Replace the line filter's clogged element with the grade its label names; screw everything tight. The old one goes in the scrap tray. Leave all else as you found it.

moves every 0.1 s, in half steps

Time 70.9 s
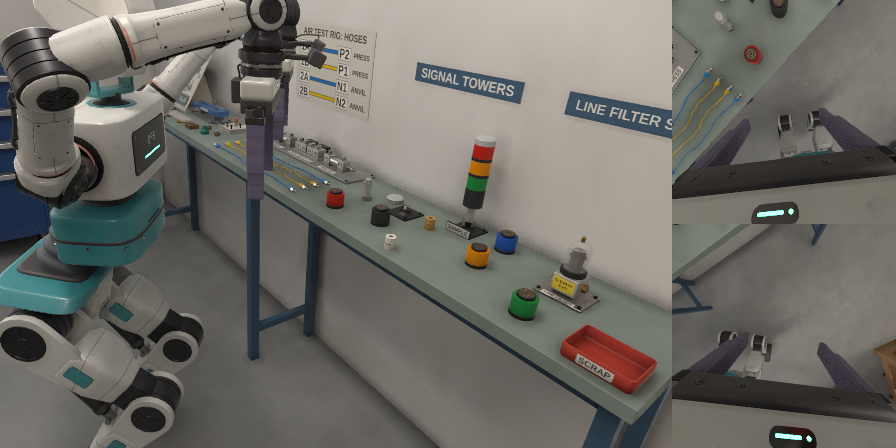C525 R474575444500600500501500400128e410530412 L473578543500600500501500400128e424525599

hold
B501500498
B503500492
B507500483
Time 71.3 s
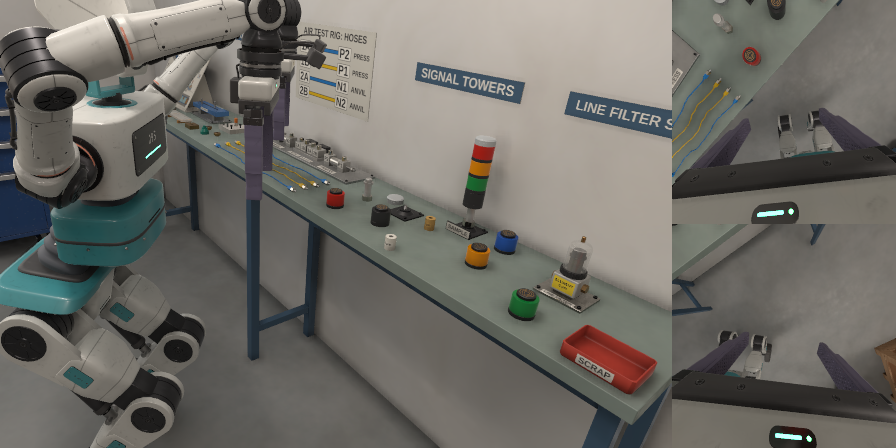C525 R474575443500600500499500400128e409530412 L474578542500600500499500400128e426525598

B511500474
L501500499 B514500466
R500500497 B517499459
L500500497 B520499452
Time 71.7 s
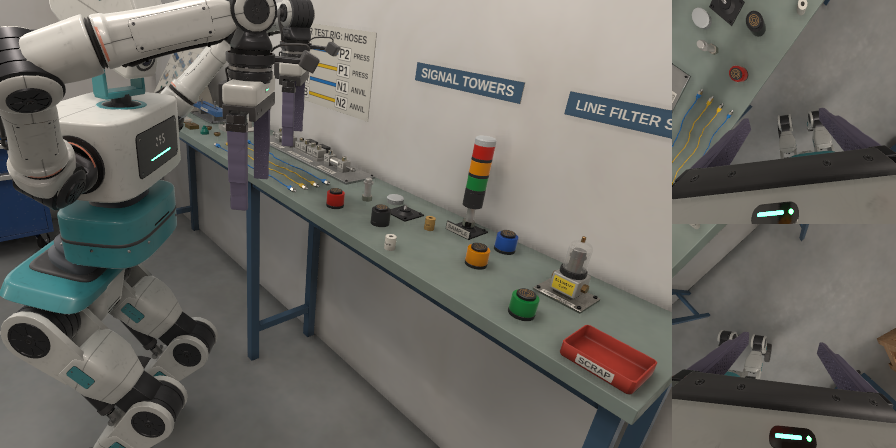C525 R472575433500600500490500400128e404530407 L481578531500600500490500400128e439525592

B523499445
B525499439
B527498434
R499500499 B529498430
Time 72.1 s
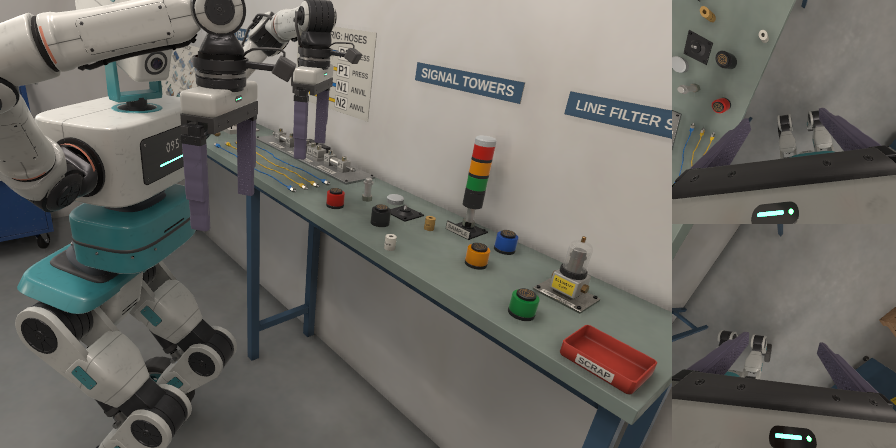C525 R464575411500600500469500405128e394530401 L494578505500600500470500405128e462525576

B531498426
B532498422
B532497420
L499500499 B533497419
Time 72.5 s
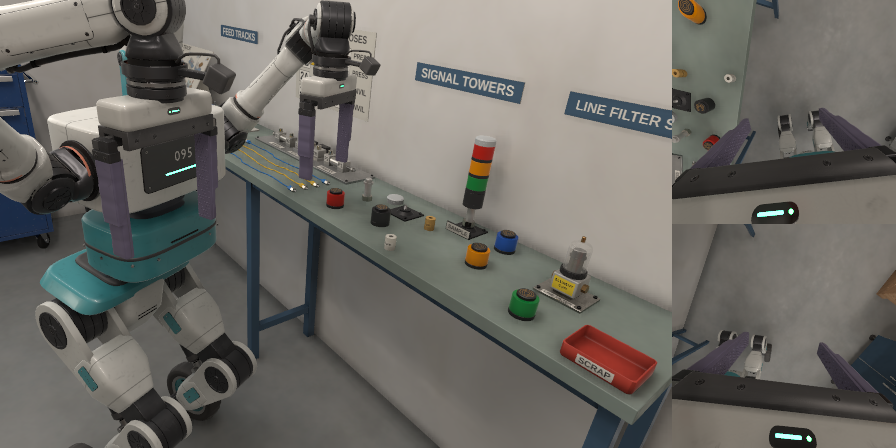C525 R449575389500600500448500415128e380530396 L501578473500600500448500415128e487525550

B533497419
B533498419
B533498420
B532498423
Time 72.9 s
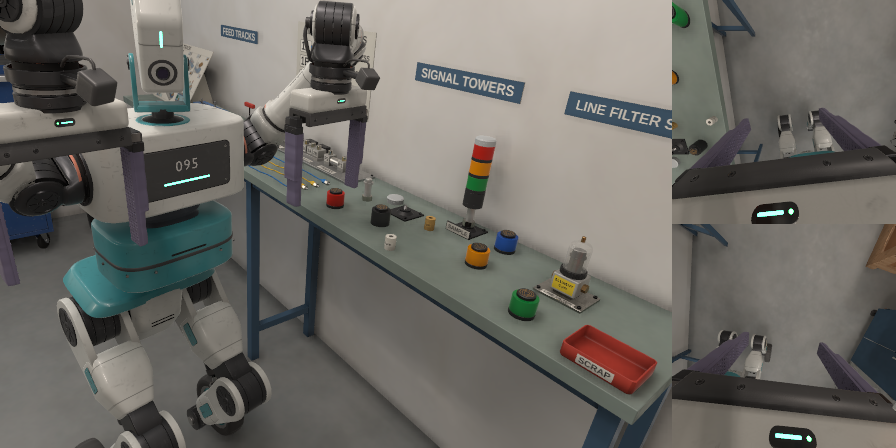C525 R432575373500600500430500428128e364530395 L501578444500600500430500428128e506525517

B530498426
B529498430
B527498435
B525498440
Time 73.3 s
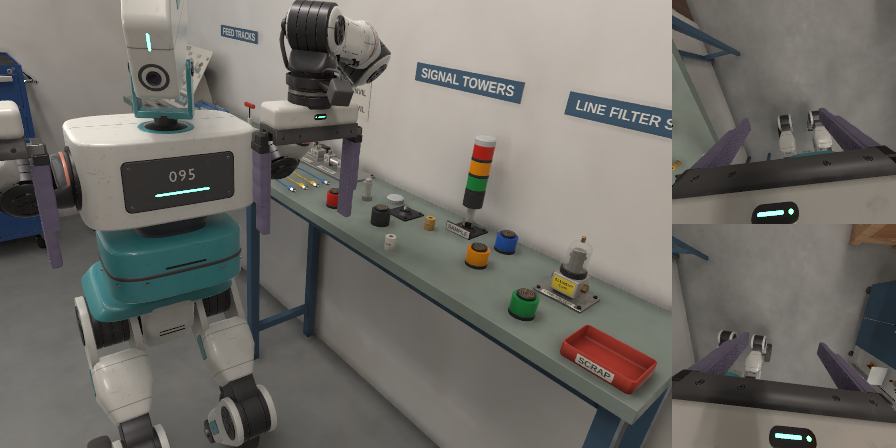C525 R410575359500600500415500447128e350530397 L494578412500600500415500447128e515525486

B522499446
B519499453
R501500501 L501500501 B516500460
B513500468
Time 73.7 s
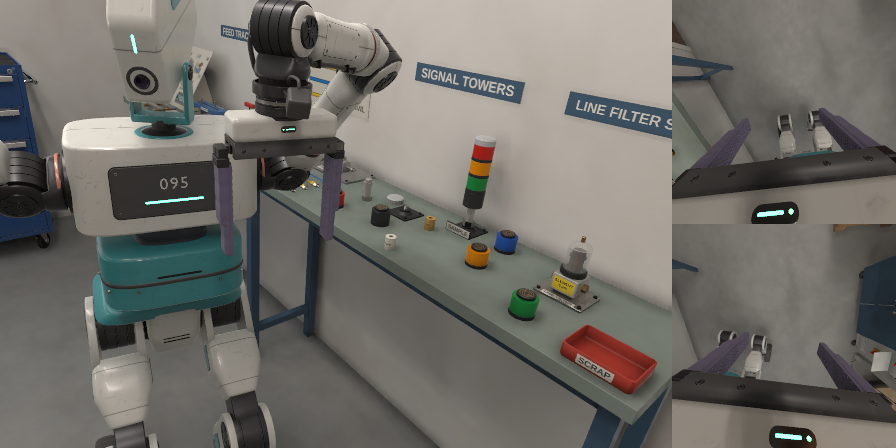C525 R396575354500600500409500459128e341530400 L486578395500600500409500459128e517525464

B510500476
R501500501 L501500501 B507500484
R503500500 L501500501 B503500492
B501500500
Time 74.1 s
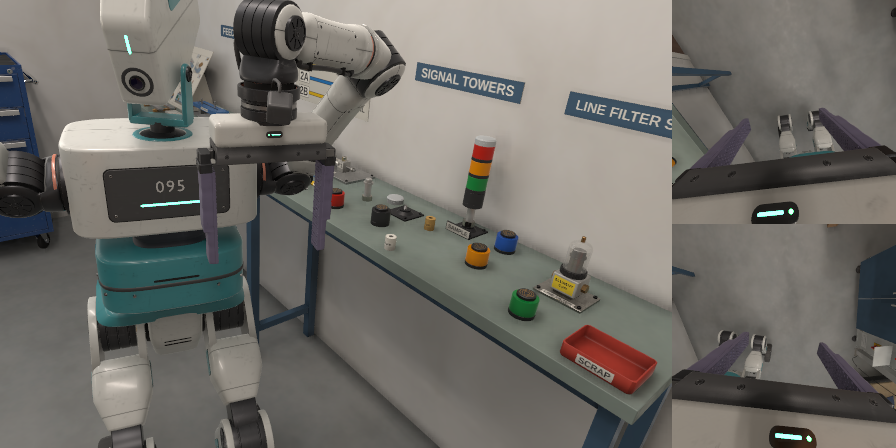C525 R392575353500600500407500463128e338530401 L483579390500600500407500463128e517525456

B501500507
B503500514
B505500520
B506500526
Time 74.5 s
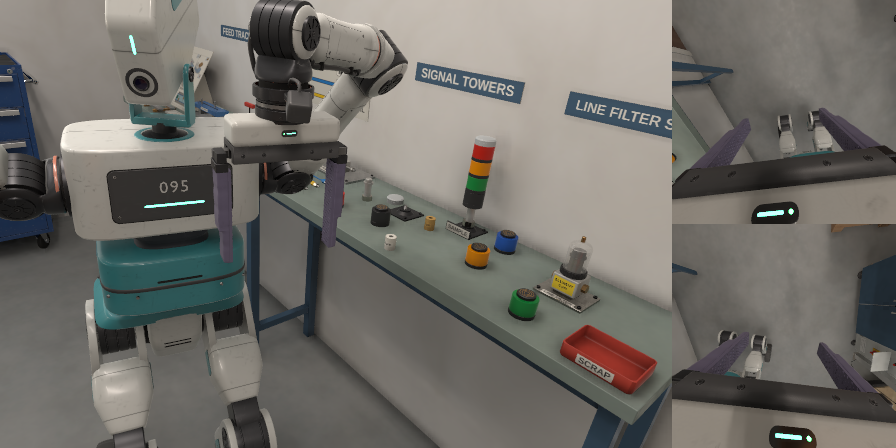C525 R399575351500600500409500458128e342530397 L488578392500600500409500458128e519525458

L501500501 B508500531
B509500537
R503500500 B510500543
R503500500 B511501548
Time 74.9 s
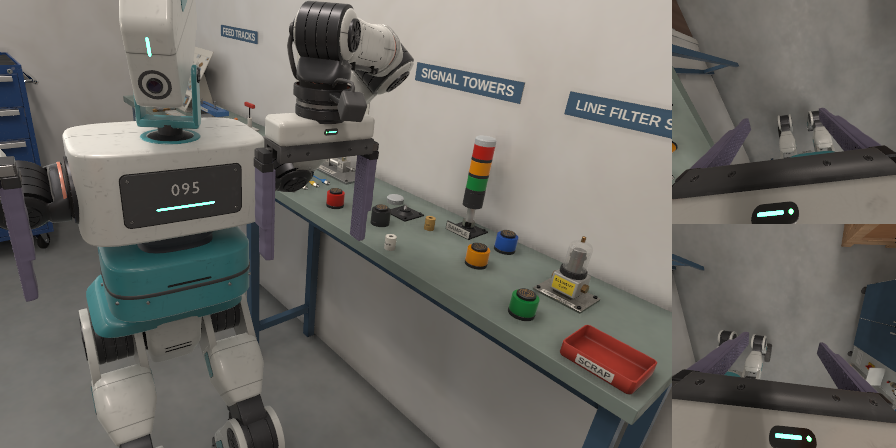C525 R416575345500600500415500448128e353530385 L500578397500600500415500448128e522525466

B513501553
B514501558
B515501563
L501500501 B516501567
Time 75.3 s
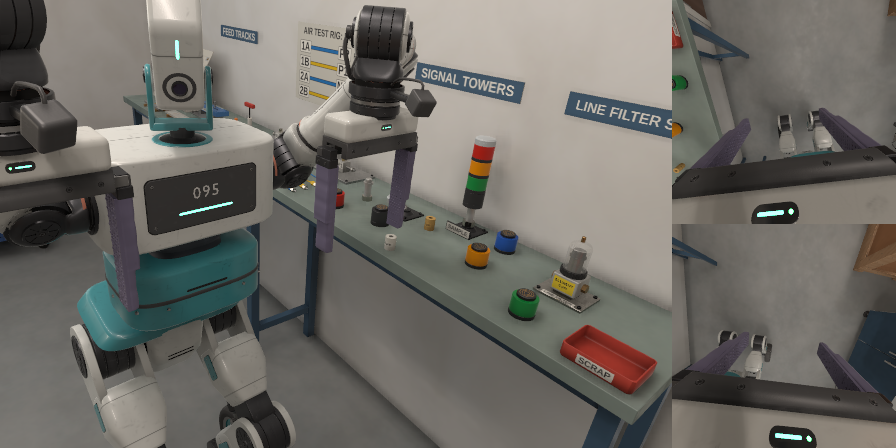C525 R440575341500600500424500435128e374530370 L515578406500600500424500435128e526525479

B516501570
B517501573
R501500501 B518501576
B519501579
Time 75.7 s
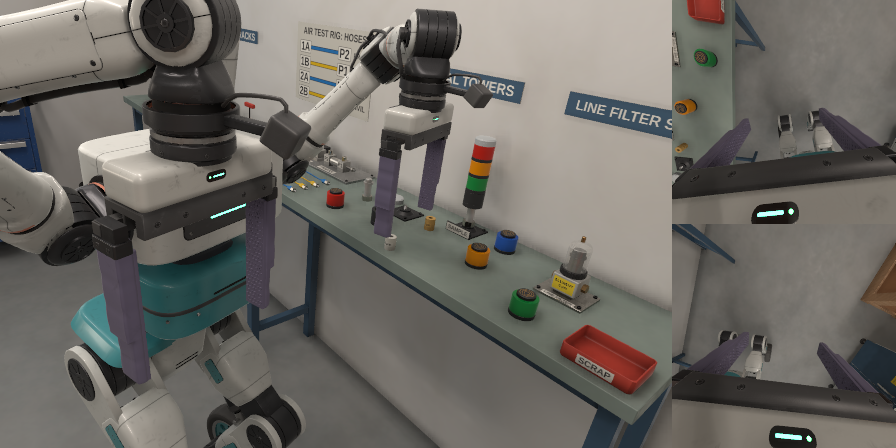C525 R479575343500600500443500418128e404530355 L535578425500600500443500418128e528525496

B519501581
B519502582
B519502583
B520502584
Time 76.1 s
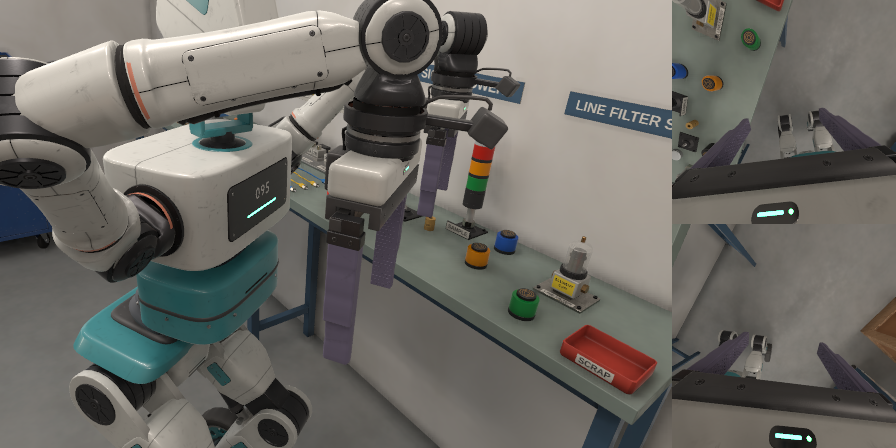C525 R512575353500600500462500407128e440530348 L548578445500600500462500407128e525525515

B520501584
B520501584
B519501583
B519502581
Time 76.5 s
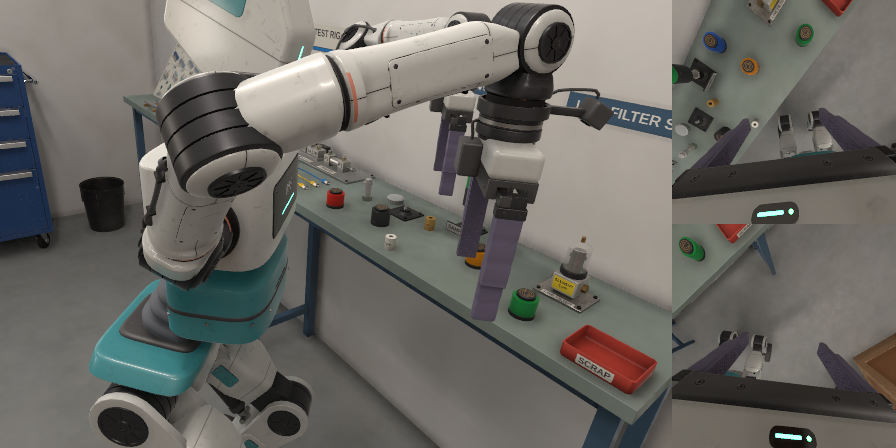C525 R550575376500600500490500400128e478530349 L559578474500600500491500400128e517525532

B519502580
B518501578
B517501575
B517501571
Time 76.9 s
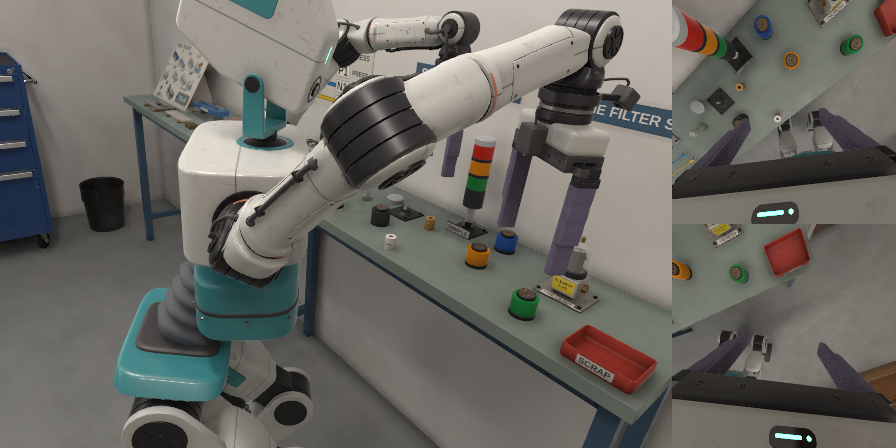C525 R574575402500600500514500401128e512530360 L560578499500600500514500401128e506525547

B516501568
B515501564
B514501560
B513501556
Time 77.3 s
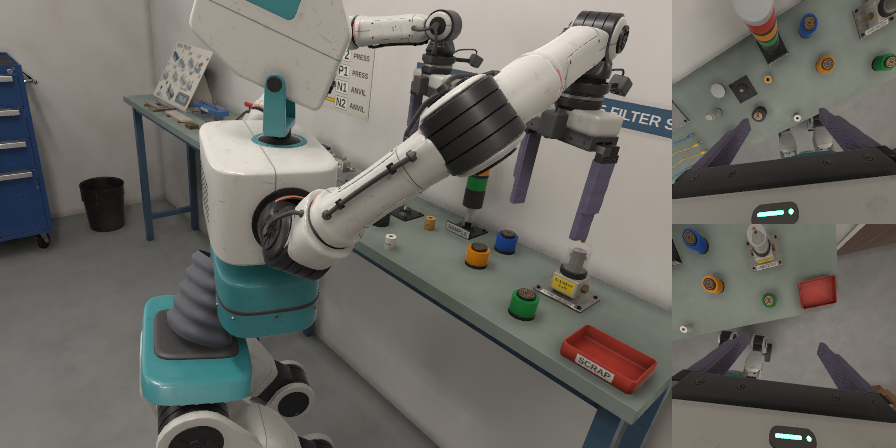C525 R588575424500600500531500405128e537530374 L558578518500600500531500405128e494525556

R500500497 B512500551
B511500545
B510500540
L501500499 B508500534
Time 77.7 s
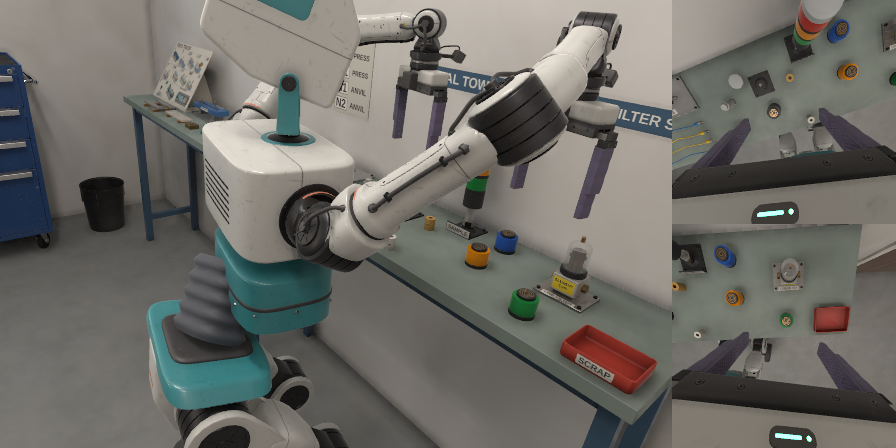C525 R598575446500600500545500411128e553530387 L553578534500600500545500411128e485525562

B507500528
B505501522
B504501517
R499500499 B502500510
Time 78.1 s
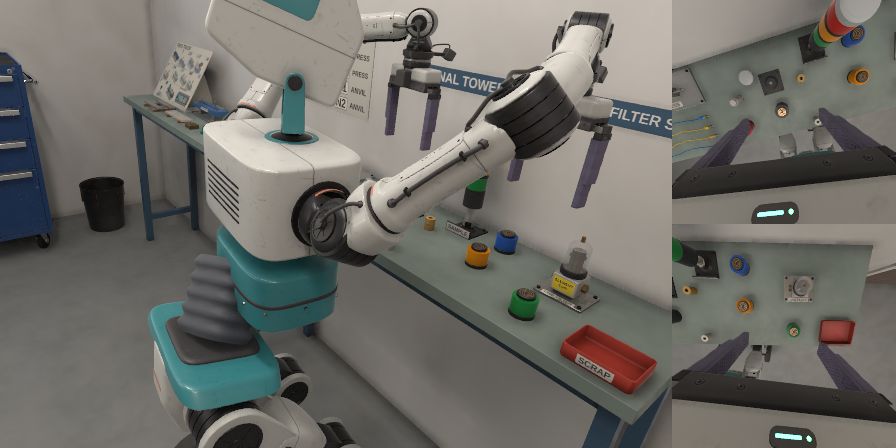C525 R600575455500600500551500414128e561530395 L550578540500600500551500414128e480525564

R500500497 B501499504
hold
hold
L500500500
hold
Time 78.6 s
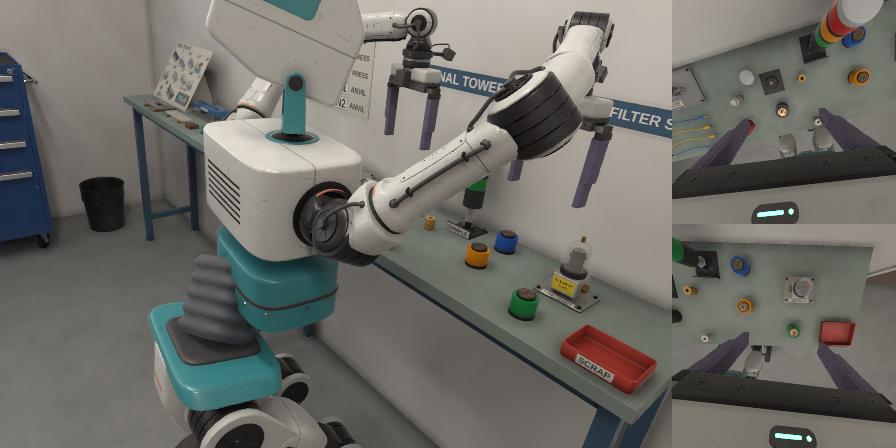C525 R601575455500600500551500414128e561530395 L550578540500600500551500414128e480525564

hold
R514510505500516500460e514512505 L488500519
R531522510500532500460e532524513 L476500540
R552538518499538501460e538528524 L465500563
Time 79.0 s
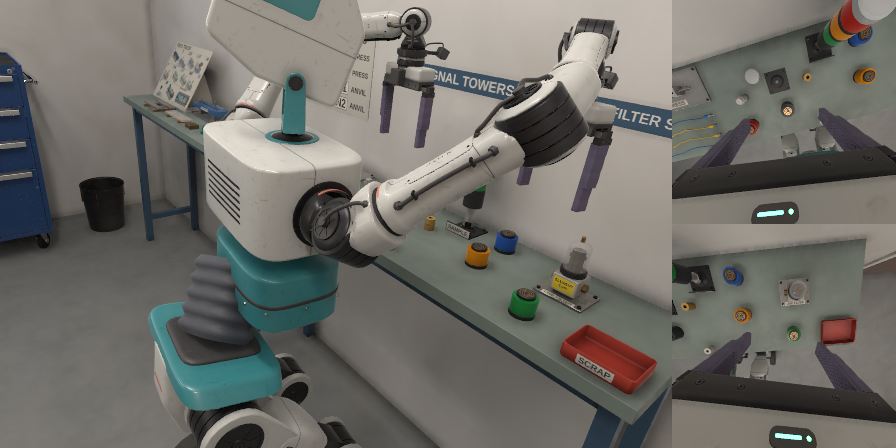C525 R605578457500600500537500407109e565532396 L547578546500600500551500414128e477526567

R566550523500540500460 L455500578
R572556526500538500475 L449500587
R572554526500538500500 L448500588e445520539
R566548523500538497500 L448500585e445518533
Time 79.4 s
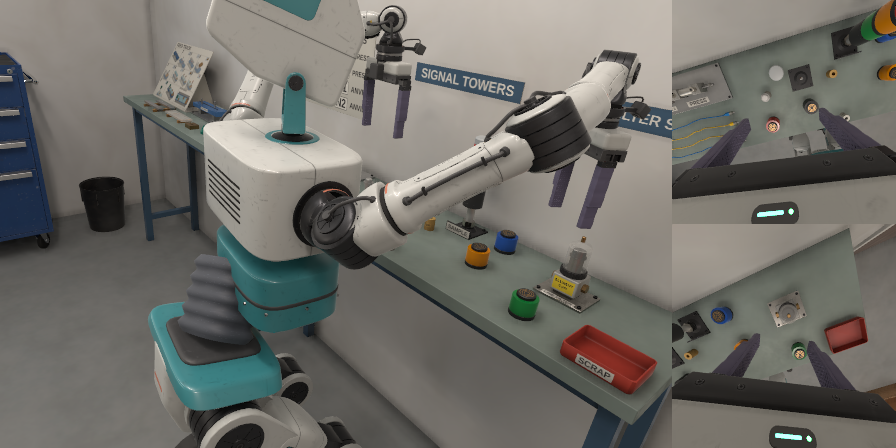C525 R621590462499600500508500400088e572537406 L535579565500600500551499414128e465530576

R556540519500538497500 L448500585e449522531
R542528514501538499500e519520529 L449500587e453524530
R529520510501536499500e516520521 L452500584e458524524
R517512505500524500500e509512511 L460498566e467518518
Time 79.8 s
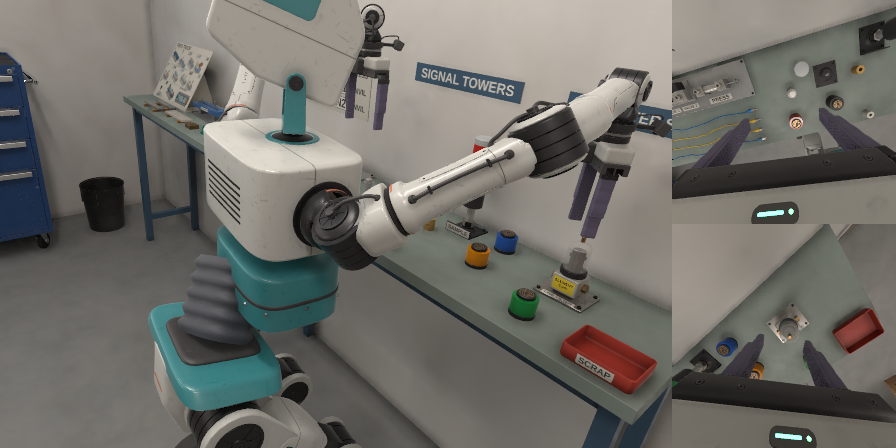C525 R629596465499600500481500402074e576542413 L525578583501600499551499414128e454535583

R509506503500512500500 L470500546
L485500525
hold
R500500500
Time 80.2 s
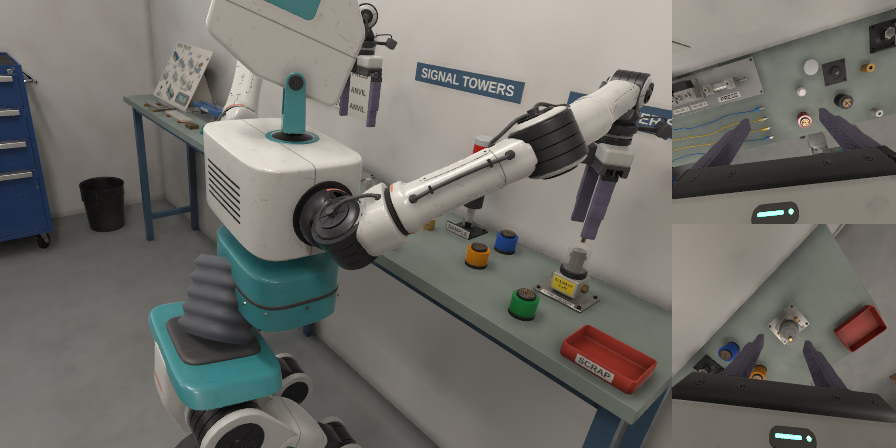C525 R630596465499600500478500402074e577542414 L522578588500600500551500414128e451537585

hold
hold
R502510489500516500492
R505522480500532500500
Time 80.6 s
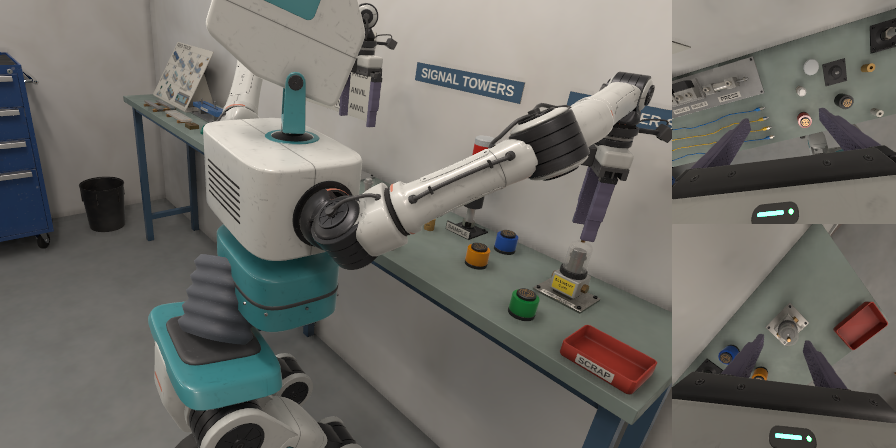C525 R630598464499600500470500405074e577542413 L522578588500600500551500414128e451537585

R505544483500538500500e508520471
R501562490500540500500e513530471
R500568497500538500500e515534475
R500560500500538500500e512530484
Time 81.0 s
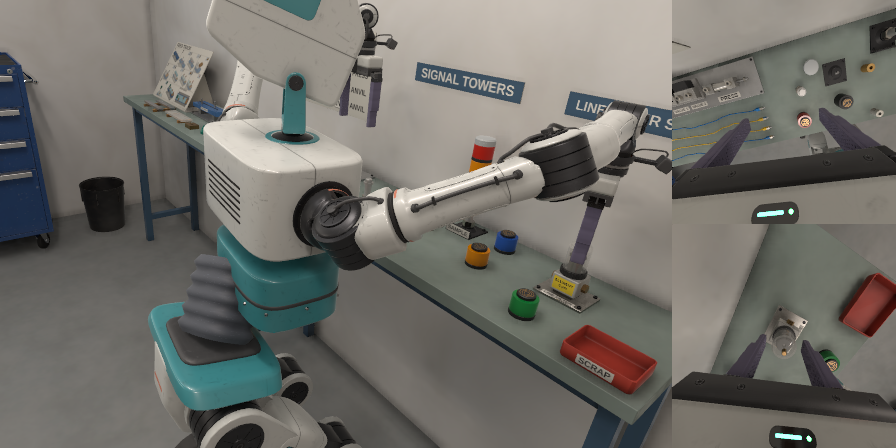C525 R630611462499600500444500417066e579548408 L522578587500600500551500414128e451537585

R500546500500534500500e508520491
R500530500500528500500
R500512500
R500504500500504500500
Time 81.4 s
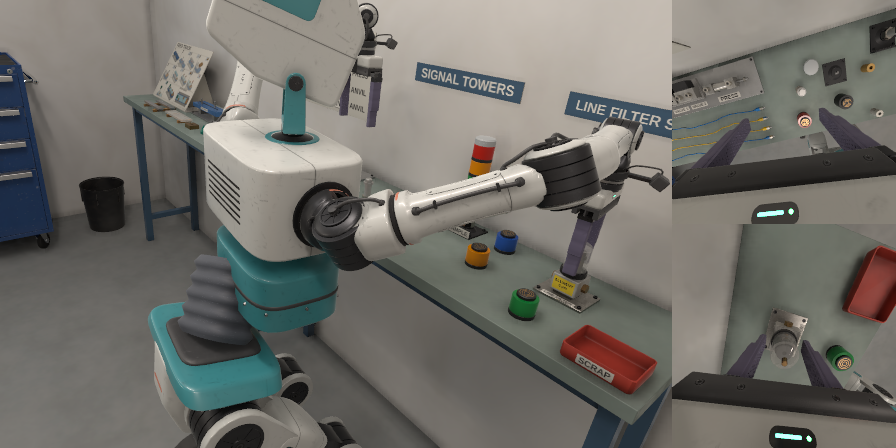C525 R630616462500600500431500428066e580551406 L522578587500600500551500414128e451537585

hold
R500500500500500500460
R500498500500500500460
R500498500500500500460
hold
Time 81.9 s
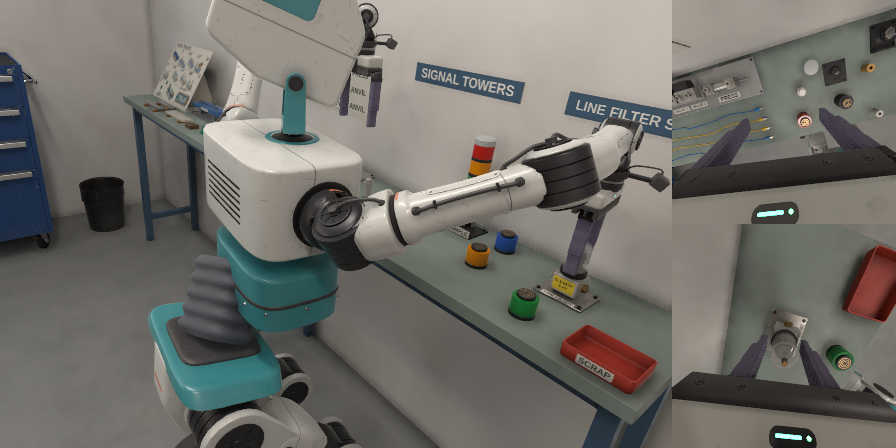C525 R631616462500600500430500428060e580551406 L522578587500600500551500414128e451537585

R499500501500500500460
R500500503500500500460
R500500503500500500490
R501500501500500500490
R501500501500478500490
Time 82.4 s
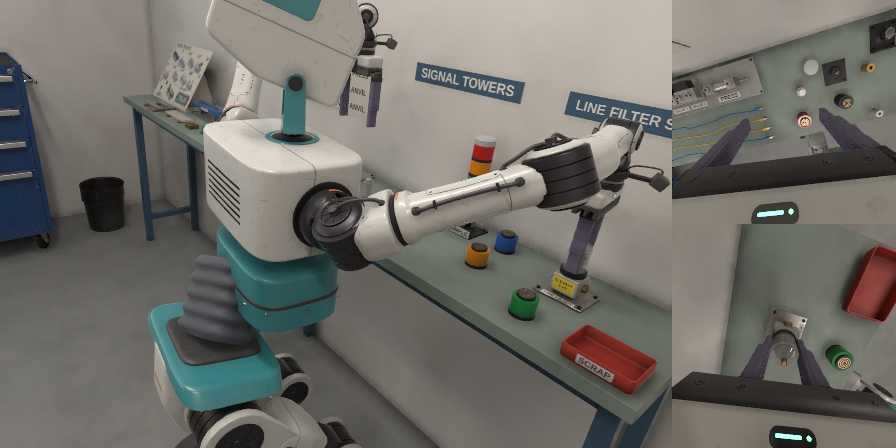C525 R630616462499600500430499428043e580551406 L522578587500600500551500414128e451537585

R501500501501442499500
R500500503500416500500
R500500503500408500500
R500500500500408500500e503506497
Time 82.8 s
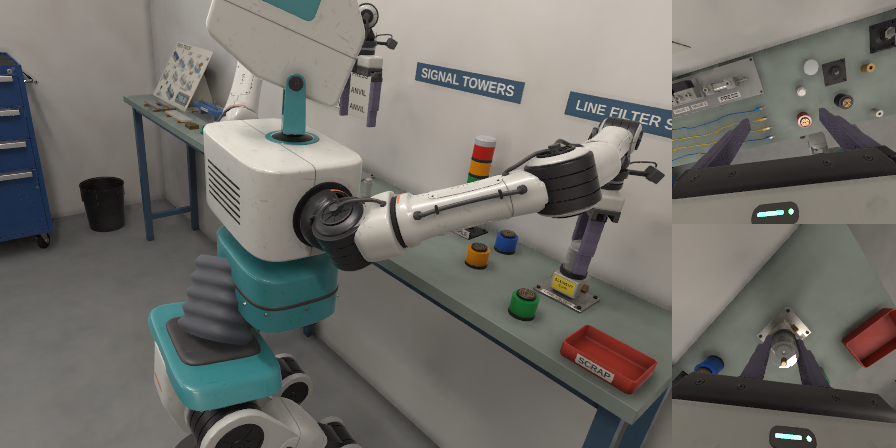C525 R630616462500600500477500403043e581553406 L522578587500600500551500414128e451537585

R500500500500410500500
R500500500500410500500
R500500500500410500500
R500500500500430500500
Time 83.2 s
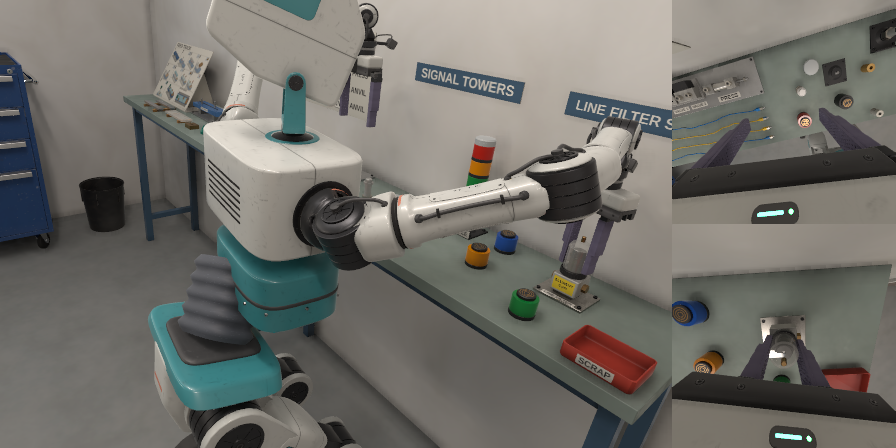C525 R630616462500600500549500413043e582555405 L522578588500600500551500414128e451537585

R500500500500466500500e499498499
hold
hold
R501500499500500500515
hold
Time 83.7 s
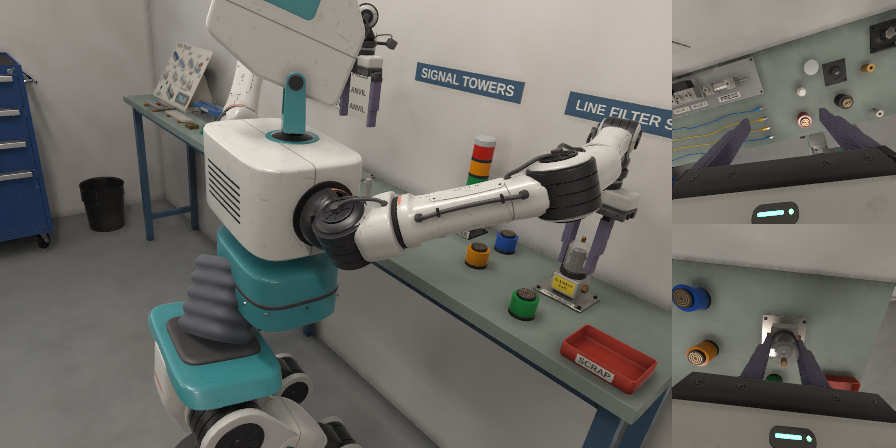C525 R630616462500600500557500418043e582555405 L522578587500600500551500414128e451537585

hold
hold
R499500499500508500500
R499500501500546500500
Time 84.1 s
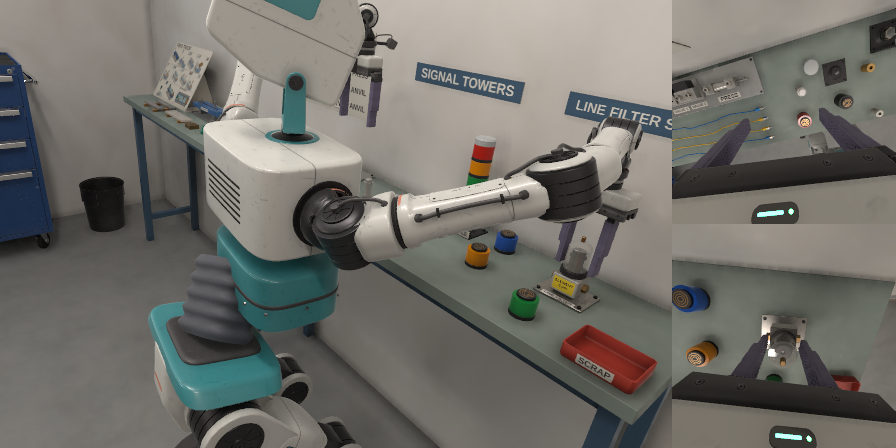C525 R631616462500600499555500416058e582555405 L522578587500600500551500414128e451537585

R499500501500586500500
R500500500500604500500e494488503
R500500500500606500500
R500498500500606500500
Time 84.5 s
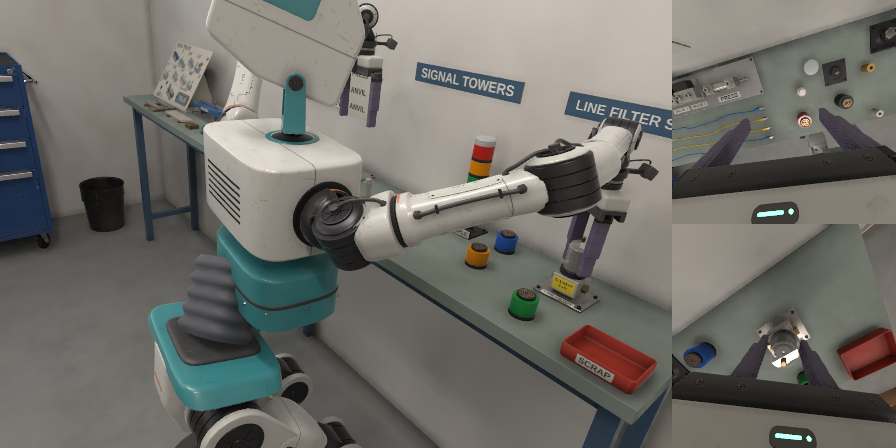C525 R630616462500600499486499401058e581553406 L522578587500600500551500414128e451537585

R500500500500608500500
R500500500501608499500
R500500500501608499500
R500500500500608500500
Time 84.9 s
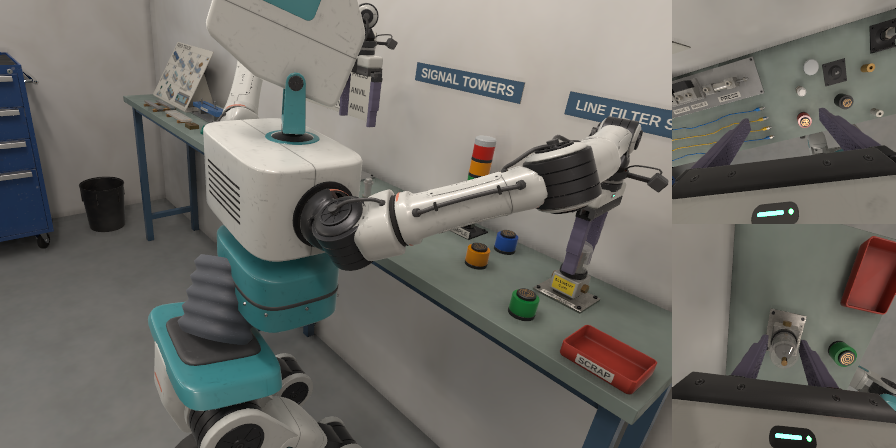C525 R630616462500600500425500434058e581551406 L522578587500600500551500414128e451537585

R499500501500606500500
R500500500500606500500e503506497
R500500500500608500500
R501502499500608500500
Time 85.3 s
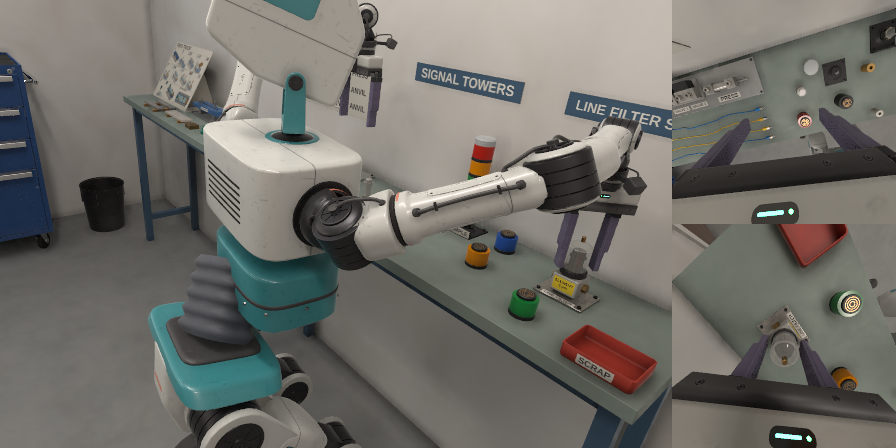C525 R630616462500600500400500509058e581552406 L522578587500600500551500414128e451537585

R500500503501606499500
R499500501500606500500e500502497
R500500500500608500500
R501500499500608500500
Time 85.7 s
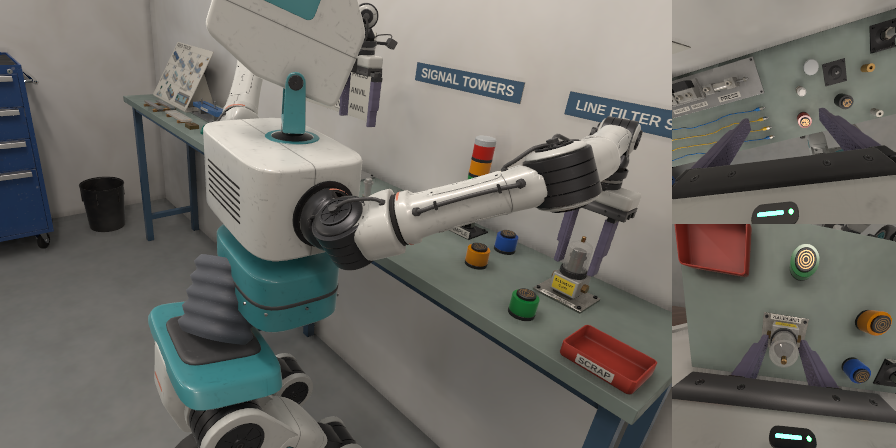C525 R630616462500600500447500585058e581551406 L522578587500600500551500414128e451537585

R500500500500606500500e501504499
R500500500500608500500
R500500500500608500500
R500498500500606500500e500502500
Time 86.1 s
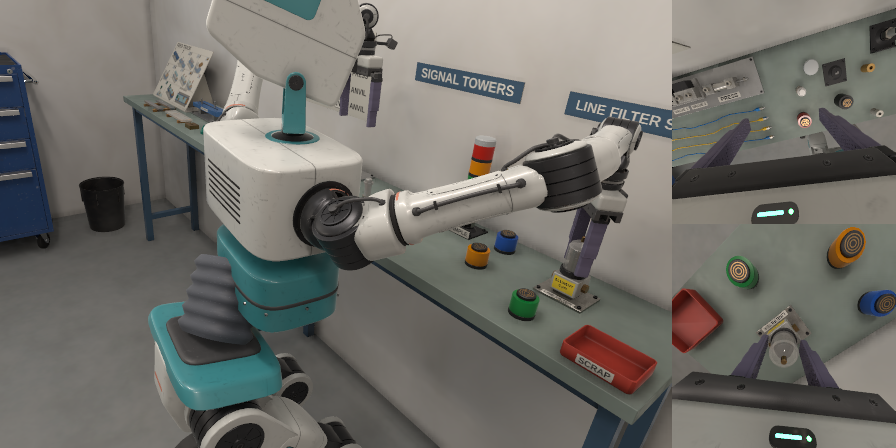C525 R630616462500600500525500597058e580551406 L522578587500600500551500414128e451537585

R500500500500600500500
R501502499500562500500
R500500500500522500500
hold
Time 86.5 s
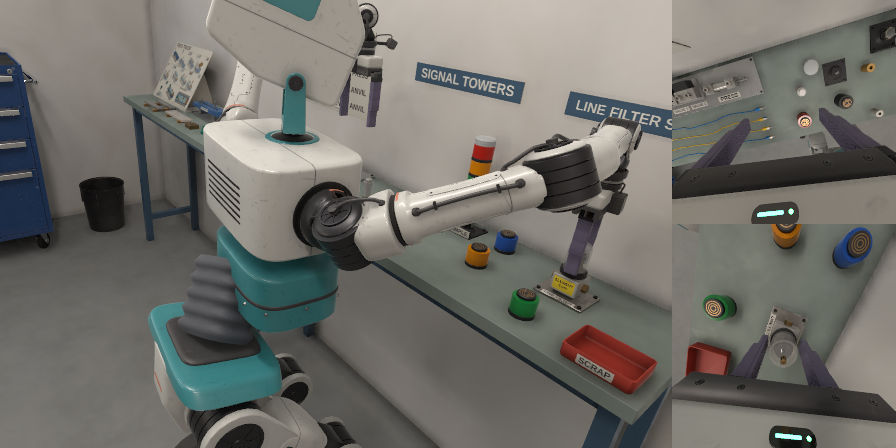C525 R630616462500600500567500574058e580551406 L522578587500600500551500414128e451537585

R500500500500500500460
R500500500500498500460
R500500500500498500460
hold
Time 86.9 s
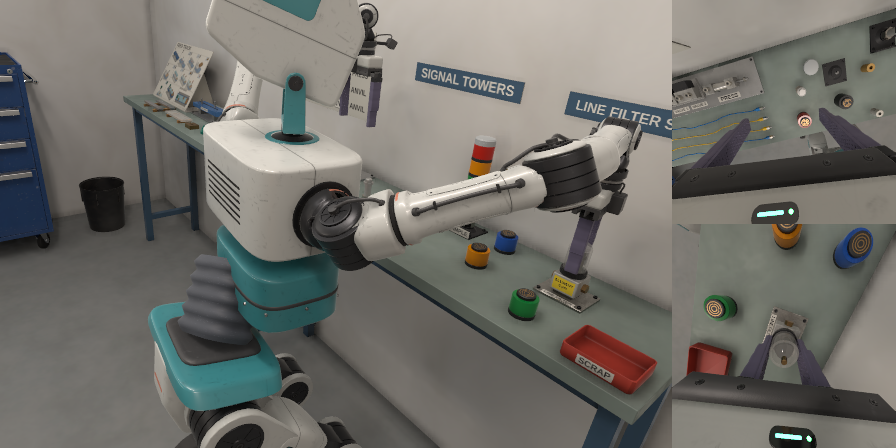C525 R630616462500600500567500575043e580551406 L522578587500600500551500414128e451537585

R501500501500500500460
R501500501500500500490
R501500501500492500490
R501500501500454500490
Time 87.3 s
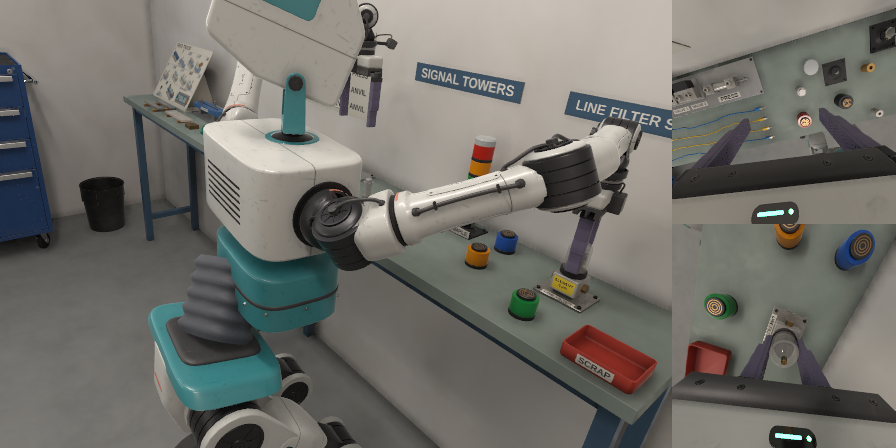C525 R630616462500600500565500576043e580551406 L522578587500600500551500414128e451537585

R501500501500414500500
R501500501500396500500
R501500501500390500500
R501500501500390500500
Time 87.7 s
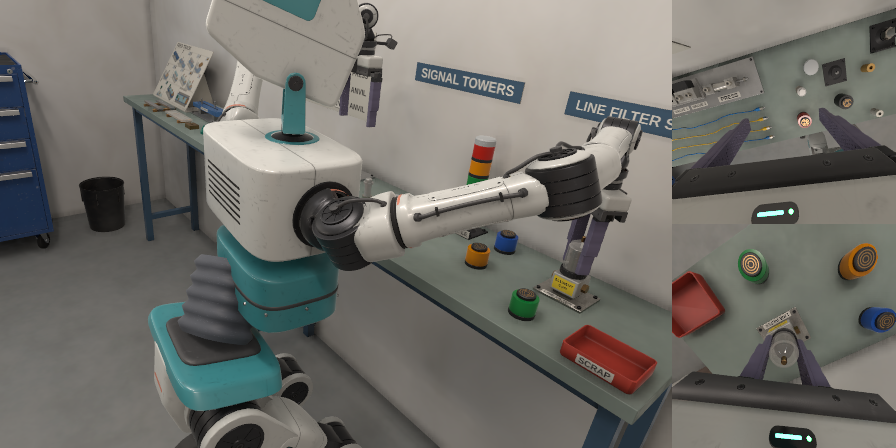C525 R630616462500600500488500599043e582554405 L522578587500600500551500414128e451537585

R501500501500390500500e501506499
R501500501500390500500
R501500501500390500500
R500500500500390500500
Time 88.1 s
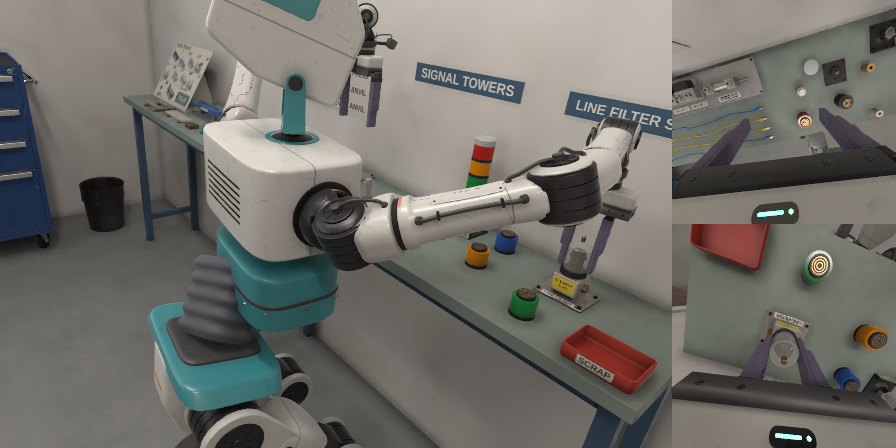C525 R630616462500600500419500559043e582556405 L522578587500600500551500414128e451537585

R500500500500390500500
R500500500500390500500e503504500
R501500501500392500500
R501500501500392500500
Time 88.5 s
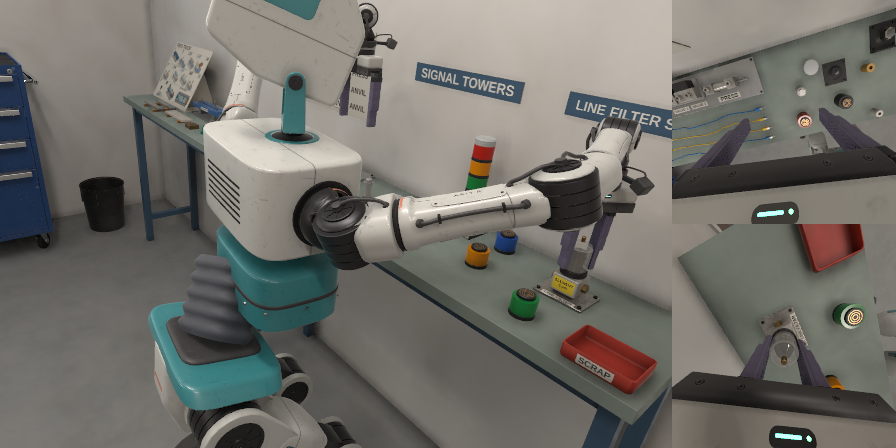C525 R630616462500600500402500481043e583558404 L522578587500600500551500414128e451537585

R503500500500390500500
R503500500500390500500
R503500500500392500500e501504501
R503500500500392500500
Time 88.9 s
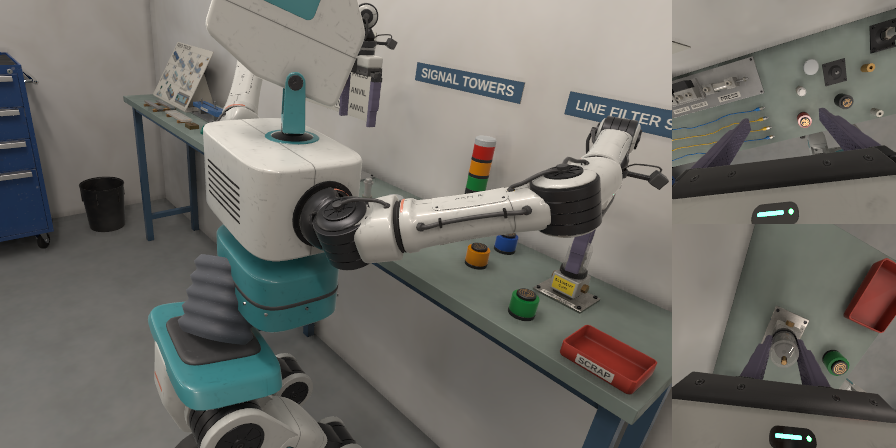C525 R630616462500600500448500415043e584560404 L522578587500600500551500414128e451537585

R503500500500390500500
R503500500500390500500
R503500500500392500500
R503500500500392500500e500500503
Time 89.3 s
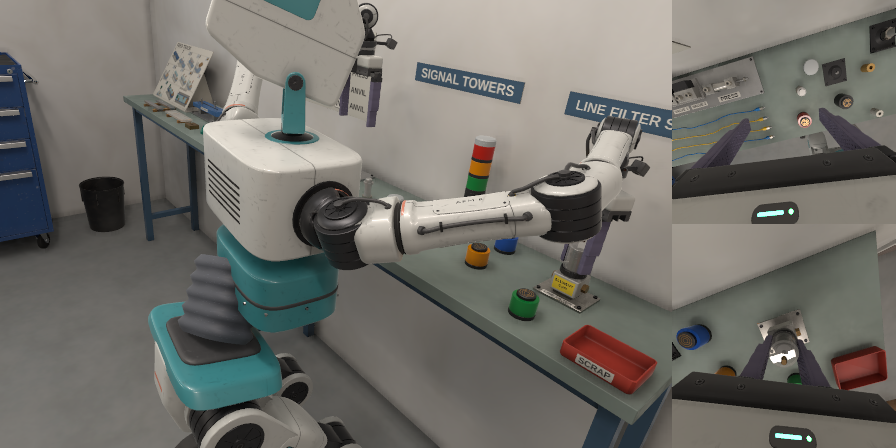C525 R630616462500600500527500404043e584562404 L522578587500600500551500414128e451537585

R503500500500398500500
R503500500500436500500
R501500501500478500500
hold
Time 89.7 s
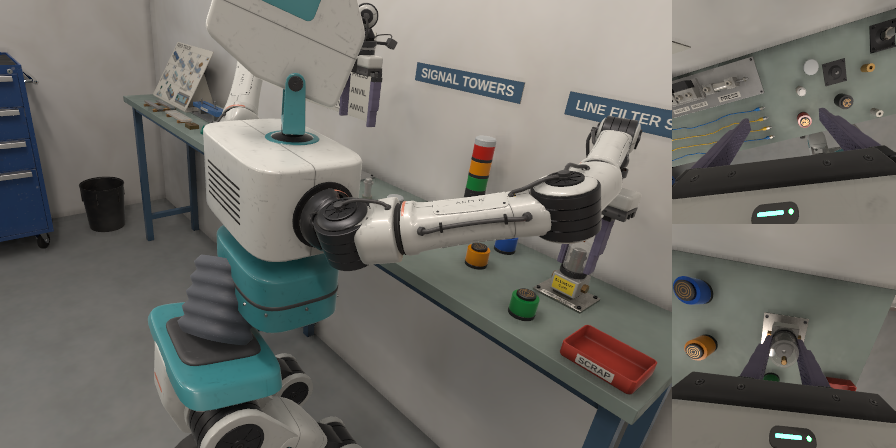C525 R630616462500600500562500422043e584562404 L522578587500600500551500414128e451537585

hold
R501500501500500500515
hold
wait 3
R500500500
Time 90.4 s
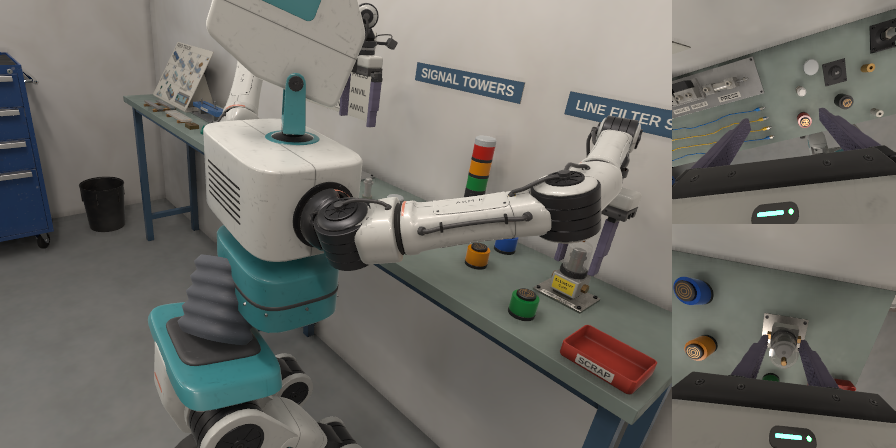C525 R630616462500600500562500422058e584562404 L522578587500600500551500414128e451537585

R500500500500526500500
R500500500500568500500
R500500500500598500500
R500500500500608500500
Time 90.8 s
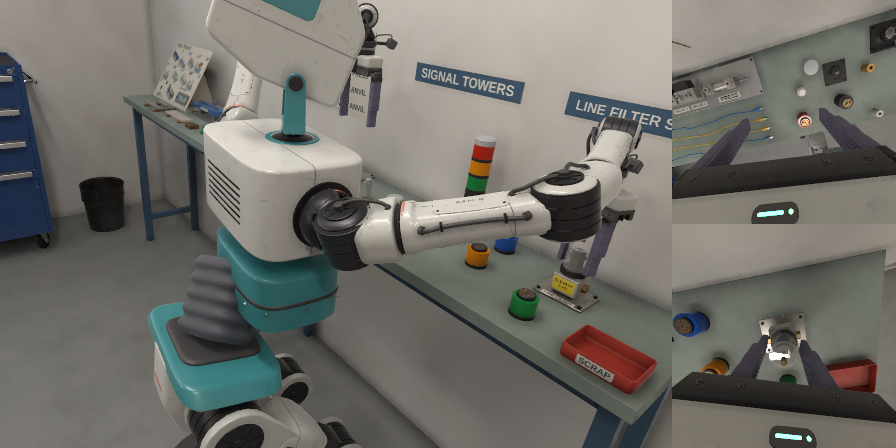C525 R630616462500600500523500403058e584561404 L522578587500600500551500414128e451537585

R500500500500608500500e497488500
R500500500500608500500
R499500501500608500500
R499500501500608500500
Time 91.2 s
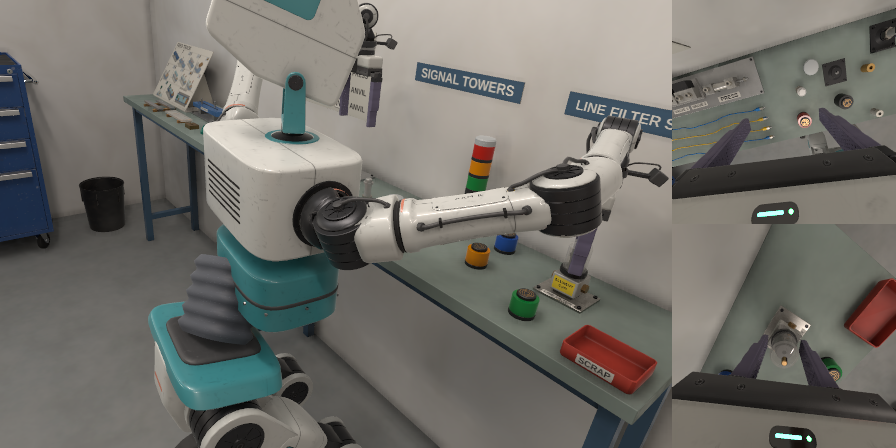C525 R630616462500600500444500417058e584559404 L522578587500600500551500414128e451537585

R500500500500608500500
R500500500500608500500e496492499
R500500500500608500500
R500498500500608500500
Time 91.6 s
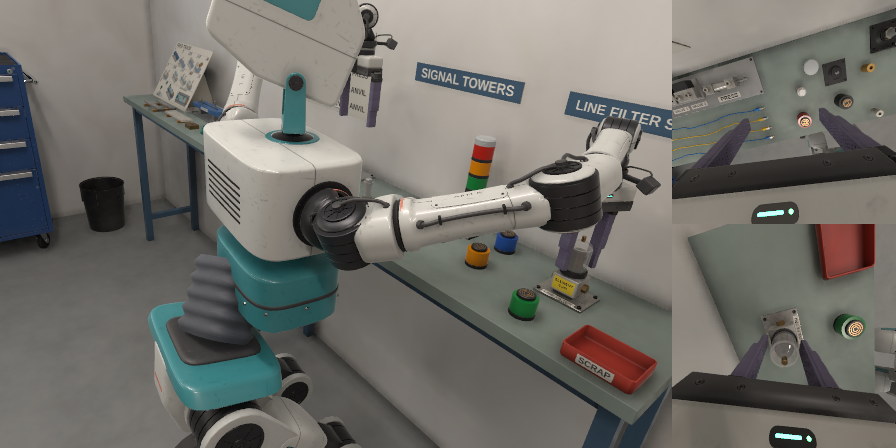C525 R630616462500600500401500484058e583558405 L522578587500600500551500414128e451537585

R500500500500608500500e496488502
R500500500501608499500
R500500500501608499500
R501500499500608500500
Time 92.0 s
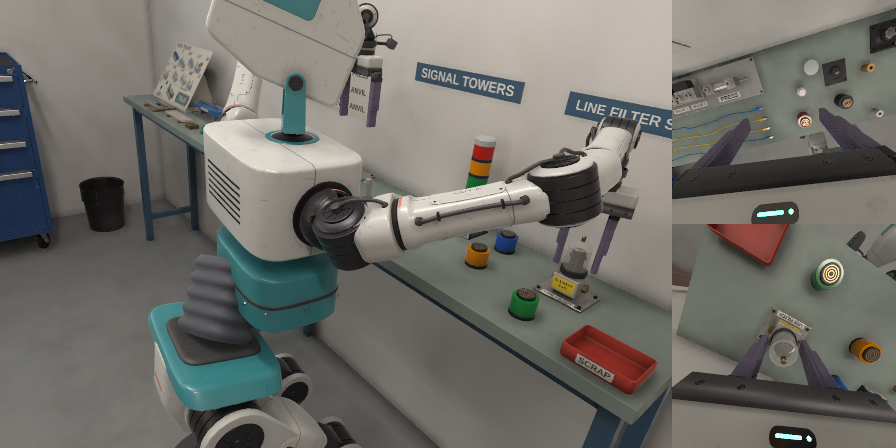C525 R630616462500600500415500553058e582556404 L522578588500600500551500414128e451537585

R501500499500608500500
R500500500500608500500e494486503
R500500500500608500500
R500498500500606500500
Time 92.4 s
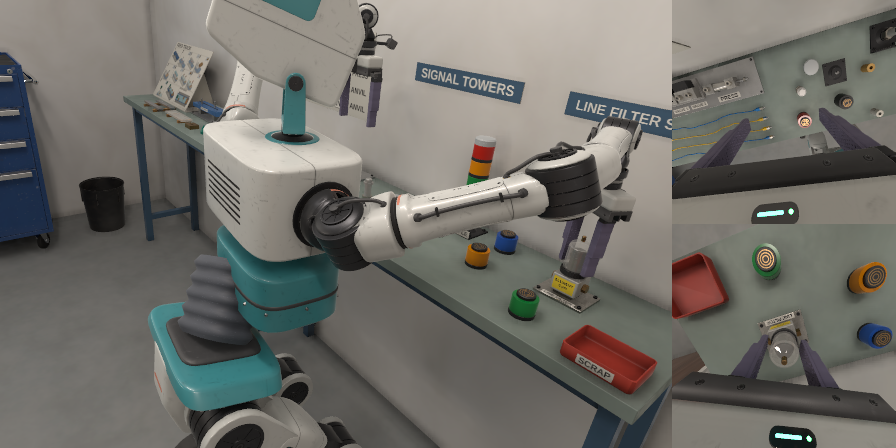C525 R630616462500600500491500600058e581554405 L522578587500600500551500414128e451537585

R500500500500606500500
R500500500500608500500
R499500501500584500500e496486504
R500500500500540500500
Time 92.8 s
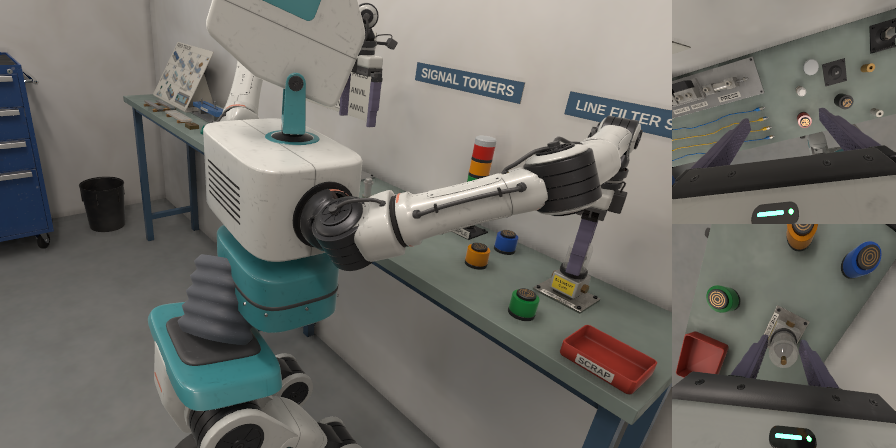C525 R630616462500600500561500580058e581552406 L522578587500600500551500414128e451537585

R500500500500510500500
hold
R500500500500500500460
R500500500500500500460
R500500500500498500460
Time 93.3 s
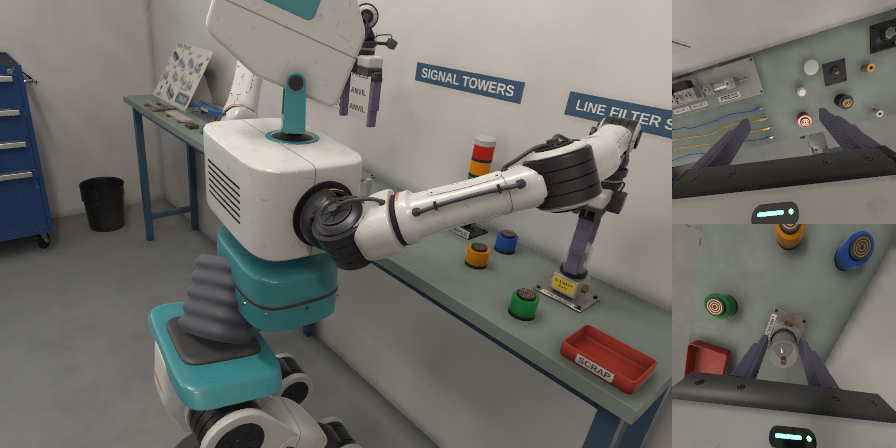C525 R630616462500600500564500576058e581551406 L522578587500600500551500414128e451537585

hold
R500500500500500500460
R500500500500500500490
R500500500500476500490
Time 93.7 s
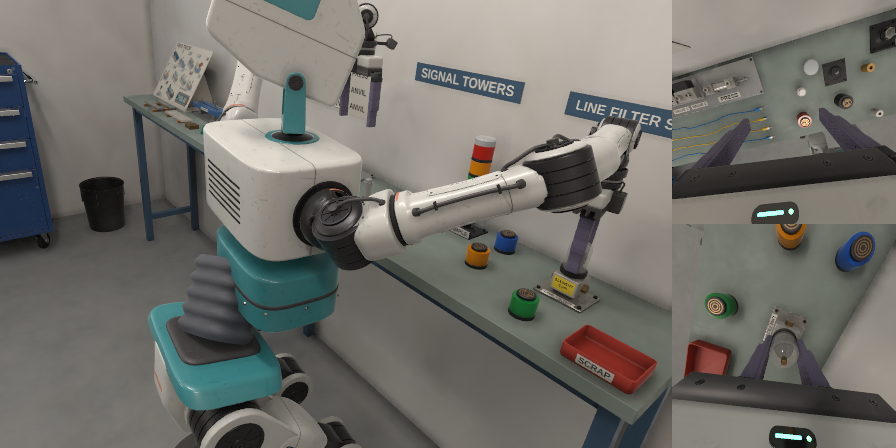C525 R630616462500600500564500577043e581551406 L522578587500600500551500414128e451537585

R500500500500432500490
R501500501500402500500
R501500501500392500500
R500500500500390500500
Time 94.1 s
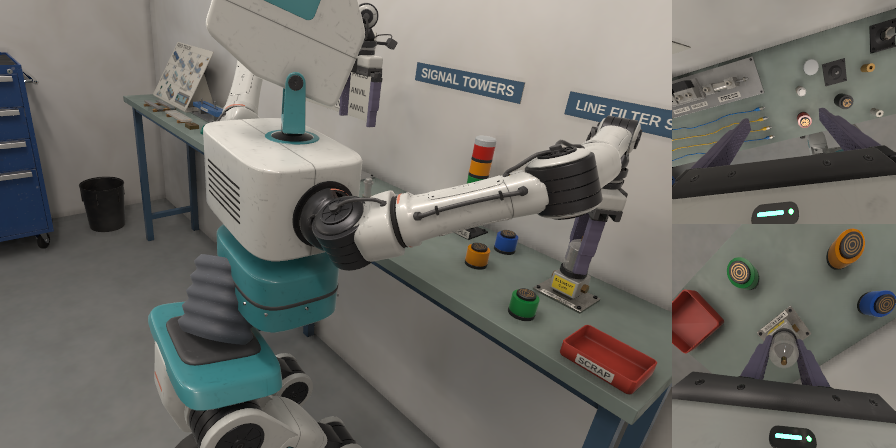C525 R630616462500600500515500599043e582554405 L522578587500600500551500414128e451537585

R500500500500392500500e501506499
R500500500500392500500
R501500501500390500500
R500500500500390500500
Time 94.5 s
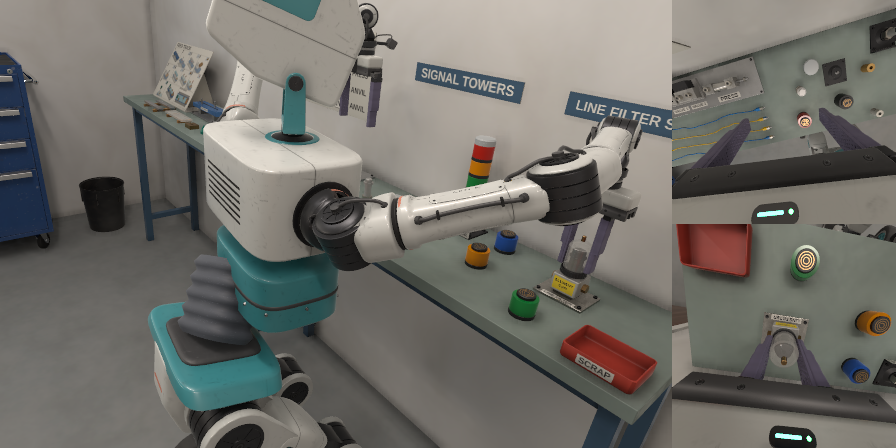C525 R630616462500600500430500571043e582556405 L522578587500600500551500414128e451537585

R500500500500392500500
R500500500500392500500e503504500
R500500500500390500500
R500500500500390500500
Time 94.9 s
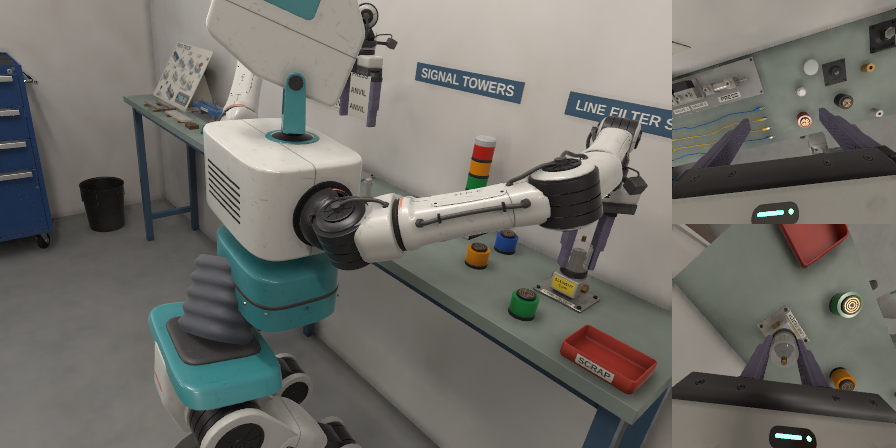C525 R630616462500600500400500508043e583557404 L522578587500600500551500414128e451537585

R500500500500392500500
R500500500500392500500
R500500500500390500500e500502500
R500500500500390500500
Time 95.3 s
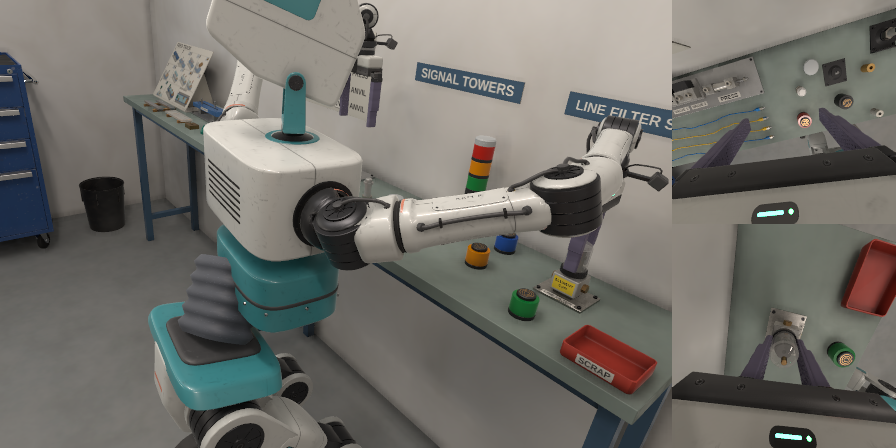C525 R630616462500600500434500425043e583559404 L522578587500600500551500414128e451537585

R500500500500390500500
R500500500500390500500
R500500500500392500500
R500500500500392500500
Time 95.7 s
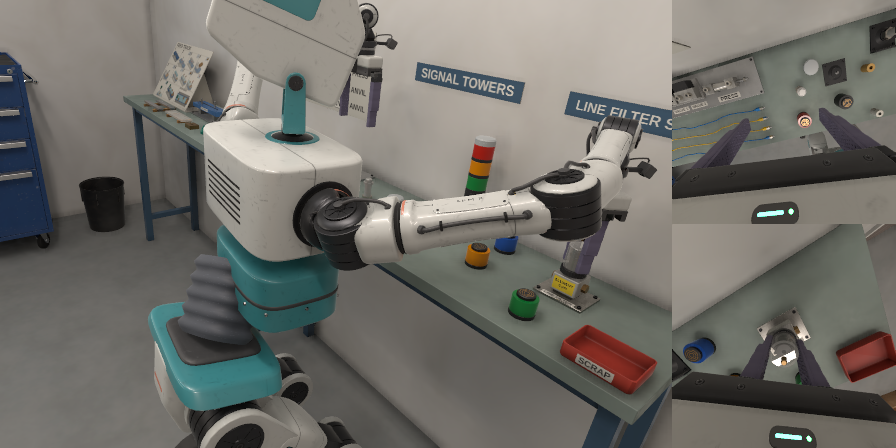C525 R630616462500600500511500401043e584561404 L522578587500600500551500414128e451537585

R500500500500392500500e501500501
R500500500500416500500
R500500500500458500500
hold
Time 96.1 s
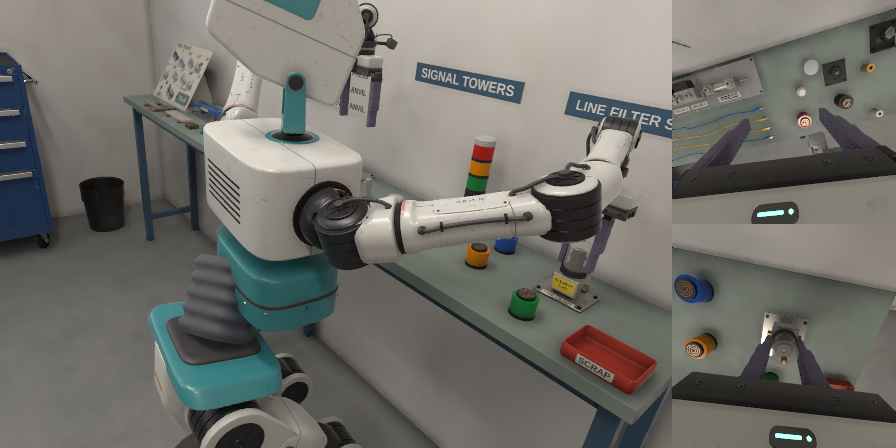C525 R630616462500600500563500423043e584561404 L522578587500600500551500414128e451537585

hold
R500500500500500500515
hold
hold
hold
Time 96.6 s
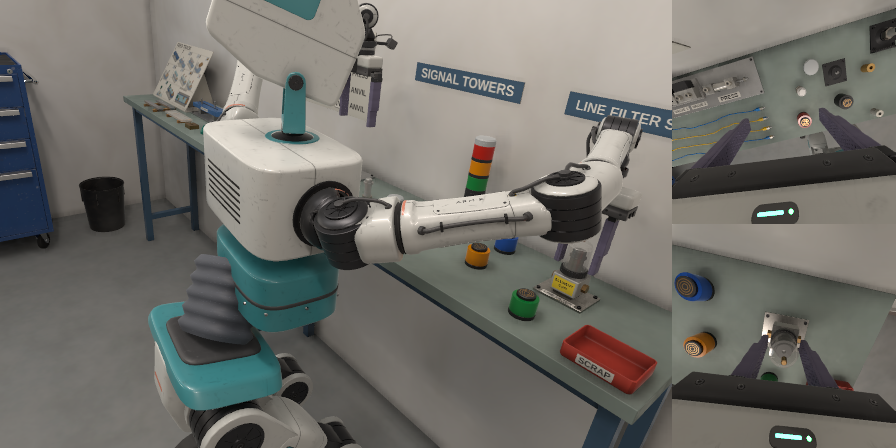C525 R630616462500600500565500424058e584562404 L522578587500600500551500414128e451537585

hold
hold
R500500500500508500500
R500500500500546500500
R500500500500586500500
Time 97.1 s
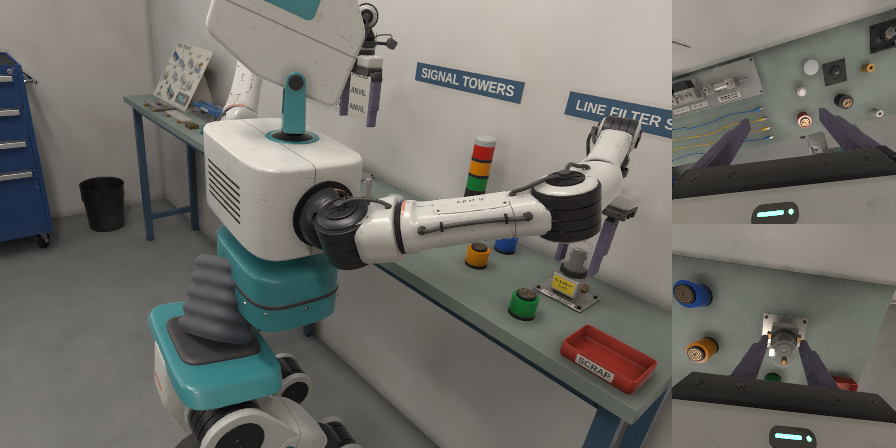C525 R630616462500600500553500415058e584561404 L522578587500600500551500414128e451537585

R500500500500606500500
R500500500500610500500
R500500500500608500500e496488502
R500500500500608500500
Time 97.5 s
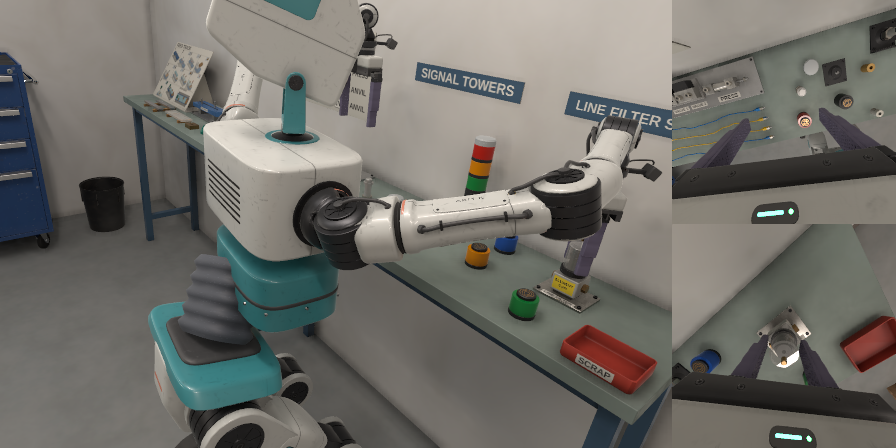C525 R630616462500600500475500403058e584560404 L522579587500600500551500414128e451537585

R500498500500608500500
R501500501500608500500
R501500501500610500500
R499500501500610500500e496488499
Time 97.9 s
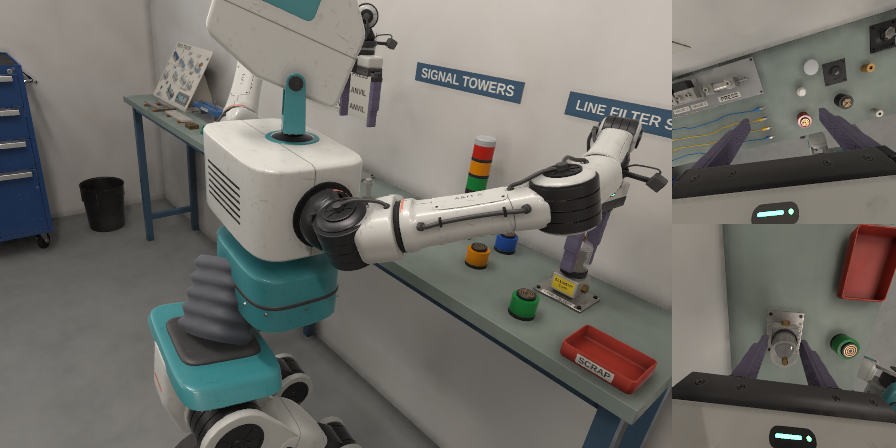C525 R630616462500600500412500453058e583559405 L522578587500600500551500414128e451537585

R500500500500608500500
R500500500500608500500
R500502500500608500500
R500500500501608499500
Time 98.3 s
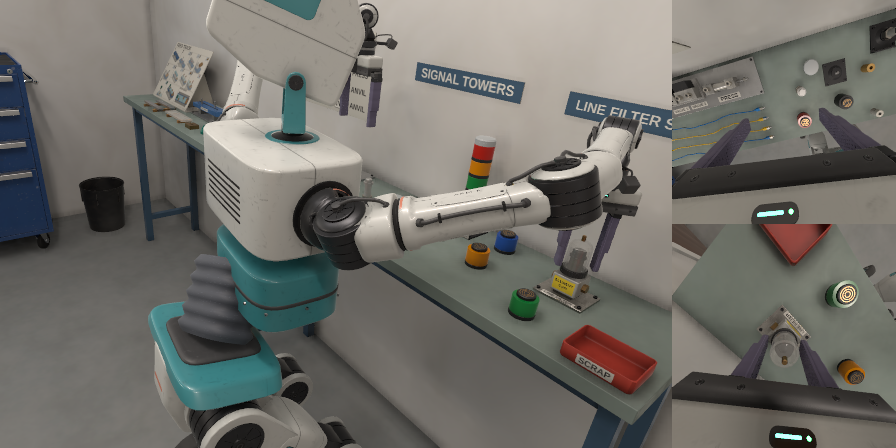C525 R630616462500600500405500532058e583557405 L522578587500600500551500414128e451537585

R500498500501610499500e493486496
R499500499500610500500
R500500500500608500500
R500500500500608500500
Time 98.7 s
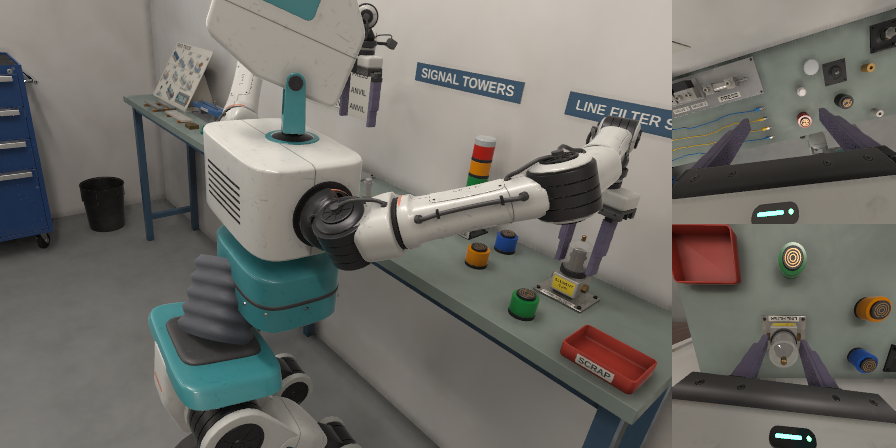C525 R630616462500600500451500587058e582555405 L522578587500600500551500414128e451537585

R500500500500610500500
R500500500500610500500e495484506
R500500500500608500500
R500498500500600500500
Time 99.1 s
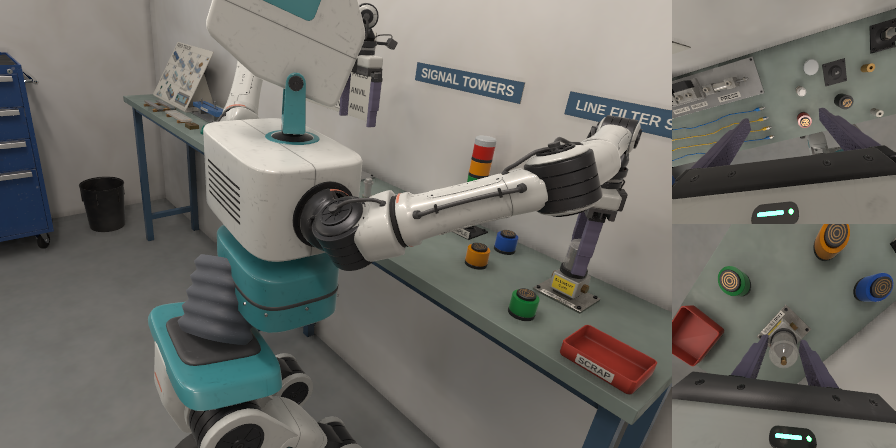C525 R630616462500600500540500592058e581552405 L522578587500600500551500414128e451537585

R500500500500562500500
R500500500500522500500
hold
R500500500500500500460
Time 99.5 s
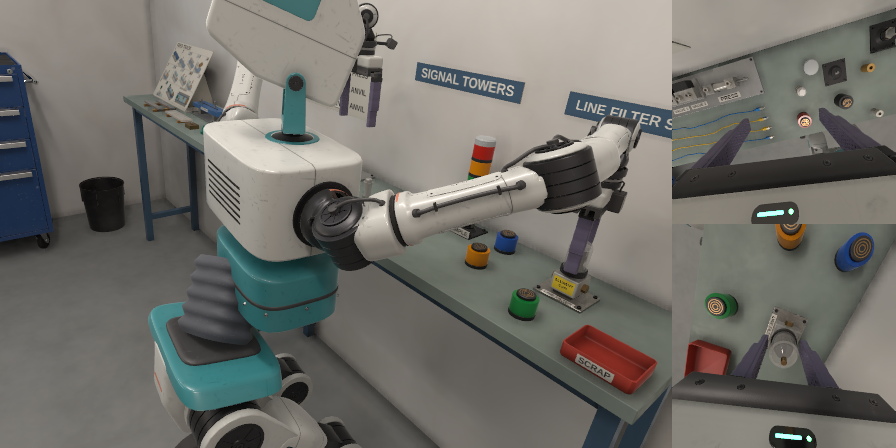C525 R630616462500600500564500577058e581551406 L522578587500600500551500414128e451537585

R500500500500500500460
R500500500500500500460
R500500500500500500460
R500500500500500500490
R500500500500500500490
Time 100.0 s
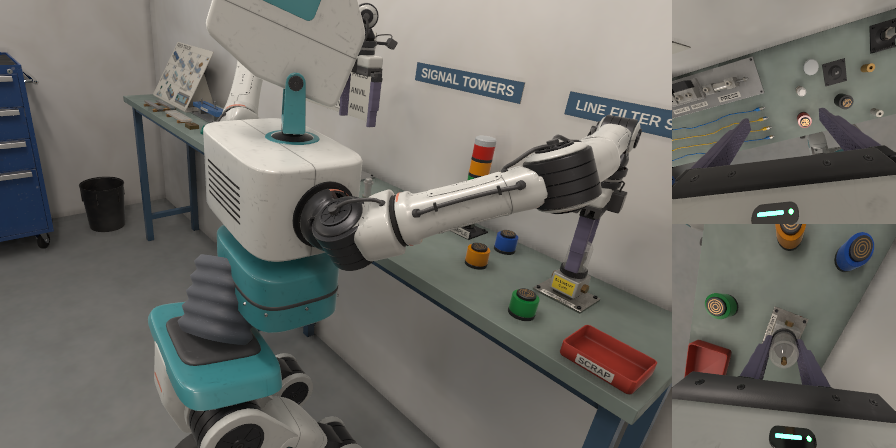C525 R630616462500600500564500577043e580551405 L522578587500600500551500414128e451537585

R500500500500492500490
R500500500500454500500
R500500500500412500500
R500500500500394500500
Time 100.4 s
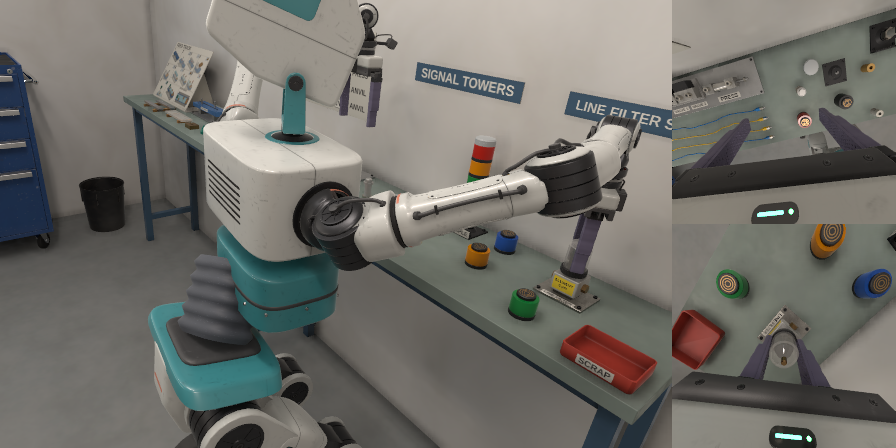C525 R630616462500600500525500597043e581553405 L522578587500600500551500414128e451537585

R501500501500392500500e503506500
R501500501500392500500
R501500501500392500500
R501500501500390500500
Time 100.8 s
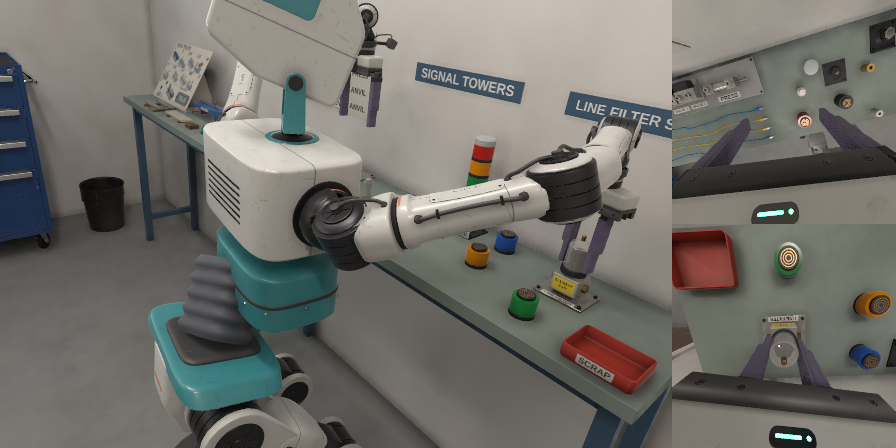C525 R630615462500600500446500584043e582555405 L522578587500600500551500414128e451537585

R501500501500390500500
R501500501500392500500
R501500501500392500500e501504501
R501500501500390500500
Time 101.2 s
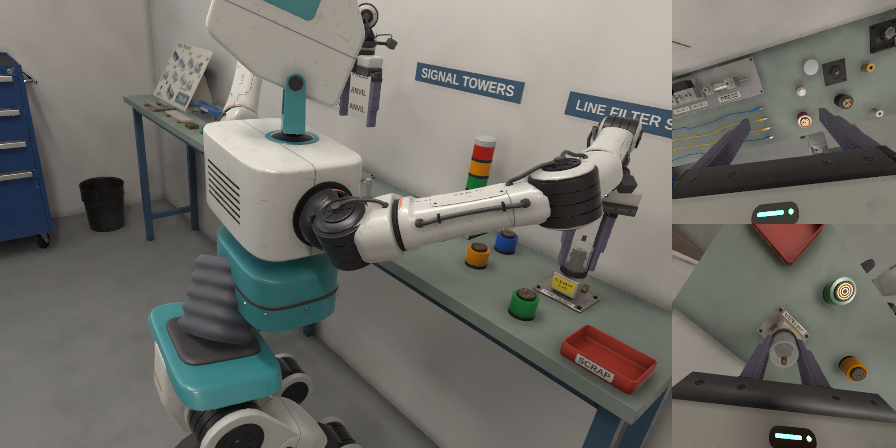C525 R630615462500600500402500518043e583557404 L522578587500600500551500414128e451537585

R501500501500390500500
R501500501500390500500
R500500503500390500500
R500500503500392500500e501504501
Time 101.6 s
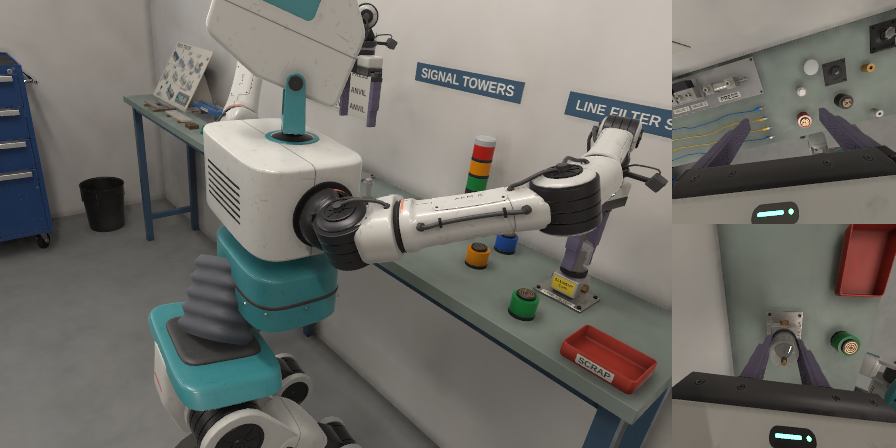C525 R630615462500600500420500439043e583559404 L522578587500600500551500414128e451537585

R499500501500392500500
R499500501500390500500
R499500501500390500500
R500500500500390500500e501502501
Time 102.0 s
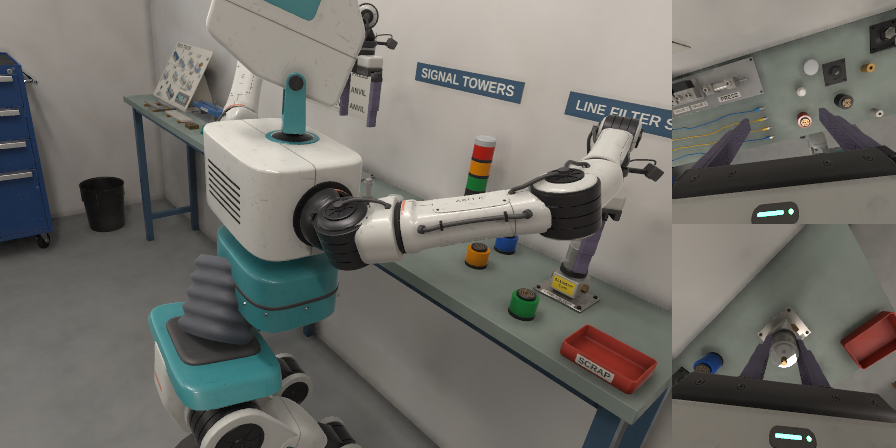C525 R630615462500600500490500400043e584561404 L522578587500600500551500414128e451537585

R500500500500390500500
R500500500500392500500
R500500500500400500500
R500500500500436500500
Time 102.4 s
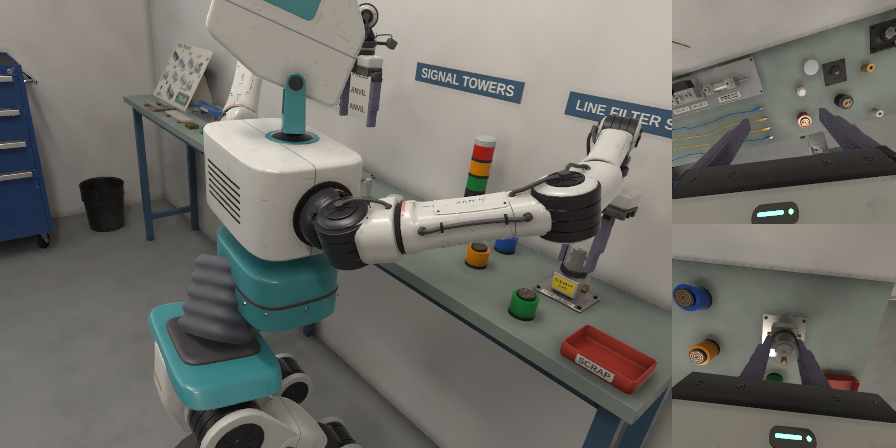C525 R630615462500600500561500421043e584562404 L522578587500600500551500414128e451537585

hold
hold
R500500500500500500500
R500500500500500500515
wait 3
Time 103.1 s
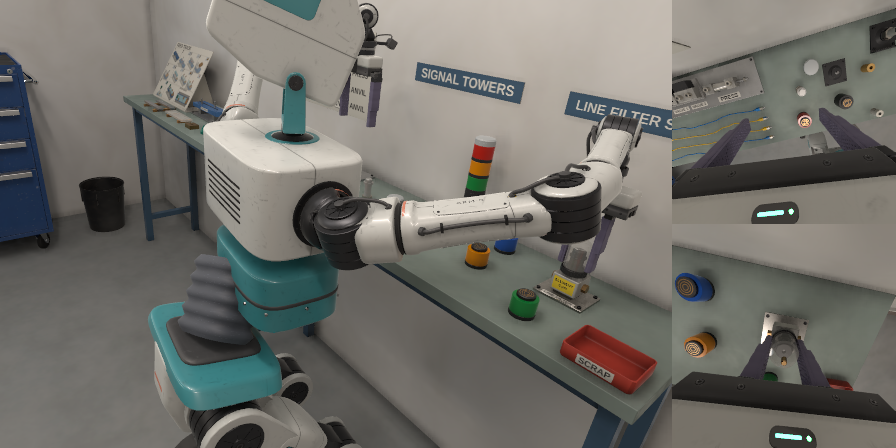C525 R630615462500600500565500424044e584562404 L522578587500600500551500414128e451537585

hold
hold
R500500500500508500500
R500500500500546500500
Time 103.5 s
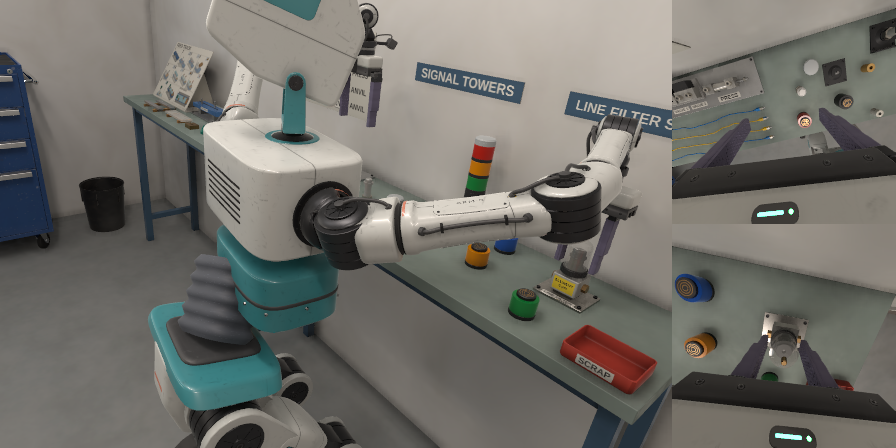C525 R630615462500600500564500423058e584562404 L522578587500600500551500414128e451537585

R500500500500586500500e497490500
R500500500500604500500
R499500501500608500500
R500500500500608500500
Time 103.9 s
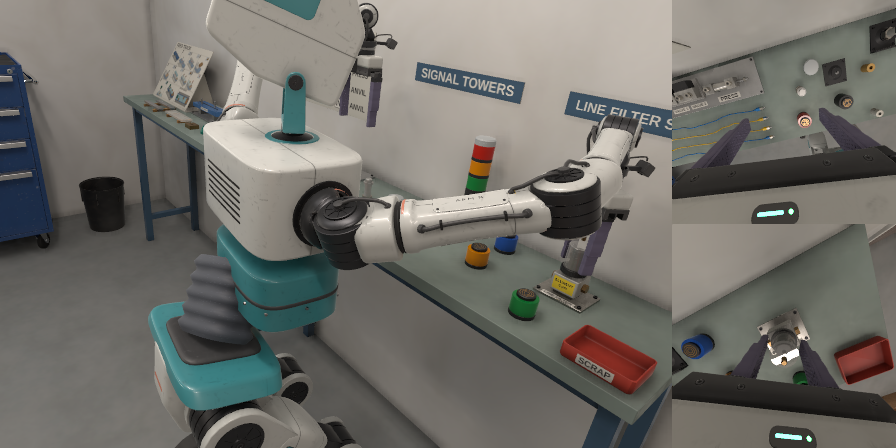C525 R630615462500600500496500400058e584561405 L522578587500600500551500414128e451537585

R500500500500608500500
R500500500500608500500e496490499
R500500500500608500500
R500500500500608500500
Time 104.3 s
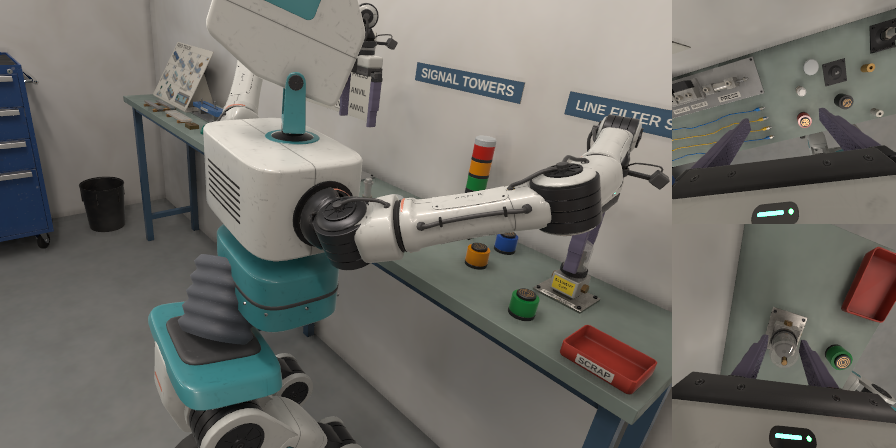C525 R630615462500600500424499435058e583559405 L522578587500600500551500414128e451537585

R500500500500608500500
R500500500501608499500e496488499
R500500500501608499500
R500500500500608500500
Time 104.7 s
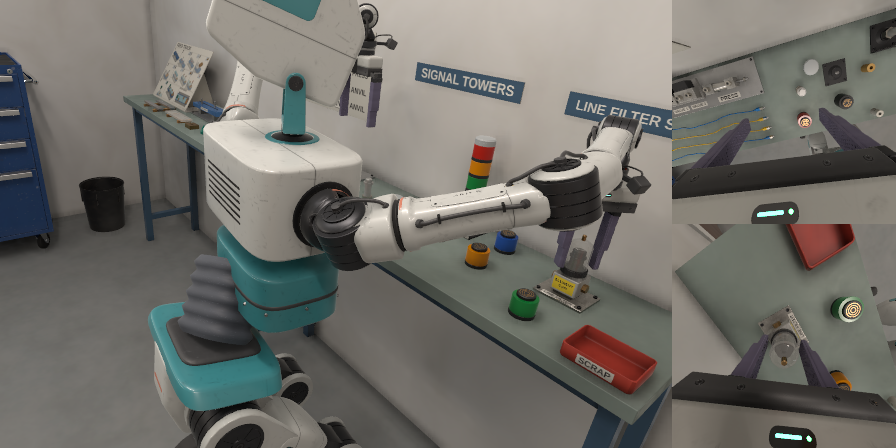C525 R630615462500600500401500511058e583557404 L522579588500600500551500414128e451537585

R500500500500608500500
R500500500500608500500
R500500500500608500500e496486502
R500500500500608500500
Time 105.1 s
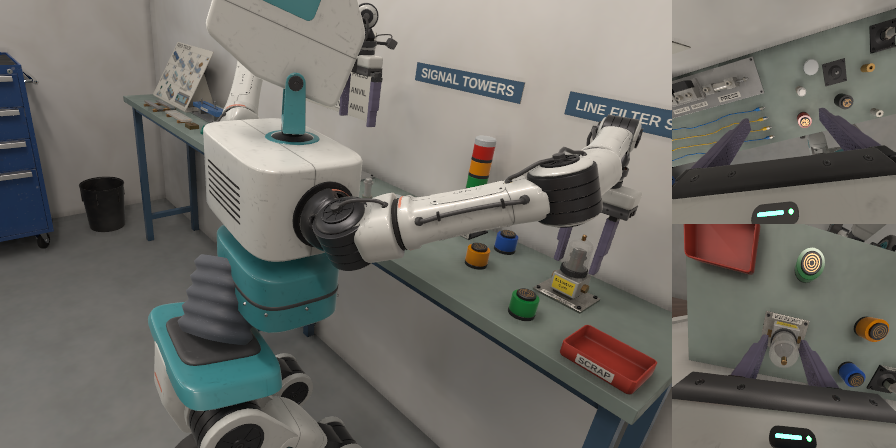C525 R630615462500600500432500574058e582555405 L522578587500600500551500414128e451537585

R500498500500608500500
R500500500500608500500
R500500500500608500500
R500500500500608500500e493486504
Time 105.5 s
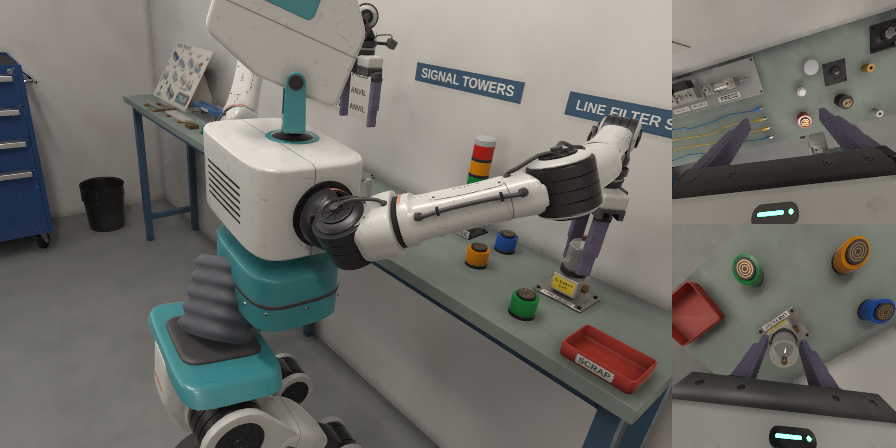C525 R630615462500600500518500598058e581554405 L522578587500600500551500414128e451537585

R501500501500608500500
R500500500500608500500
R500500500500610500500
R500500500500608500500
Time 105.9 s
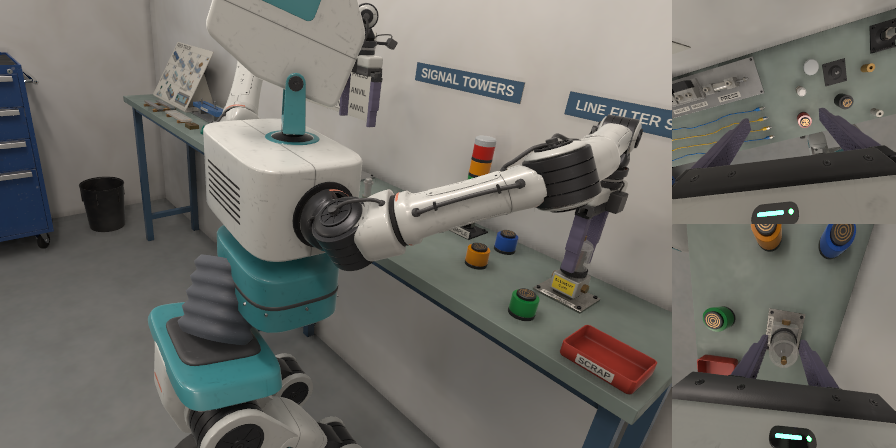C525 R630615462500600500584500554058e580551406 L522578587500600500551500414128e451537585

R500500500500600500500e501500501
R500500500500562500500
R500500500500522500500
R500500500
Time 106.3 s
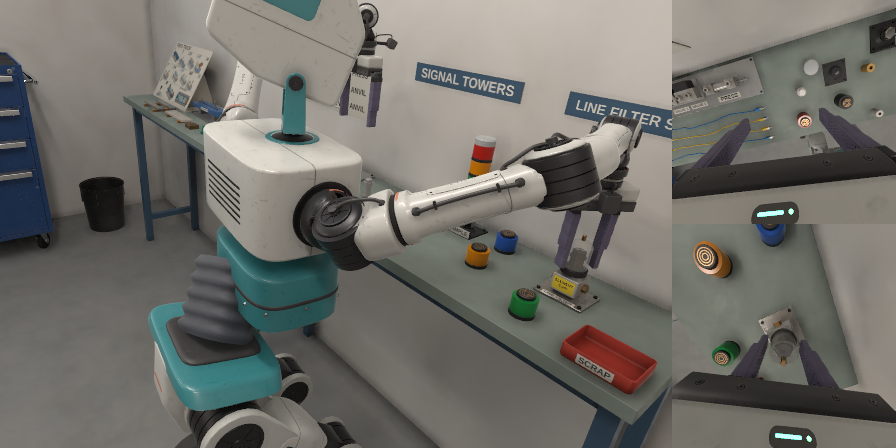C525 R630615462500600500600500508058e580551406 L522578587500600500551500414128e451537585

hold
R500500500500500500460
R500500500500500500460
R500500500500500500460
hold
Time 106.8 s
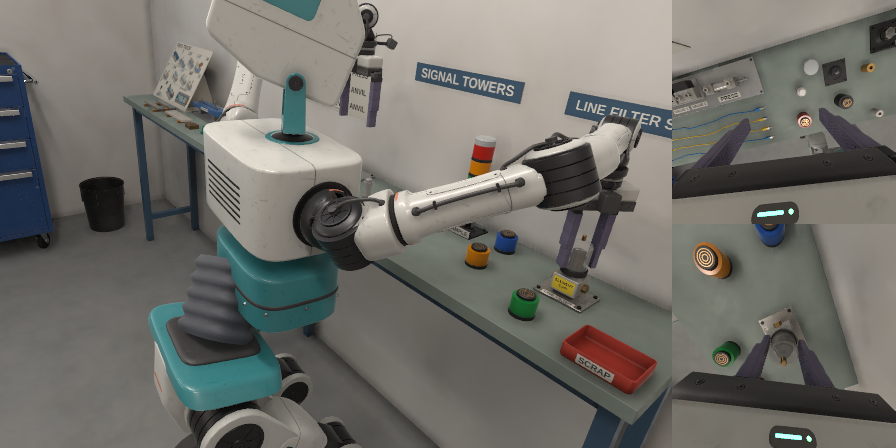C525 R630615462500600500600500508043e580551406 L522578587500600500551500414128e451537585

R501500499500500500460
R500500500500500500490
R500500500500492500490
R500500500500454500490
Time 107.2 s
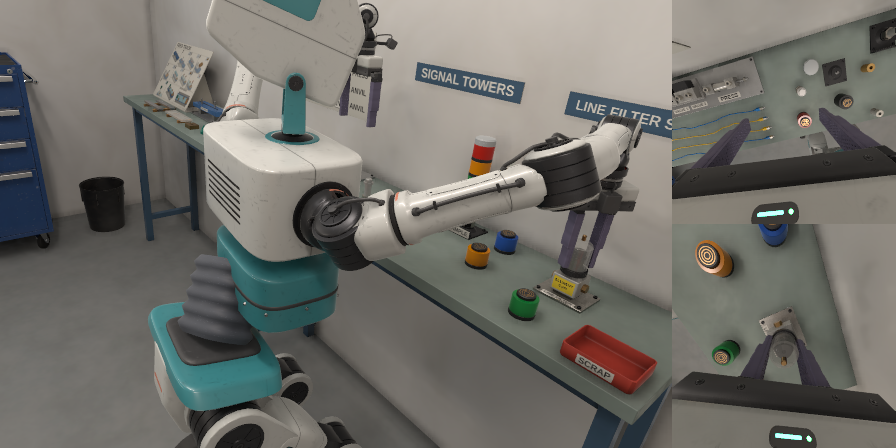C525 R630615462500600500599500510043e580551406 L522578587500600500551500414128e451537585

R500500500500416500500
R501500499500398500500
R501500499500392500500
R501498499500392500500
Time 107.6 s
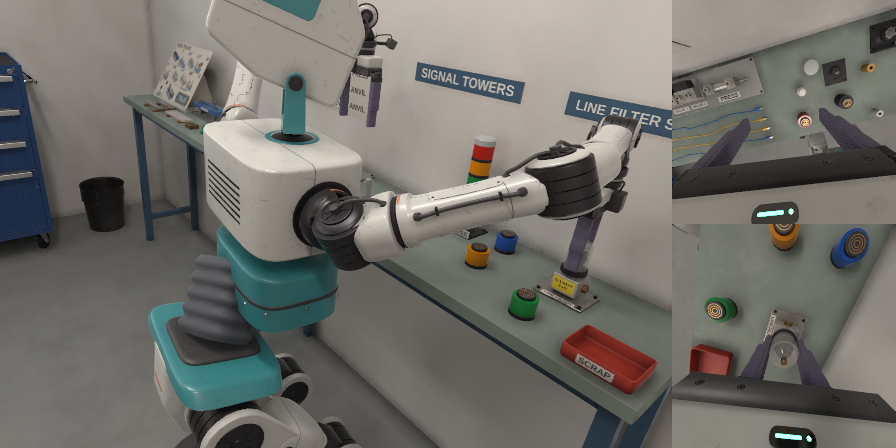C525 R630615462500600500560500580043e581554405 L522578588500600500551500414128e451537585

R501498501500394500500
R501498501500394500500e503504503
R503498500500392500500
R503498500500392500500
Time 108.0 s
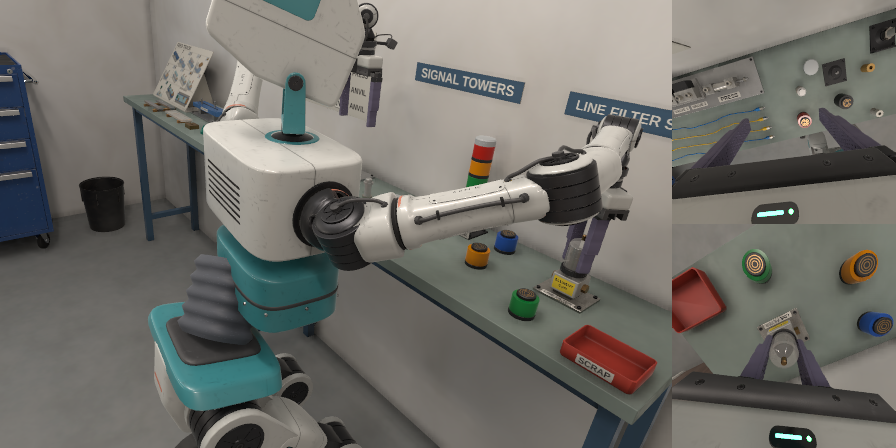C525 R630615462500600500494500600043e582555405 L522578587500600500551500414128e451537585

R501498501500394500500
R501498501500394500500
R501498501500392500500
R501498501500392500500e500502500
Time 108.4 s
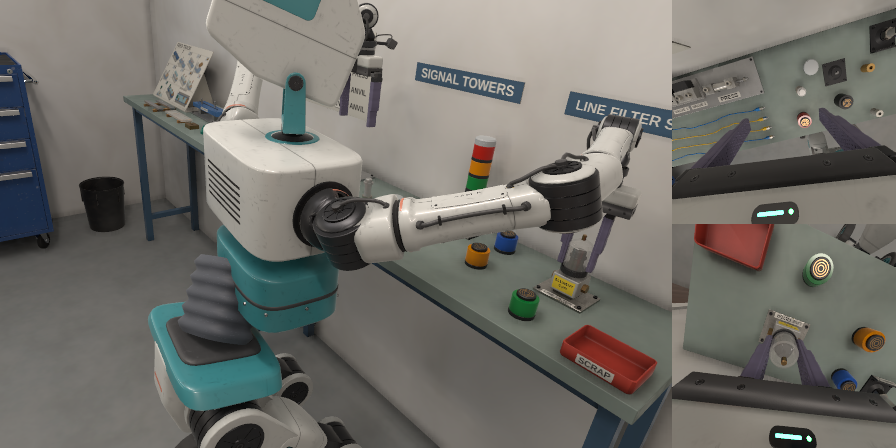C525 R630615462500600500417500556043e583558404 L522578587500600500551500414128e451537585

R501496501500392500500
R501496501500392500500
R501496501500394500500
R501496501500394500500
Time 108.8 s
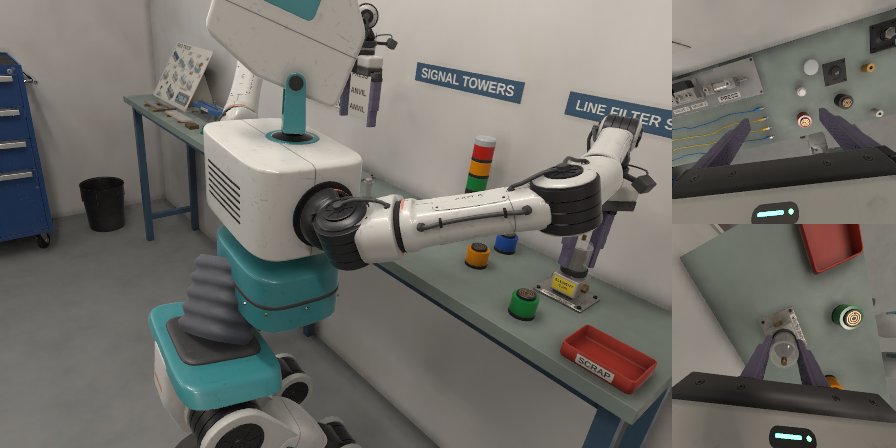C525 R630615462500600500401500489043e583559404 L522578587500600500551500414128e451537585

R500496503500392500500
R500496503500392500500e500500503
R500496503500392500500
R499496501500392500500
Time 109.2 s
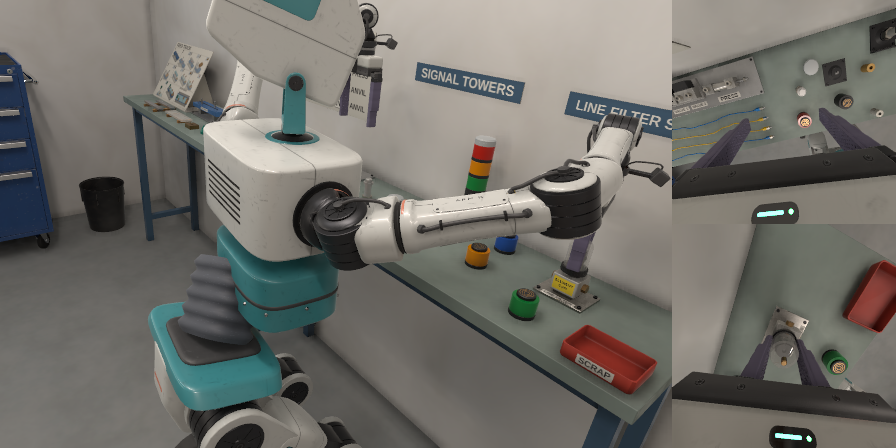C525 R630615462500600500448500415043e584560404 L522578587500600500551500414128e451537585

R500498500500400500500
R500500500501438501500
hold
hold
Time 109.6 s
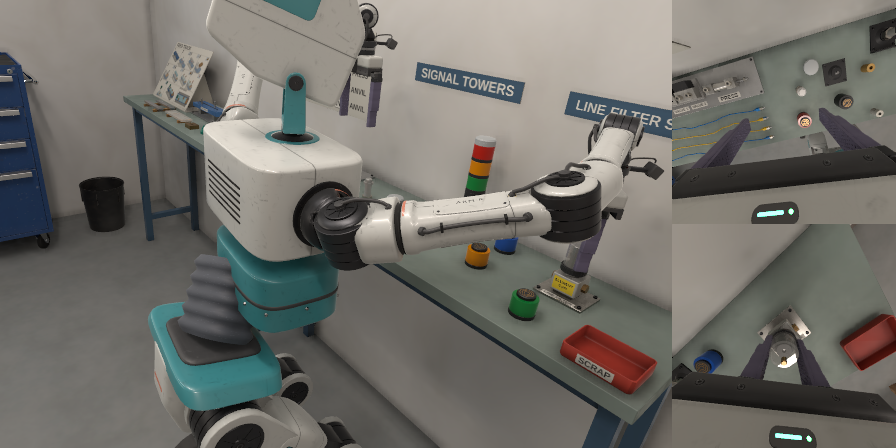C525 R630615462500600500483500401043e584562404 L522578587500600500551500414128e451537585

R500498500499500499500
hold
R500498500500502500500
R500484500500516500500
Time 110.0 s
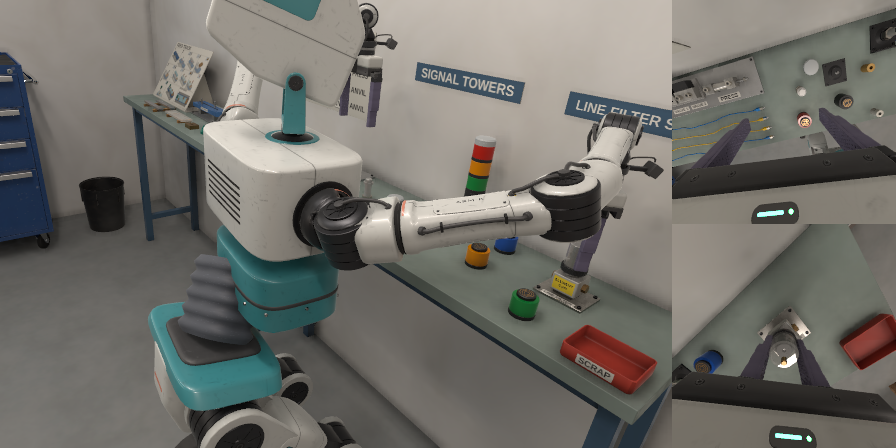C525 R630614462500600500483500402043e584561405 L522578587500600500551500414128e451537585

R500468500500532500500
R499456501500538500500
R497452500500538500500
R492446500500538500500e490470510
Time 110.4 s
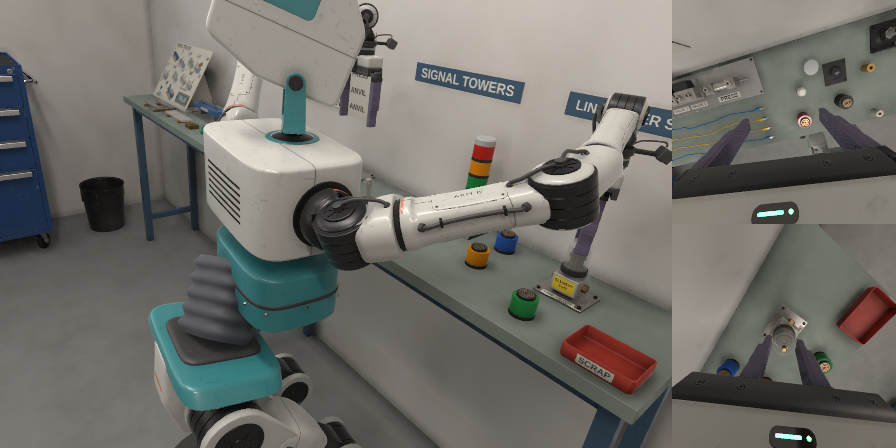C525 R630605462500600500454500411044e583558407 L522578587500600500551500414128e451537585

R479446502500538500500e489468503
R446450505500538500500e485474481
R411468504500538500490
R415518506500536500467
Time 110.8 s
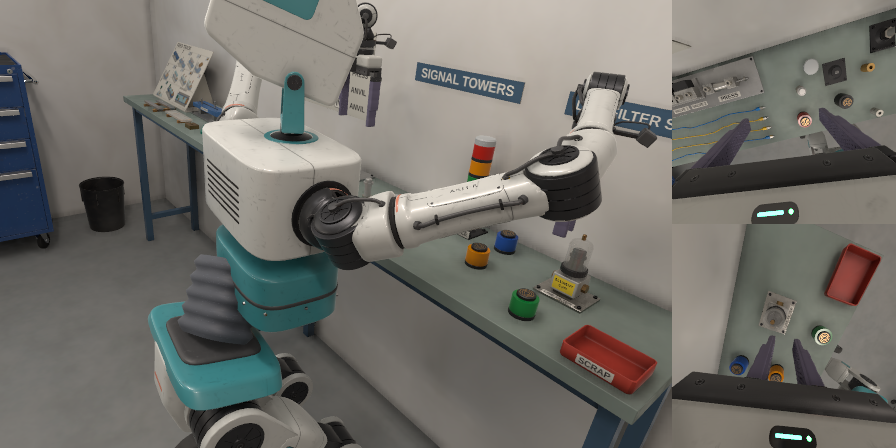C525 R619598463500600500433500425033e581553403 L521578587500600500551500414128e451537585

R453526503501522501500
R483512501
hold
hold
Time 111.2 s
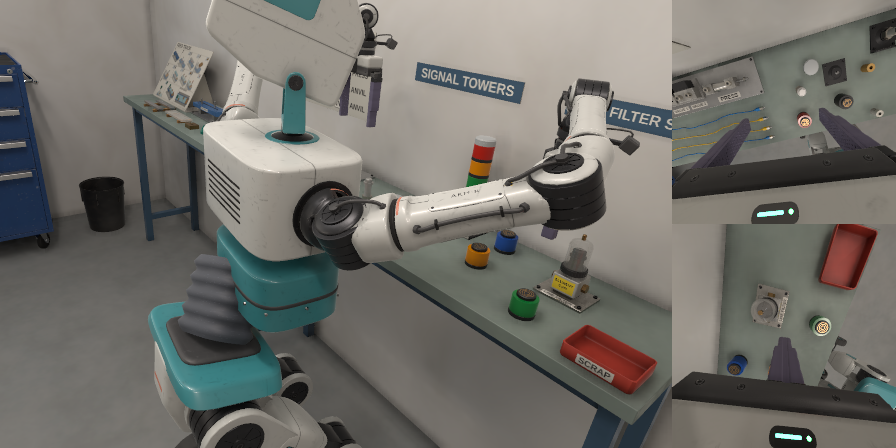C525 R613601464500600500426500432000e580554399 L522578587500600500551500414128e451537585

hold
R500500500500500500540
R500496500500500500540
R500478500500504500540
R508462500500508500540
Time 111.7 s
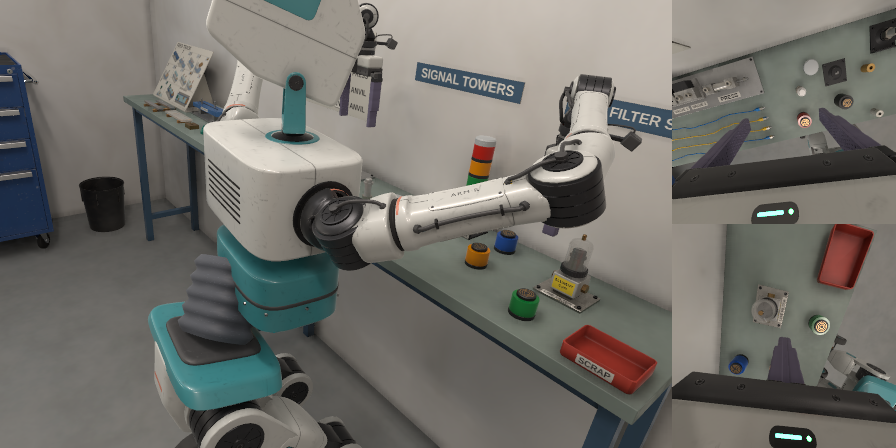C525 R613598463500600500425500434008e580553399 L522578587500600500551500414128e451537585

R535460497500510500540
R562470495499510501540
R573498495497510500527
R568528495499508499500
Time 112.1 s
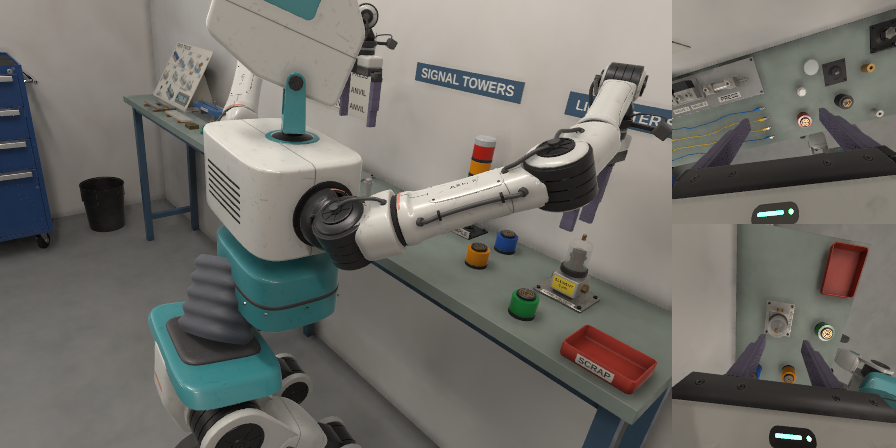C525 R626594463499600500420499440066e581551408 L522578588500600500551500414128e451537585

R542560496500508497500
R518582498501510499500
R504580498501510499500
R500562500500510500500
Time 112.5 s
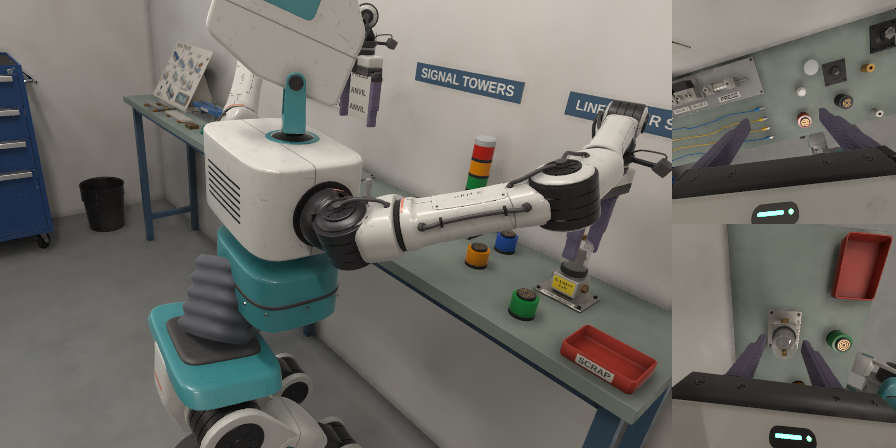C525 R630610462499600500416499445066e583558406 L522578587500600500551500414128e451537585

R499540501500508500500
R500526500
R500512500500502500500e498498496
hold
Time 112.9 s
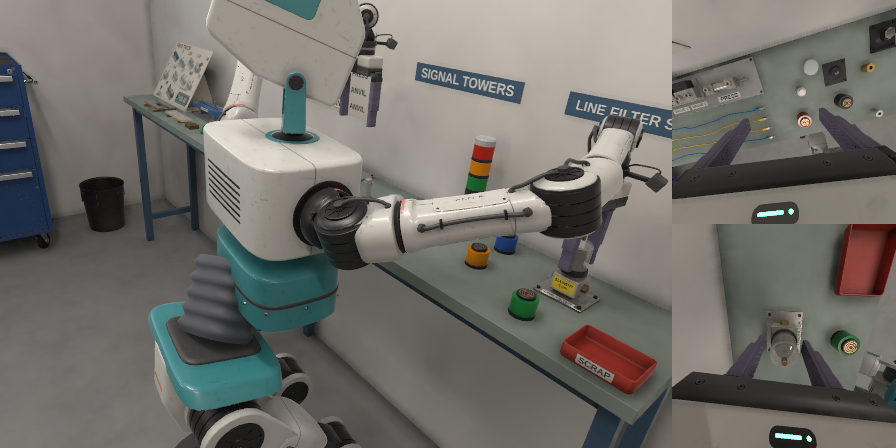C525 R630615462499600500414499448066e584560405 L522578587500600500551500414128e451537585

hold
hold
R500500500500500500460
R500498500500500500460
R500500500500500500460
R500500500
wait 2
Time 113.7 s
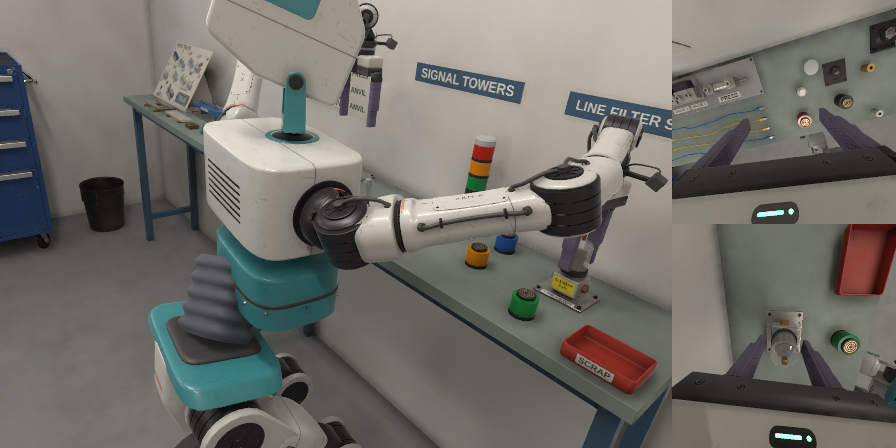C525 R630615462499600500414499448066e584560405 L522578587500600500551500414128e451537585

hold
R500500500500500500460
R500500500500506500490
R500500500500532500490
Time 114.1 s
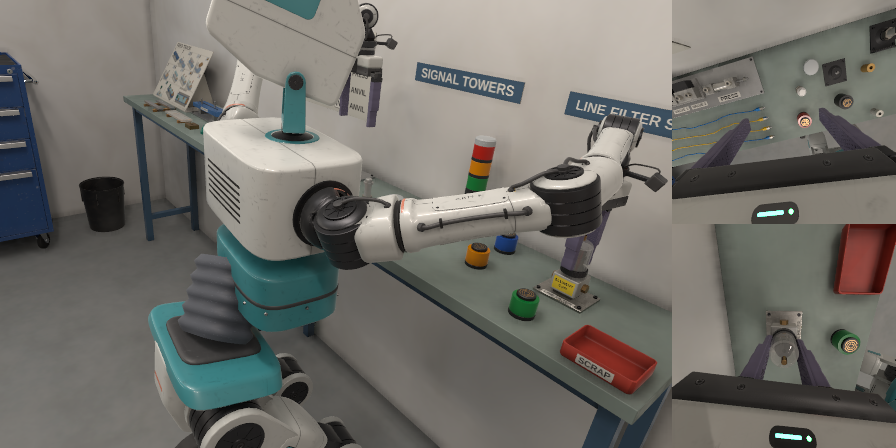C525 R630615462499600500412499453043e584560404 L522578587500600500551500414128e451537585

R500500500500558500490
R500500500500570500500
R500500500500574500500
R500498500500574500500
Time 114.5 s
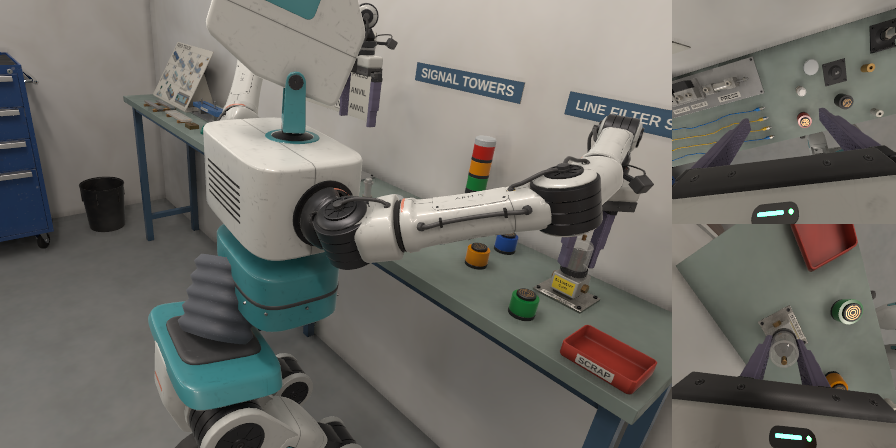C525 R630615462499600500400499497043e584559404 L522578587500600500551500414128e451537585

R500498500500572500500
R500498500500566500500e496488502
R500498500500552500500
R500498500500510500500
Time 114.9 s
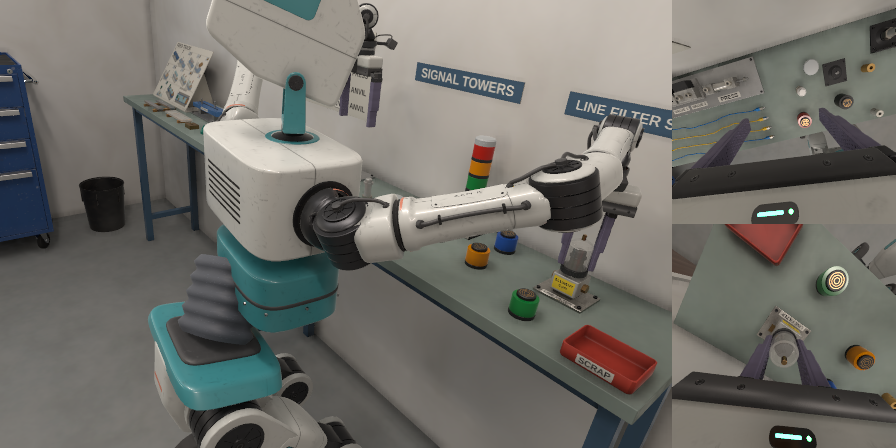C525 R630615462500600501410499543043e583558404 L522579588500600500551500414128e451537585

R500498500500464500500
R500496500500430500500
R500496500500410500500
R500496500500404500500
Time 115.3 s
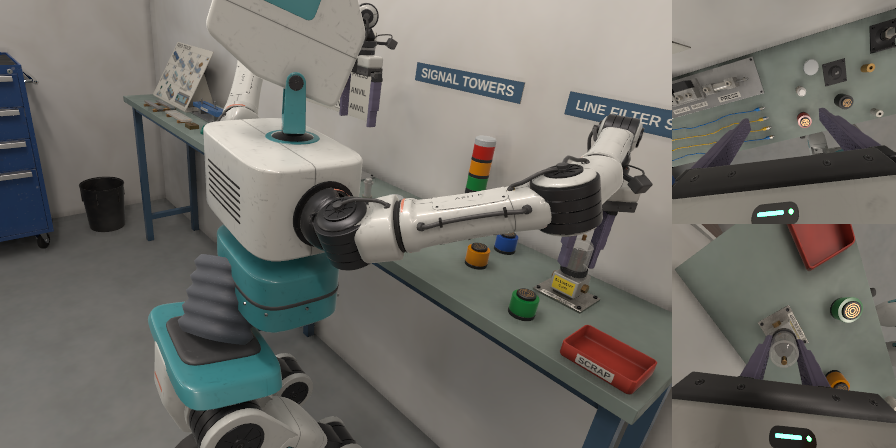C525 R630615462499600500400499490043e583559404 L522578587500600500551500414128e451537585

R500496500500404500500
R500494500500404500500
R500494500500404500500e500498503
R500494500500402500500
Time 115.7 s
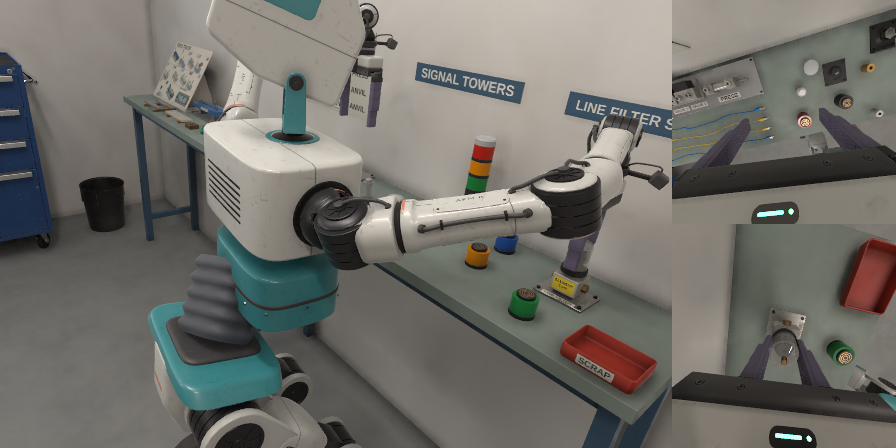C525 R630615462500600500432500426043e584560405 L522578587500600500551500414128e451537585

R500494500500410500500
R500500500500444500500
R500502500500480500500
hold
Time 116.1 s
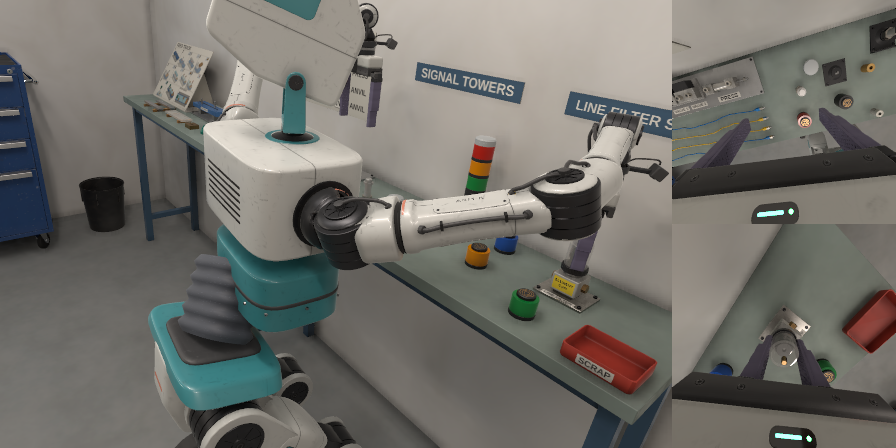C525 R630614462500600500461500408043e584561405 L522578587500600500551500414128e451537585

hold
R500484500500516500500
R500468500500534500500
R500456500500540500500
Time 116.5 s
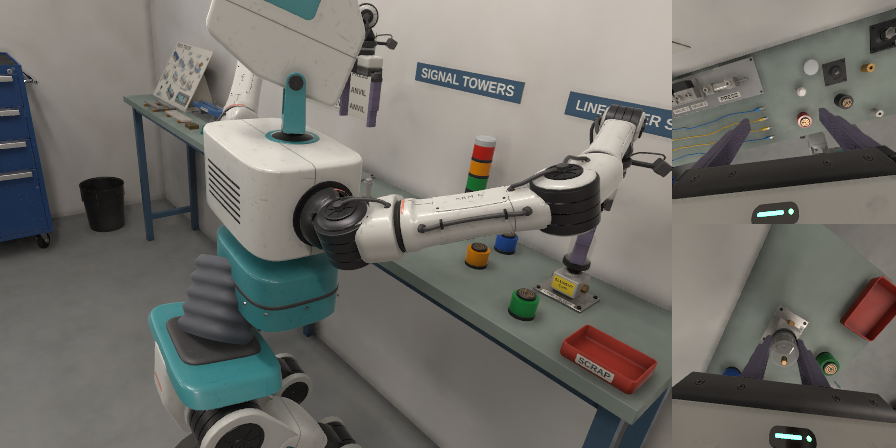C525 R630610462500600500447500415043e584559405 L522578587500600500551500414128e451537585

R497450500500538500500
R492444500500538500500
R479444502500538500500
R449466505500538500500e487476479
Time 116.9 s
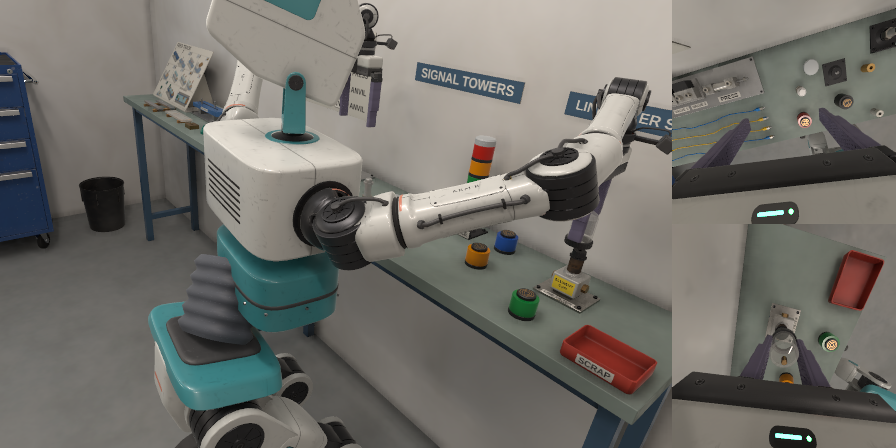C525 R627598463500600500425500434043e582554407 L522578588500600500551500414128e451537585

R421494506500538500500
R411522507500538500500
R414544507500538503500
R422562507500538503500
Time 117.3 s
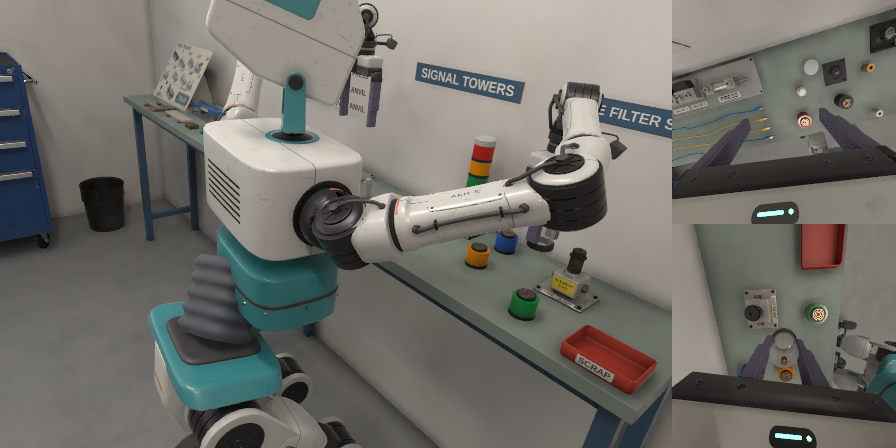C525 R608604464501600500409501459043e580554398 L522578587500600500551500414128e451537585

R435576505500538503500
R453584503501538501500e499520477
R470584502501538501500
R485568502501538501500
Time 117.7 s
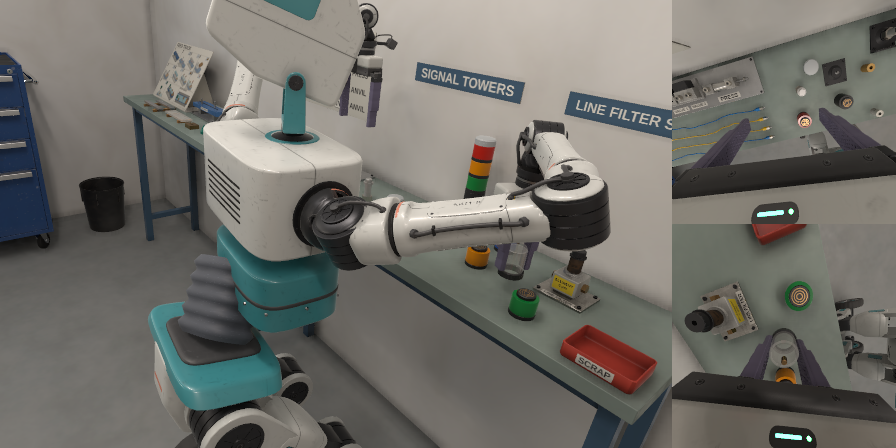C525 R599622465500600500401500486043e580558392 L522578587500600500551500414128e451537585

R494552500501538501500
R500536500500532500500
R501522501500522500500
R500510500500510500500
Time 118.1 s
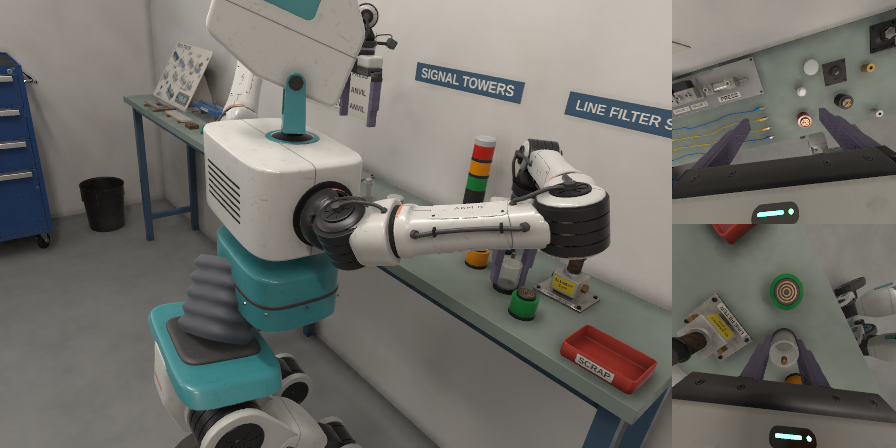C525 R599629465500600500400500507043e580561392 L522578587500600500551500414128e451537585

hold
hold
hold
R500500500500500500515
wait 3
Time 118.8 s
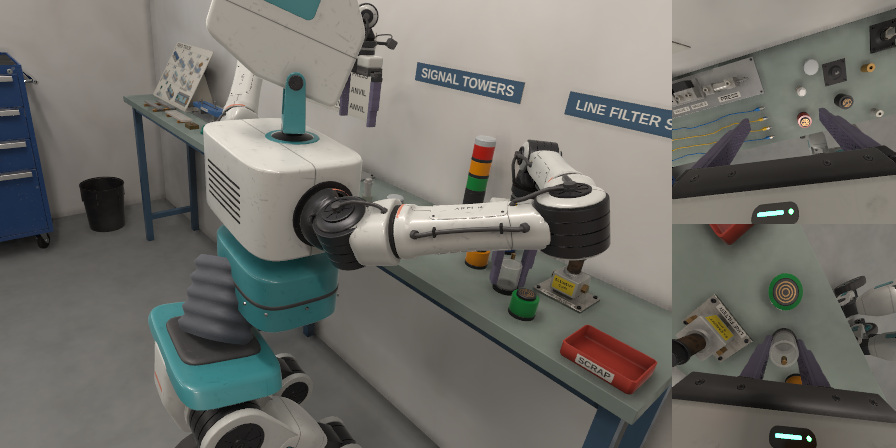C525 R599629465500600500400500508053e580561392 L522578587500600500551500414128e451537585

hold
hold
R500490500500510500500
R500472500500526500500
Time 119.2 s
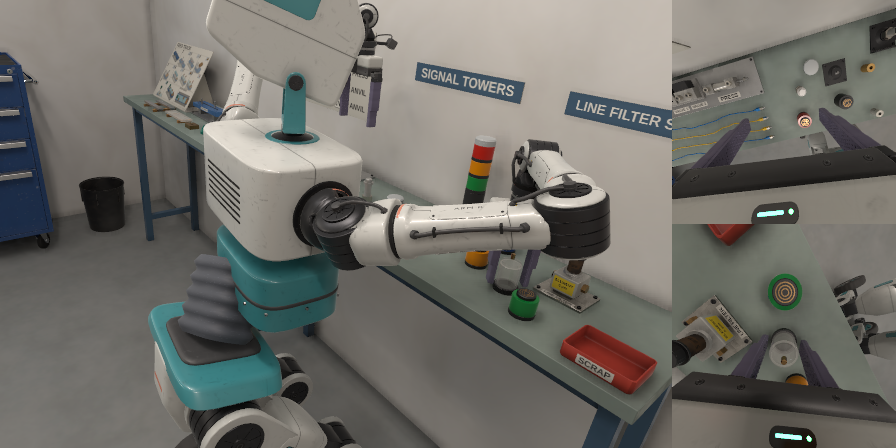C525 R599629465500600500400500508058e580561392 L522578587500600500551500414128e451537585

R500448500500534500500
R500426500500538500500
R507414501500538500500e488460510
R517418499500538500500
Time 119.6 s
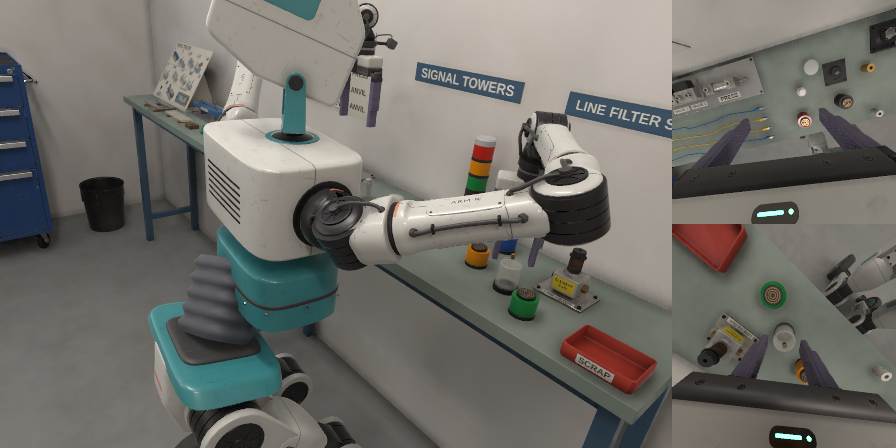C525 R599614465500600501407500537058e578555393 L522578587500600500551500414128e451537585

R539434496500538500500
R569456493499538501500
R590474491497538500484
R597486492499538499500
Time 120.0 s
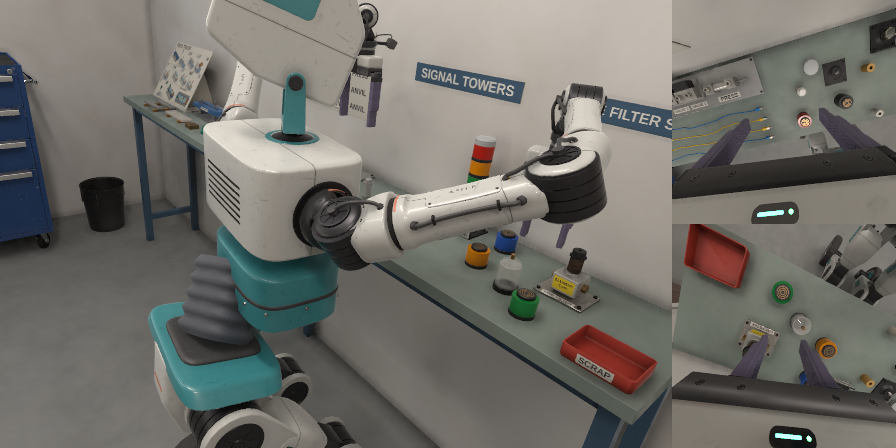C525 R610603464499600500420499560058e579551399 L522578587500600500551500414128e451537585

R592498493500538497500
R578516493500538497500
R554530495499538499500
R527540498499538499500
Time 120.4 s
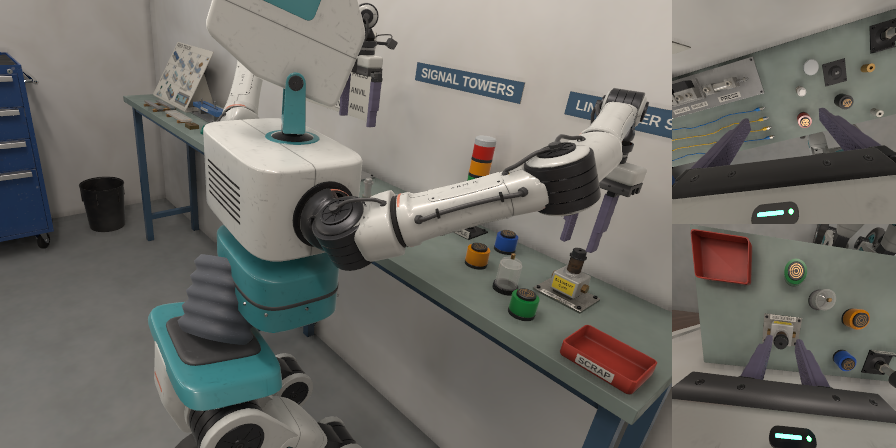C525 R629605462499600500444499583042e581553407 L522578587500600500551500414128e451537585

R508540500500532497500
R503530500501526499500
R500516500500516500500
R499506501500506500500
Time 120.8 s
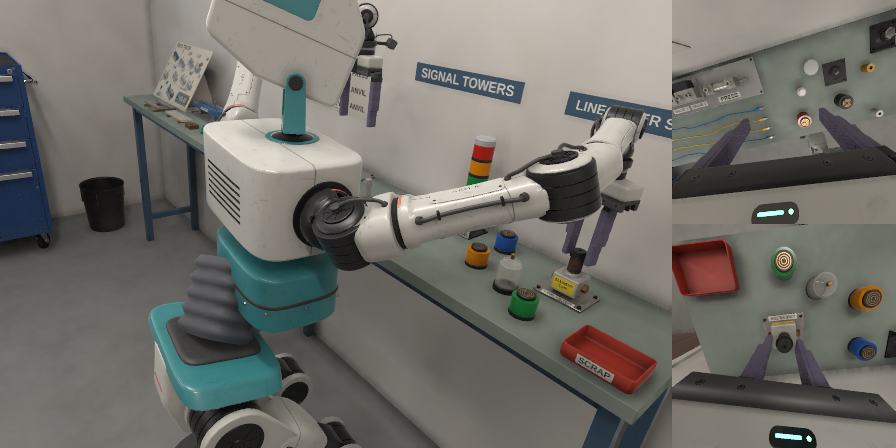C525 R630611462500600500461500592042e582555406 L522578587500600500551500414128e451537585

hold
hold
R500500500500500500460
R500500500500500500460e497492500
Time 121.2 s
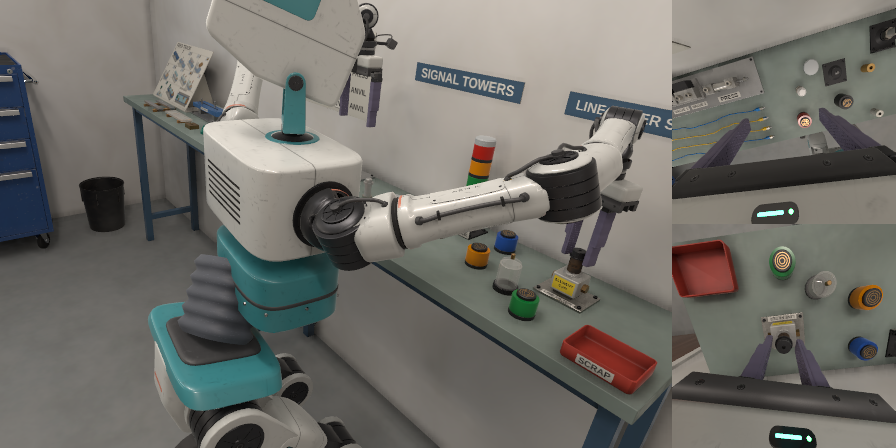C525 R630612462500600500462500593041e582555405 L522578587500600500551500414128e451537585

R500500500500500500460
R500498500500500500469
R500498500500492500500
R500498500500458500500
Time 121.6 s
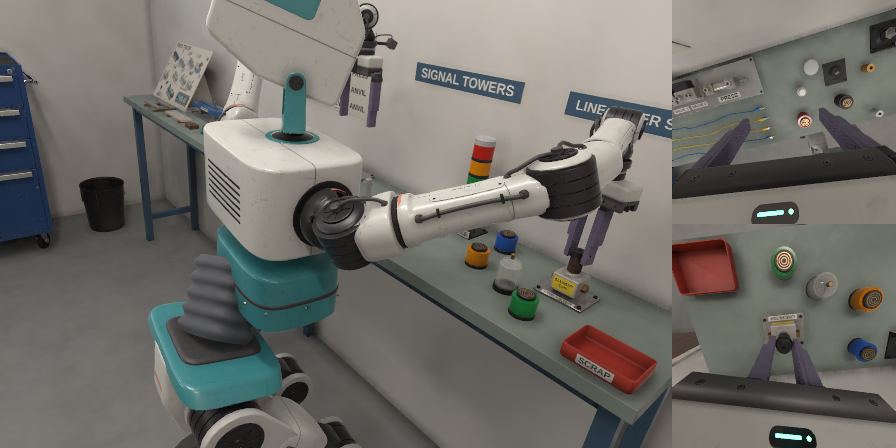C525 R630612462500600500460500592030e582554406 L522578587500600500551500414128e451537585

R500498500500420500500
R500498500500402500500
R500498500501400499500
R500498500501400499500
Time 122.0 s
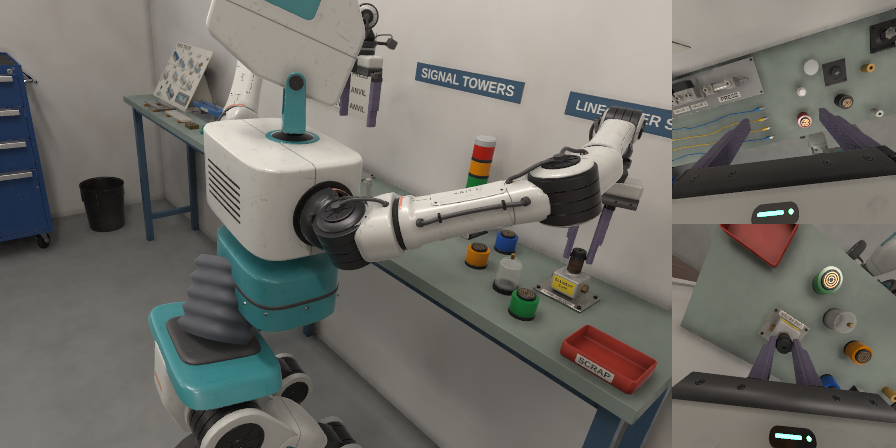C525 R630612462500600500408500538030e583556405 L522578587500600500551500414128e451537585

R500498500500400500500
R500498500500400500500e500502500
R500498500500400500500
R500498500500400500500
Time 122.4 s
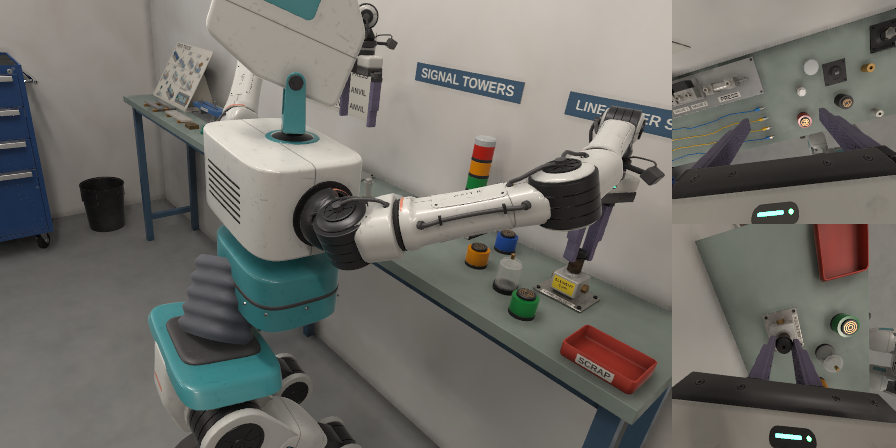C525 R630612462500600500404500473030e583557405 L522578587500600500551500414128e451537585

R500498500500400500500
R500498500500400500500
R500498500500400500500e501502501
R500498500500400500500
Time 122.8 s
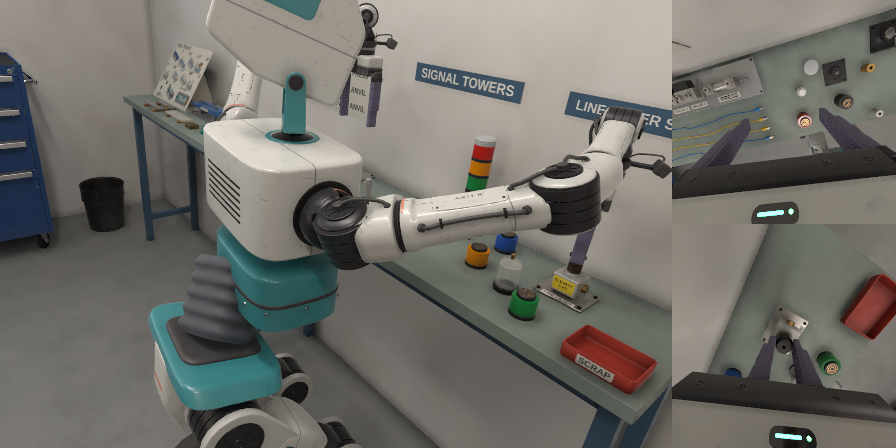C525 R630611462500600500457500410030e584559405 L522578587500600500551500414128e451537585

R500498500500400500500
R500498500500400500500
R500498500500400500500
R500498500500400500500e502498504
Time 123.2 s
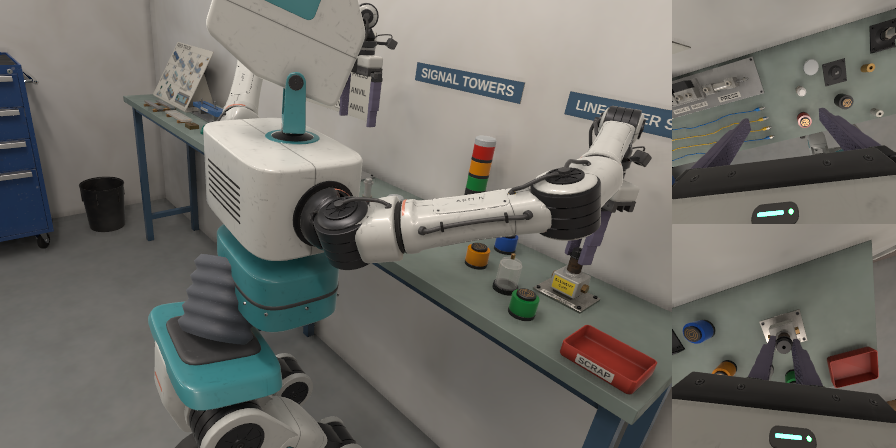C525 R630611462500600500530500405030e584561405 L522578587500600500551500414128e451537585

R500498500500406500500
R500498500500442500500
R500498500500480500500
R500500500500496500500
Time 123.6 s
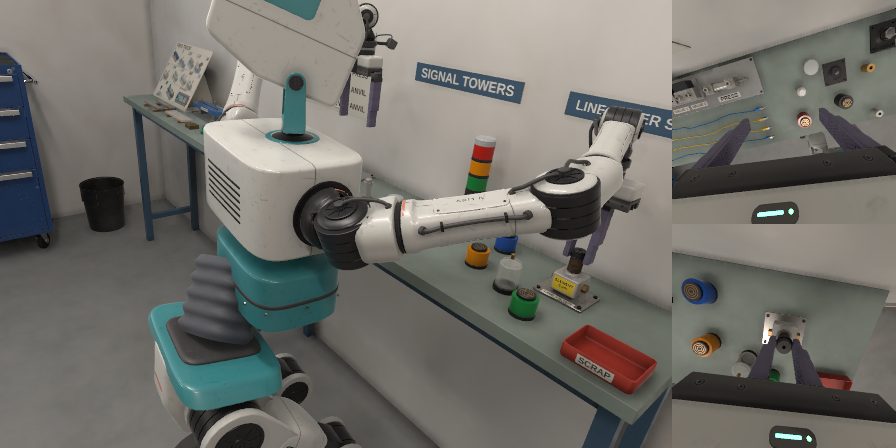C525 R630611462500600500562500421030e584561405 L522578587500600500551500414128e451537585

hold
R500500500500500500510
R500500500500500500508
hold
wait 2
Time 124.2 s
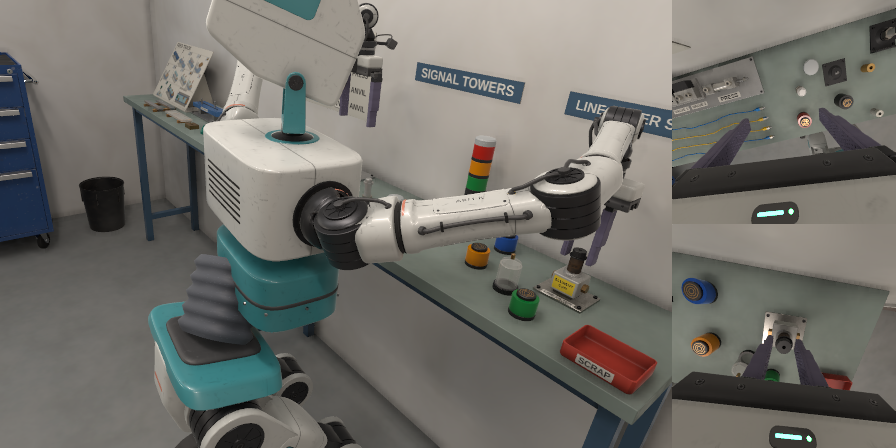C525 R630611462500600500562500422040e584561405 L522578587500600500551500414128e451537585

hold
R500500500500508500500
R500498500500544500500
R500498500500584500500
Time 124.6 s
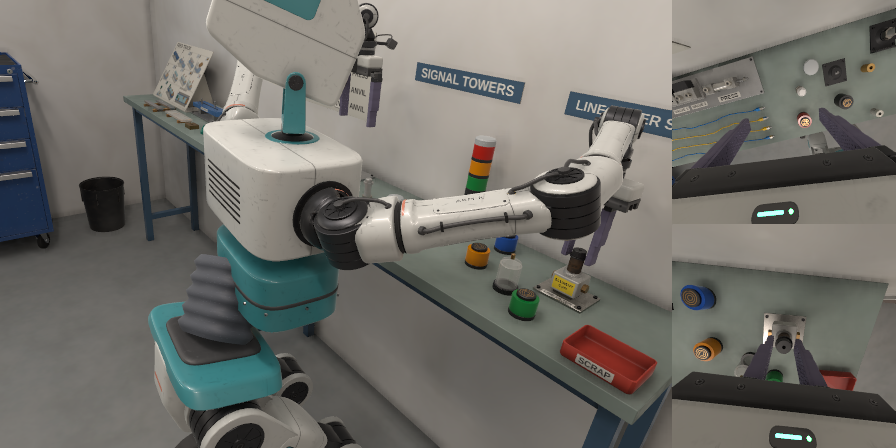C525 R630611462500600500550500414038e584561405 L522578587500600500551500414128e451537585

R500498500500602500500
R500498500500604500500
R500498500500604500500e496488502
R500500500500604500500
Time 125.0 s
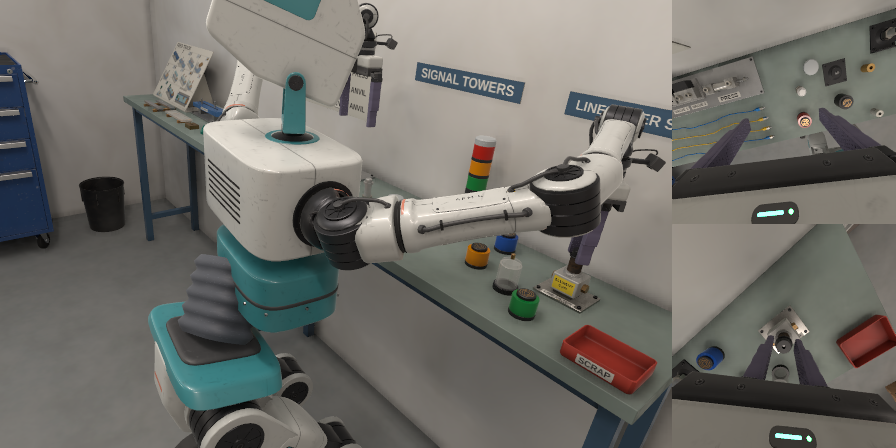C525 R630611462500600500475500403038e584559405 L522579587500600500551500414128e451537585

R500498500500604500500
R500498500500604500500
R500498500500606500500
R500498500500606500500e496490499
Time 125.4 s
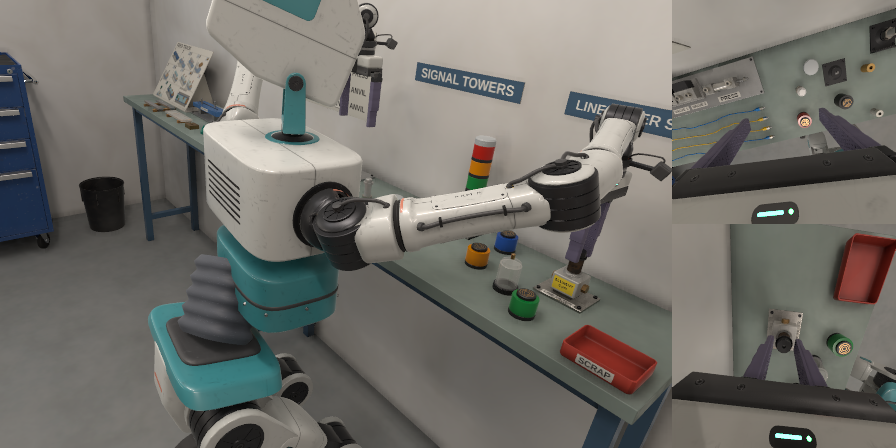C525 R630611462500600500413500450038e583558406 L522578587500600500551500414128e451537585

R500498500500604500500
R500498500500604500500
R500500500501604499500
R500500500501604499500
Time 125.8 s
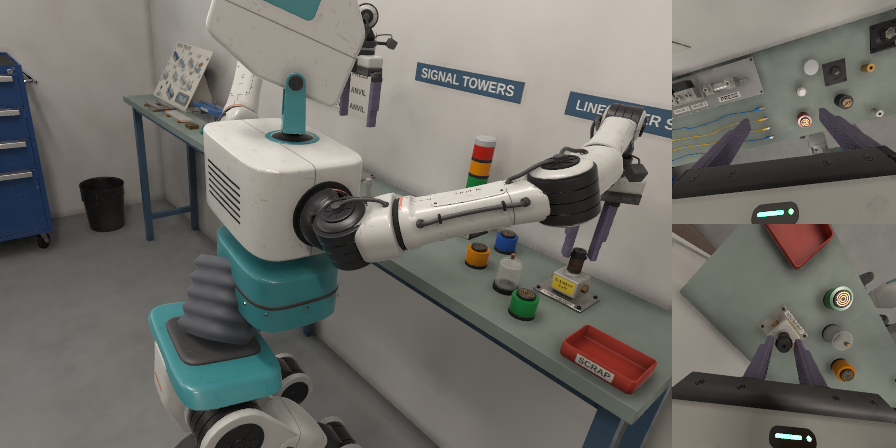C525 R630610462500600500404500526038e583556405 L522578587500600500551500414128e451537585

R500498500500604500500e496486502
R500498500500606500500
R499498501500606500500
R500500500500604500500
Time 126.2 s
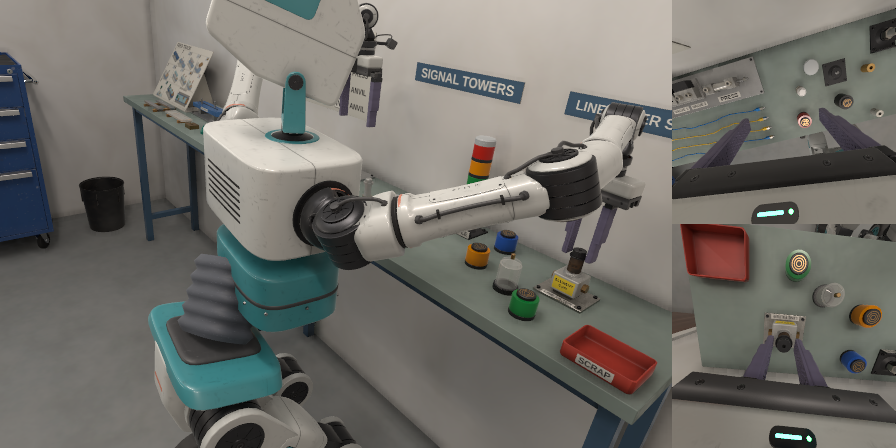C525 R630610462500600500443500582038e582554405 L522578588500600500551500414128e451537585

R501498501500604500500
R500498500500604500500e494486503
R500498500500604500500
R500498500500604500500
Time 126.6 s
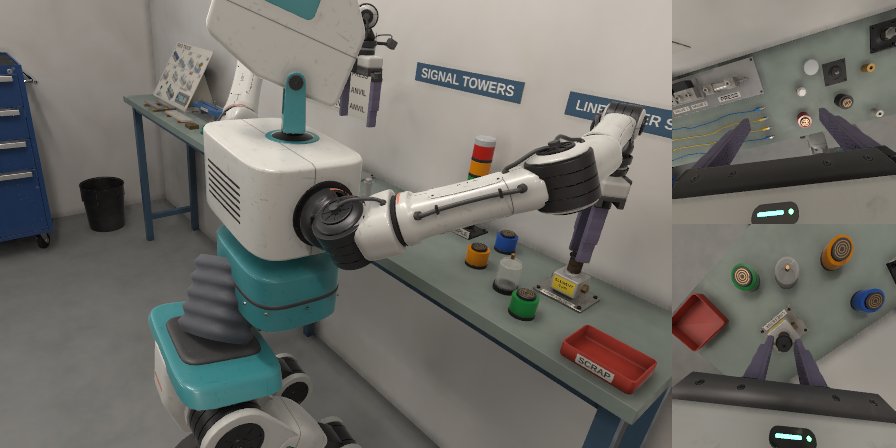C525 R630610462500600500528500596038e581552406 L522578587500600500551500414128e451537585

R500500500500604500500
R500498500500604500500
R499498499500606500500e493484504
R500498500500606500500
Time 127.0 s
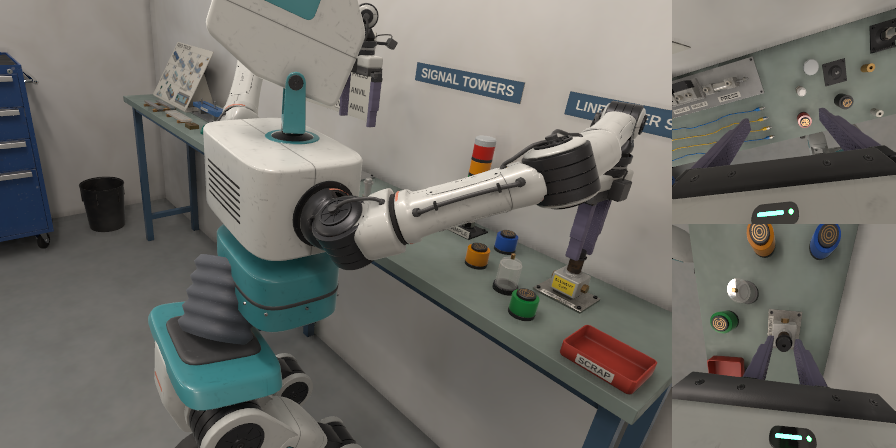C525 R630609462500600500588500547038e580549406 L522578587500600500551500414128e451537585

R500498500500604500500
R500500500500596500500
R500500500500560500500
R500498500500522500500
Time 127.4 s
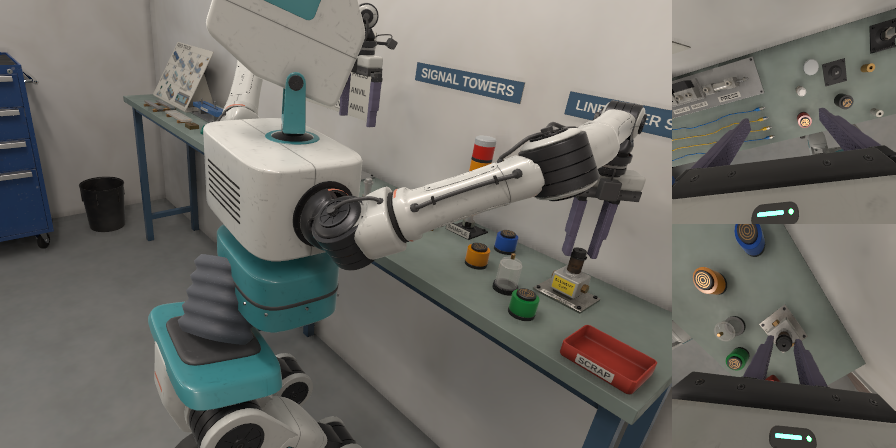C525 R630609462501600500599499484038e579547407 L522578587500600500551500414128e451537585

hold
hold
R500500500500498500462
hold
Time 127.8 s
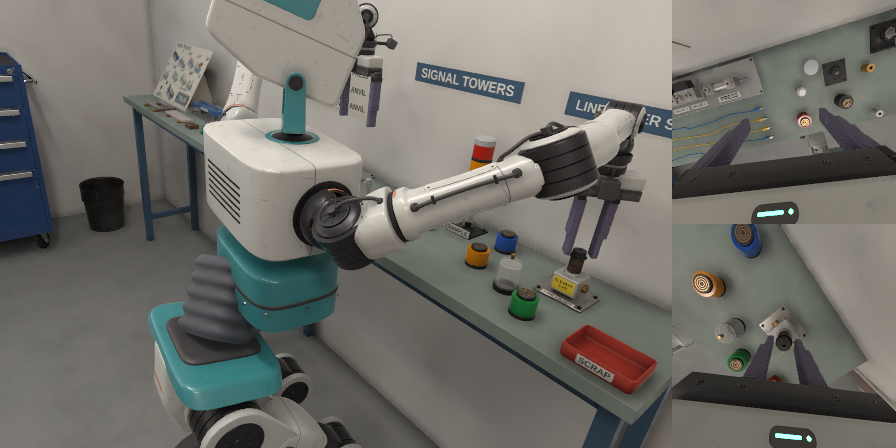C525 R630609462501600500599499483038e579547407 L522578587500600500551500414128e451537585

hold
hold
hold
hold
R500502500500494500500
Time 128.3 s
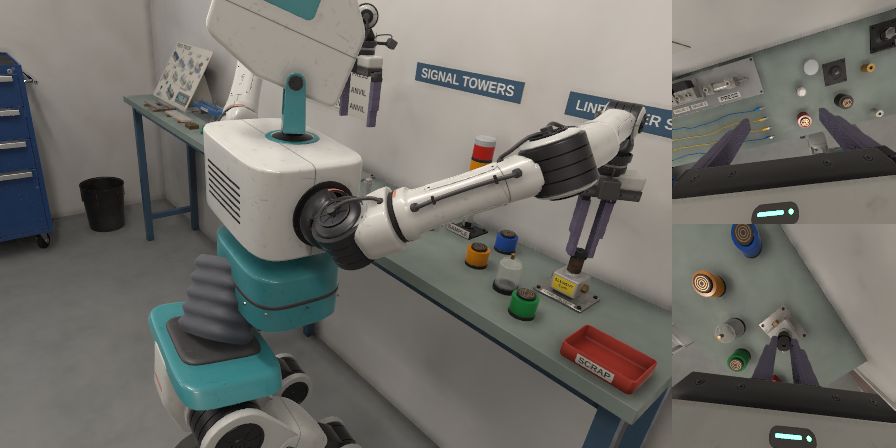C525 R630609462501600500599499483024e579547407 L522578587500600500551500414128e451537585

R500502500500456500500
R500502500500416500500
R500502500500398500500
R500502500500394500500e504508498
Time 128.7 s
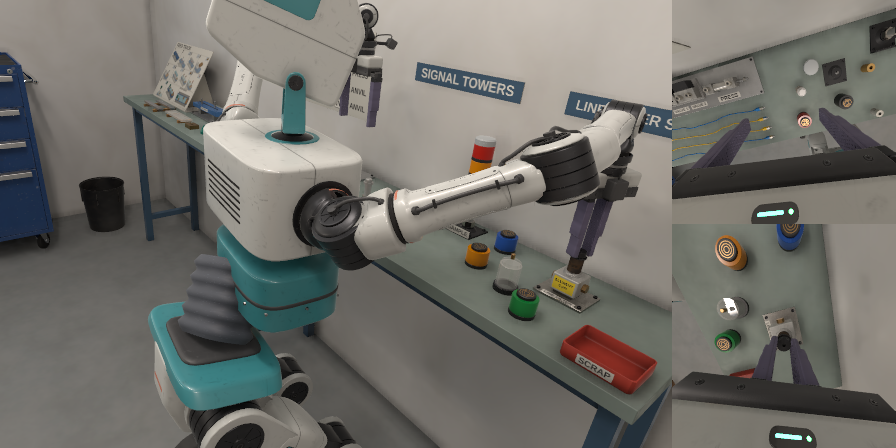C525 R630609462501600500594499534024e580549406 L522578587500600500551500414128e451537585

R500502500500394500500
R500502500500394500500
R500502500500396500500
R500502500500396500500
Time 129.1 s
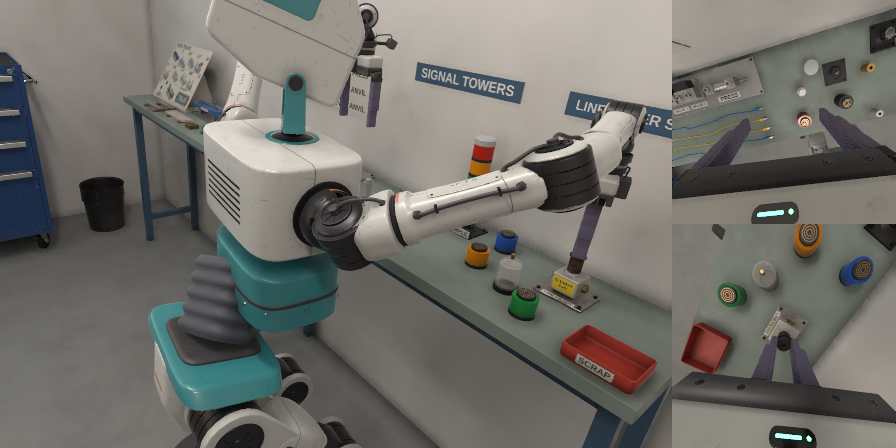C525 R630609462500600500541499591024e581552406 L522578587500600500551500414128e451537585

R500502500500394500500
R500502500500394500500e503504500
R500502500500394500500
R500502500500394500500
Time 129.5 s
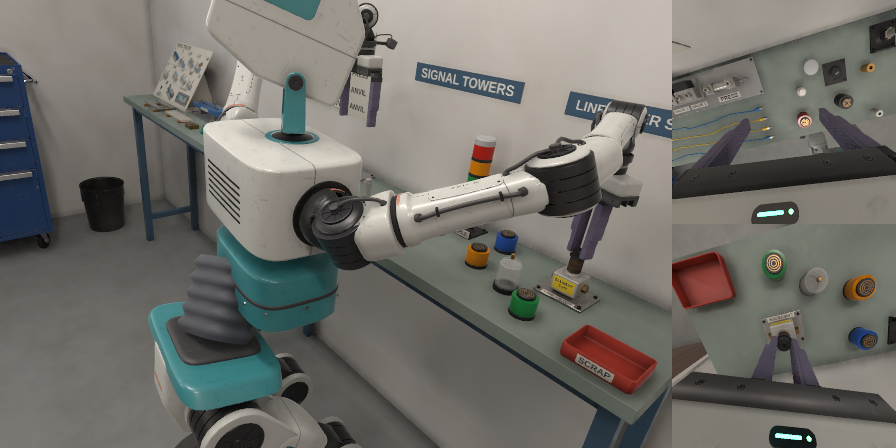C525 R630609462500600501463499593024e581553406 L522578587500600500551500414128e451537585

R500502500500396500500
R500502500500396500500
R500502500500394500500
R500502500500394500500e501504501
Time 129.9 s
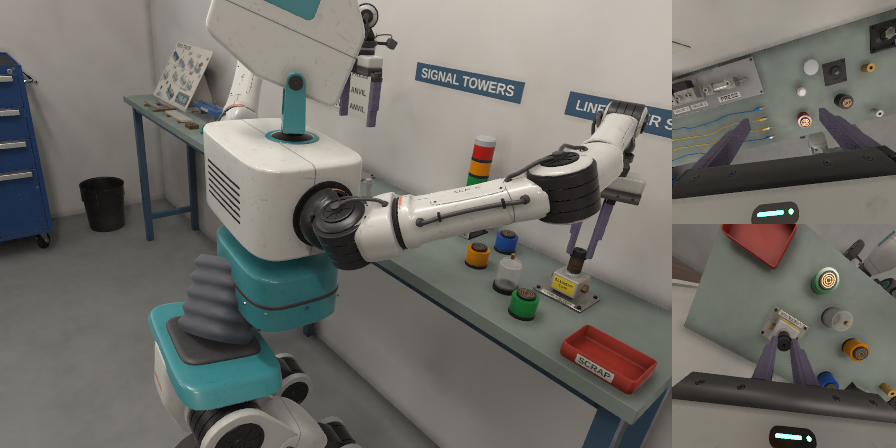C525 R630609462500600500408500539024e582556406 L522578587500600500551500414128e451537585

R500502500500394500500
R500502500500394500500
R500502500500396500500
R500502500500396500500
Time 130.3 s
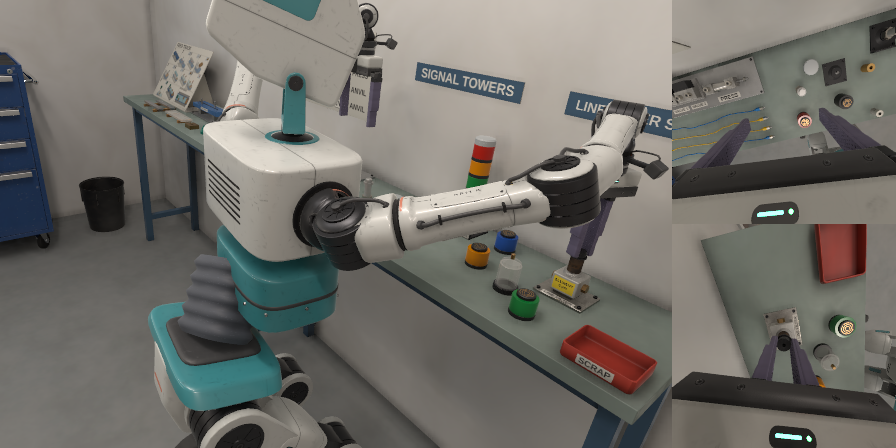C525 R630609462500600500408500461024e583557406 L522578587500600500551500414128e451537585

R500502500500394500500
R500502500500394500500e501504499
R500502500500394500500
R500500500500394500500
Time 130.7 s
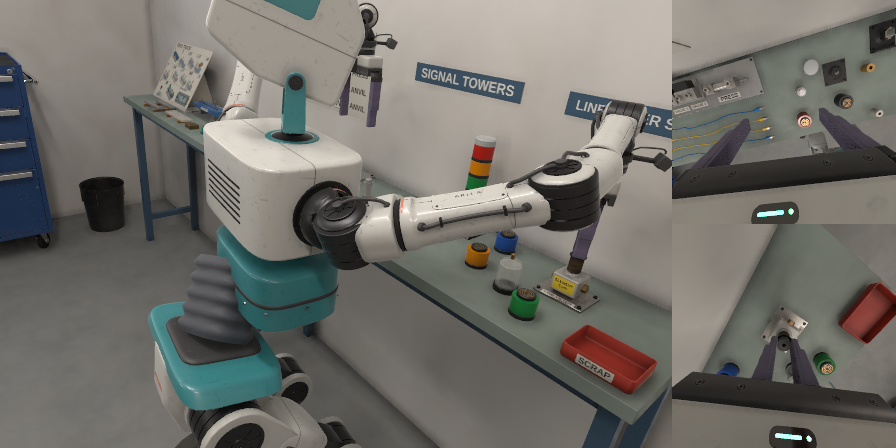C525 R630609462500600500464500407024e584558406 L522578587500600500551500414128e451537585

R500502500500396500500
R500502500500396500500e500502497
R500502500500394500500
R500502500500402500500
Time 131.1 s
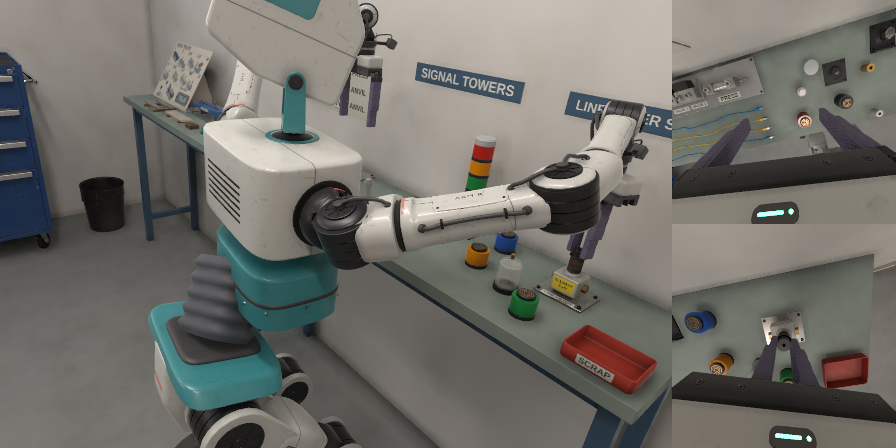C525 R630609462500600499541499409024e584559406 L522578587500600500551500414128e451537585

R500502500500438500500
hold
hold
hold
R500502500500500500514
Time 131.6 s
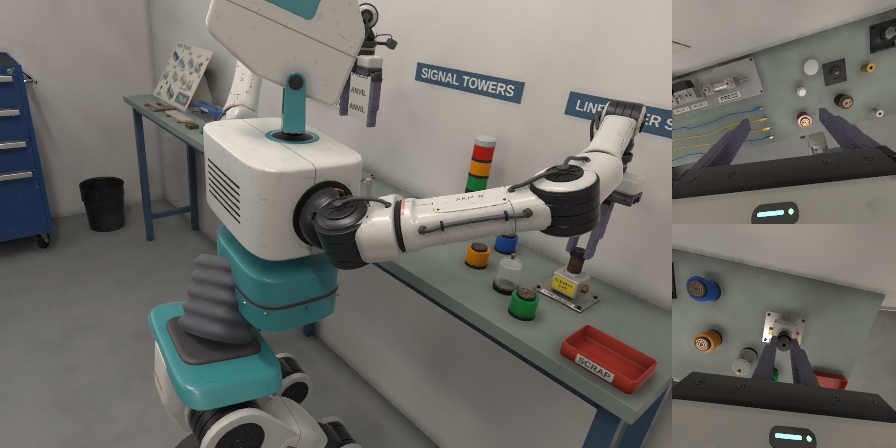C525 R630609462500600499564499423024e584560406 L522578587500600500551500414128e451537585

hold
hold
hold
hold
hold
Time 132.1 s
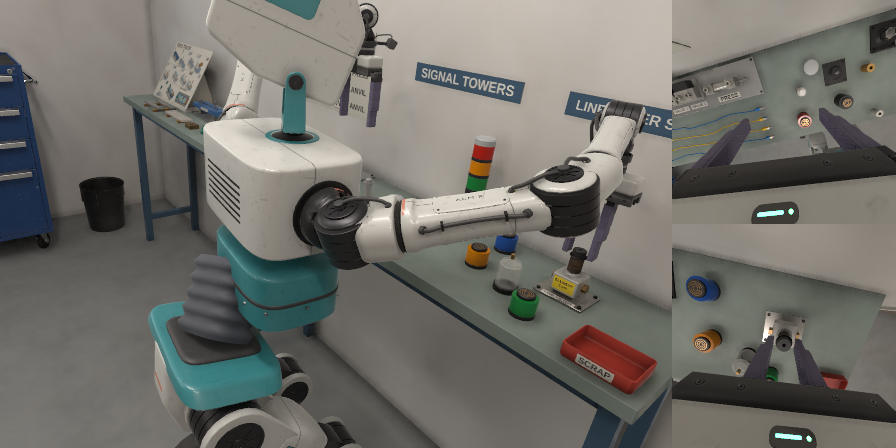C525 R630609462500600499564499423038e584560406 L522578587500600500551500414128e451537585

R500498500500524500500
R500498500500566500500
R500500500500596500500
R500500500500604500500e496490499
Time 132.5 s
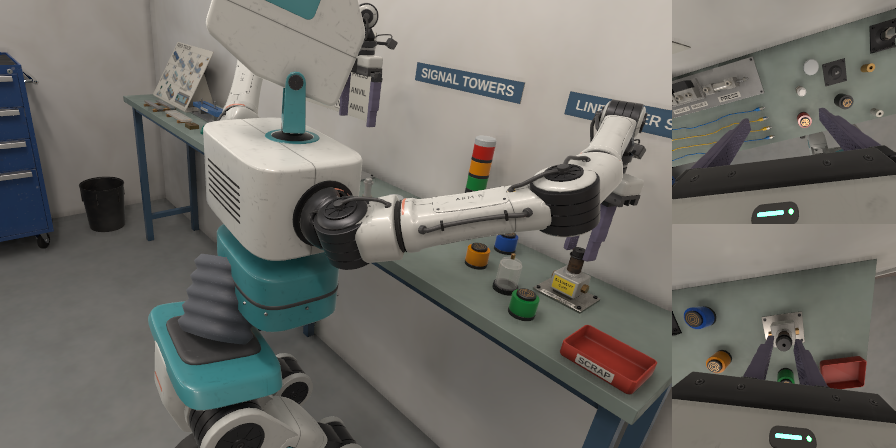C525 R630609462500600499536499407038e584560406 L522578587500600500551500414128e451537585

R500500500500606500500
R500498500501606499500
R500500500500604500500
R500500500500604500500
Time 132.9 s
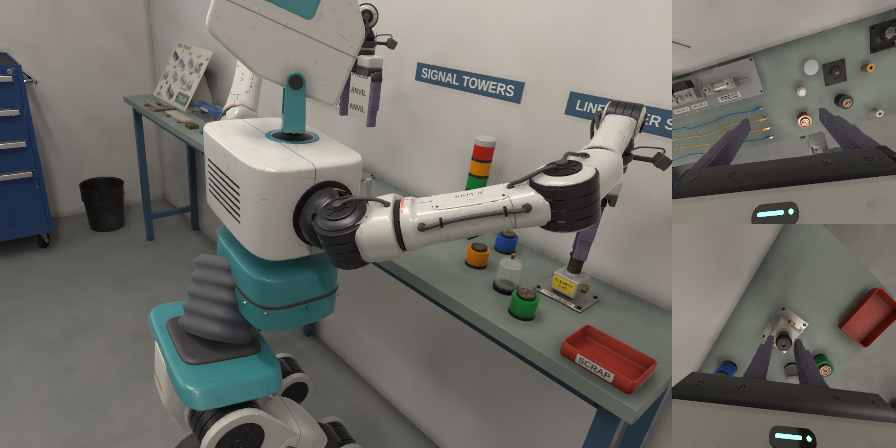C525 R630609462500600500459500409038e583558406 L522578587500600500551500414128e451537585

R500500500500606500500e496492499
R500500500500606500500
R501500501500606500500
R501500501500606500500
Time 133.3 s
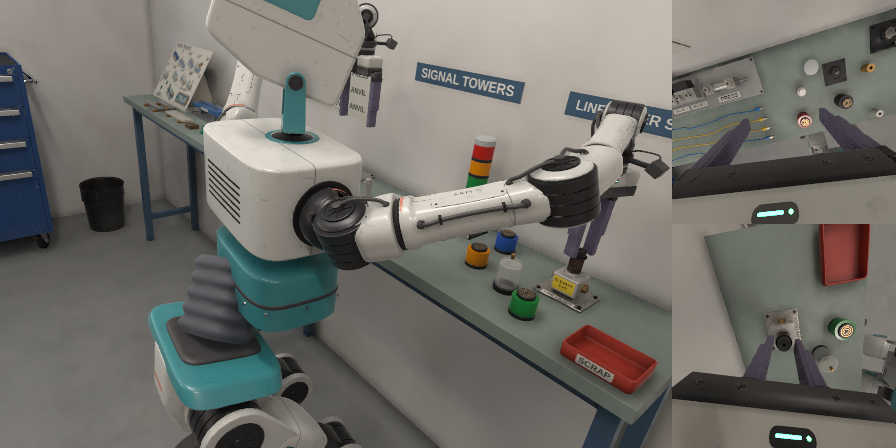C525 R630609462500600500403499476038e583557406 L522578587500600500551500414128e451537585

R500500500501604499500e496490496
R497500500501604499500
R500500500500606500500
R500500500500606500500
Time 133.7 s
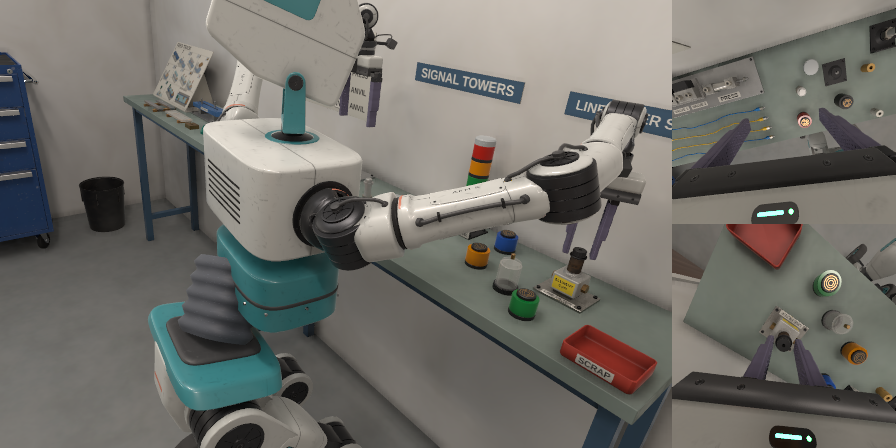C525 R630609462500600500415500553038e582555406 L522578587500600500551500414128e451537585

R500500500500604500500e494488500
R500500500500604500500
R500500500500606500500
R500500500500606500500
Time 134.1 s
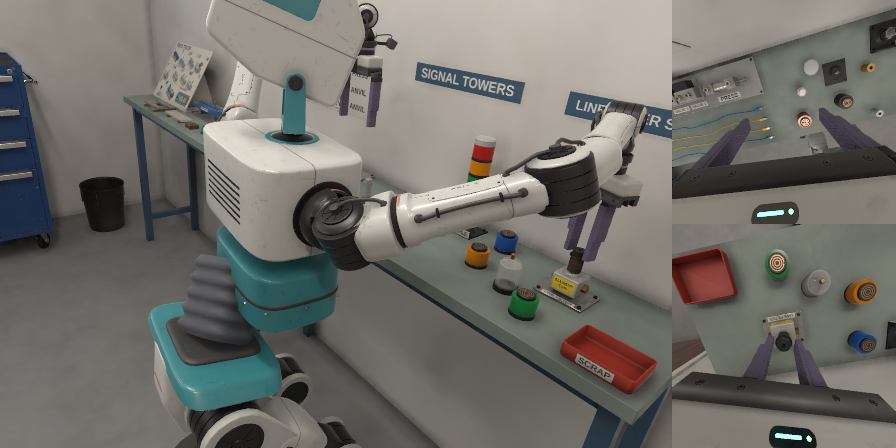C525 R630609462500600500478500598038e581553406 L522578587500600500551500414128e451537585

R500500500500606500500
R500500500500606500500e494486503
R500500500500604500500
R500498500500604500500
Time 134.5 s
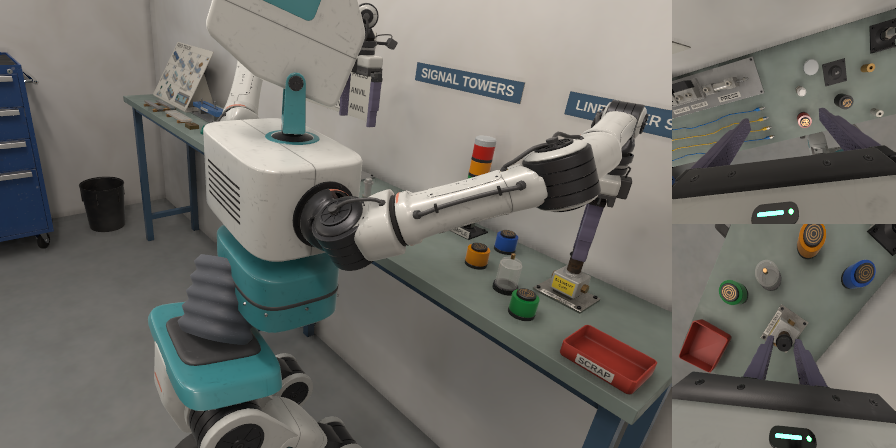C525 R630609462500600500546500589038e580551406 L522578587500600500551500414128e451537585

R500500500500606500500
R500500500500606500500
R500500500500604500500
R500500500500604500500e493484504
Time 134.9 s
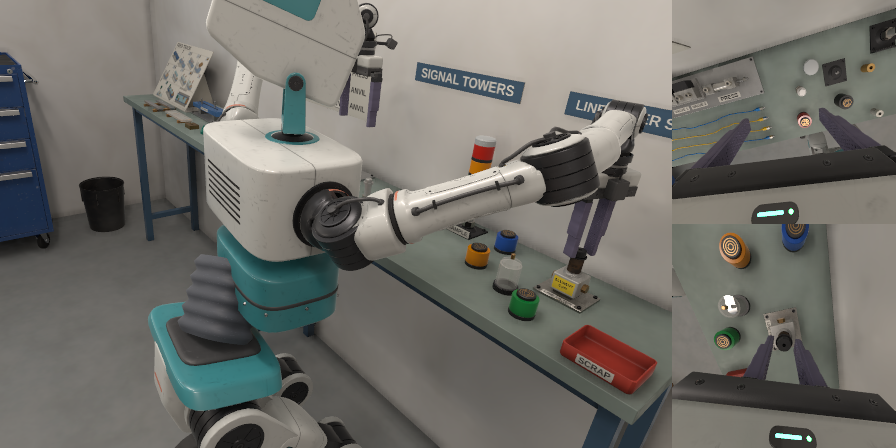C525 R630609462500600500596500529038e580549407 L522578587500600500551500414128e451537585

R500500500500582500500
R500500500500540500500
hold
hold
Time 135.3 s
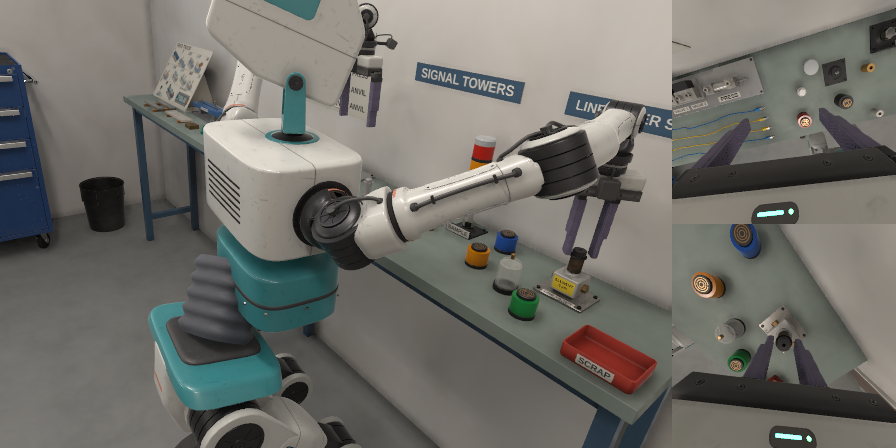C525 R630609462501600500598499482038e579547407 L522578587500600500551500414128e451537585

hold
R500500500500500500462
hold
hold
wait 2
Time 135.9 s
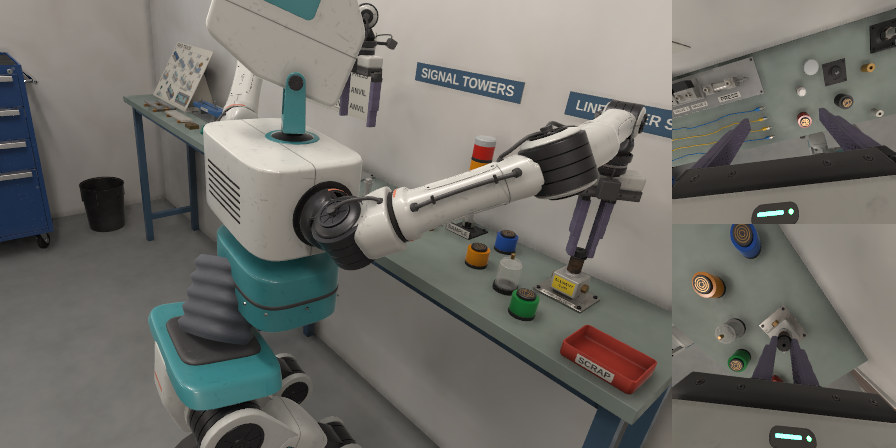C525 R630609462501600500598500482024e579547407 L522578587500600500551500414128e451537585

R500500500
R500500500500476500500
R500500500500434500500
R500500500500404500500
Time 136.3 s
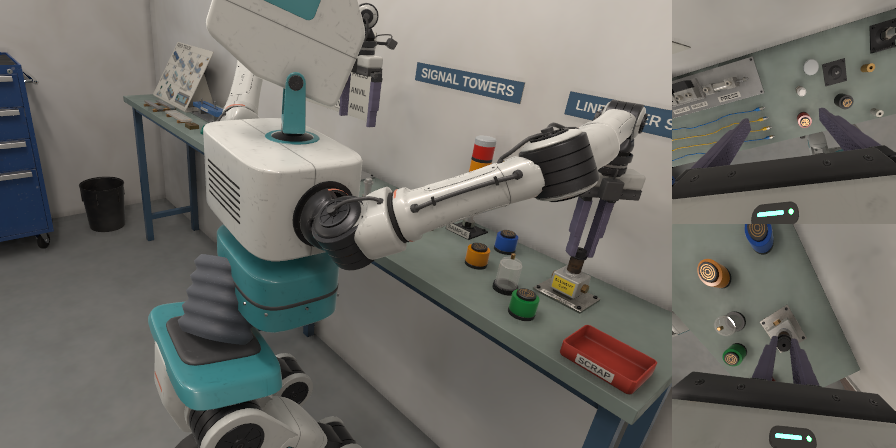C525 R630609462500600500600500505024e579548407 L522578587500600500551500414128e451537585

R500500500500396500500
R500500500500396500500
R500500500500394500500
R500500500500394500500e503504500
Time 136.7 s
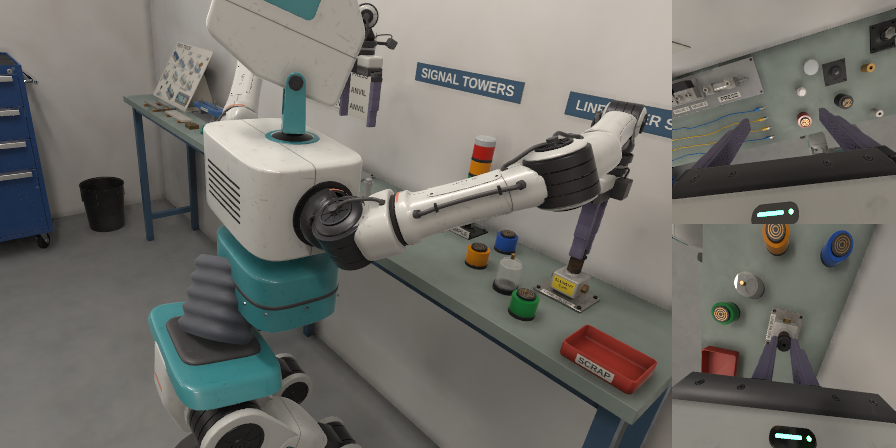C525 R630609462500600500566500575024e581551406 L522578587500600500551500414128e451537585

R500500500500394500500
R500500500500394500500
R500500500500396500500
R500500500500396500500
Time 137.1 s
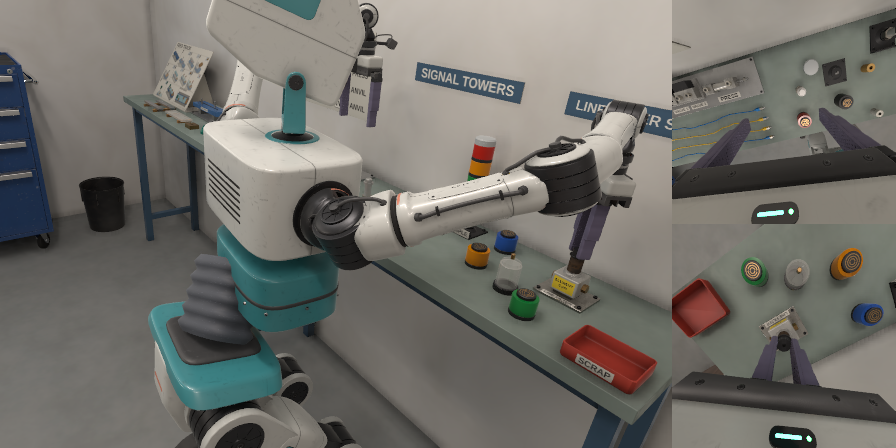C525 R630609462500600500493500600024e581553406 L522578587500600500551500414128e451537585

R500500500500394500500
R500500500500394500500
R500500500500396500500e501502501
R500500500500396500500
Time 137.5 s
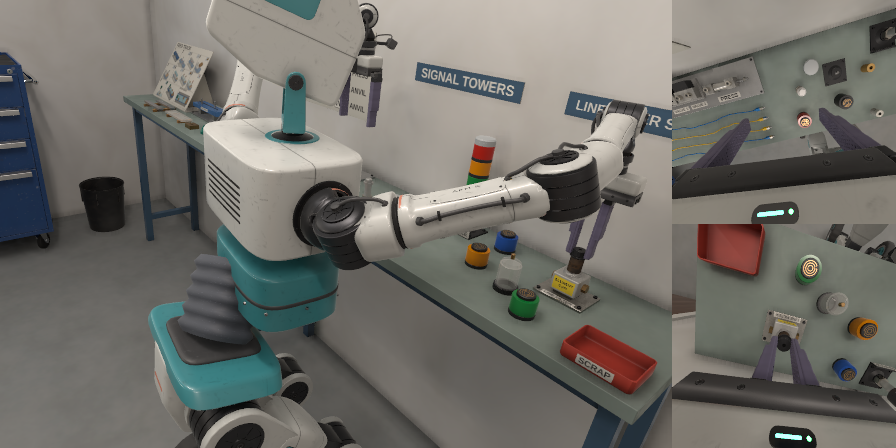C525 R630609462500600500430500572024e582555406 L522578587500600500551500414128e451537585

R500500500500394500500
R500500500500394500500
R500500500500394500500
R500500500500394500500
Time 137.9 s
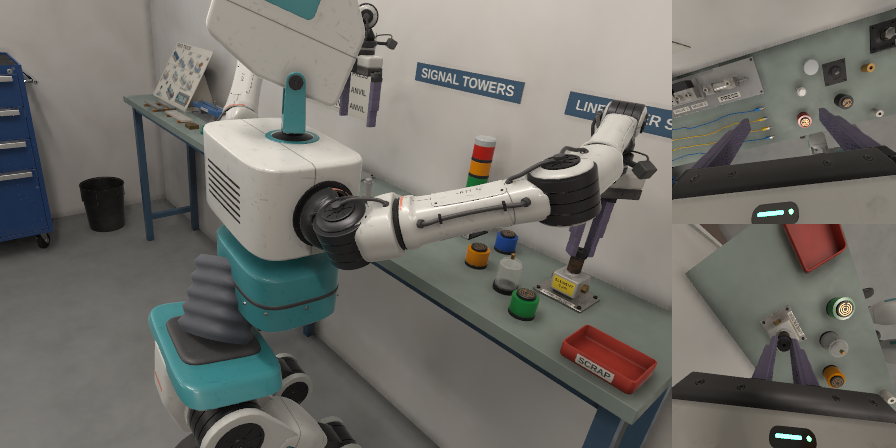C525 R630609462500600500400500500024e583557406 L522578587500600500551500414128e451537585

R500500500500394500500
R500500500500396500500e500500500
R500500500500396500500
R500500500500394500500
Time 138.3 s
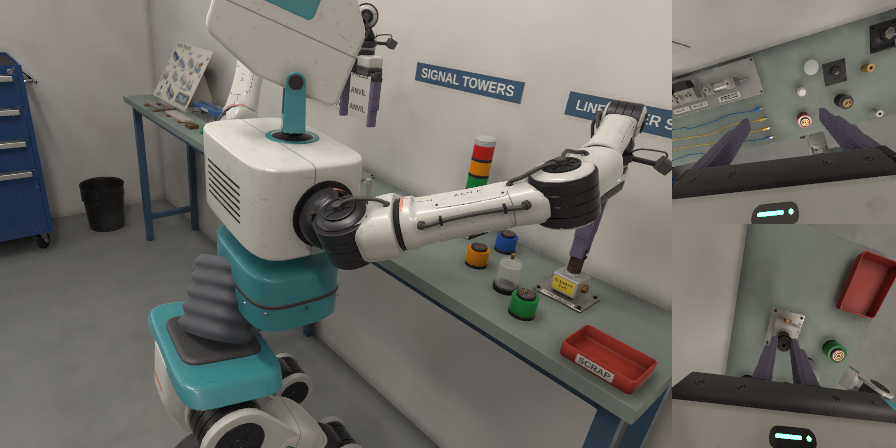C525 R630609462500600500430500429024e583558406 L522578587500600500551500414128e451537585

R500500500500394500500
R500500500500394500500
R500500500500394500500
R500500500500396500500
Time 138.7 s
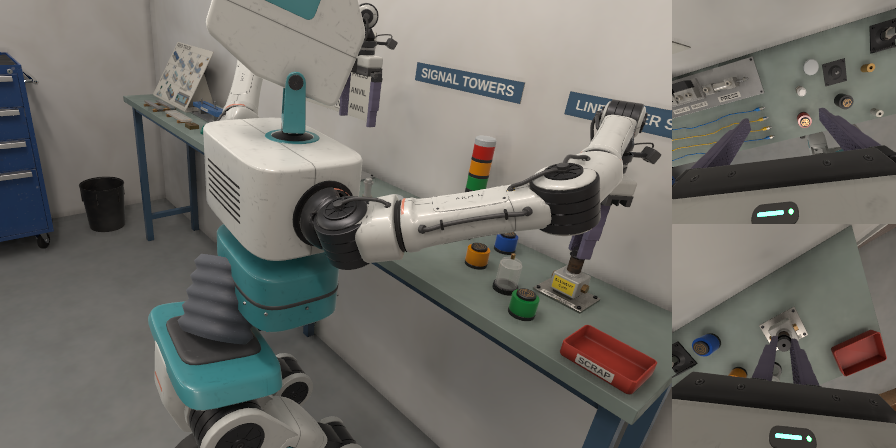C525 R630609462500600500512500401024e584560406 L522578587500600500551500414128e451537585

R500500500500396500500e500500500
R500500500500418500500
R500500500500460500500
hold
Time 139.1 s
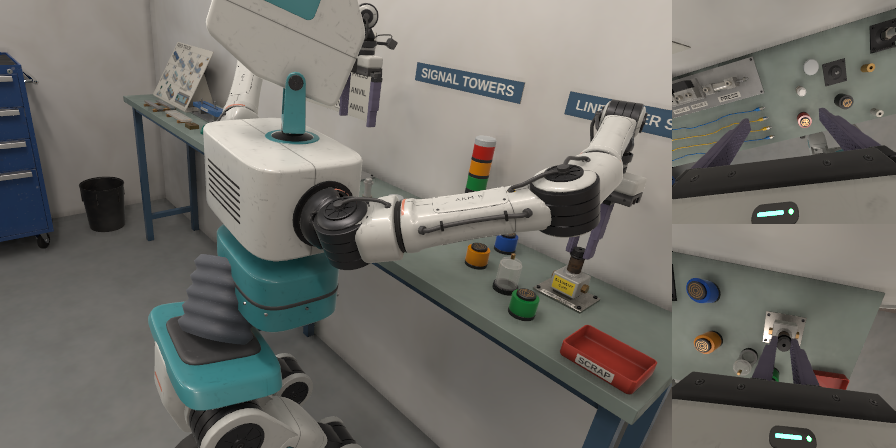C525 R630609462500600500563500422024e584560406 L522578587500600500551500414128e451537585

hold
R500500500500500500514
hold
hold
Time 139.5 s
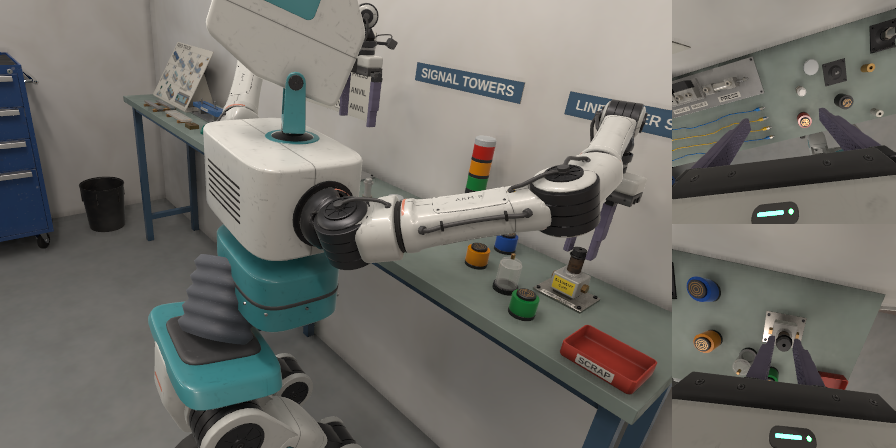C525 R630609462500600500564500423038e584560406 L522578587500600500551500414128e451537585

hold
R500500500500508500500
R500500500500544500500
R500500500500584500500
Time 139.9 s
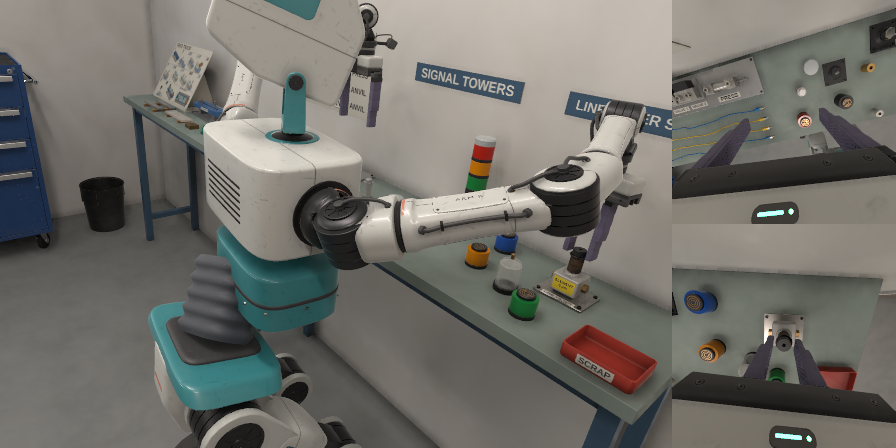C525 R630609462500600500552500415038e584560406 L522578587500600500551500414128e451537585

R500498500500602500500
R500498500500604500500
R500500500500606500500e497488503
R500500500500606500500
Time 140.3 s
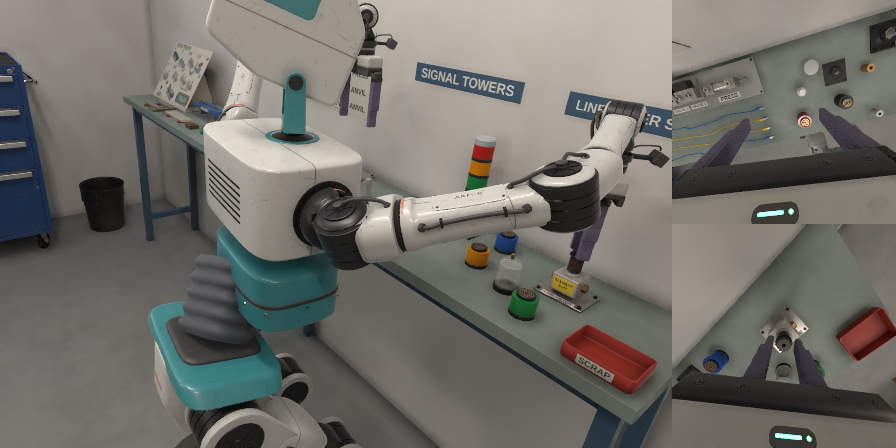C525 R630609462500600499477499403038e584558406 L522578587500600500551500414128e451537585

R500500500500604500500
R500500500500604500500
R499500501500606500500
R499500501501606499500
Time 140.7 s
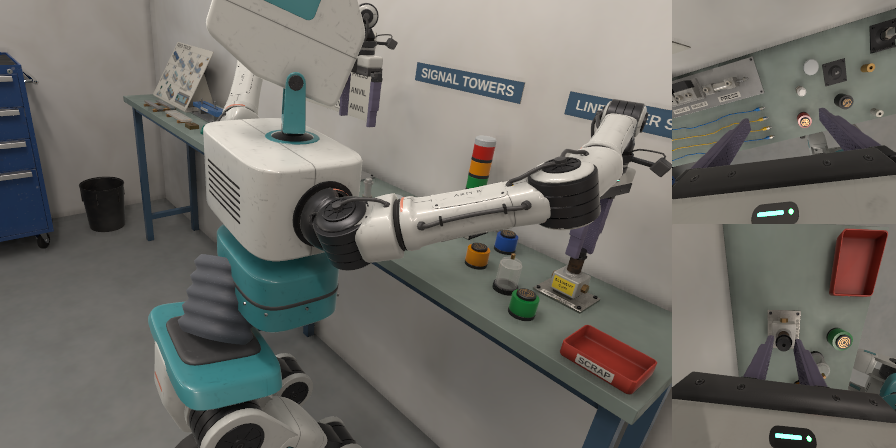C525 R630609462500600500410499457038e583557406 L522578587500600500551500414128e451537585

R500500500501606499500e494488495
R501500499500606500500
R500500500500604500500
R500500500500604500500
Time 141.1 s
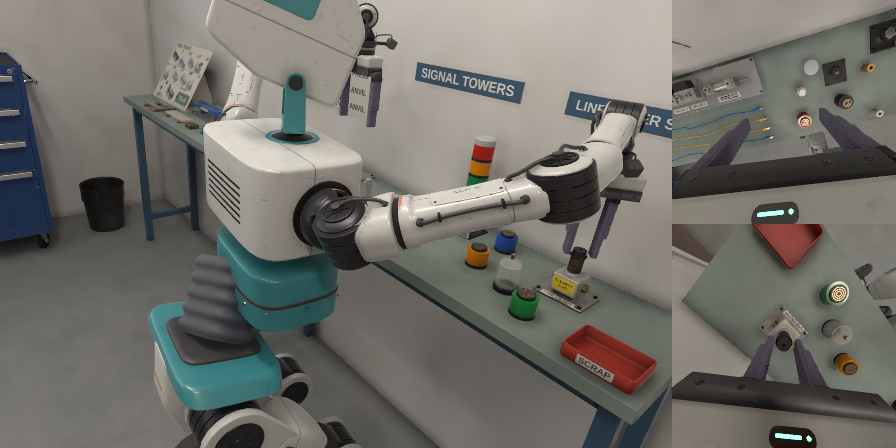C525 R630609462500600500406500535038e582556406 L522578588500600500551500414128e451537585

R500500500500606500500
R501500501500606500500e494488500
R500500500500604500500
R500498500500604500500
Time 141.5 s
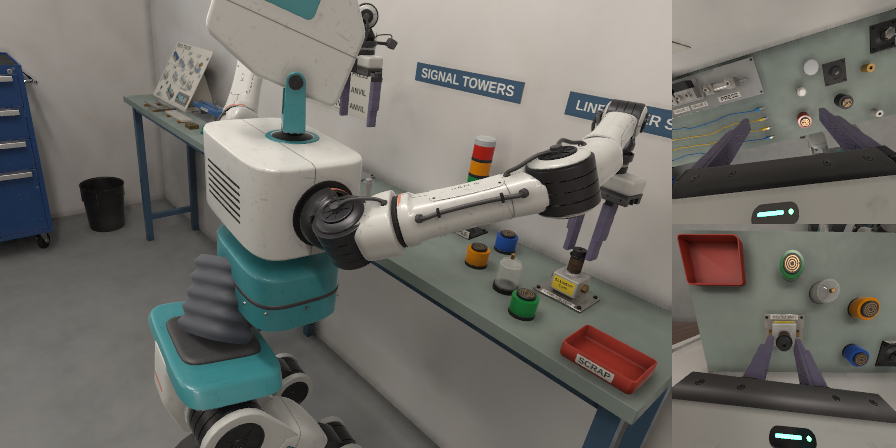C525 R630609462500600500459500591038e582553406 L522578587500600500551500414128e451537585

R500500500500606500500
R500500500500606500500
R500500500500604500500
R500500500500604500500e493486502
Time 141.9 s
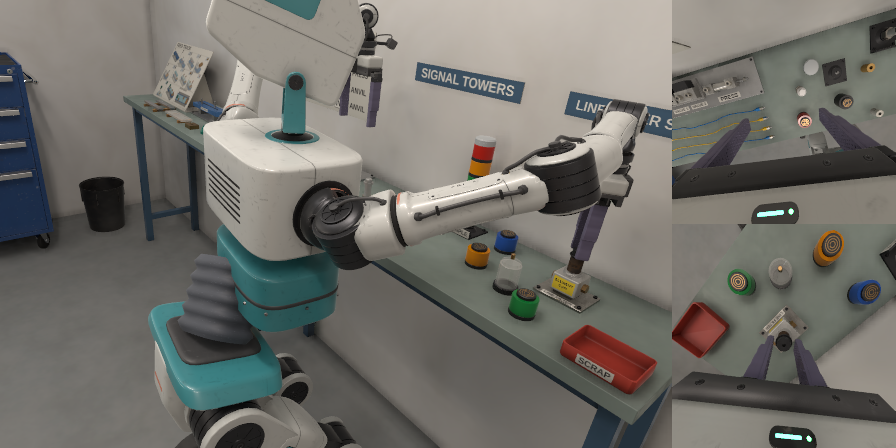C525 R630609462500600500537500593038e581552406 L522578587500600500551500414128e451537585

R500500500500606500500
R500500500499606499500
R500500500499604499500
R500500500500604500500
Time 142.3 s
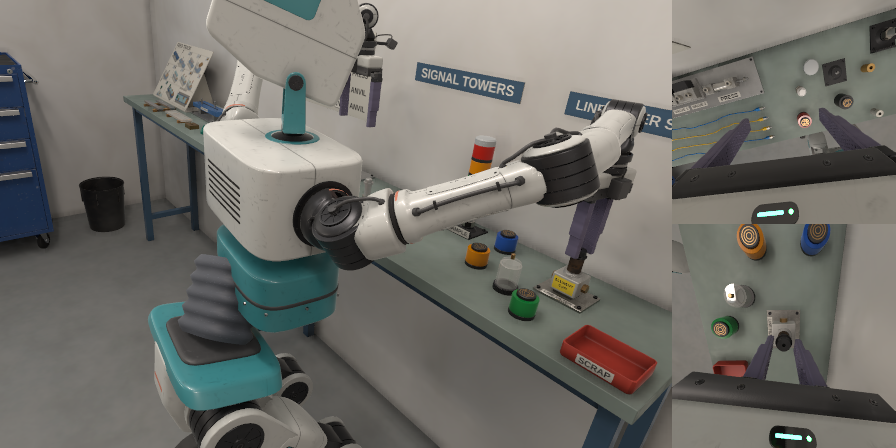C525 R630609462501600500588500548038e580550407 L522578587500600500551500414128e451537585

R500500500500606500500
R500500500500598500500e493486504
R500500500500560500500
R500500500500522500500
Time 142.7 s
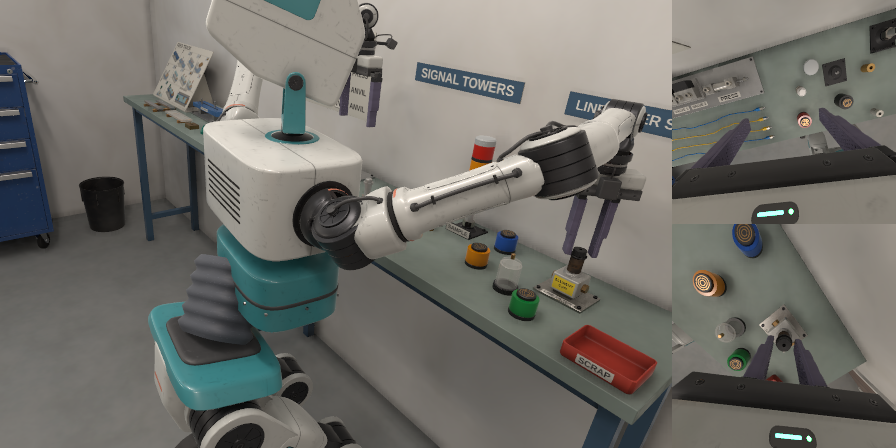C525 R630609462500600500599499484038e579547407 L522578587500600500551500414128e451537585

R500500500
hold
R500500500500498500462
hold
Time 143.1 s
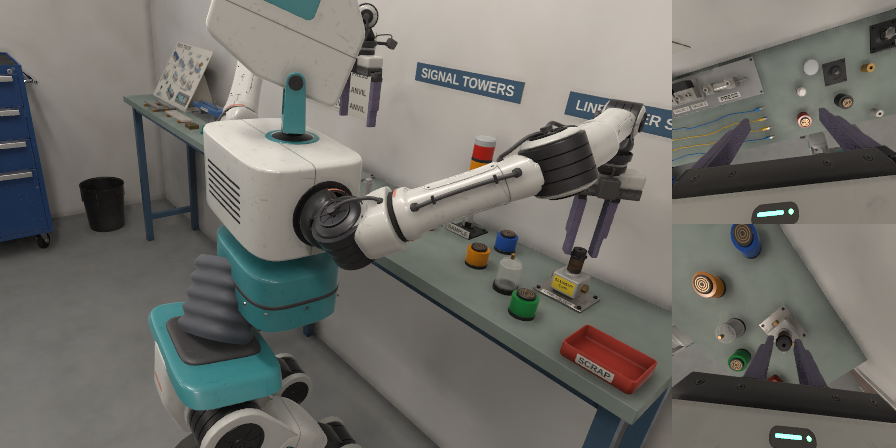C525 R630609462501600500598499482038e579547407 L522578587500600500551500414128e451537585

hold
hold
hold
hold
R500500500500494500500
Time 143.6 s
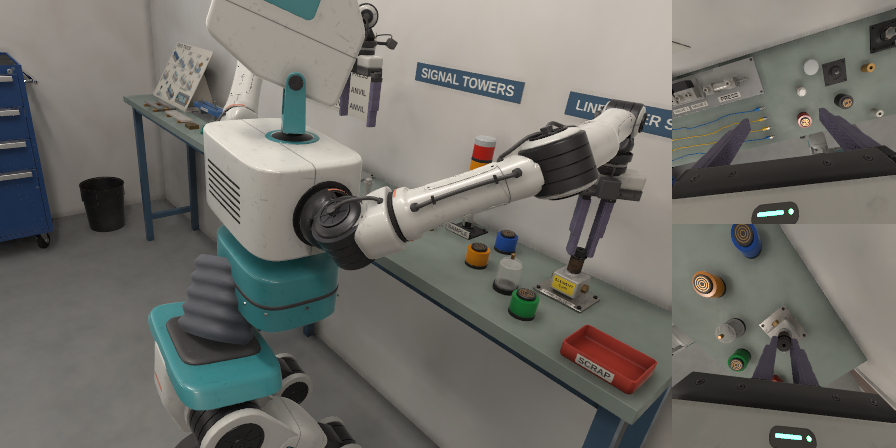C525 R630609462500600500598500483024e579547407 L522578587500600500551500414128e451537585

R500500500500456500500
R500500500500416500500
R500500500500398500500
R500500500500396500500
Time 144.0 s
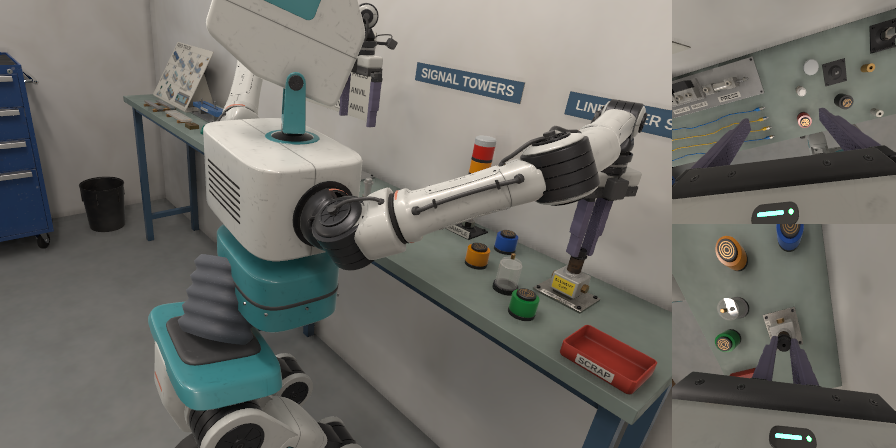C525 R630609462501600500594500534023e580549407 L522578587500600500551500414128e451537585

R500500500500396500500
R500500500500394500500e503506500
R500500500500394500500
R500500500500394500500
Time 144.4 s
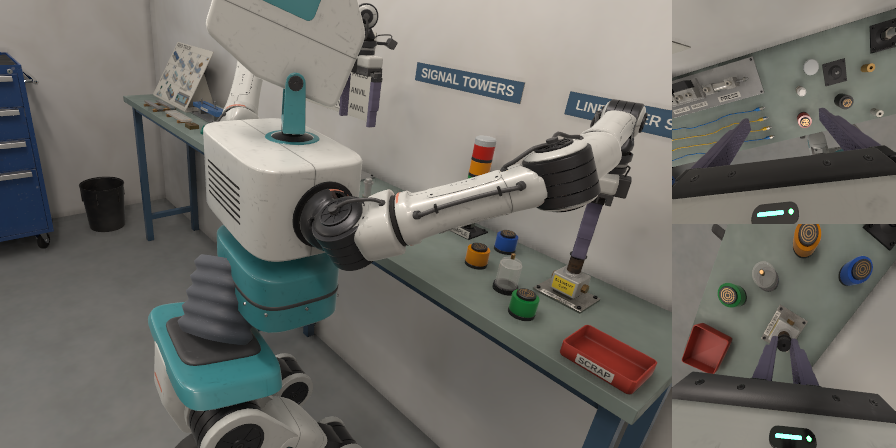C525 R630609462501600500541500591023e581551406 L522579588500600500551500414128e451537585

R500500500500394500500
R500500500500396500500
R500500500500396500500
R500500500500394500500e503502503
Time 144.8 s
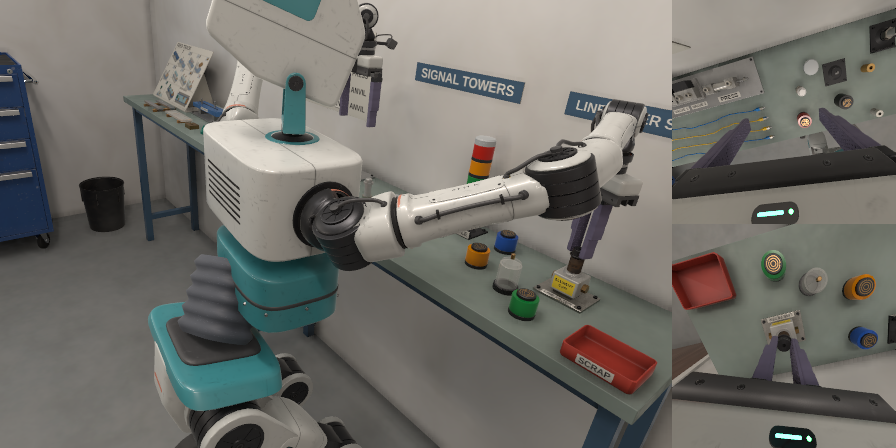C525 R630609462500600501464500593023e582554406 L522578587500600500551500414128e451537585

R500500500500394500500
R500500500500394500500
R500500500500394500500
R500500500500396500500
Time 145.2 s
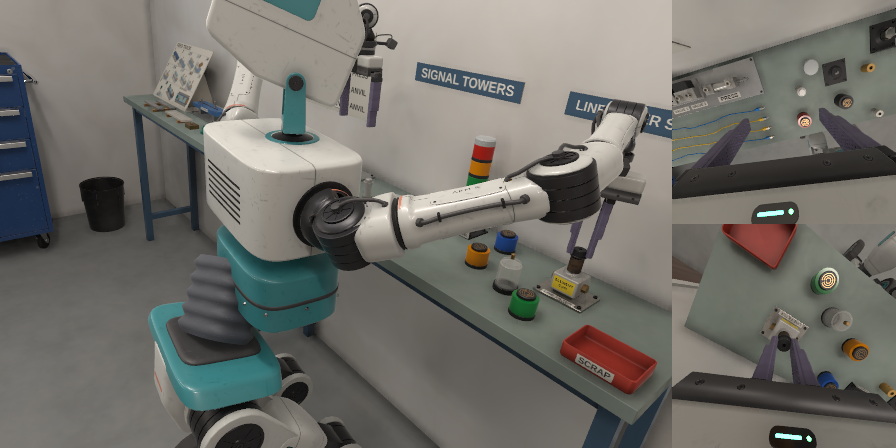C525 R630609462500600500408500539023e582556406 L522578587500600500551500414128e451537585

R500500500500396500500
R500500500500394500500e501502501
R500500500500394500500
R500500500500394500500
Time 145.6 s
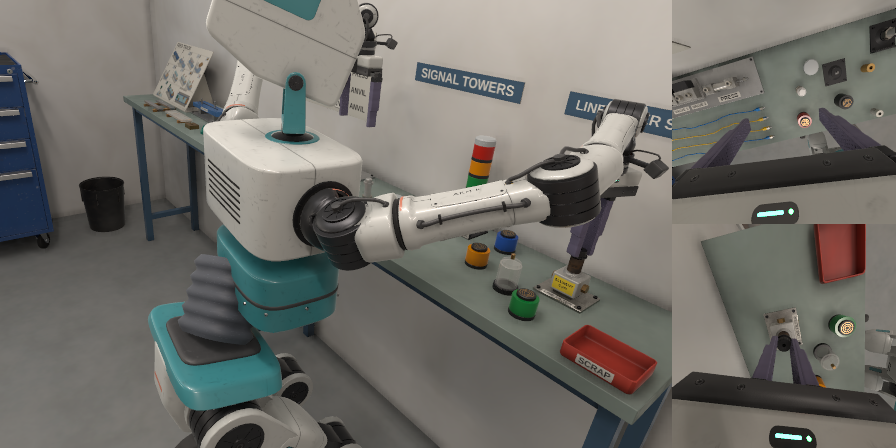C525 R630608462500600500408500461023e583557406 L522578587500600500551500414128e451537585

R500500500500394500500
R500500500500396500500
R500500500500396500500
R500500500500394500500e500500500
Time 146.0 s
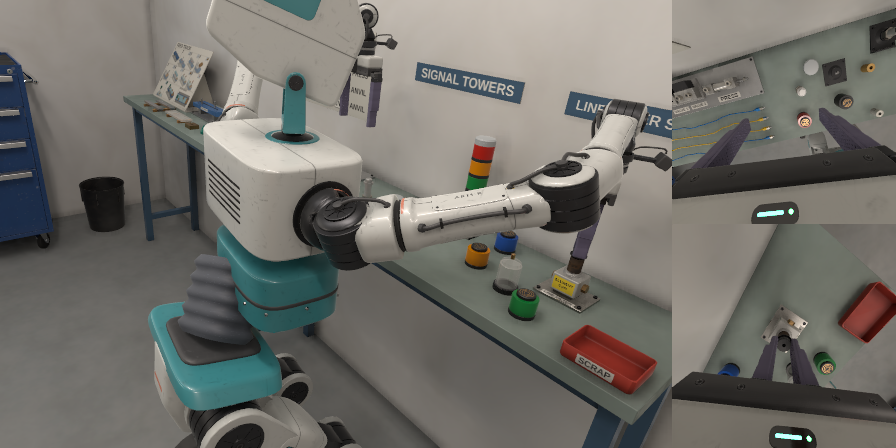C525 R630608462500600500463500407023e584559406 L522578587500600500551500414128e451537585

R500500500500394500500
R500500500500394500500
R500500500500394500500
R500500500500402500500
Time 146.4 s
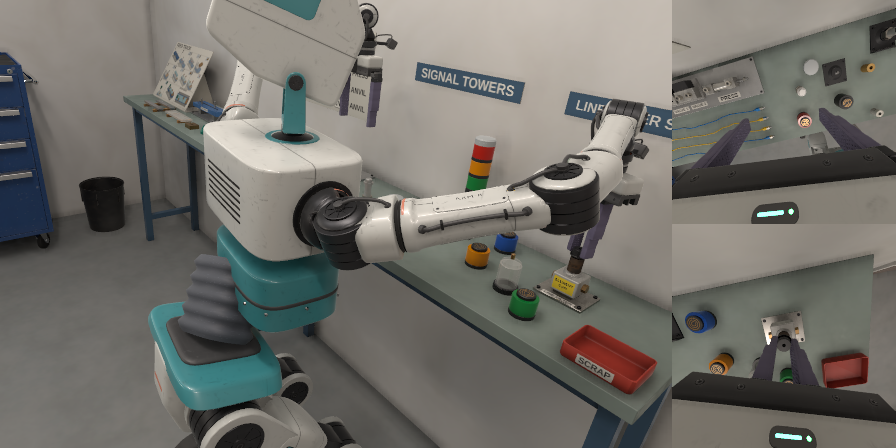C525 R630608462500600500541500409023e584560406 L522578587500600500551500414128e451537585

R500500500500440500500
R500500500500480500500
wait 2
R500500500500500500515
hold
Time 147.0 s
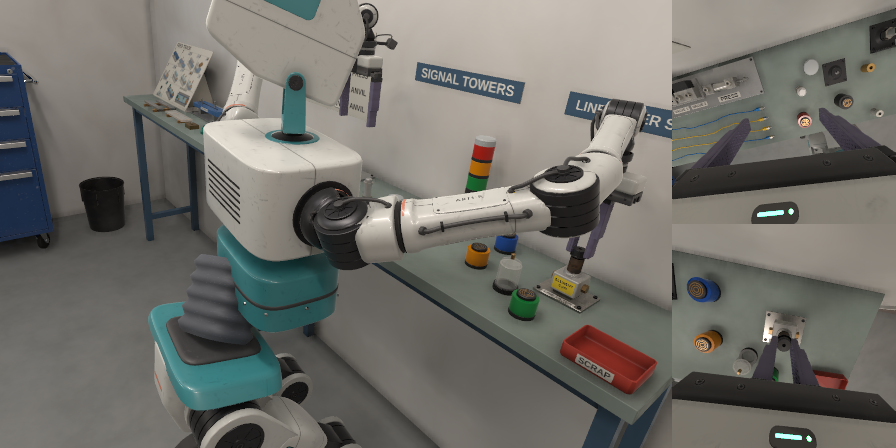C525 R630608462500600499564500423024e584560406 L522578587500600500551500414128e451537585

hold
hold
hold
hold
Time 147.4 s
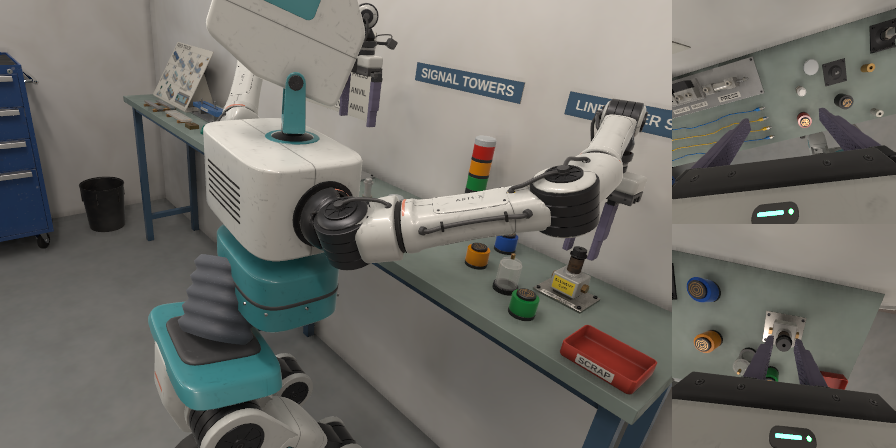C525 R630608462500600499564500423039e584560406 L522578587500600500551500414128e451537585

R500500500500524500500
R500500500500566500500
R500500500500594500500e496490499
R500500500500604500500
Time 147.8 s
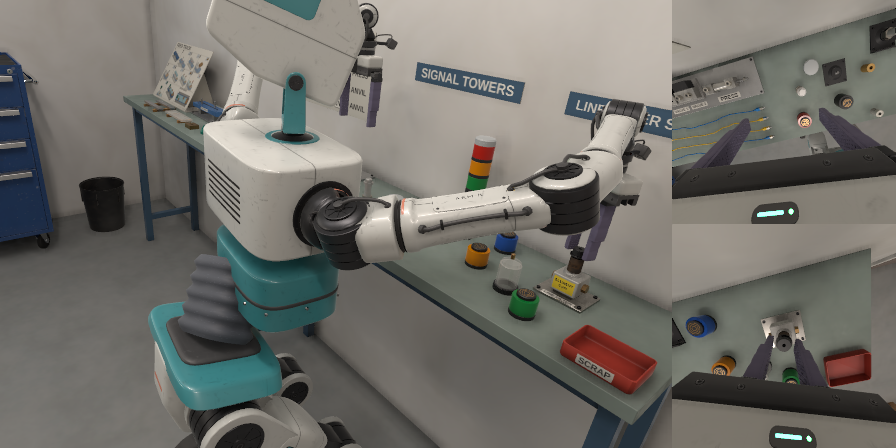C525 R630608462500600499517499401039e584559406 L522578587500600500551500414128e451537585

R500498500500606500500
R500500500500606500500
R500500500500604500500
R500500500500604500500
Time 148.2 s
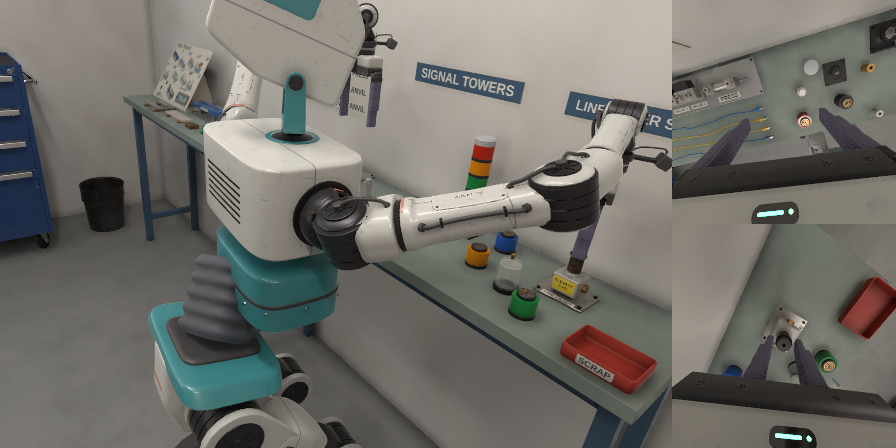C525 R630608462499600500441499419039e584558406 L522578587500600500551500414128e451537585

R500500500501606499500e496488496
R500500500501606499500
R499500501500604500500
R500500500500604500500
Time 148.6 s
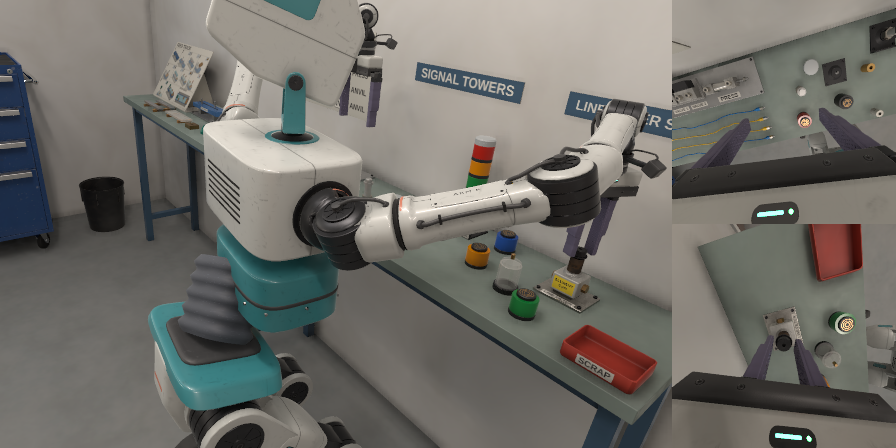C525 R630608462500600500401500485039e583557406 L522578587500600500551500414128e451537585

R500500500500606500500
R500500500500606500500
R500500500500606500500e494488500
R500500500500604500500
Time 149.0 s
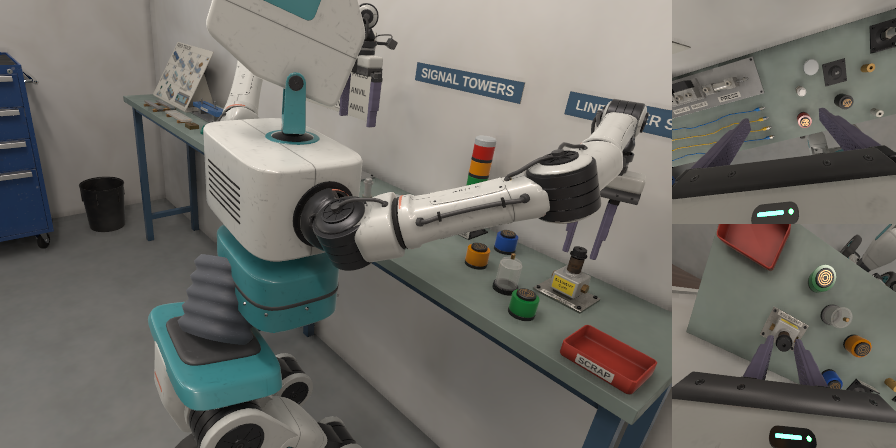C525 R630608462500600500415500553039e582555406 L522579587500600500551500414128e451537585

R500500500500604500500
R500500500500606500500
R500500500500606500500
R500500500500604500500e494486500
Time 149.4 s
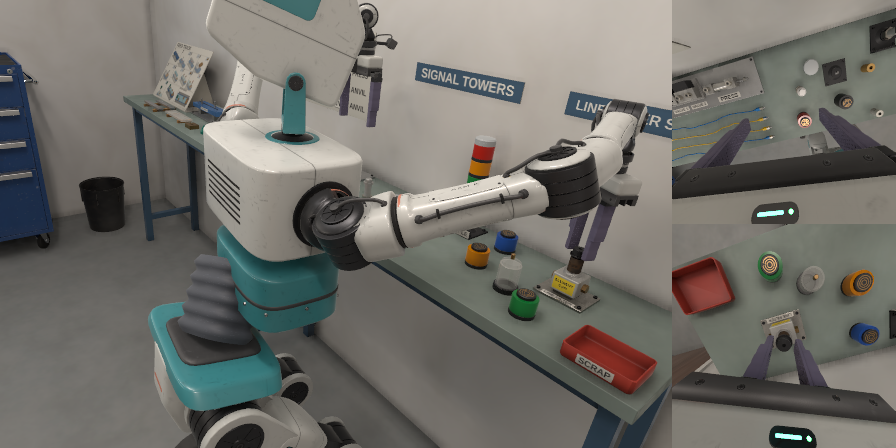C525 R630608462500600500478500598039e582554406 L522578587500600500551500414128e451537585

R500500500500604500500
R500498500500606500500
R500500500500606500500
R500500500500606500500
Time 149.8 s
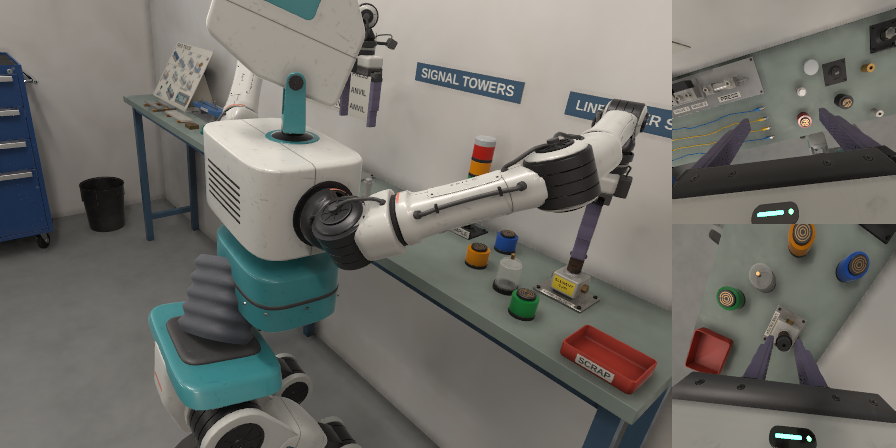C525 R630608462500600500563500578039e581551406 L522578587500600500551500414128e451537585

R500500500500604500500
R500500500500604500500e495484506
R500500500500606500500
R500500500500606500500
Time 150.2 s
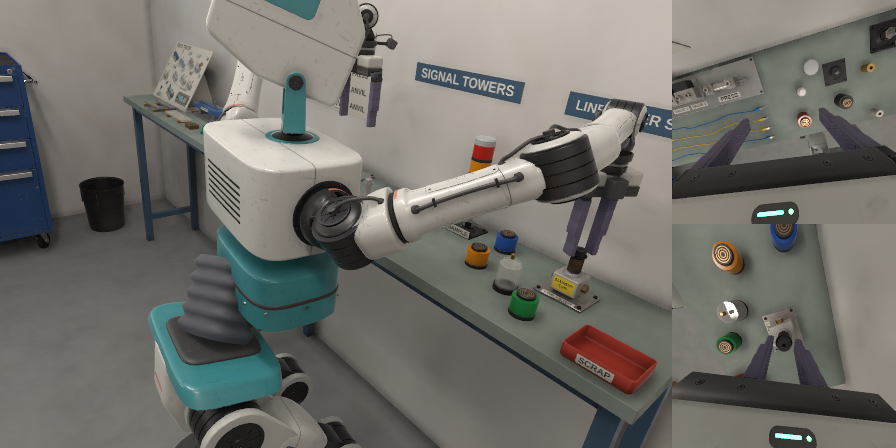C525 R630608462501600500600499509039e579548407 L522578587500600500551500414128e451537585

R500500500499582501500
R500500500500538500500
hold
R500500500500500500500
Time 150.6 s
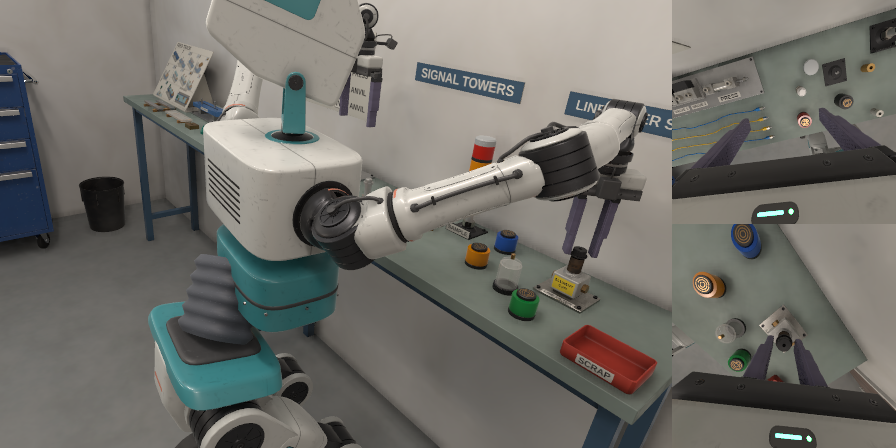C525 R630608462501600500598500482039e579548407 L522578587500600500551500414128e451537585

R500500500
R500500500500500500462
hold
hold
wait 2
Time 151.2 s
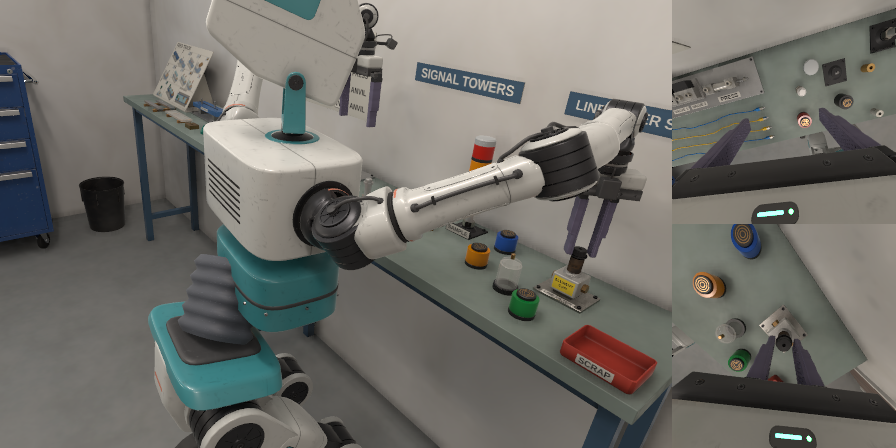C525 R630608462500600500598500482024e579548407 L522578587500600500551500414128e451537585

hold
hold
hold
R500500500500476500500
R500500500500434500500
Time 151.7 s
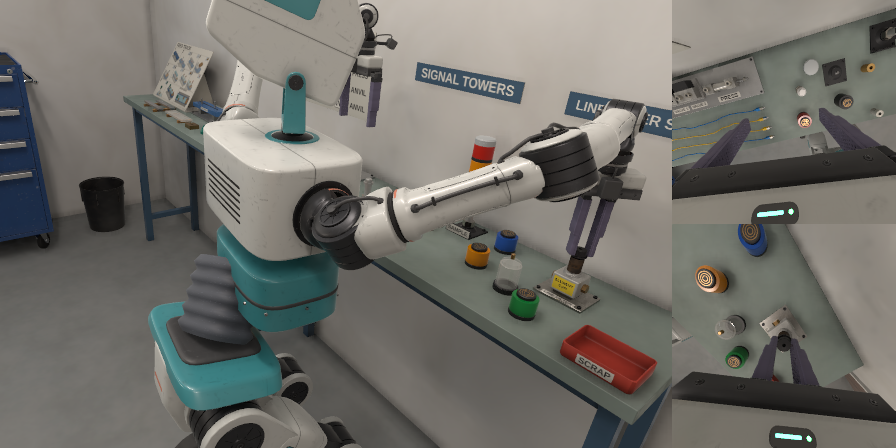C525 R630608462500600500600500496024e579548407 L522578587500600500551500414128e451537585

R500500500500404500500
R500500500500396500500
R500498500500396500500
R500498500500394500500e501504501
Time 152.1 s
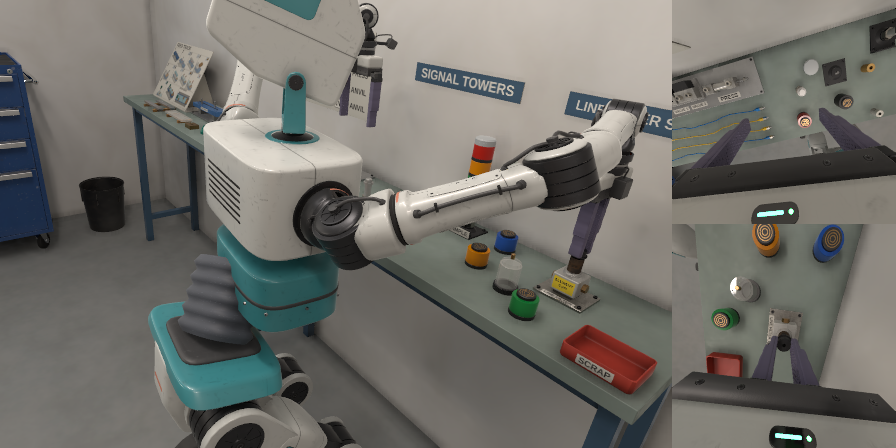C525 R630608462500600500574500568024e580551406 L522578587500600500551500414128e451537585

R500498500500394500500
R500498500500396500500
R500498500500396500500
R500498500500394500500
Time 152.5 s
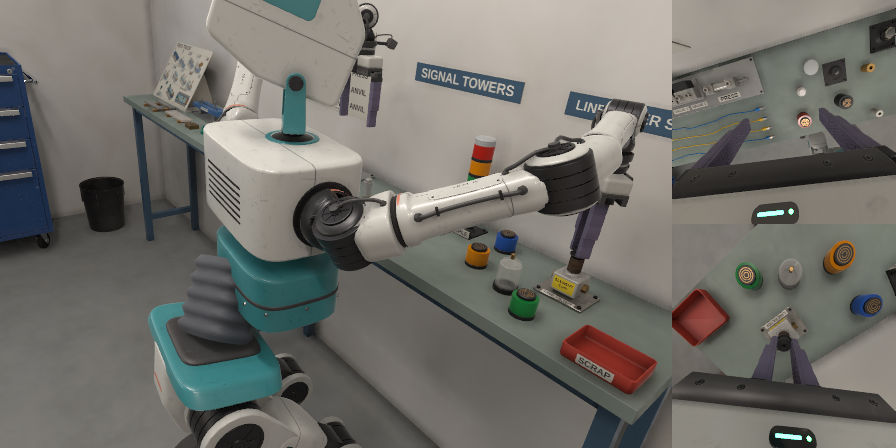C525 R630608462500600500503500600024e581552406 L522578587500600500551500414128e451537585

R500498500500394500500
R500498500500394500500
R500498500500394500500e501502501
R500498500500396500500
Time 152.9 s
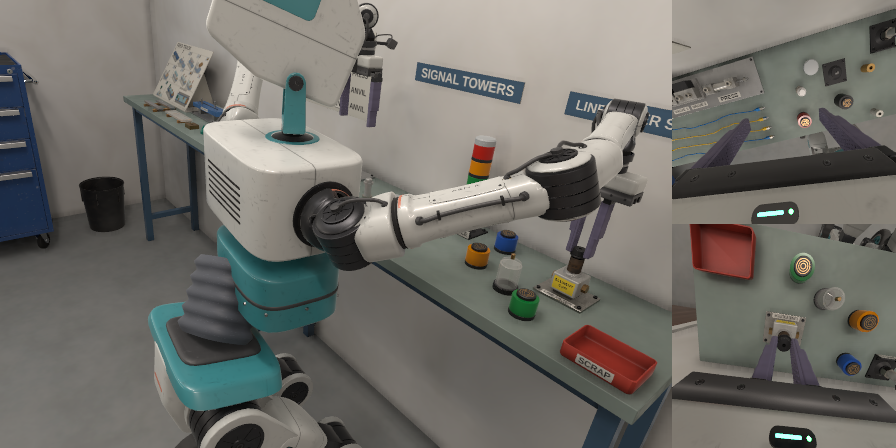C525 R630608462500600500438500578024e582554406 L522578587500600500551500414128e451537585

R500498500500396500500
R500498500500394500500
R500496500500394500500
R500496500500394500500
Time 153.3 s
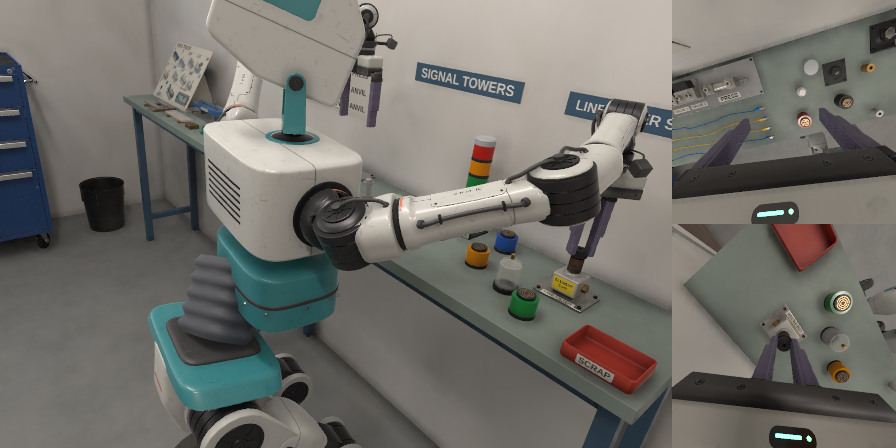C525 R630608462500600500400500500024e583556406 L522578587500600500551500414128e451537585

R500496500500394500500e500500500
R500496500500394500500
R500496500500396500500
R500496500500396500500
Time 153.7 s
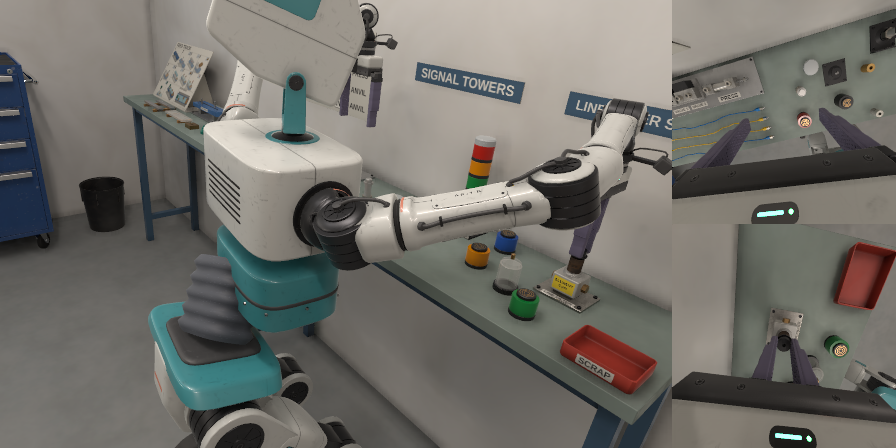C525 R630608462500600500423500436024e583557406 L522578587500600500551500414128e451537585

R500496500500394500500
R500496500500394500500
R500496500500394500500e500500500
R500496500500396500500
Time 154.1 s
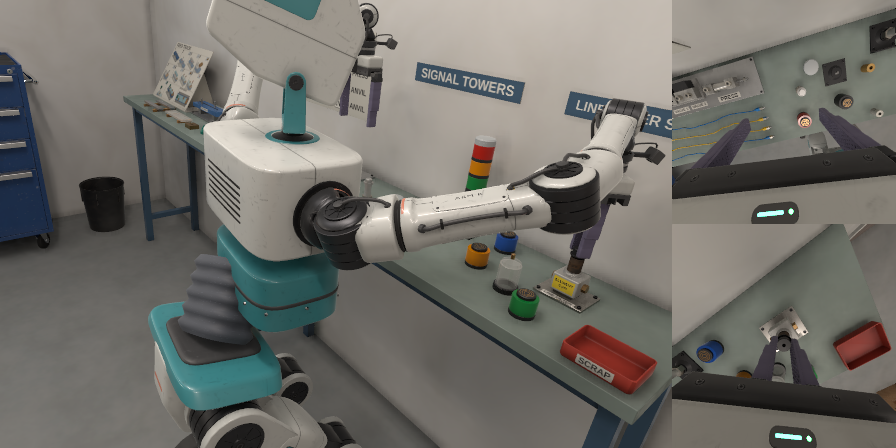C525 R630608462500600500502500400024e584559406 L522578587500600500551500414128e451537585

R500496500500396500500
R500496500500394500500
R500500500499418501500
R499500499499460501500
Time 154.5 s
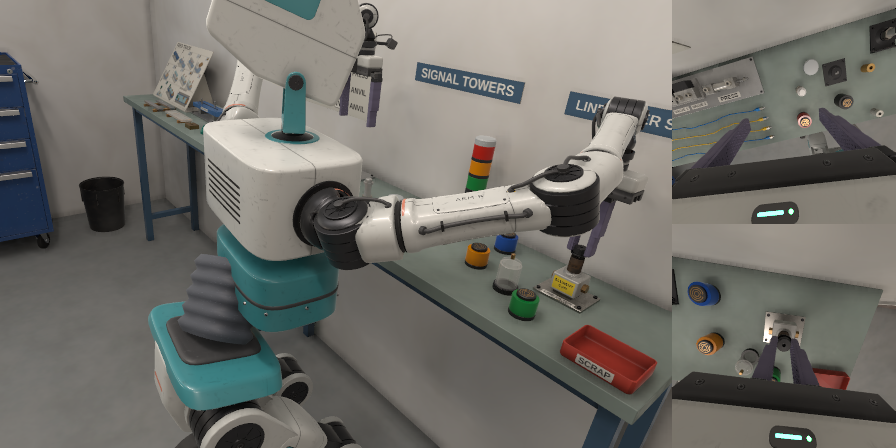C525 R630607462500600500560500420024e584560406 L522578587500600500551500414128e451537585

hold
R500502500
hold
hold
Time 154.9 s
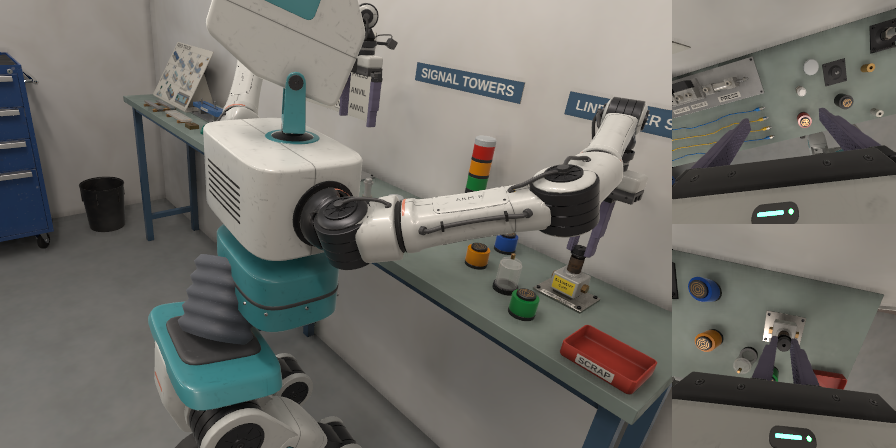C525 R630608462500600500564500423024e584560406 L522578587500600500551500414128e451537585

R497484503500498500500
R493470507500496500500
R485470522500496500500
R476482535500496500500
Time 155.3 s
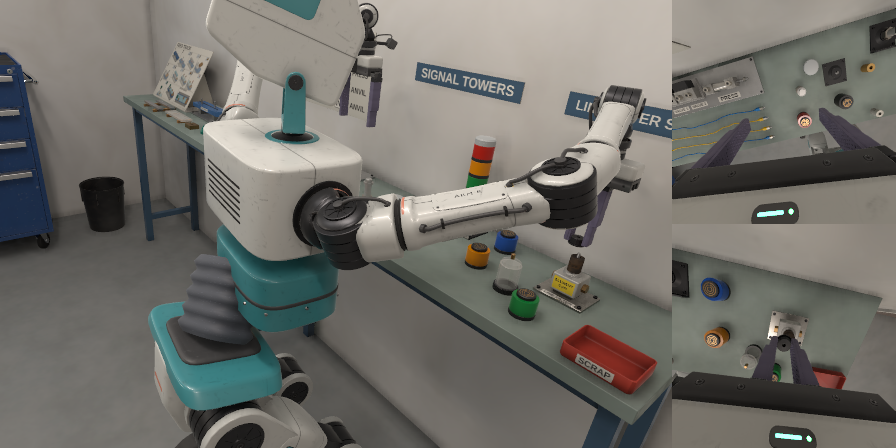C525 R629603464500600500566500425024e584558409 L522578587500600500551500414128e451537585

R462504552500496500500e498492517
R453528565500494500500e501498520
R454552564500494500500
R462572555501496501500
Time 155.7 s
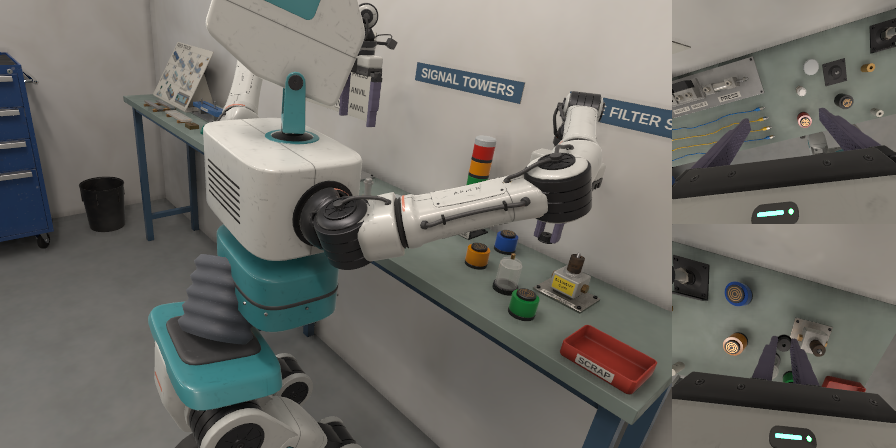C525 R619608477500600499569499427024e584558413 L522578588500600500551500414128e451537585

R473584538501496501500
R484588523500494500500
R492574512500494500500
R497556503501496501500
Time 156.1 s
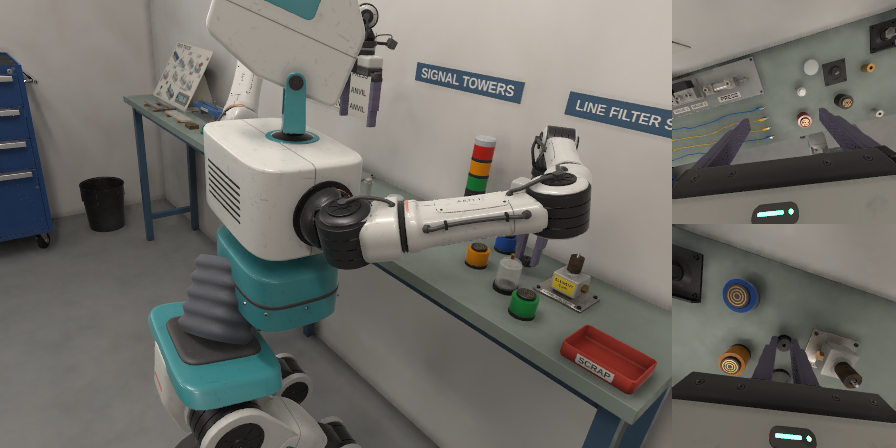C525 R615628483500600499572499430024e587565414 L522578587500600500551500414128e451537585

R500536497503496500500
R501524499
R500510500
hold
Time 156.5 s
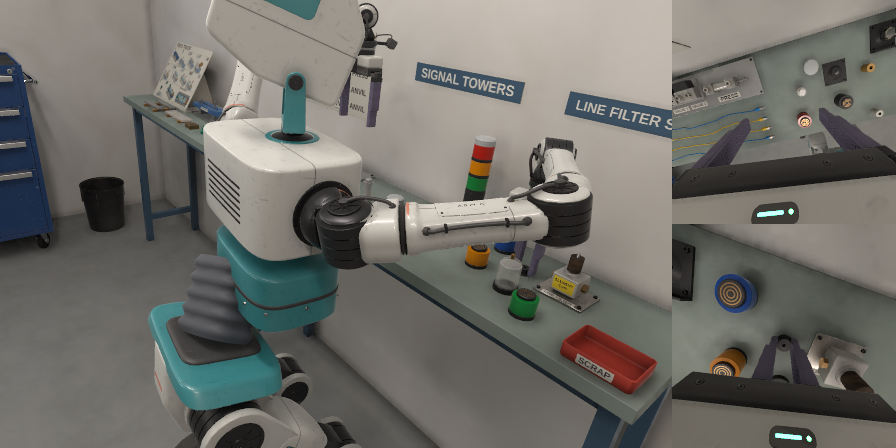C525 R615632483500600500573500431024e587568413 L522578587500600500551500414128e451537585

hold
R500500500500500500514
hold
hold
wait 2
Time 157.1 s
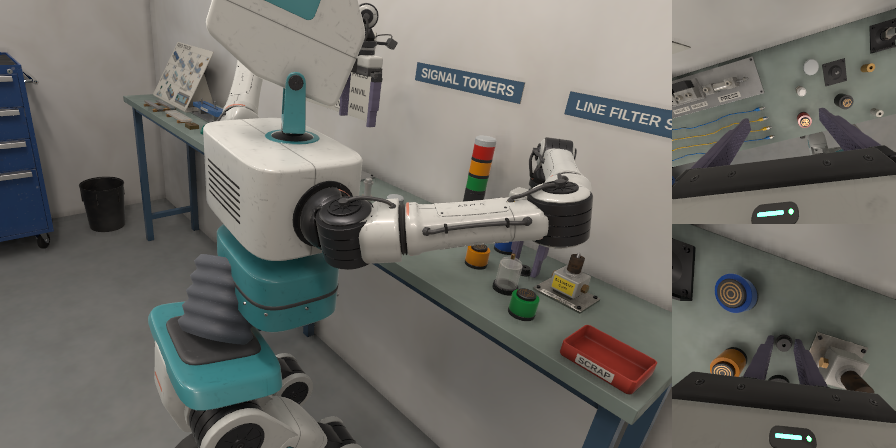C525 R615632483500600500573500431038e587568413 L522578587500600500551500414128e451537585

hold
R500496500
R500480500499504501500
R501456499500508500500
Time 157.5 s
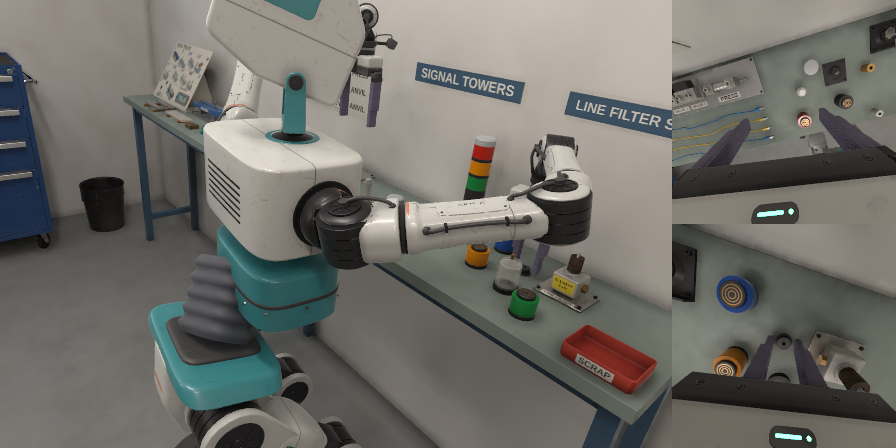C525 R615629483500600500571500430038e587567413 L522578587500600500551500414128e451537585

R505428494500510500500
R511408485500512500500e489458503
R522406471500512500500e486456495
R532416454500512500504
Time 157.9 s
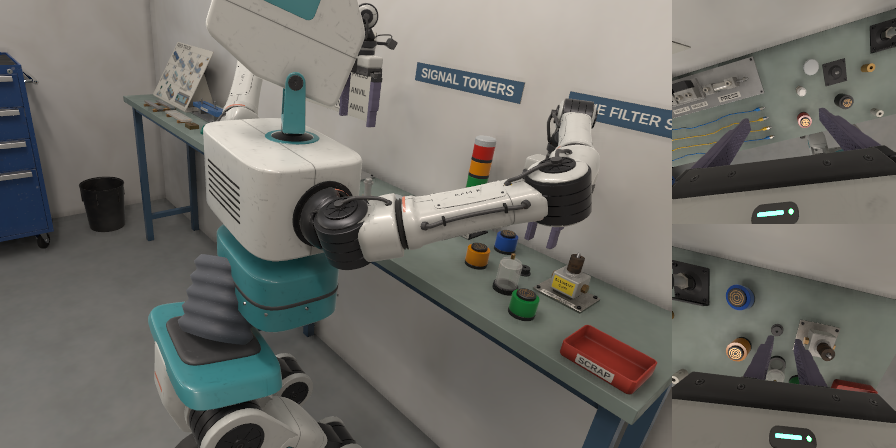C525 R619610478500600500565500424038e585559413 L522578588500600500551500414128e451537585

R546440436500512500500
R553468426500510500500
R546504436497510500500
R532534454497512500500
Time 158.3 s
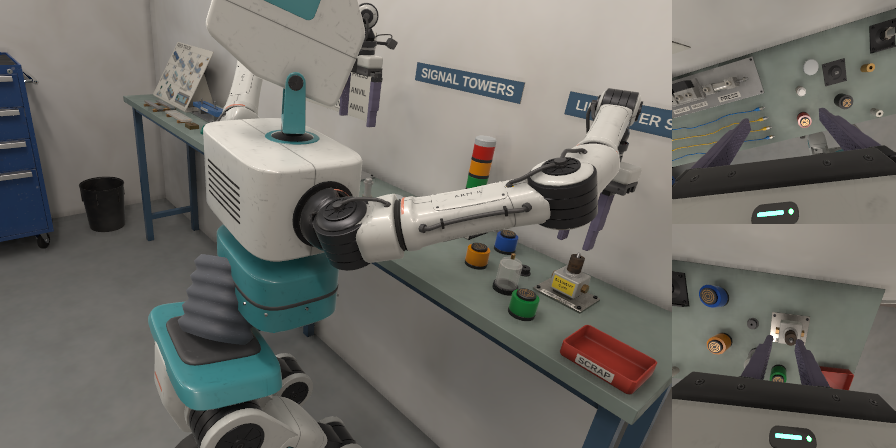C525 R629606464500600500558500419042e584558408 L522578587500600500551500414128e451537585

R516550477499512499500
R507552493501510499500
R501542499500508500500
R500526500500506500500
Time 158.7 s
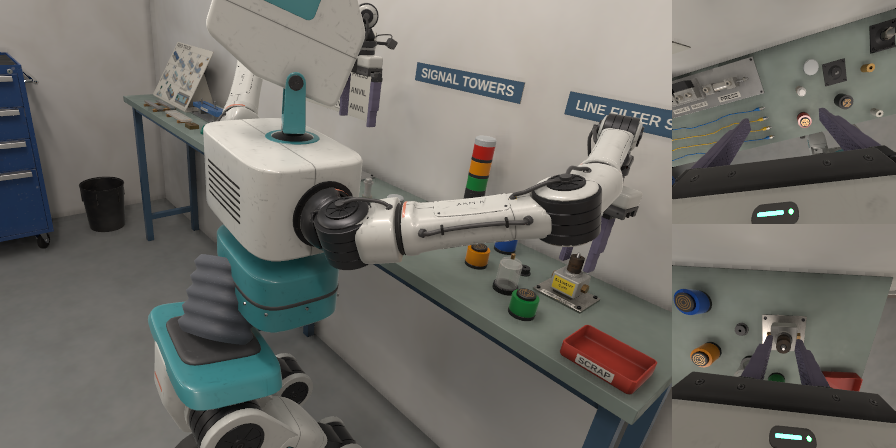C525 R630615462500600500552500415042e585563404 L522578587500600500551500414128e451537585

R499512501500504500500
hold
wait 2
R500500500500500500479
hold
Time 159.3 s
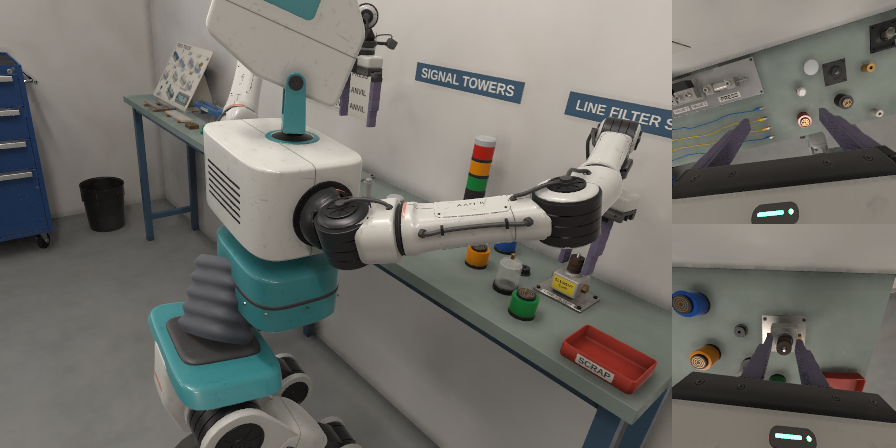C525 R630616462500600500551500414042e585563404 L522578587500600500551500414128e451537585

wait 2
R500500500500500500493
hold
R500490500500502500500
R500472500500504500500
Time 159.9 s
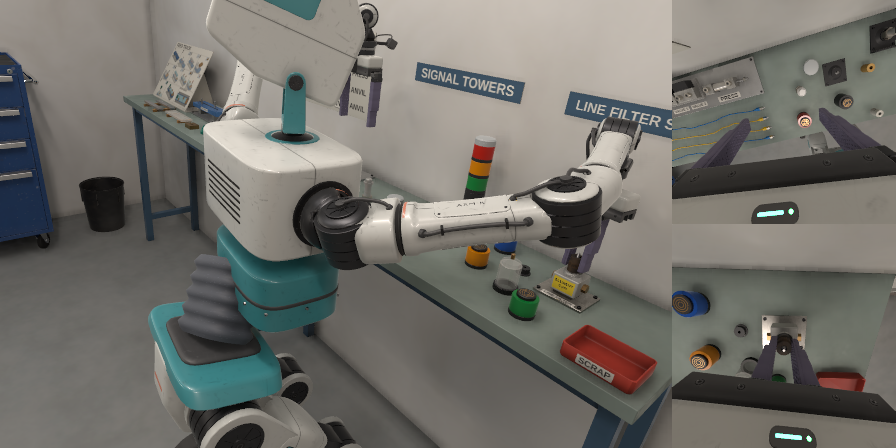C525 R630616462500600500551500414025e585563404 L522578587500600500551500414128e451537585

R500452500500506500500
R500436497500508500500
R496438480500508500500
R493460452500508500500
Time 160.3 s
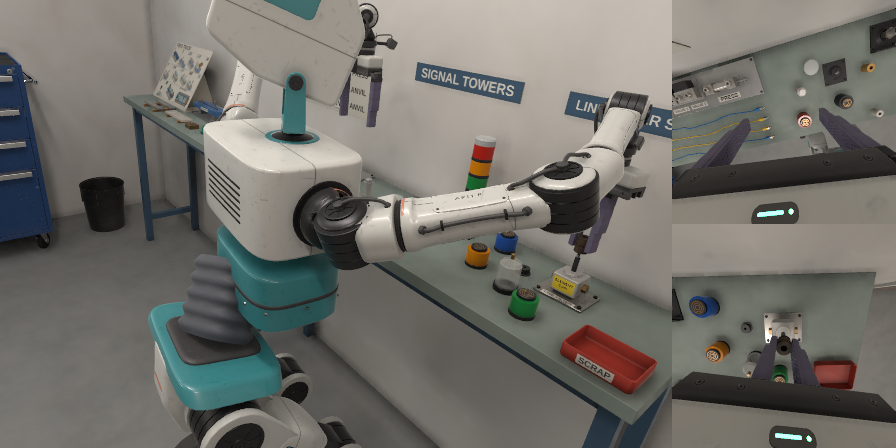C525 R630603460500600500546500411025e583558406 L522579588500600500551500414128e451537585

R490488425500508500500e484500435
R488512410500506500500e480508421
R487530403499506501500
R487542403499508501500
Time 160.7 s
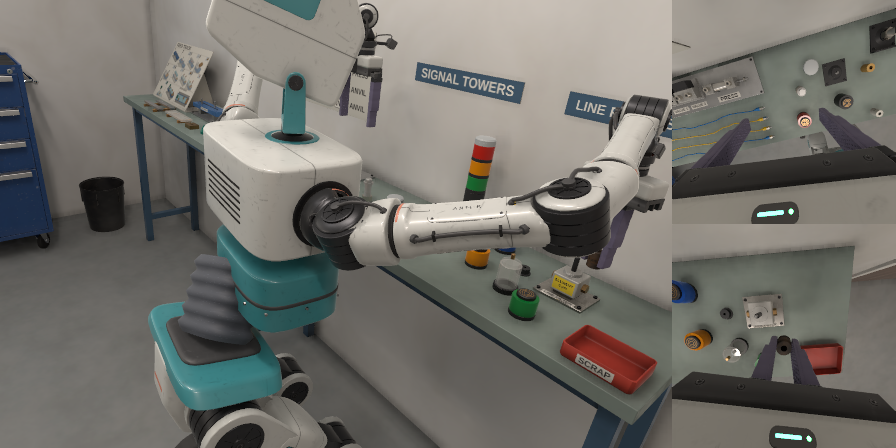C525 R627605442500600500541500409025e579561389 L522578587500600500551500414128e451537585

R487546406499508501500
R487546408500508500500
R487544414500508500500
R489540424499506501500
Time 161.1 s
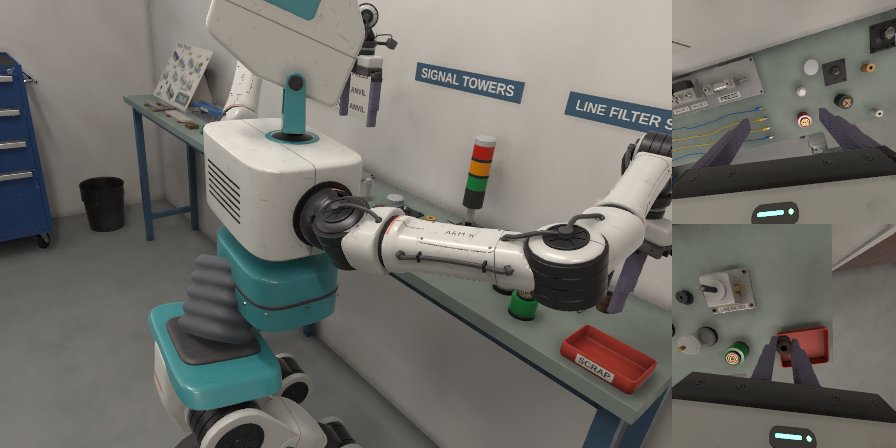C525 R625615422501600500535500406025e572569372 L522578587500600500551500414128e451537585

R491532437499506501500
R494522454499508501500
R495514470500506500500
R498508485499504499500
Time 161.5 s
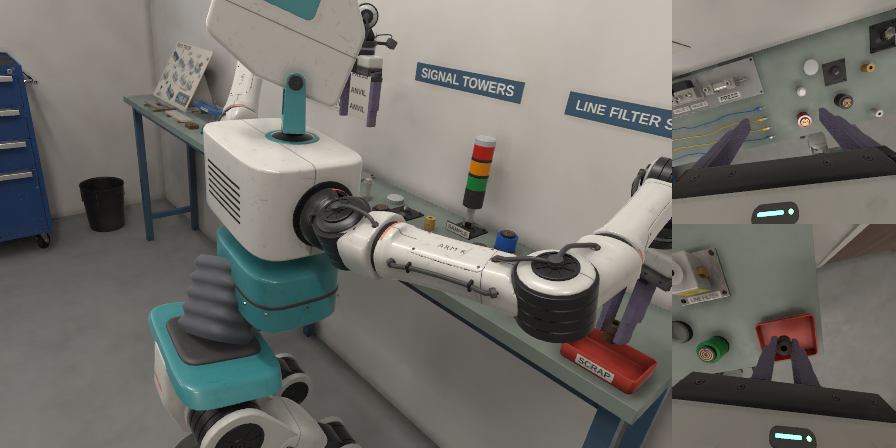C525 R623620411500600500531500405025e567574366 L522578587500600500551500414128e451537585

R500502492
hold
hold
hold
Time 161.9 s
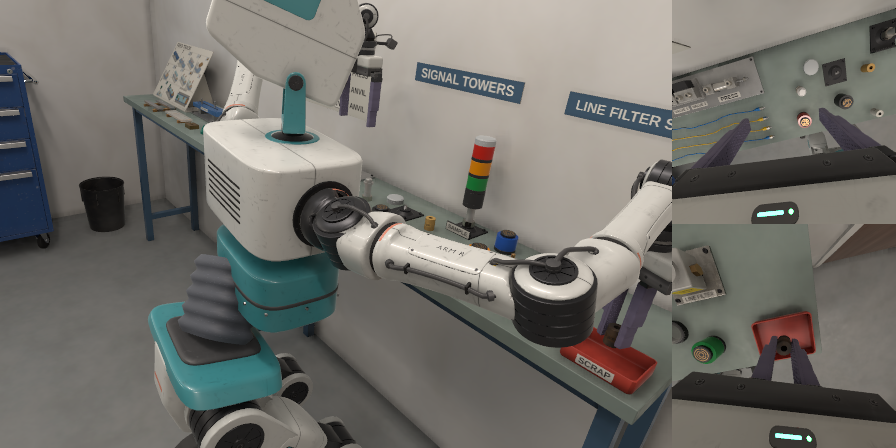C525 R623621410500600500530499405025e566574365 L522578587500600500551500414128e451537585

R500514503
R500530503
R500538500
R500534500
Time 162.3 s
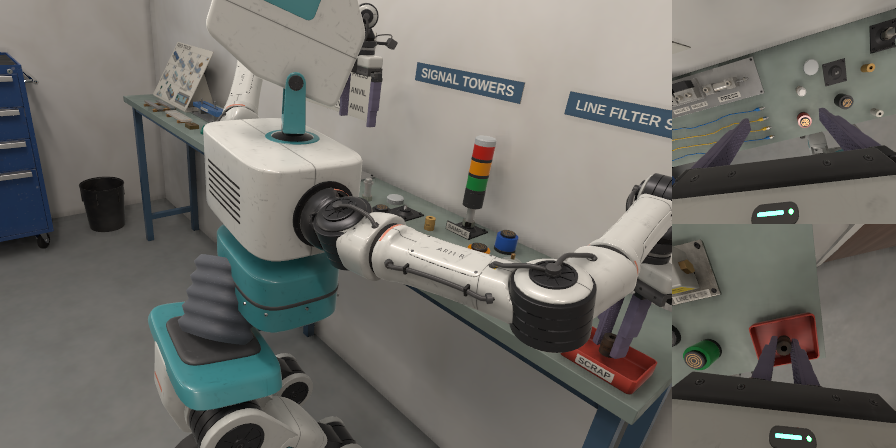C525 R623626410500600499530499405025e566576365 L522578587500600500551500414128e451537585

R500526500
R500518500500500500515
R500508500
hold
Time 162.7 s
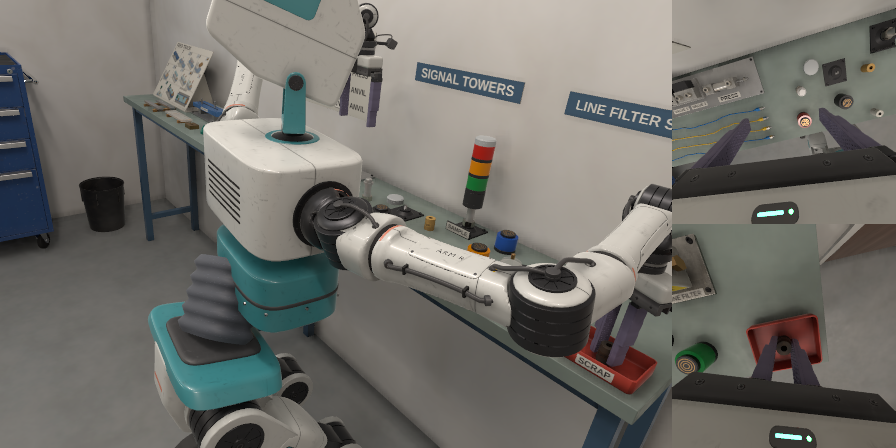C525 R623630410500600500530499405030e565577364 L522578587500600500551500414128e451537585

hold
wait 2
R500498500500498500500
R500480500500488500500
R497460503500478500500
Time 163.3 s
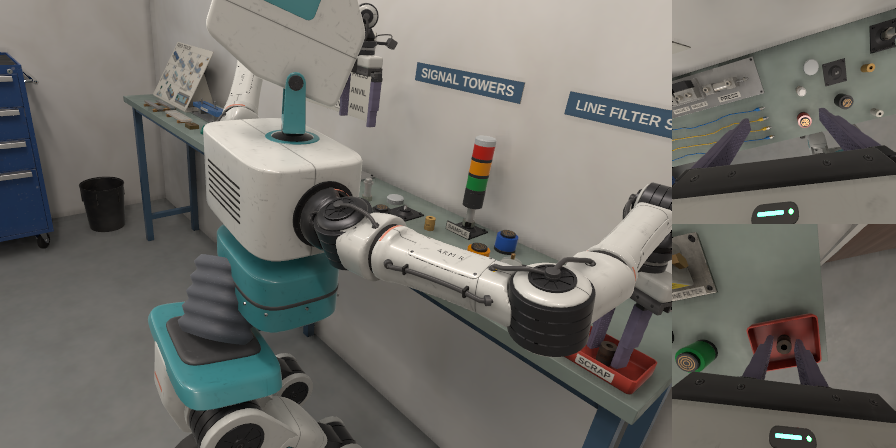C525 R623628410500600500534499406040e566577364 L522578587500600500551500414128e451537585

R485448519500472500500
R469446536500472500500
R451462558500472500500e506478511
R437482573500472500500
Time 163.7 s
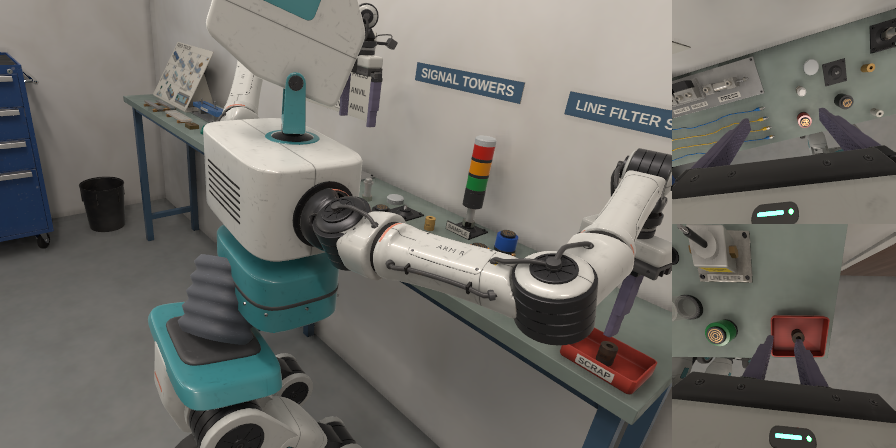C525 R618618416501600500550499414040e567573366 L522578587500600500551500414128e451537585

R432494579500472503500
R432498579500472503500
R432500579501472501500
R431500580501472501500
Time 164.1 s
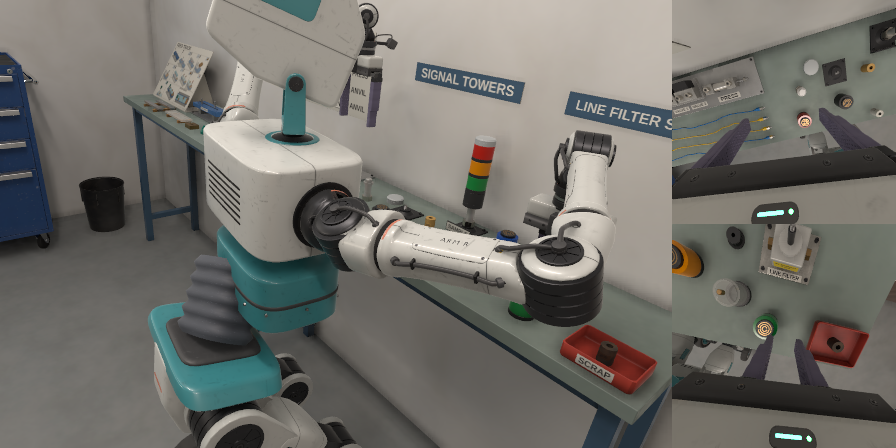C525 R603617433501600499568499427040e570570370 L522578587500600500551500414128e451537585

R431502580501474501500
R431502580501474501504e524470544
R433502580501472501500
R433502580501472501500
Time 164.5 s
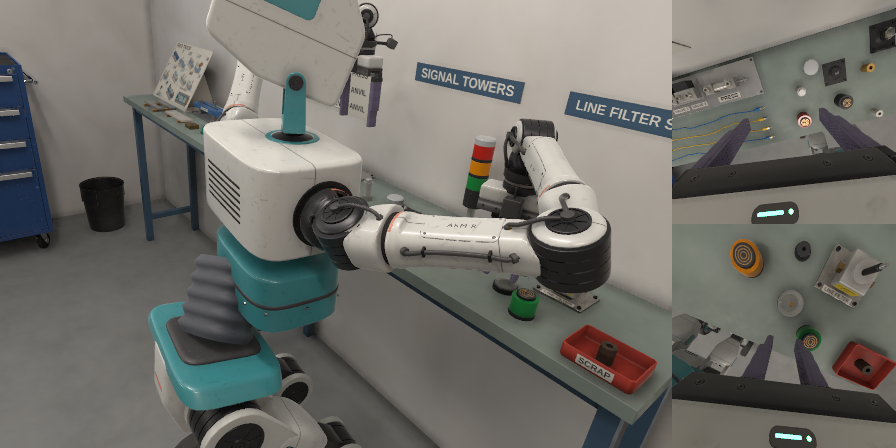C525 R586617453501600499583499444043e575564380 L522578587500600500551500414128e451537585

R432506579501472501500
R432504579501472501500
R432504579501472501500e521472580
R432506579501472501500e516470583
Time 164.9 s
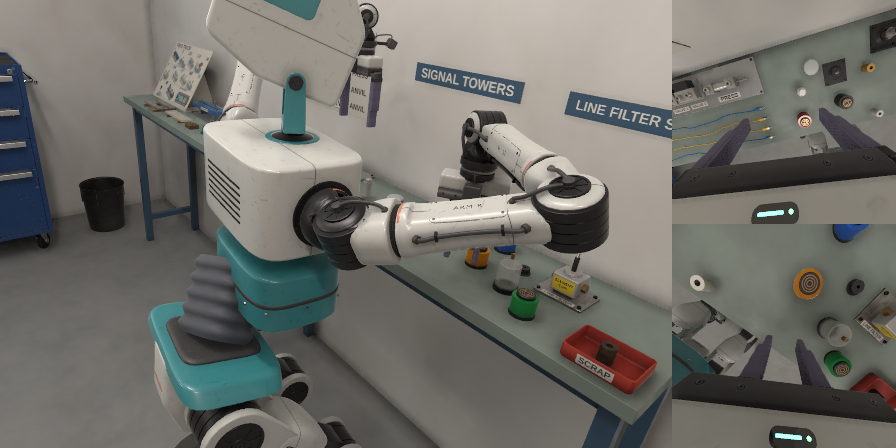C525 R571618470501600499593499463044e581559396 L522578587500600500551500414128e451537585

R432506579501472501500e512474590
R433504580501472501500e508480595
R433504580501472501500e502484598
R435504576501472501500e496486595
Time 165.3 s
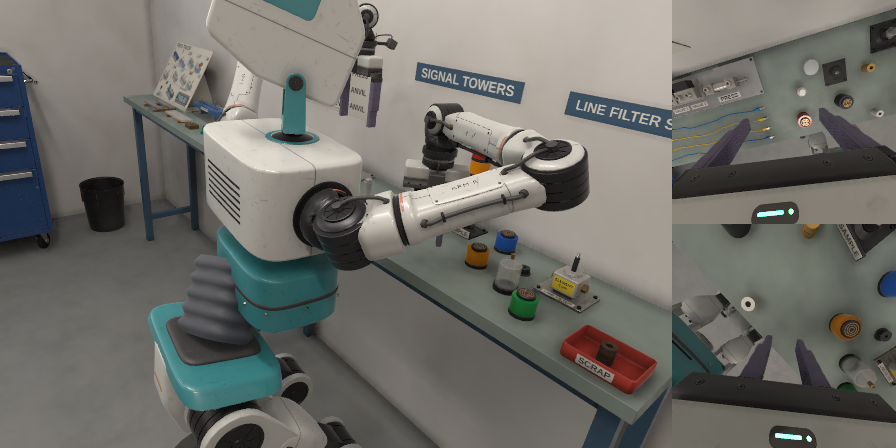C525 R556619487501600499599499484044e583553418 L522578587500600500551500414128e451537585

R442504569501472501500
R450504560501472501500
R461504545501474501500
R473502532503474500500
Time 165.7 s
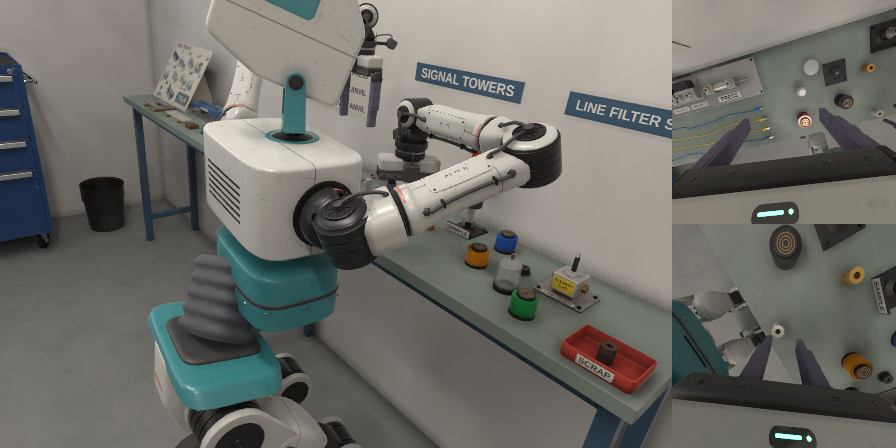C525 R546620499500600499600500503044e581552435 L522578588500600500551500414128e451537585

R485500519503482500500
R493500510500490500500
R497502503500496500500
hold
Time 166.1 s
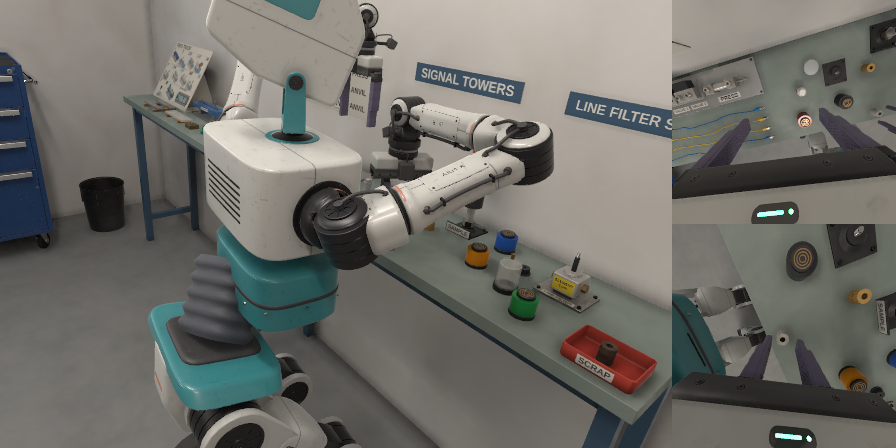C525 R543620503500600500599500515044e580553438 L522578587500600500551500414128e451537585

R500500500
hold
R500502500
R499512499500498500500
R496524499500494500500
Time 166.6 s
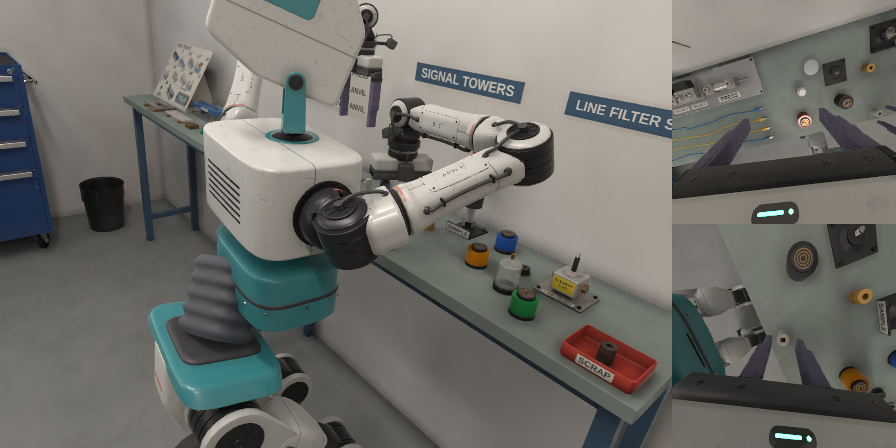C525 R543621503500600500599500515044e580554438 L522578587500600500551500414128e451537585

R496538499500492500500e504512504
R499544499500494500500e504514504
R500534500500494500500
R500522500
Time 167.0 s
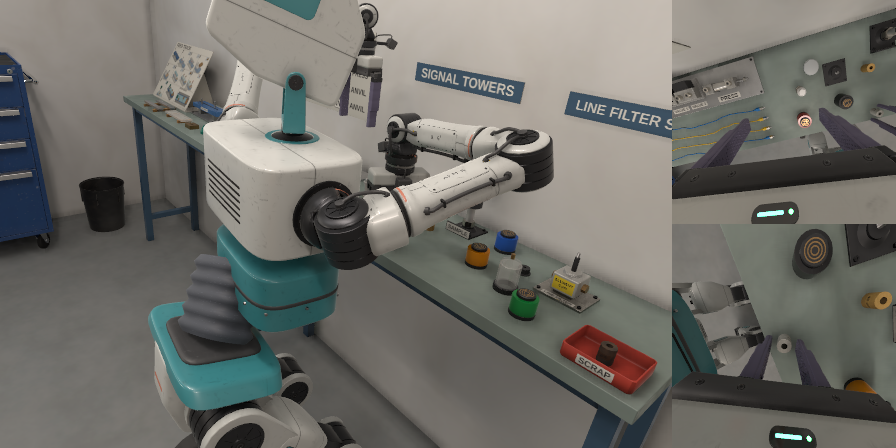C525 R542630503500600500598500520044e581557439 L522578587500600500551500414128e451537585

R500512500500498500500
hold
hold
R500500500500500500477
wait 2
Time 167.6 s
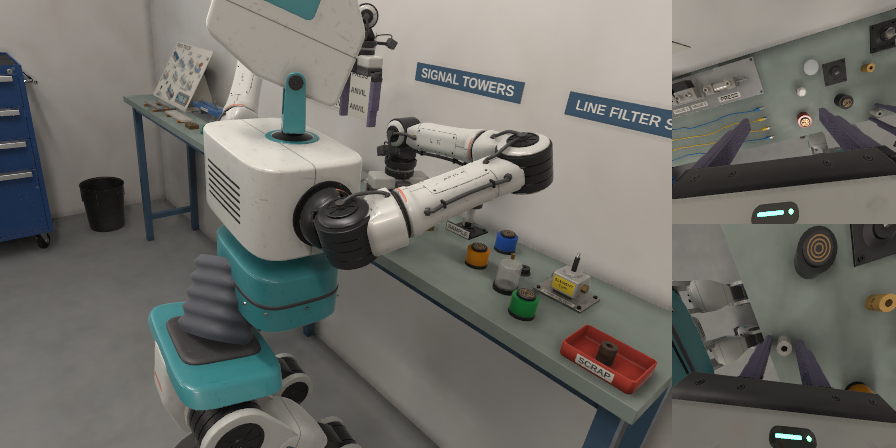C525 R542631503500600500598500521044e582558439 L522578587500600500551500414128e451537585

hold
hold
R500500500500500500493
R500496500500502500500
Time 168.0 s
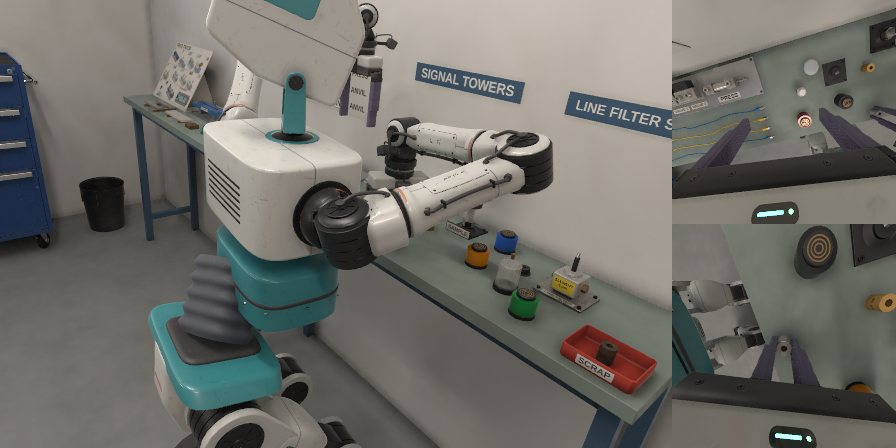C525 R542631503500600500598500521025e582558439 L522578587500600500551500414128e451537585

R500482500500512500500
R503462500500524500504
R510442495500528500500
R524430489500528500500
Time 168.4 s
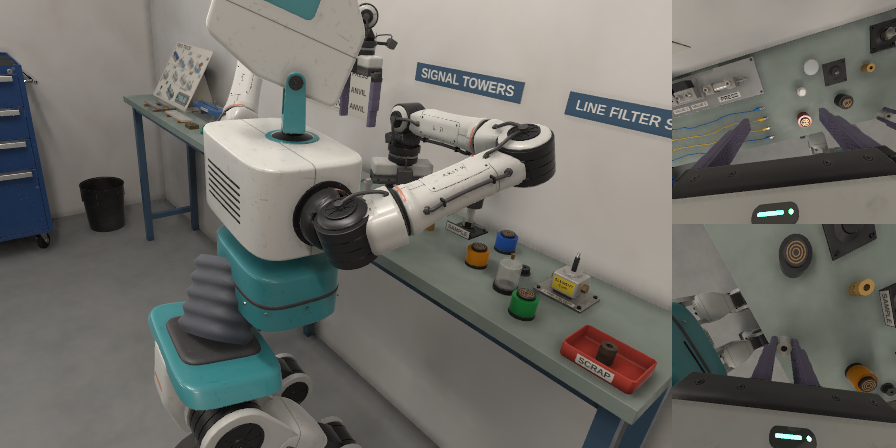C525 R544621502500600500600500504025e581554438 L522578588500600500551500414128e451537585

R550438476500528500500e500476450
R577454465500530500500e505486433
R592470457500530500500e509500429
R595480457500528500500e508508433
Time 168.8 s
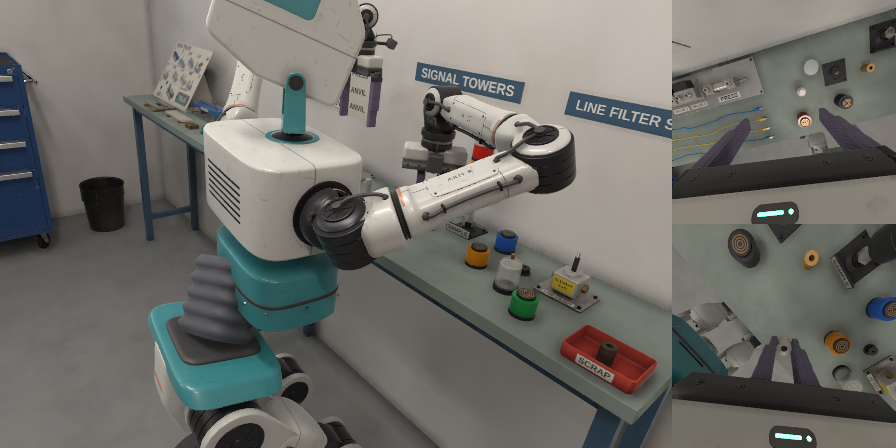C525 R561612494500600501598500482025e582551424 L522578587500600500551500414128e451537585

R596484456499528499500
R596482456499528499500
R596482456499528499500
R595484454499530499500
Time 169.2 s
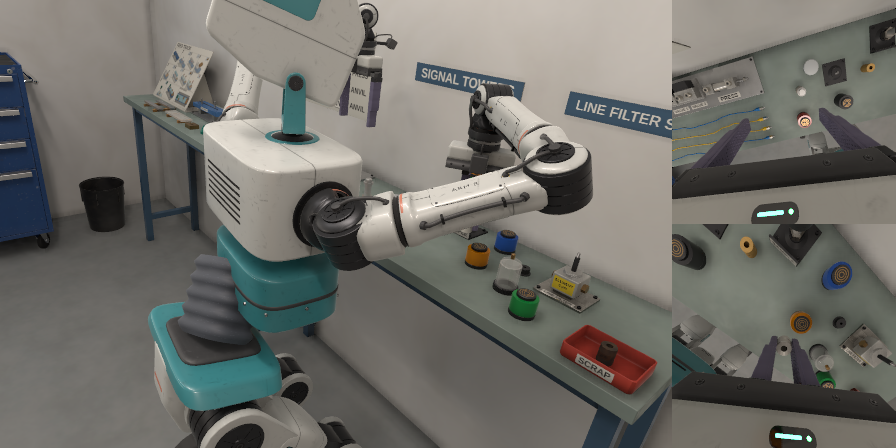C525 R582608485499600500592501461025e583554412 L522578587500600500551500414128e451537585

R593484456499530499500e497504465
R595482457499528499500e496500472
R595482457499528499500e496500480
R596484456500530497500
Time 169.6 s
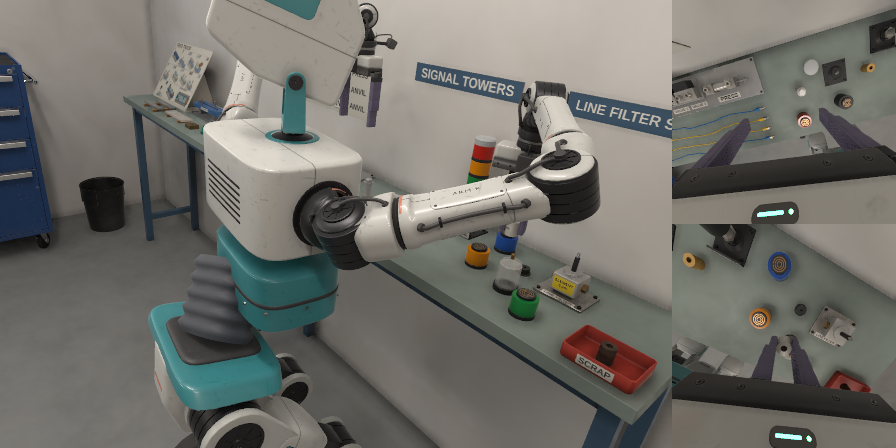C525 R603604475499600500581500442025e582555405 L522578587500600500551500414128e451537585

R596486456500530497500
R593490459499528499500
R585498462499528499500
R574504468500528497500
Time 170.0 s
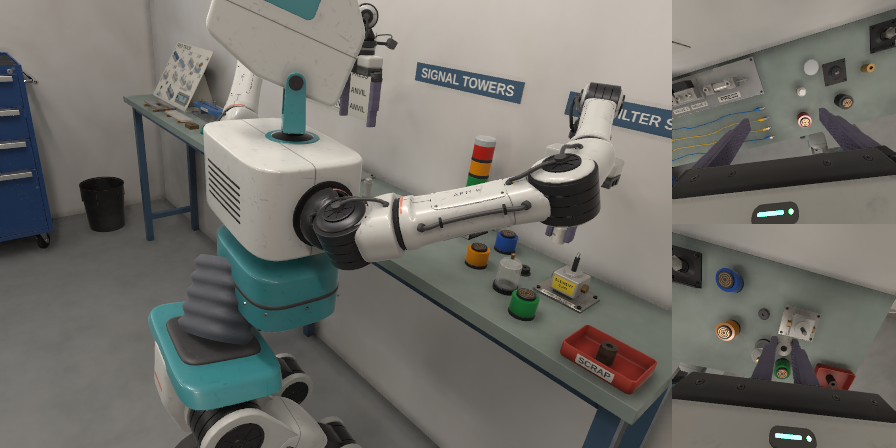C525 R620603467499600500568500427025e583556406 L522578588500600500551500414128e451537585

R557506474500528497500
R540506483499528499500
R524504492499520499500
R513502495500510500500
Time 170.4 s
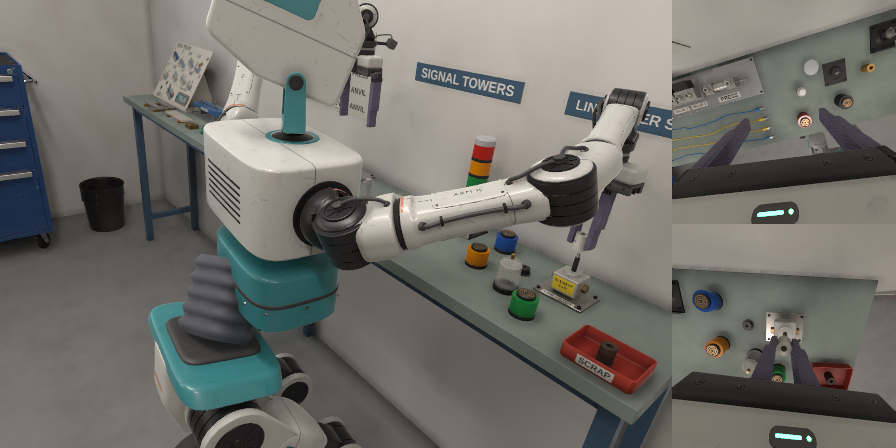C525 R630604462500600499552500415025e583557408 L522578588500600500551500414128e451537585

R504500498501504499500
R500500500
hold
hold
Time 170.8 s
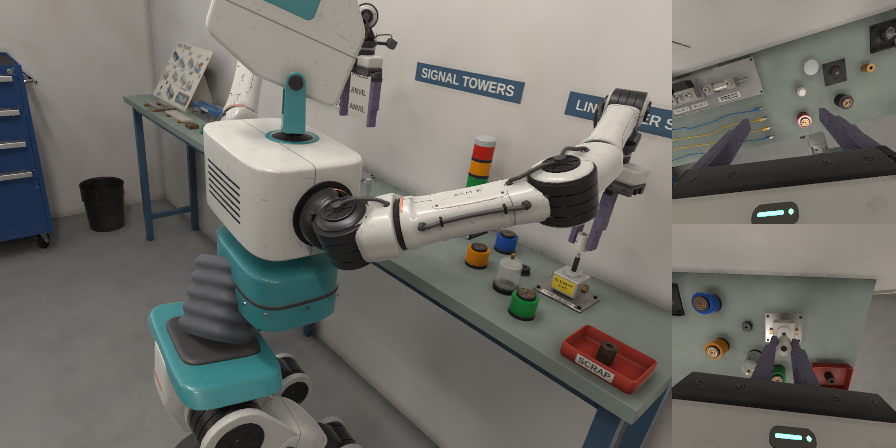C525 R630604462500600500551500414025e583557407 L522578587500600500551500414128e451537585

R500512500
R500524500
R500532500
R500532500
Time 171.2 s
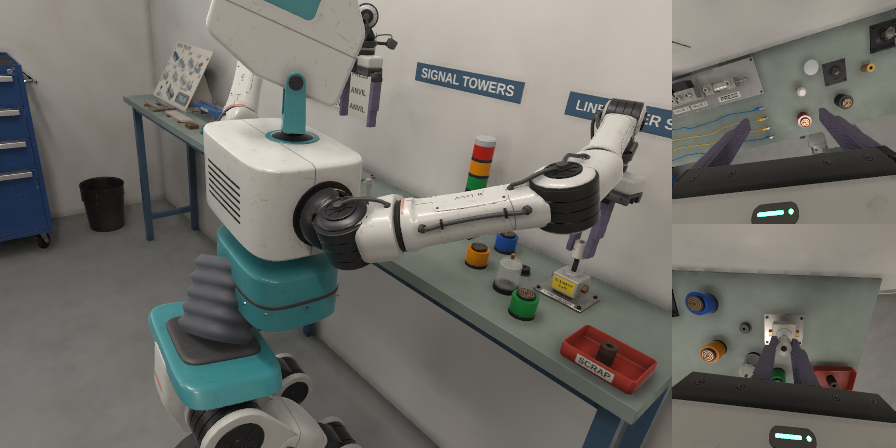C525 R630608462500600500552500414025e584559406 L522578587500600500551500414128e451537585

R500532500e501506493
R500530500
R500526500
R500524500
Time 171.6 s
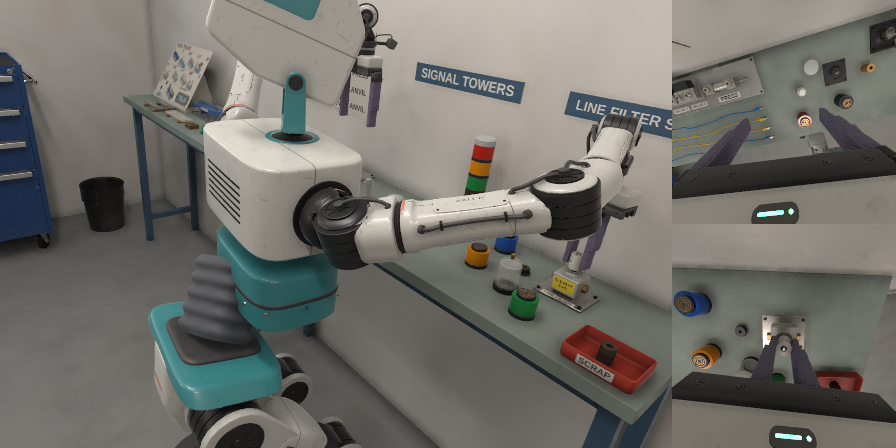C525 R630615462500600500552500414025e584561404 L522578587500600500551500414128e451537585

R500514500
hold
hold
R499502499499500501515
hold
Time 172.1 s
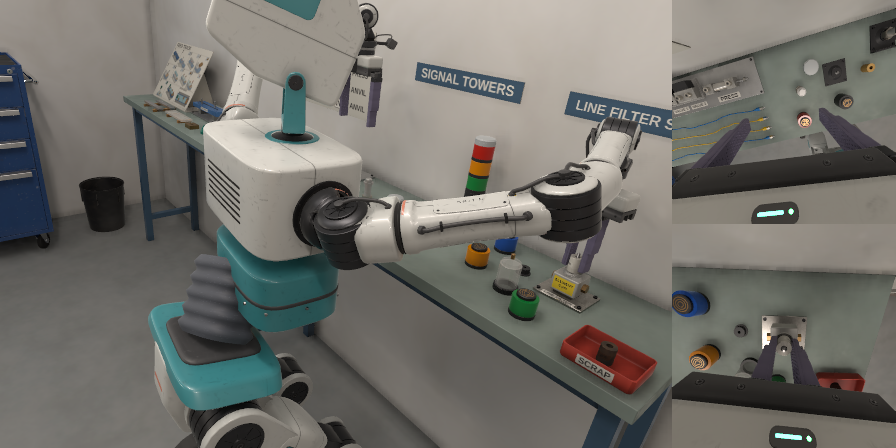C525 R630616462500600500552500414025e584561404 L522578587500600500551500414128e451537585

R500502500500500500500
hold
hold
hold
R500488500500498500500
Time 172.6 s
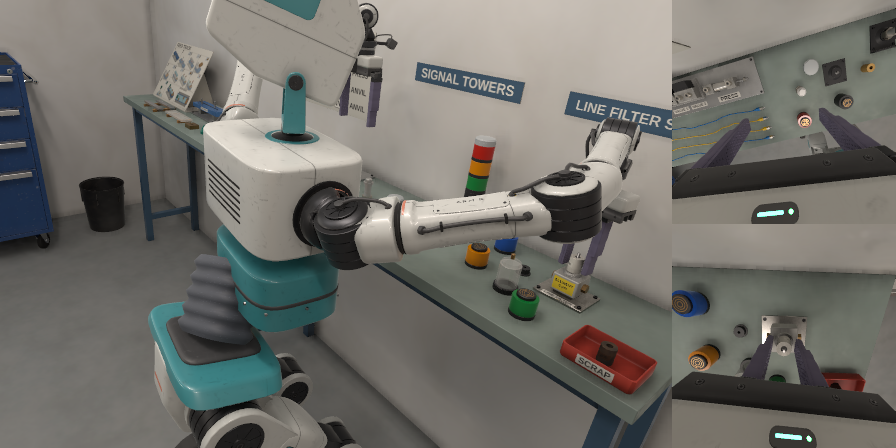C525 R630617462500600500552500414040e584562404 L522578587500600500551500414128e451537585

R500468500500492500500
R496450504500488500500
R492440512500488500500
R480450530500488500500
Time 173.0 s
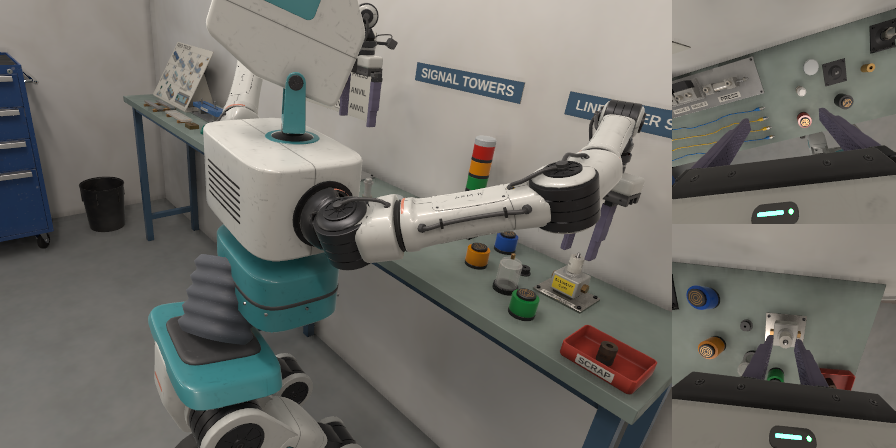C525 R629607463500600500558500418040e583558407 L522578587500600500551500414128e451537585

R462476555500488500500
R450512568500488500503
R449544570500488500500e505506524
R460564558500488500500e506514520
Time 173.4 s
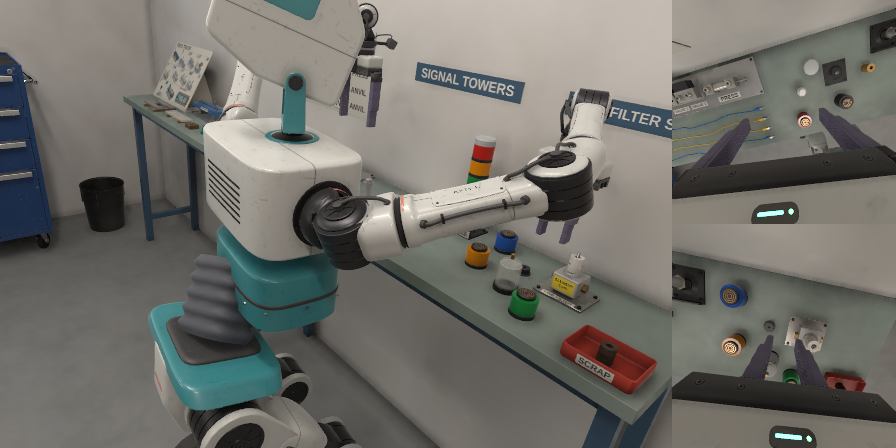C525 R620608477500600500565500424040e584557413 L522578587500600500551500414128e451537585

R472572539500488500500
R484566523500488500500
R492552512501488501500
R496534507501490501500
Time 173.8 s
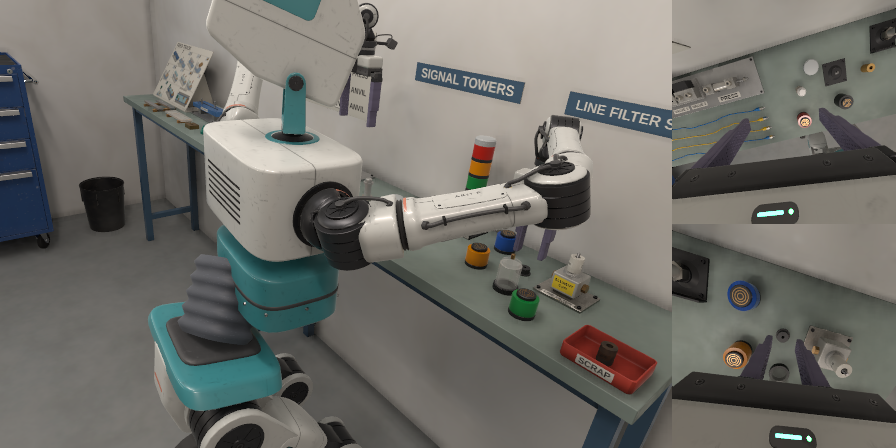C525 R615622483500600499572499430043e586562414 L522578587500600500551500414128e451537585

R499518501500494500500
R500508500
hold
hold
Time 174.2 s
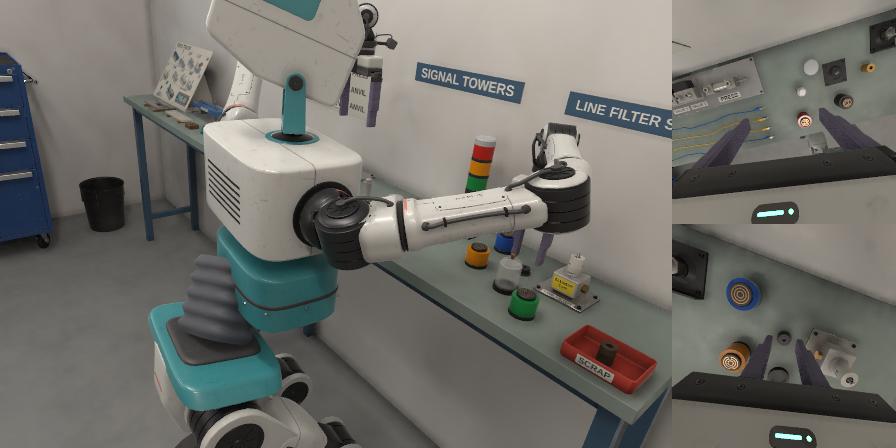C525 R615625483500600499574499432043e586563414 L522578587500600500551500414128e451537585

hold
R499516499500498500500
R500532497
R500536497500498500500
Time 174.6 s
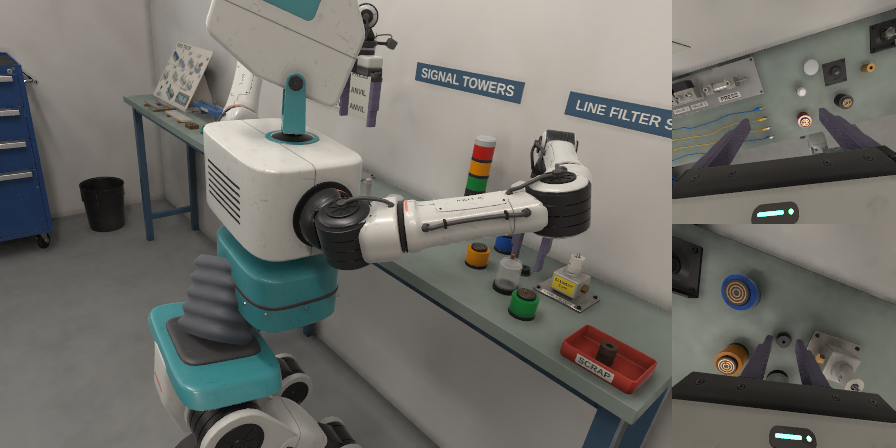C525 R615629483500600499574499433043e586565414 L522578587500600500551500414128e451537585

R500528500
R500516500
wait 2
R499500501500500500460
R499500501500500500460
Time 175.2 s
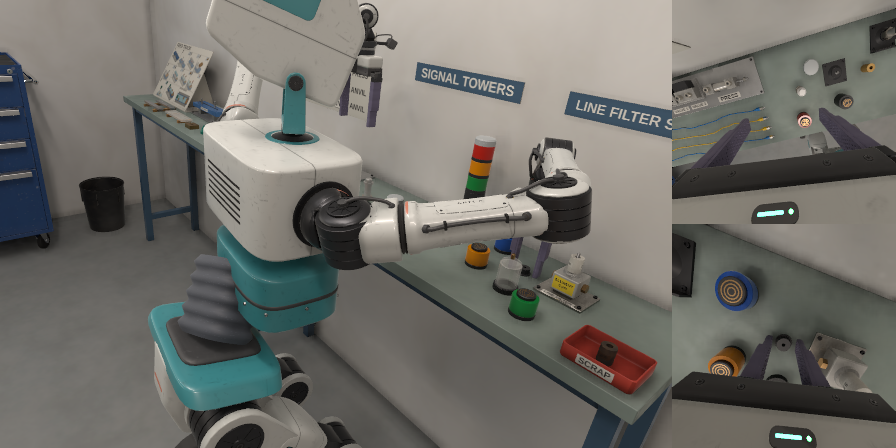C525 R615632483500600499575499433043e587566413 L522578587500600500551500414128e451537585

R500498500500500500460
R500498500500500500463
hold
hold
R500498500
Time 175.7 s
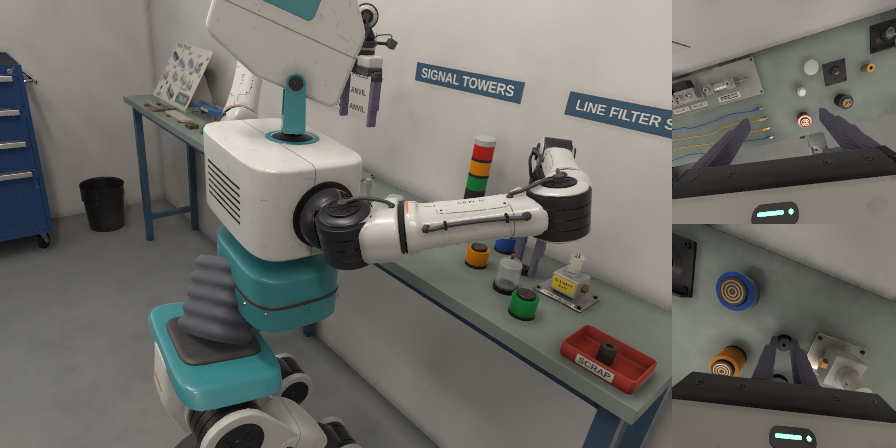C525 R615632483500600499575499433024e587566413 L522578587500600500551500414128e451537585

R500486500500502500500
R500466500500506500500
R501442499500510500500
R505426494500510500500e490464502
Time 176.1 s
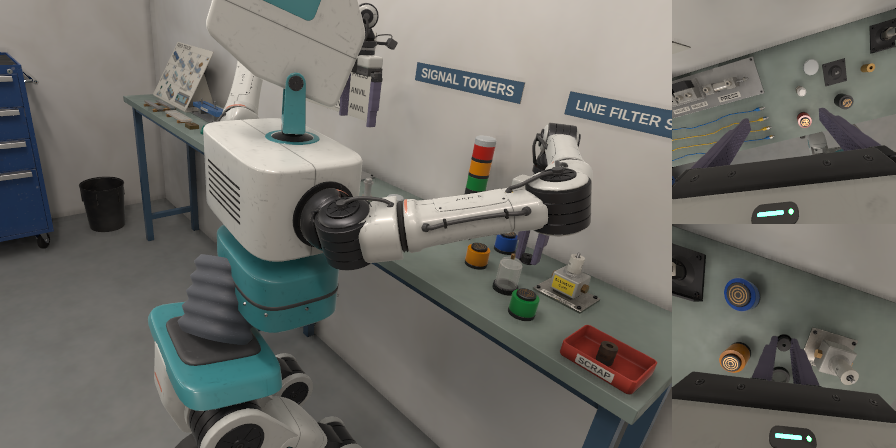C525 R615623482500600500571500430024e586564414 L522578587500600500551500414128e451537585

R515418481500508500500
R523418467500508500500
R534432452500510500500
R543450442500510500500
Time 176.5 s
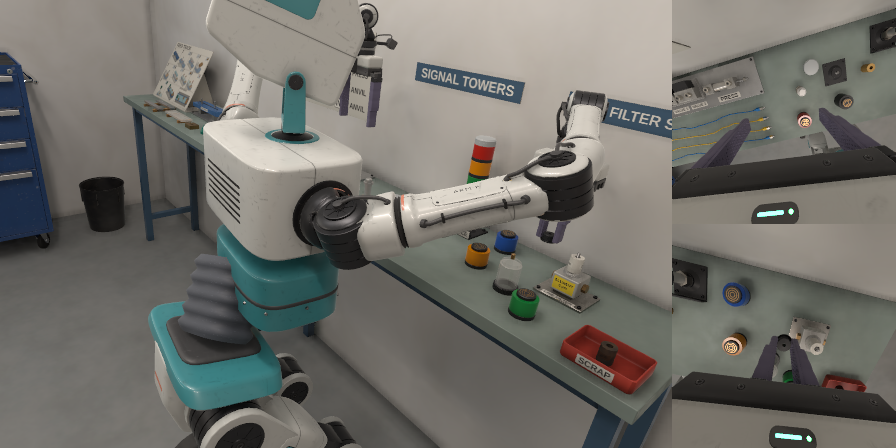C525 R620608476500600500567500426024e584557412 L522578587500600500551500414128e451537585

R543472442500508500500
R538492448500508500500
R530502459497510500500
R522504471497508500500
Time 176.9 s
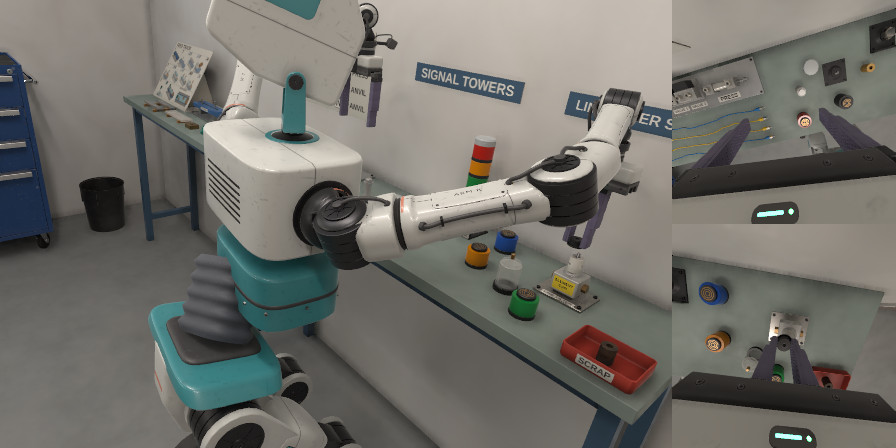C525 R628604465500600500562500421024e583557408 L522578587500600500551500414128e451537585

R514504483499506499500
R507502490
hold
hold
hold
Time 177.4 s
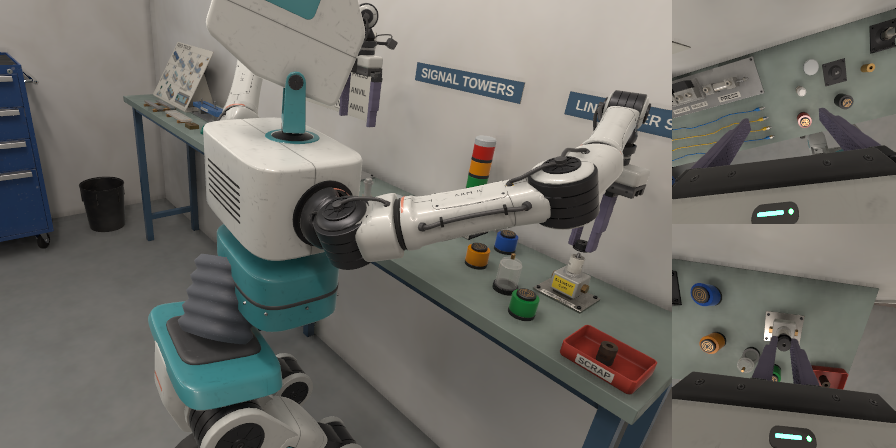C525 R630605462500600499559499420024e583557407 L522578587500600500551500414128e451537585

R499506501500498500500
R499510501500496500500
R499514499
R499514499
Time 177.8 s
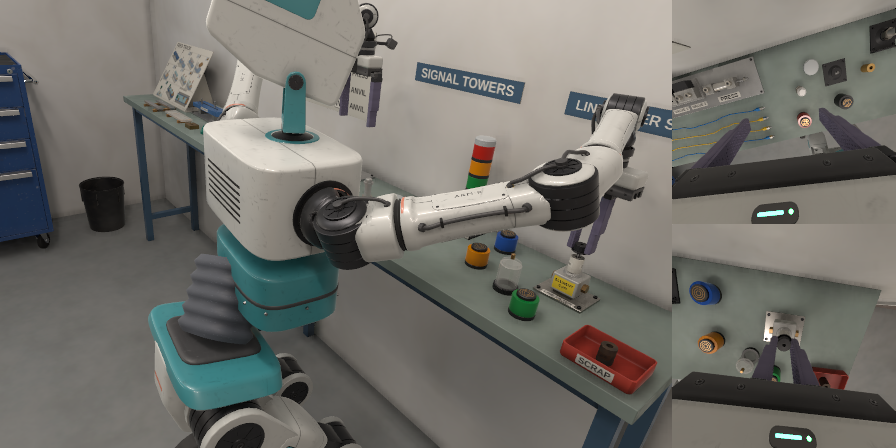C525 R630606462500600499561499421024e584558406 L522578587500600500551500414128e451537585

R500514500
R500512500
hold
hold
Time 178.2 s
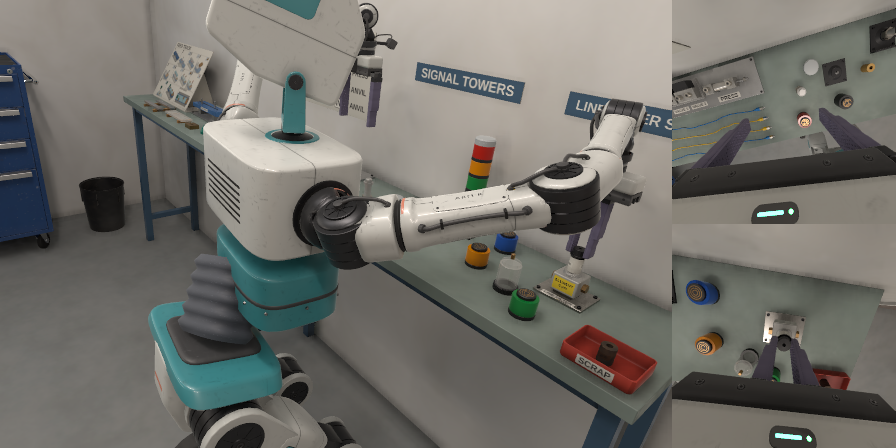C525 R630608462500600499561499421024e584559406 L522578587500600500551500414128e451537585

R500504500501518501500
R500504500501542501500e497492500
R499504501500572500500
R499504501500594500500
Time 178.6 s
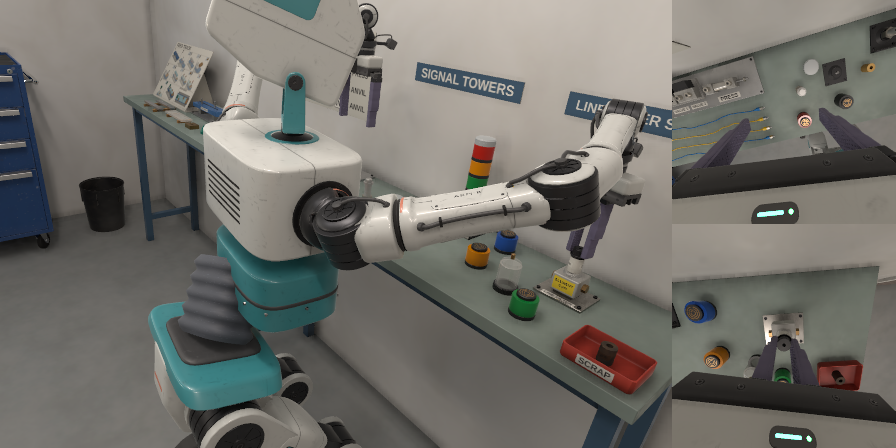C525 R630608462500600500534500406024e583558406 L522579587500600500551500414128e451537585

R499502501500602500500
R499502501500606500500
R499502501500606500500
R499502501500604500500e497488503
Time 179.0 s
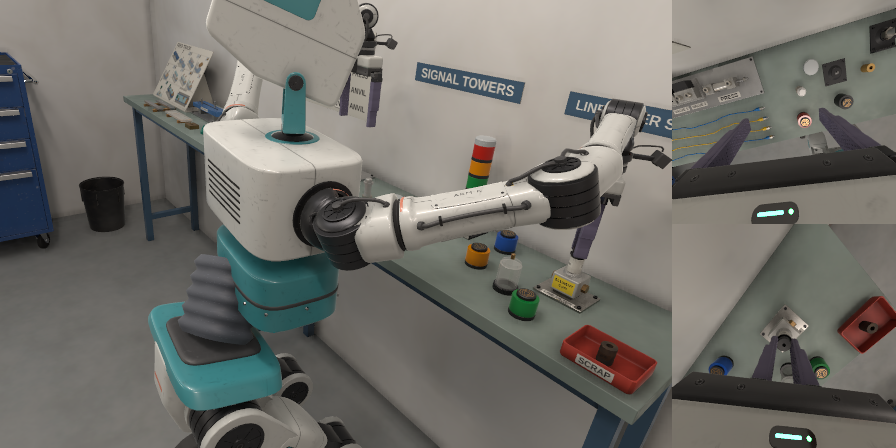C525 R630608462500600500458500409024e583557406 L522578587500600500551500414128e451537585

R500502503500604500500
R500502503500606500500
R501502501500606500500
R501500501500604500500
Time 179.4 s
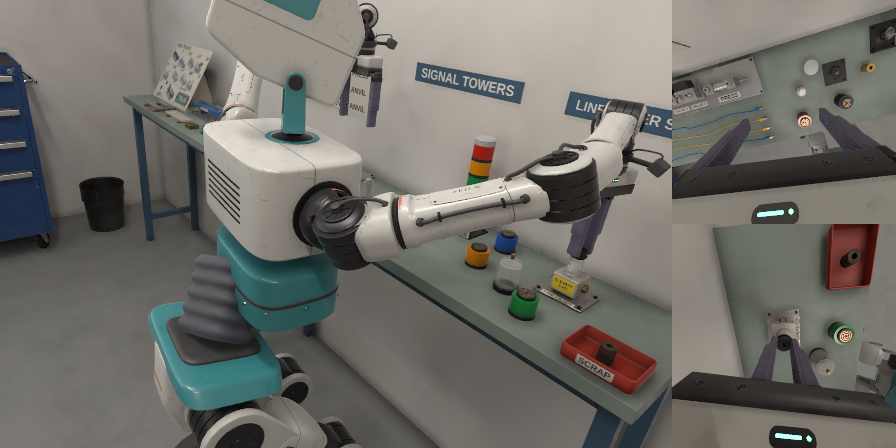C525 R630608462500600500409500458024e582555406 L522578587500600500551500414128e451537585

R501500501500604500500e494488500
R501500501500604500500
R501500501500604500500
R501500501500604500500
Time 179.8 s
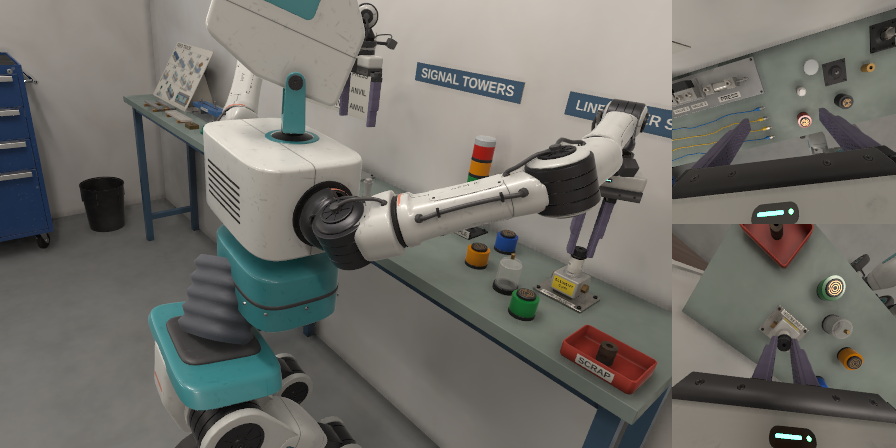C525 R630608462500600500406500534024e582553406 L522578587500600500551500414128e451537585

R501500501500604500500
R501500501500606500500
R501498501500606500500e493486502
R500498500500604500500
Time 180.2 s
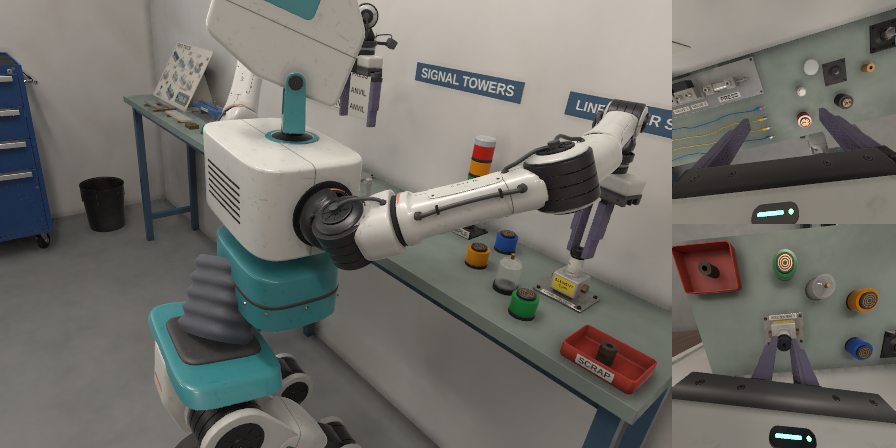C525 R630608462500600500468500595024e581551407 L522578587500600500551500414128e451537585

R500498500500604500500
R500498500500604500500
R500498500500604500500
R500498500500606500500e492484503
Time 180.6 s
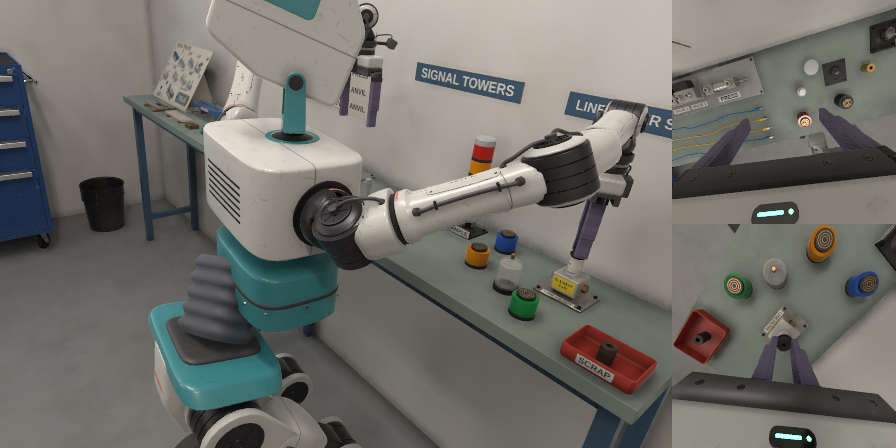C525 R630609462500600500545500590024e580550407 L522578587500600500551500414128e451537585

R500496500500606500500
R500496500500604500500
R500496500500604500500e500500500
R500496500500604500500
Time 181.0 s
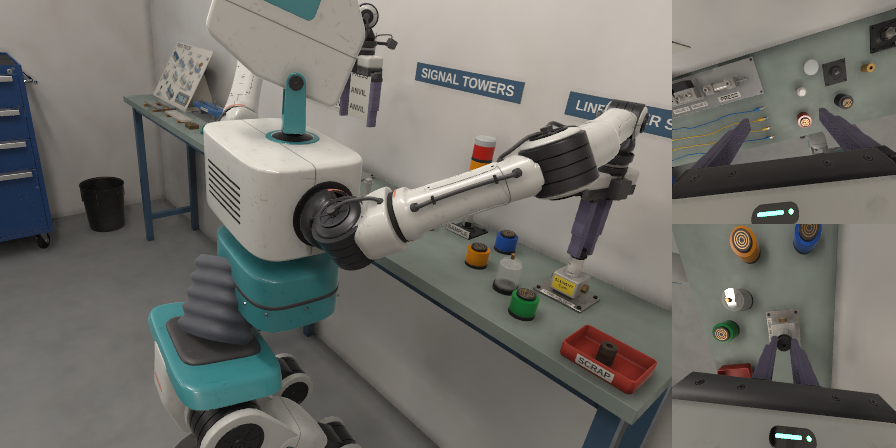C525 R630609462500600500595500531024e579548407 L522578587500600500551500414128e451537585

R500496500500606500500
R500496500500598500500
R500496500500560500500
R500496500500522500500
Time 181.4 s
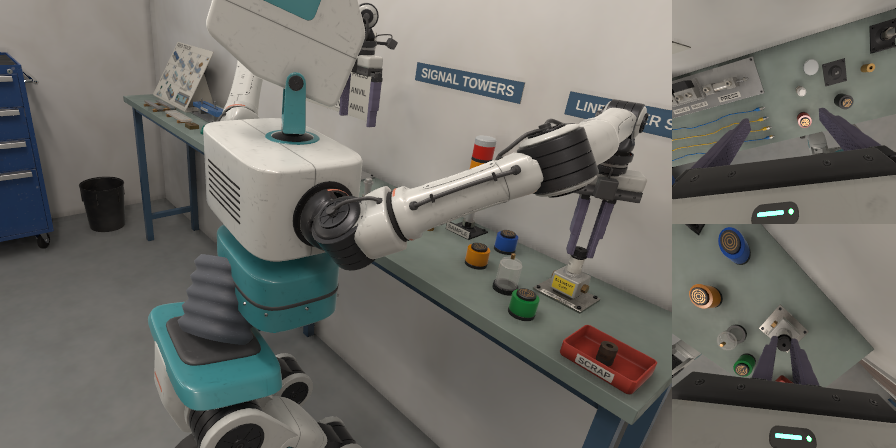C525 R630609462500600500594500467024e578546407 L522578587500600500551500414128e451537585

hold
hold
R500496500500500500514
hold
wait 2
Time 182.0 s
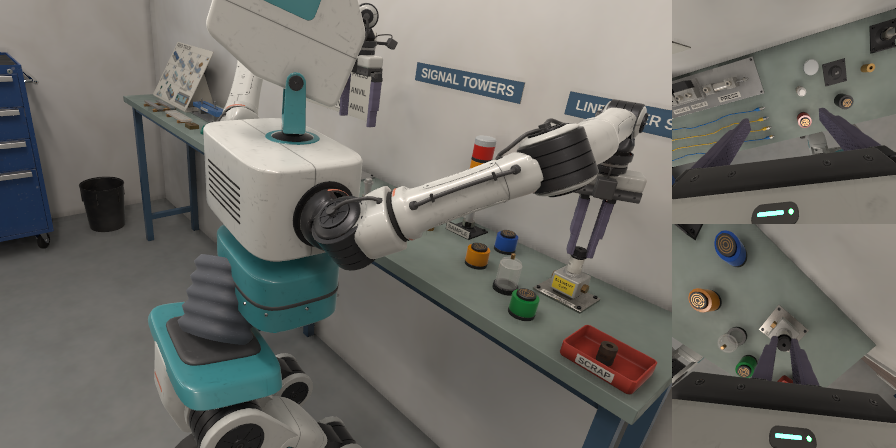C525 R630609462500600500594500465027e578546407 L522578587500600500551500414128e451537585

hold
hold
R500502500499492501500
R500502500499454501500
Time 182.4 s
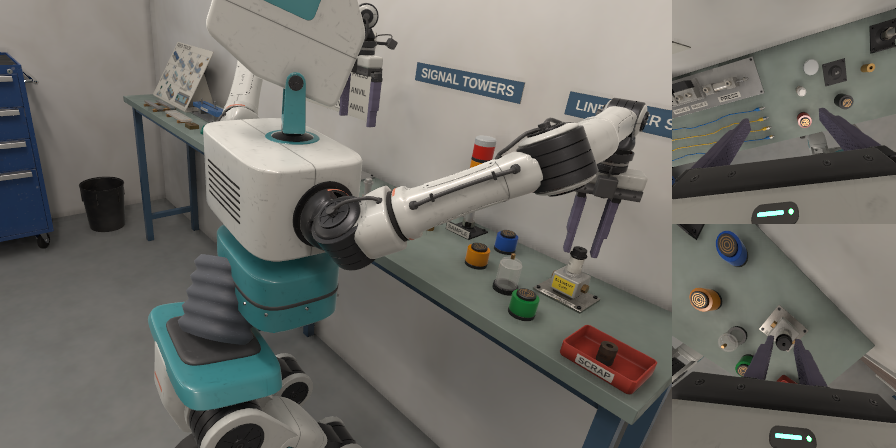C525 R630608462500600500594500466038e578546408 L522578587500600500551500414128e451537585

R500500500500414500500
R499500499500396500500
R499502499500394500500
R500502500500394500500
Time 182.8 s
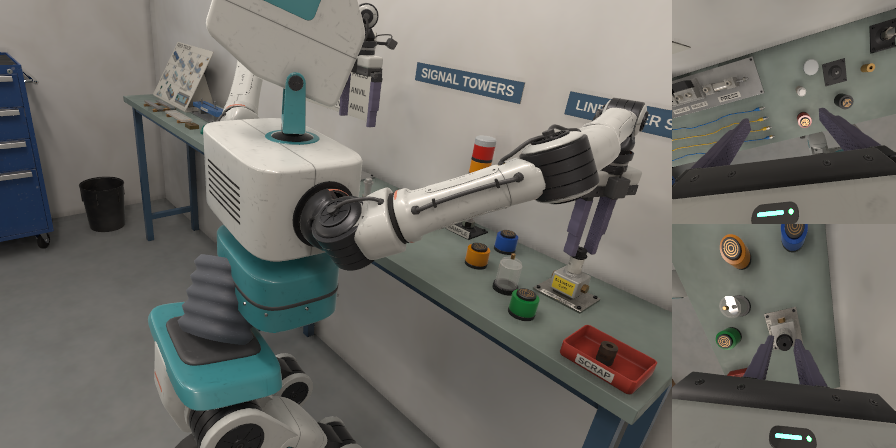C525 R630608462500600500596500528038e580549407 L522578587500600500551500414128e451537585

R500502500500394500500e503506497
R500500500500392500500
R501498501500392500500
R501500501500394500500
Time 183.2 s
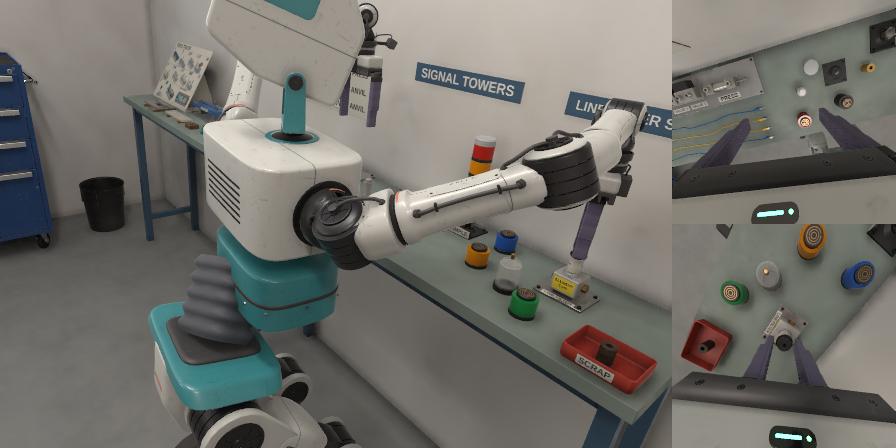C525 R630608462500600500546500589038e581551407 L522578587500600500551500414128e451537585

R500502500500394500500
R500500500500394500500
R500500500501394501500e501506499
R500500500501392501500
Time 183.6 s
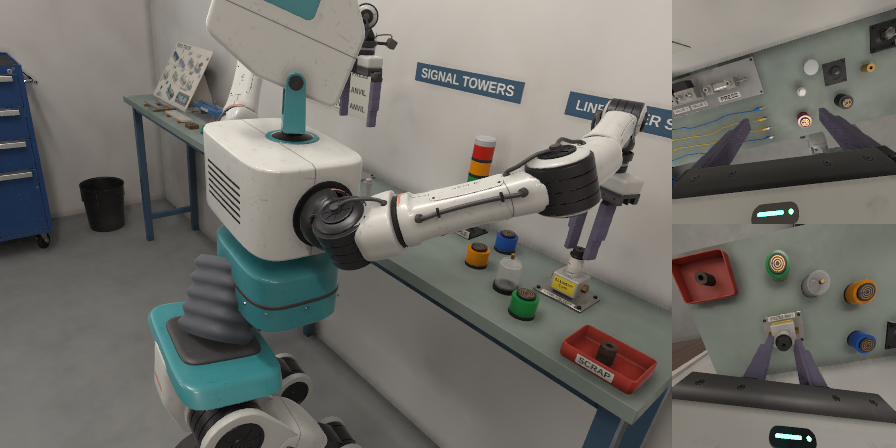C525 R630608462500600500459500591038e582553406 L522579587500600500551500414128e451537585

R500500500500392500500
R500502500500394500500
R500502500500394500500
R500500500501392499500e503504497
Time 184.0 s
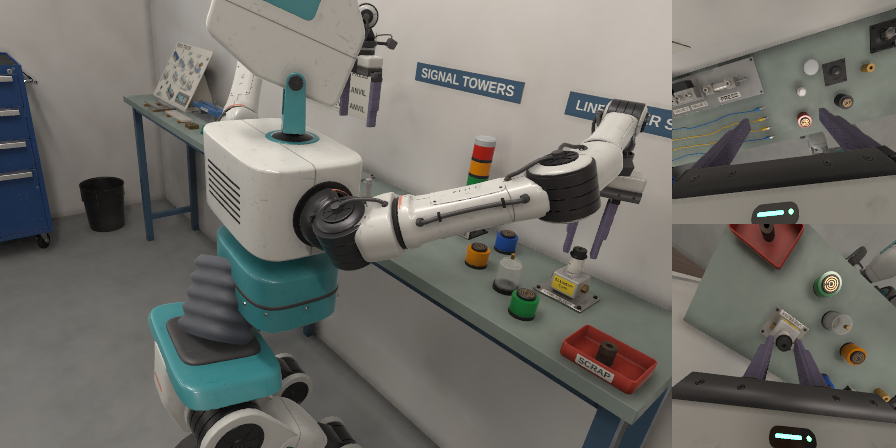C525 R630608462500600500406500533038e582555406 L522578587500600500551500414128e451537585

R500500500500392500500
R500500500500394500500
R500502500500394500500
R500500500500394500500
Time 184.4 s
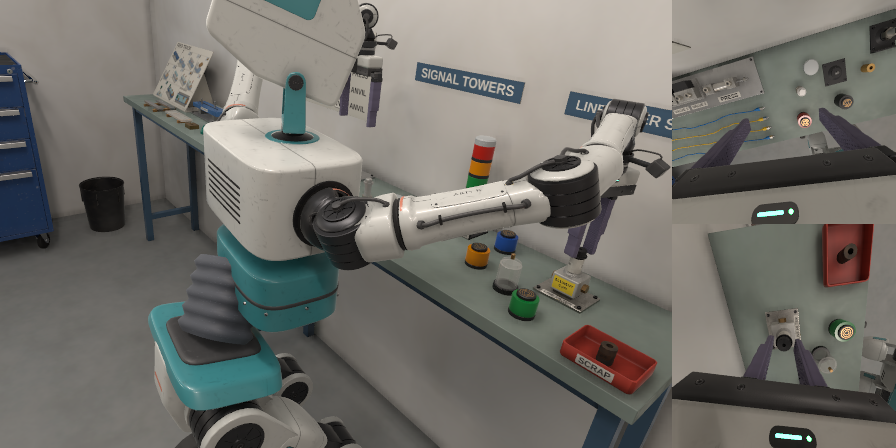C525 R630608462500600500407500463038e583557406 L522578587500600500551500414128e451537585

R500500500500400500500e501502501
R500500500500438500500
R500500500500478500500
R500500500
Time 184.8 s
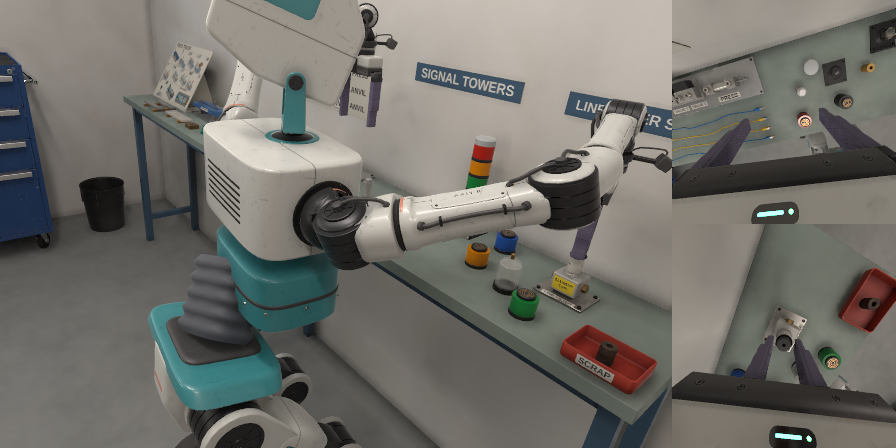C525 R630608462500600500442500418038e583557406 L522578587500600500551500414128e451537585

R500500500500500500462
hold
hold
hold
hold
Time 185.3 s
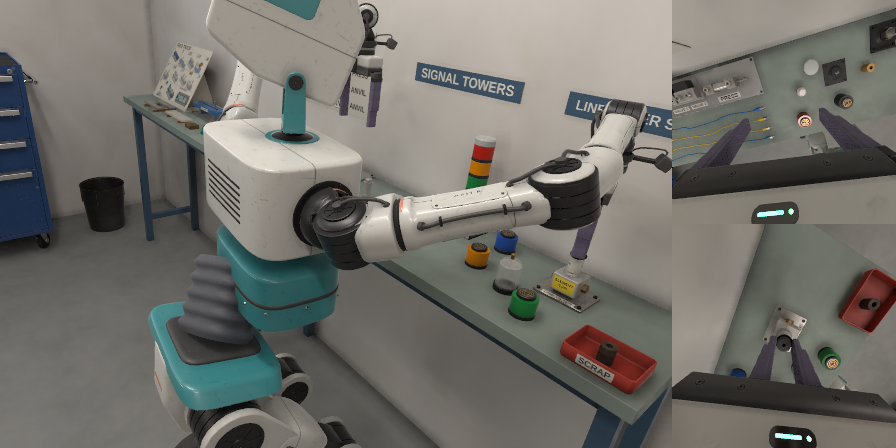C525 R630608462500600500443500418028e583557406 L522578587500600500551500414128e451537585

hold
R500500500500508500500
R500500500500546500500
R500500500500588500500
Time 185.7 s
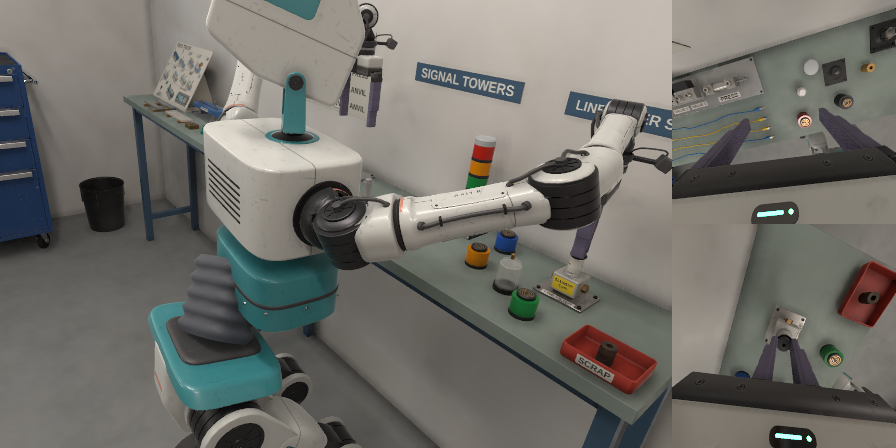C525 R630608462500600500431500427023e583557406 L522578587500600500551500414128e451537585

R500500500500606500500
R500500500500608500500e497490503
R500500500500608500500
R500500500500608500500
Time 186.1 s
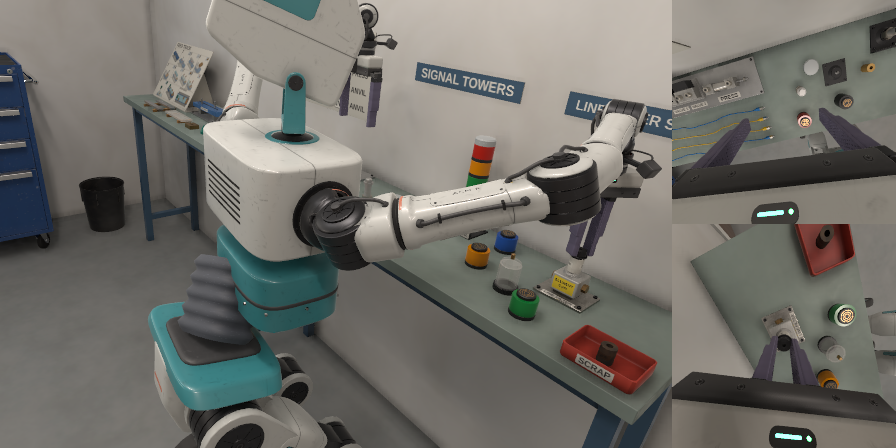C525 R630608462500600500401500489023e582556406 L522578587500600500551500414128e451537585

R500500500500610500500
R500500500500610500500e496488502
R500500500500608500500
R500500500500608500500
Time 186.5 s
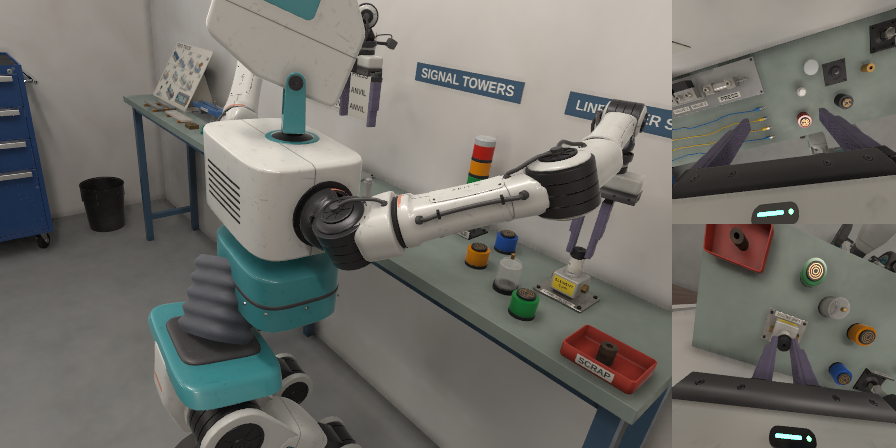C525 R630609462500600500432500573023e582554406 L522578587500600500551500414128e451537585

R500500500500610500500
R500500500500610500500
R500500500500608500500e493486502
R500500500500608500500
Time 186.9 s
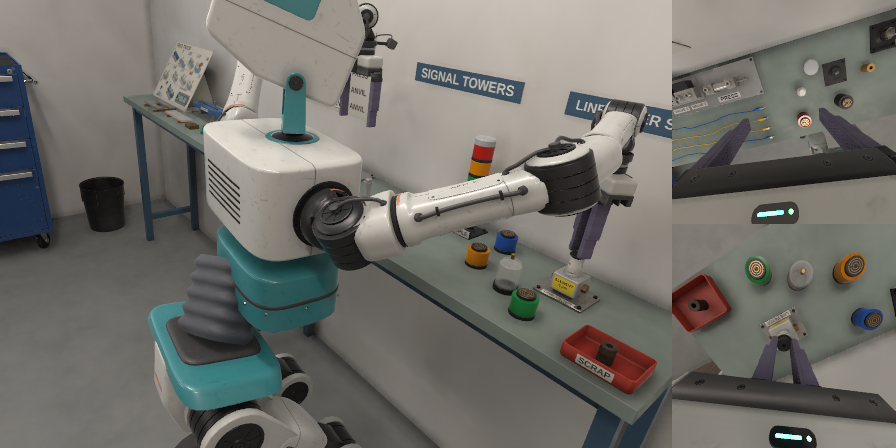C525 R630609462500600500507500600023e581552406 L522578587500600500551500414128e451537585

R500500500500610500500
R500500500500610500500
R500500500500608500500
R500500500500608500500
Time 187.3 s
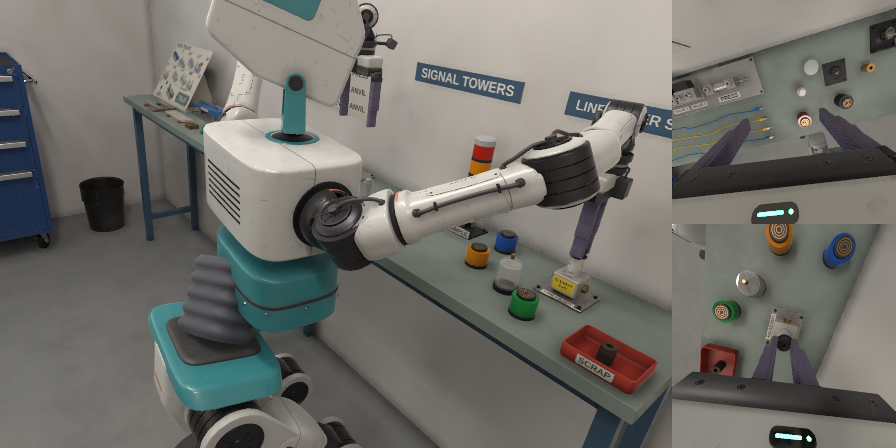C525 R630609462500600500578500562023e580550407 L522578587500600500551500414128e451537585

R500500500500610500500e493484504
R500500500500610500500
R500500500500608500500
R500500500500600500500
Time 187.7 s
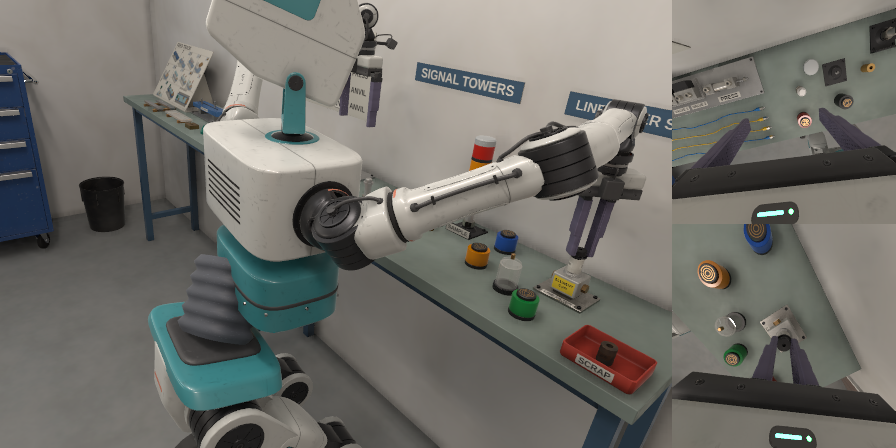C525 R630609462500600500600500495023e579547407 L522578587500600500551500414128e451537585

R500500500500564500500
hold
R500500500500504500500
hold
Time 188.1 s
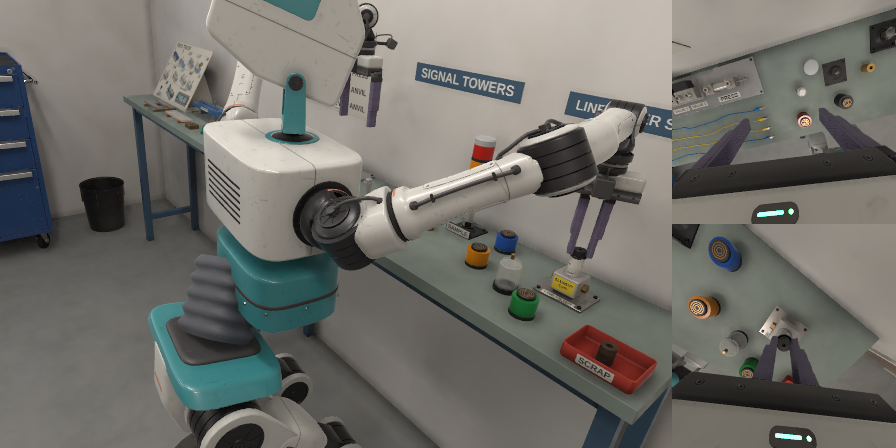C525 R630609462500600500591500457023e578546408 L522578587500600500551500414128e451537585

hold
R500500500500500500515
hold
hold
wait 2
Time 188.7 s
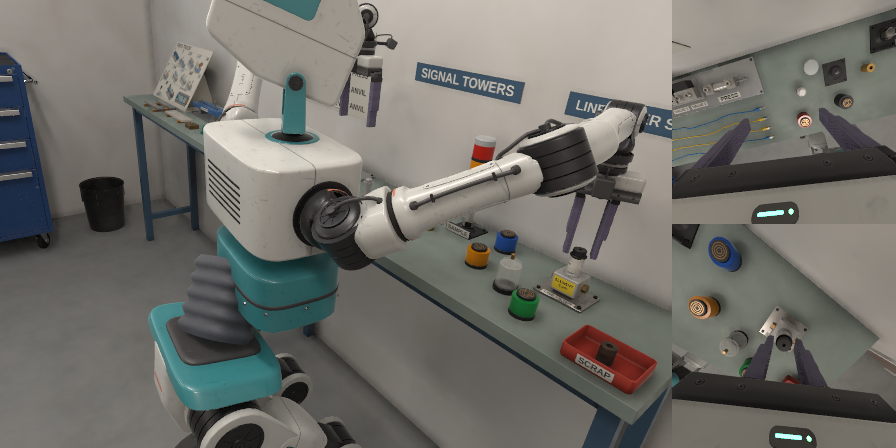C525 R630609462500600500590500457038e578546408 L522578587500600500551500414128e451537585

hold
R500500500500492500500
R500500500500454500500
R500500500500412500500
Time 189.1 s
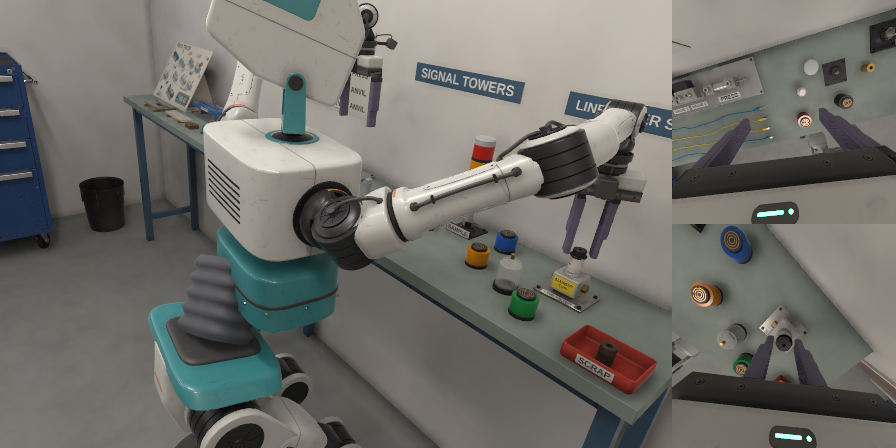C525 R630609462500600500598500480038e579547408 L522578587500600500551500414128e451537585

R501500501500394500500e504508498
R500500500500392500500
R500500500500390500500
R500502500500390500500
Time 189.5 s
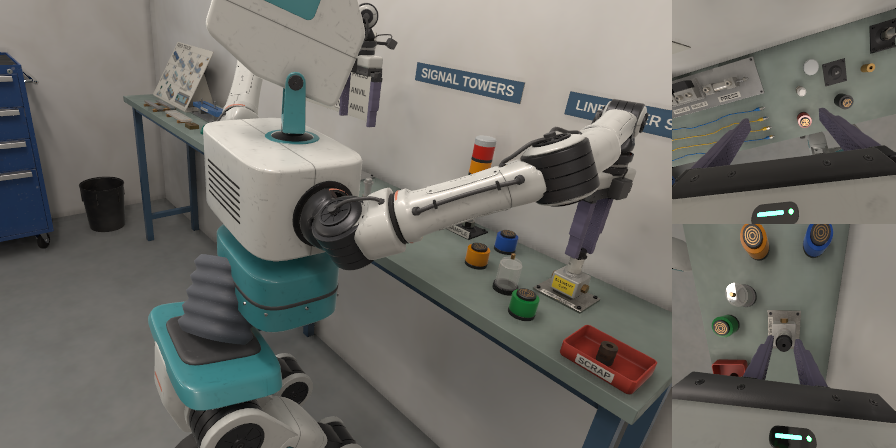C525 R630609462500600500581500559038e580549407 L522578587500600500551500414128e451537585

R500500500500390500500
R500500500500390500500
R500500500501392499500e503506497
R500500500501392499500
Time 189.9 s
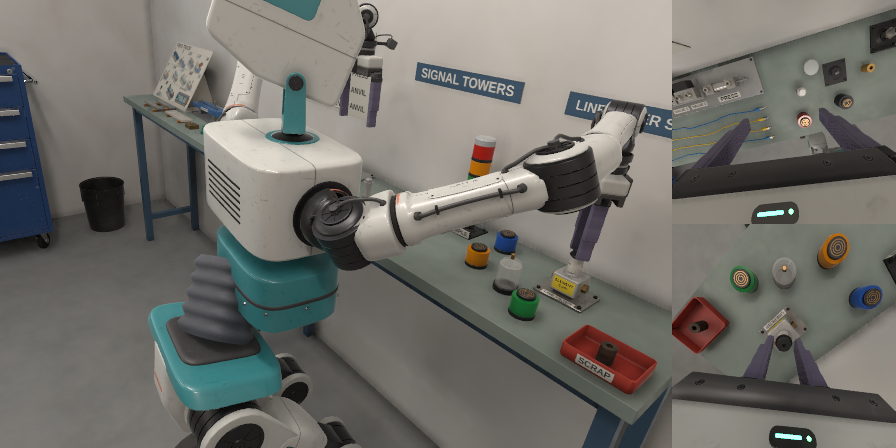C525 R630609462500600500512500599038e581552406 L522579588500600500551500414128e451537585

R500500500500390500500
R500500500500390500500
R500500500500392500500
R500500500500392500500e503504500
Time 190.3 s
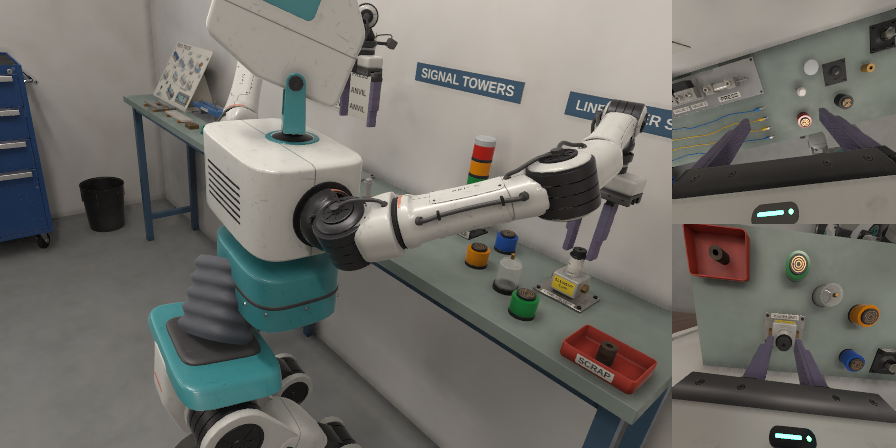C525 R630609462500600500435500576038e582554406 L522578587500600500551500414128e451537585

R500502500500390500500
R500500500500390500500
R500500500500390500500
R500500500500390500500
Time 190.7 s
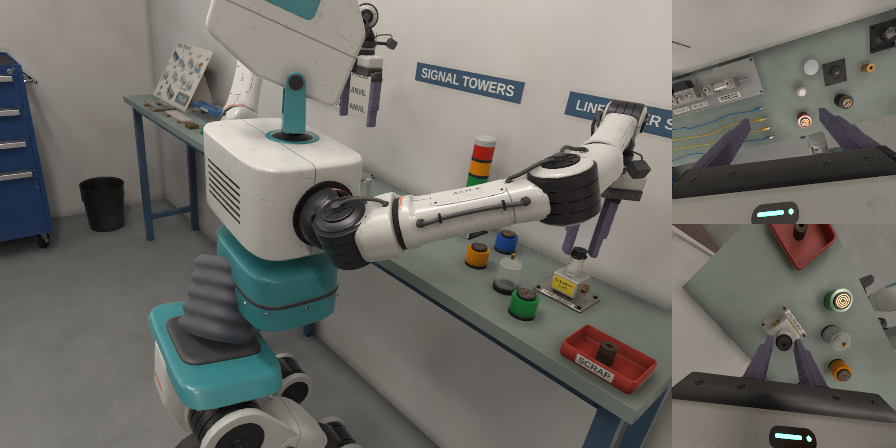C525 R630609462500600500400500503038e583556406 L522578587500600500551500414128e451537585

R500500500500392500500e501504501
R500500500500392500500
R500500500500390500500
R500500500500390500500
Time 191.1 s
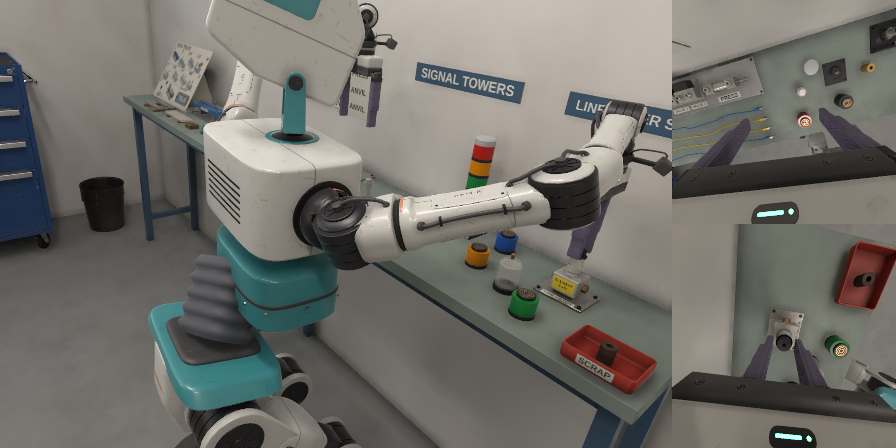C525 R630609462500600500430500428038e583557406 L522578587500600500551500414128e451537585

R500500500500390500500
R500500500500390500500e501500501
R501500499500392500500
R500500500500400500500
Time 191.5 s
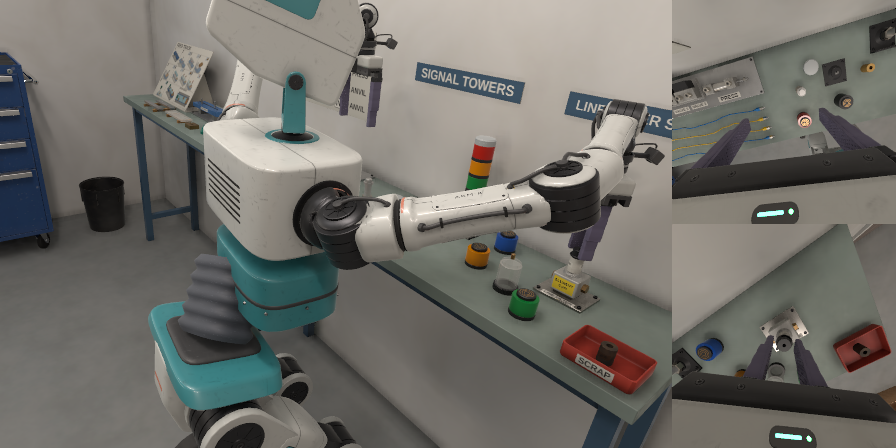C525 R630609462500600500505500400038e584558406 L522578587500600500551500414128e451537585

R500502500499436499500
R500500500
hold
hold
R500500500500500500462
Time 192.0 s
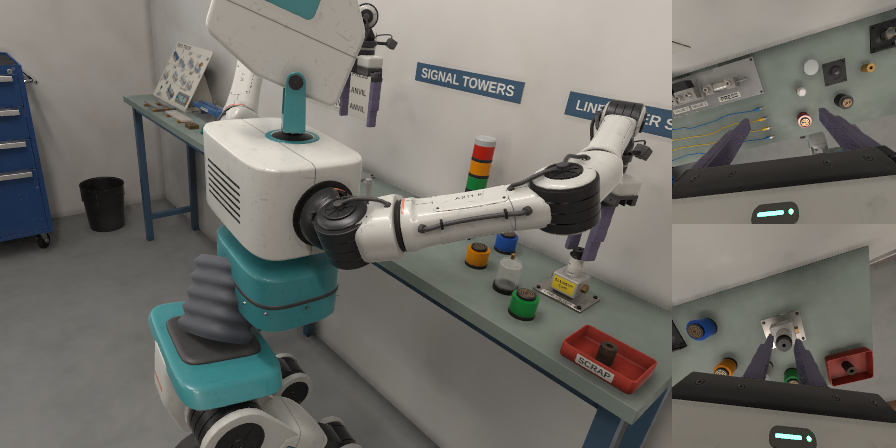C525 R630609462500600500523500403038e584559406 L522578587500600500551500414128e451537585

hold
hold
hold
hold
hold
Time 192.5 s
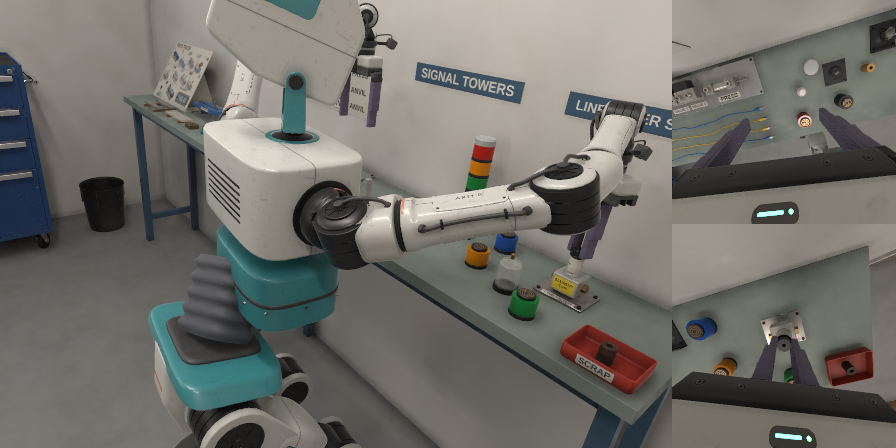C525 R630609462500600500524500403024e584559406 L522578587500600500551500414128e451537585

R500500500500508500500
R500500500500546500500
R500500500500586500500
R500500500501606501500
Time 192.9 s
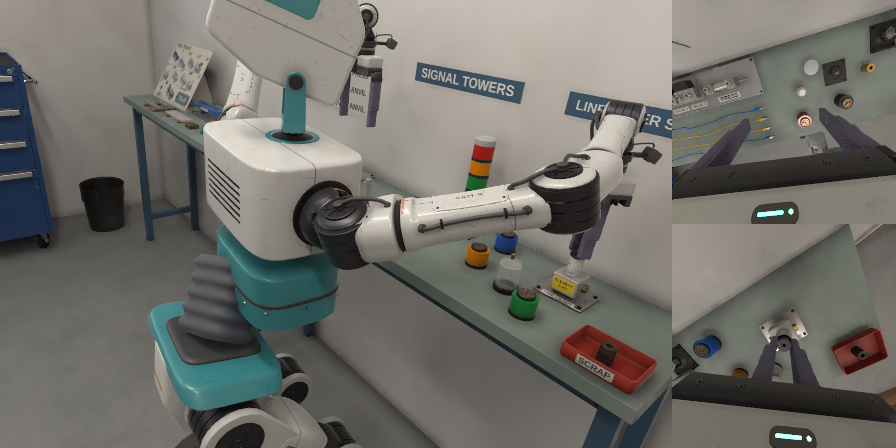C525 R630609462500600500490500401024e584559406 L522578587500600500551500414128e451537585

R500500500501610501500e497488503
R500500500500610500500
R500500500500610500500
R500500500500608500500
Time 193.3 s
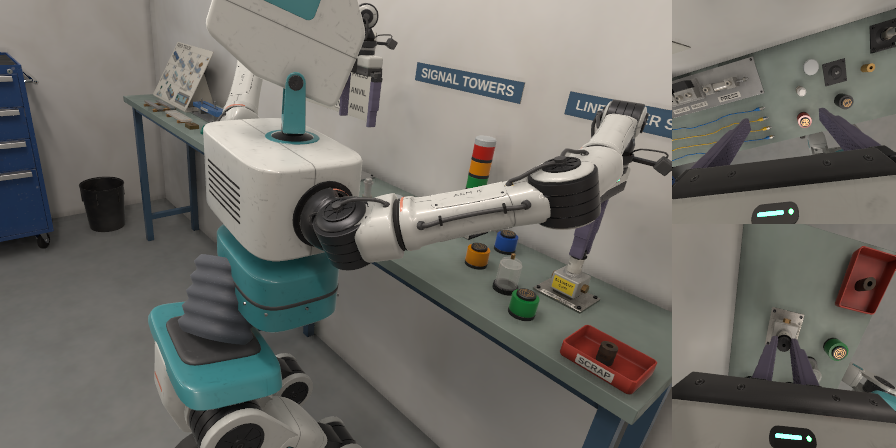C525 R630609462500600500420500440024e583557406 L522578587500600500551500414128e451537585

R500500500500608500500
R500500500500610500500
R500500500500610500500e496488502
R500500500500610500500
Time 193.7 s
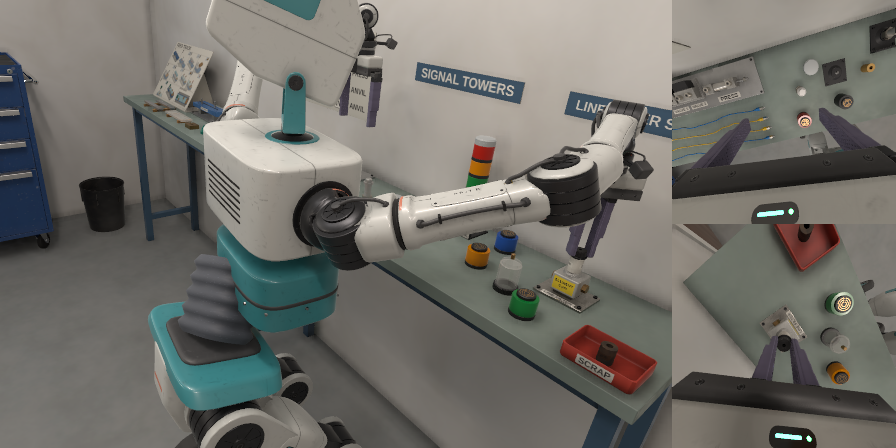C525 R630609462500600500400500508024e582556406 L522578587500600500551500414128e451537585

R500500500500610500500
R501500501500610500500
R501500501500610500500
R501500501500610500500e494484503
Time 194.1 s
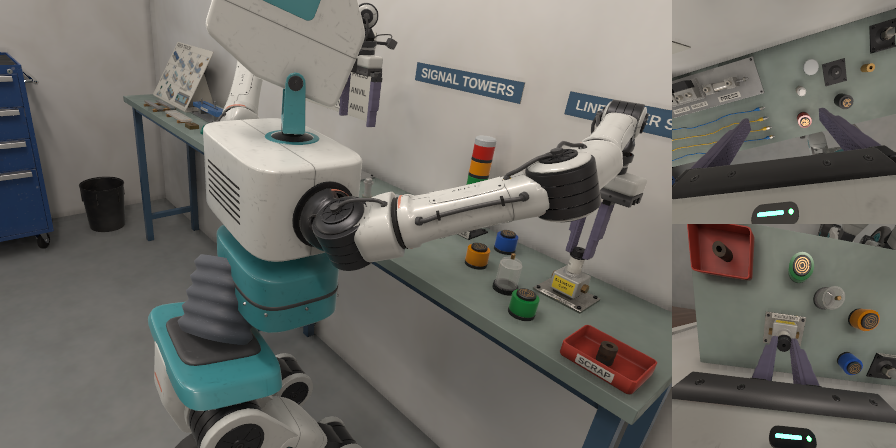C525 R630609462500600500448500585024e582554406 L522578587500600500551500414128e451537585

R500500500500608500500
R500500500500608500500
R500500500500610500500
R501500501500610500500
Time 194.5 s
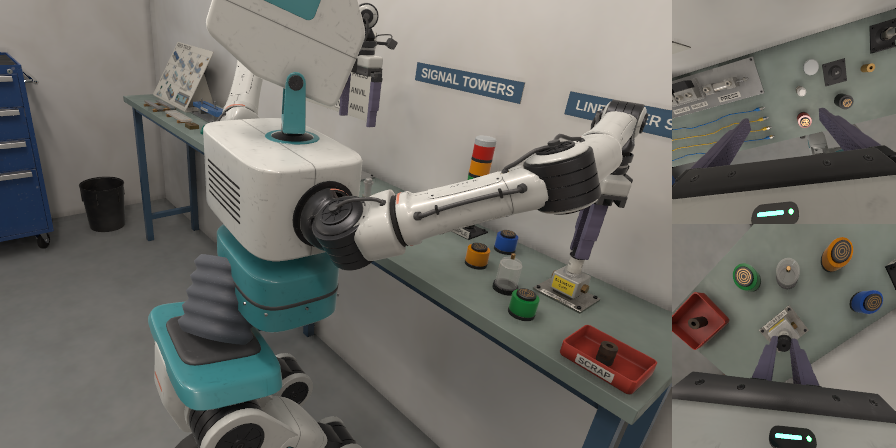C525 R630609462500600500527500596024e581552406 L522578587500600500551500414128e451537585

R501500501500610500500
R500500500500610500500
R500500500500610500500e493484504
R500500500500610500500
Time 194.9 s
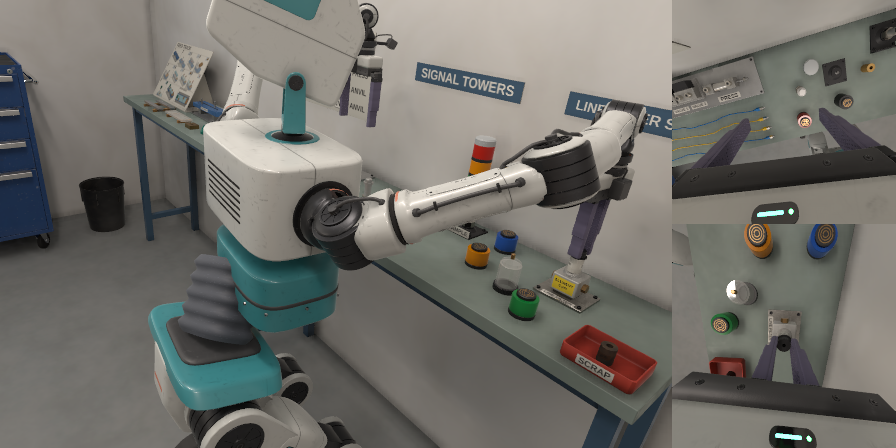C525 R630609462500600500589500545024e580549407 L522578587500600500551500414128e451537585

R500500500500608500500
R500500500500608500500
R500500500500602500500
R500500500500564500500
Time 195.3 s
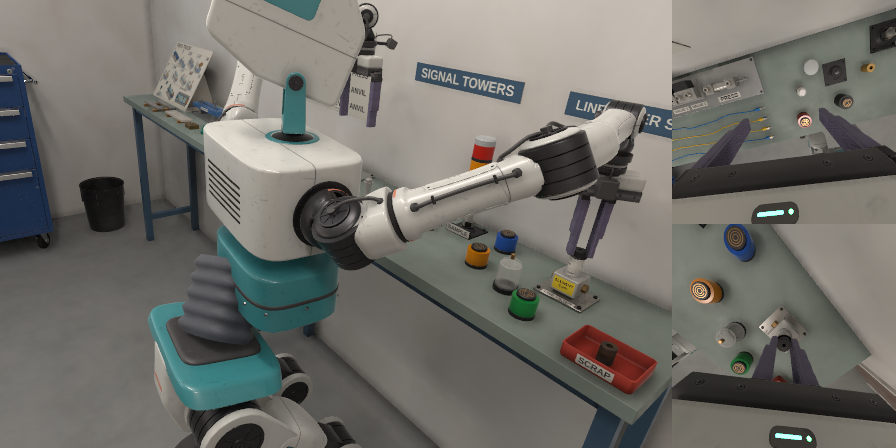C525 R630609462500600500594500467024e579547407 L522578587500600500551500414128e451537585

R500500500500522500500
R500500500500504500500
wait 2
R500500500500500500514
hold
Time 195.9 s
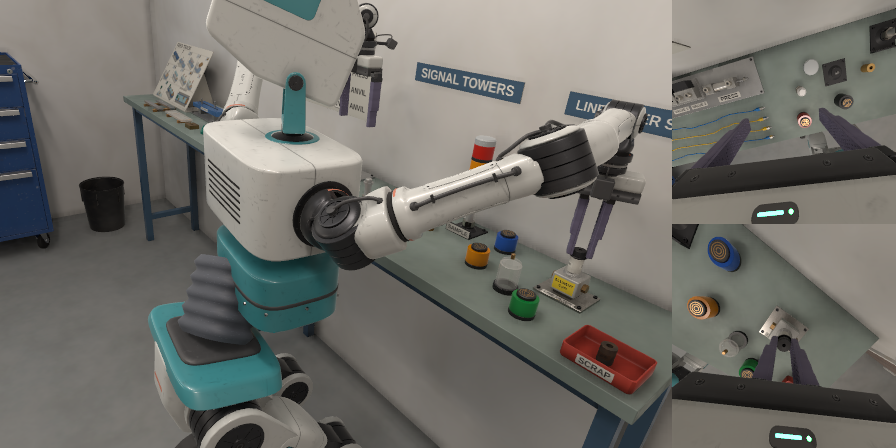C525 R630609462500600500590500457024e579547408 L522578587500600500551500414128e451537585

hold
hold
hold
hold
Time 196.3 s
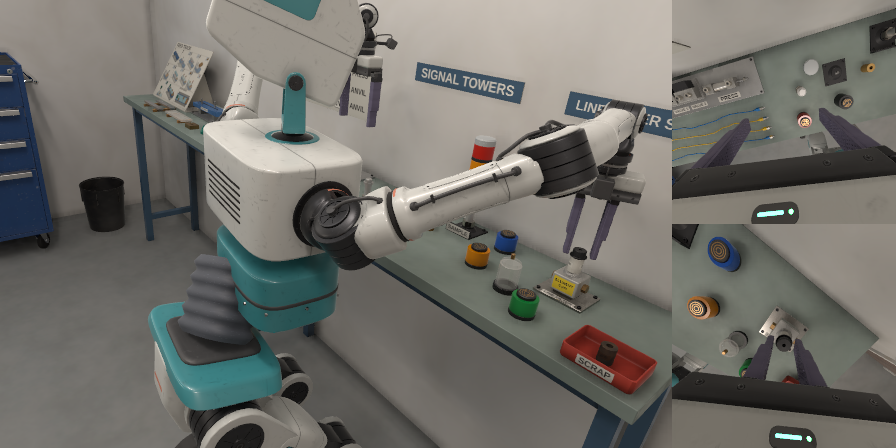C525 R630609462500600500590500457038e579547408 L522578587500600500551500414128e451537585

R500500500500492500500
R500500500500454500500
R500500500500412500500e504506498
R500502500500394500500
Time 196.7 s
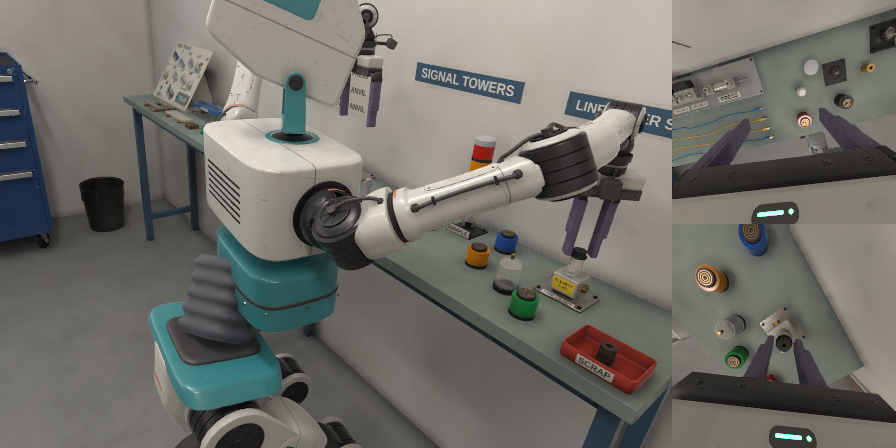C525 R630609462500600500600500500038e579548407 L522578587500600500551500414128e451537585

R500500500500390500500
R500500500500390500500
R501500499500392500500
R500500500500392500500e501506499
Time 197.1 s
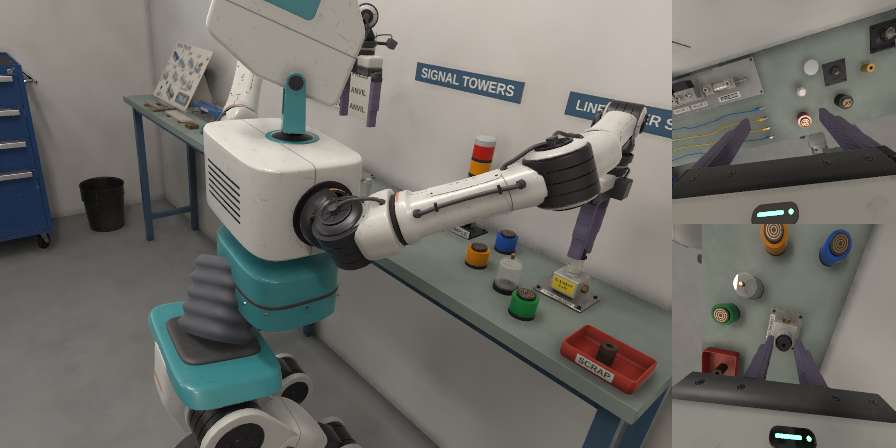C525 R630609462500600500575500567038e580551406 L522578587500600500551500414128e451537585

R500500500500390500500
R500500500500390500500
R500500500500390500500
R500500500500390500500
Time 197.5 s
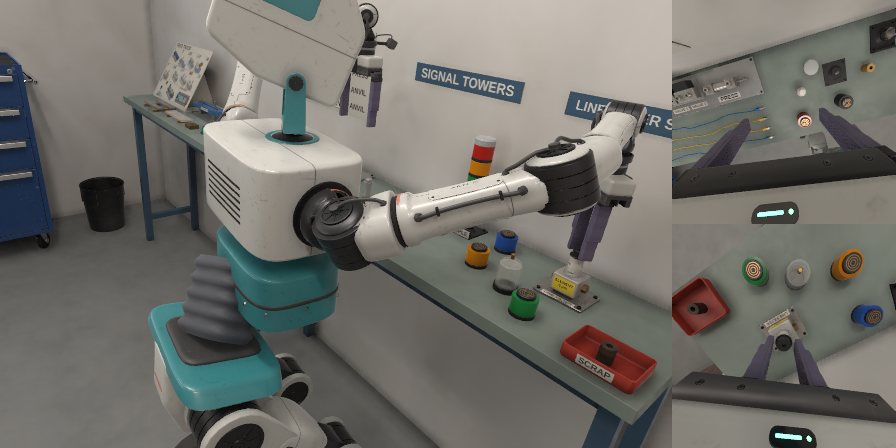C525 R630609462500600500491500600038e581553406 L522578587500600500551500414128e451537585

R500500500500390500500
R501500499501392499500e503504497
R500500500500392500500
R500500500500390500500
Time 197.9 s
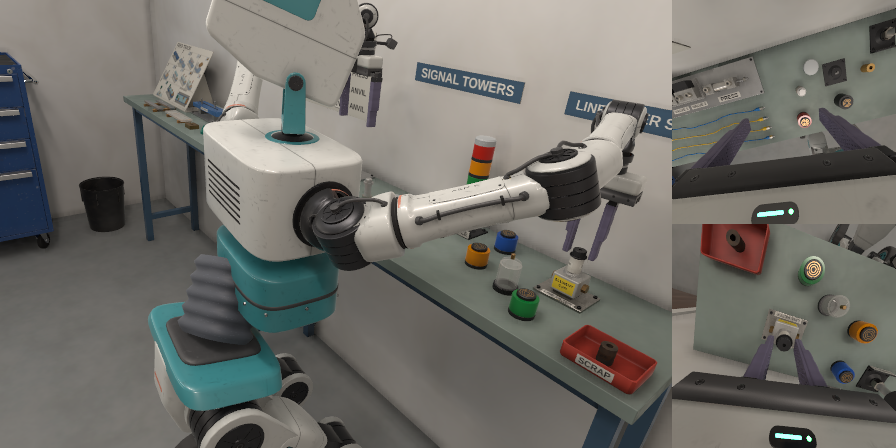C525 R630609462500600500420500561038e582554406 L522578587500600500551500414128e451537585

R500502500500390500500
R500500500500390500500
R499500501500390500500
R500500500500390500500e501502501
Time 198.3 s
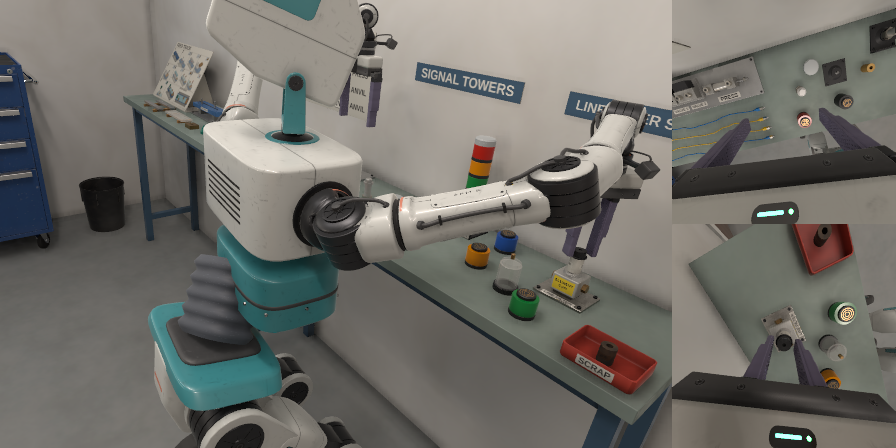C525 R630609462500600500400500492038e583557406 L522578587500600500551500414128e451537585

R500500500500390500500
R500498500500392500500
R500500500499392501500
R500502500500390500500
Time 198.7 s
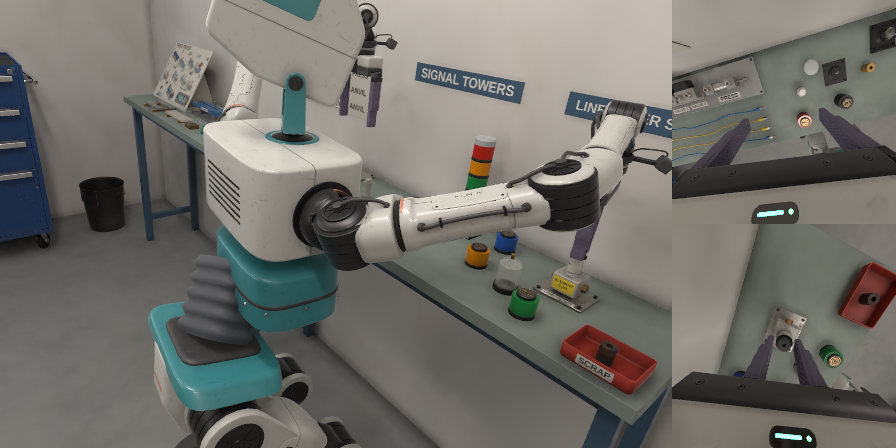C525 R630609462500600500438500421038e583558406 L522578587500600500551500414128e451537585

R500500500500390500500
R500500497500390500500e501498501
R500500500500398500500
R500500500500436500500
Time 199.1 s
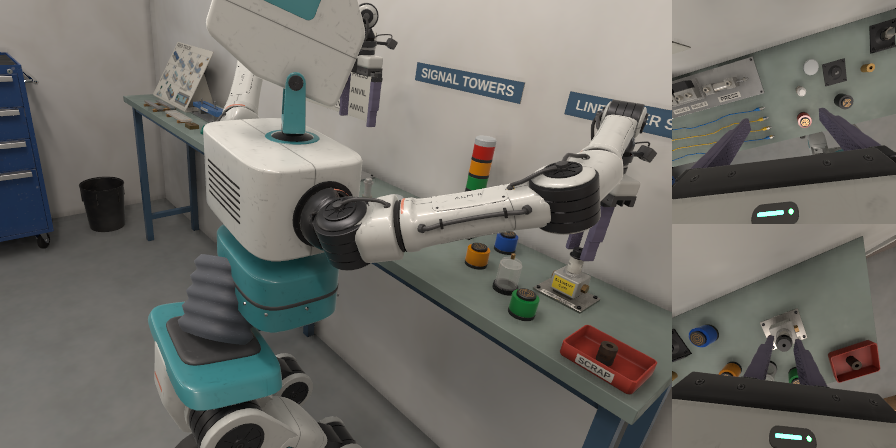C525 R630609462500600500520500402038e584559406 L522578587500600500551500414128e451537585

hold
R500500500
hold
R500500500500500500462
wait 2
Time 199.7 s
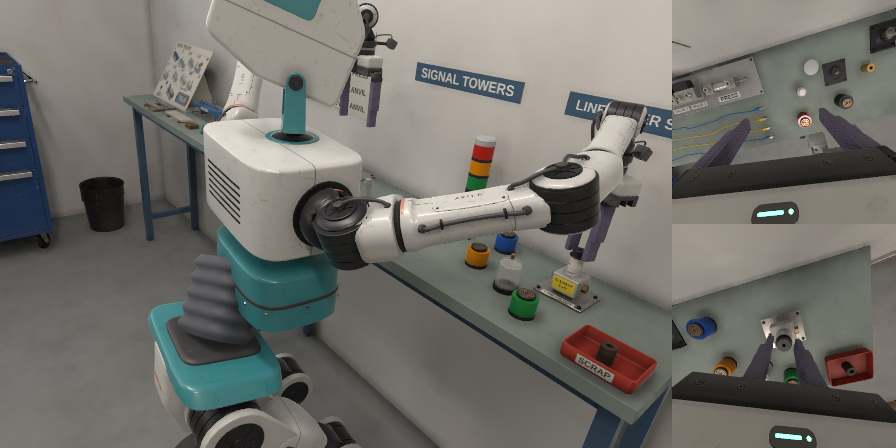C525 R630609462500600500524500403038e584559406 L522578587500600500551500414128e451537585

hold
hold
R500500500
R500500500500508500500
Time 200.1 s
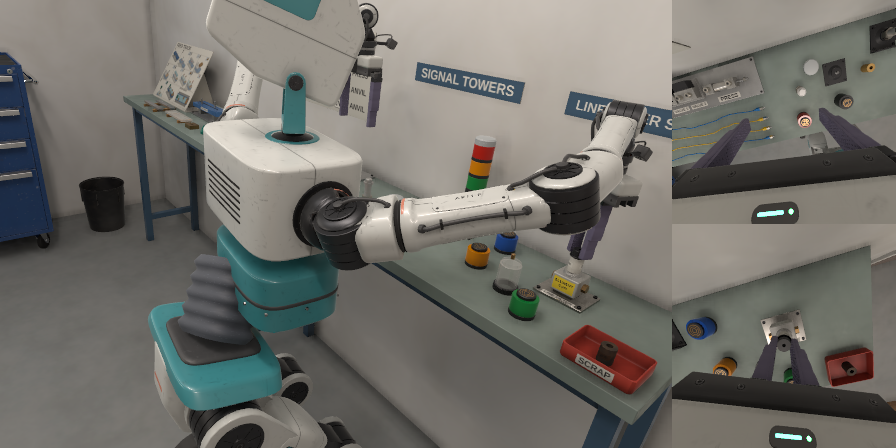C525 R630609462500600500524500403024e584559406 L522578587500600500551500414128e451537585

R500500500500546500500
R500500500500588500500
R500500500500606500500
R500500500500608500500
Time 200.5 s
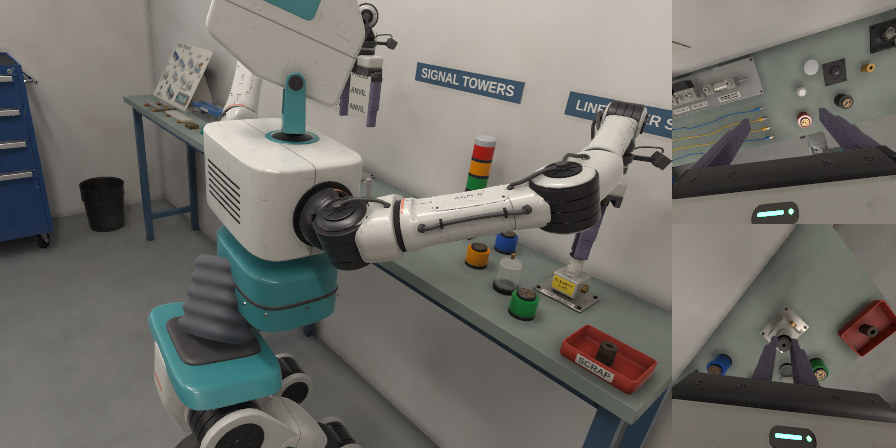C525 R630609462500600500461500408024e584559406 L522578587500600500551500414128e451537585

R500500500500608500500e497490500
R500500500500610500500
R500500500500610500500
R500500500500610500500
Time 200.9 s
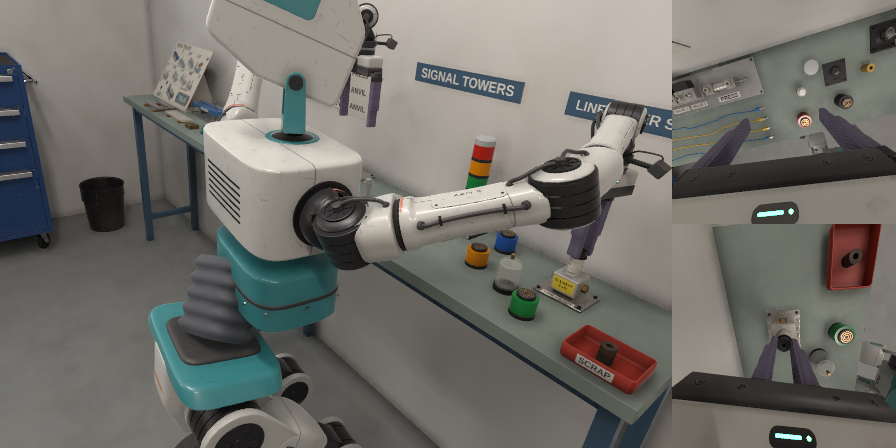C525 R630609462500600500410500457024e583557405 L522578587500600500551500414128e451537585

R500500500500610500500
R500500500500610500500e497488503
R500500500500610500500
R500500500500608500500
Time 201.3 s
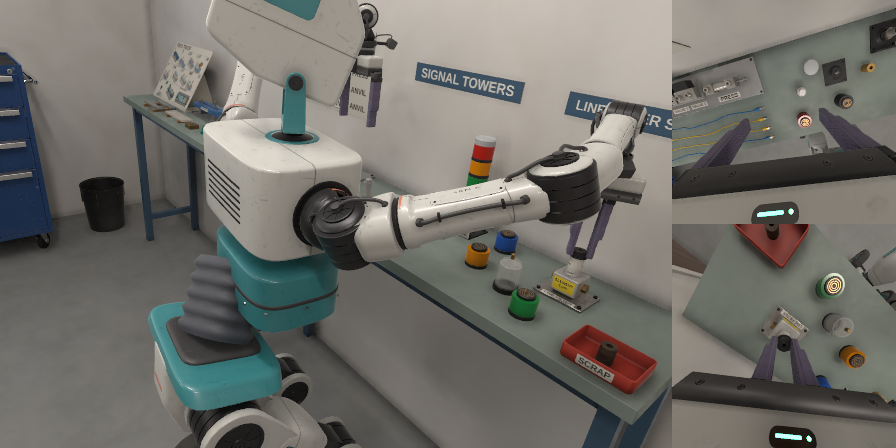C525 R630609462500600500408500538024e582555405 L522578587500600500551500414128e451537585

R500500500500608500500
R500500500500610500500e497486506
R500500500500610500500
R500500500500610500500
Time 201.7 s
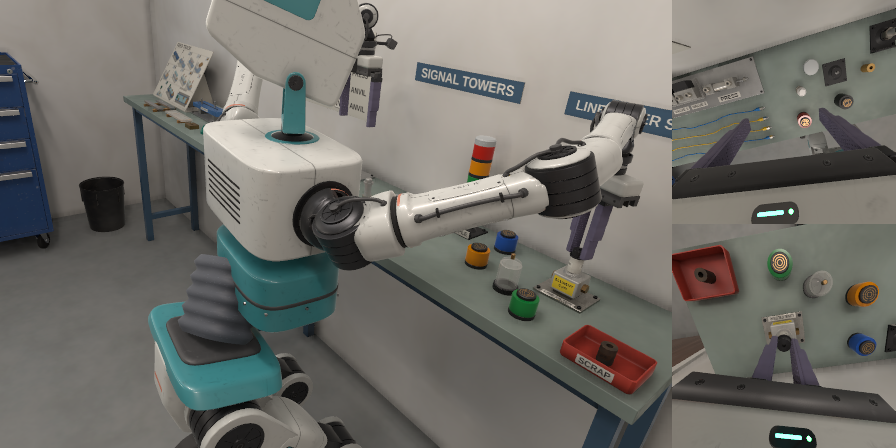C525 R630609462500600500475500597024e581553406 L522578587500600500551500414128e451537585

R500500500500610500500
R500500500500610500500
R500500500500610500500e494486503
R500500500500608500500
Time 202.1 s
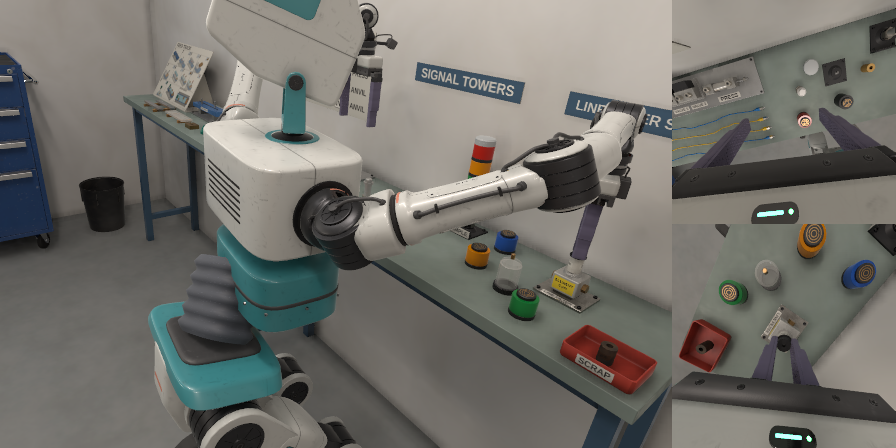C525 R630609462500600500555500584024e581551406 L522578587500600500551500414128e451537585

R500500500500608500500
R500500500500610500500
R500500500500610500500
R500500500500610500500e493486504
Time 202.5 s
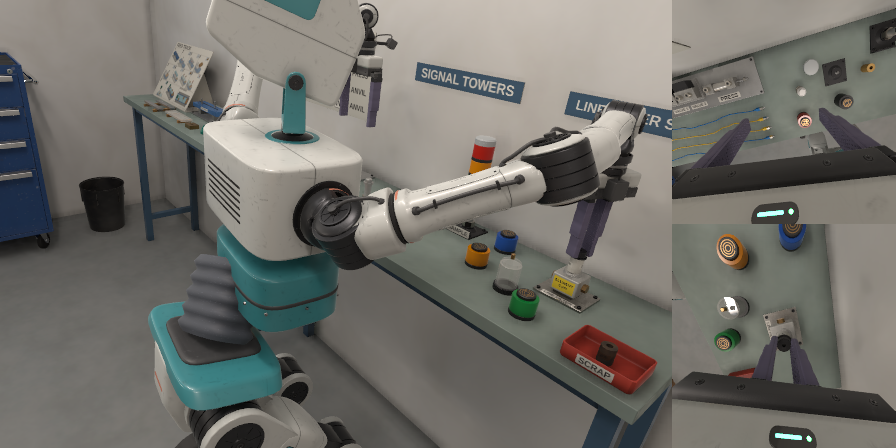C525 R630609462500600500599500516024e580549407 L522578587500600500551500414128e451537585

R500500500500610500500
R500500500500602500500
R500500500500564500500
hold
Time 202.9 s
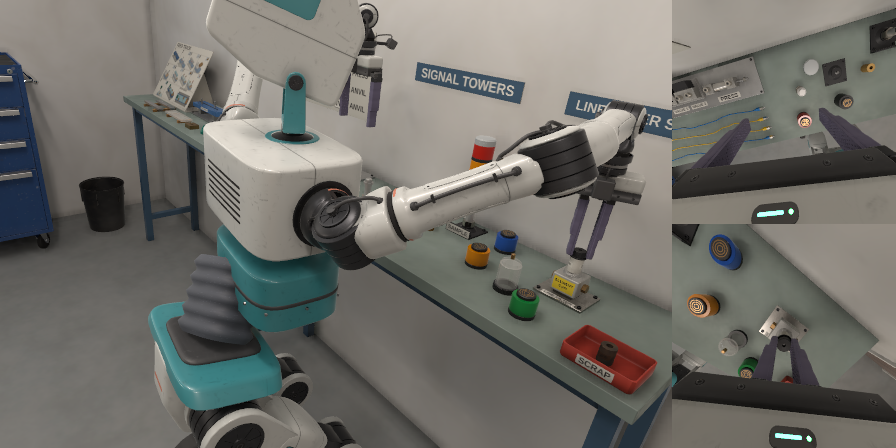C525 R630609462500600500591500458024e579547408 L522578587500600500551500414128e451537585

hold
hold
R500500500500500500519
hold
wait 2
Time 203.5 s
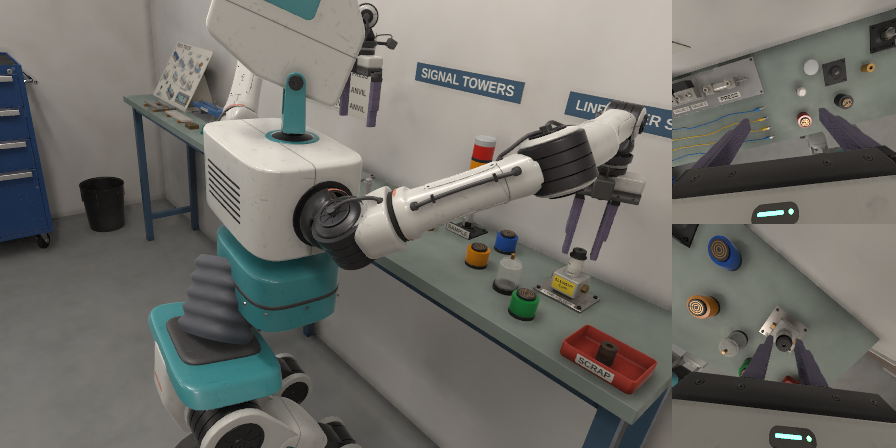C525 R630609462500600500591500458043e579547408 L522578587500600500551500414128e451537585

hold
hold
R500500500500476500500
R500500500500432500500
R500502500500400500500
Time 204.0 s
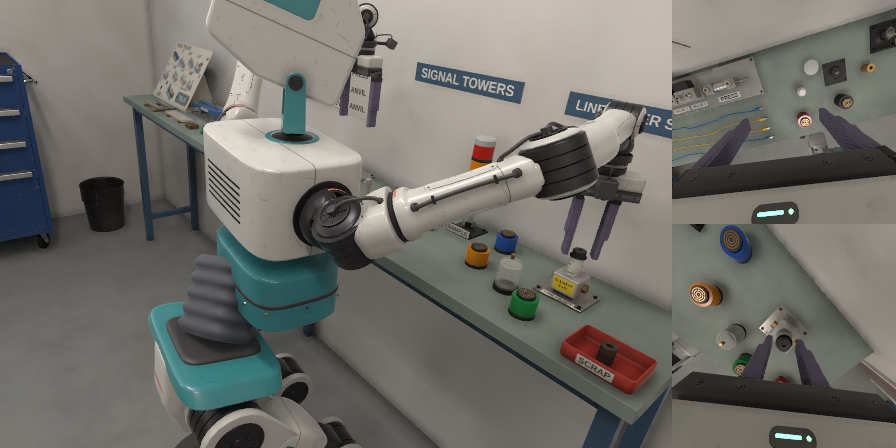C525 R630609462500600500596500471043e579548407 L522578587500600500551500414128e451537585

R500502500500392500500
R500502500500390500500e503506497
R500502500500390500500
R500500500500390500500
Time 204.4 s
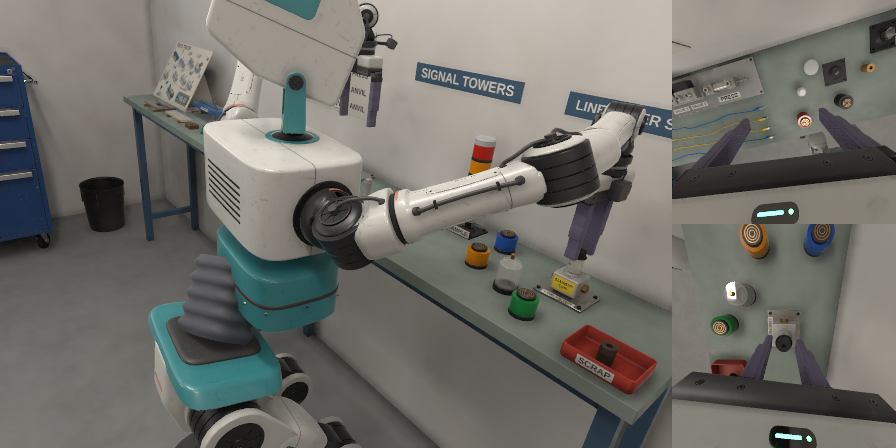C525 R630609462500600500581500559043e580550407 L522578587500600500551500414128e451537585

R500502500500392500500
R500502500500392500500
R500502500500390500500
R500502500500390500500
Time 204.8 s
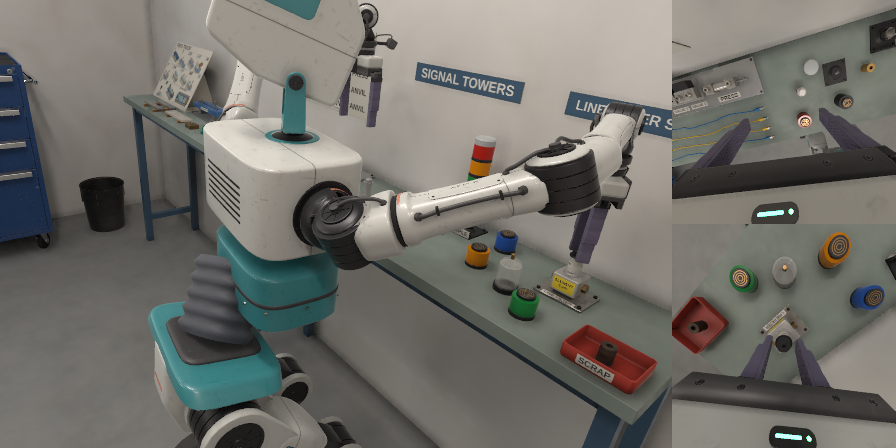C525 R630610462500600500511500599043e581553406 L522578587500600500551500414128e451537585

R500502500500390500500e501506499
R500502500501392501500
R500502500501392501500
R500502500500390500500
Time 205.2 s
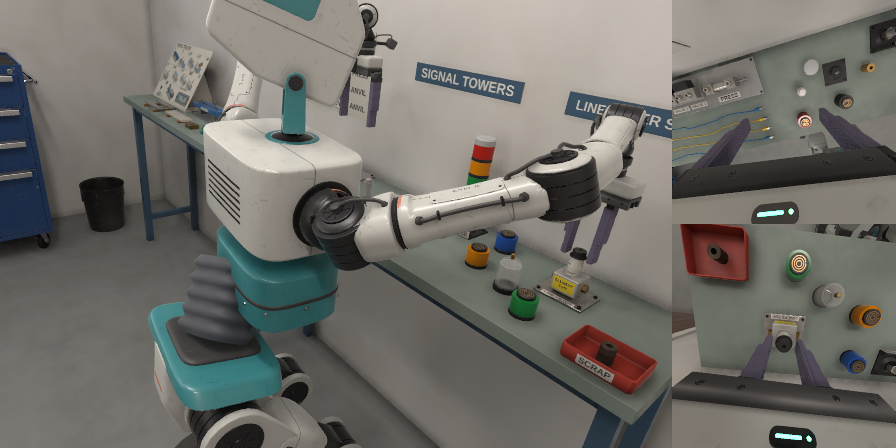C525 R630610462499600500435499576043e582555406 L522578587500600500551500414128e451537585

R500500500500390500500
R500502500500392500500e501504499
R500502500500392500500
R500500500500390500500
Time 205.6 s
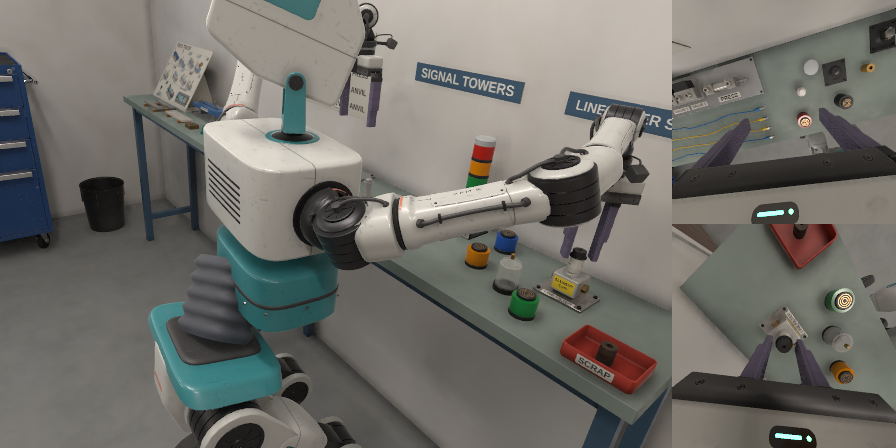C525 R630611462500600500400500503043e583557406 L522578587500600500551500414128e451537585

R500502500500390500500
R500502500500390500500
R500502500500390500500e501506499
R500502500500392500500
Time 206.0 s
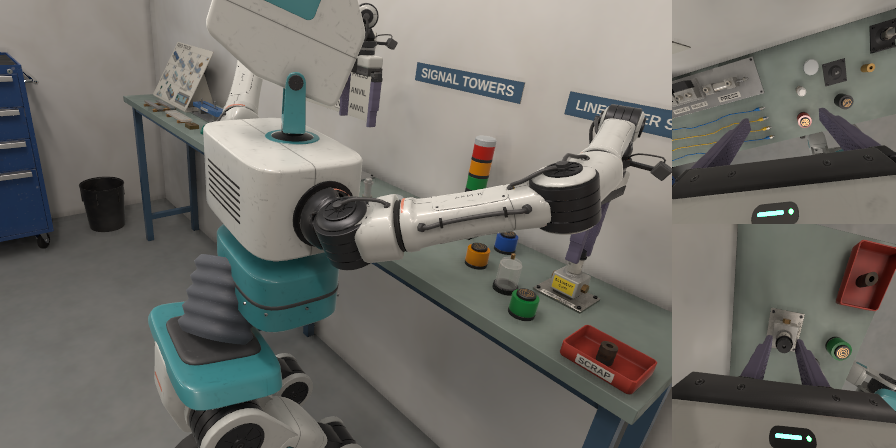C525 R630611462500600500431500428043e584559405 L522578587500600500551500414128e451537585

R500502500500392500500
R500502500500390500500
R500502500500390500500e501502501
R500502500500416500500
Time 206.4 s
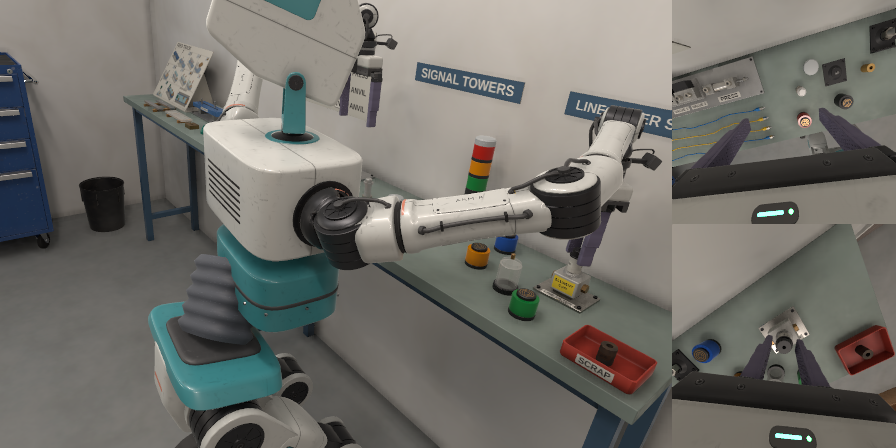C525 R630611462500600500506500400043e584560405 L522578587500600500551500414128e451537585

R500500500500460500500
hold
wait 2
R500500500500500500460
R500500500500500500460
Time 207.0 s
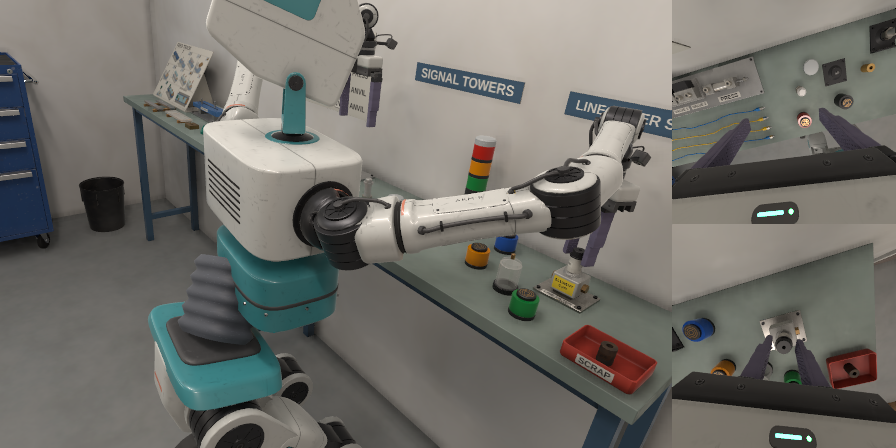C525 R630611462500600500524500403043e584560405 L522578587500600500551500414128e451537585

R500500500500500500460
hold
R500500500500500500460
R500500500500500500490
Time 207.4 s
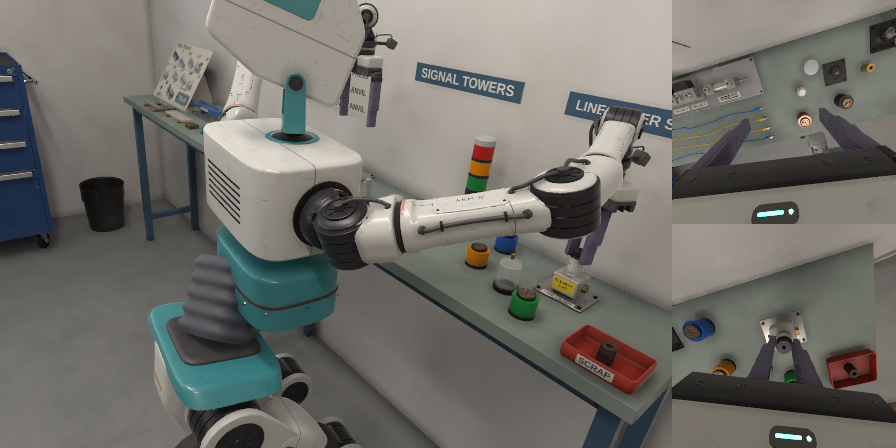C525 R630611462500600500524500403030e584560405 L522578587500600500551500414128e451537585

R500500500500524500490
R500500500500566500490
R500500500500594500500
R500500500500604500500
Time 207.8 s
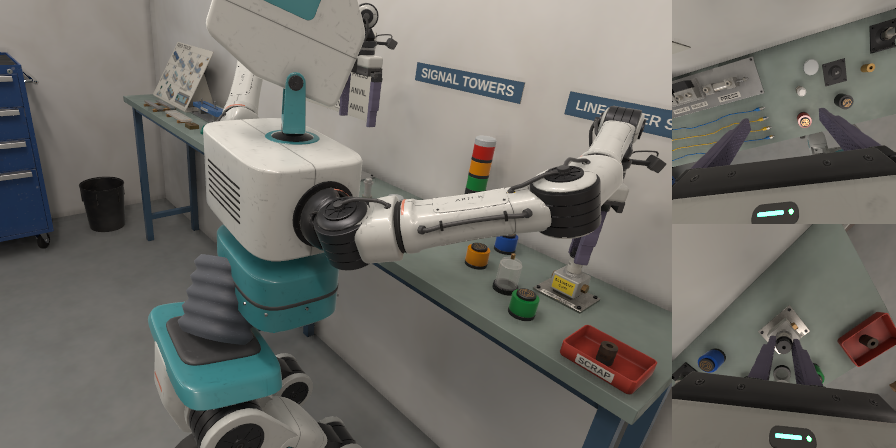C525 R630611462500600500472500404030e584560405 L522578587500600500551500414128e451537585

R500500500500604500500e497488503
R500500500500604500500
R500500500500606500500
R500500500500606500500
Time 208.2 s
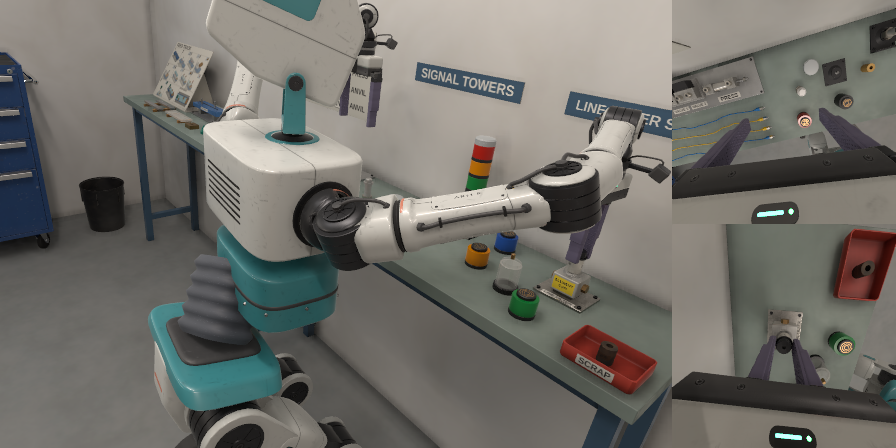C525 R630611462500600500417500444030e583558405 L522578587500600500551500414128e451537585

R500500500500604500500
R500500500500604500500
R500500500500604500500e496488502
R500500500501604501500
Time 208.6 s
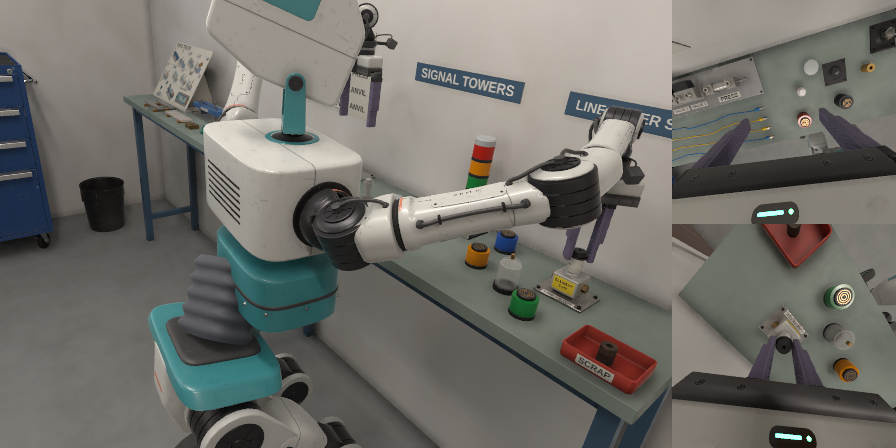C525 R630611462500600500404500529030e583557405 L522578587500600500551500414128e451537585

R500500500501606501500
R500500500500606500500
R500500500500604500500
R500500500500604500500e496488502
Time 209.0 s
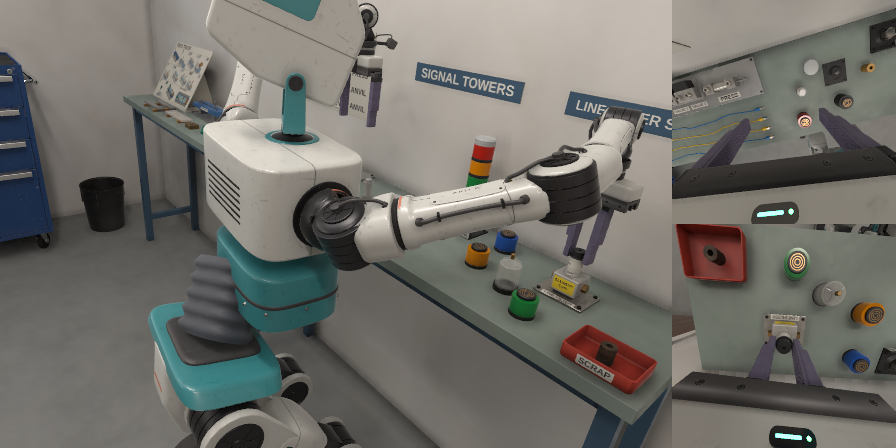C525 R630612462500600500454500589030e582556405 L522578587500600500551500414128e451537585

R500500500500606500500
R500500500500606500500
R500500500500604500500
R500500500500604500500
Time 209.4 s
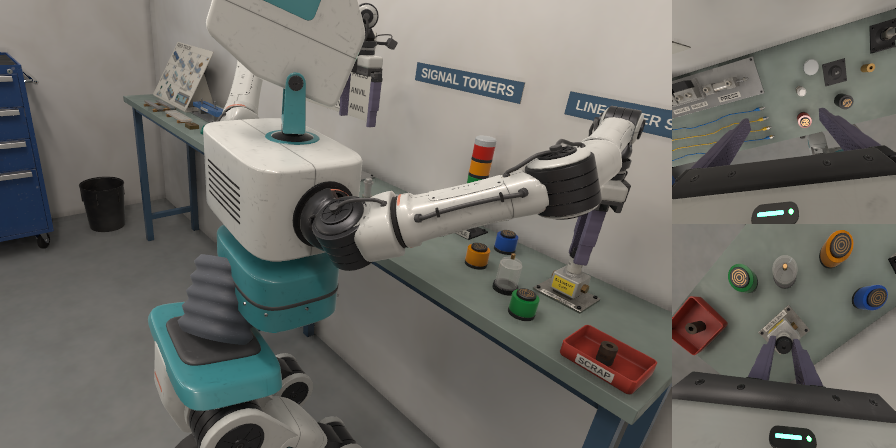C525 R630612462500600500521500598030e581553406 L522578587500600500551500414128e451537585

R500500500500604500500e494486503
R500500500500604500500
R500500500500606500500
R500500500500608500490
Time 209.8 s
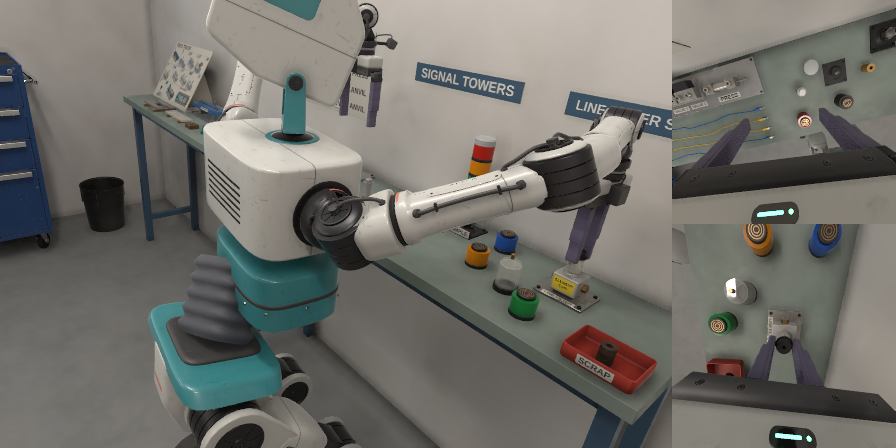C525 R630612462500600500589500546031e580551406 L522578587500600500551500414128e451537585

R500500500500596500490
R500500500500576500490
R500500500500560500500
R500500500500546500500e496488504
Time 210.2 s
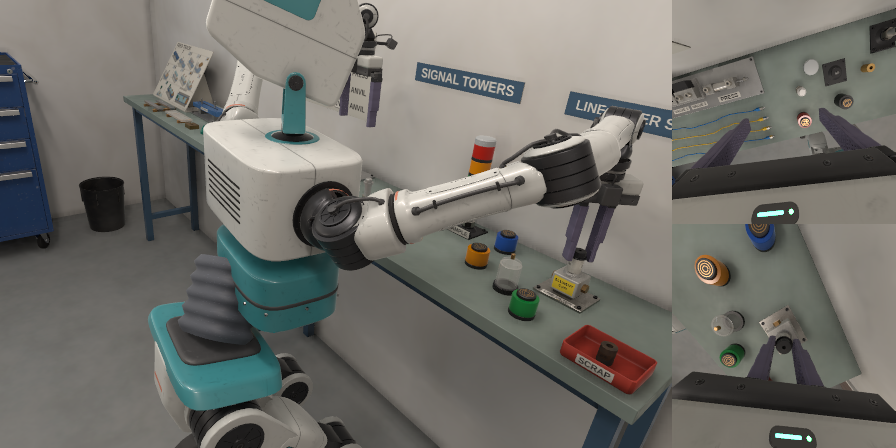C525 R630612462500600500600500494031e580550406 L522578587500600500551500414128e451537585

R500500500500532500500
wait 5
R500500500500502500513
hold
hold
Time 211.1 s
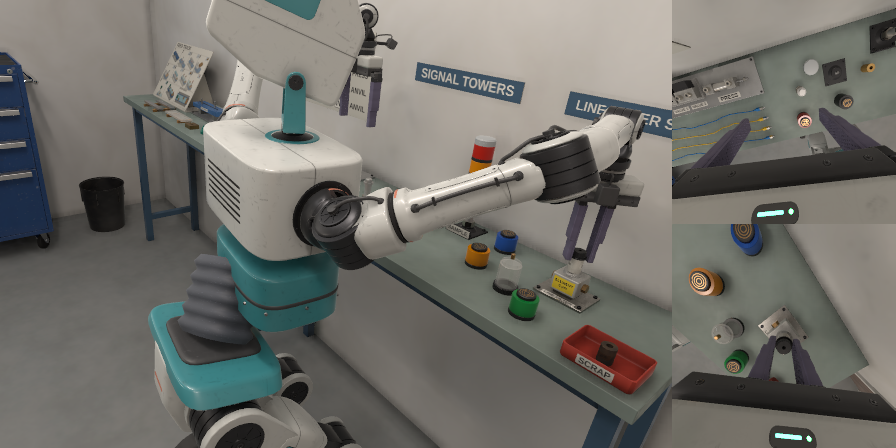C525 R630612462500600500599500485030e579548407 L522578587500600500551500414128e451537585

hold
hold
hold
R500488500500492500500
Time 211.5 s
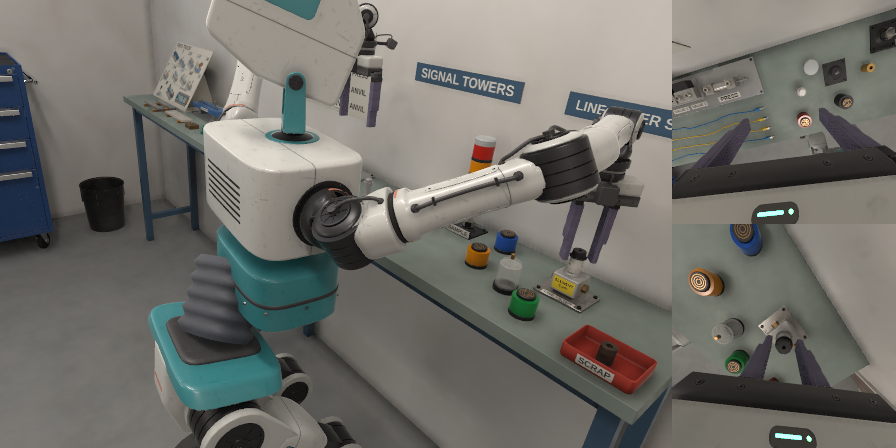C525 R630611462500600500599500485043e579548407 L522578587500600500551500414128e451537585

R500468500500476500500
R487456502500466500500
R463456504500462500500
R435470505500462500500
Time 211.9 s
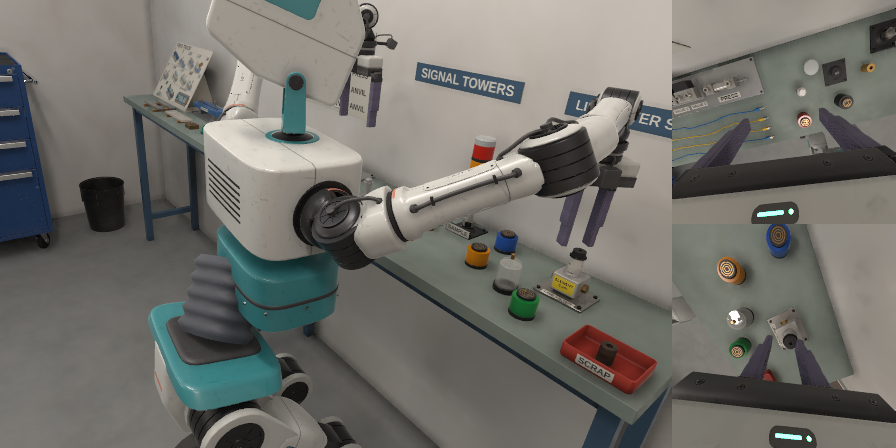C525 R625603463500600500599500511043e578546406 L522578588500600500551500414128e451537585

R410494506500462500500
R405514508500462500523
R414526507499462501500
R429530505500462503500
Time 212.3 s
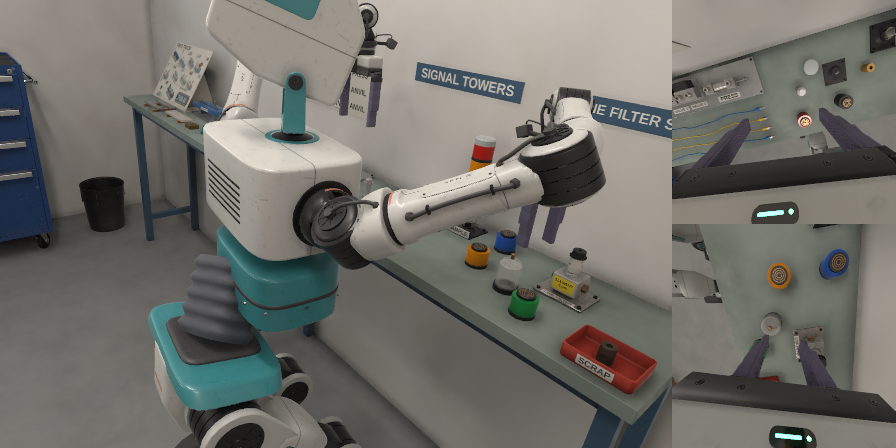C525 R607605464501600500593499536055e575545396 L522578587500600500551500414128e451537585

R448526506500462503500
R466518504500468503500
R482510502501480501500
R492504500500490500500
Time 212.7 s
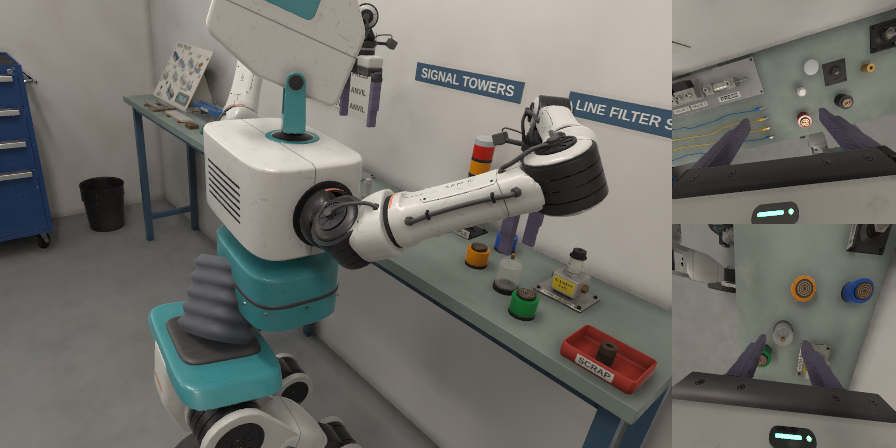C525 R599609465501600500583499556066e575547394 L522578588500600500551500414128e451537585

hold
hold
hold
R499524499501484501500e500504497
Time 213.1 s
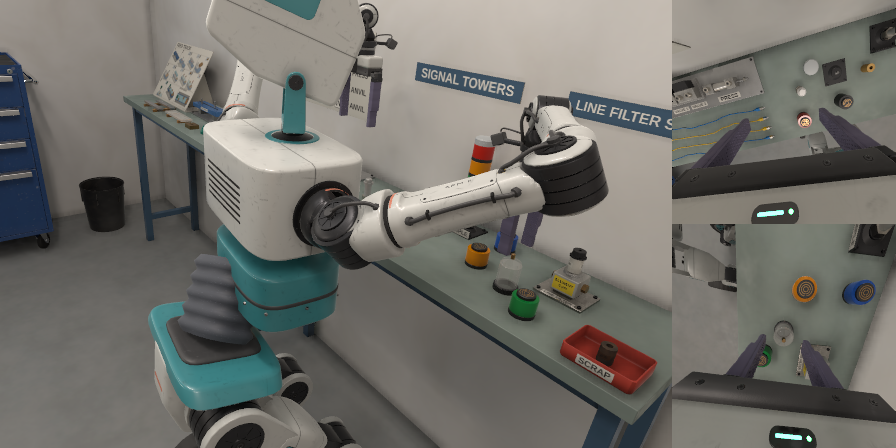C525 R599609465501600500582500558066e575547394 L522578587500600500551500414128e451537585

R497548500501468501500e505516494
R497570500500462500500
R500580500500462500500
R500566500500462500500
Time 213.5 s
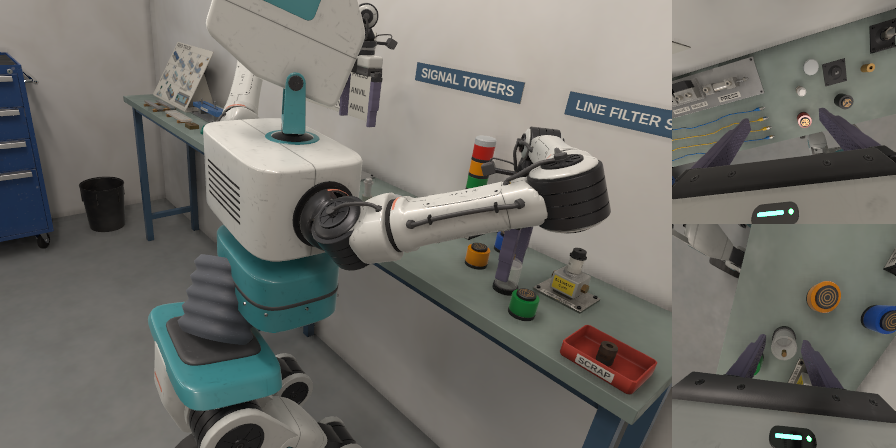C525 R599625465500600500561500579066e577553393 L522578587500600500551500414128e451537585

R500544500500464500500
R500520500500478500500
hold
R500500500
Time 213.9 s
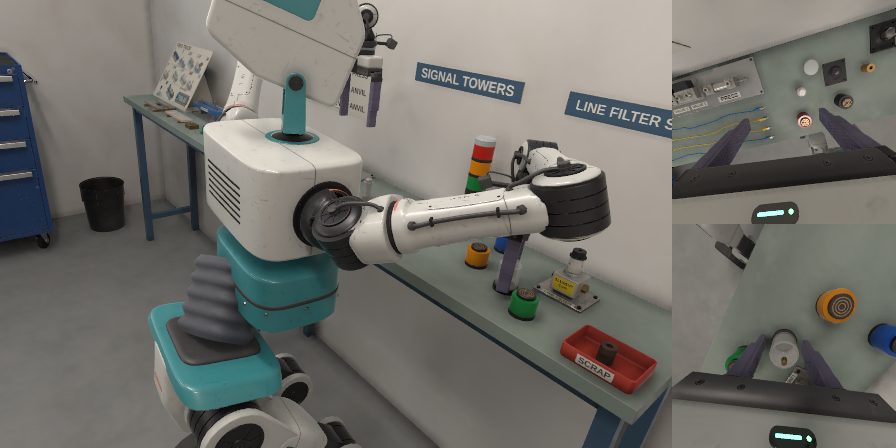C525 R598629465500600500550500587066e579555393 L522578587500600500551500414128e451537585

R500500500501500499460
R500500500501500499460
R500498500500502500460
hold
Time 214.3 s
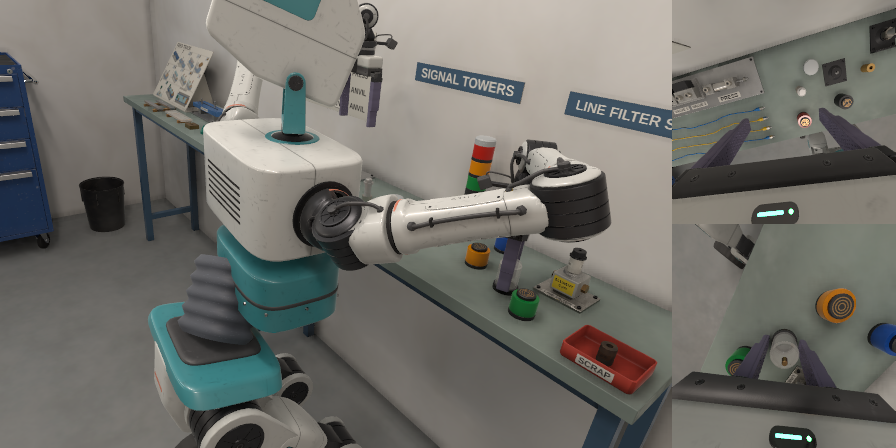C525 R598629465500600500550500587044e578555392 L522578587500600500551500414128e451537585

R500500500500500500460
R500502500500500500490
R500498500500496500490
R500484500500484500490
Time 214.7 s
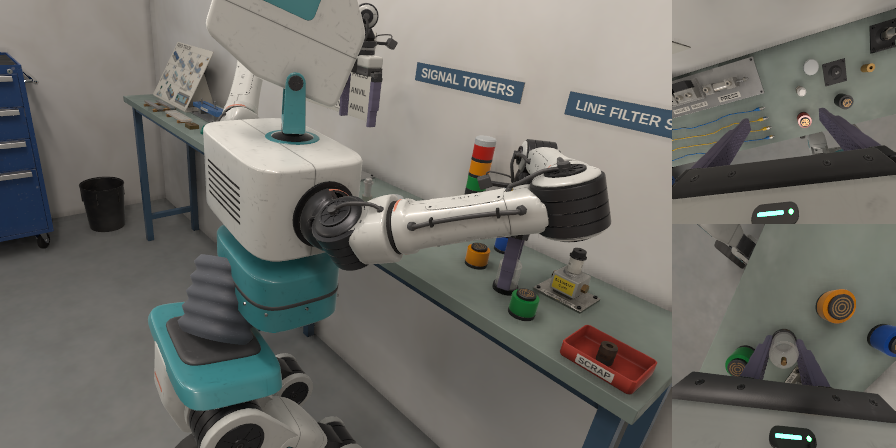C525 R598629465500600500548500588043e578555392 L522578587500600500551500414128e451537585

R500462500500470500500
R506436500500462500500
R514416500500462500500e492474509
R535412497500462500500e493472516
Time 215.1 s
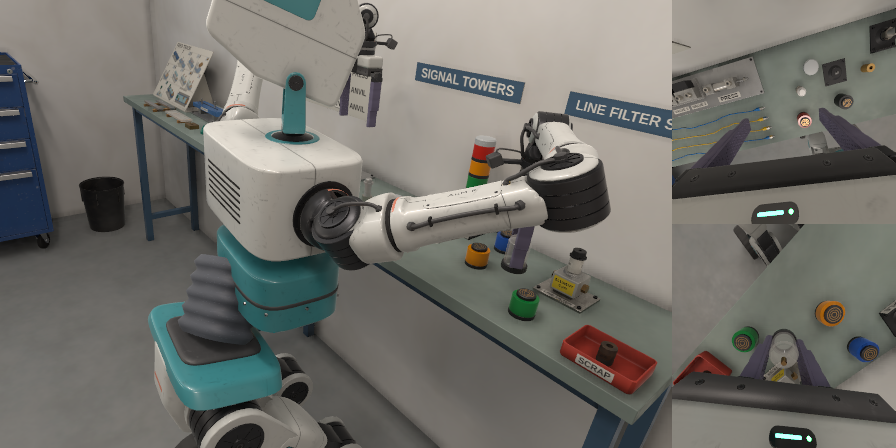C525 R601614465500600501522499598043e577552393 L522578587500600500551500414128e451537585

R554416495500462500500e498476526
R573432495500462500500
R585448494499462499500
R585474491499462499500
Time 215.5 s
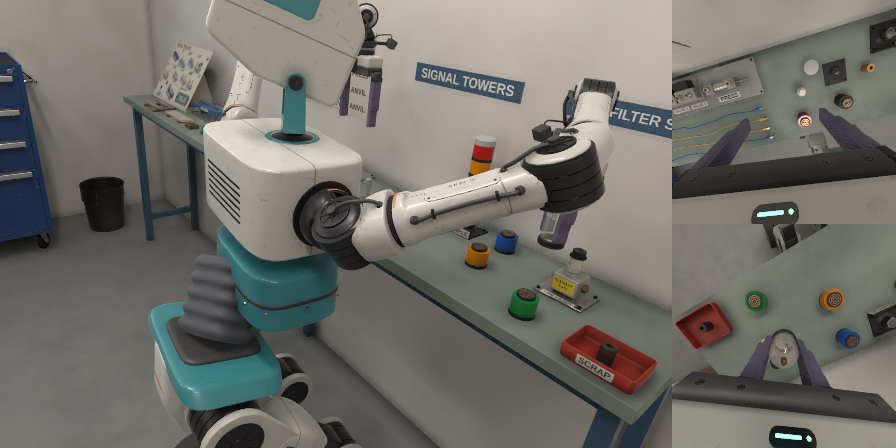C525 R617600463499600500493499600043e578549400 L522578587500600500551500414128e451537585

R578494493500460497500
R562504495500460497500
R545506496500464497500
R527504498500474497500
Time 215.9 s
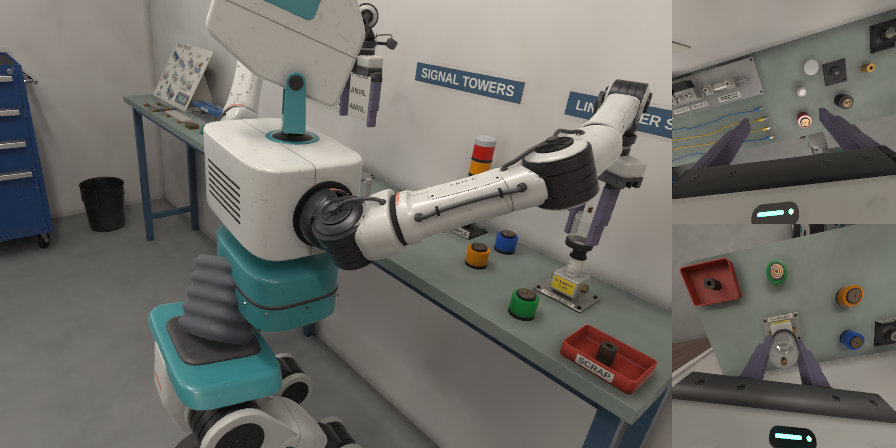C525 R629600462500600500466500594043e581551407 L522578588500600500551500414128e451537585

R514502500499486499500
hold
hold
hold
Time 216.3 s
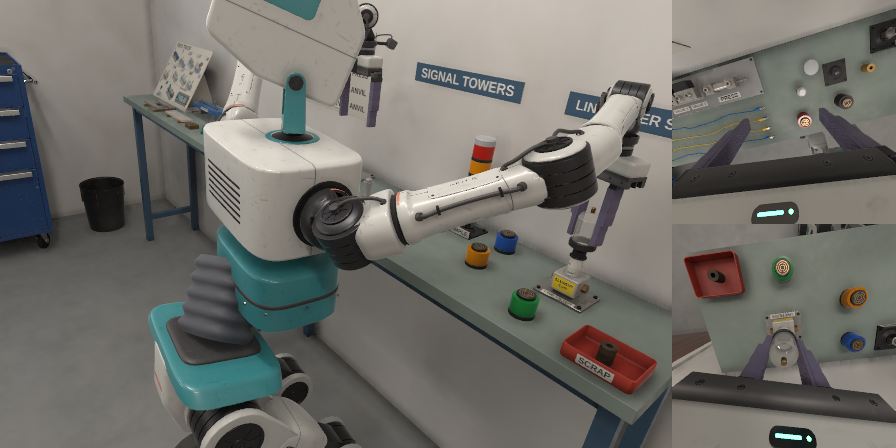C525 R630600462500600500462500593043e581551409 L522578587500600500551500414128e451537585

R499516499503484500500
R499532499501466501500
R499542499500462500500
R500544500500462500500
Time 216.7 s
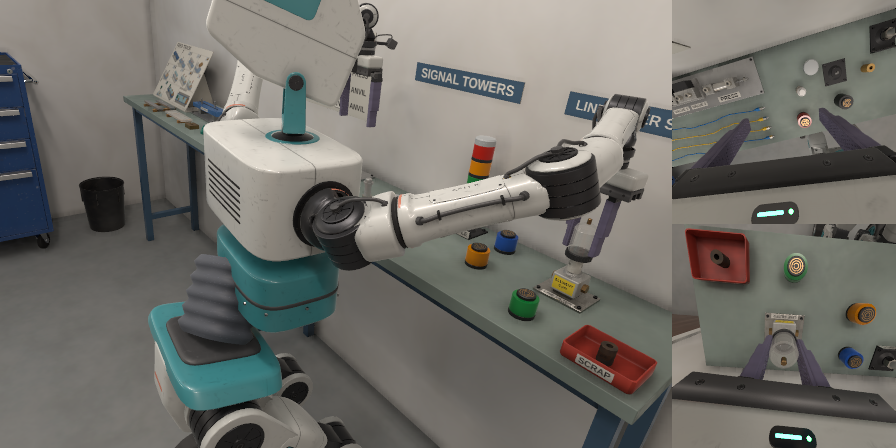C525 R630606462500600500445500583043e582554406 L522578587500600500551500414128e451537585

R500540500500462500500
R501536501500464500500
R500528500500478500500
R500520500
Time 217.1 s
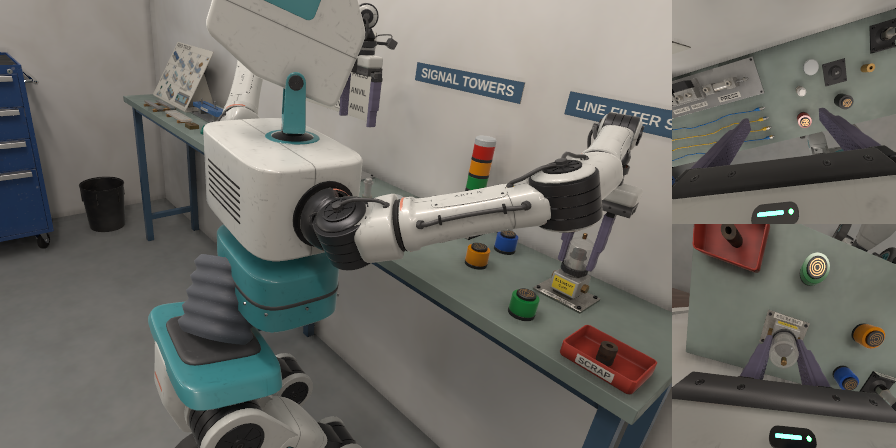C525 R630615462500600500426500567044e583558404 L522578587500600500551500414128e451537585

hold
hold
hold
R500504500500520500500e497494500
R501504501500542500500
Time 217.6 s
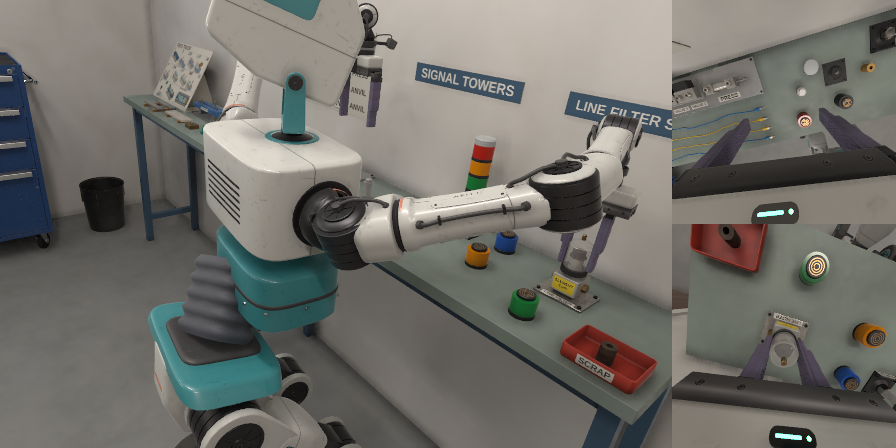C525 R630615462500600500427500569043e583558404 L522578587500600500551500414128e451537585

R501504501500568500500
R500504503500590500500
R501502501500598500500
R501502501500598500500e496488502
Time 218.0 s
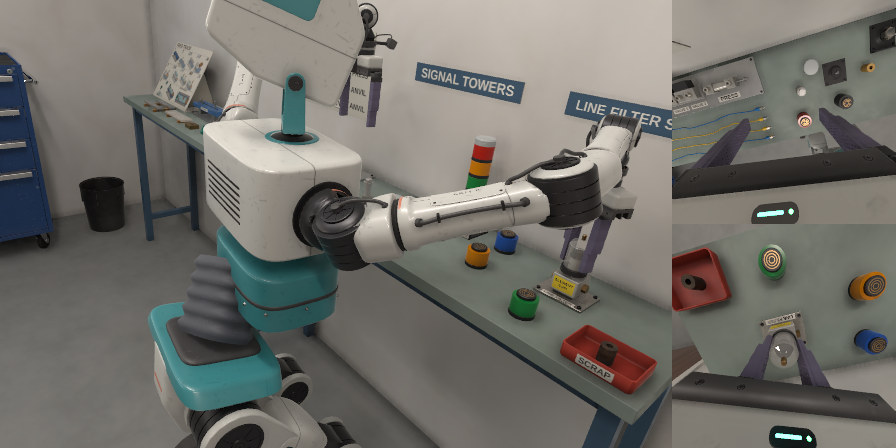C525 R630615462500600500482500598043e582556404 L522578587500600500551500414128e451537585

R501502501500600500500
R501500501500600500500
R501500501500598500500
R501500501500598500500
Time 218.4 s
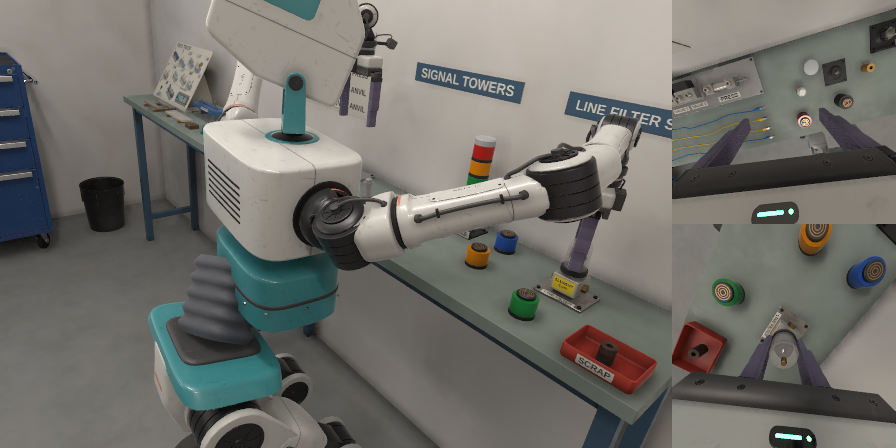C525 R630615462500600500554500584043e582554405 L522578587500600500551500414128e451537585

R503500500500598500500
R503498500500598500500e495484506
R503498500500598500500
R503498500500598500500
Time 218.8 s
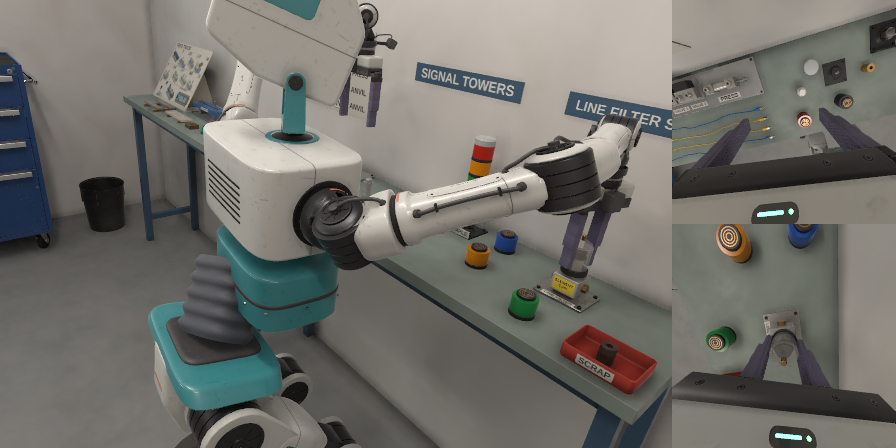C525 R630615462500600500597500526043e581552406 L522578587500600500551500414128e451537585

R501496499500596500500
R501496499500590500500
R501496499500558500500
hold
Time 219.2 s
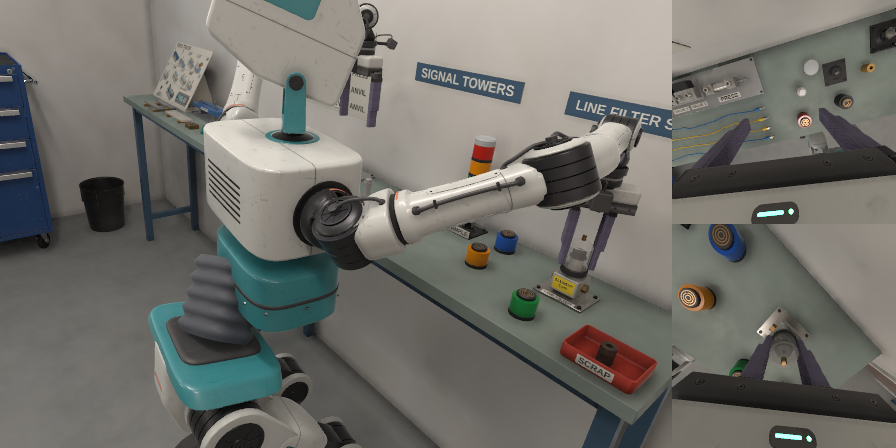C525 R630615462500600500594500466043e580550406 L522578588500600500551500414128e451537585

hold
hold
R501496499500500500515
hold
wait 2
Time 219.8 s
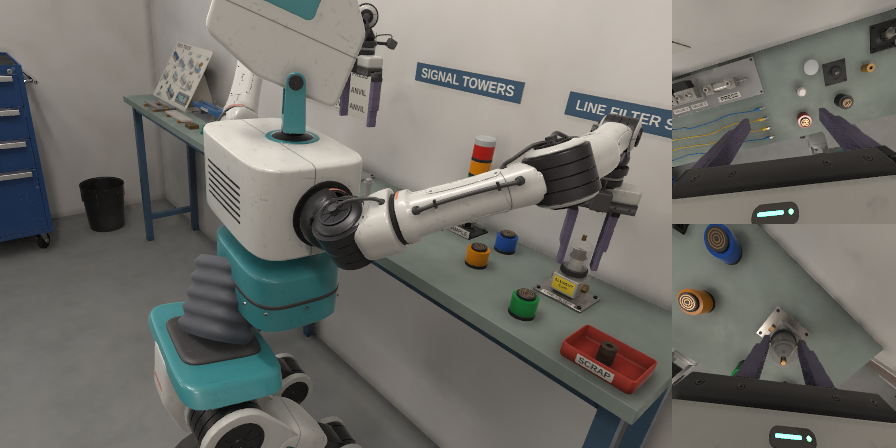C525 R631615462500600500593500464058e580550406 L522578587500600500551500414128e451537585

hold
hold
R499500501500474500500
R499502501500430500500
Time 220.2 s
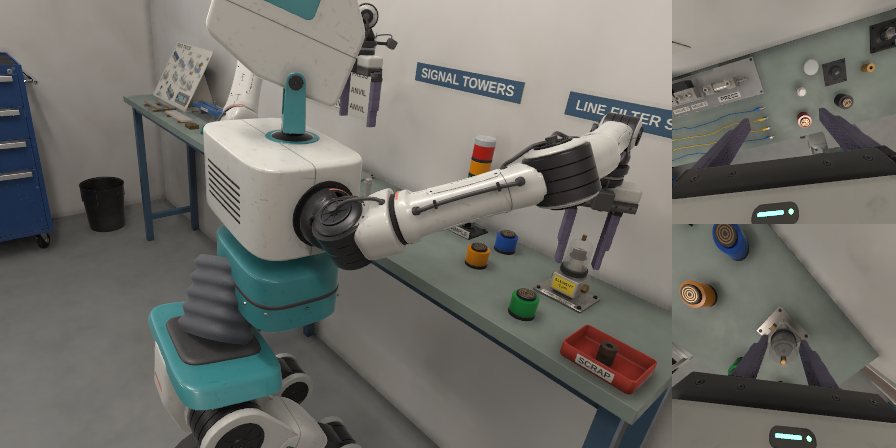C525 R630614462500600500598500479058e580550406 L522578587500600500551500414128e451537585

R500502500500402500500
R499502499500394500500e503506497
R500500497500392500500
R500500500500392500500
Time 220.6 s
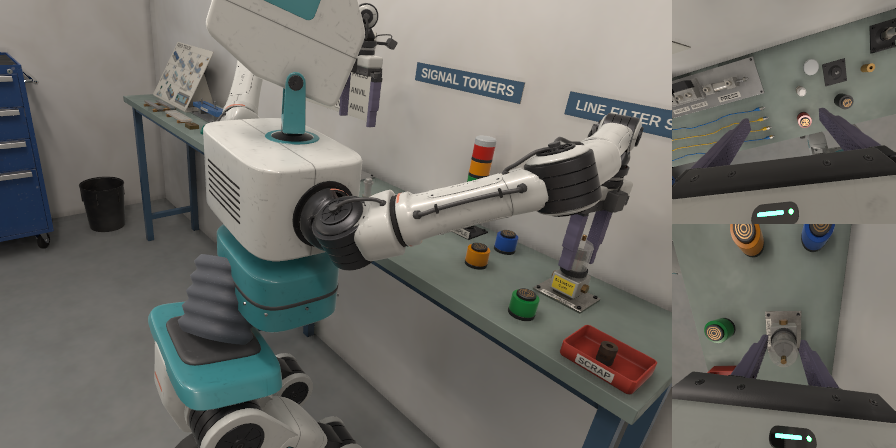C525 R630615462500600500583500556058e581552405 L522578587500600500551500414128e451537585

R500500500500392500500
R500500500500392500500
R500500500500392500500
R500502500500394500500e501506499
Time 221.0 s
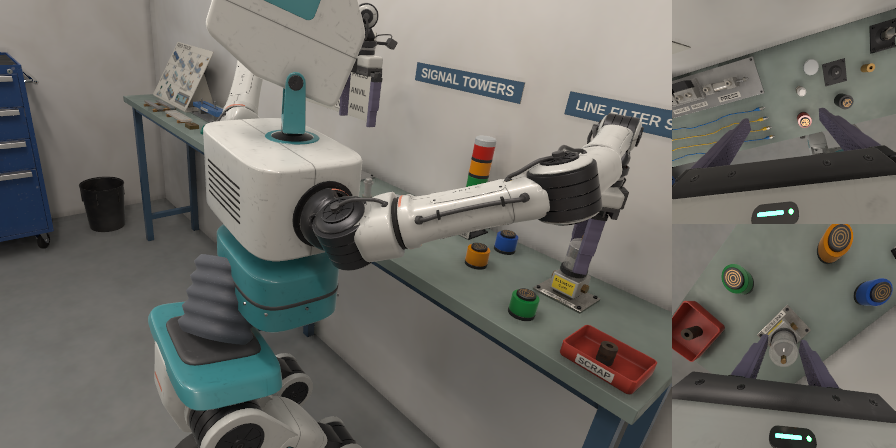C525 R630615462500600500516500599058e582555405 L522578587500600500551500414128e451537585

R500500500500394500500
R500500500500392500500
R500500500500392500500
R500502500500392500500
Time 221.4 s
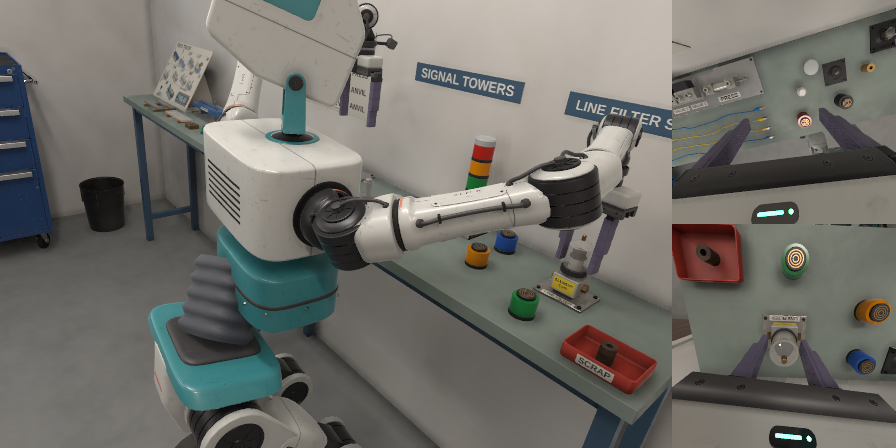C525 R630615462500600500440500580058e583557405 L522578587500600500551500414128e451537585

R500500500500392500500e501504499
R500500500500392500500
R500500500501392501500
R499502499501392501500
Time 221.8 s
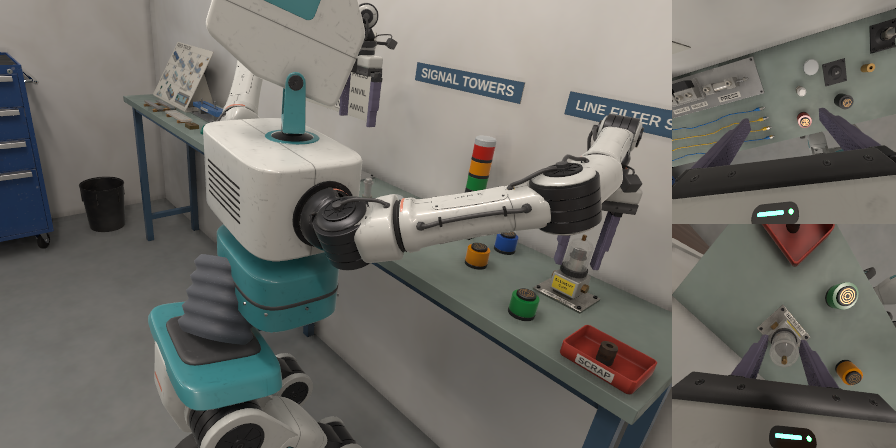C525 R630615462500600500402500520058e583559404 L522578587500600500551500414128e451537585

R500500500500392500500
R500500500499392499500e501502501
R500500500500392500500
R500500500500392500500
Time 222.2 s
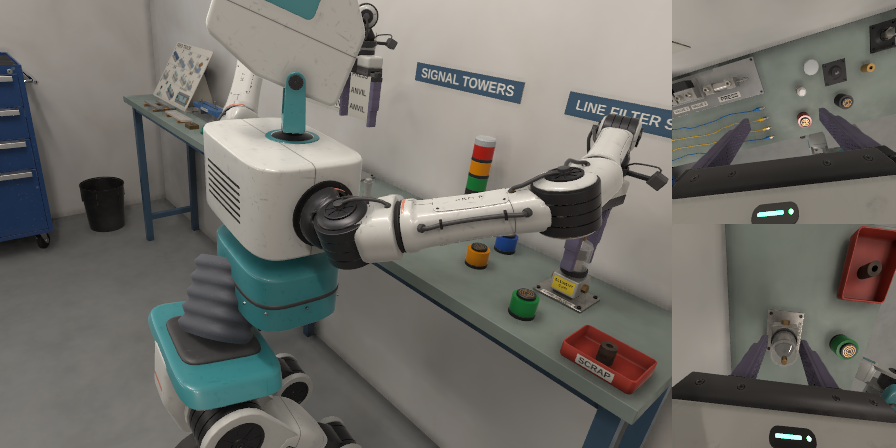C525 R630615462500600500418500442058e584560404 L522578587500600500551500414128e451537585

R500502500500418500500
R500500500500460500500
R500500500
hold
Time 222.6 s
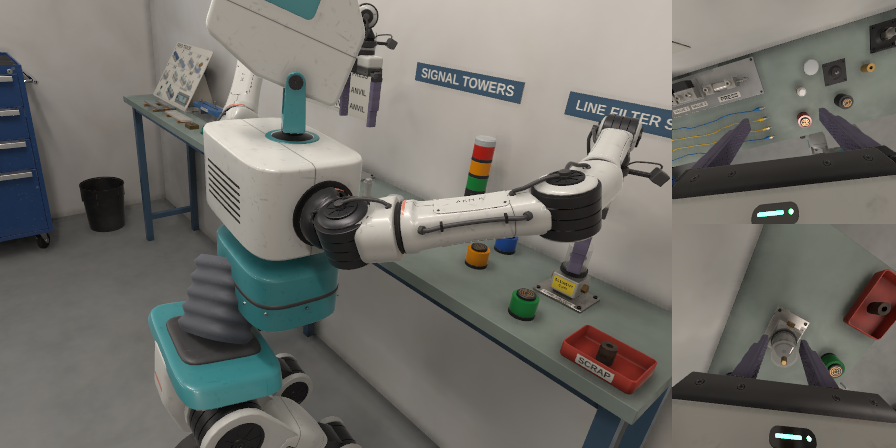C525 R630615462500600500446500416058e584561404 L522578587500600500551500414128e451537585

R500500500500502500460
R500500500500502500460
R500500500500500500460
hold
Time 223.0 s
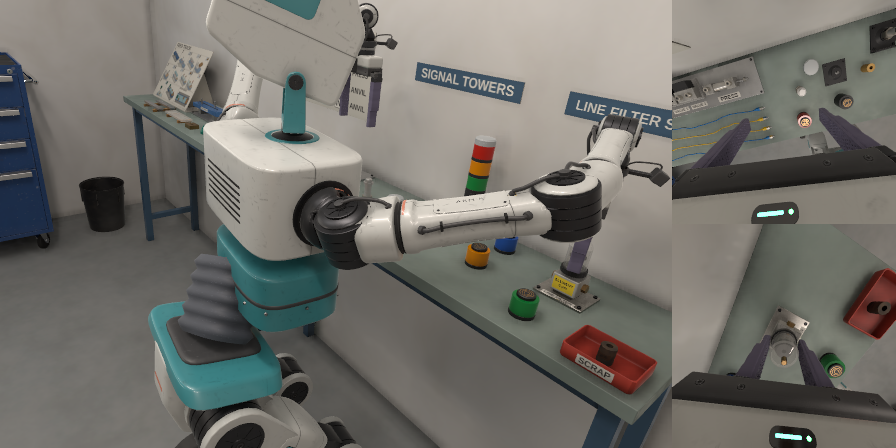C525 R630615462500600500445500416043e584561404 L522578587500600500551500414128e451537585

R500500500500500500460
R500500500500500500490
R500500500500524500490
R500500500500568500490
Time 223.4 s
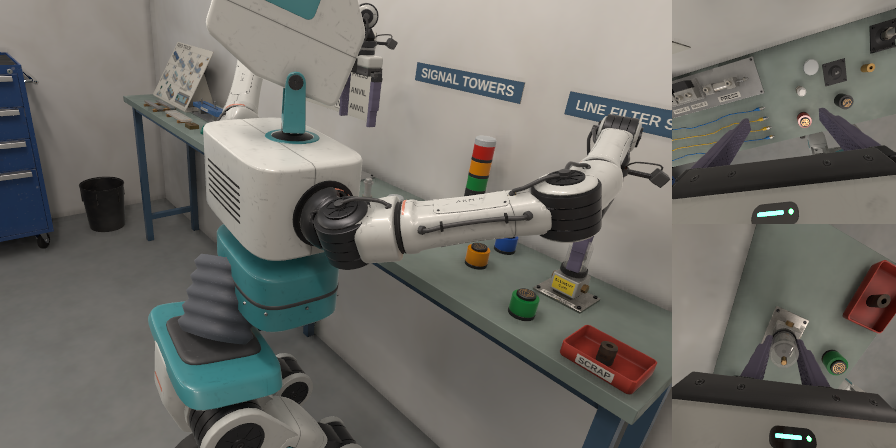C525 R630615462500600500440500420043e584561404 L522578587500600500551500414128e451537585

R500500500500600500500e496488502
R500500500500608500500
R500500500500608500500
R500500500500608500500
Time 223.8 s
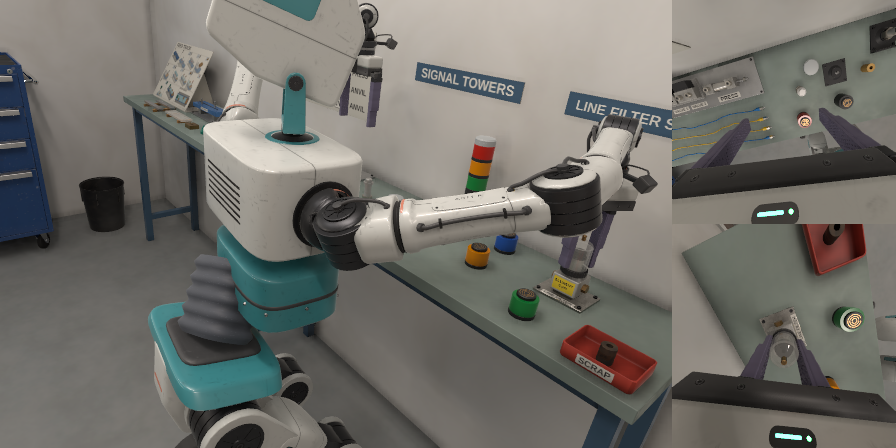C525 R630615462500600500400500496043e583559404 L522578587500600500551500414128e451537585

R500500500500610500500
R500500500500610500500e497486503
R501500501500608500500
R501500501500608500500
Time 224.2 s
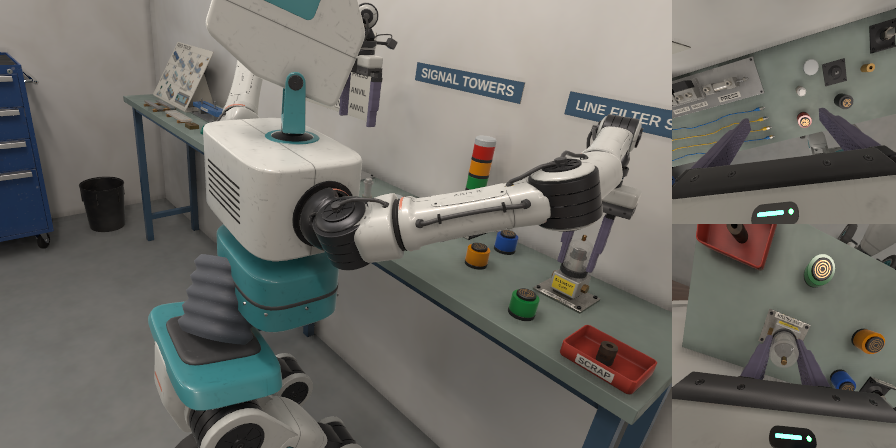C525 R630615462500600500422500563043e583557404 L522578587500600500551500414128e451537585

R501500501500610500500
R501500501500610500500
R500500500500610500500
R500500500500608500500e496488502
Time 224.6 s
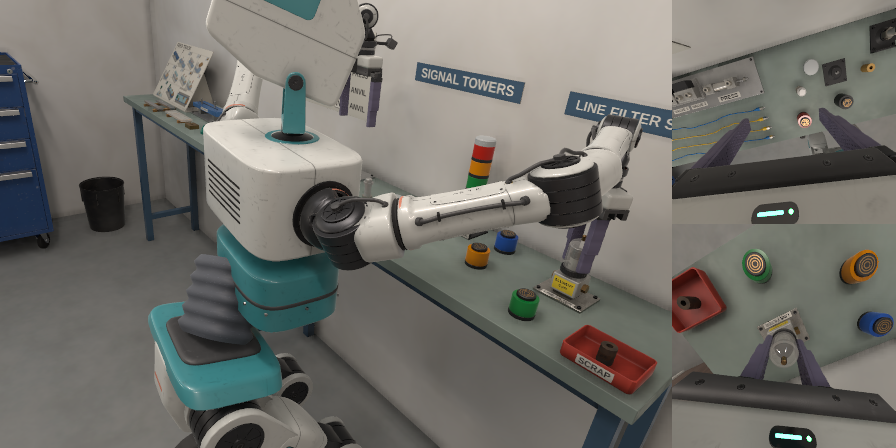C525 R630615462500600500494500600043e582556404 L522578587500600500551500414128e451537585

R500500500500608500500
R501500501500610500500
R500500500500610500500
R501500499500610500500
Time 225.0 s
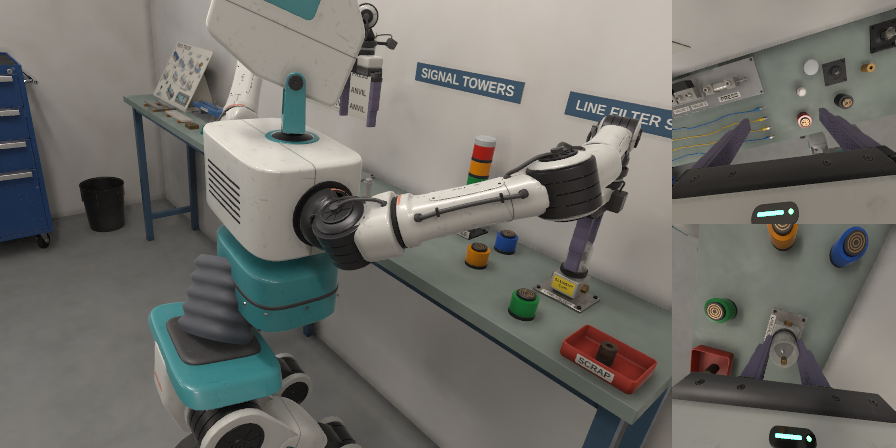C525 R630615462500600500576500565043e582554405 L522578587500600500551500414128e451537585

R501500499500608500500e494486503
R500500500500608500500
R500500500500610500500
R500500500500610500500
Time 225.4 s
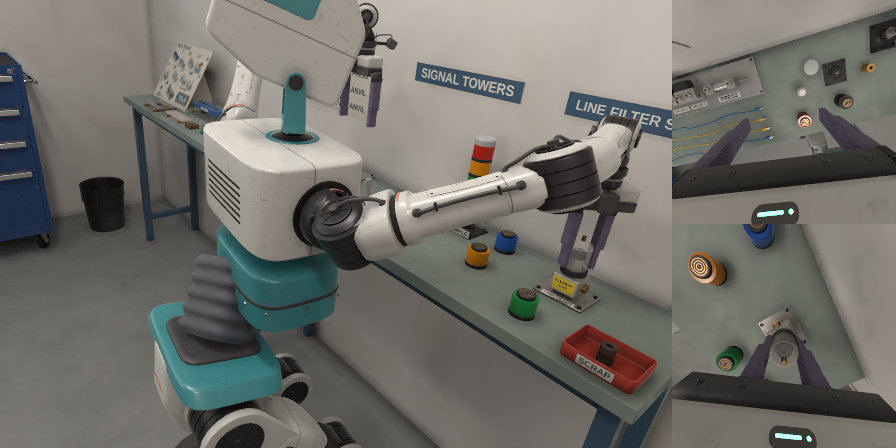C525 R630615462500600500599500488043e581552406 L522578587500600500551500414128e451537585

R500500500500584500500
R500500500500540500500
hold
hold
R500500500500500500515
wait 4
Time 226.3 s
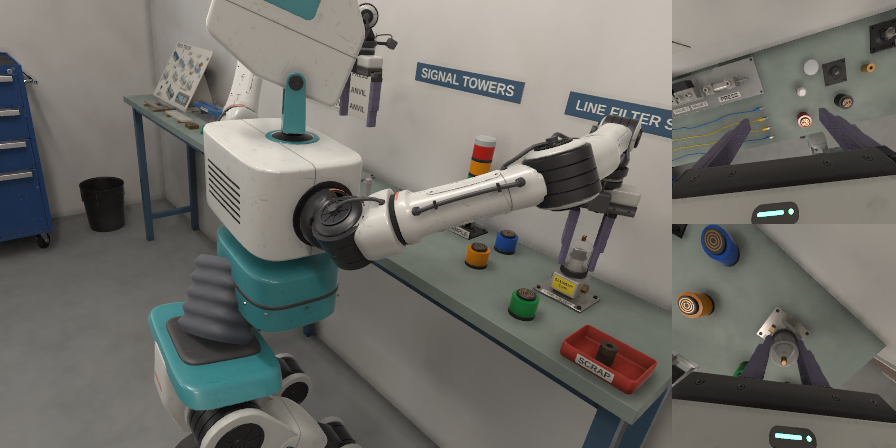C525 R630615462500600500592500461043e580551406 L522578587500600500551500414128e451537585

hold
hold
hold
R500500500500492500500
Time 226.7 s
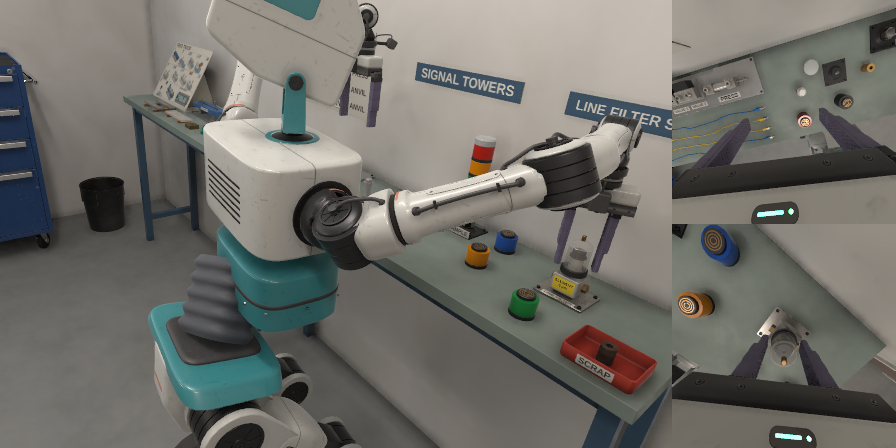C525 R630615462500600500592500461058e580551406 L522578587500600500551500414128e451537585

R500500500500454500500
R501500499500414500500e501504499
R500500500500396500500
R500500500500392500500
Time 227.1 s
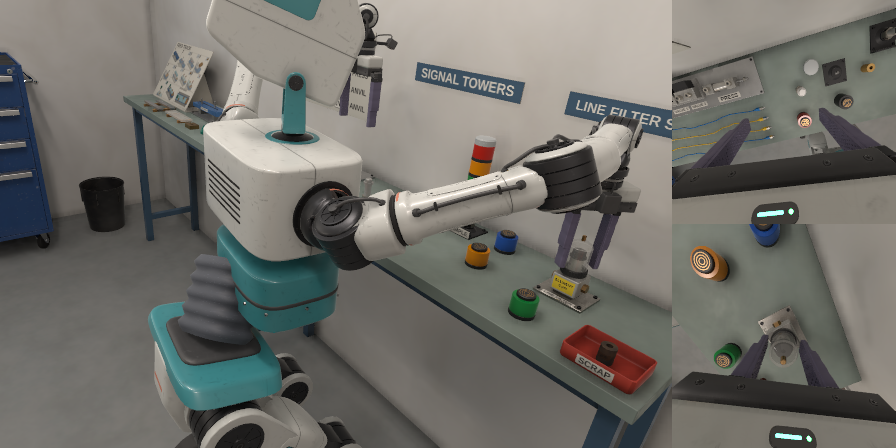C525 R630615462500600500599500514058e581552406 L522578587500600500551500414128e451537585

R500502500500390500500
R500500500500390500500
R500500500500392500500
R500500500500392500500e501504499
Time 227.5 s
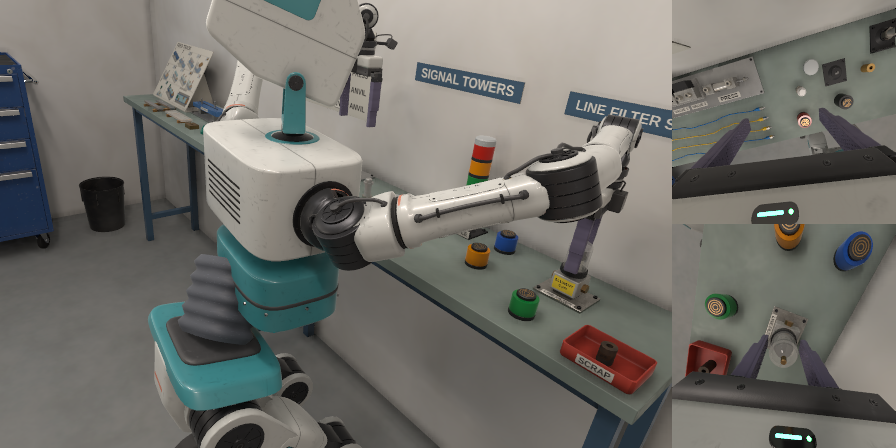C525 R630615462500600500557500582058e582555405 L522578587500600500551500414128e451537585

R500500500500392500500
R500498500501390499500
R500500500500390500500
R500500500500392500500
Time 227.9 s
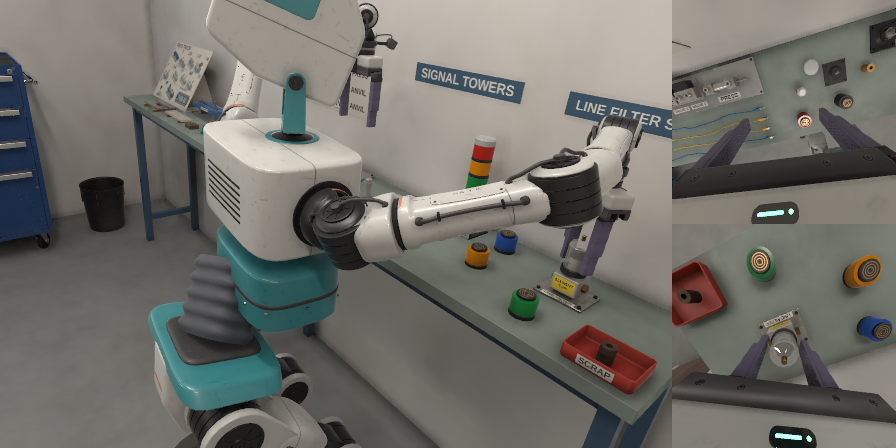C525 R630615462500600500488500599058e583556404 L522578587500600500551500414128e451537585

R500502500500392500500
R500500500500392500500
R500500500500392500500e501502501
R500500500500390500500
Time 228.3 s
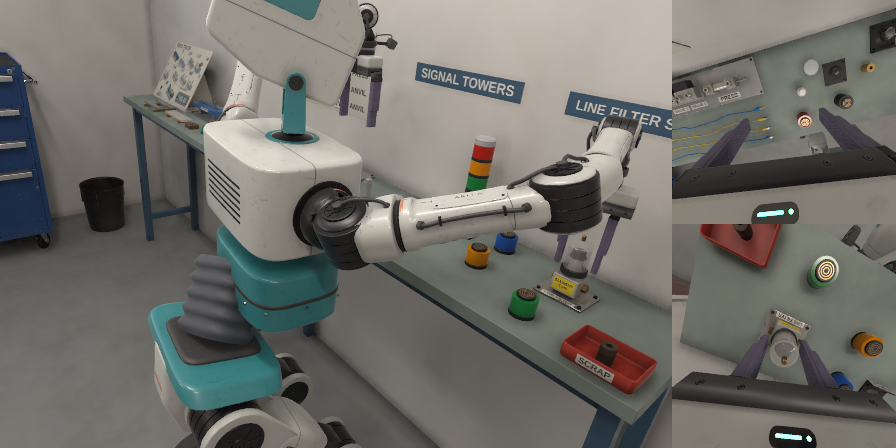C525 R630615462500600500414500551058e583558404 L522578587500600500551500414128e451537585

R499500501500390500500
R500500500500392500500
R500500500500392500500
R500500500500392500500
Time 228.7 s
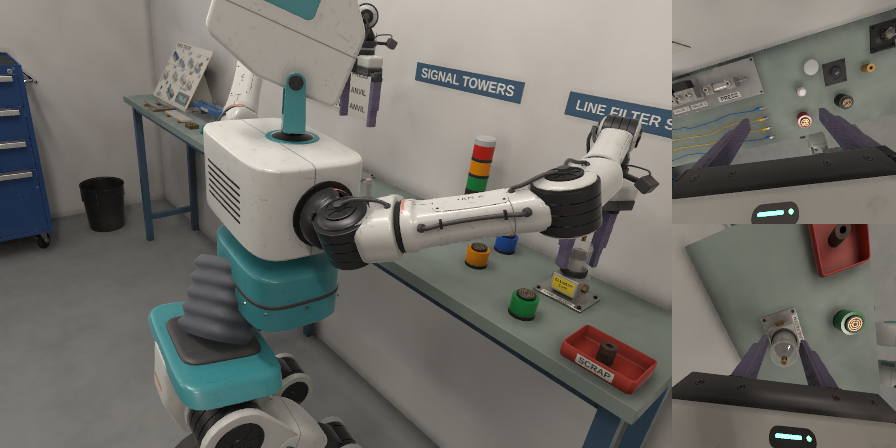C525 R630615462500600500404500471058e584560404 L522578587500600500551500414128e451537585

R500500500500392500500e501502501
R500500500499398501500
R500500500500436500500
R500500500500478500500
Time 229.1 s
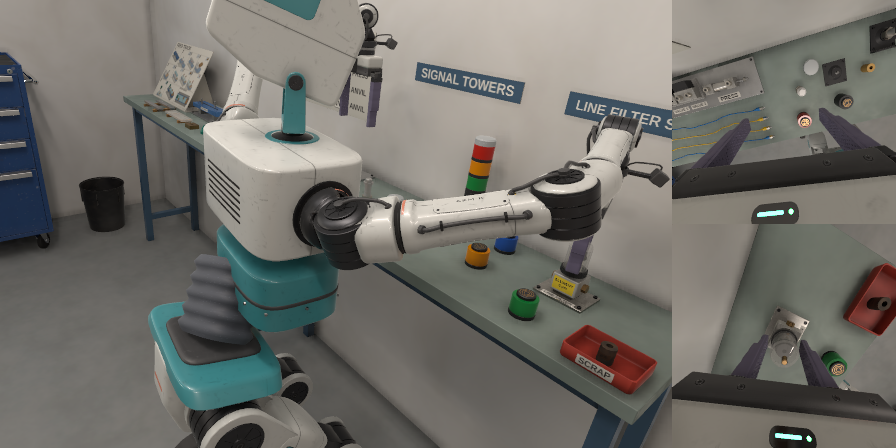C525 R630615462500600500442500418058e584561404 L522578587500600500551500414128e451537585

hold
R500500500500500500460
R500502500500500500460
R500500500500500500460
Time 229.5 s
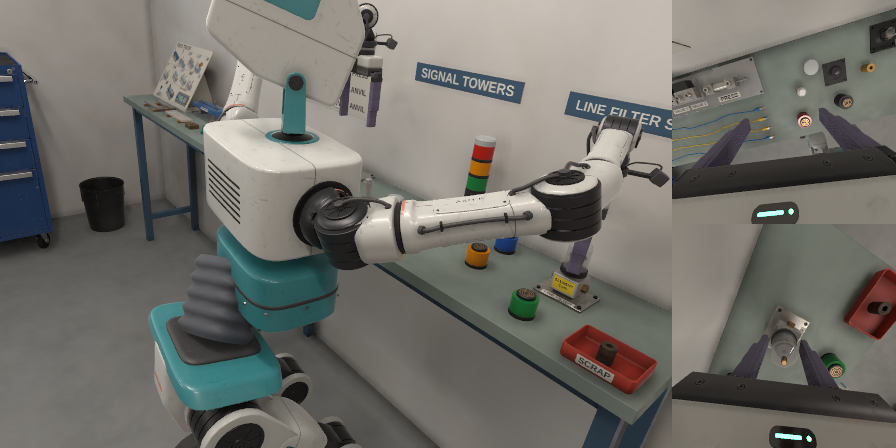C525 R630615462500600500446500416050e584561404 L522578587500600500551500414128e451537585

R500500500
R500500500500500500460
R500500500500500500490
R500500500500508500490
R500500500500546500490
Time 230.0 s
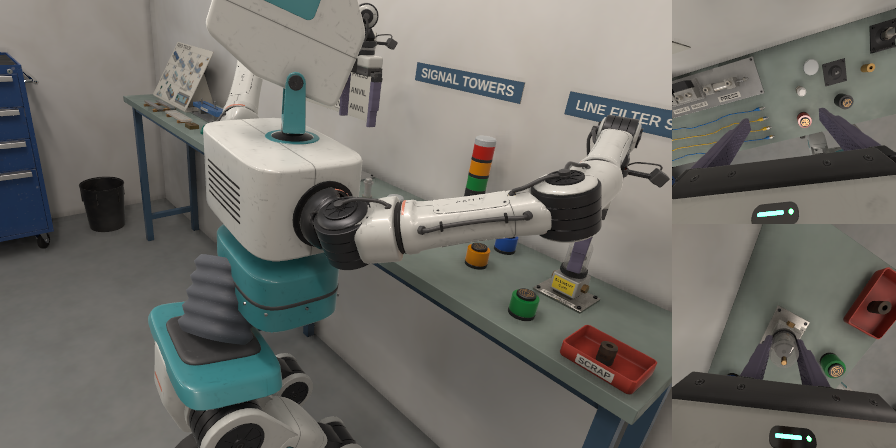C525 R630615462500600500445500416043e584561404 L522578587500600500551500414128e451537585

R500500500500588500500
R500500500500606500500e496490499
R500500500500608500500
R500500500500608500500
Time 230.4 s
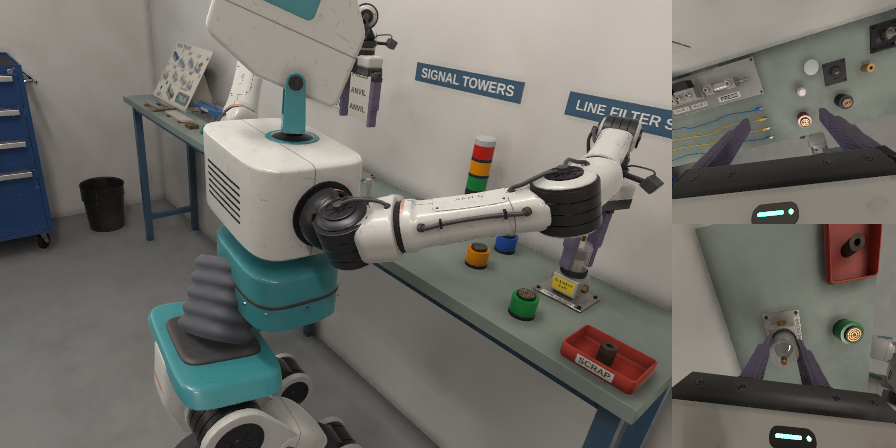C525 R630615462500600500403500476043e584560404 L522578587500600500551500414128e451537585

R500500500500610500500
R500500500500610500500
R500500500500608500500e496488502
R500500500500608500500
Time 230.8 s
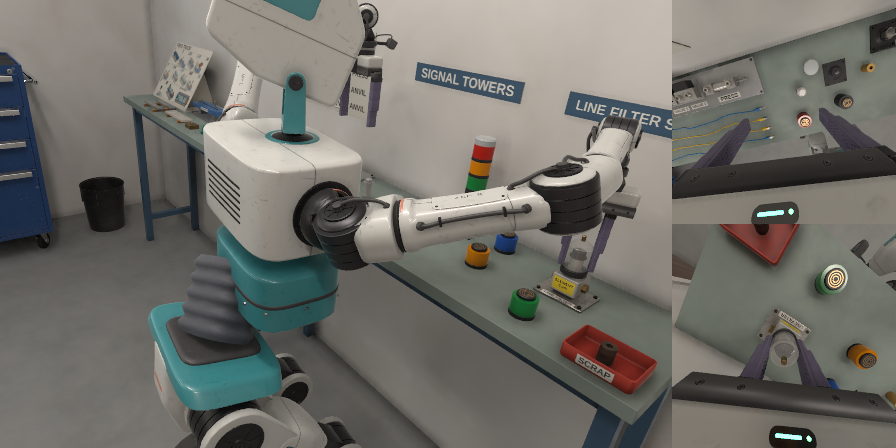C525 R630616462500600500416500555043e583558404 L522578587500600500551500414128e451537585

R501500501500610500500
R501500501500610500500
R500500500500610500500
R500500500500608500500e496486502
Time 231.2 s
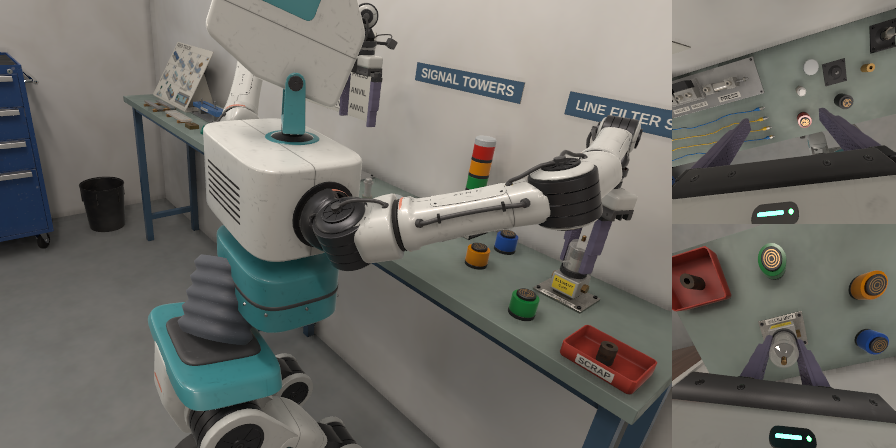C525 R630616462500600500484500599043e583557404 L522578587500600500551500414128e451537585

R500500500500608500500
R500500500500610500500
R500500500500610500500
R500500500500608500500
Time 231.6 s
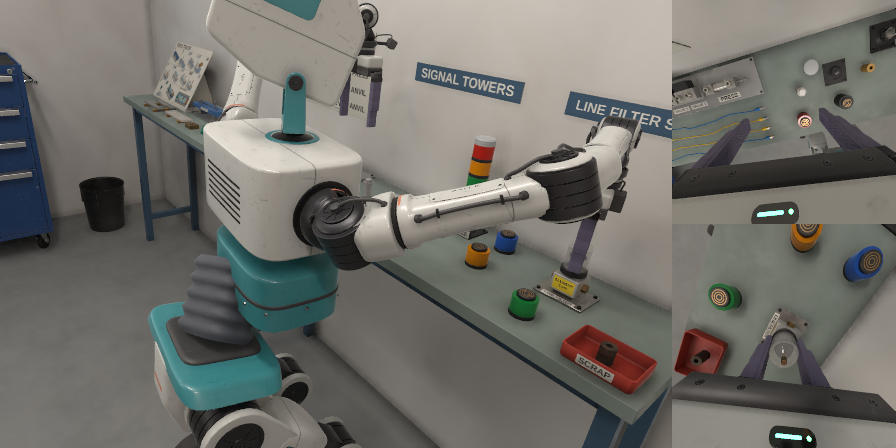C525 R630616462500600500553500585043e582554405 L522578587500600500551500414128e451537585

R500500500500608500500
R500500500500610500500e495484506
R500500500500610500500
R500500500500608500500
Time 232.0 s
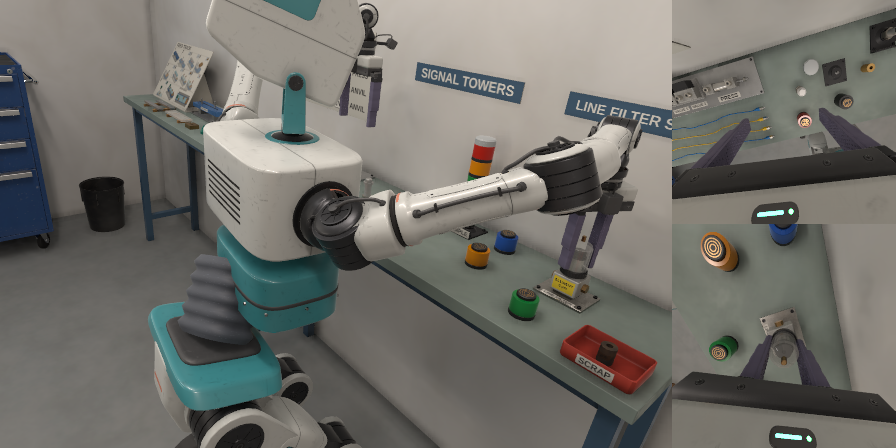C525 R630616462500600500598500519043e581552405 L522578587500600500551500414128e451537585

R500500500500602500500
R500500500500564500500
R500500500500522500500
hold
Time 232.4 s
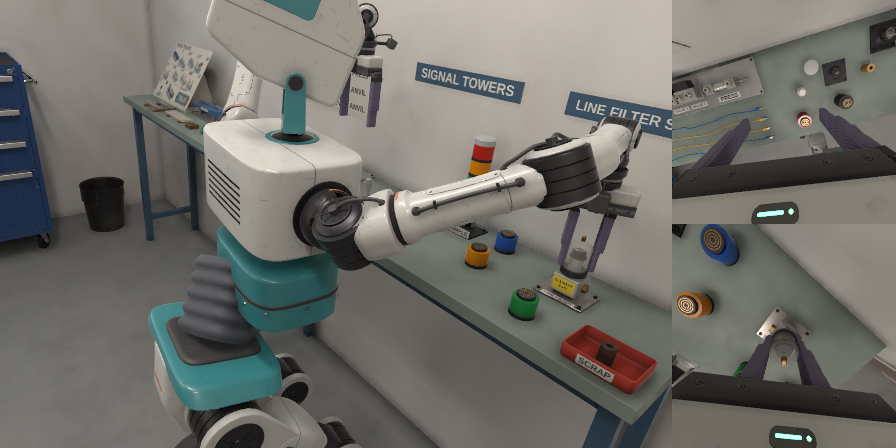C525 R630616462500600500592500461043e580551406 L522578587500600500551500414128e451537585

hold
R500500500500500500515
hold
hold
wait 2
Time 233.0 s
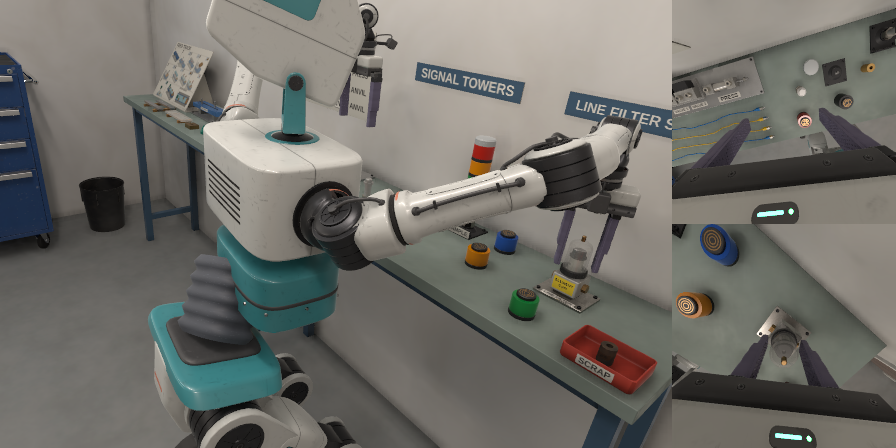C525 R630616462500600500592500461058e580551406 L522578587500600500551500414128e451537585

hold
R500500500500476500500
R500500500500432500500
R500500500500400500500
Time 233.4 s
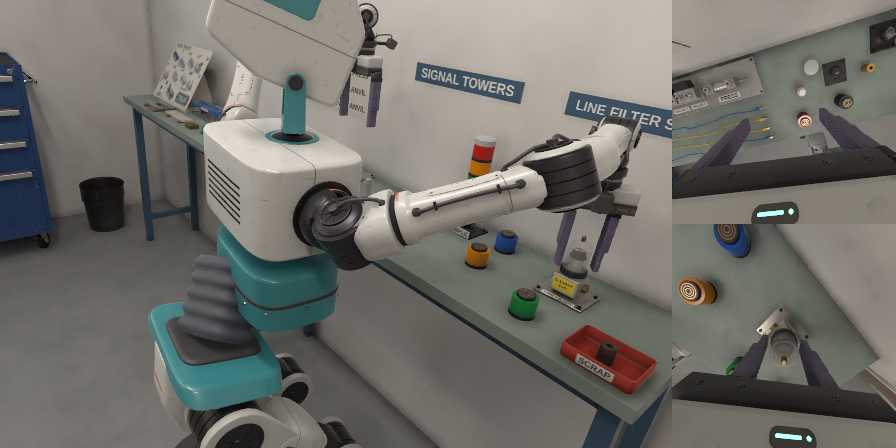C525 R630616462500600500599500483058e581552406 L522578587500600500551500414128e451537585

R500500500500392500500e503506497
R500500500500392500500
R500500500500392500500
R500502500500390500500
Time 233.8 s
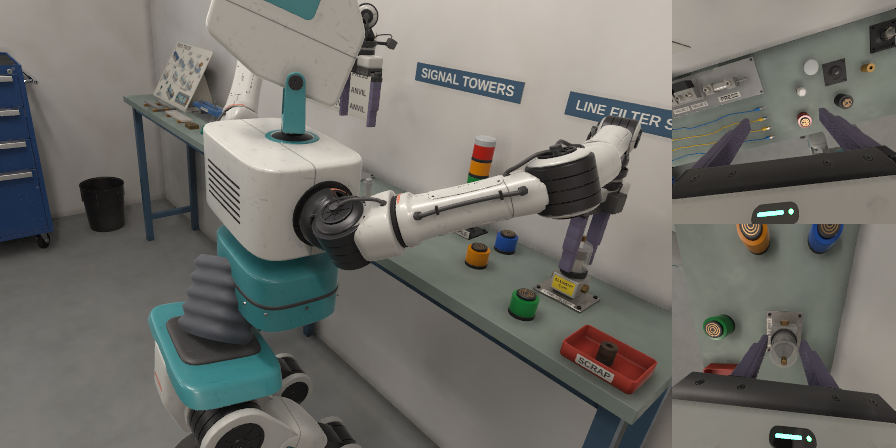C525 R630616462500600500585500552058e582554405 L522578587500600500551500414128e451537585

R500500500500390500500
R500500500500392500500
R501500499500392500500e501504499
R500500500500392500500
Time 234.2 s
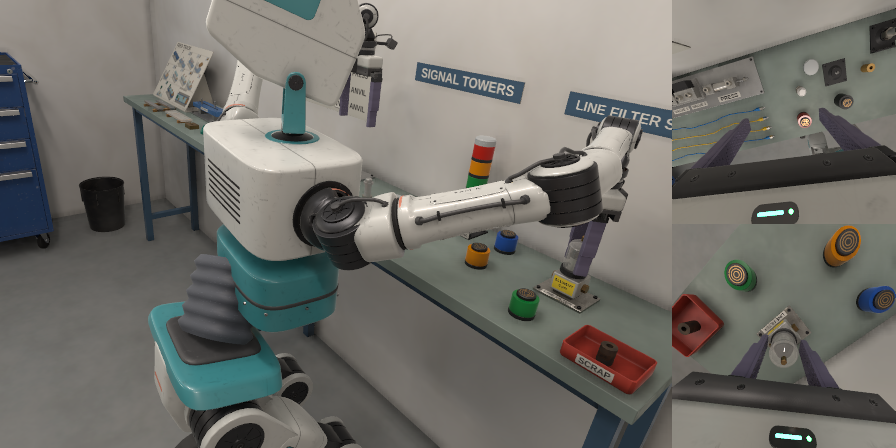C525 R630616462500600500519500598058e582556405 L522578587500600500551500414128e451537585

R500500500500392500500
R500500500500390500500
R500500500500390500500
R500500500500392500500
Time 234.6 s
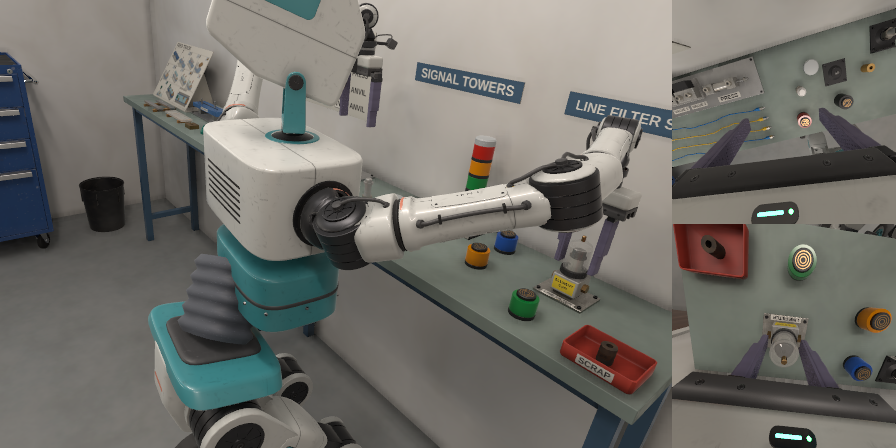C525 R630616462500600500433500574058e583558404 L522578587500600500551500414128e451537585

R500500500501392501500e500502500
R500500500501392501500
R499500501500390500500
R500500500500390500500
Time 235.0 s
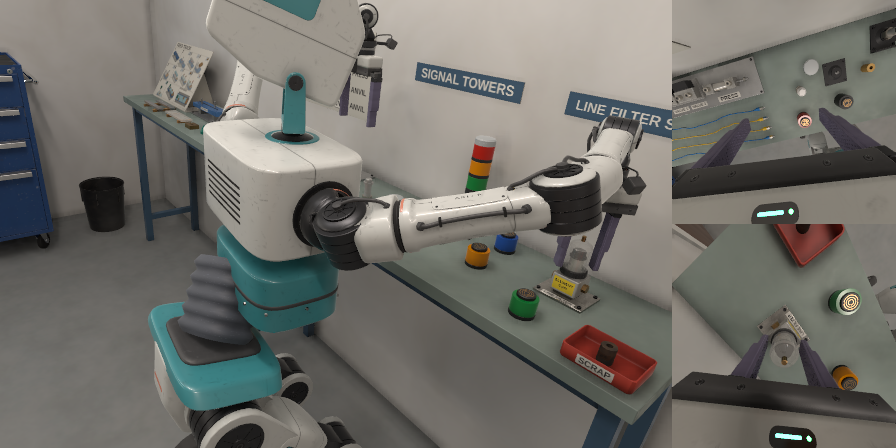C525 R630616462500600500400500501058e583559404 L522578587500600500551500414128e451537585

R500500500500392500500
R500500500500392500500
R500500500500390500500
R500500500500416500500
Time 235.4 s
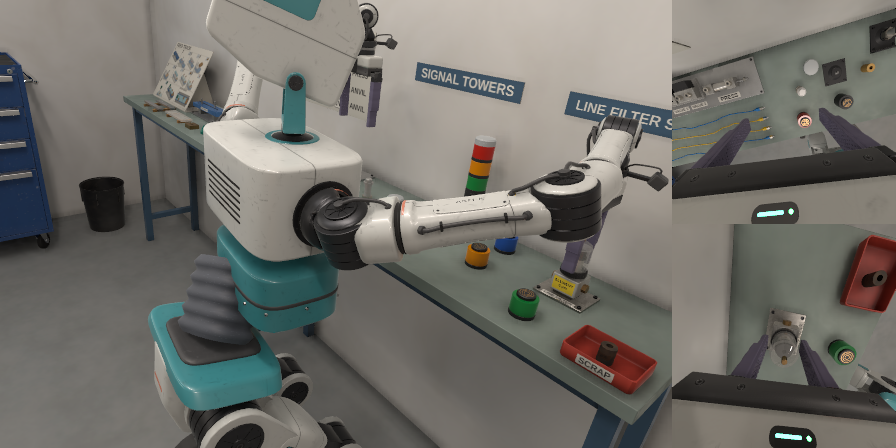C525 R630616462500600500431500427058e584562404 L522578587500600500551500414128e451537585

R500500500500460500500e499498499
hold
hold
R500502500500500500460
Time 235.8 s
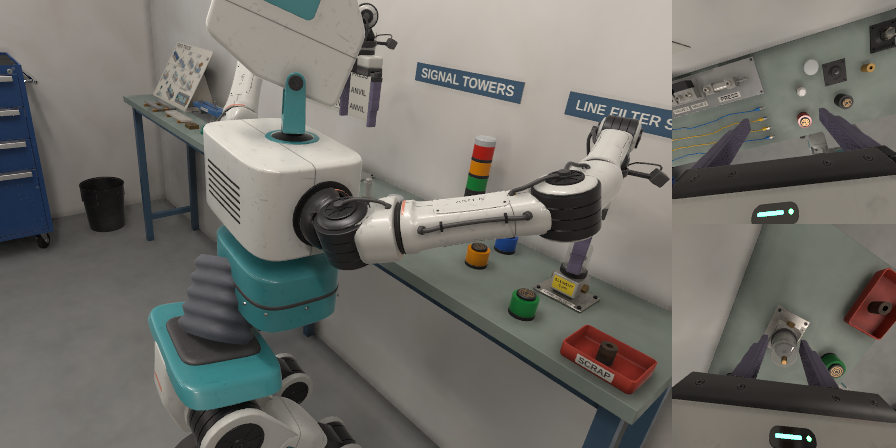C525 R630615462500600500446500416058e584561404 L522578587500600500551500414128e451537585

R500502500500500500460
R500500500500500500460
hold
R500500500
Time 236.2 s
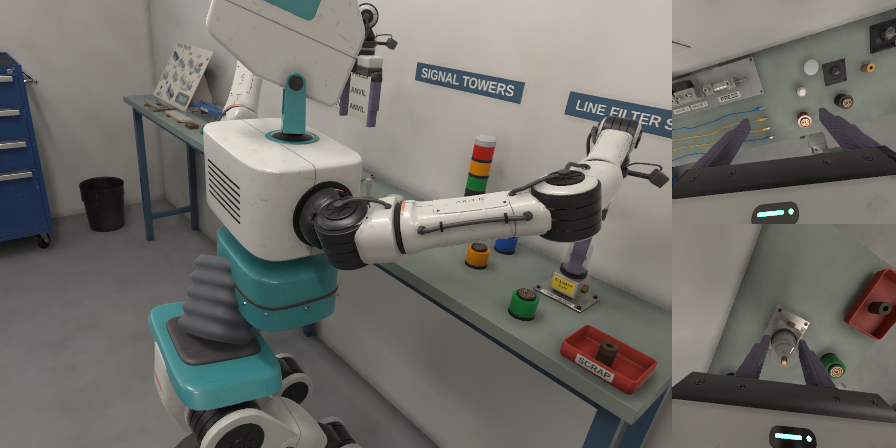C525 R630616462500600500446500416043e584561404 L522578587500600500551500414128e451537585

R500500500500502500460
R500500500500502500490
R500500500500500500490
R500500500500524500490
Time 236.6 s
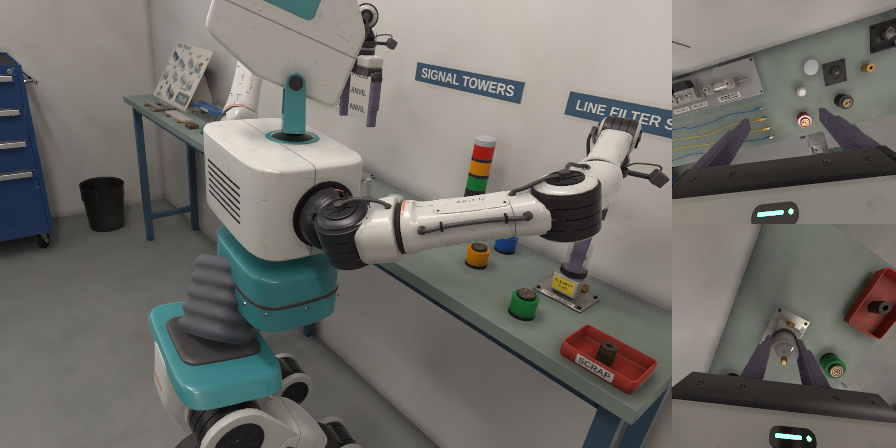C525 R630616462500600500445500416043e584561404 L522578587500600500551500414128e451537585

R500500500500568500500
R500500500500598500500
R500500500500608500500e497490500
R500500500500610500500
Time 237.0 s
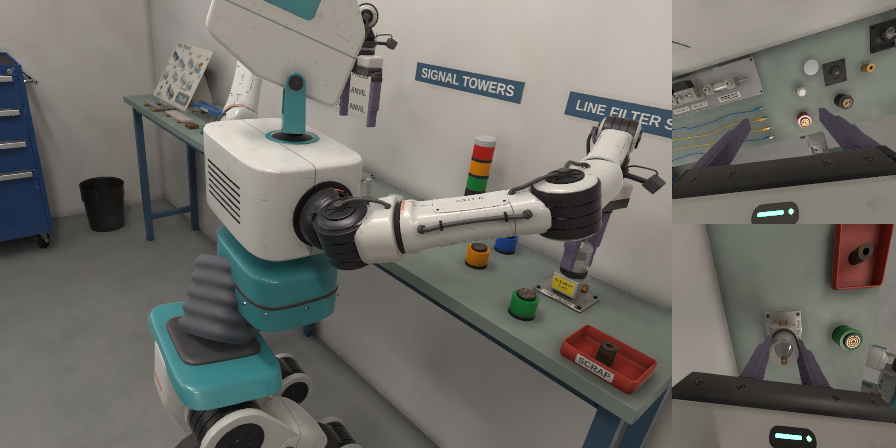C525 R630616462500600500406500466043e584560404 L522578587500600500551500414128e451537585

R500500500500608500500
R500500500500608500500
R500500500500610500500e496488502
R500500500500610500500
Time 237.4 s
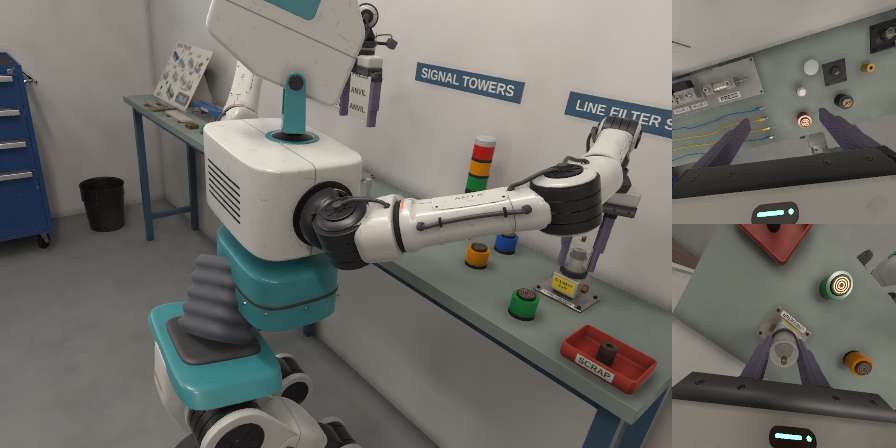C525 R630616462500600500411500546043e583559404 L522578587500600500551500414128e451537585

R500500500500608500500
R500500500500608500500
R500500500500610500500
R500500500500610500500e496488502
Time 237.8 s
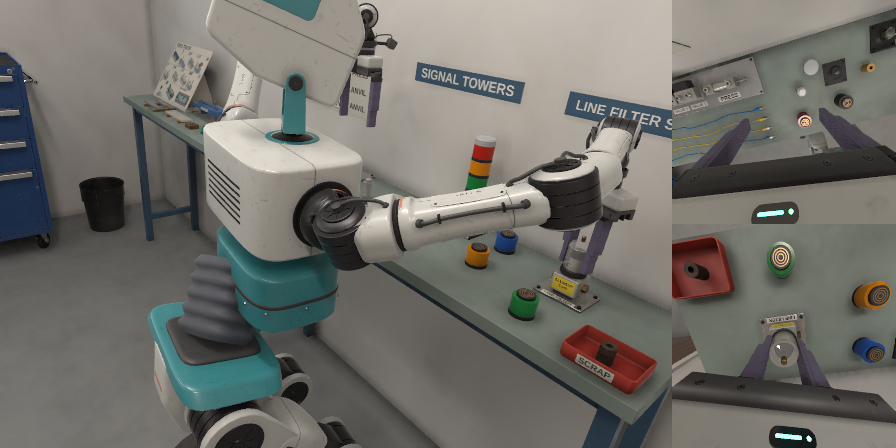C525 R630616462500600500464500593043e583557404 L522578587500600500551500414128e451537585

R500500500500608500500
R500500500500608500500
R500500500500610500500
R500500500500610500500
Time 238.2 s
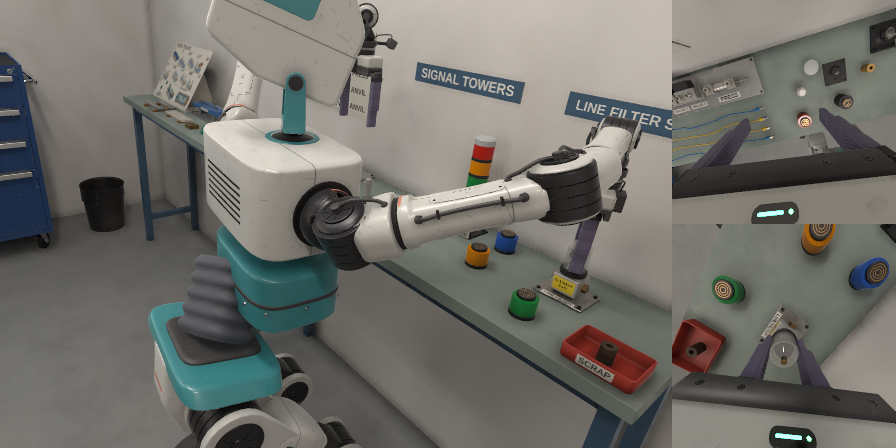C525 R630616462500600500544500590043e582555405 L522578587500600500551500414128e451537585

R500500500500610500500e494486503
R500500500500608500500
R500500500500608500500
R500500500500610500500
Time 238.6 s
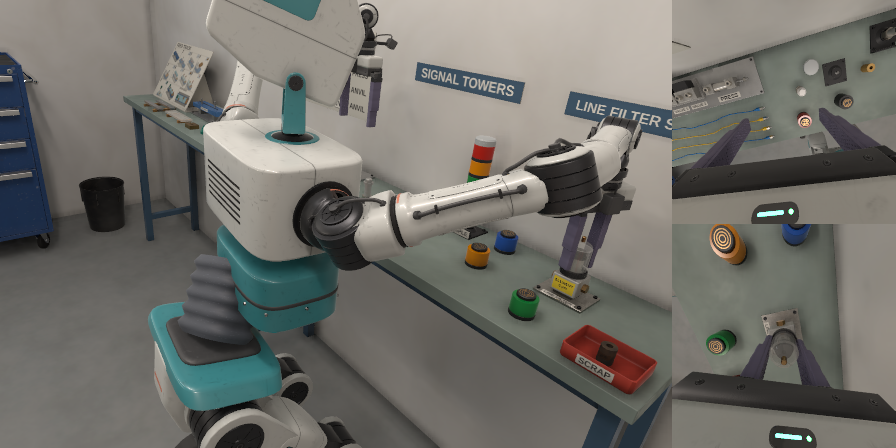C525 R630616462500600500596500529043e581553405 L522578587500600500551500414128e451537585

R500500500500610500500
R500500500500584500500
R500500500500540500500
hold
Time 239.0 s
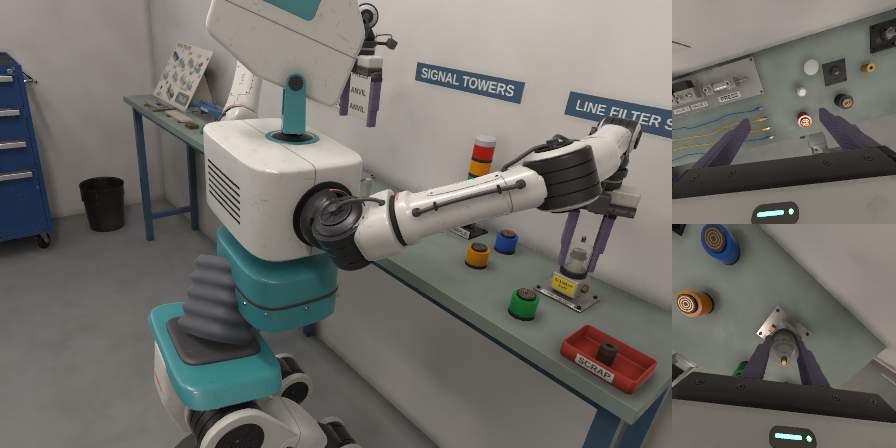C525 R630616462500600500592500461043e581551406 L522578587500600500551500414128e451537585

hold
R500500500500500500515
hold
hold
hold
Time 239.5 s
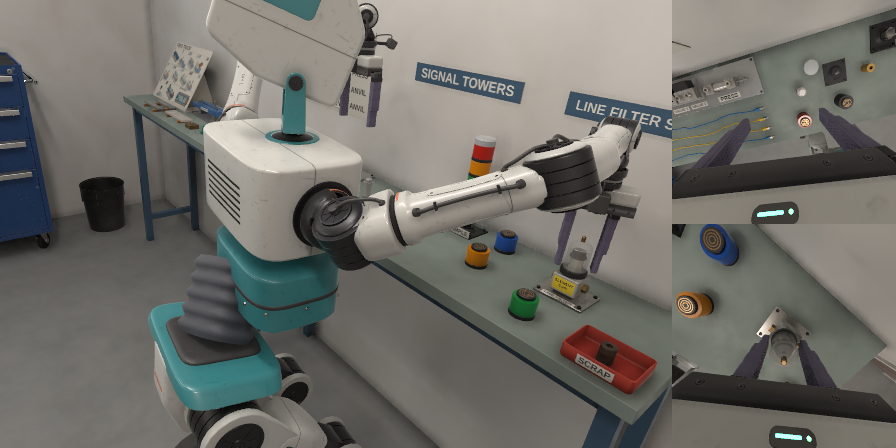C525 R630616462500600500592500461058e581551406 L522578587500600500551500414128e451537585

R500500500500492500500
R500500500500454500500e500498500
R500500500500412500500
R500500500500394500500
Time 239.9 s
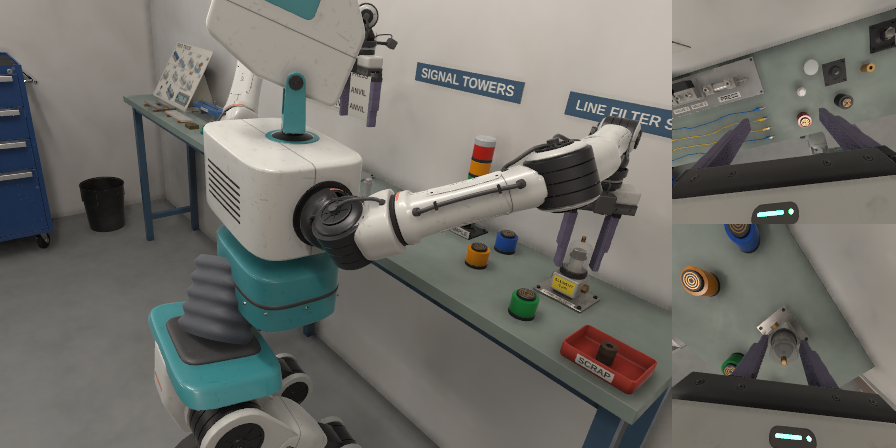C525 R630616462500600500600500494058e581552406 L522578587500600500551500414128e451537585

R500502500500390500500
R500500500500390500500
R500500500500390500500
R500500500500390500500
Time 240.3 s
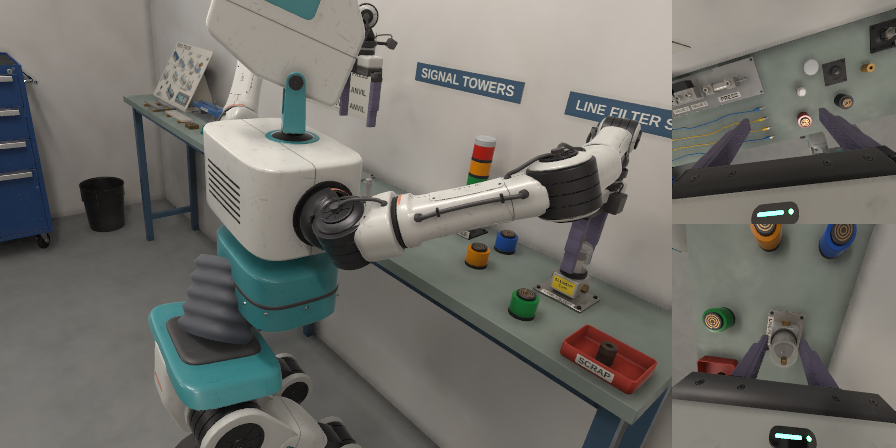C525 R630616462500600500572500570058e582555405 L522578587500600500551500414128e451537585

R500500500500390500500e501504499
R500500500500390500500
R500500500501390499500
R500500500500390500500
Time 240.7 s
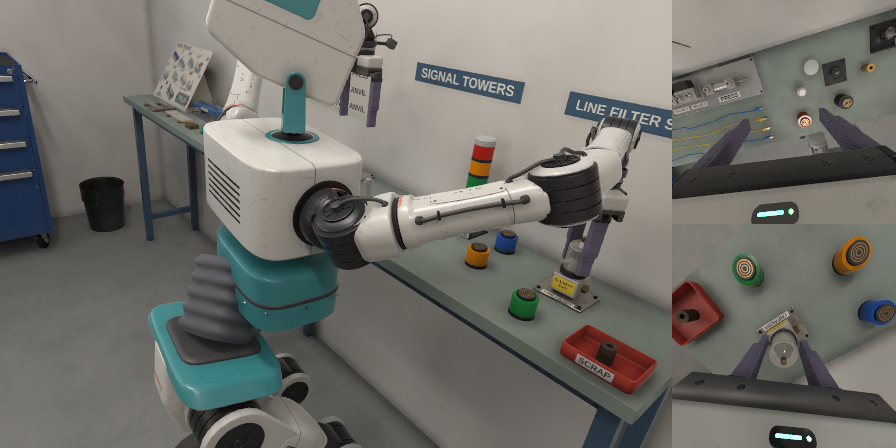C525 R630616462500600500496500600058e583556404 L522578588500600500551500414128e451537585

R501500499500390500500
R500500500500390500500
R500500500500390500500e500504500
R500500500500390500500
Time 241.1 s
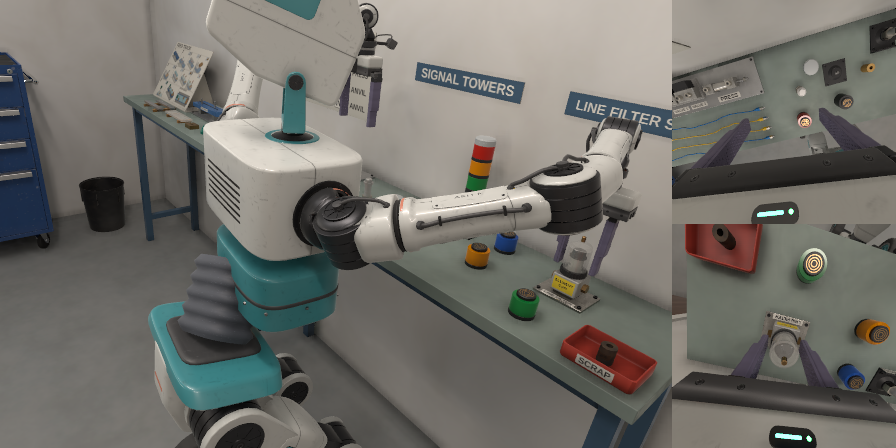C525 R630616462500600500424500565058e583558404 L522579587500600500551500414128e451537585

R501498501500390500500
R500500500500390500500
R500502500500398500500
R500502500500436500500
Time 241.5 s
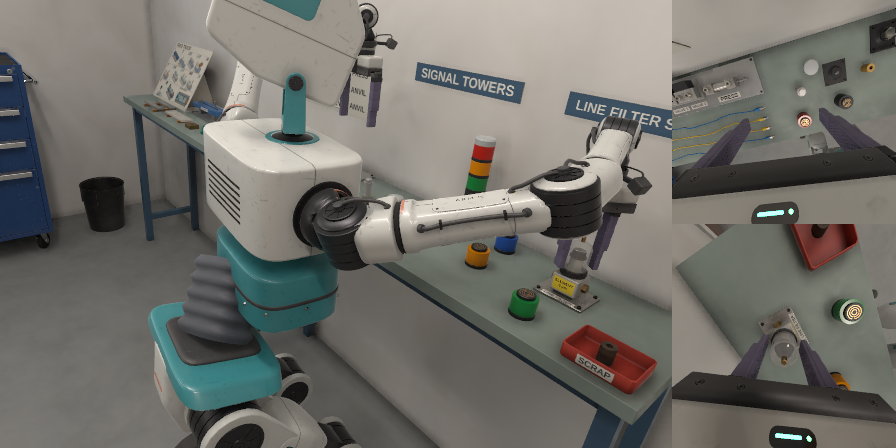C525 R630616462500600500401500489058e584560404 L522578587500600500551500414128e451537585

R500500500
hold
R500500500500500500460
R500500500500500500460
R500500500500500500460
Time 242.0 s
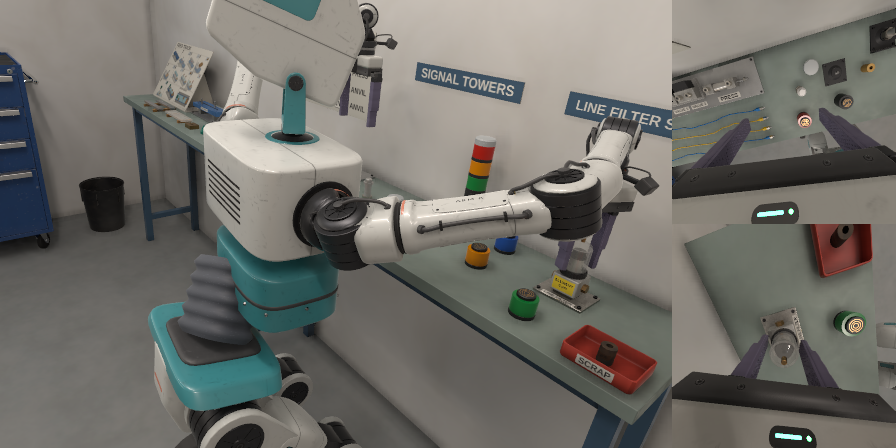C525 R630616462500600500402500479058e584561404 L522578587500600500551500414128e451537585

hold
R500500500500500500460
R500500500500500500490
R500500500500508500490
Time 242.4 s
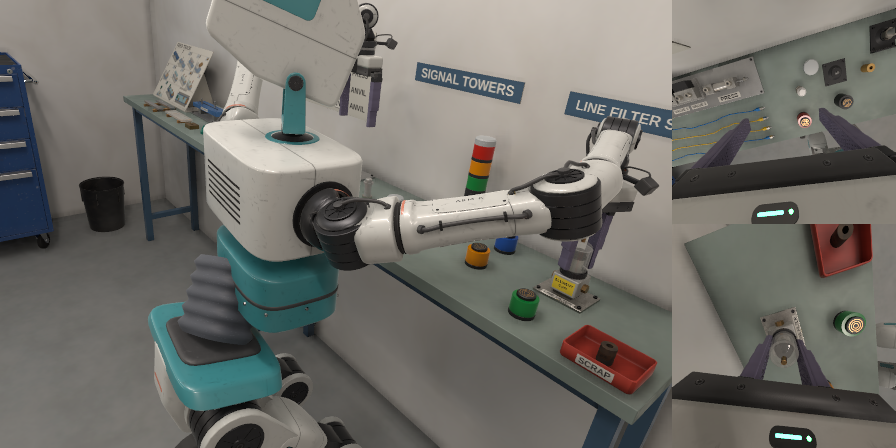C525 R630616462500600500402500480043e584561404 L522578587500600500551500414128e451537585

R500500500500544500490e499492501
R500500500500582500500
R500500500500600500500
R500500500500602500500
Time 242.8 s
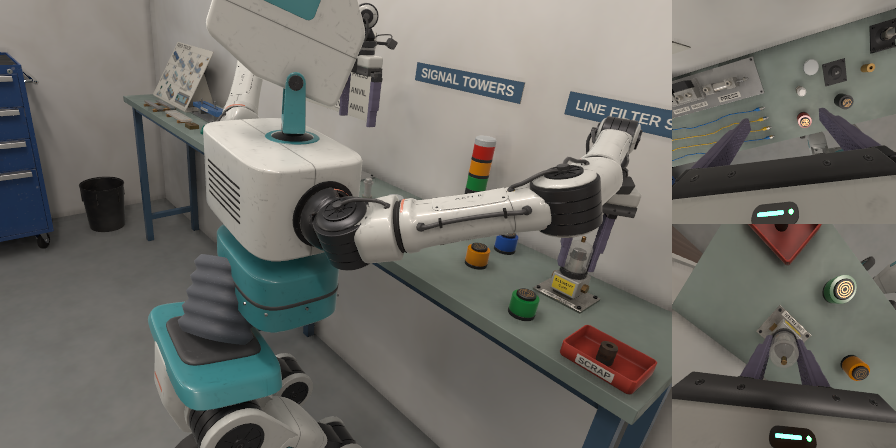C525 R630616462500600500408500539043e583559404 L522578587500600500551500414128e451537585

R500500500500602500500e496488502
R500500500500604500500
R500500500500604500500
R500500500500602500500
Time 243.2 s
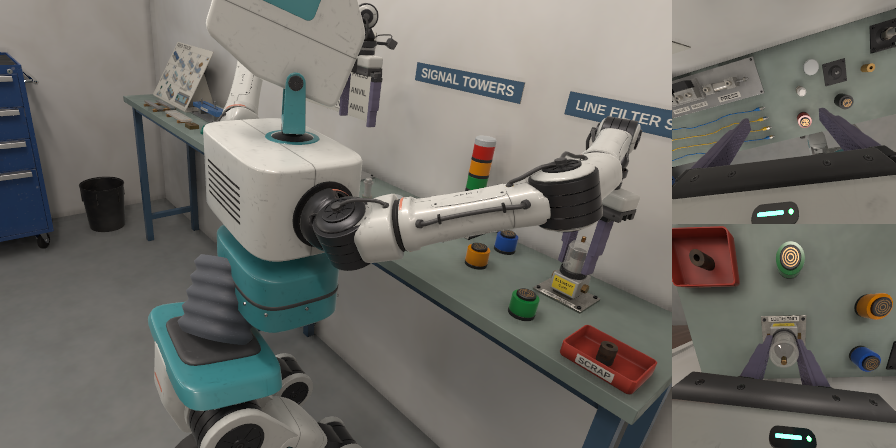C525 R630616462500600500462500593043e583558404 L522578587500600500551500414128e451537585

R500500500500602500500
R500500500500604500500
R500500500500604500500e496486502
R500500500500604500500
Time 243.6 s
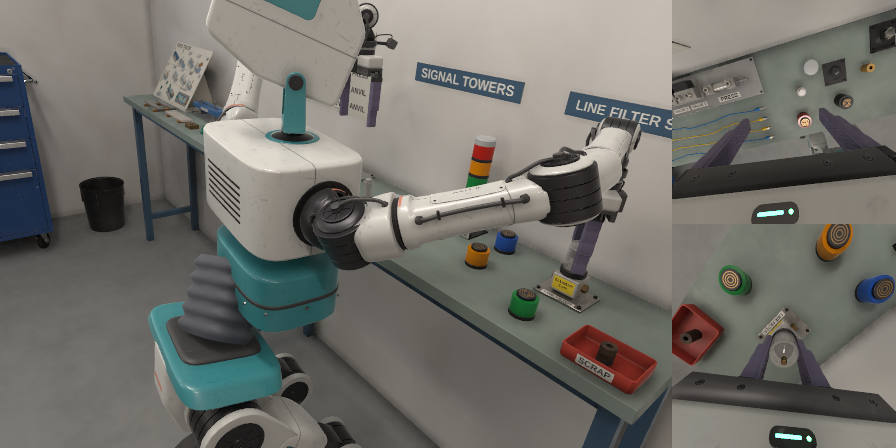C525 R630616462500600500529500596043e582556404 L522578587500600500551500414128e451537585

R500500500500604500500
R500500500500604500500
R500500500500604500500
R500500500500604500500e493484504
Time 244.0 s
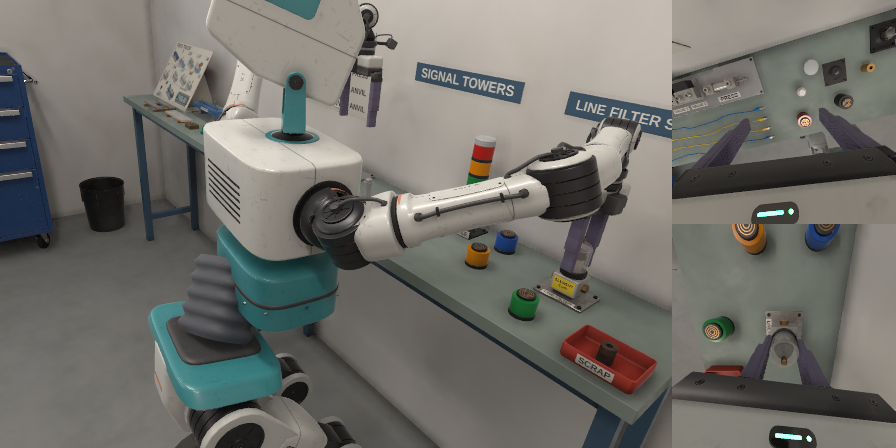C525 R630616462500600500591500541044e582554405 L522578587500600500551500414128e451537585

R500500500500588500500
R500500500500568500500
R500500500500554500500
R500500500500544500500
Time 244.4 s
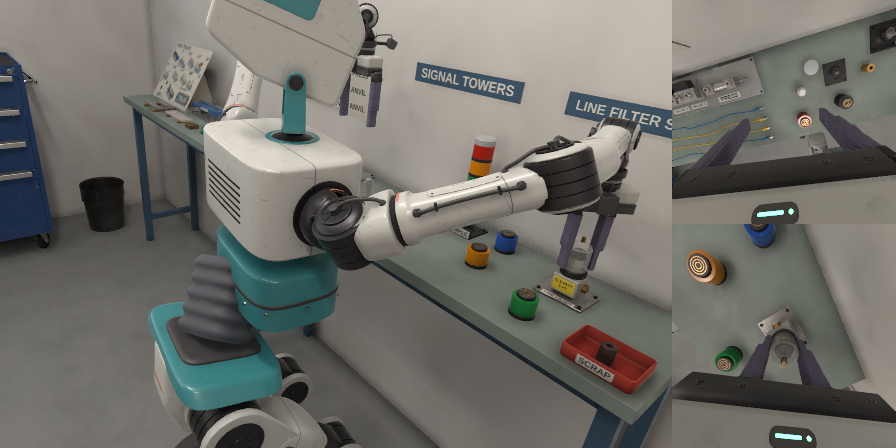C525 R630616462500600500600500495044e581552406 L522578588500600500551500414128e451537585

R501500499500526500500
hold
hold
R500500500500502500515
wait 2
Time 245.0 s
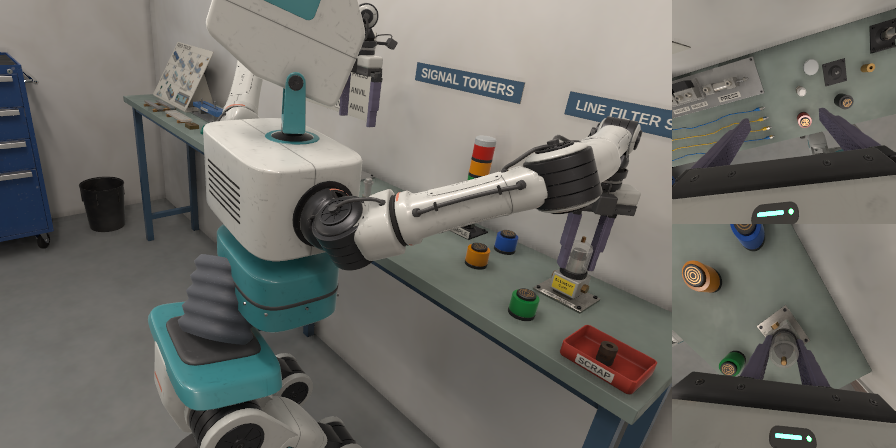C525 R630616462500600500599500489043e581552406 L522578587500600500551500414128e451537585

hold
hold
hold
R500496500500498500500
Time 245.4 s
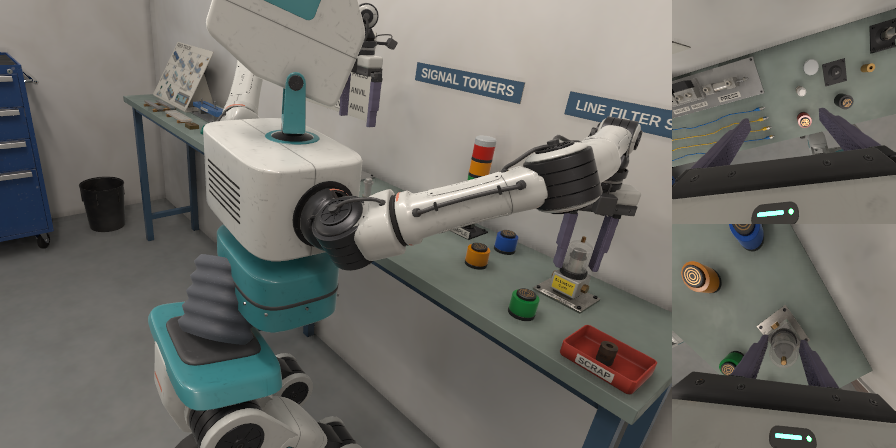C525 R630616462500600500599500488058e581552406 L522578587500600500551500414128e451537585

R500482500500488500500
R500462500500476500500
R500438500500472500500
R497420500500470500500
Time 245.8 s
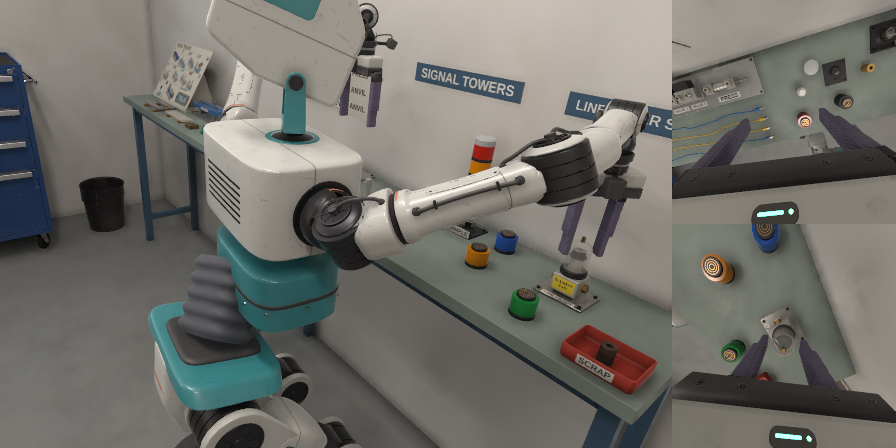C525 R630606462500600500600500505058e580549407 L522578587500600500551500414128e451537585

R489414498500470500500
R478420491500472500532
R456436483499472499500
R433452475499470499500
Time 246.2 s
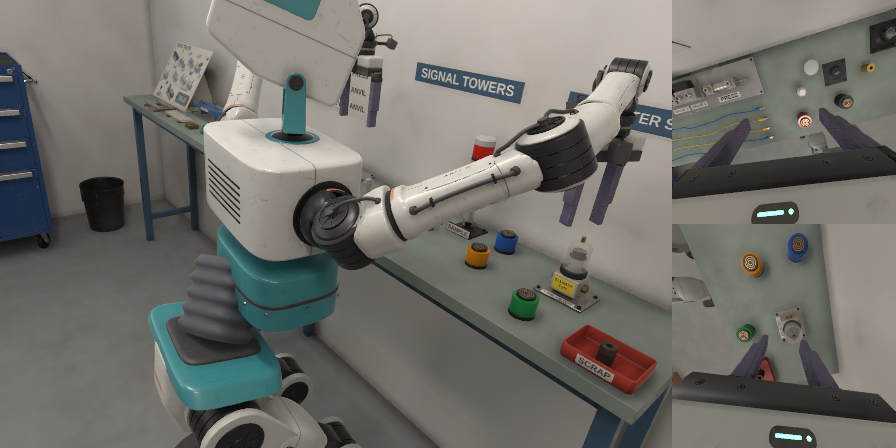C525 R623590460501600500596499528058e577544406 L522579588500600500551500414128e451537585

R427464473500470500500
R435474475500472503500
R451484482500474503500
R469492490499478501500
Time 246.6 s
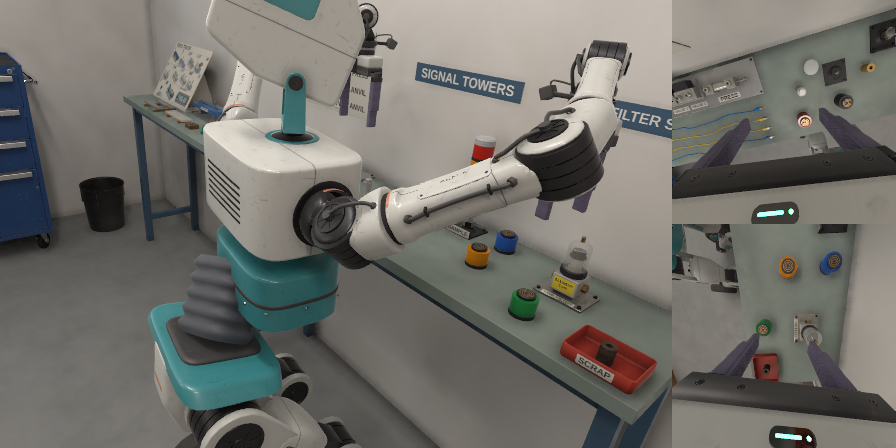C525 R610585455501600500588499547090e573543395 L522578587500600500551500414128e451537585

R484496496499486501500
hold
hold
hold
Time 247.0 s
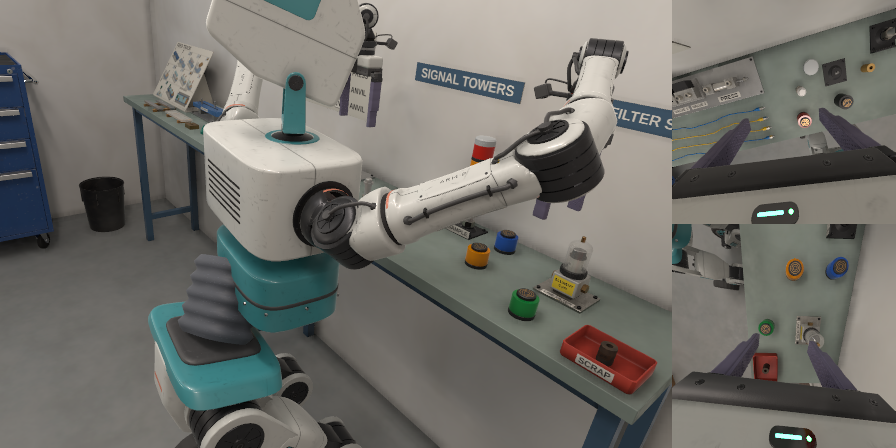C525 R609584454500600500586500551090e572543394 L522578587500600500551500414128e451537585

hold
hold
hold
hold
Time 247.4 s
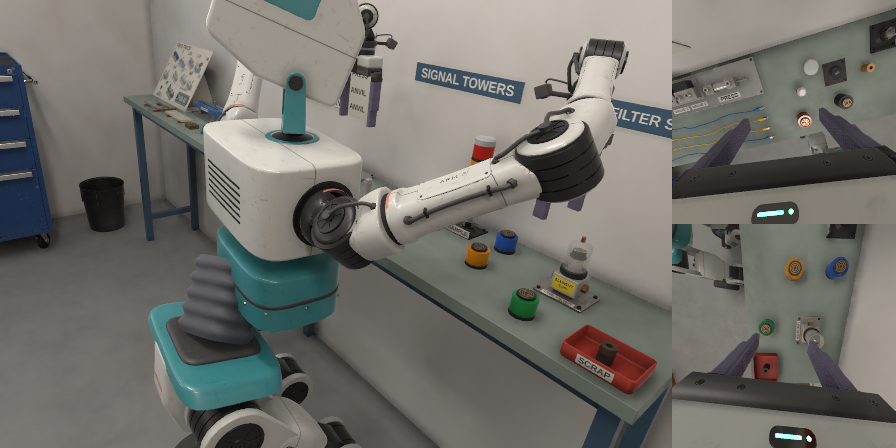C525 R609584455500600500586500551090e572543394 L522578587500600500551500414128e451537585

hold
hold
hold
hold
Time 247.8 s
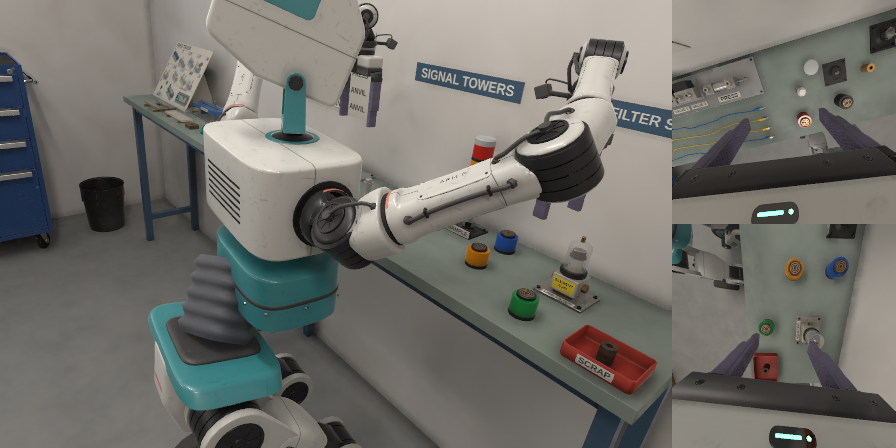C525 R609584455500600500586500551090e572543394 L522578587500600500551500414128e451537585

done
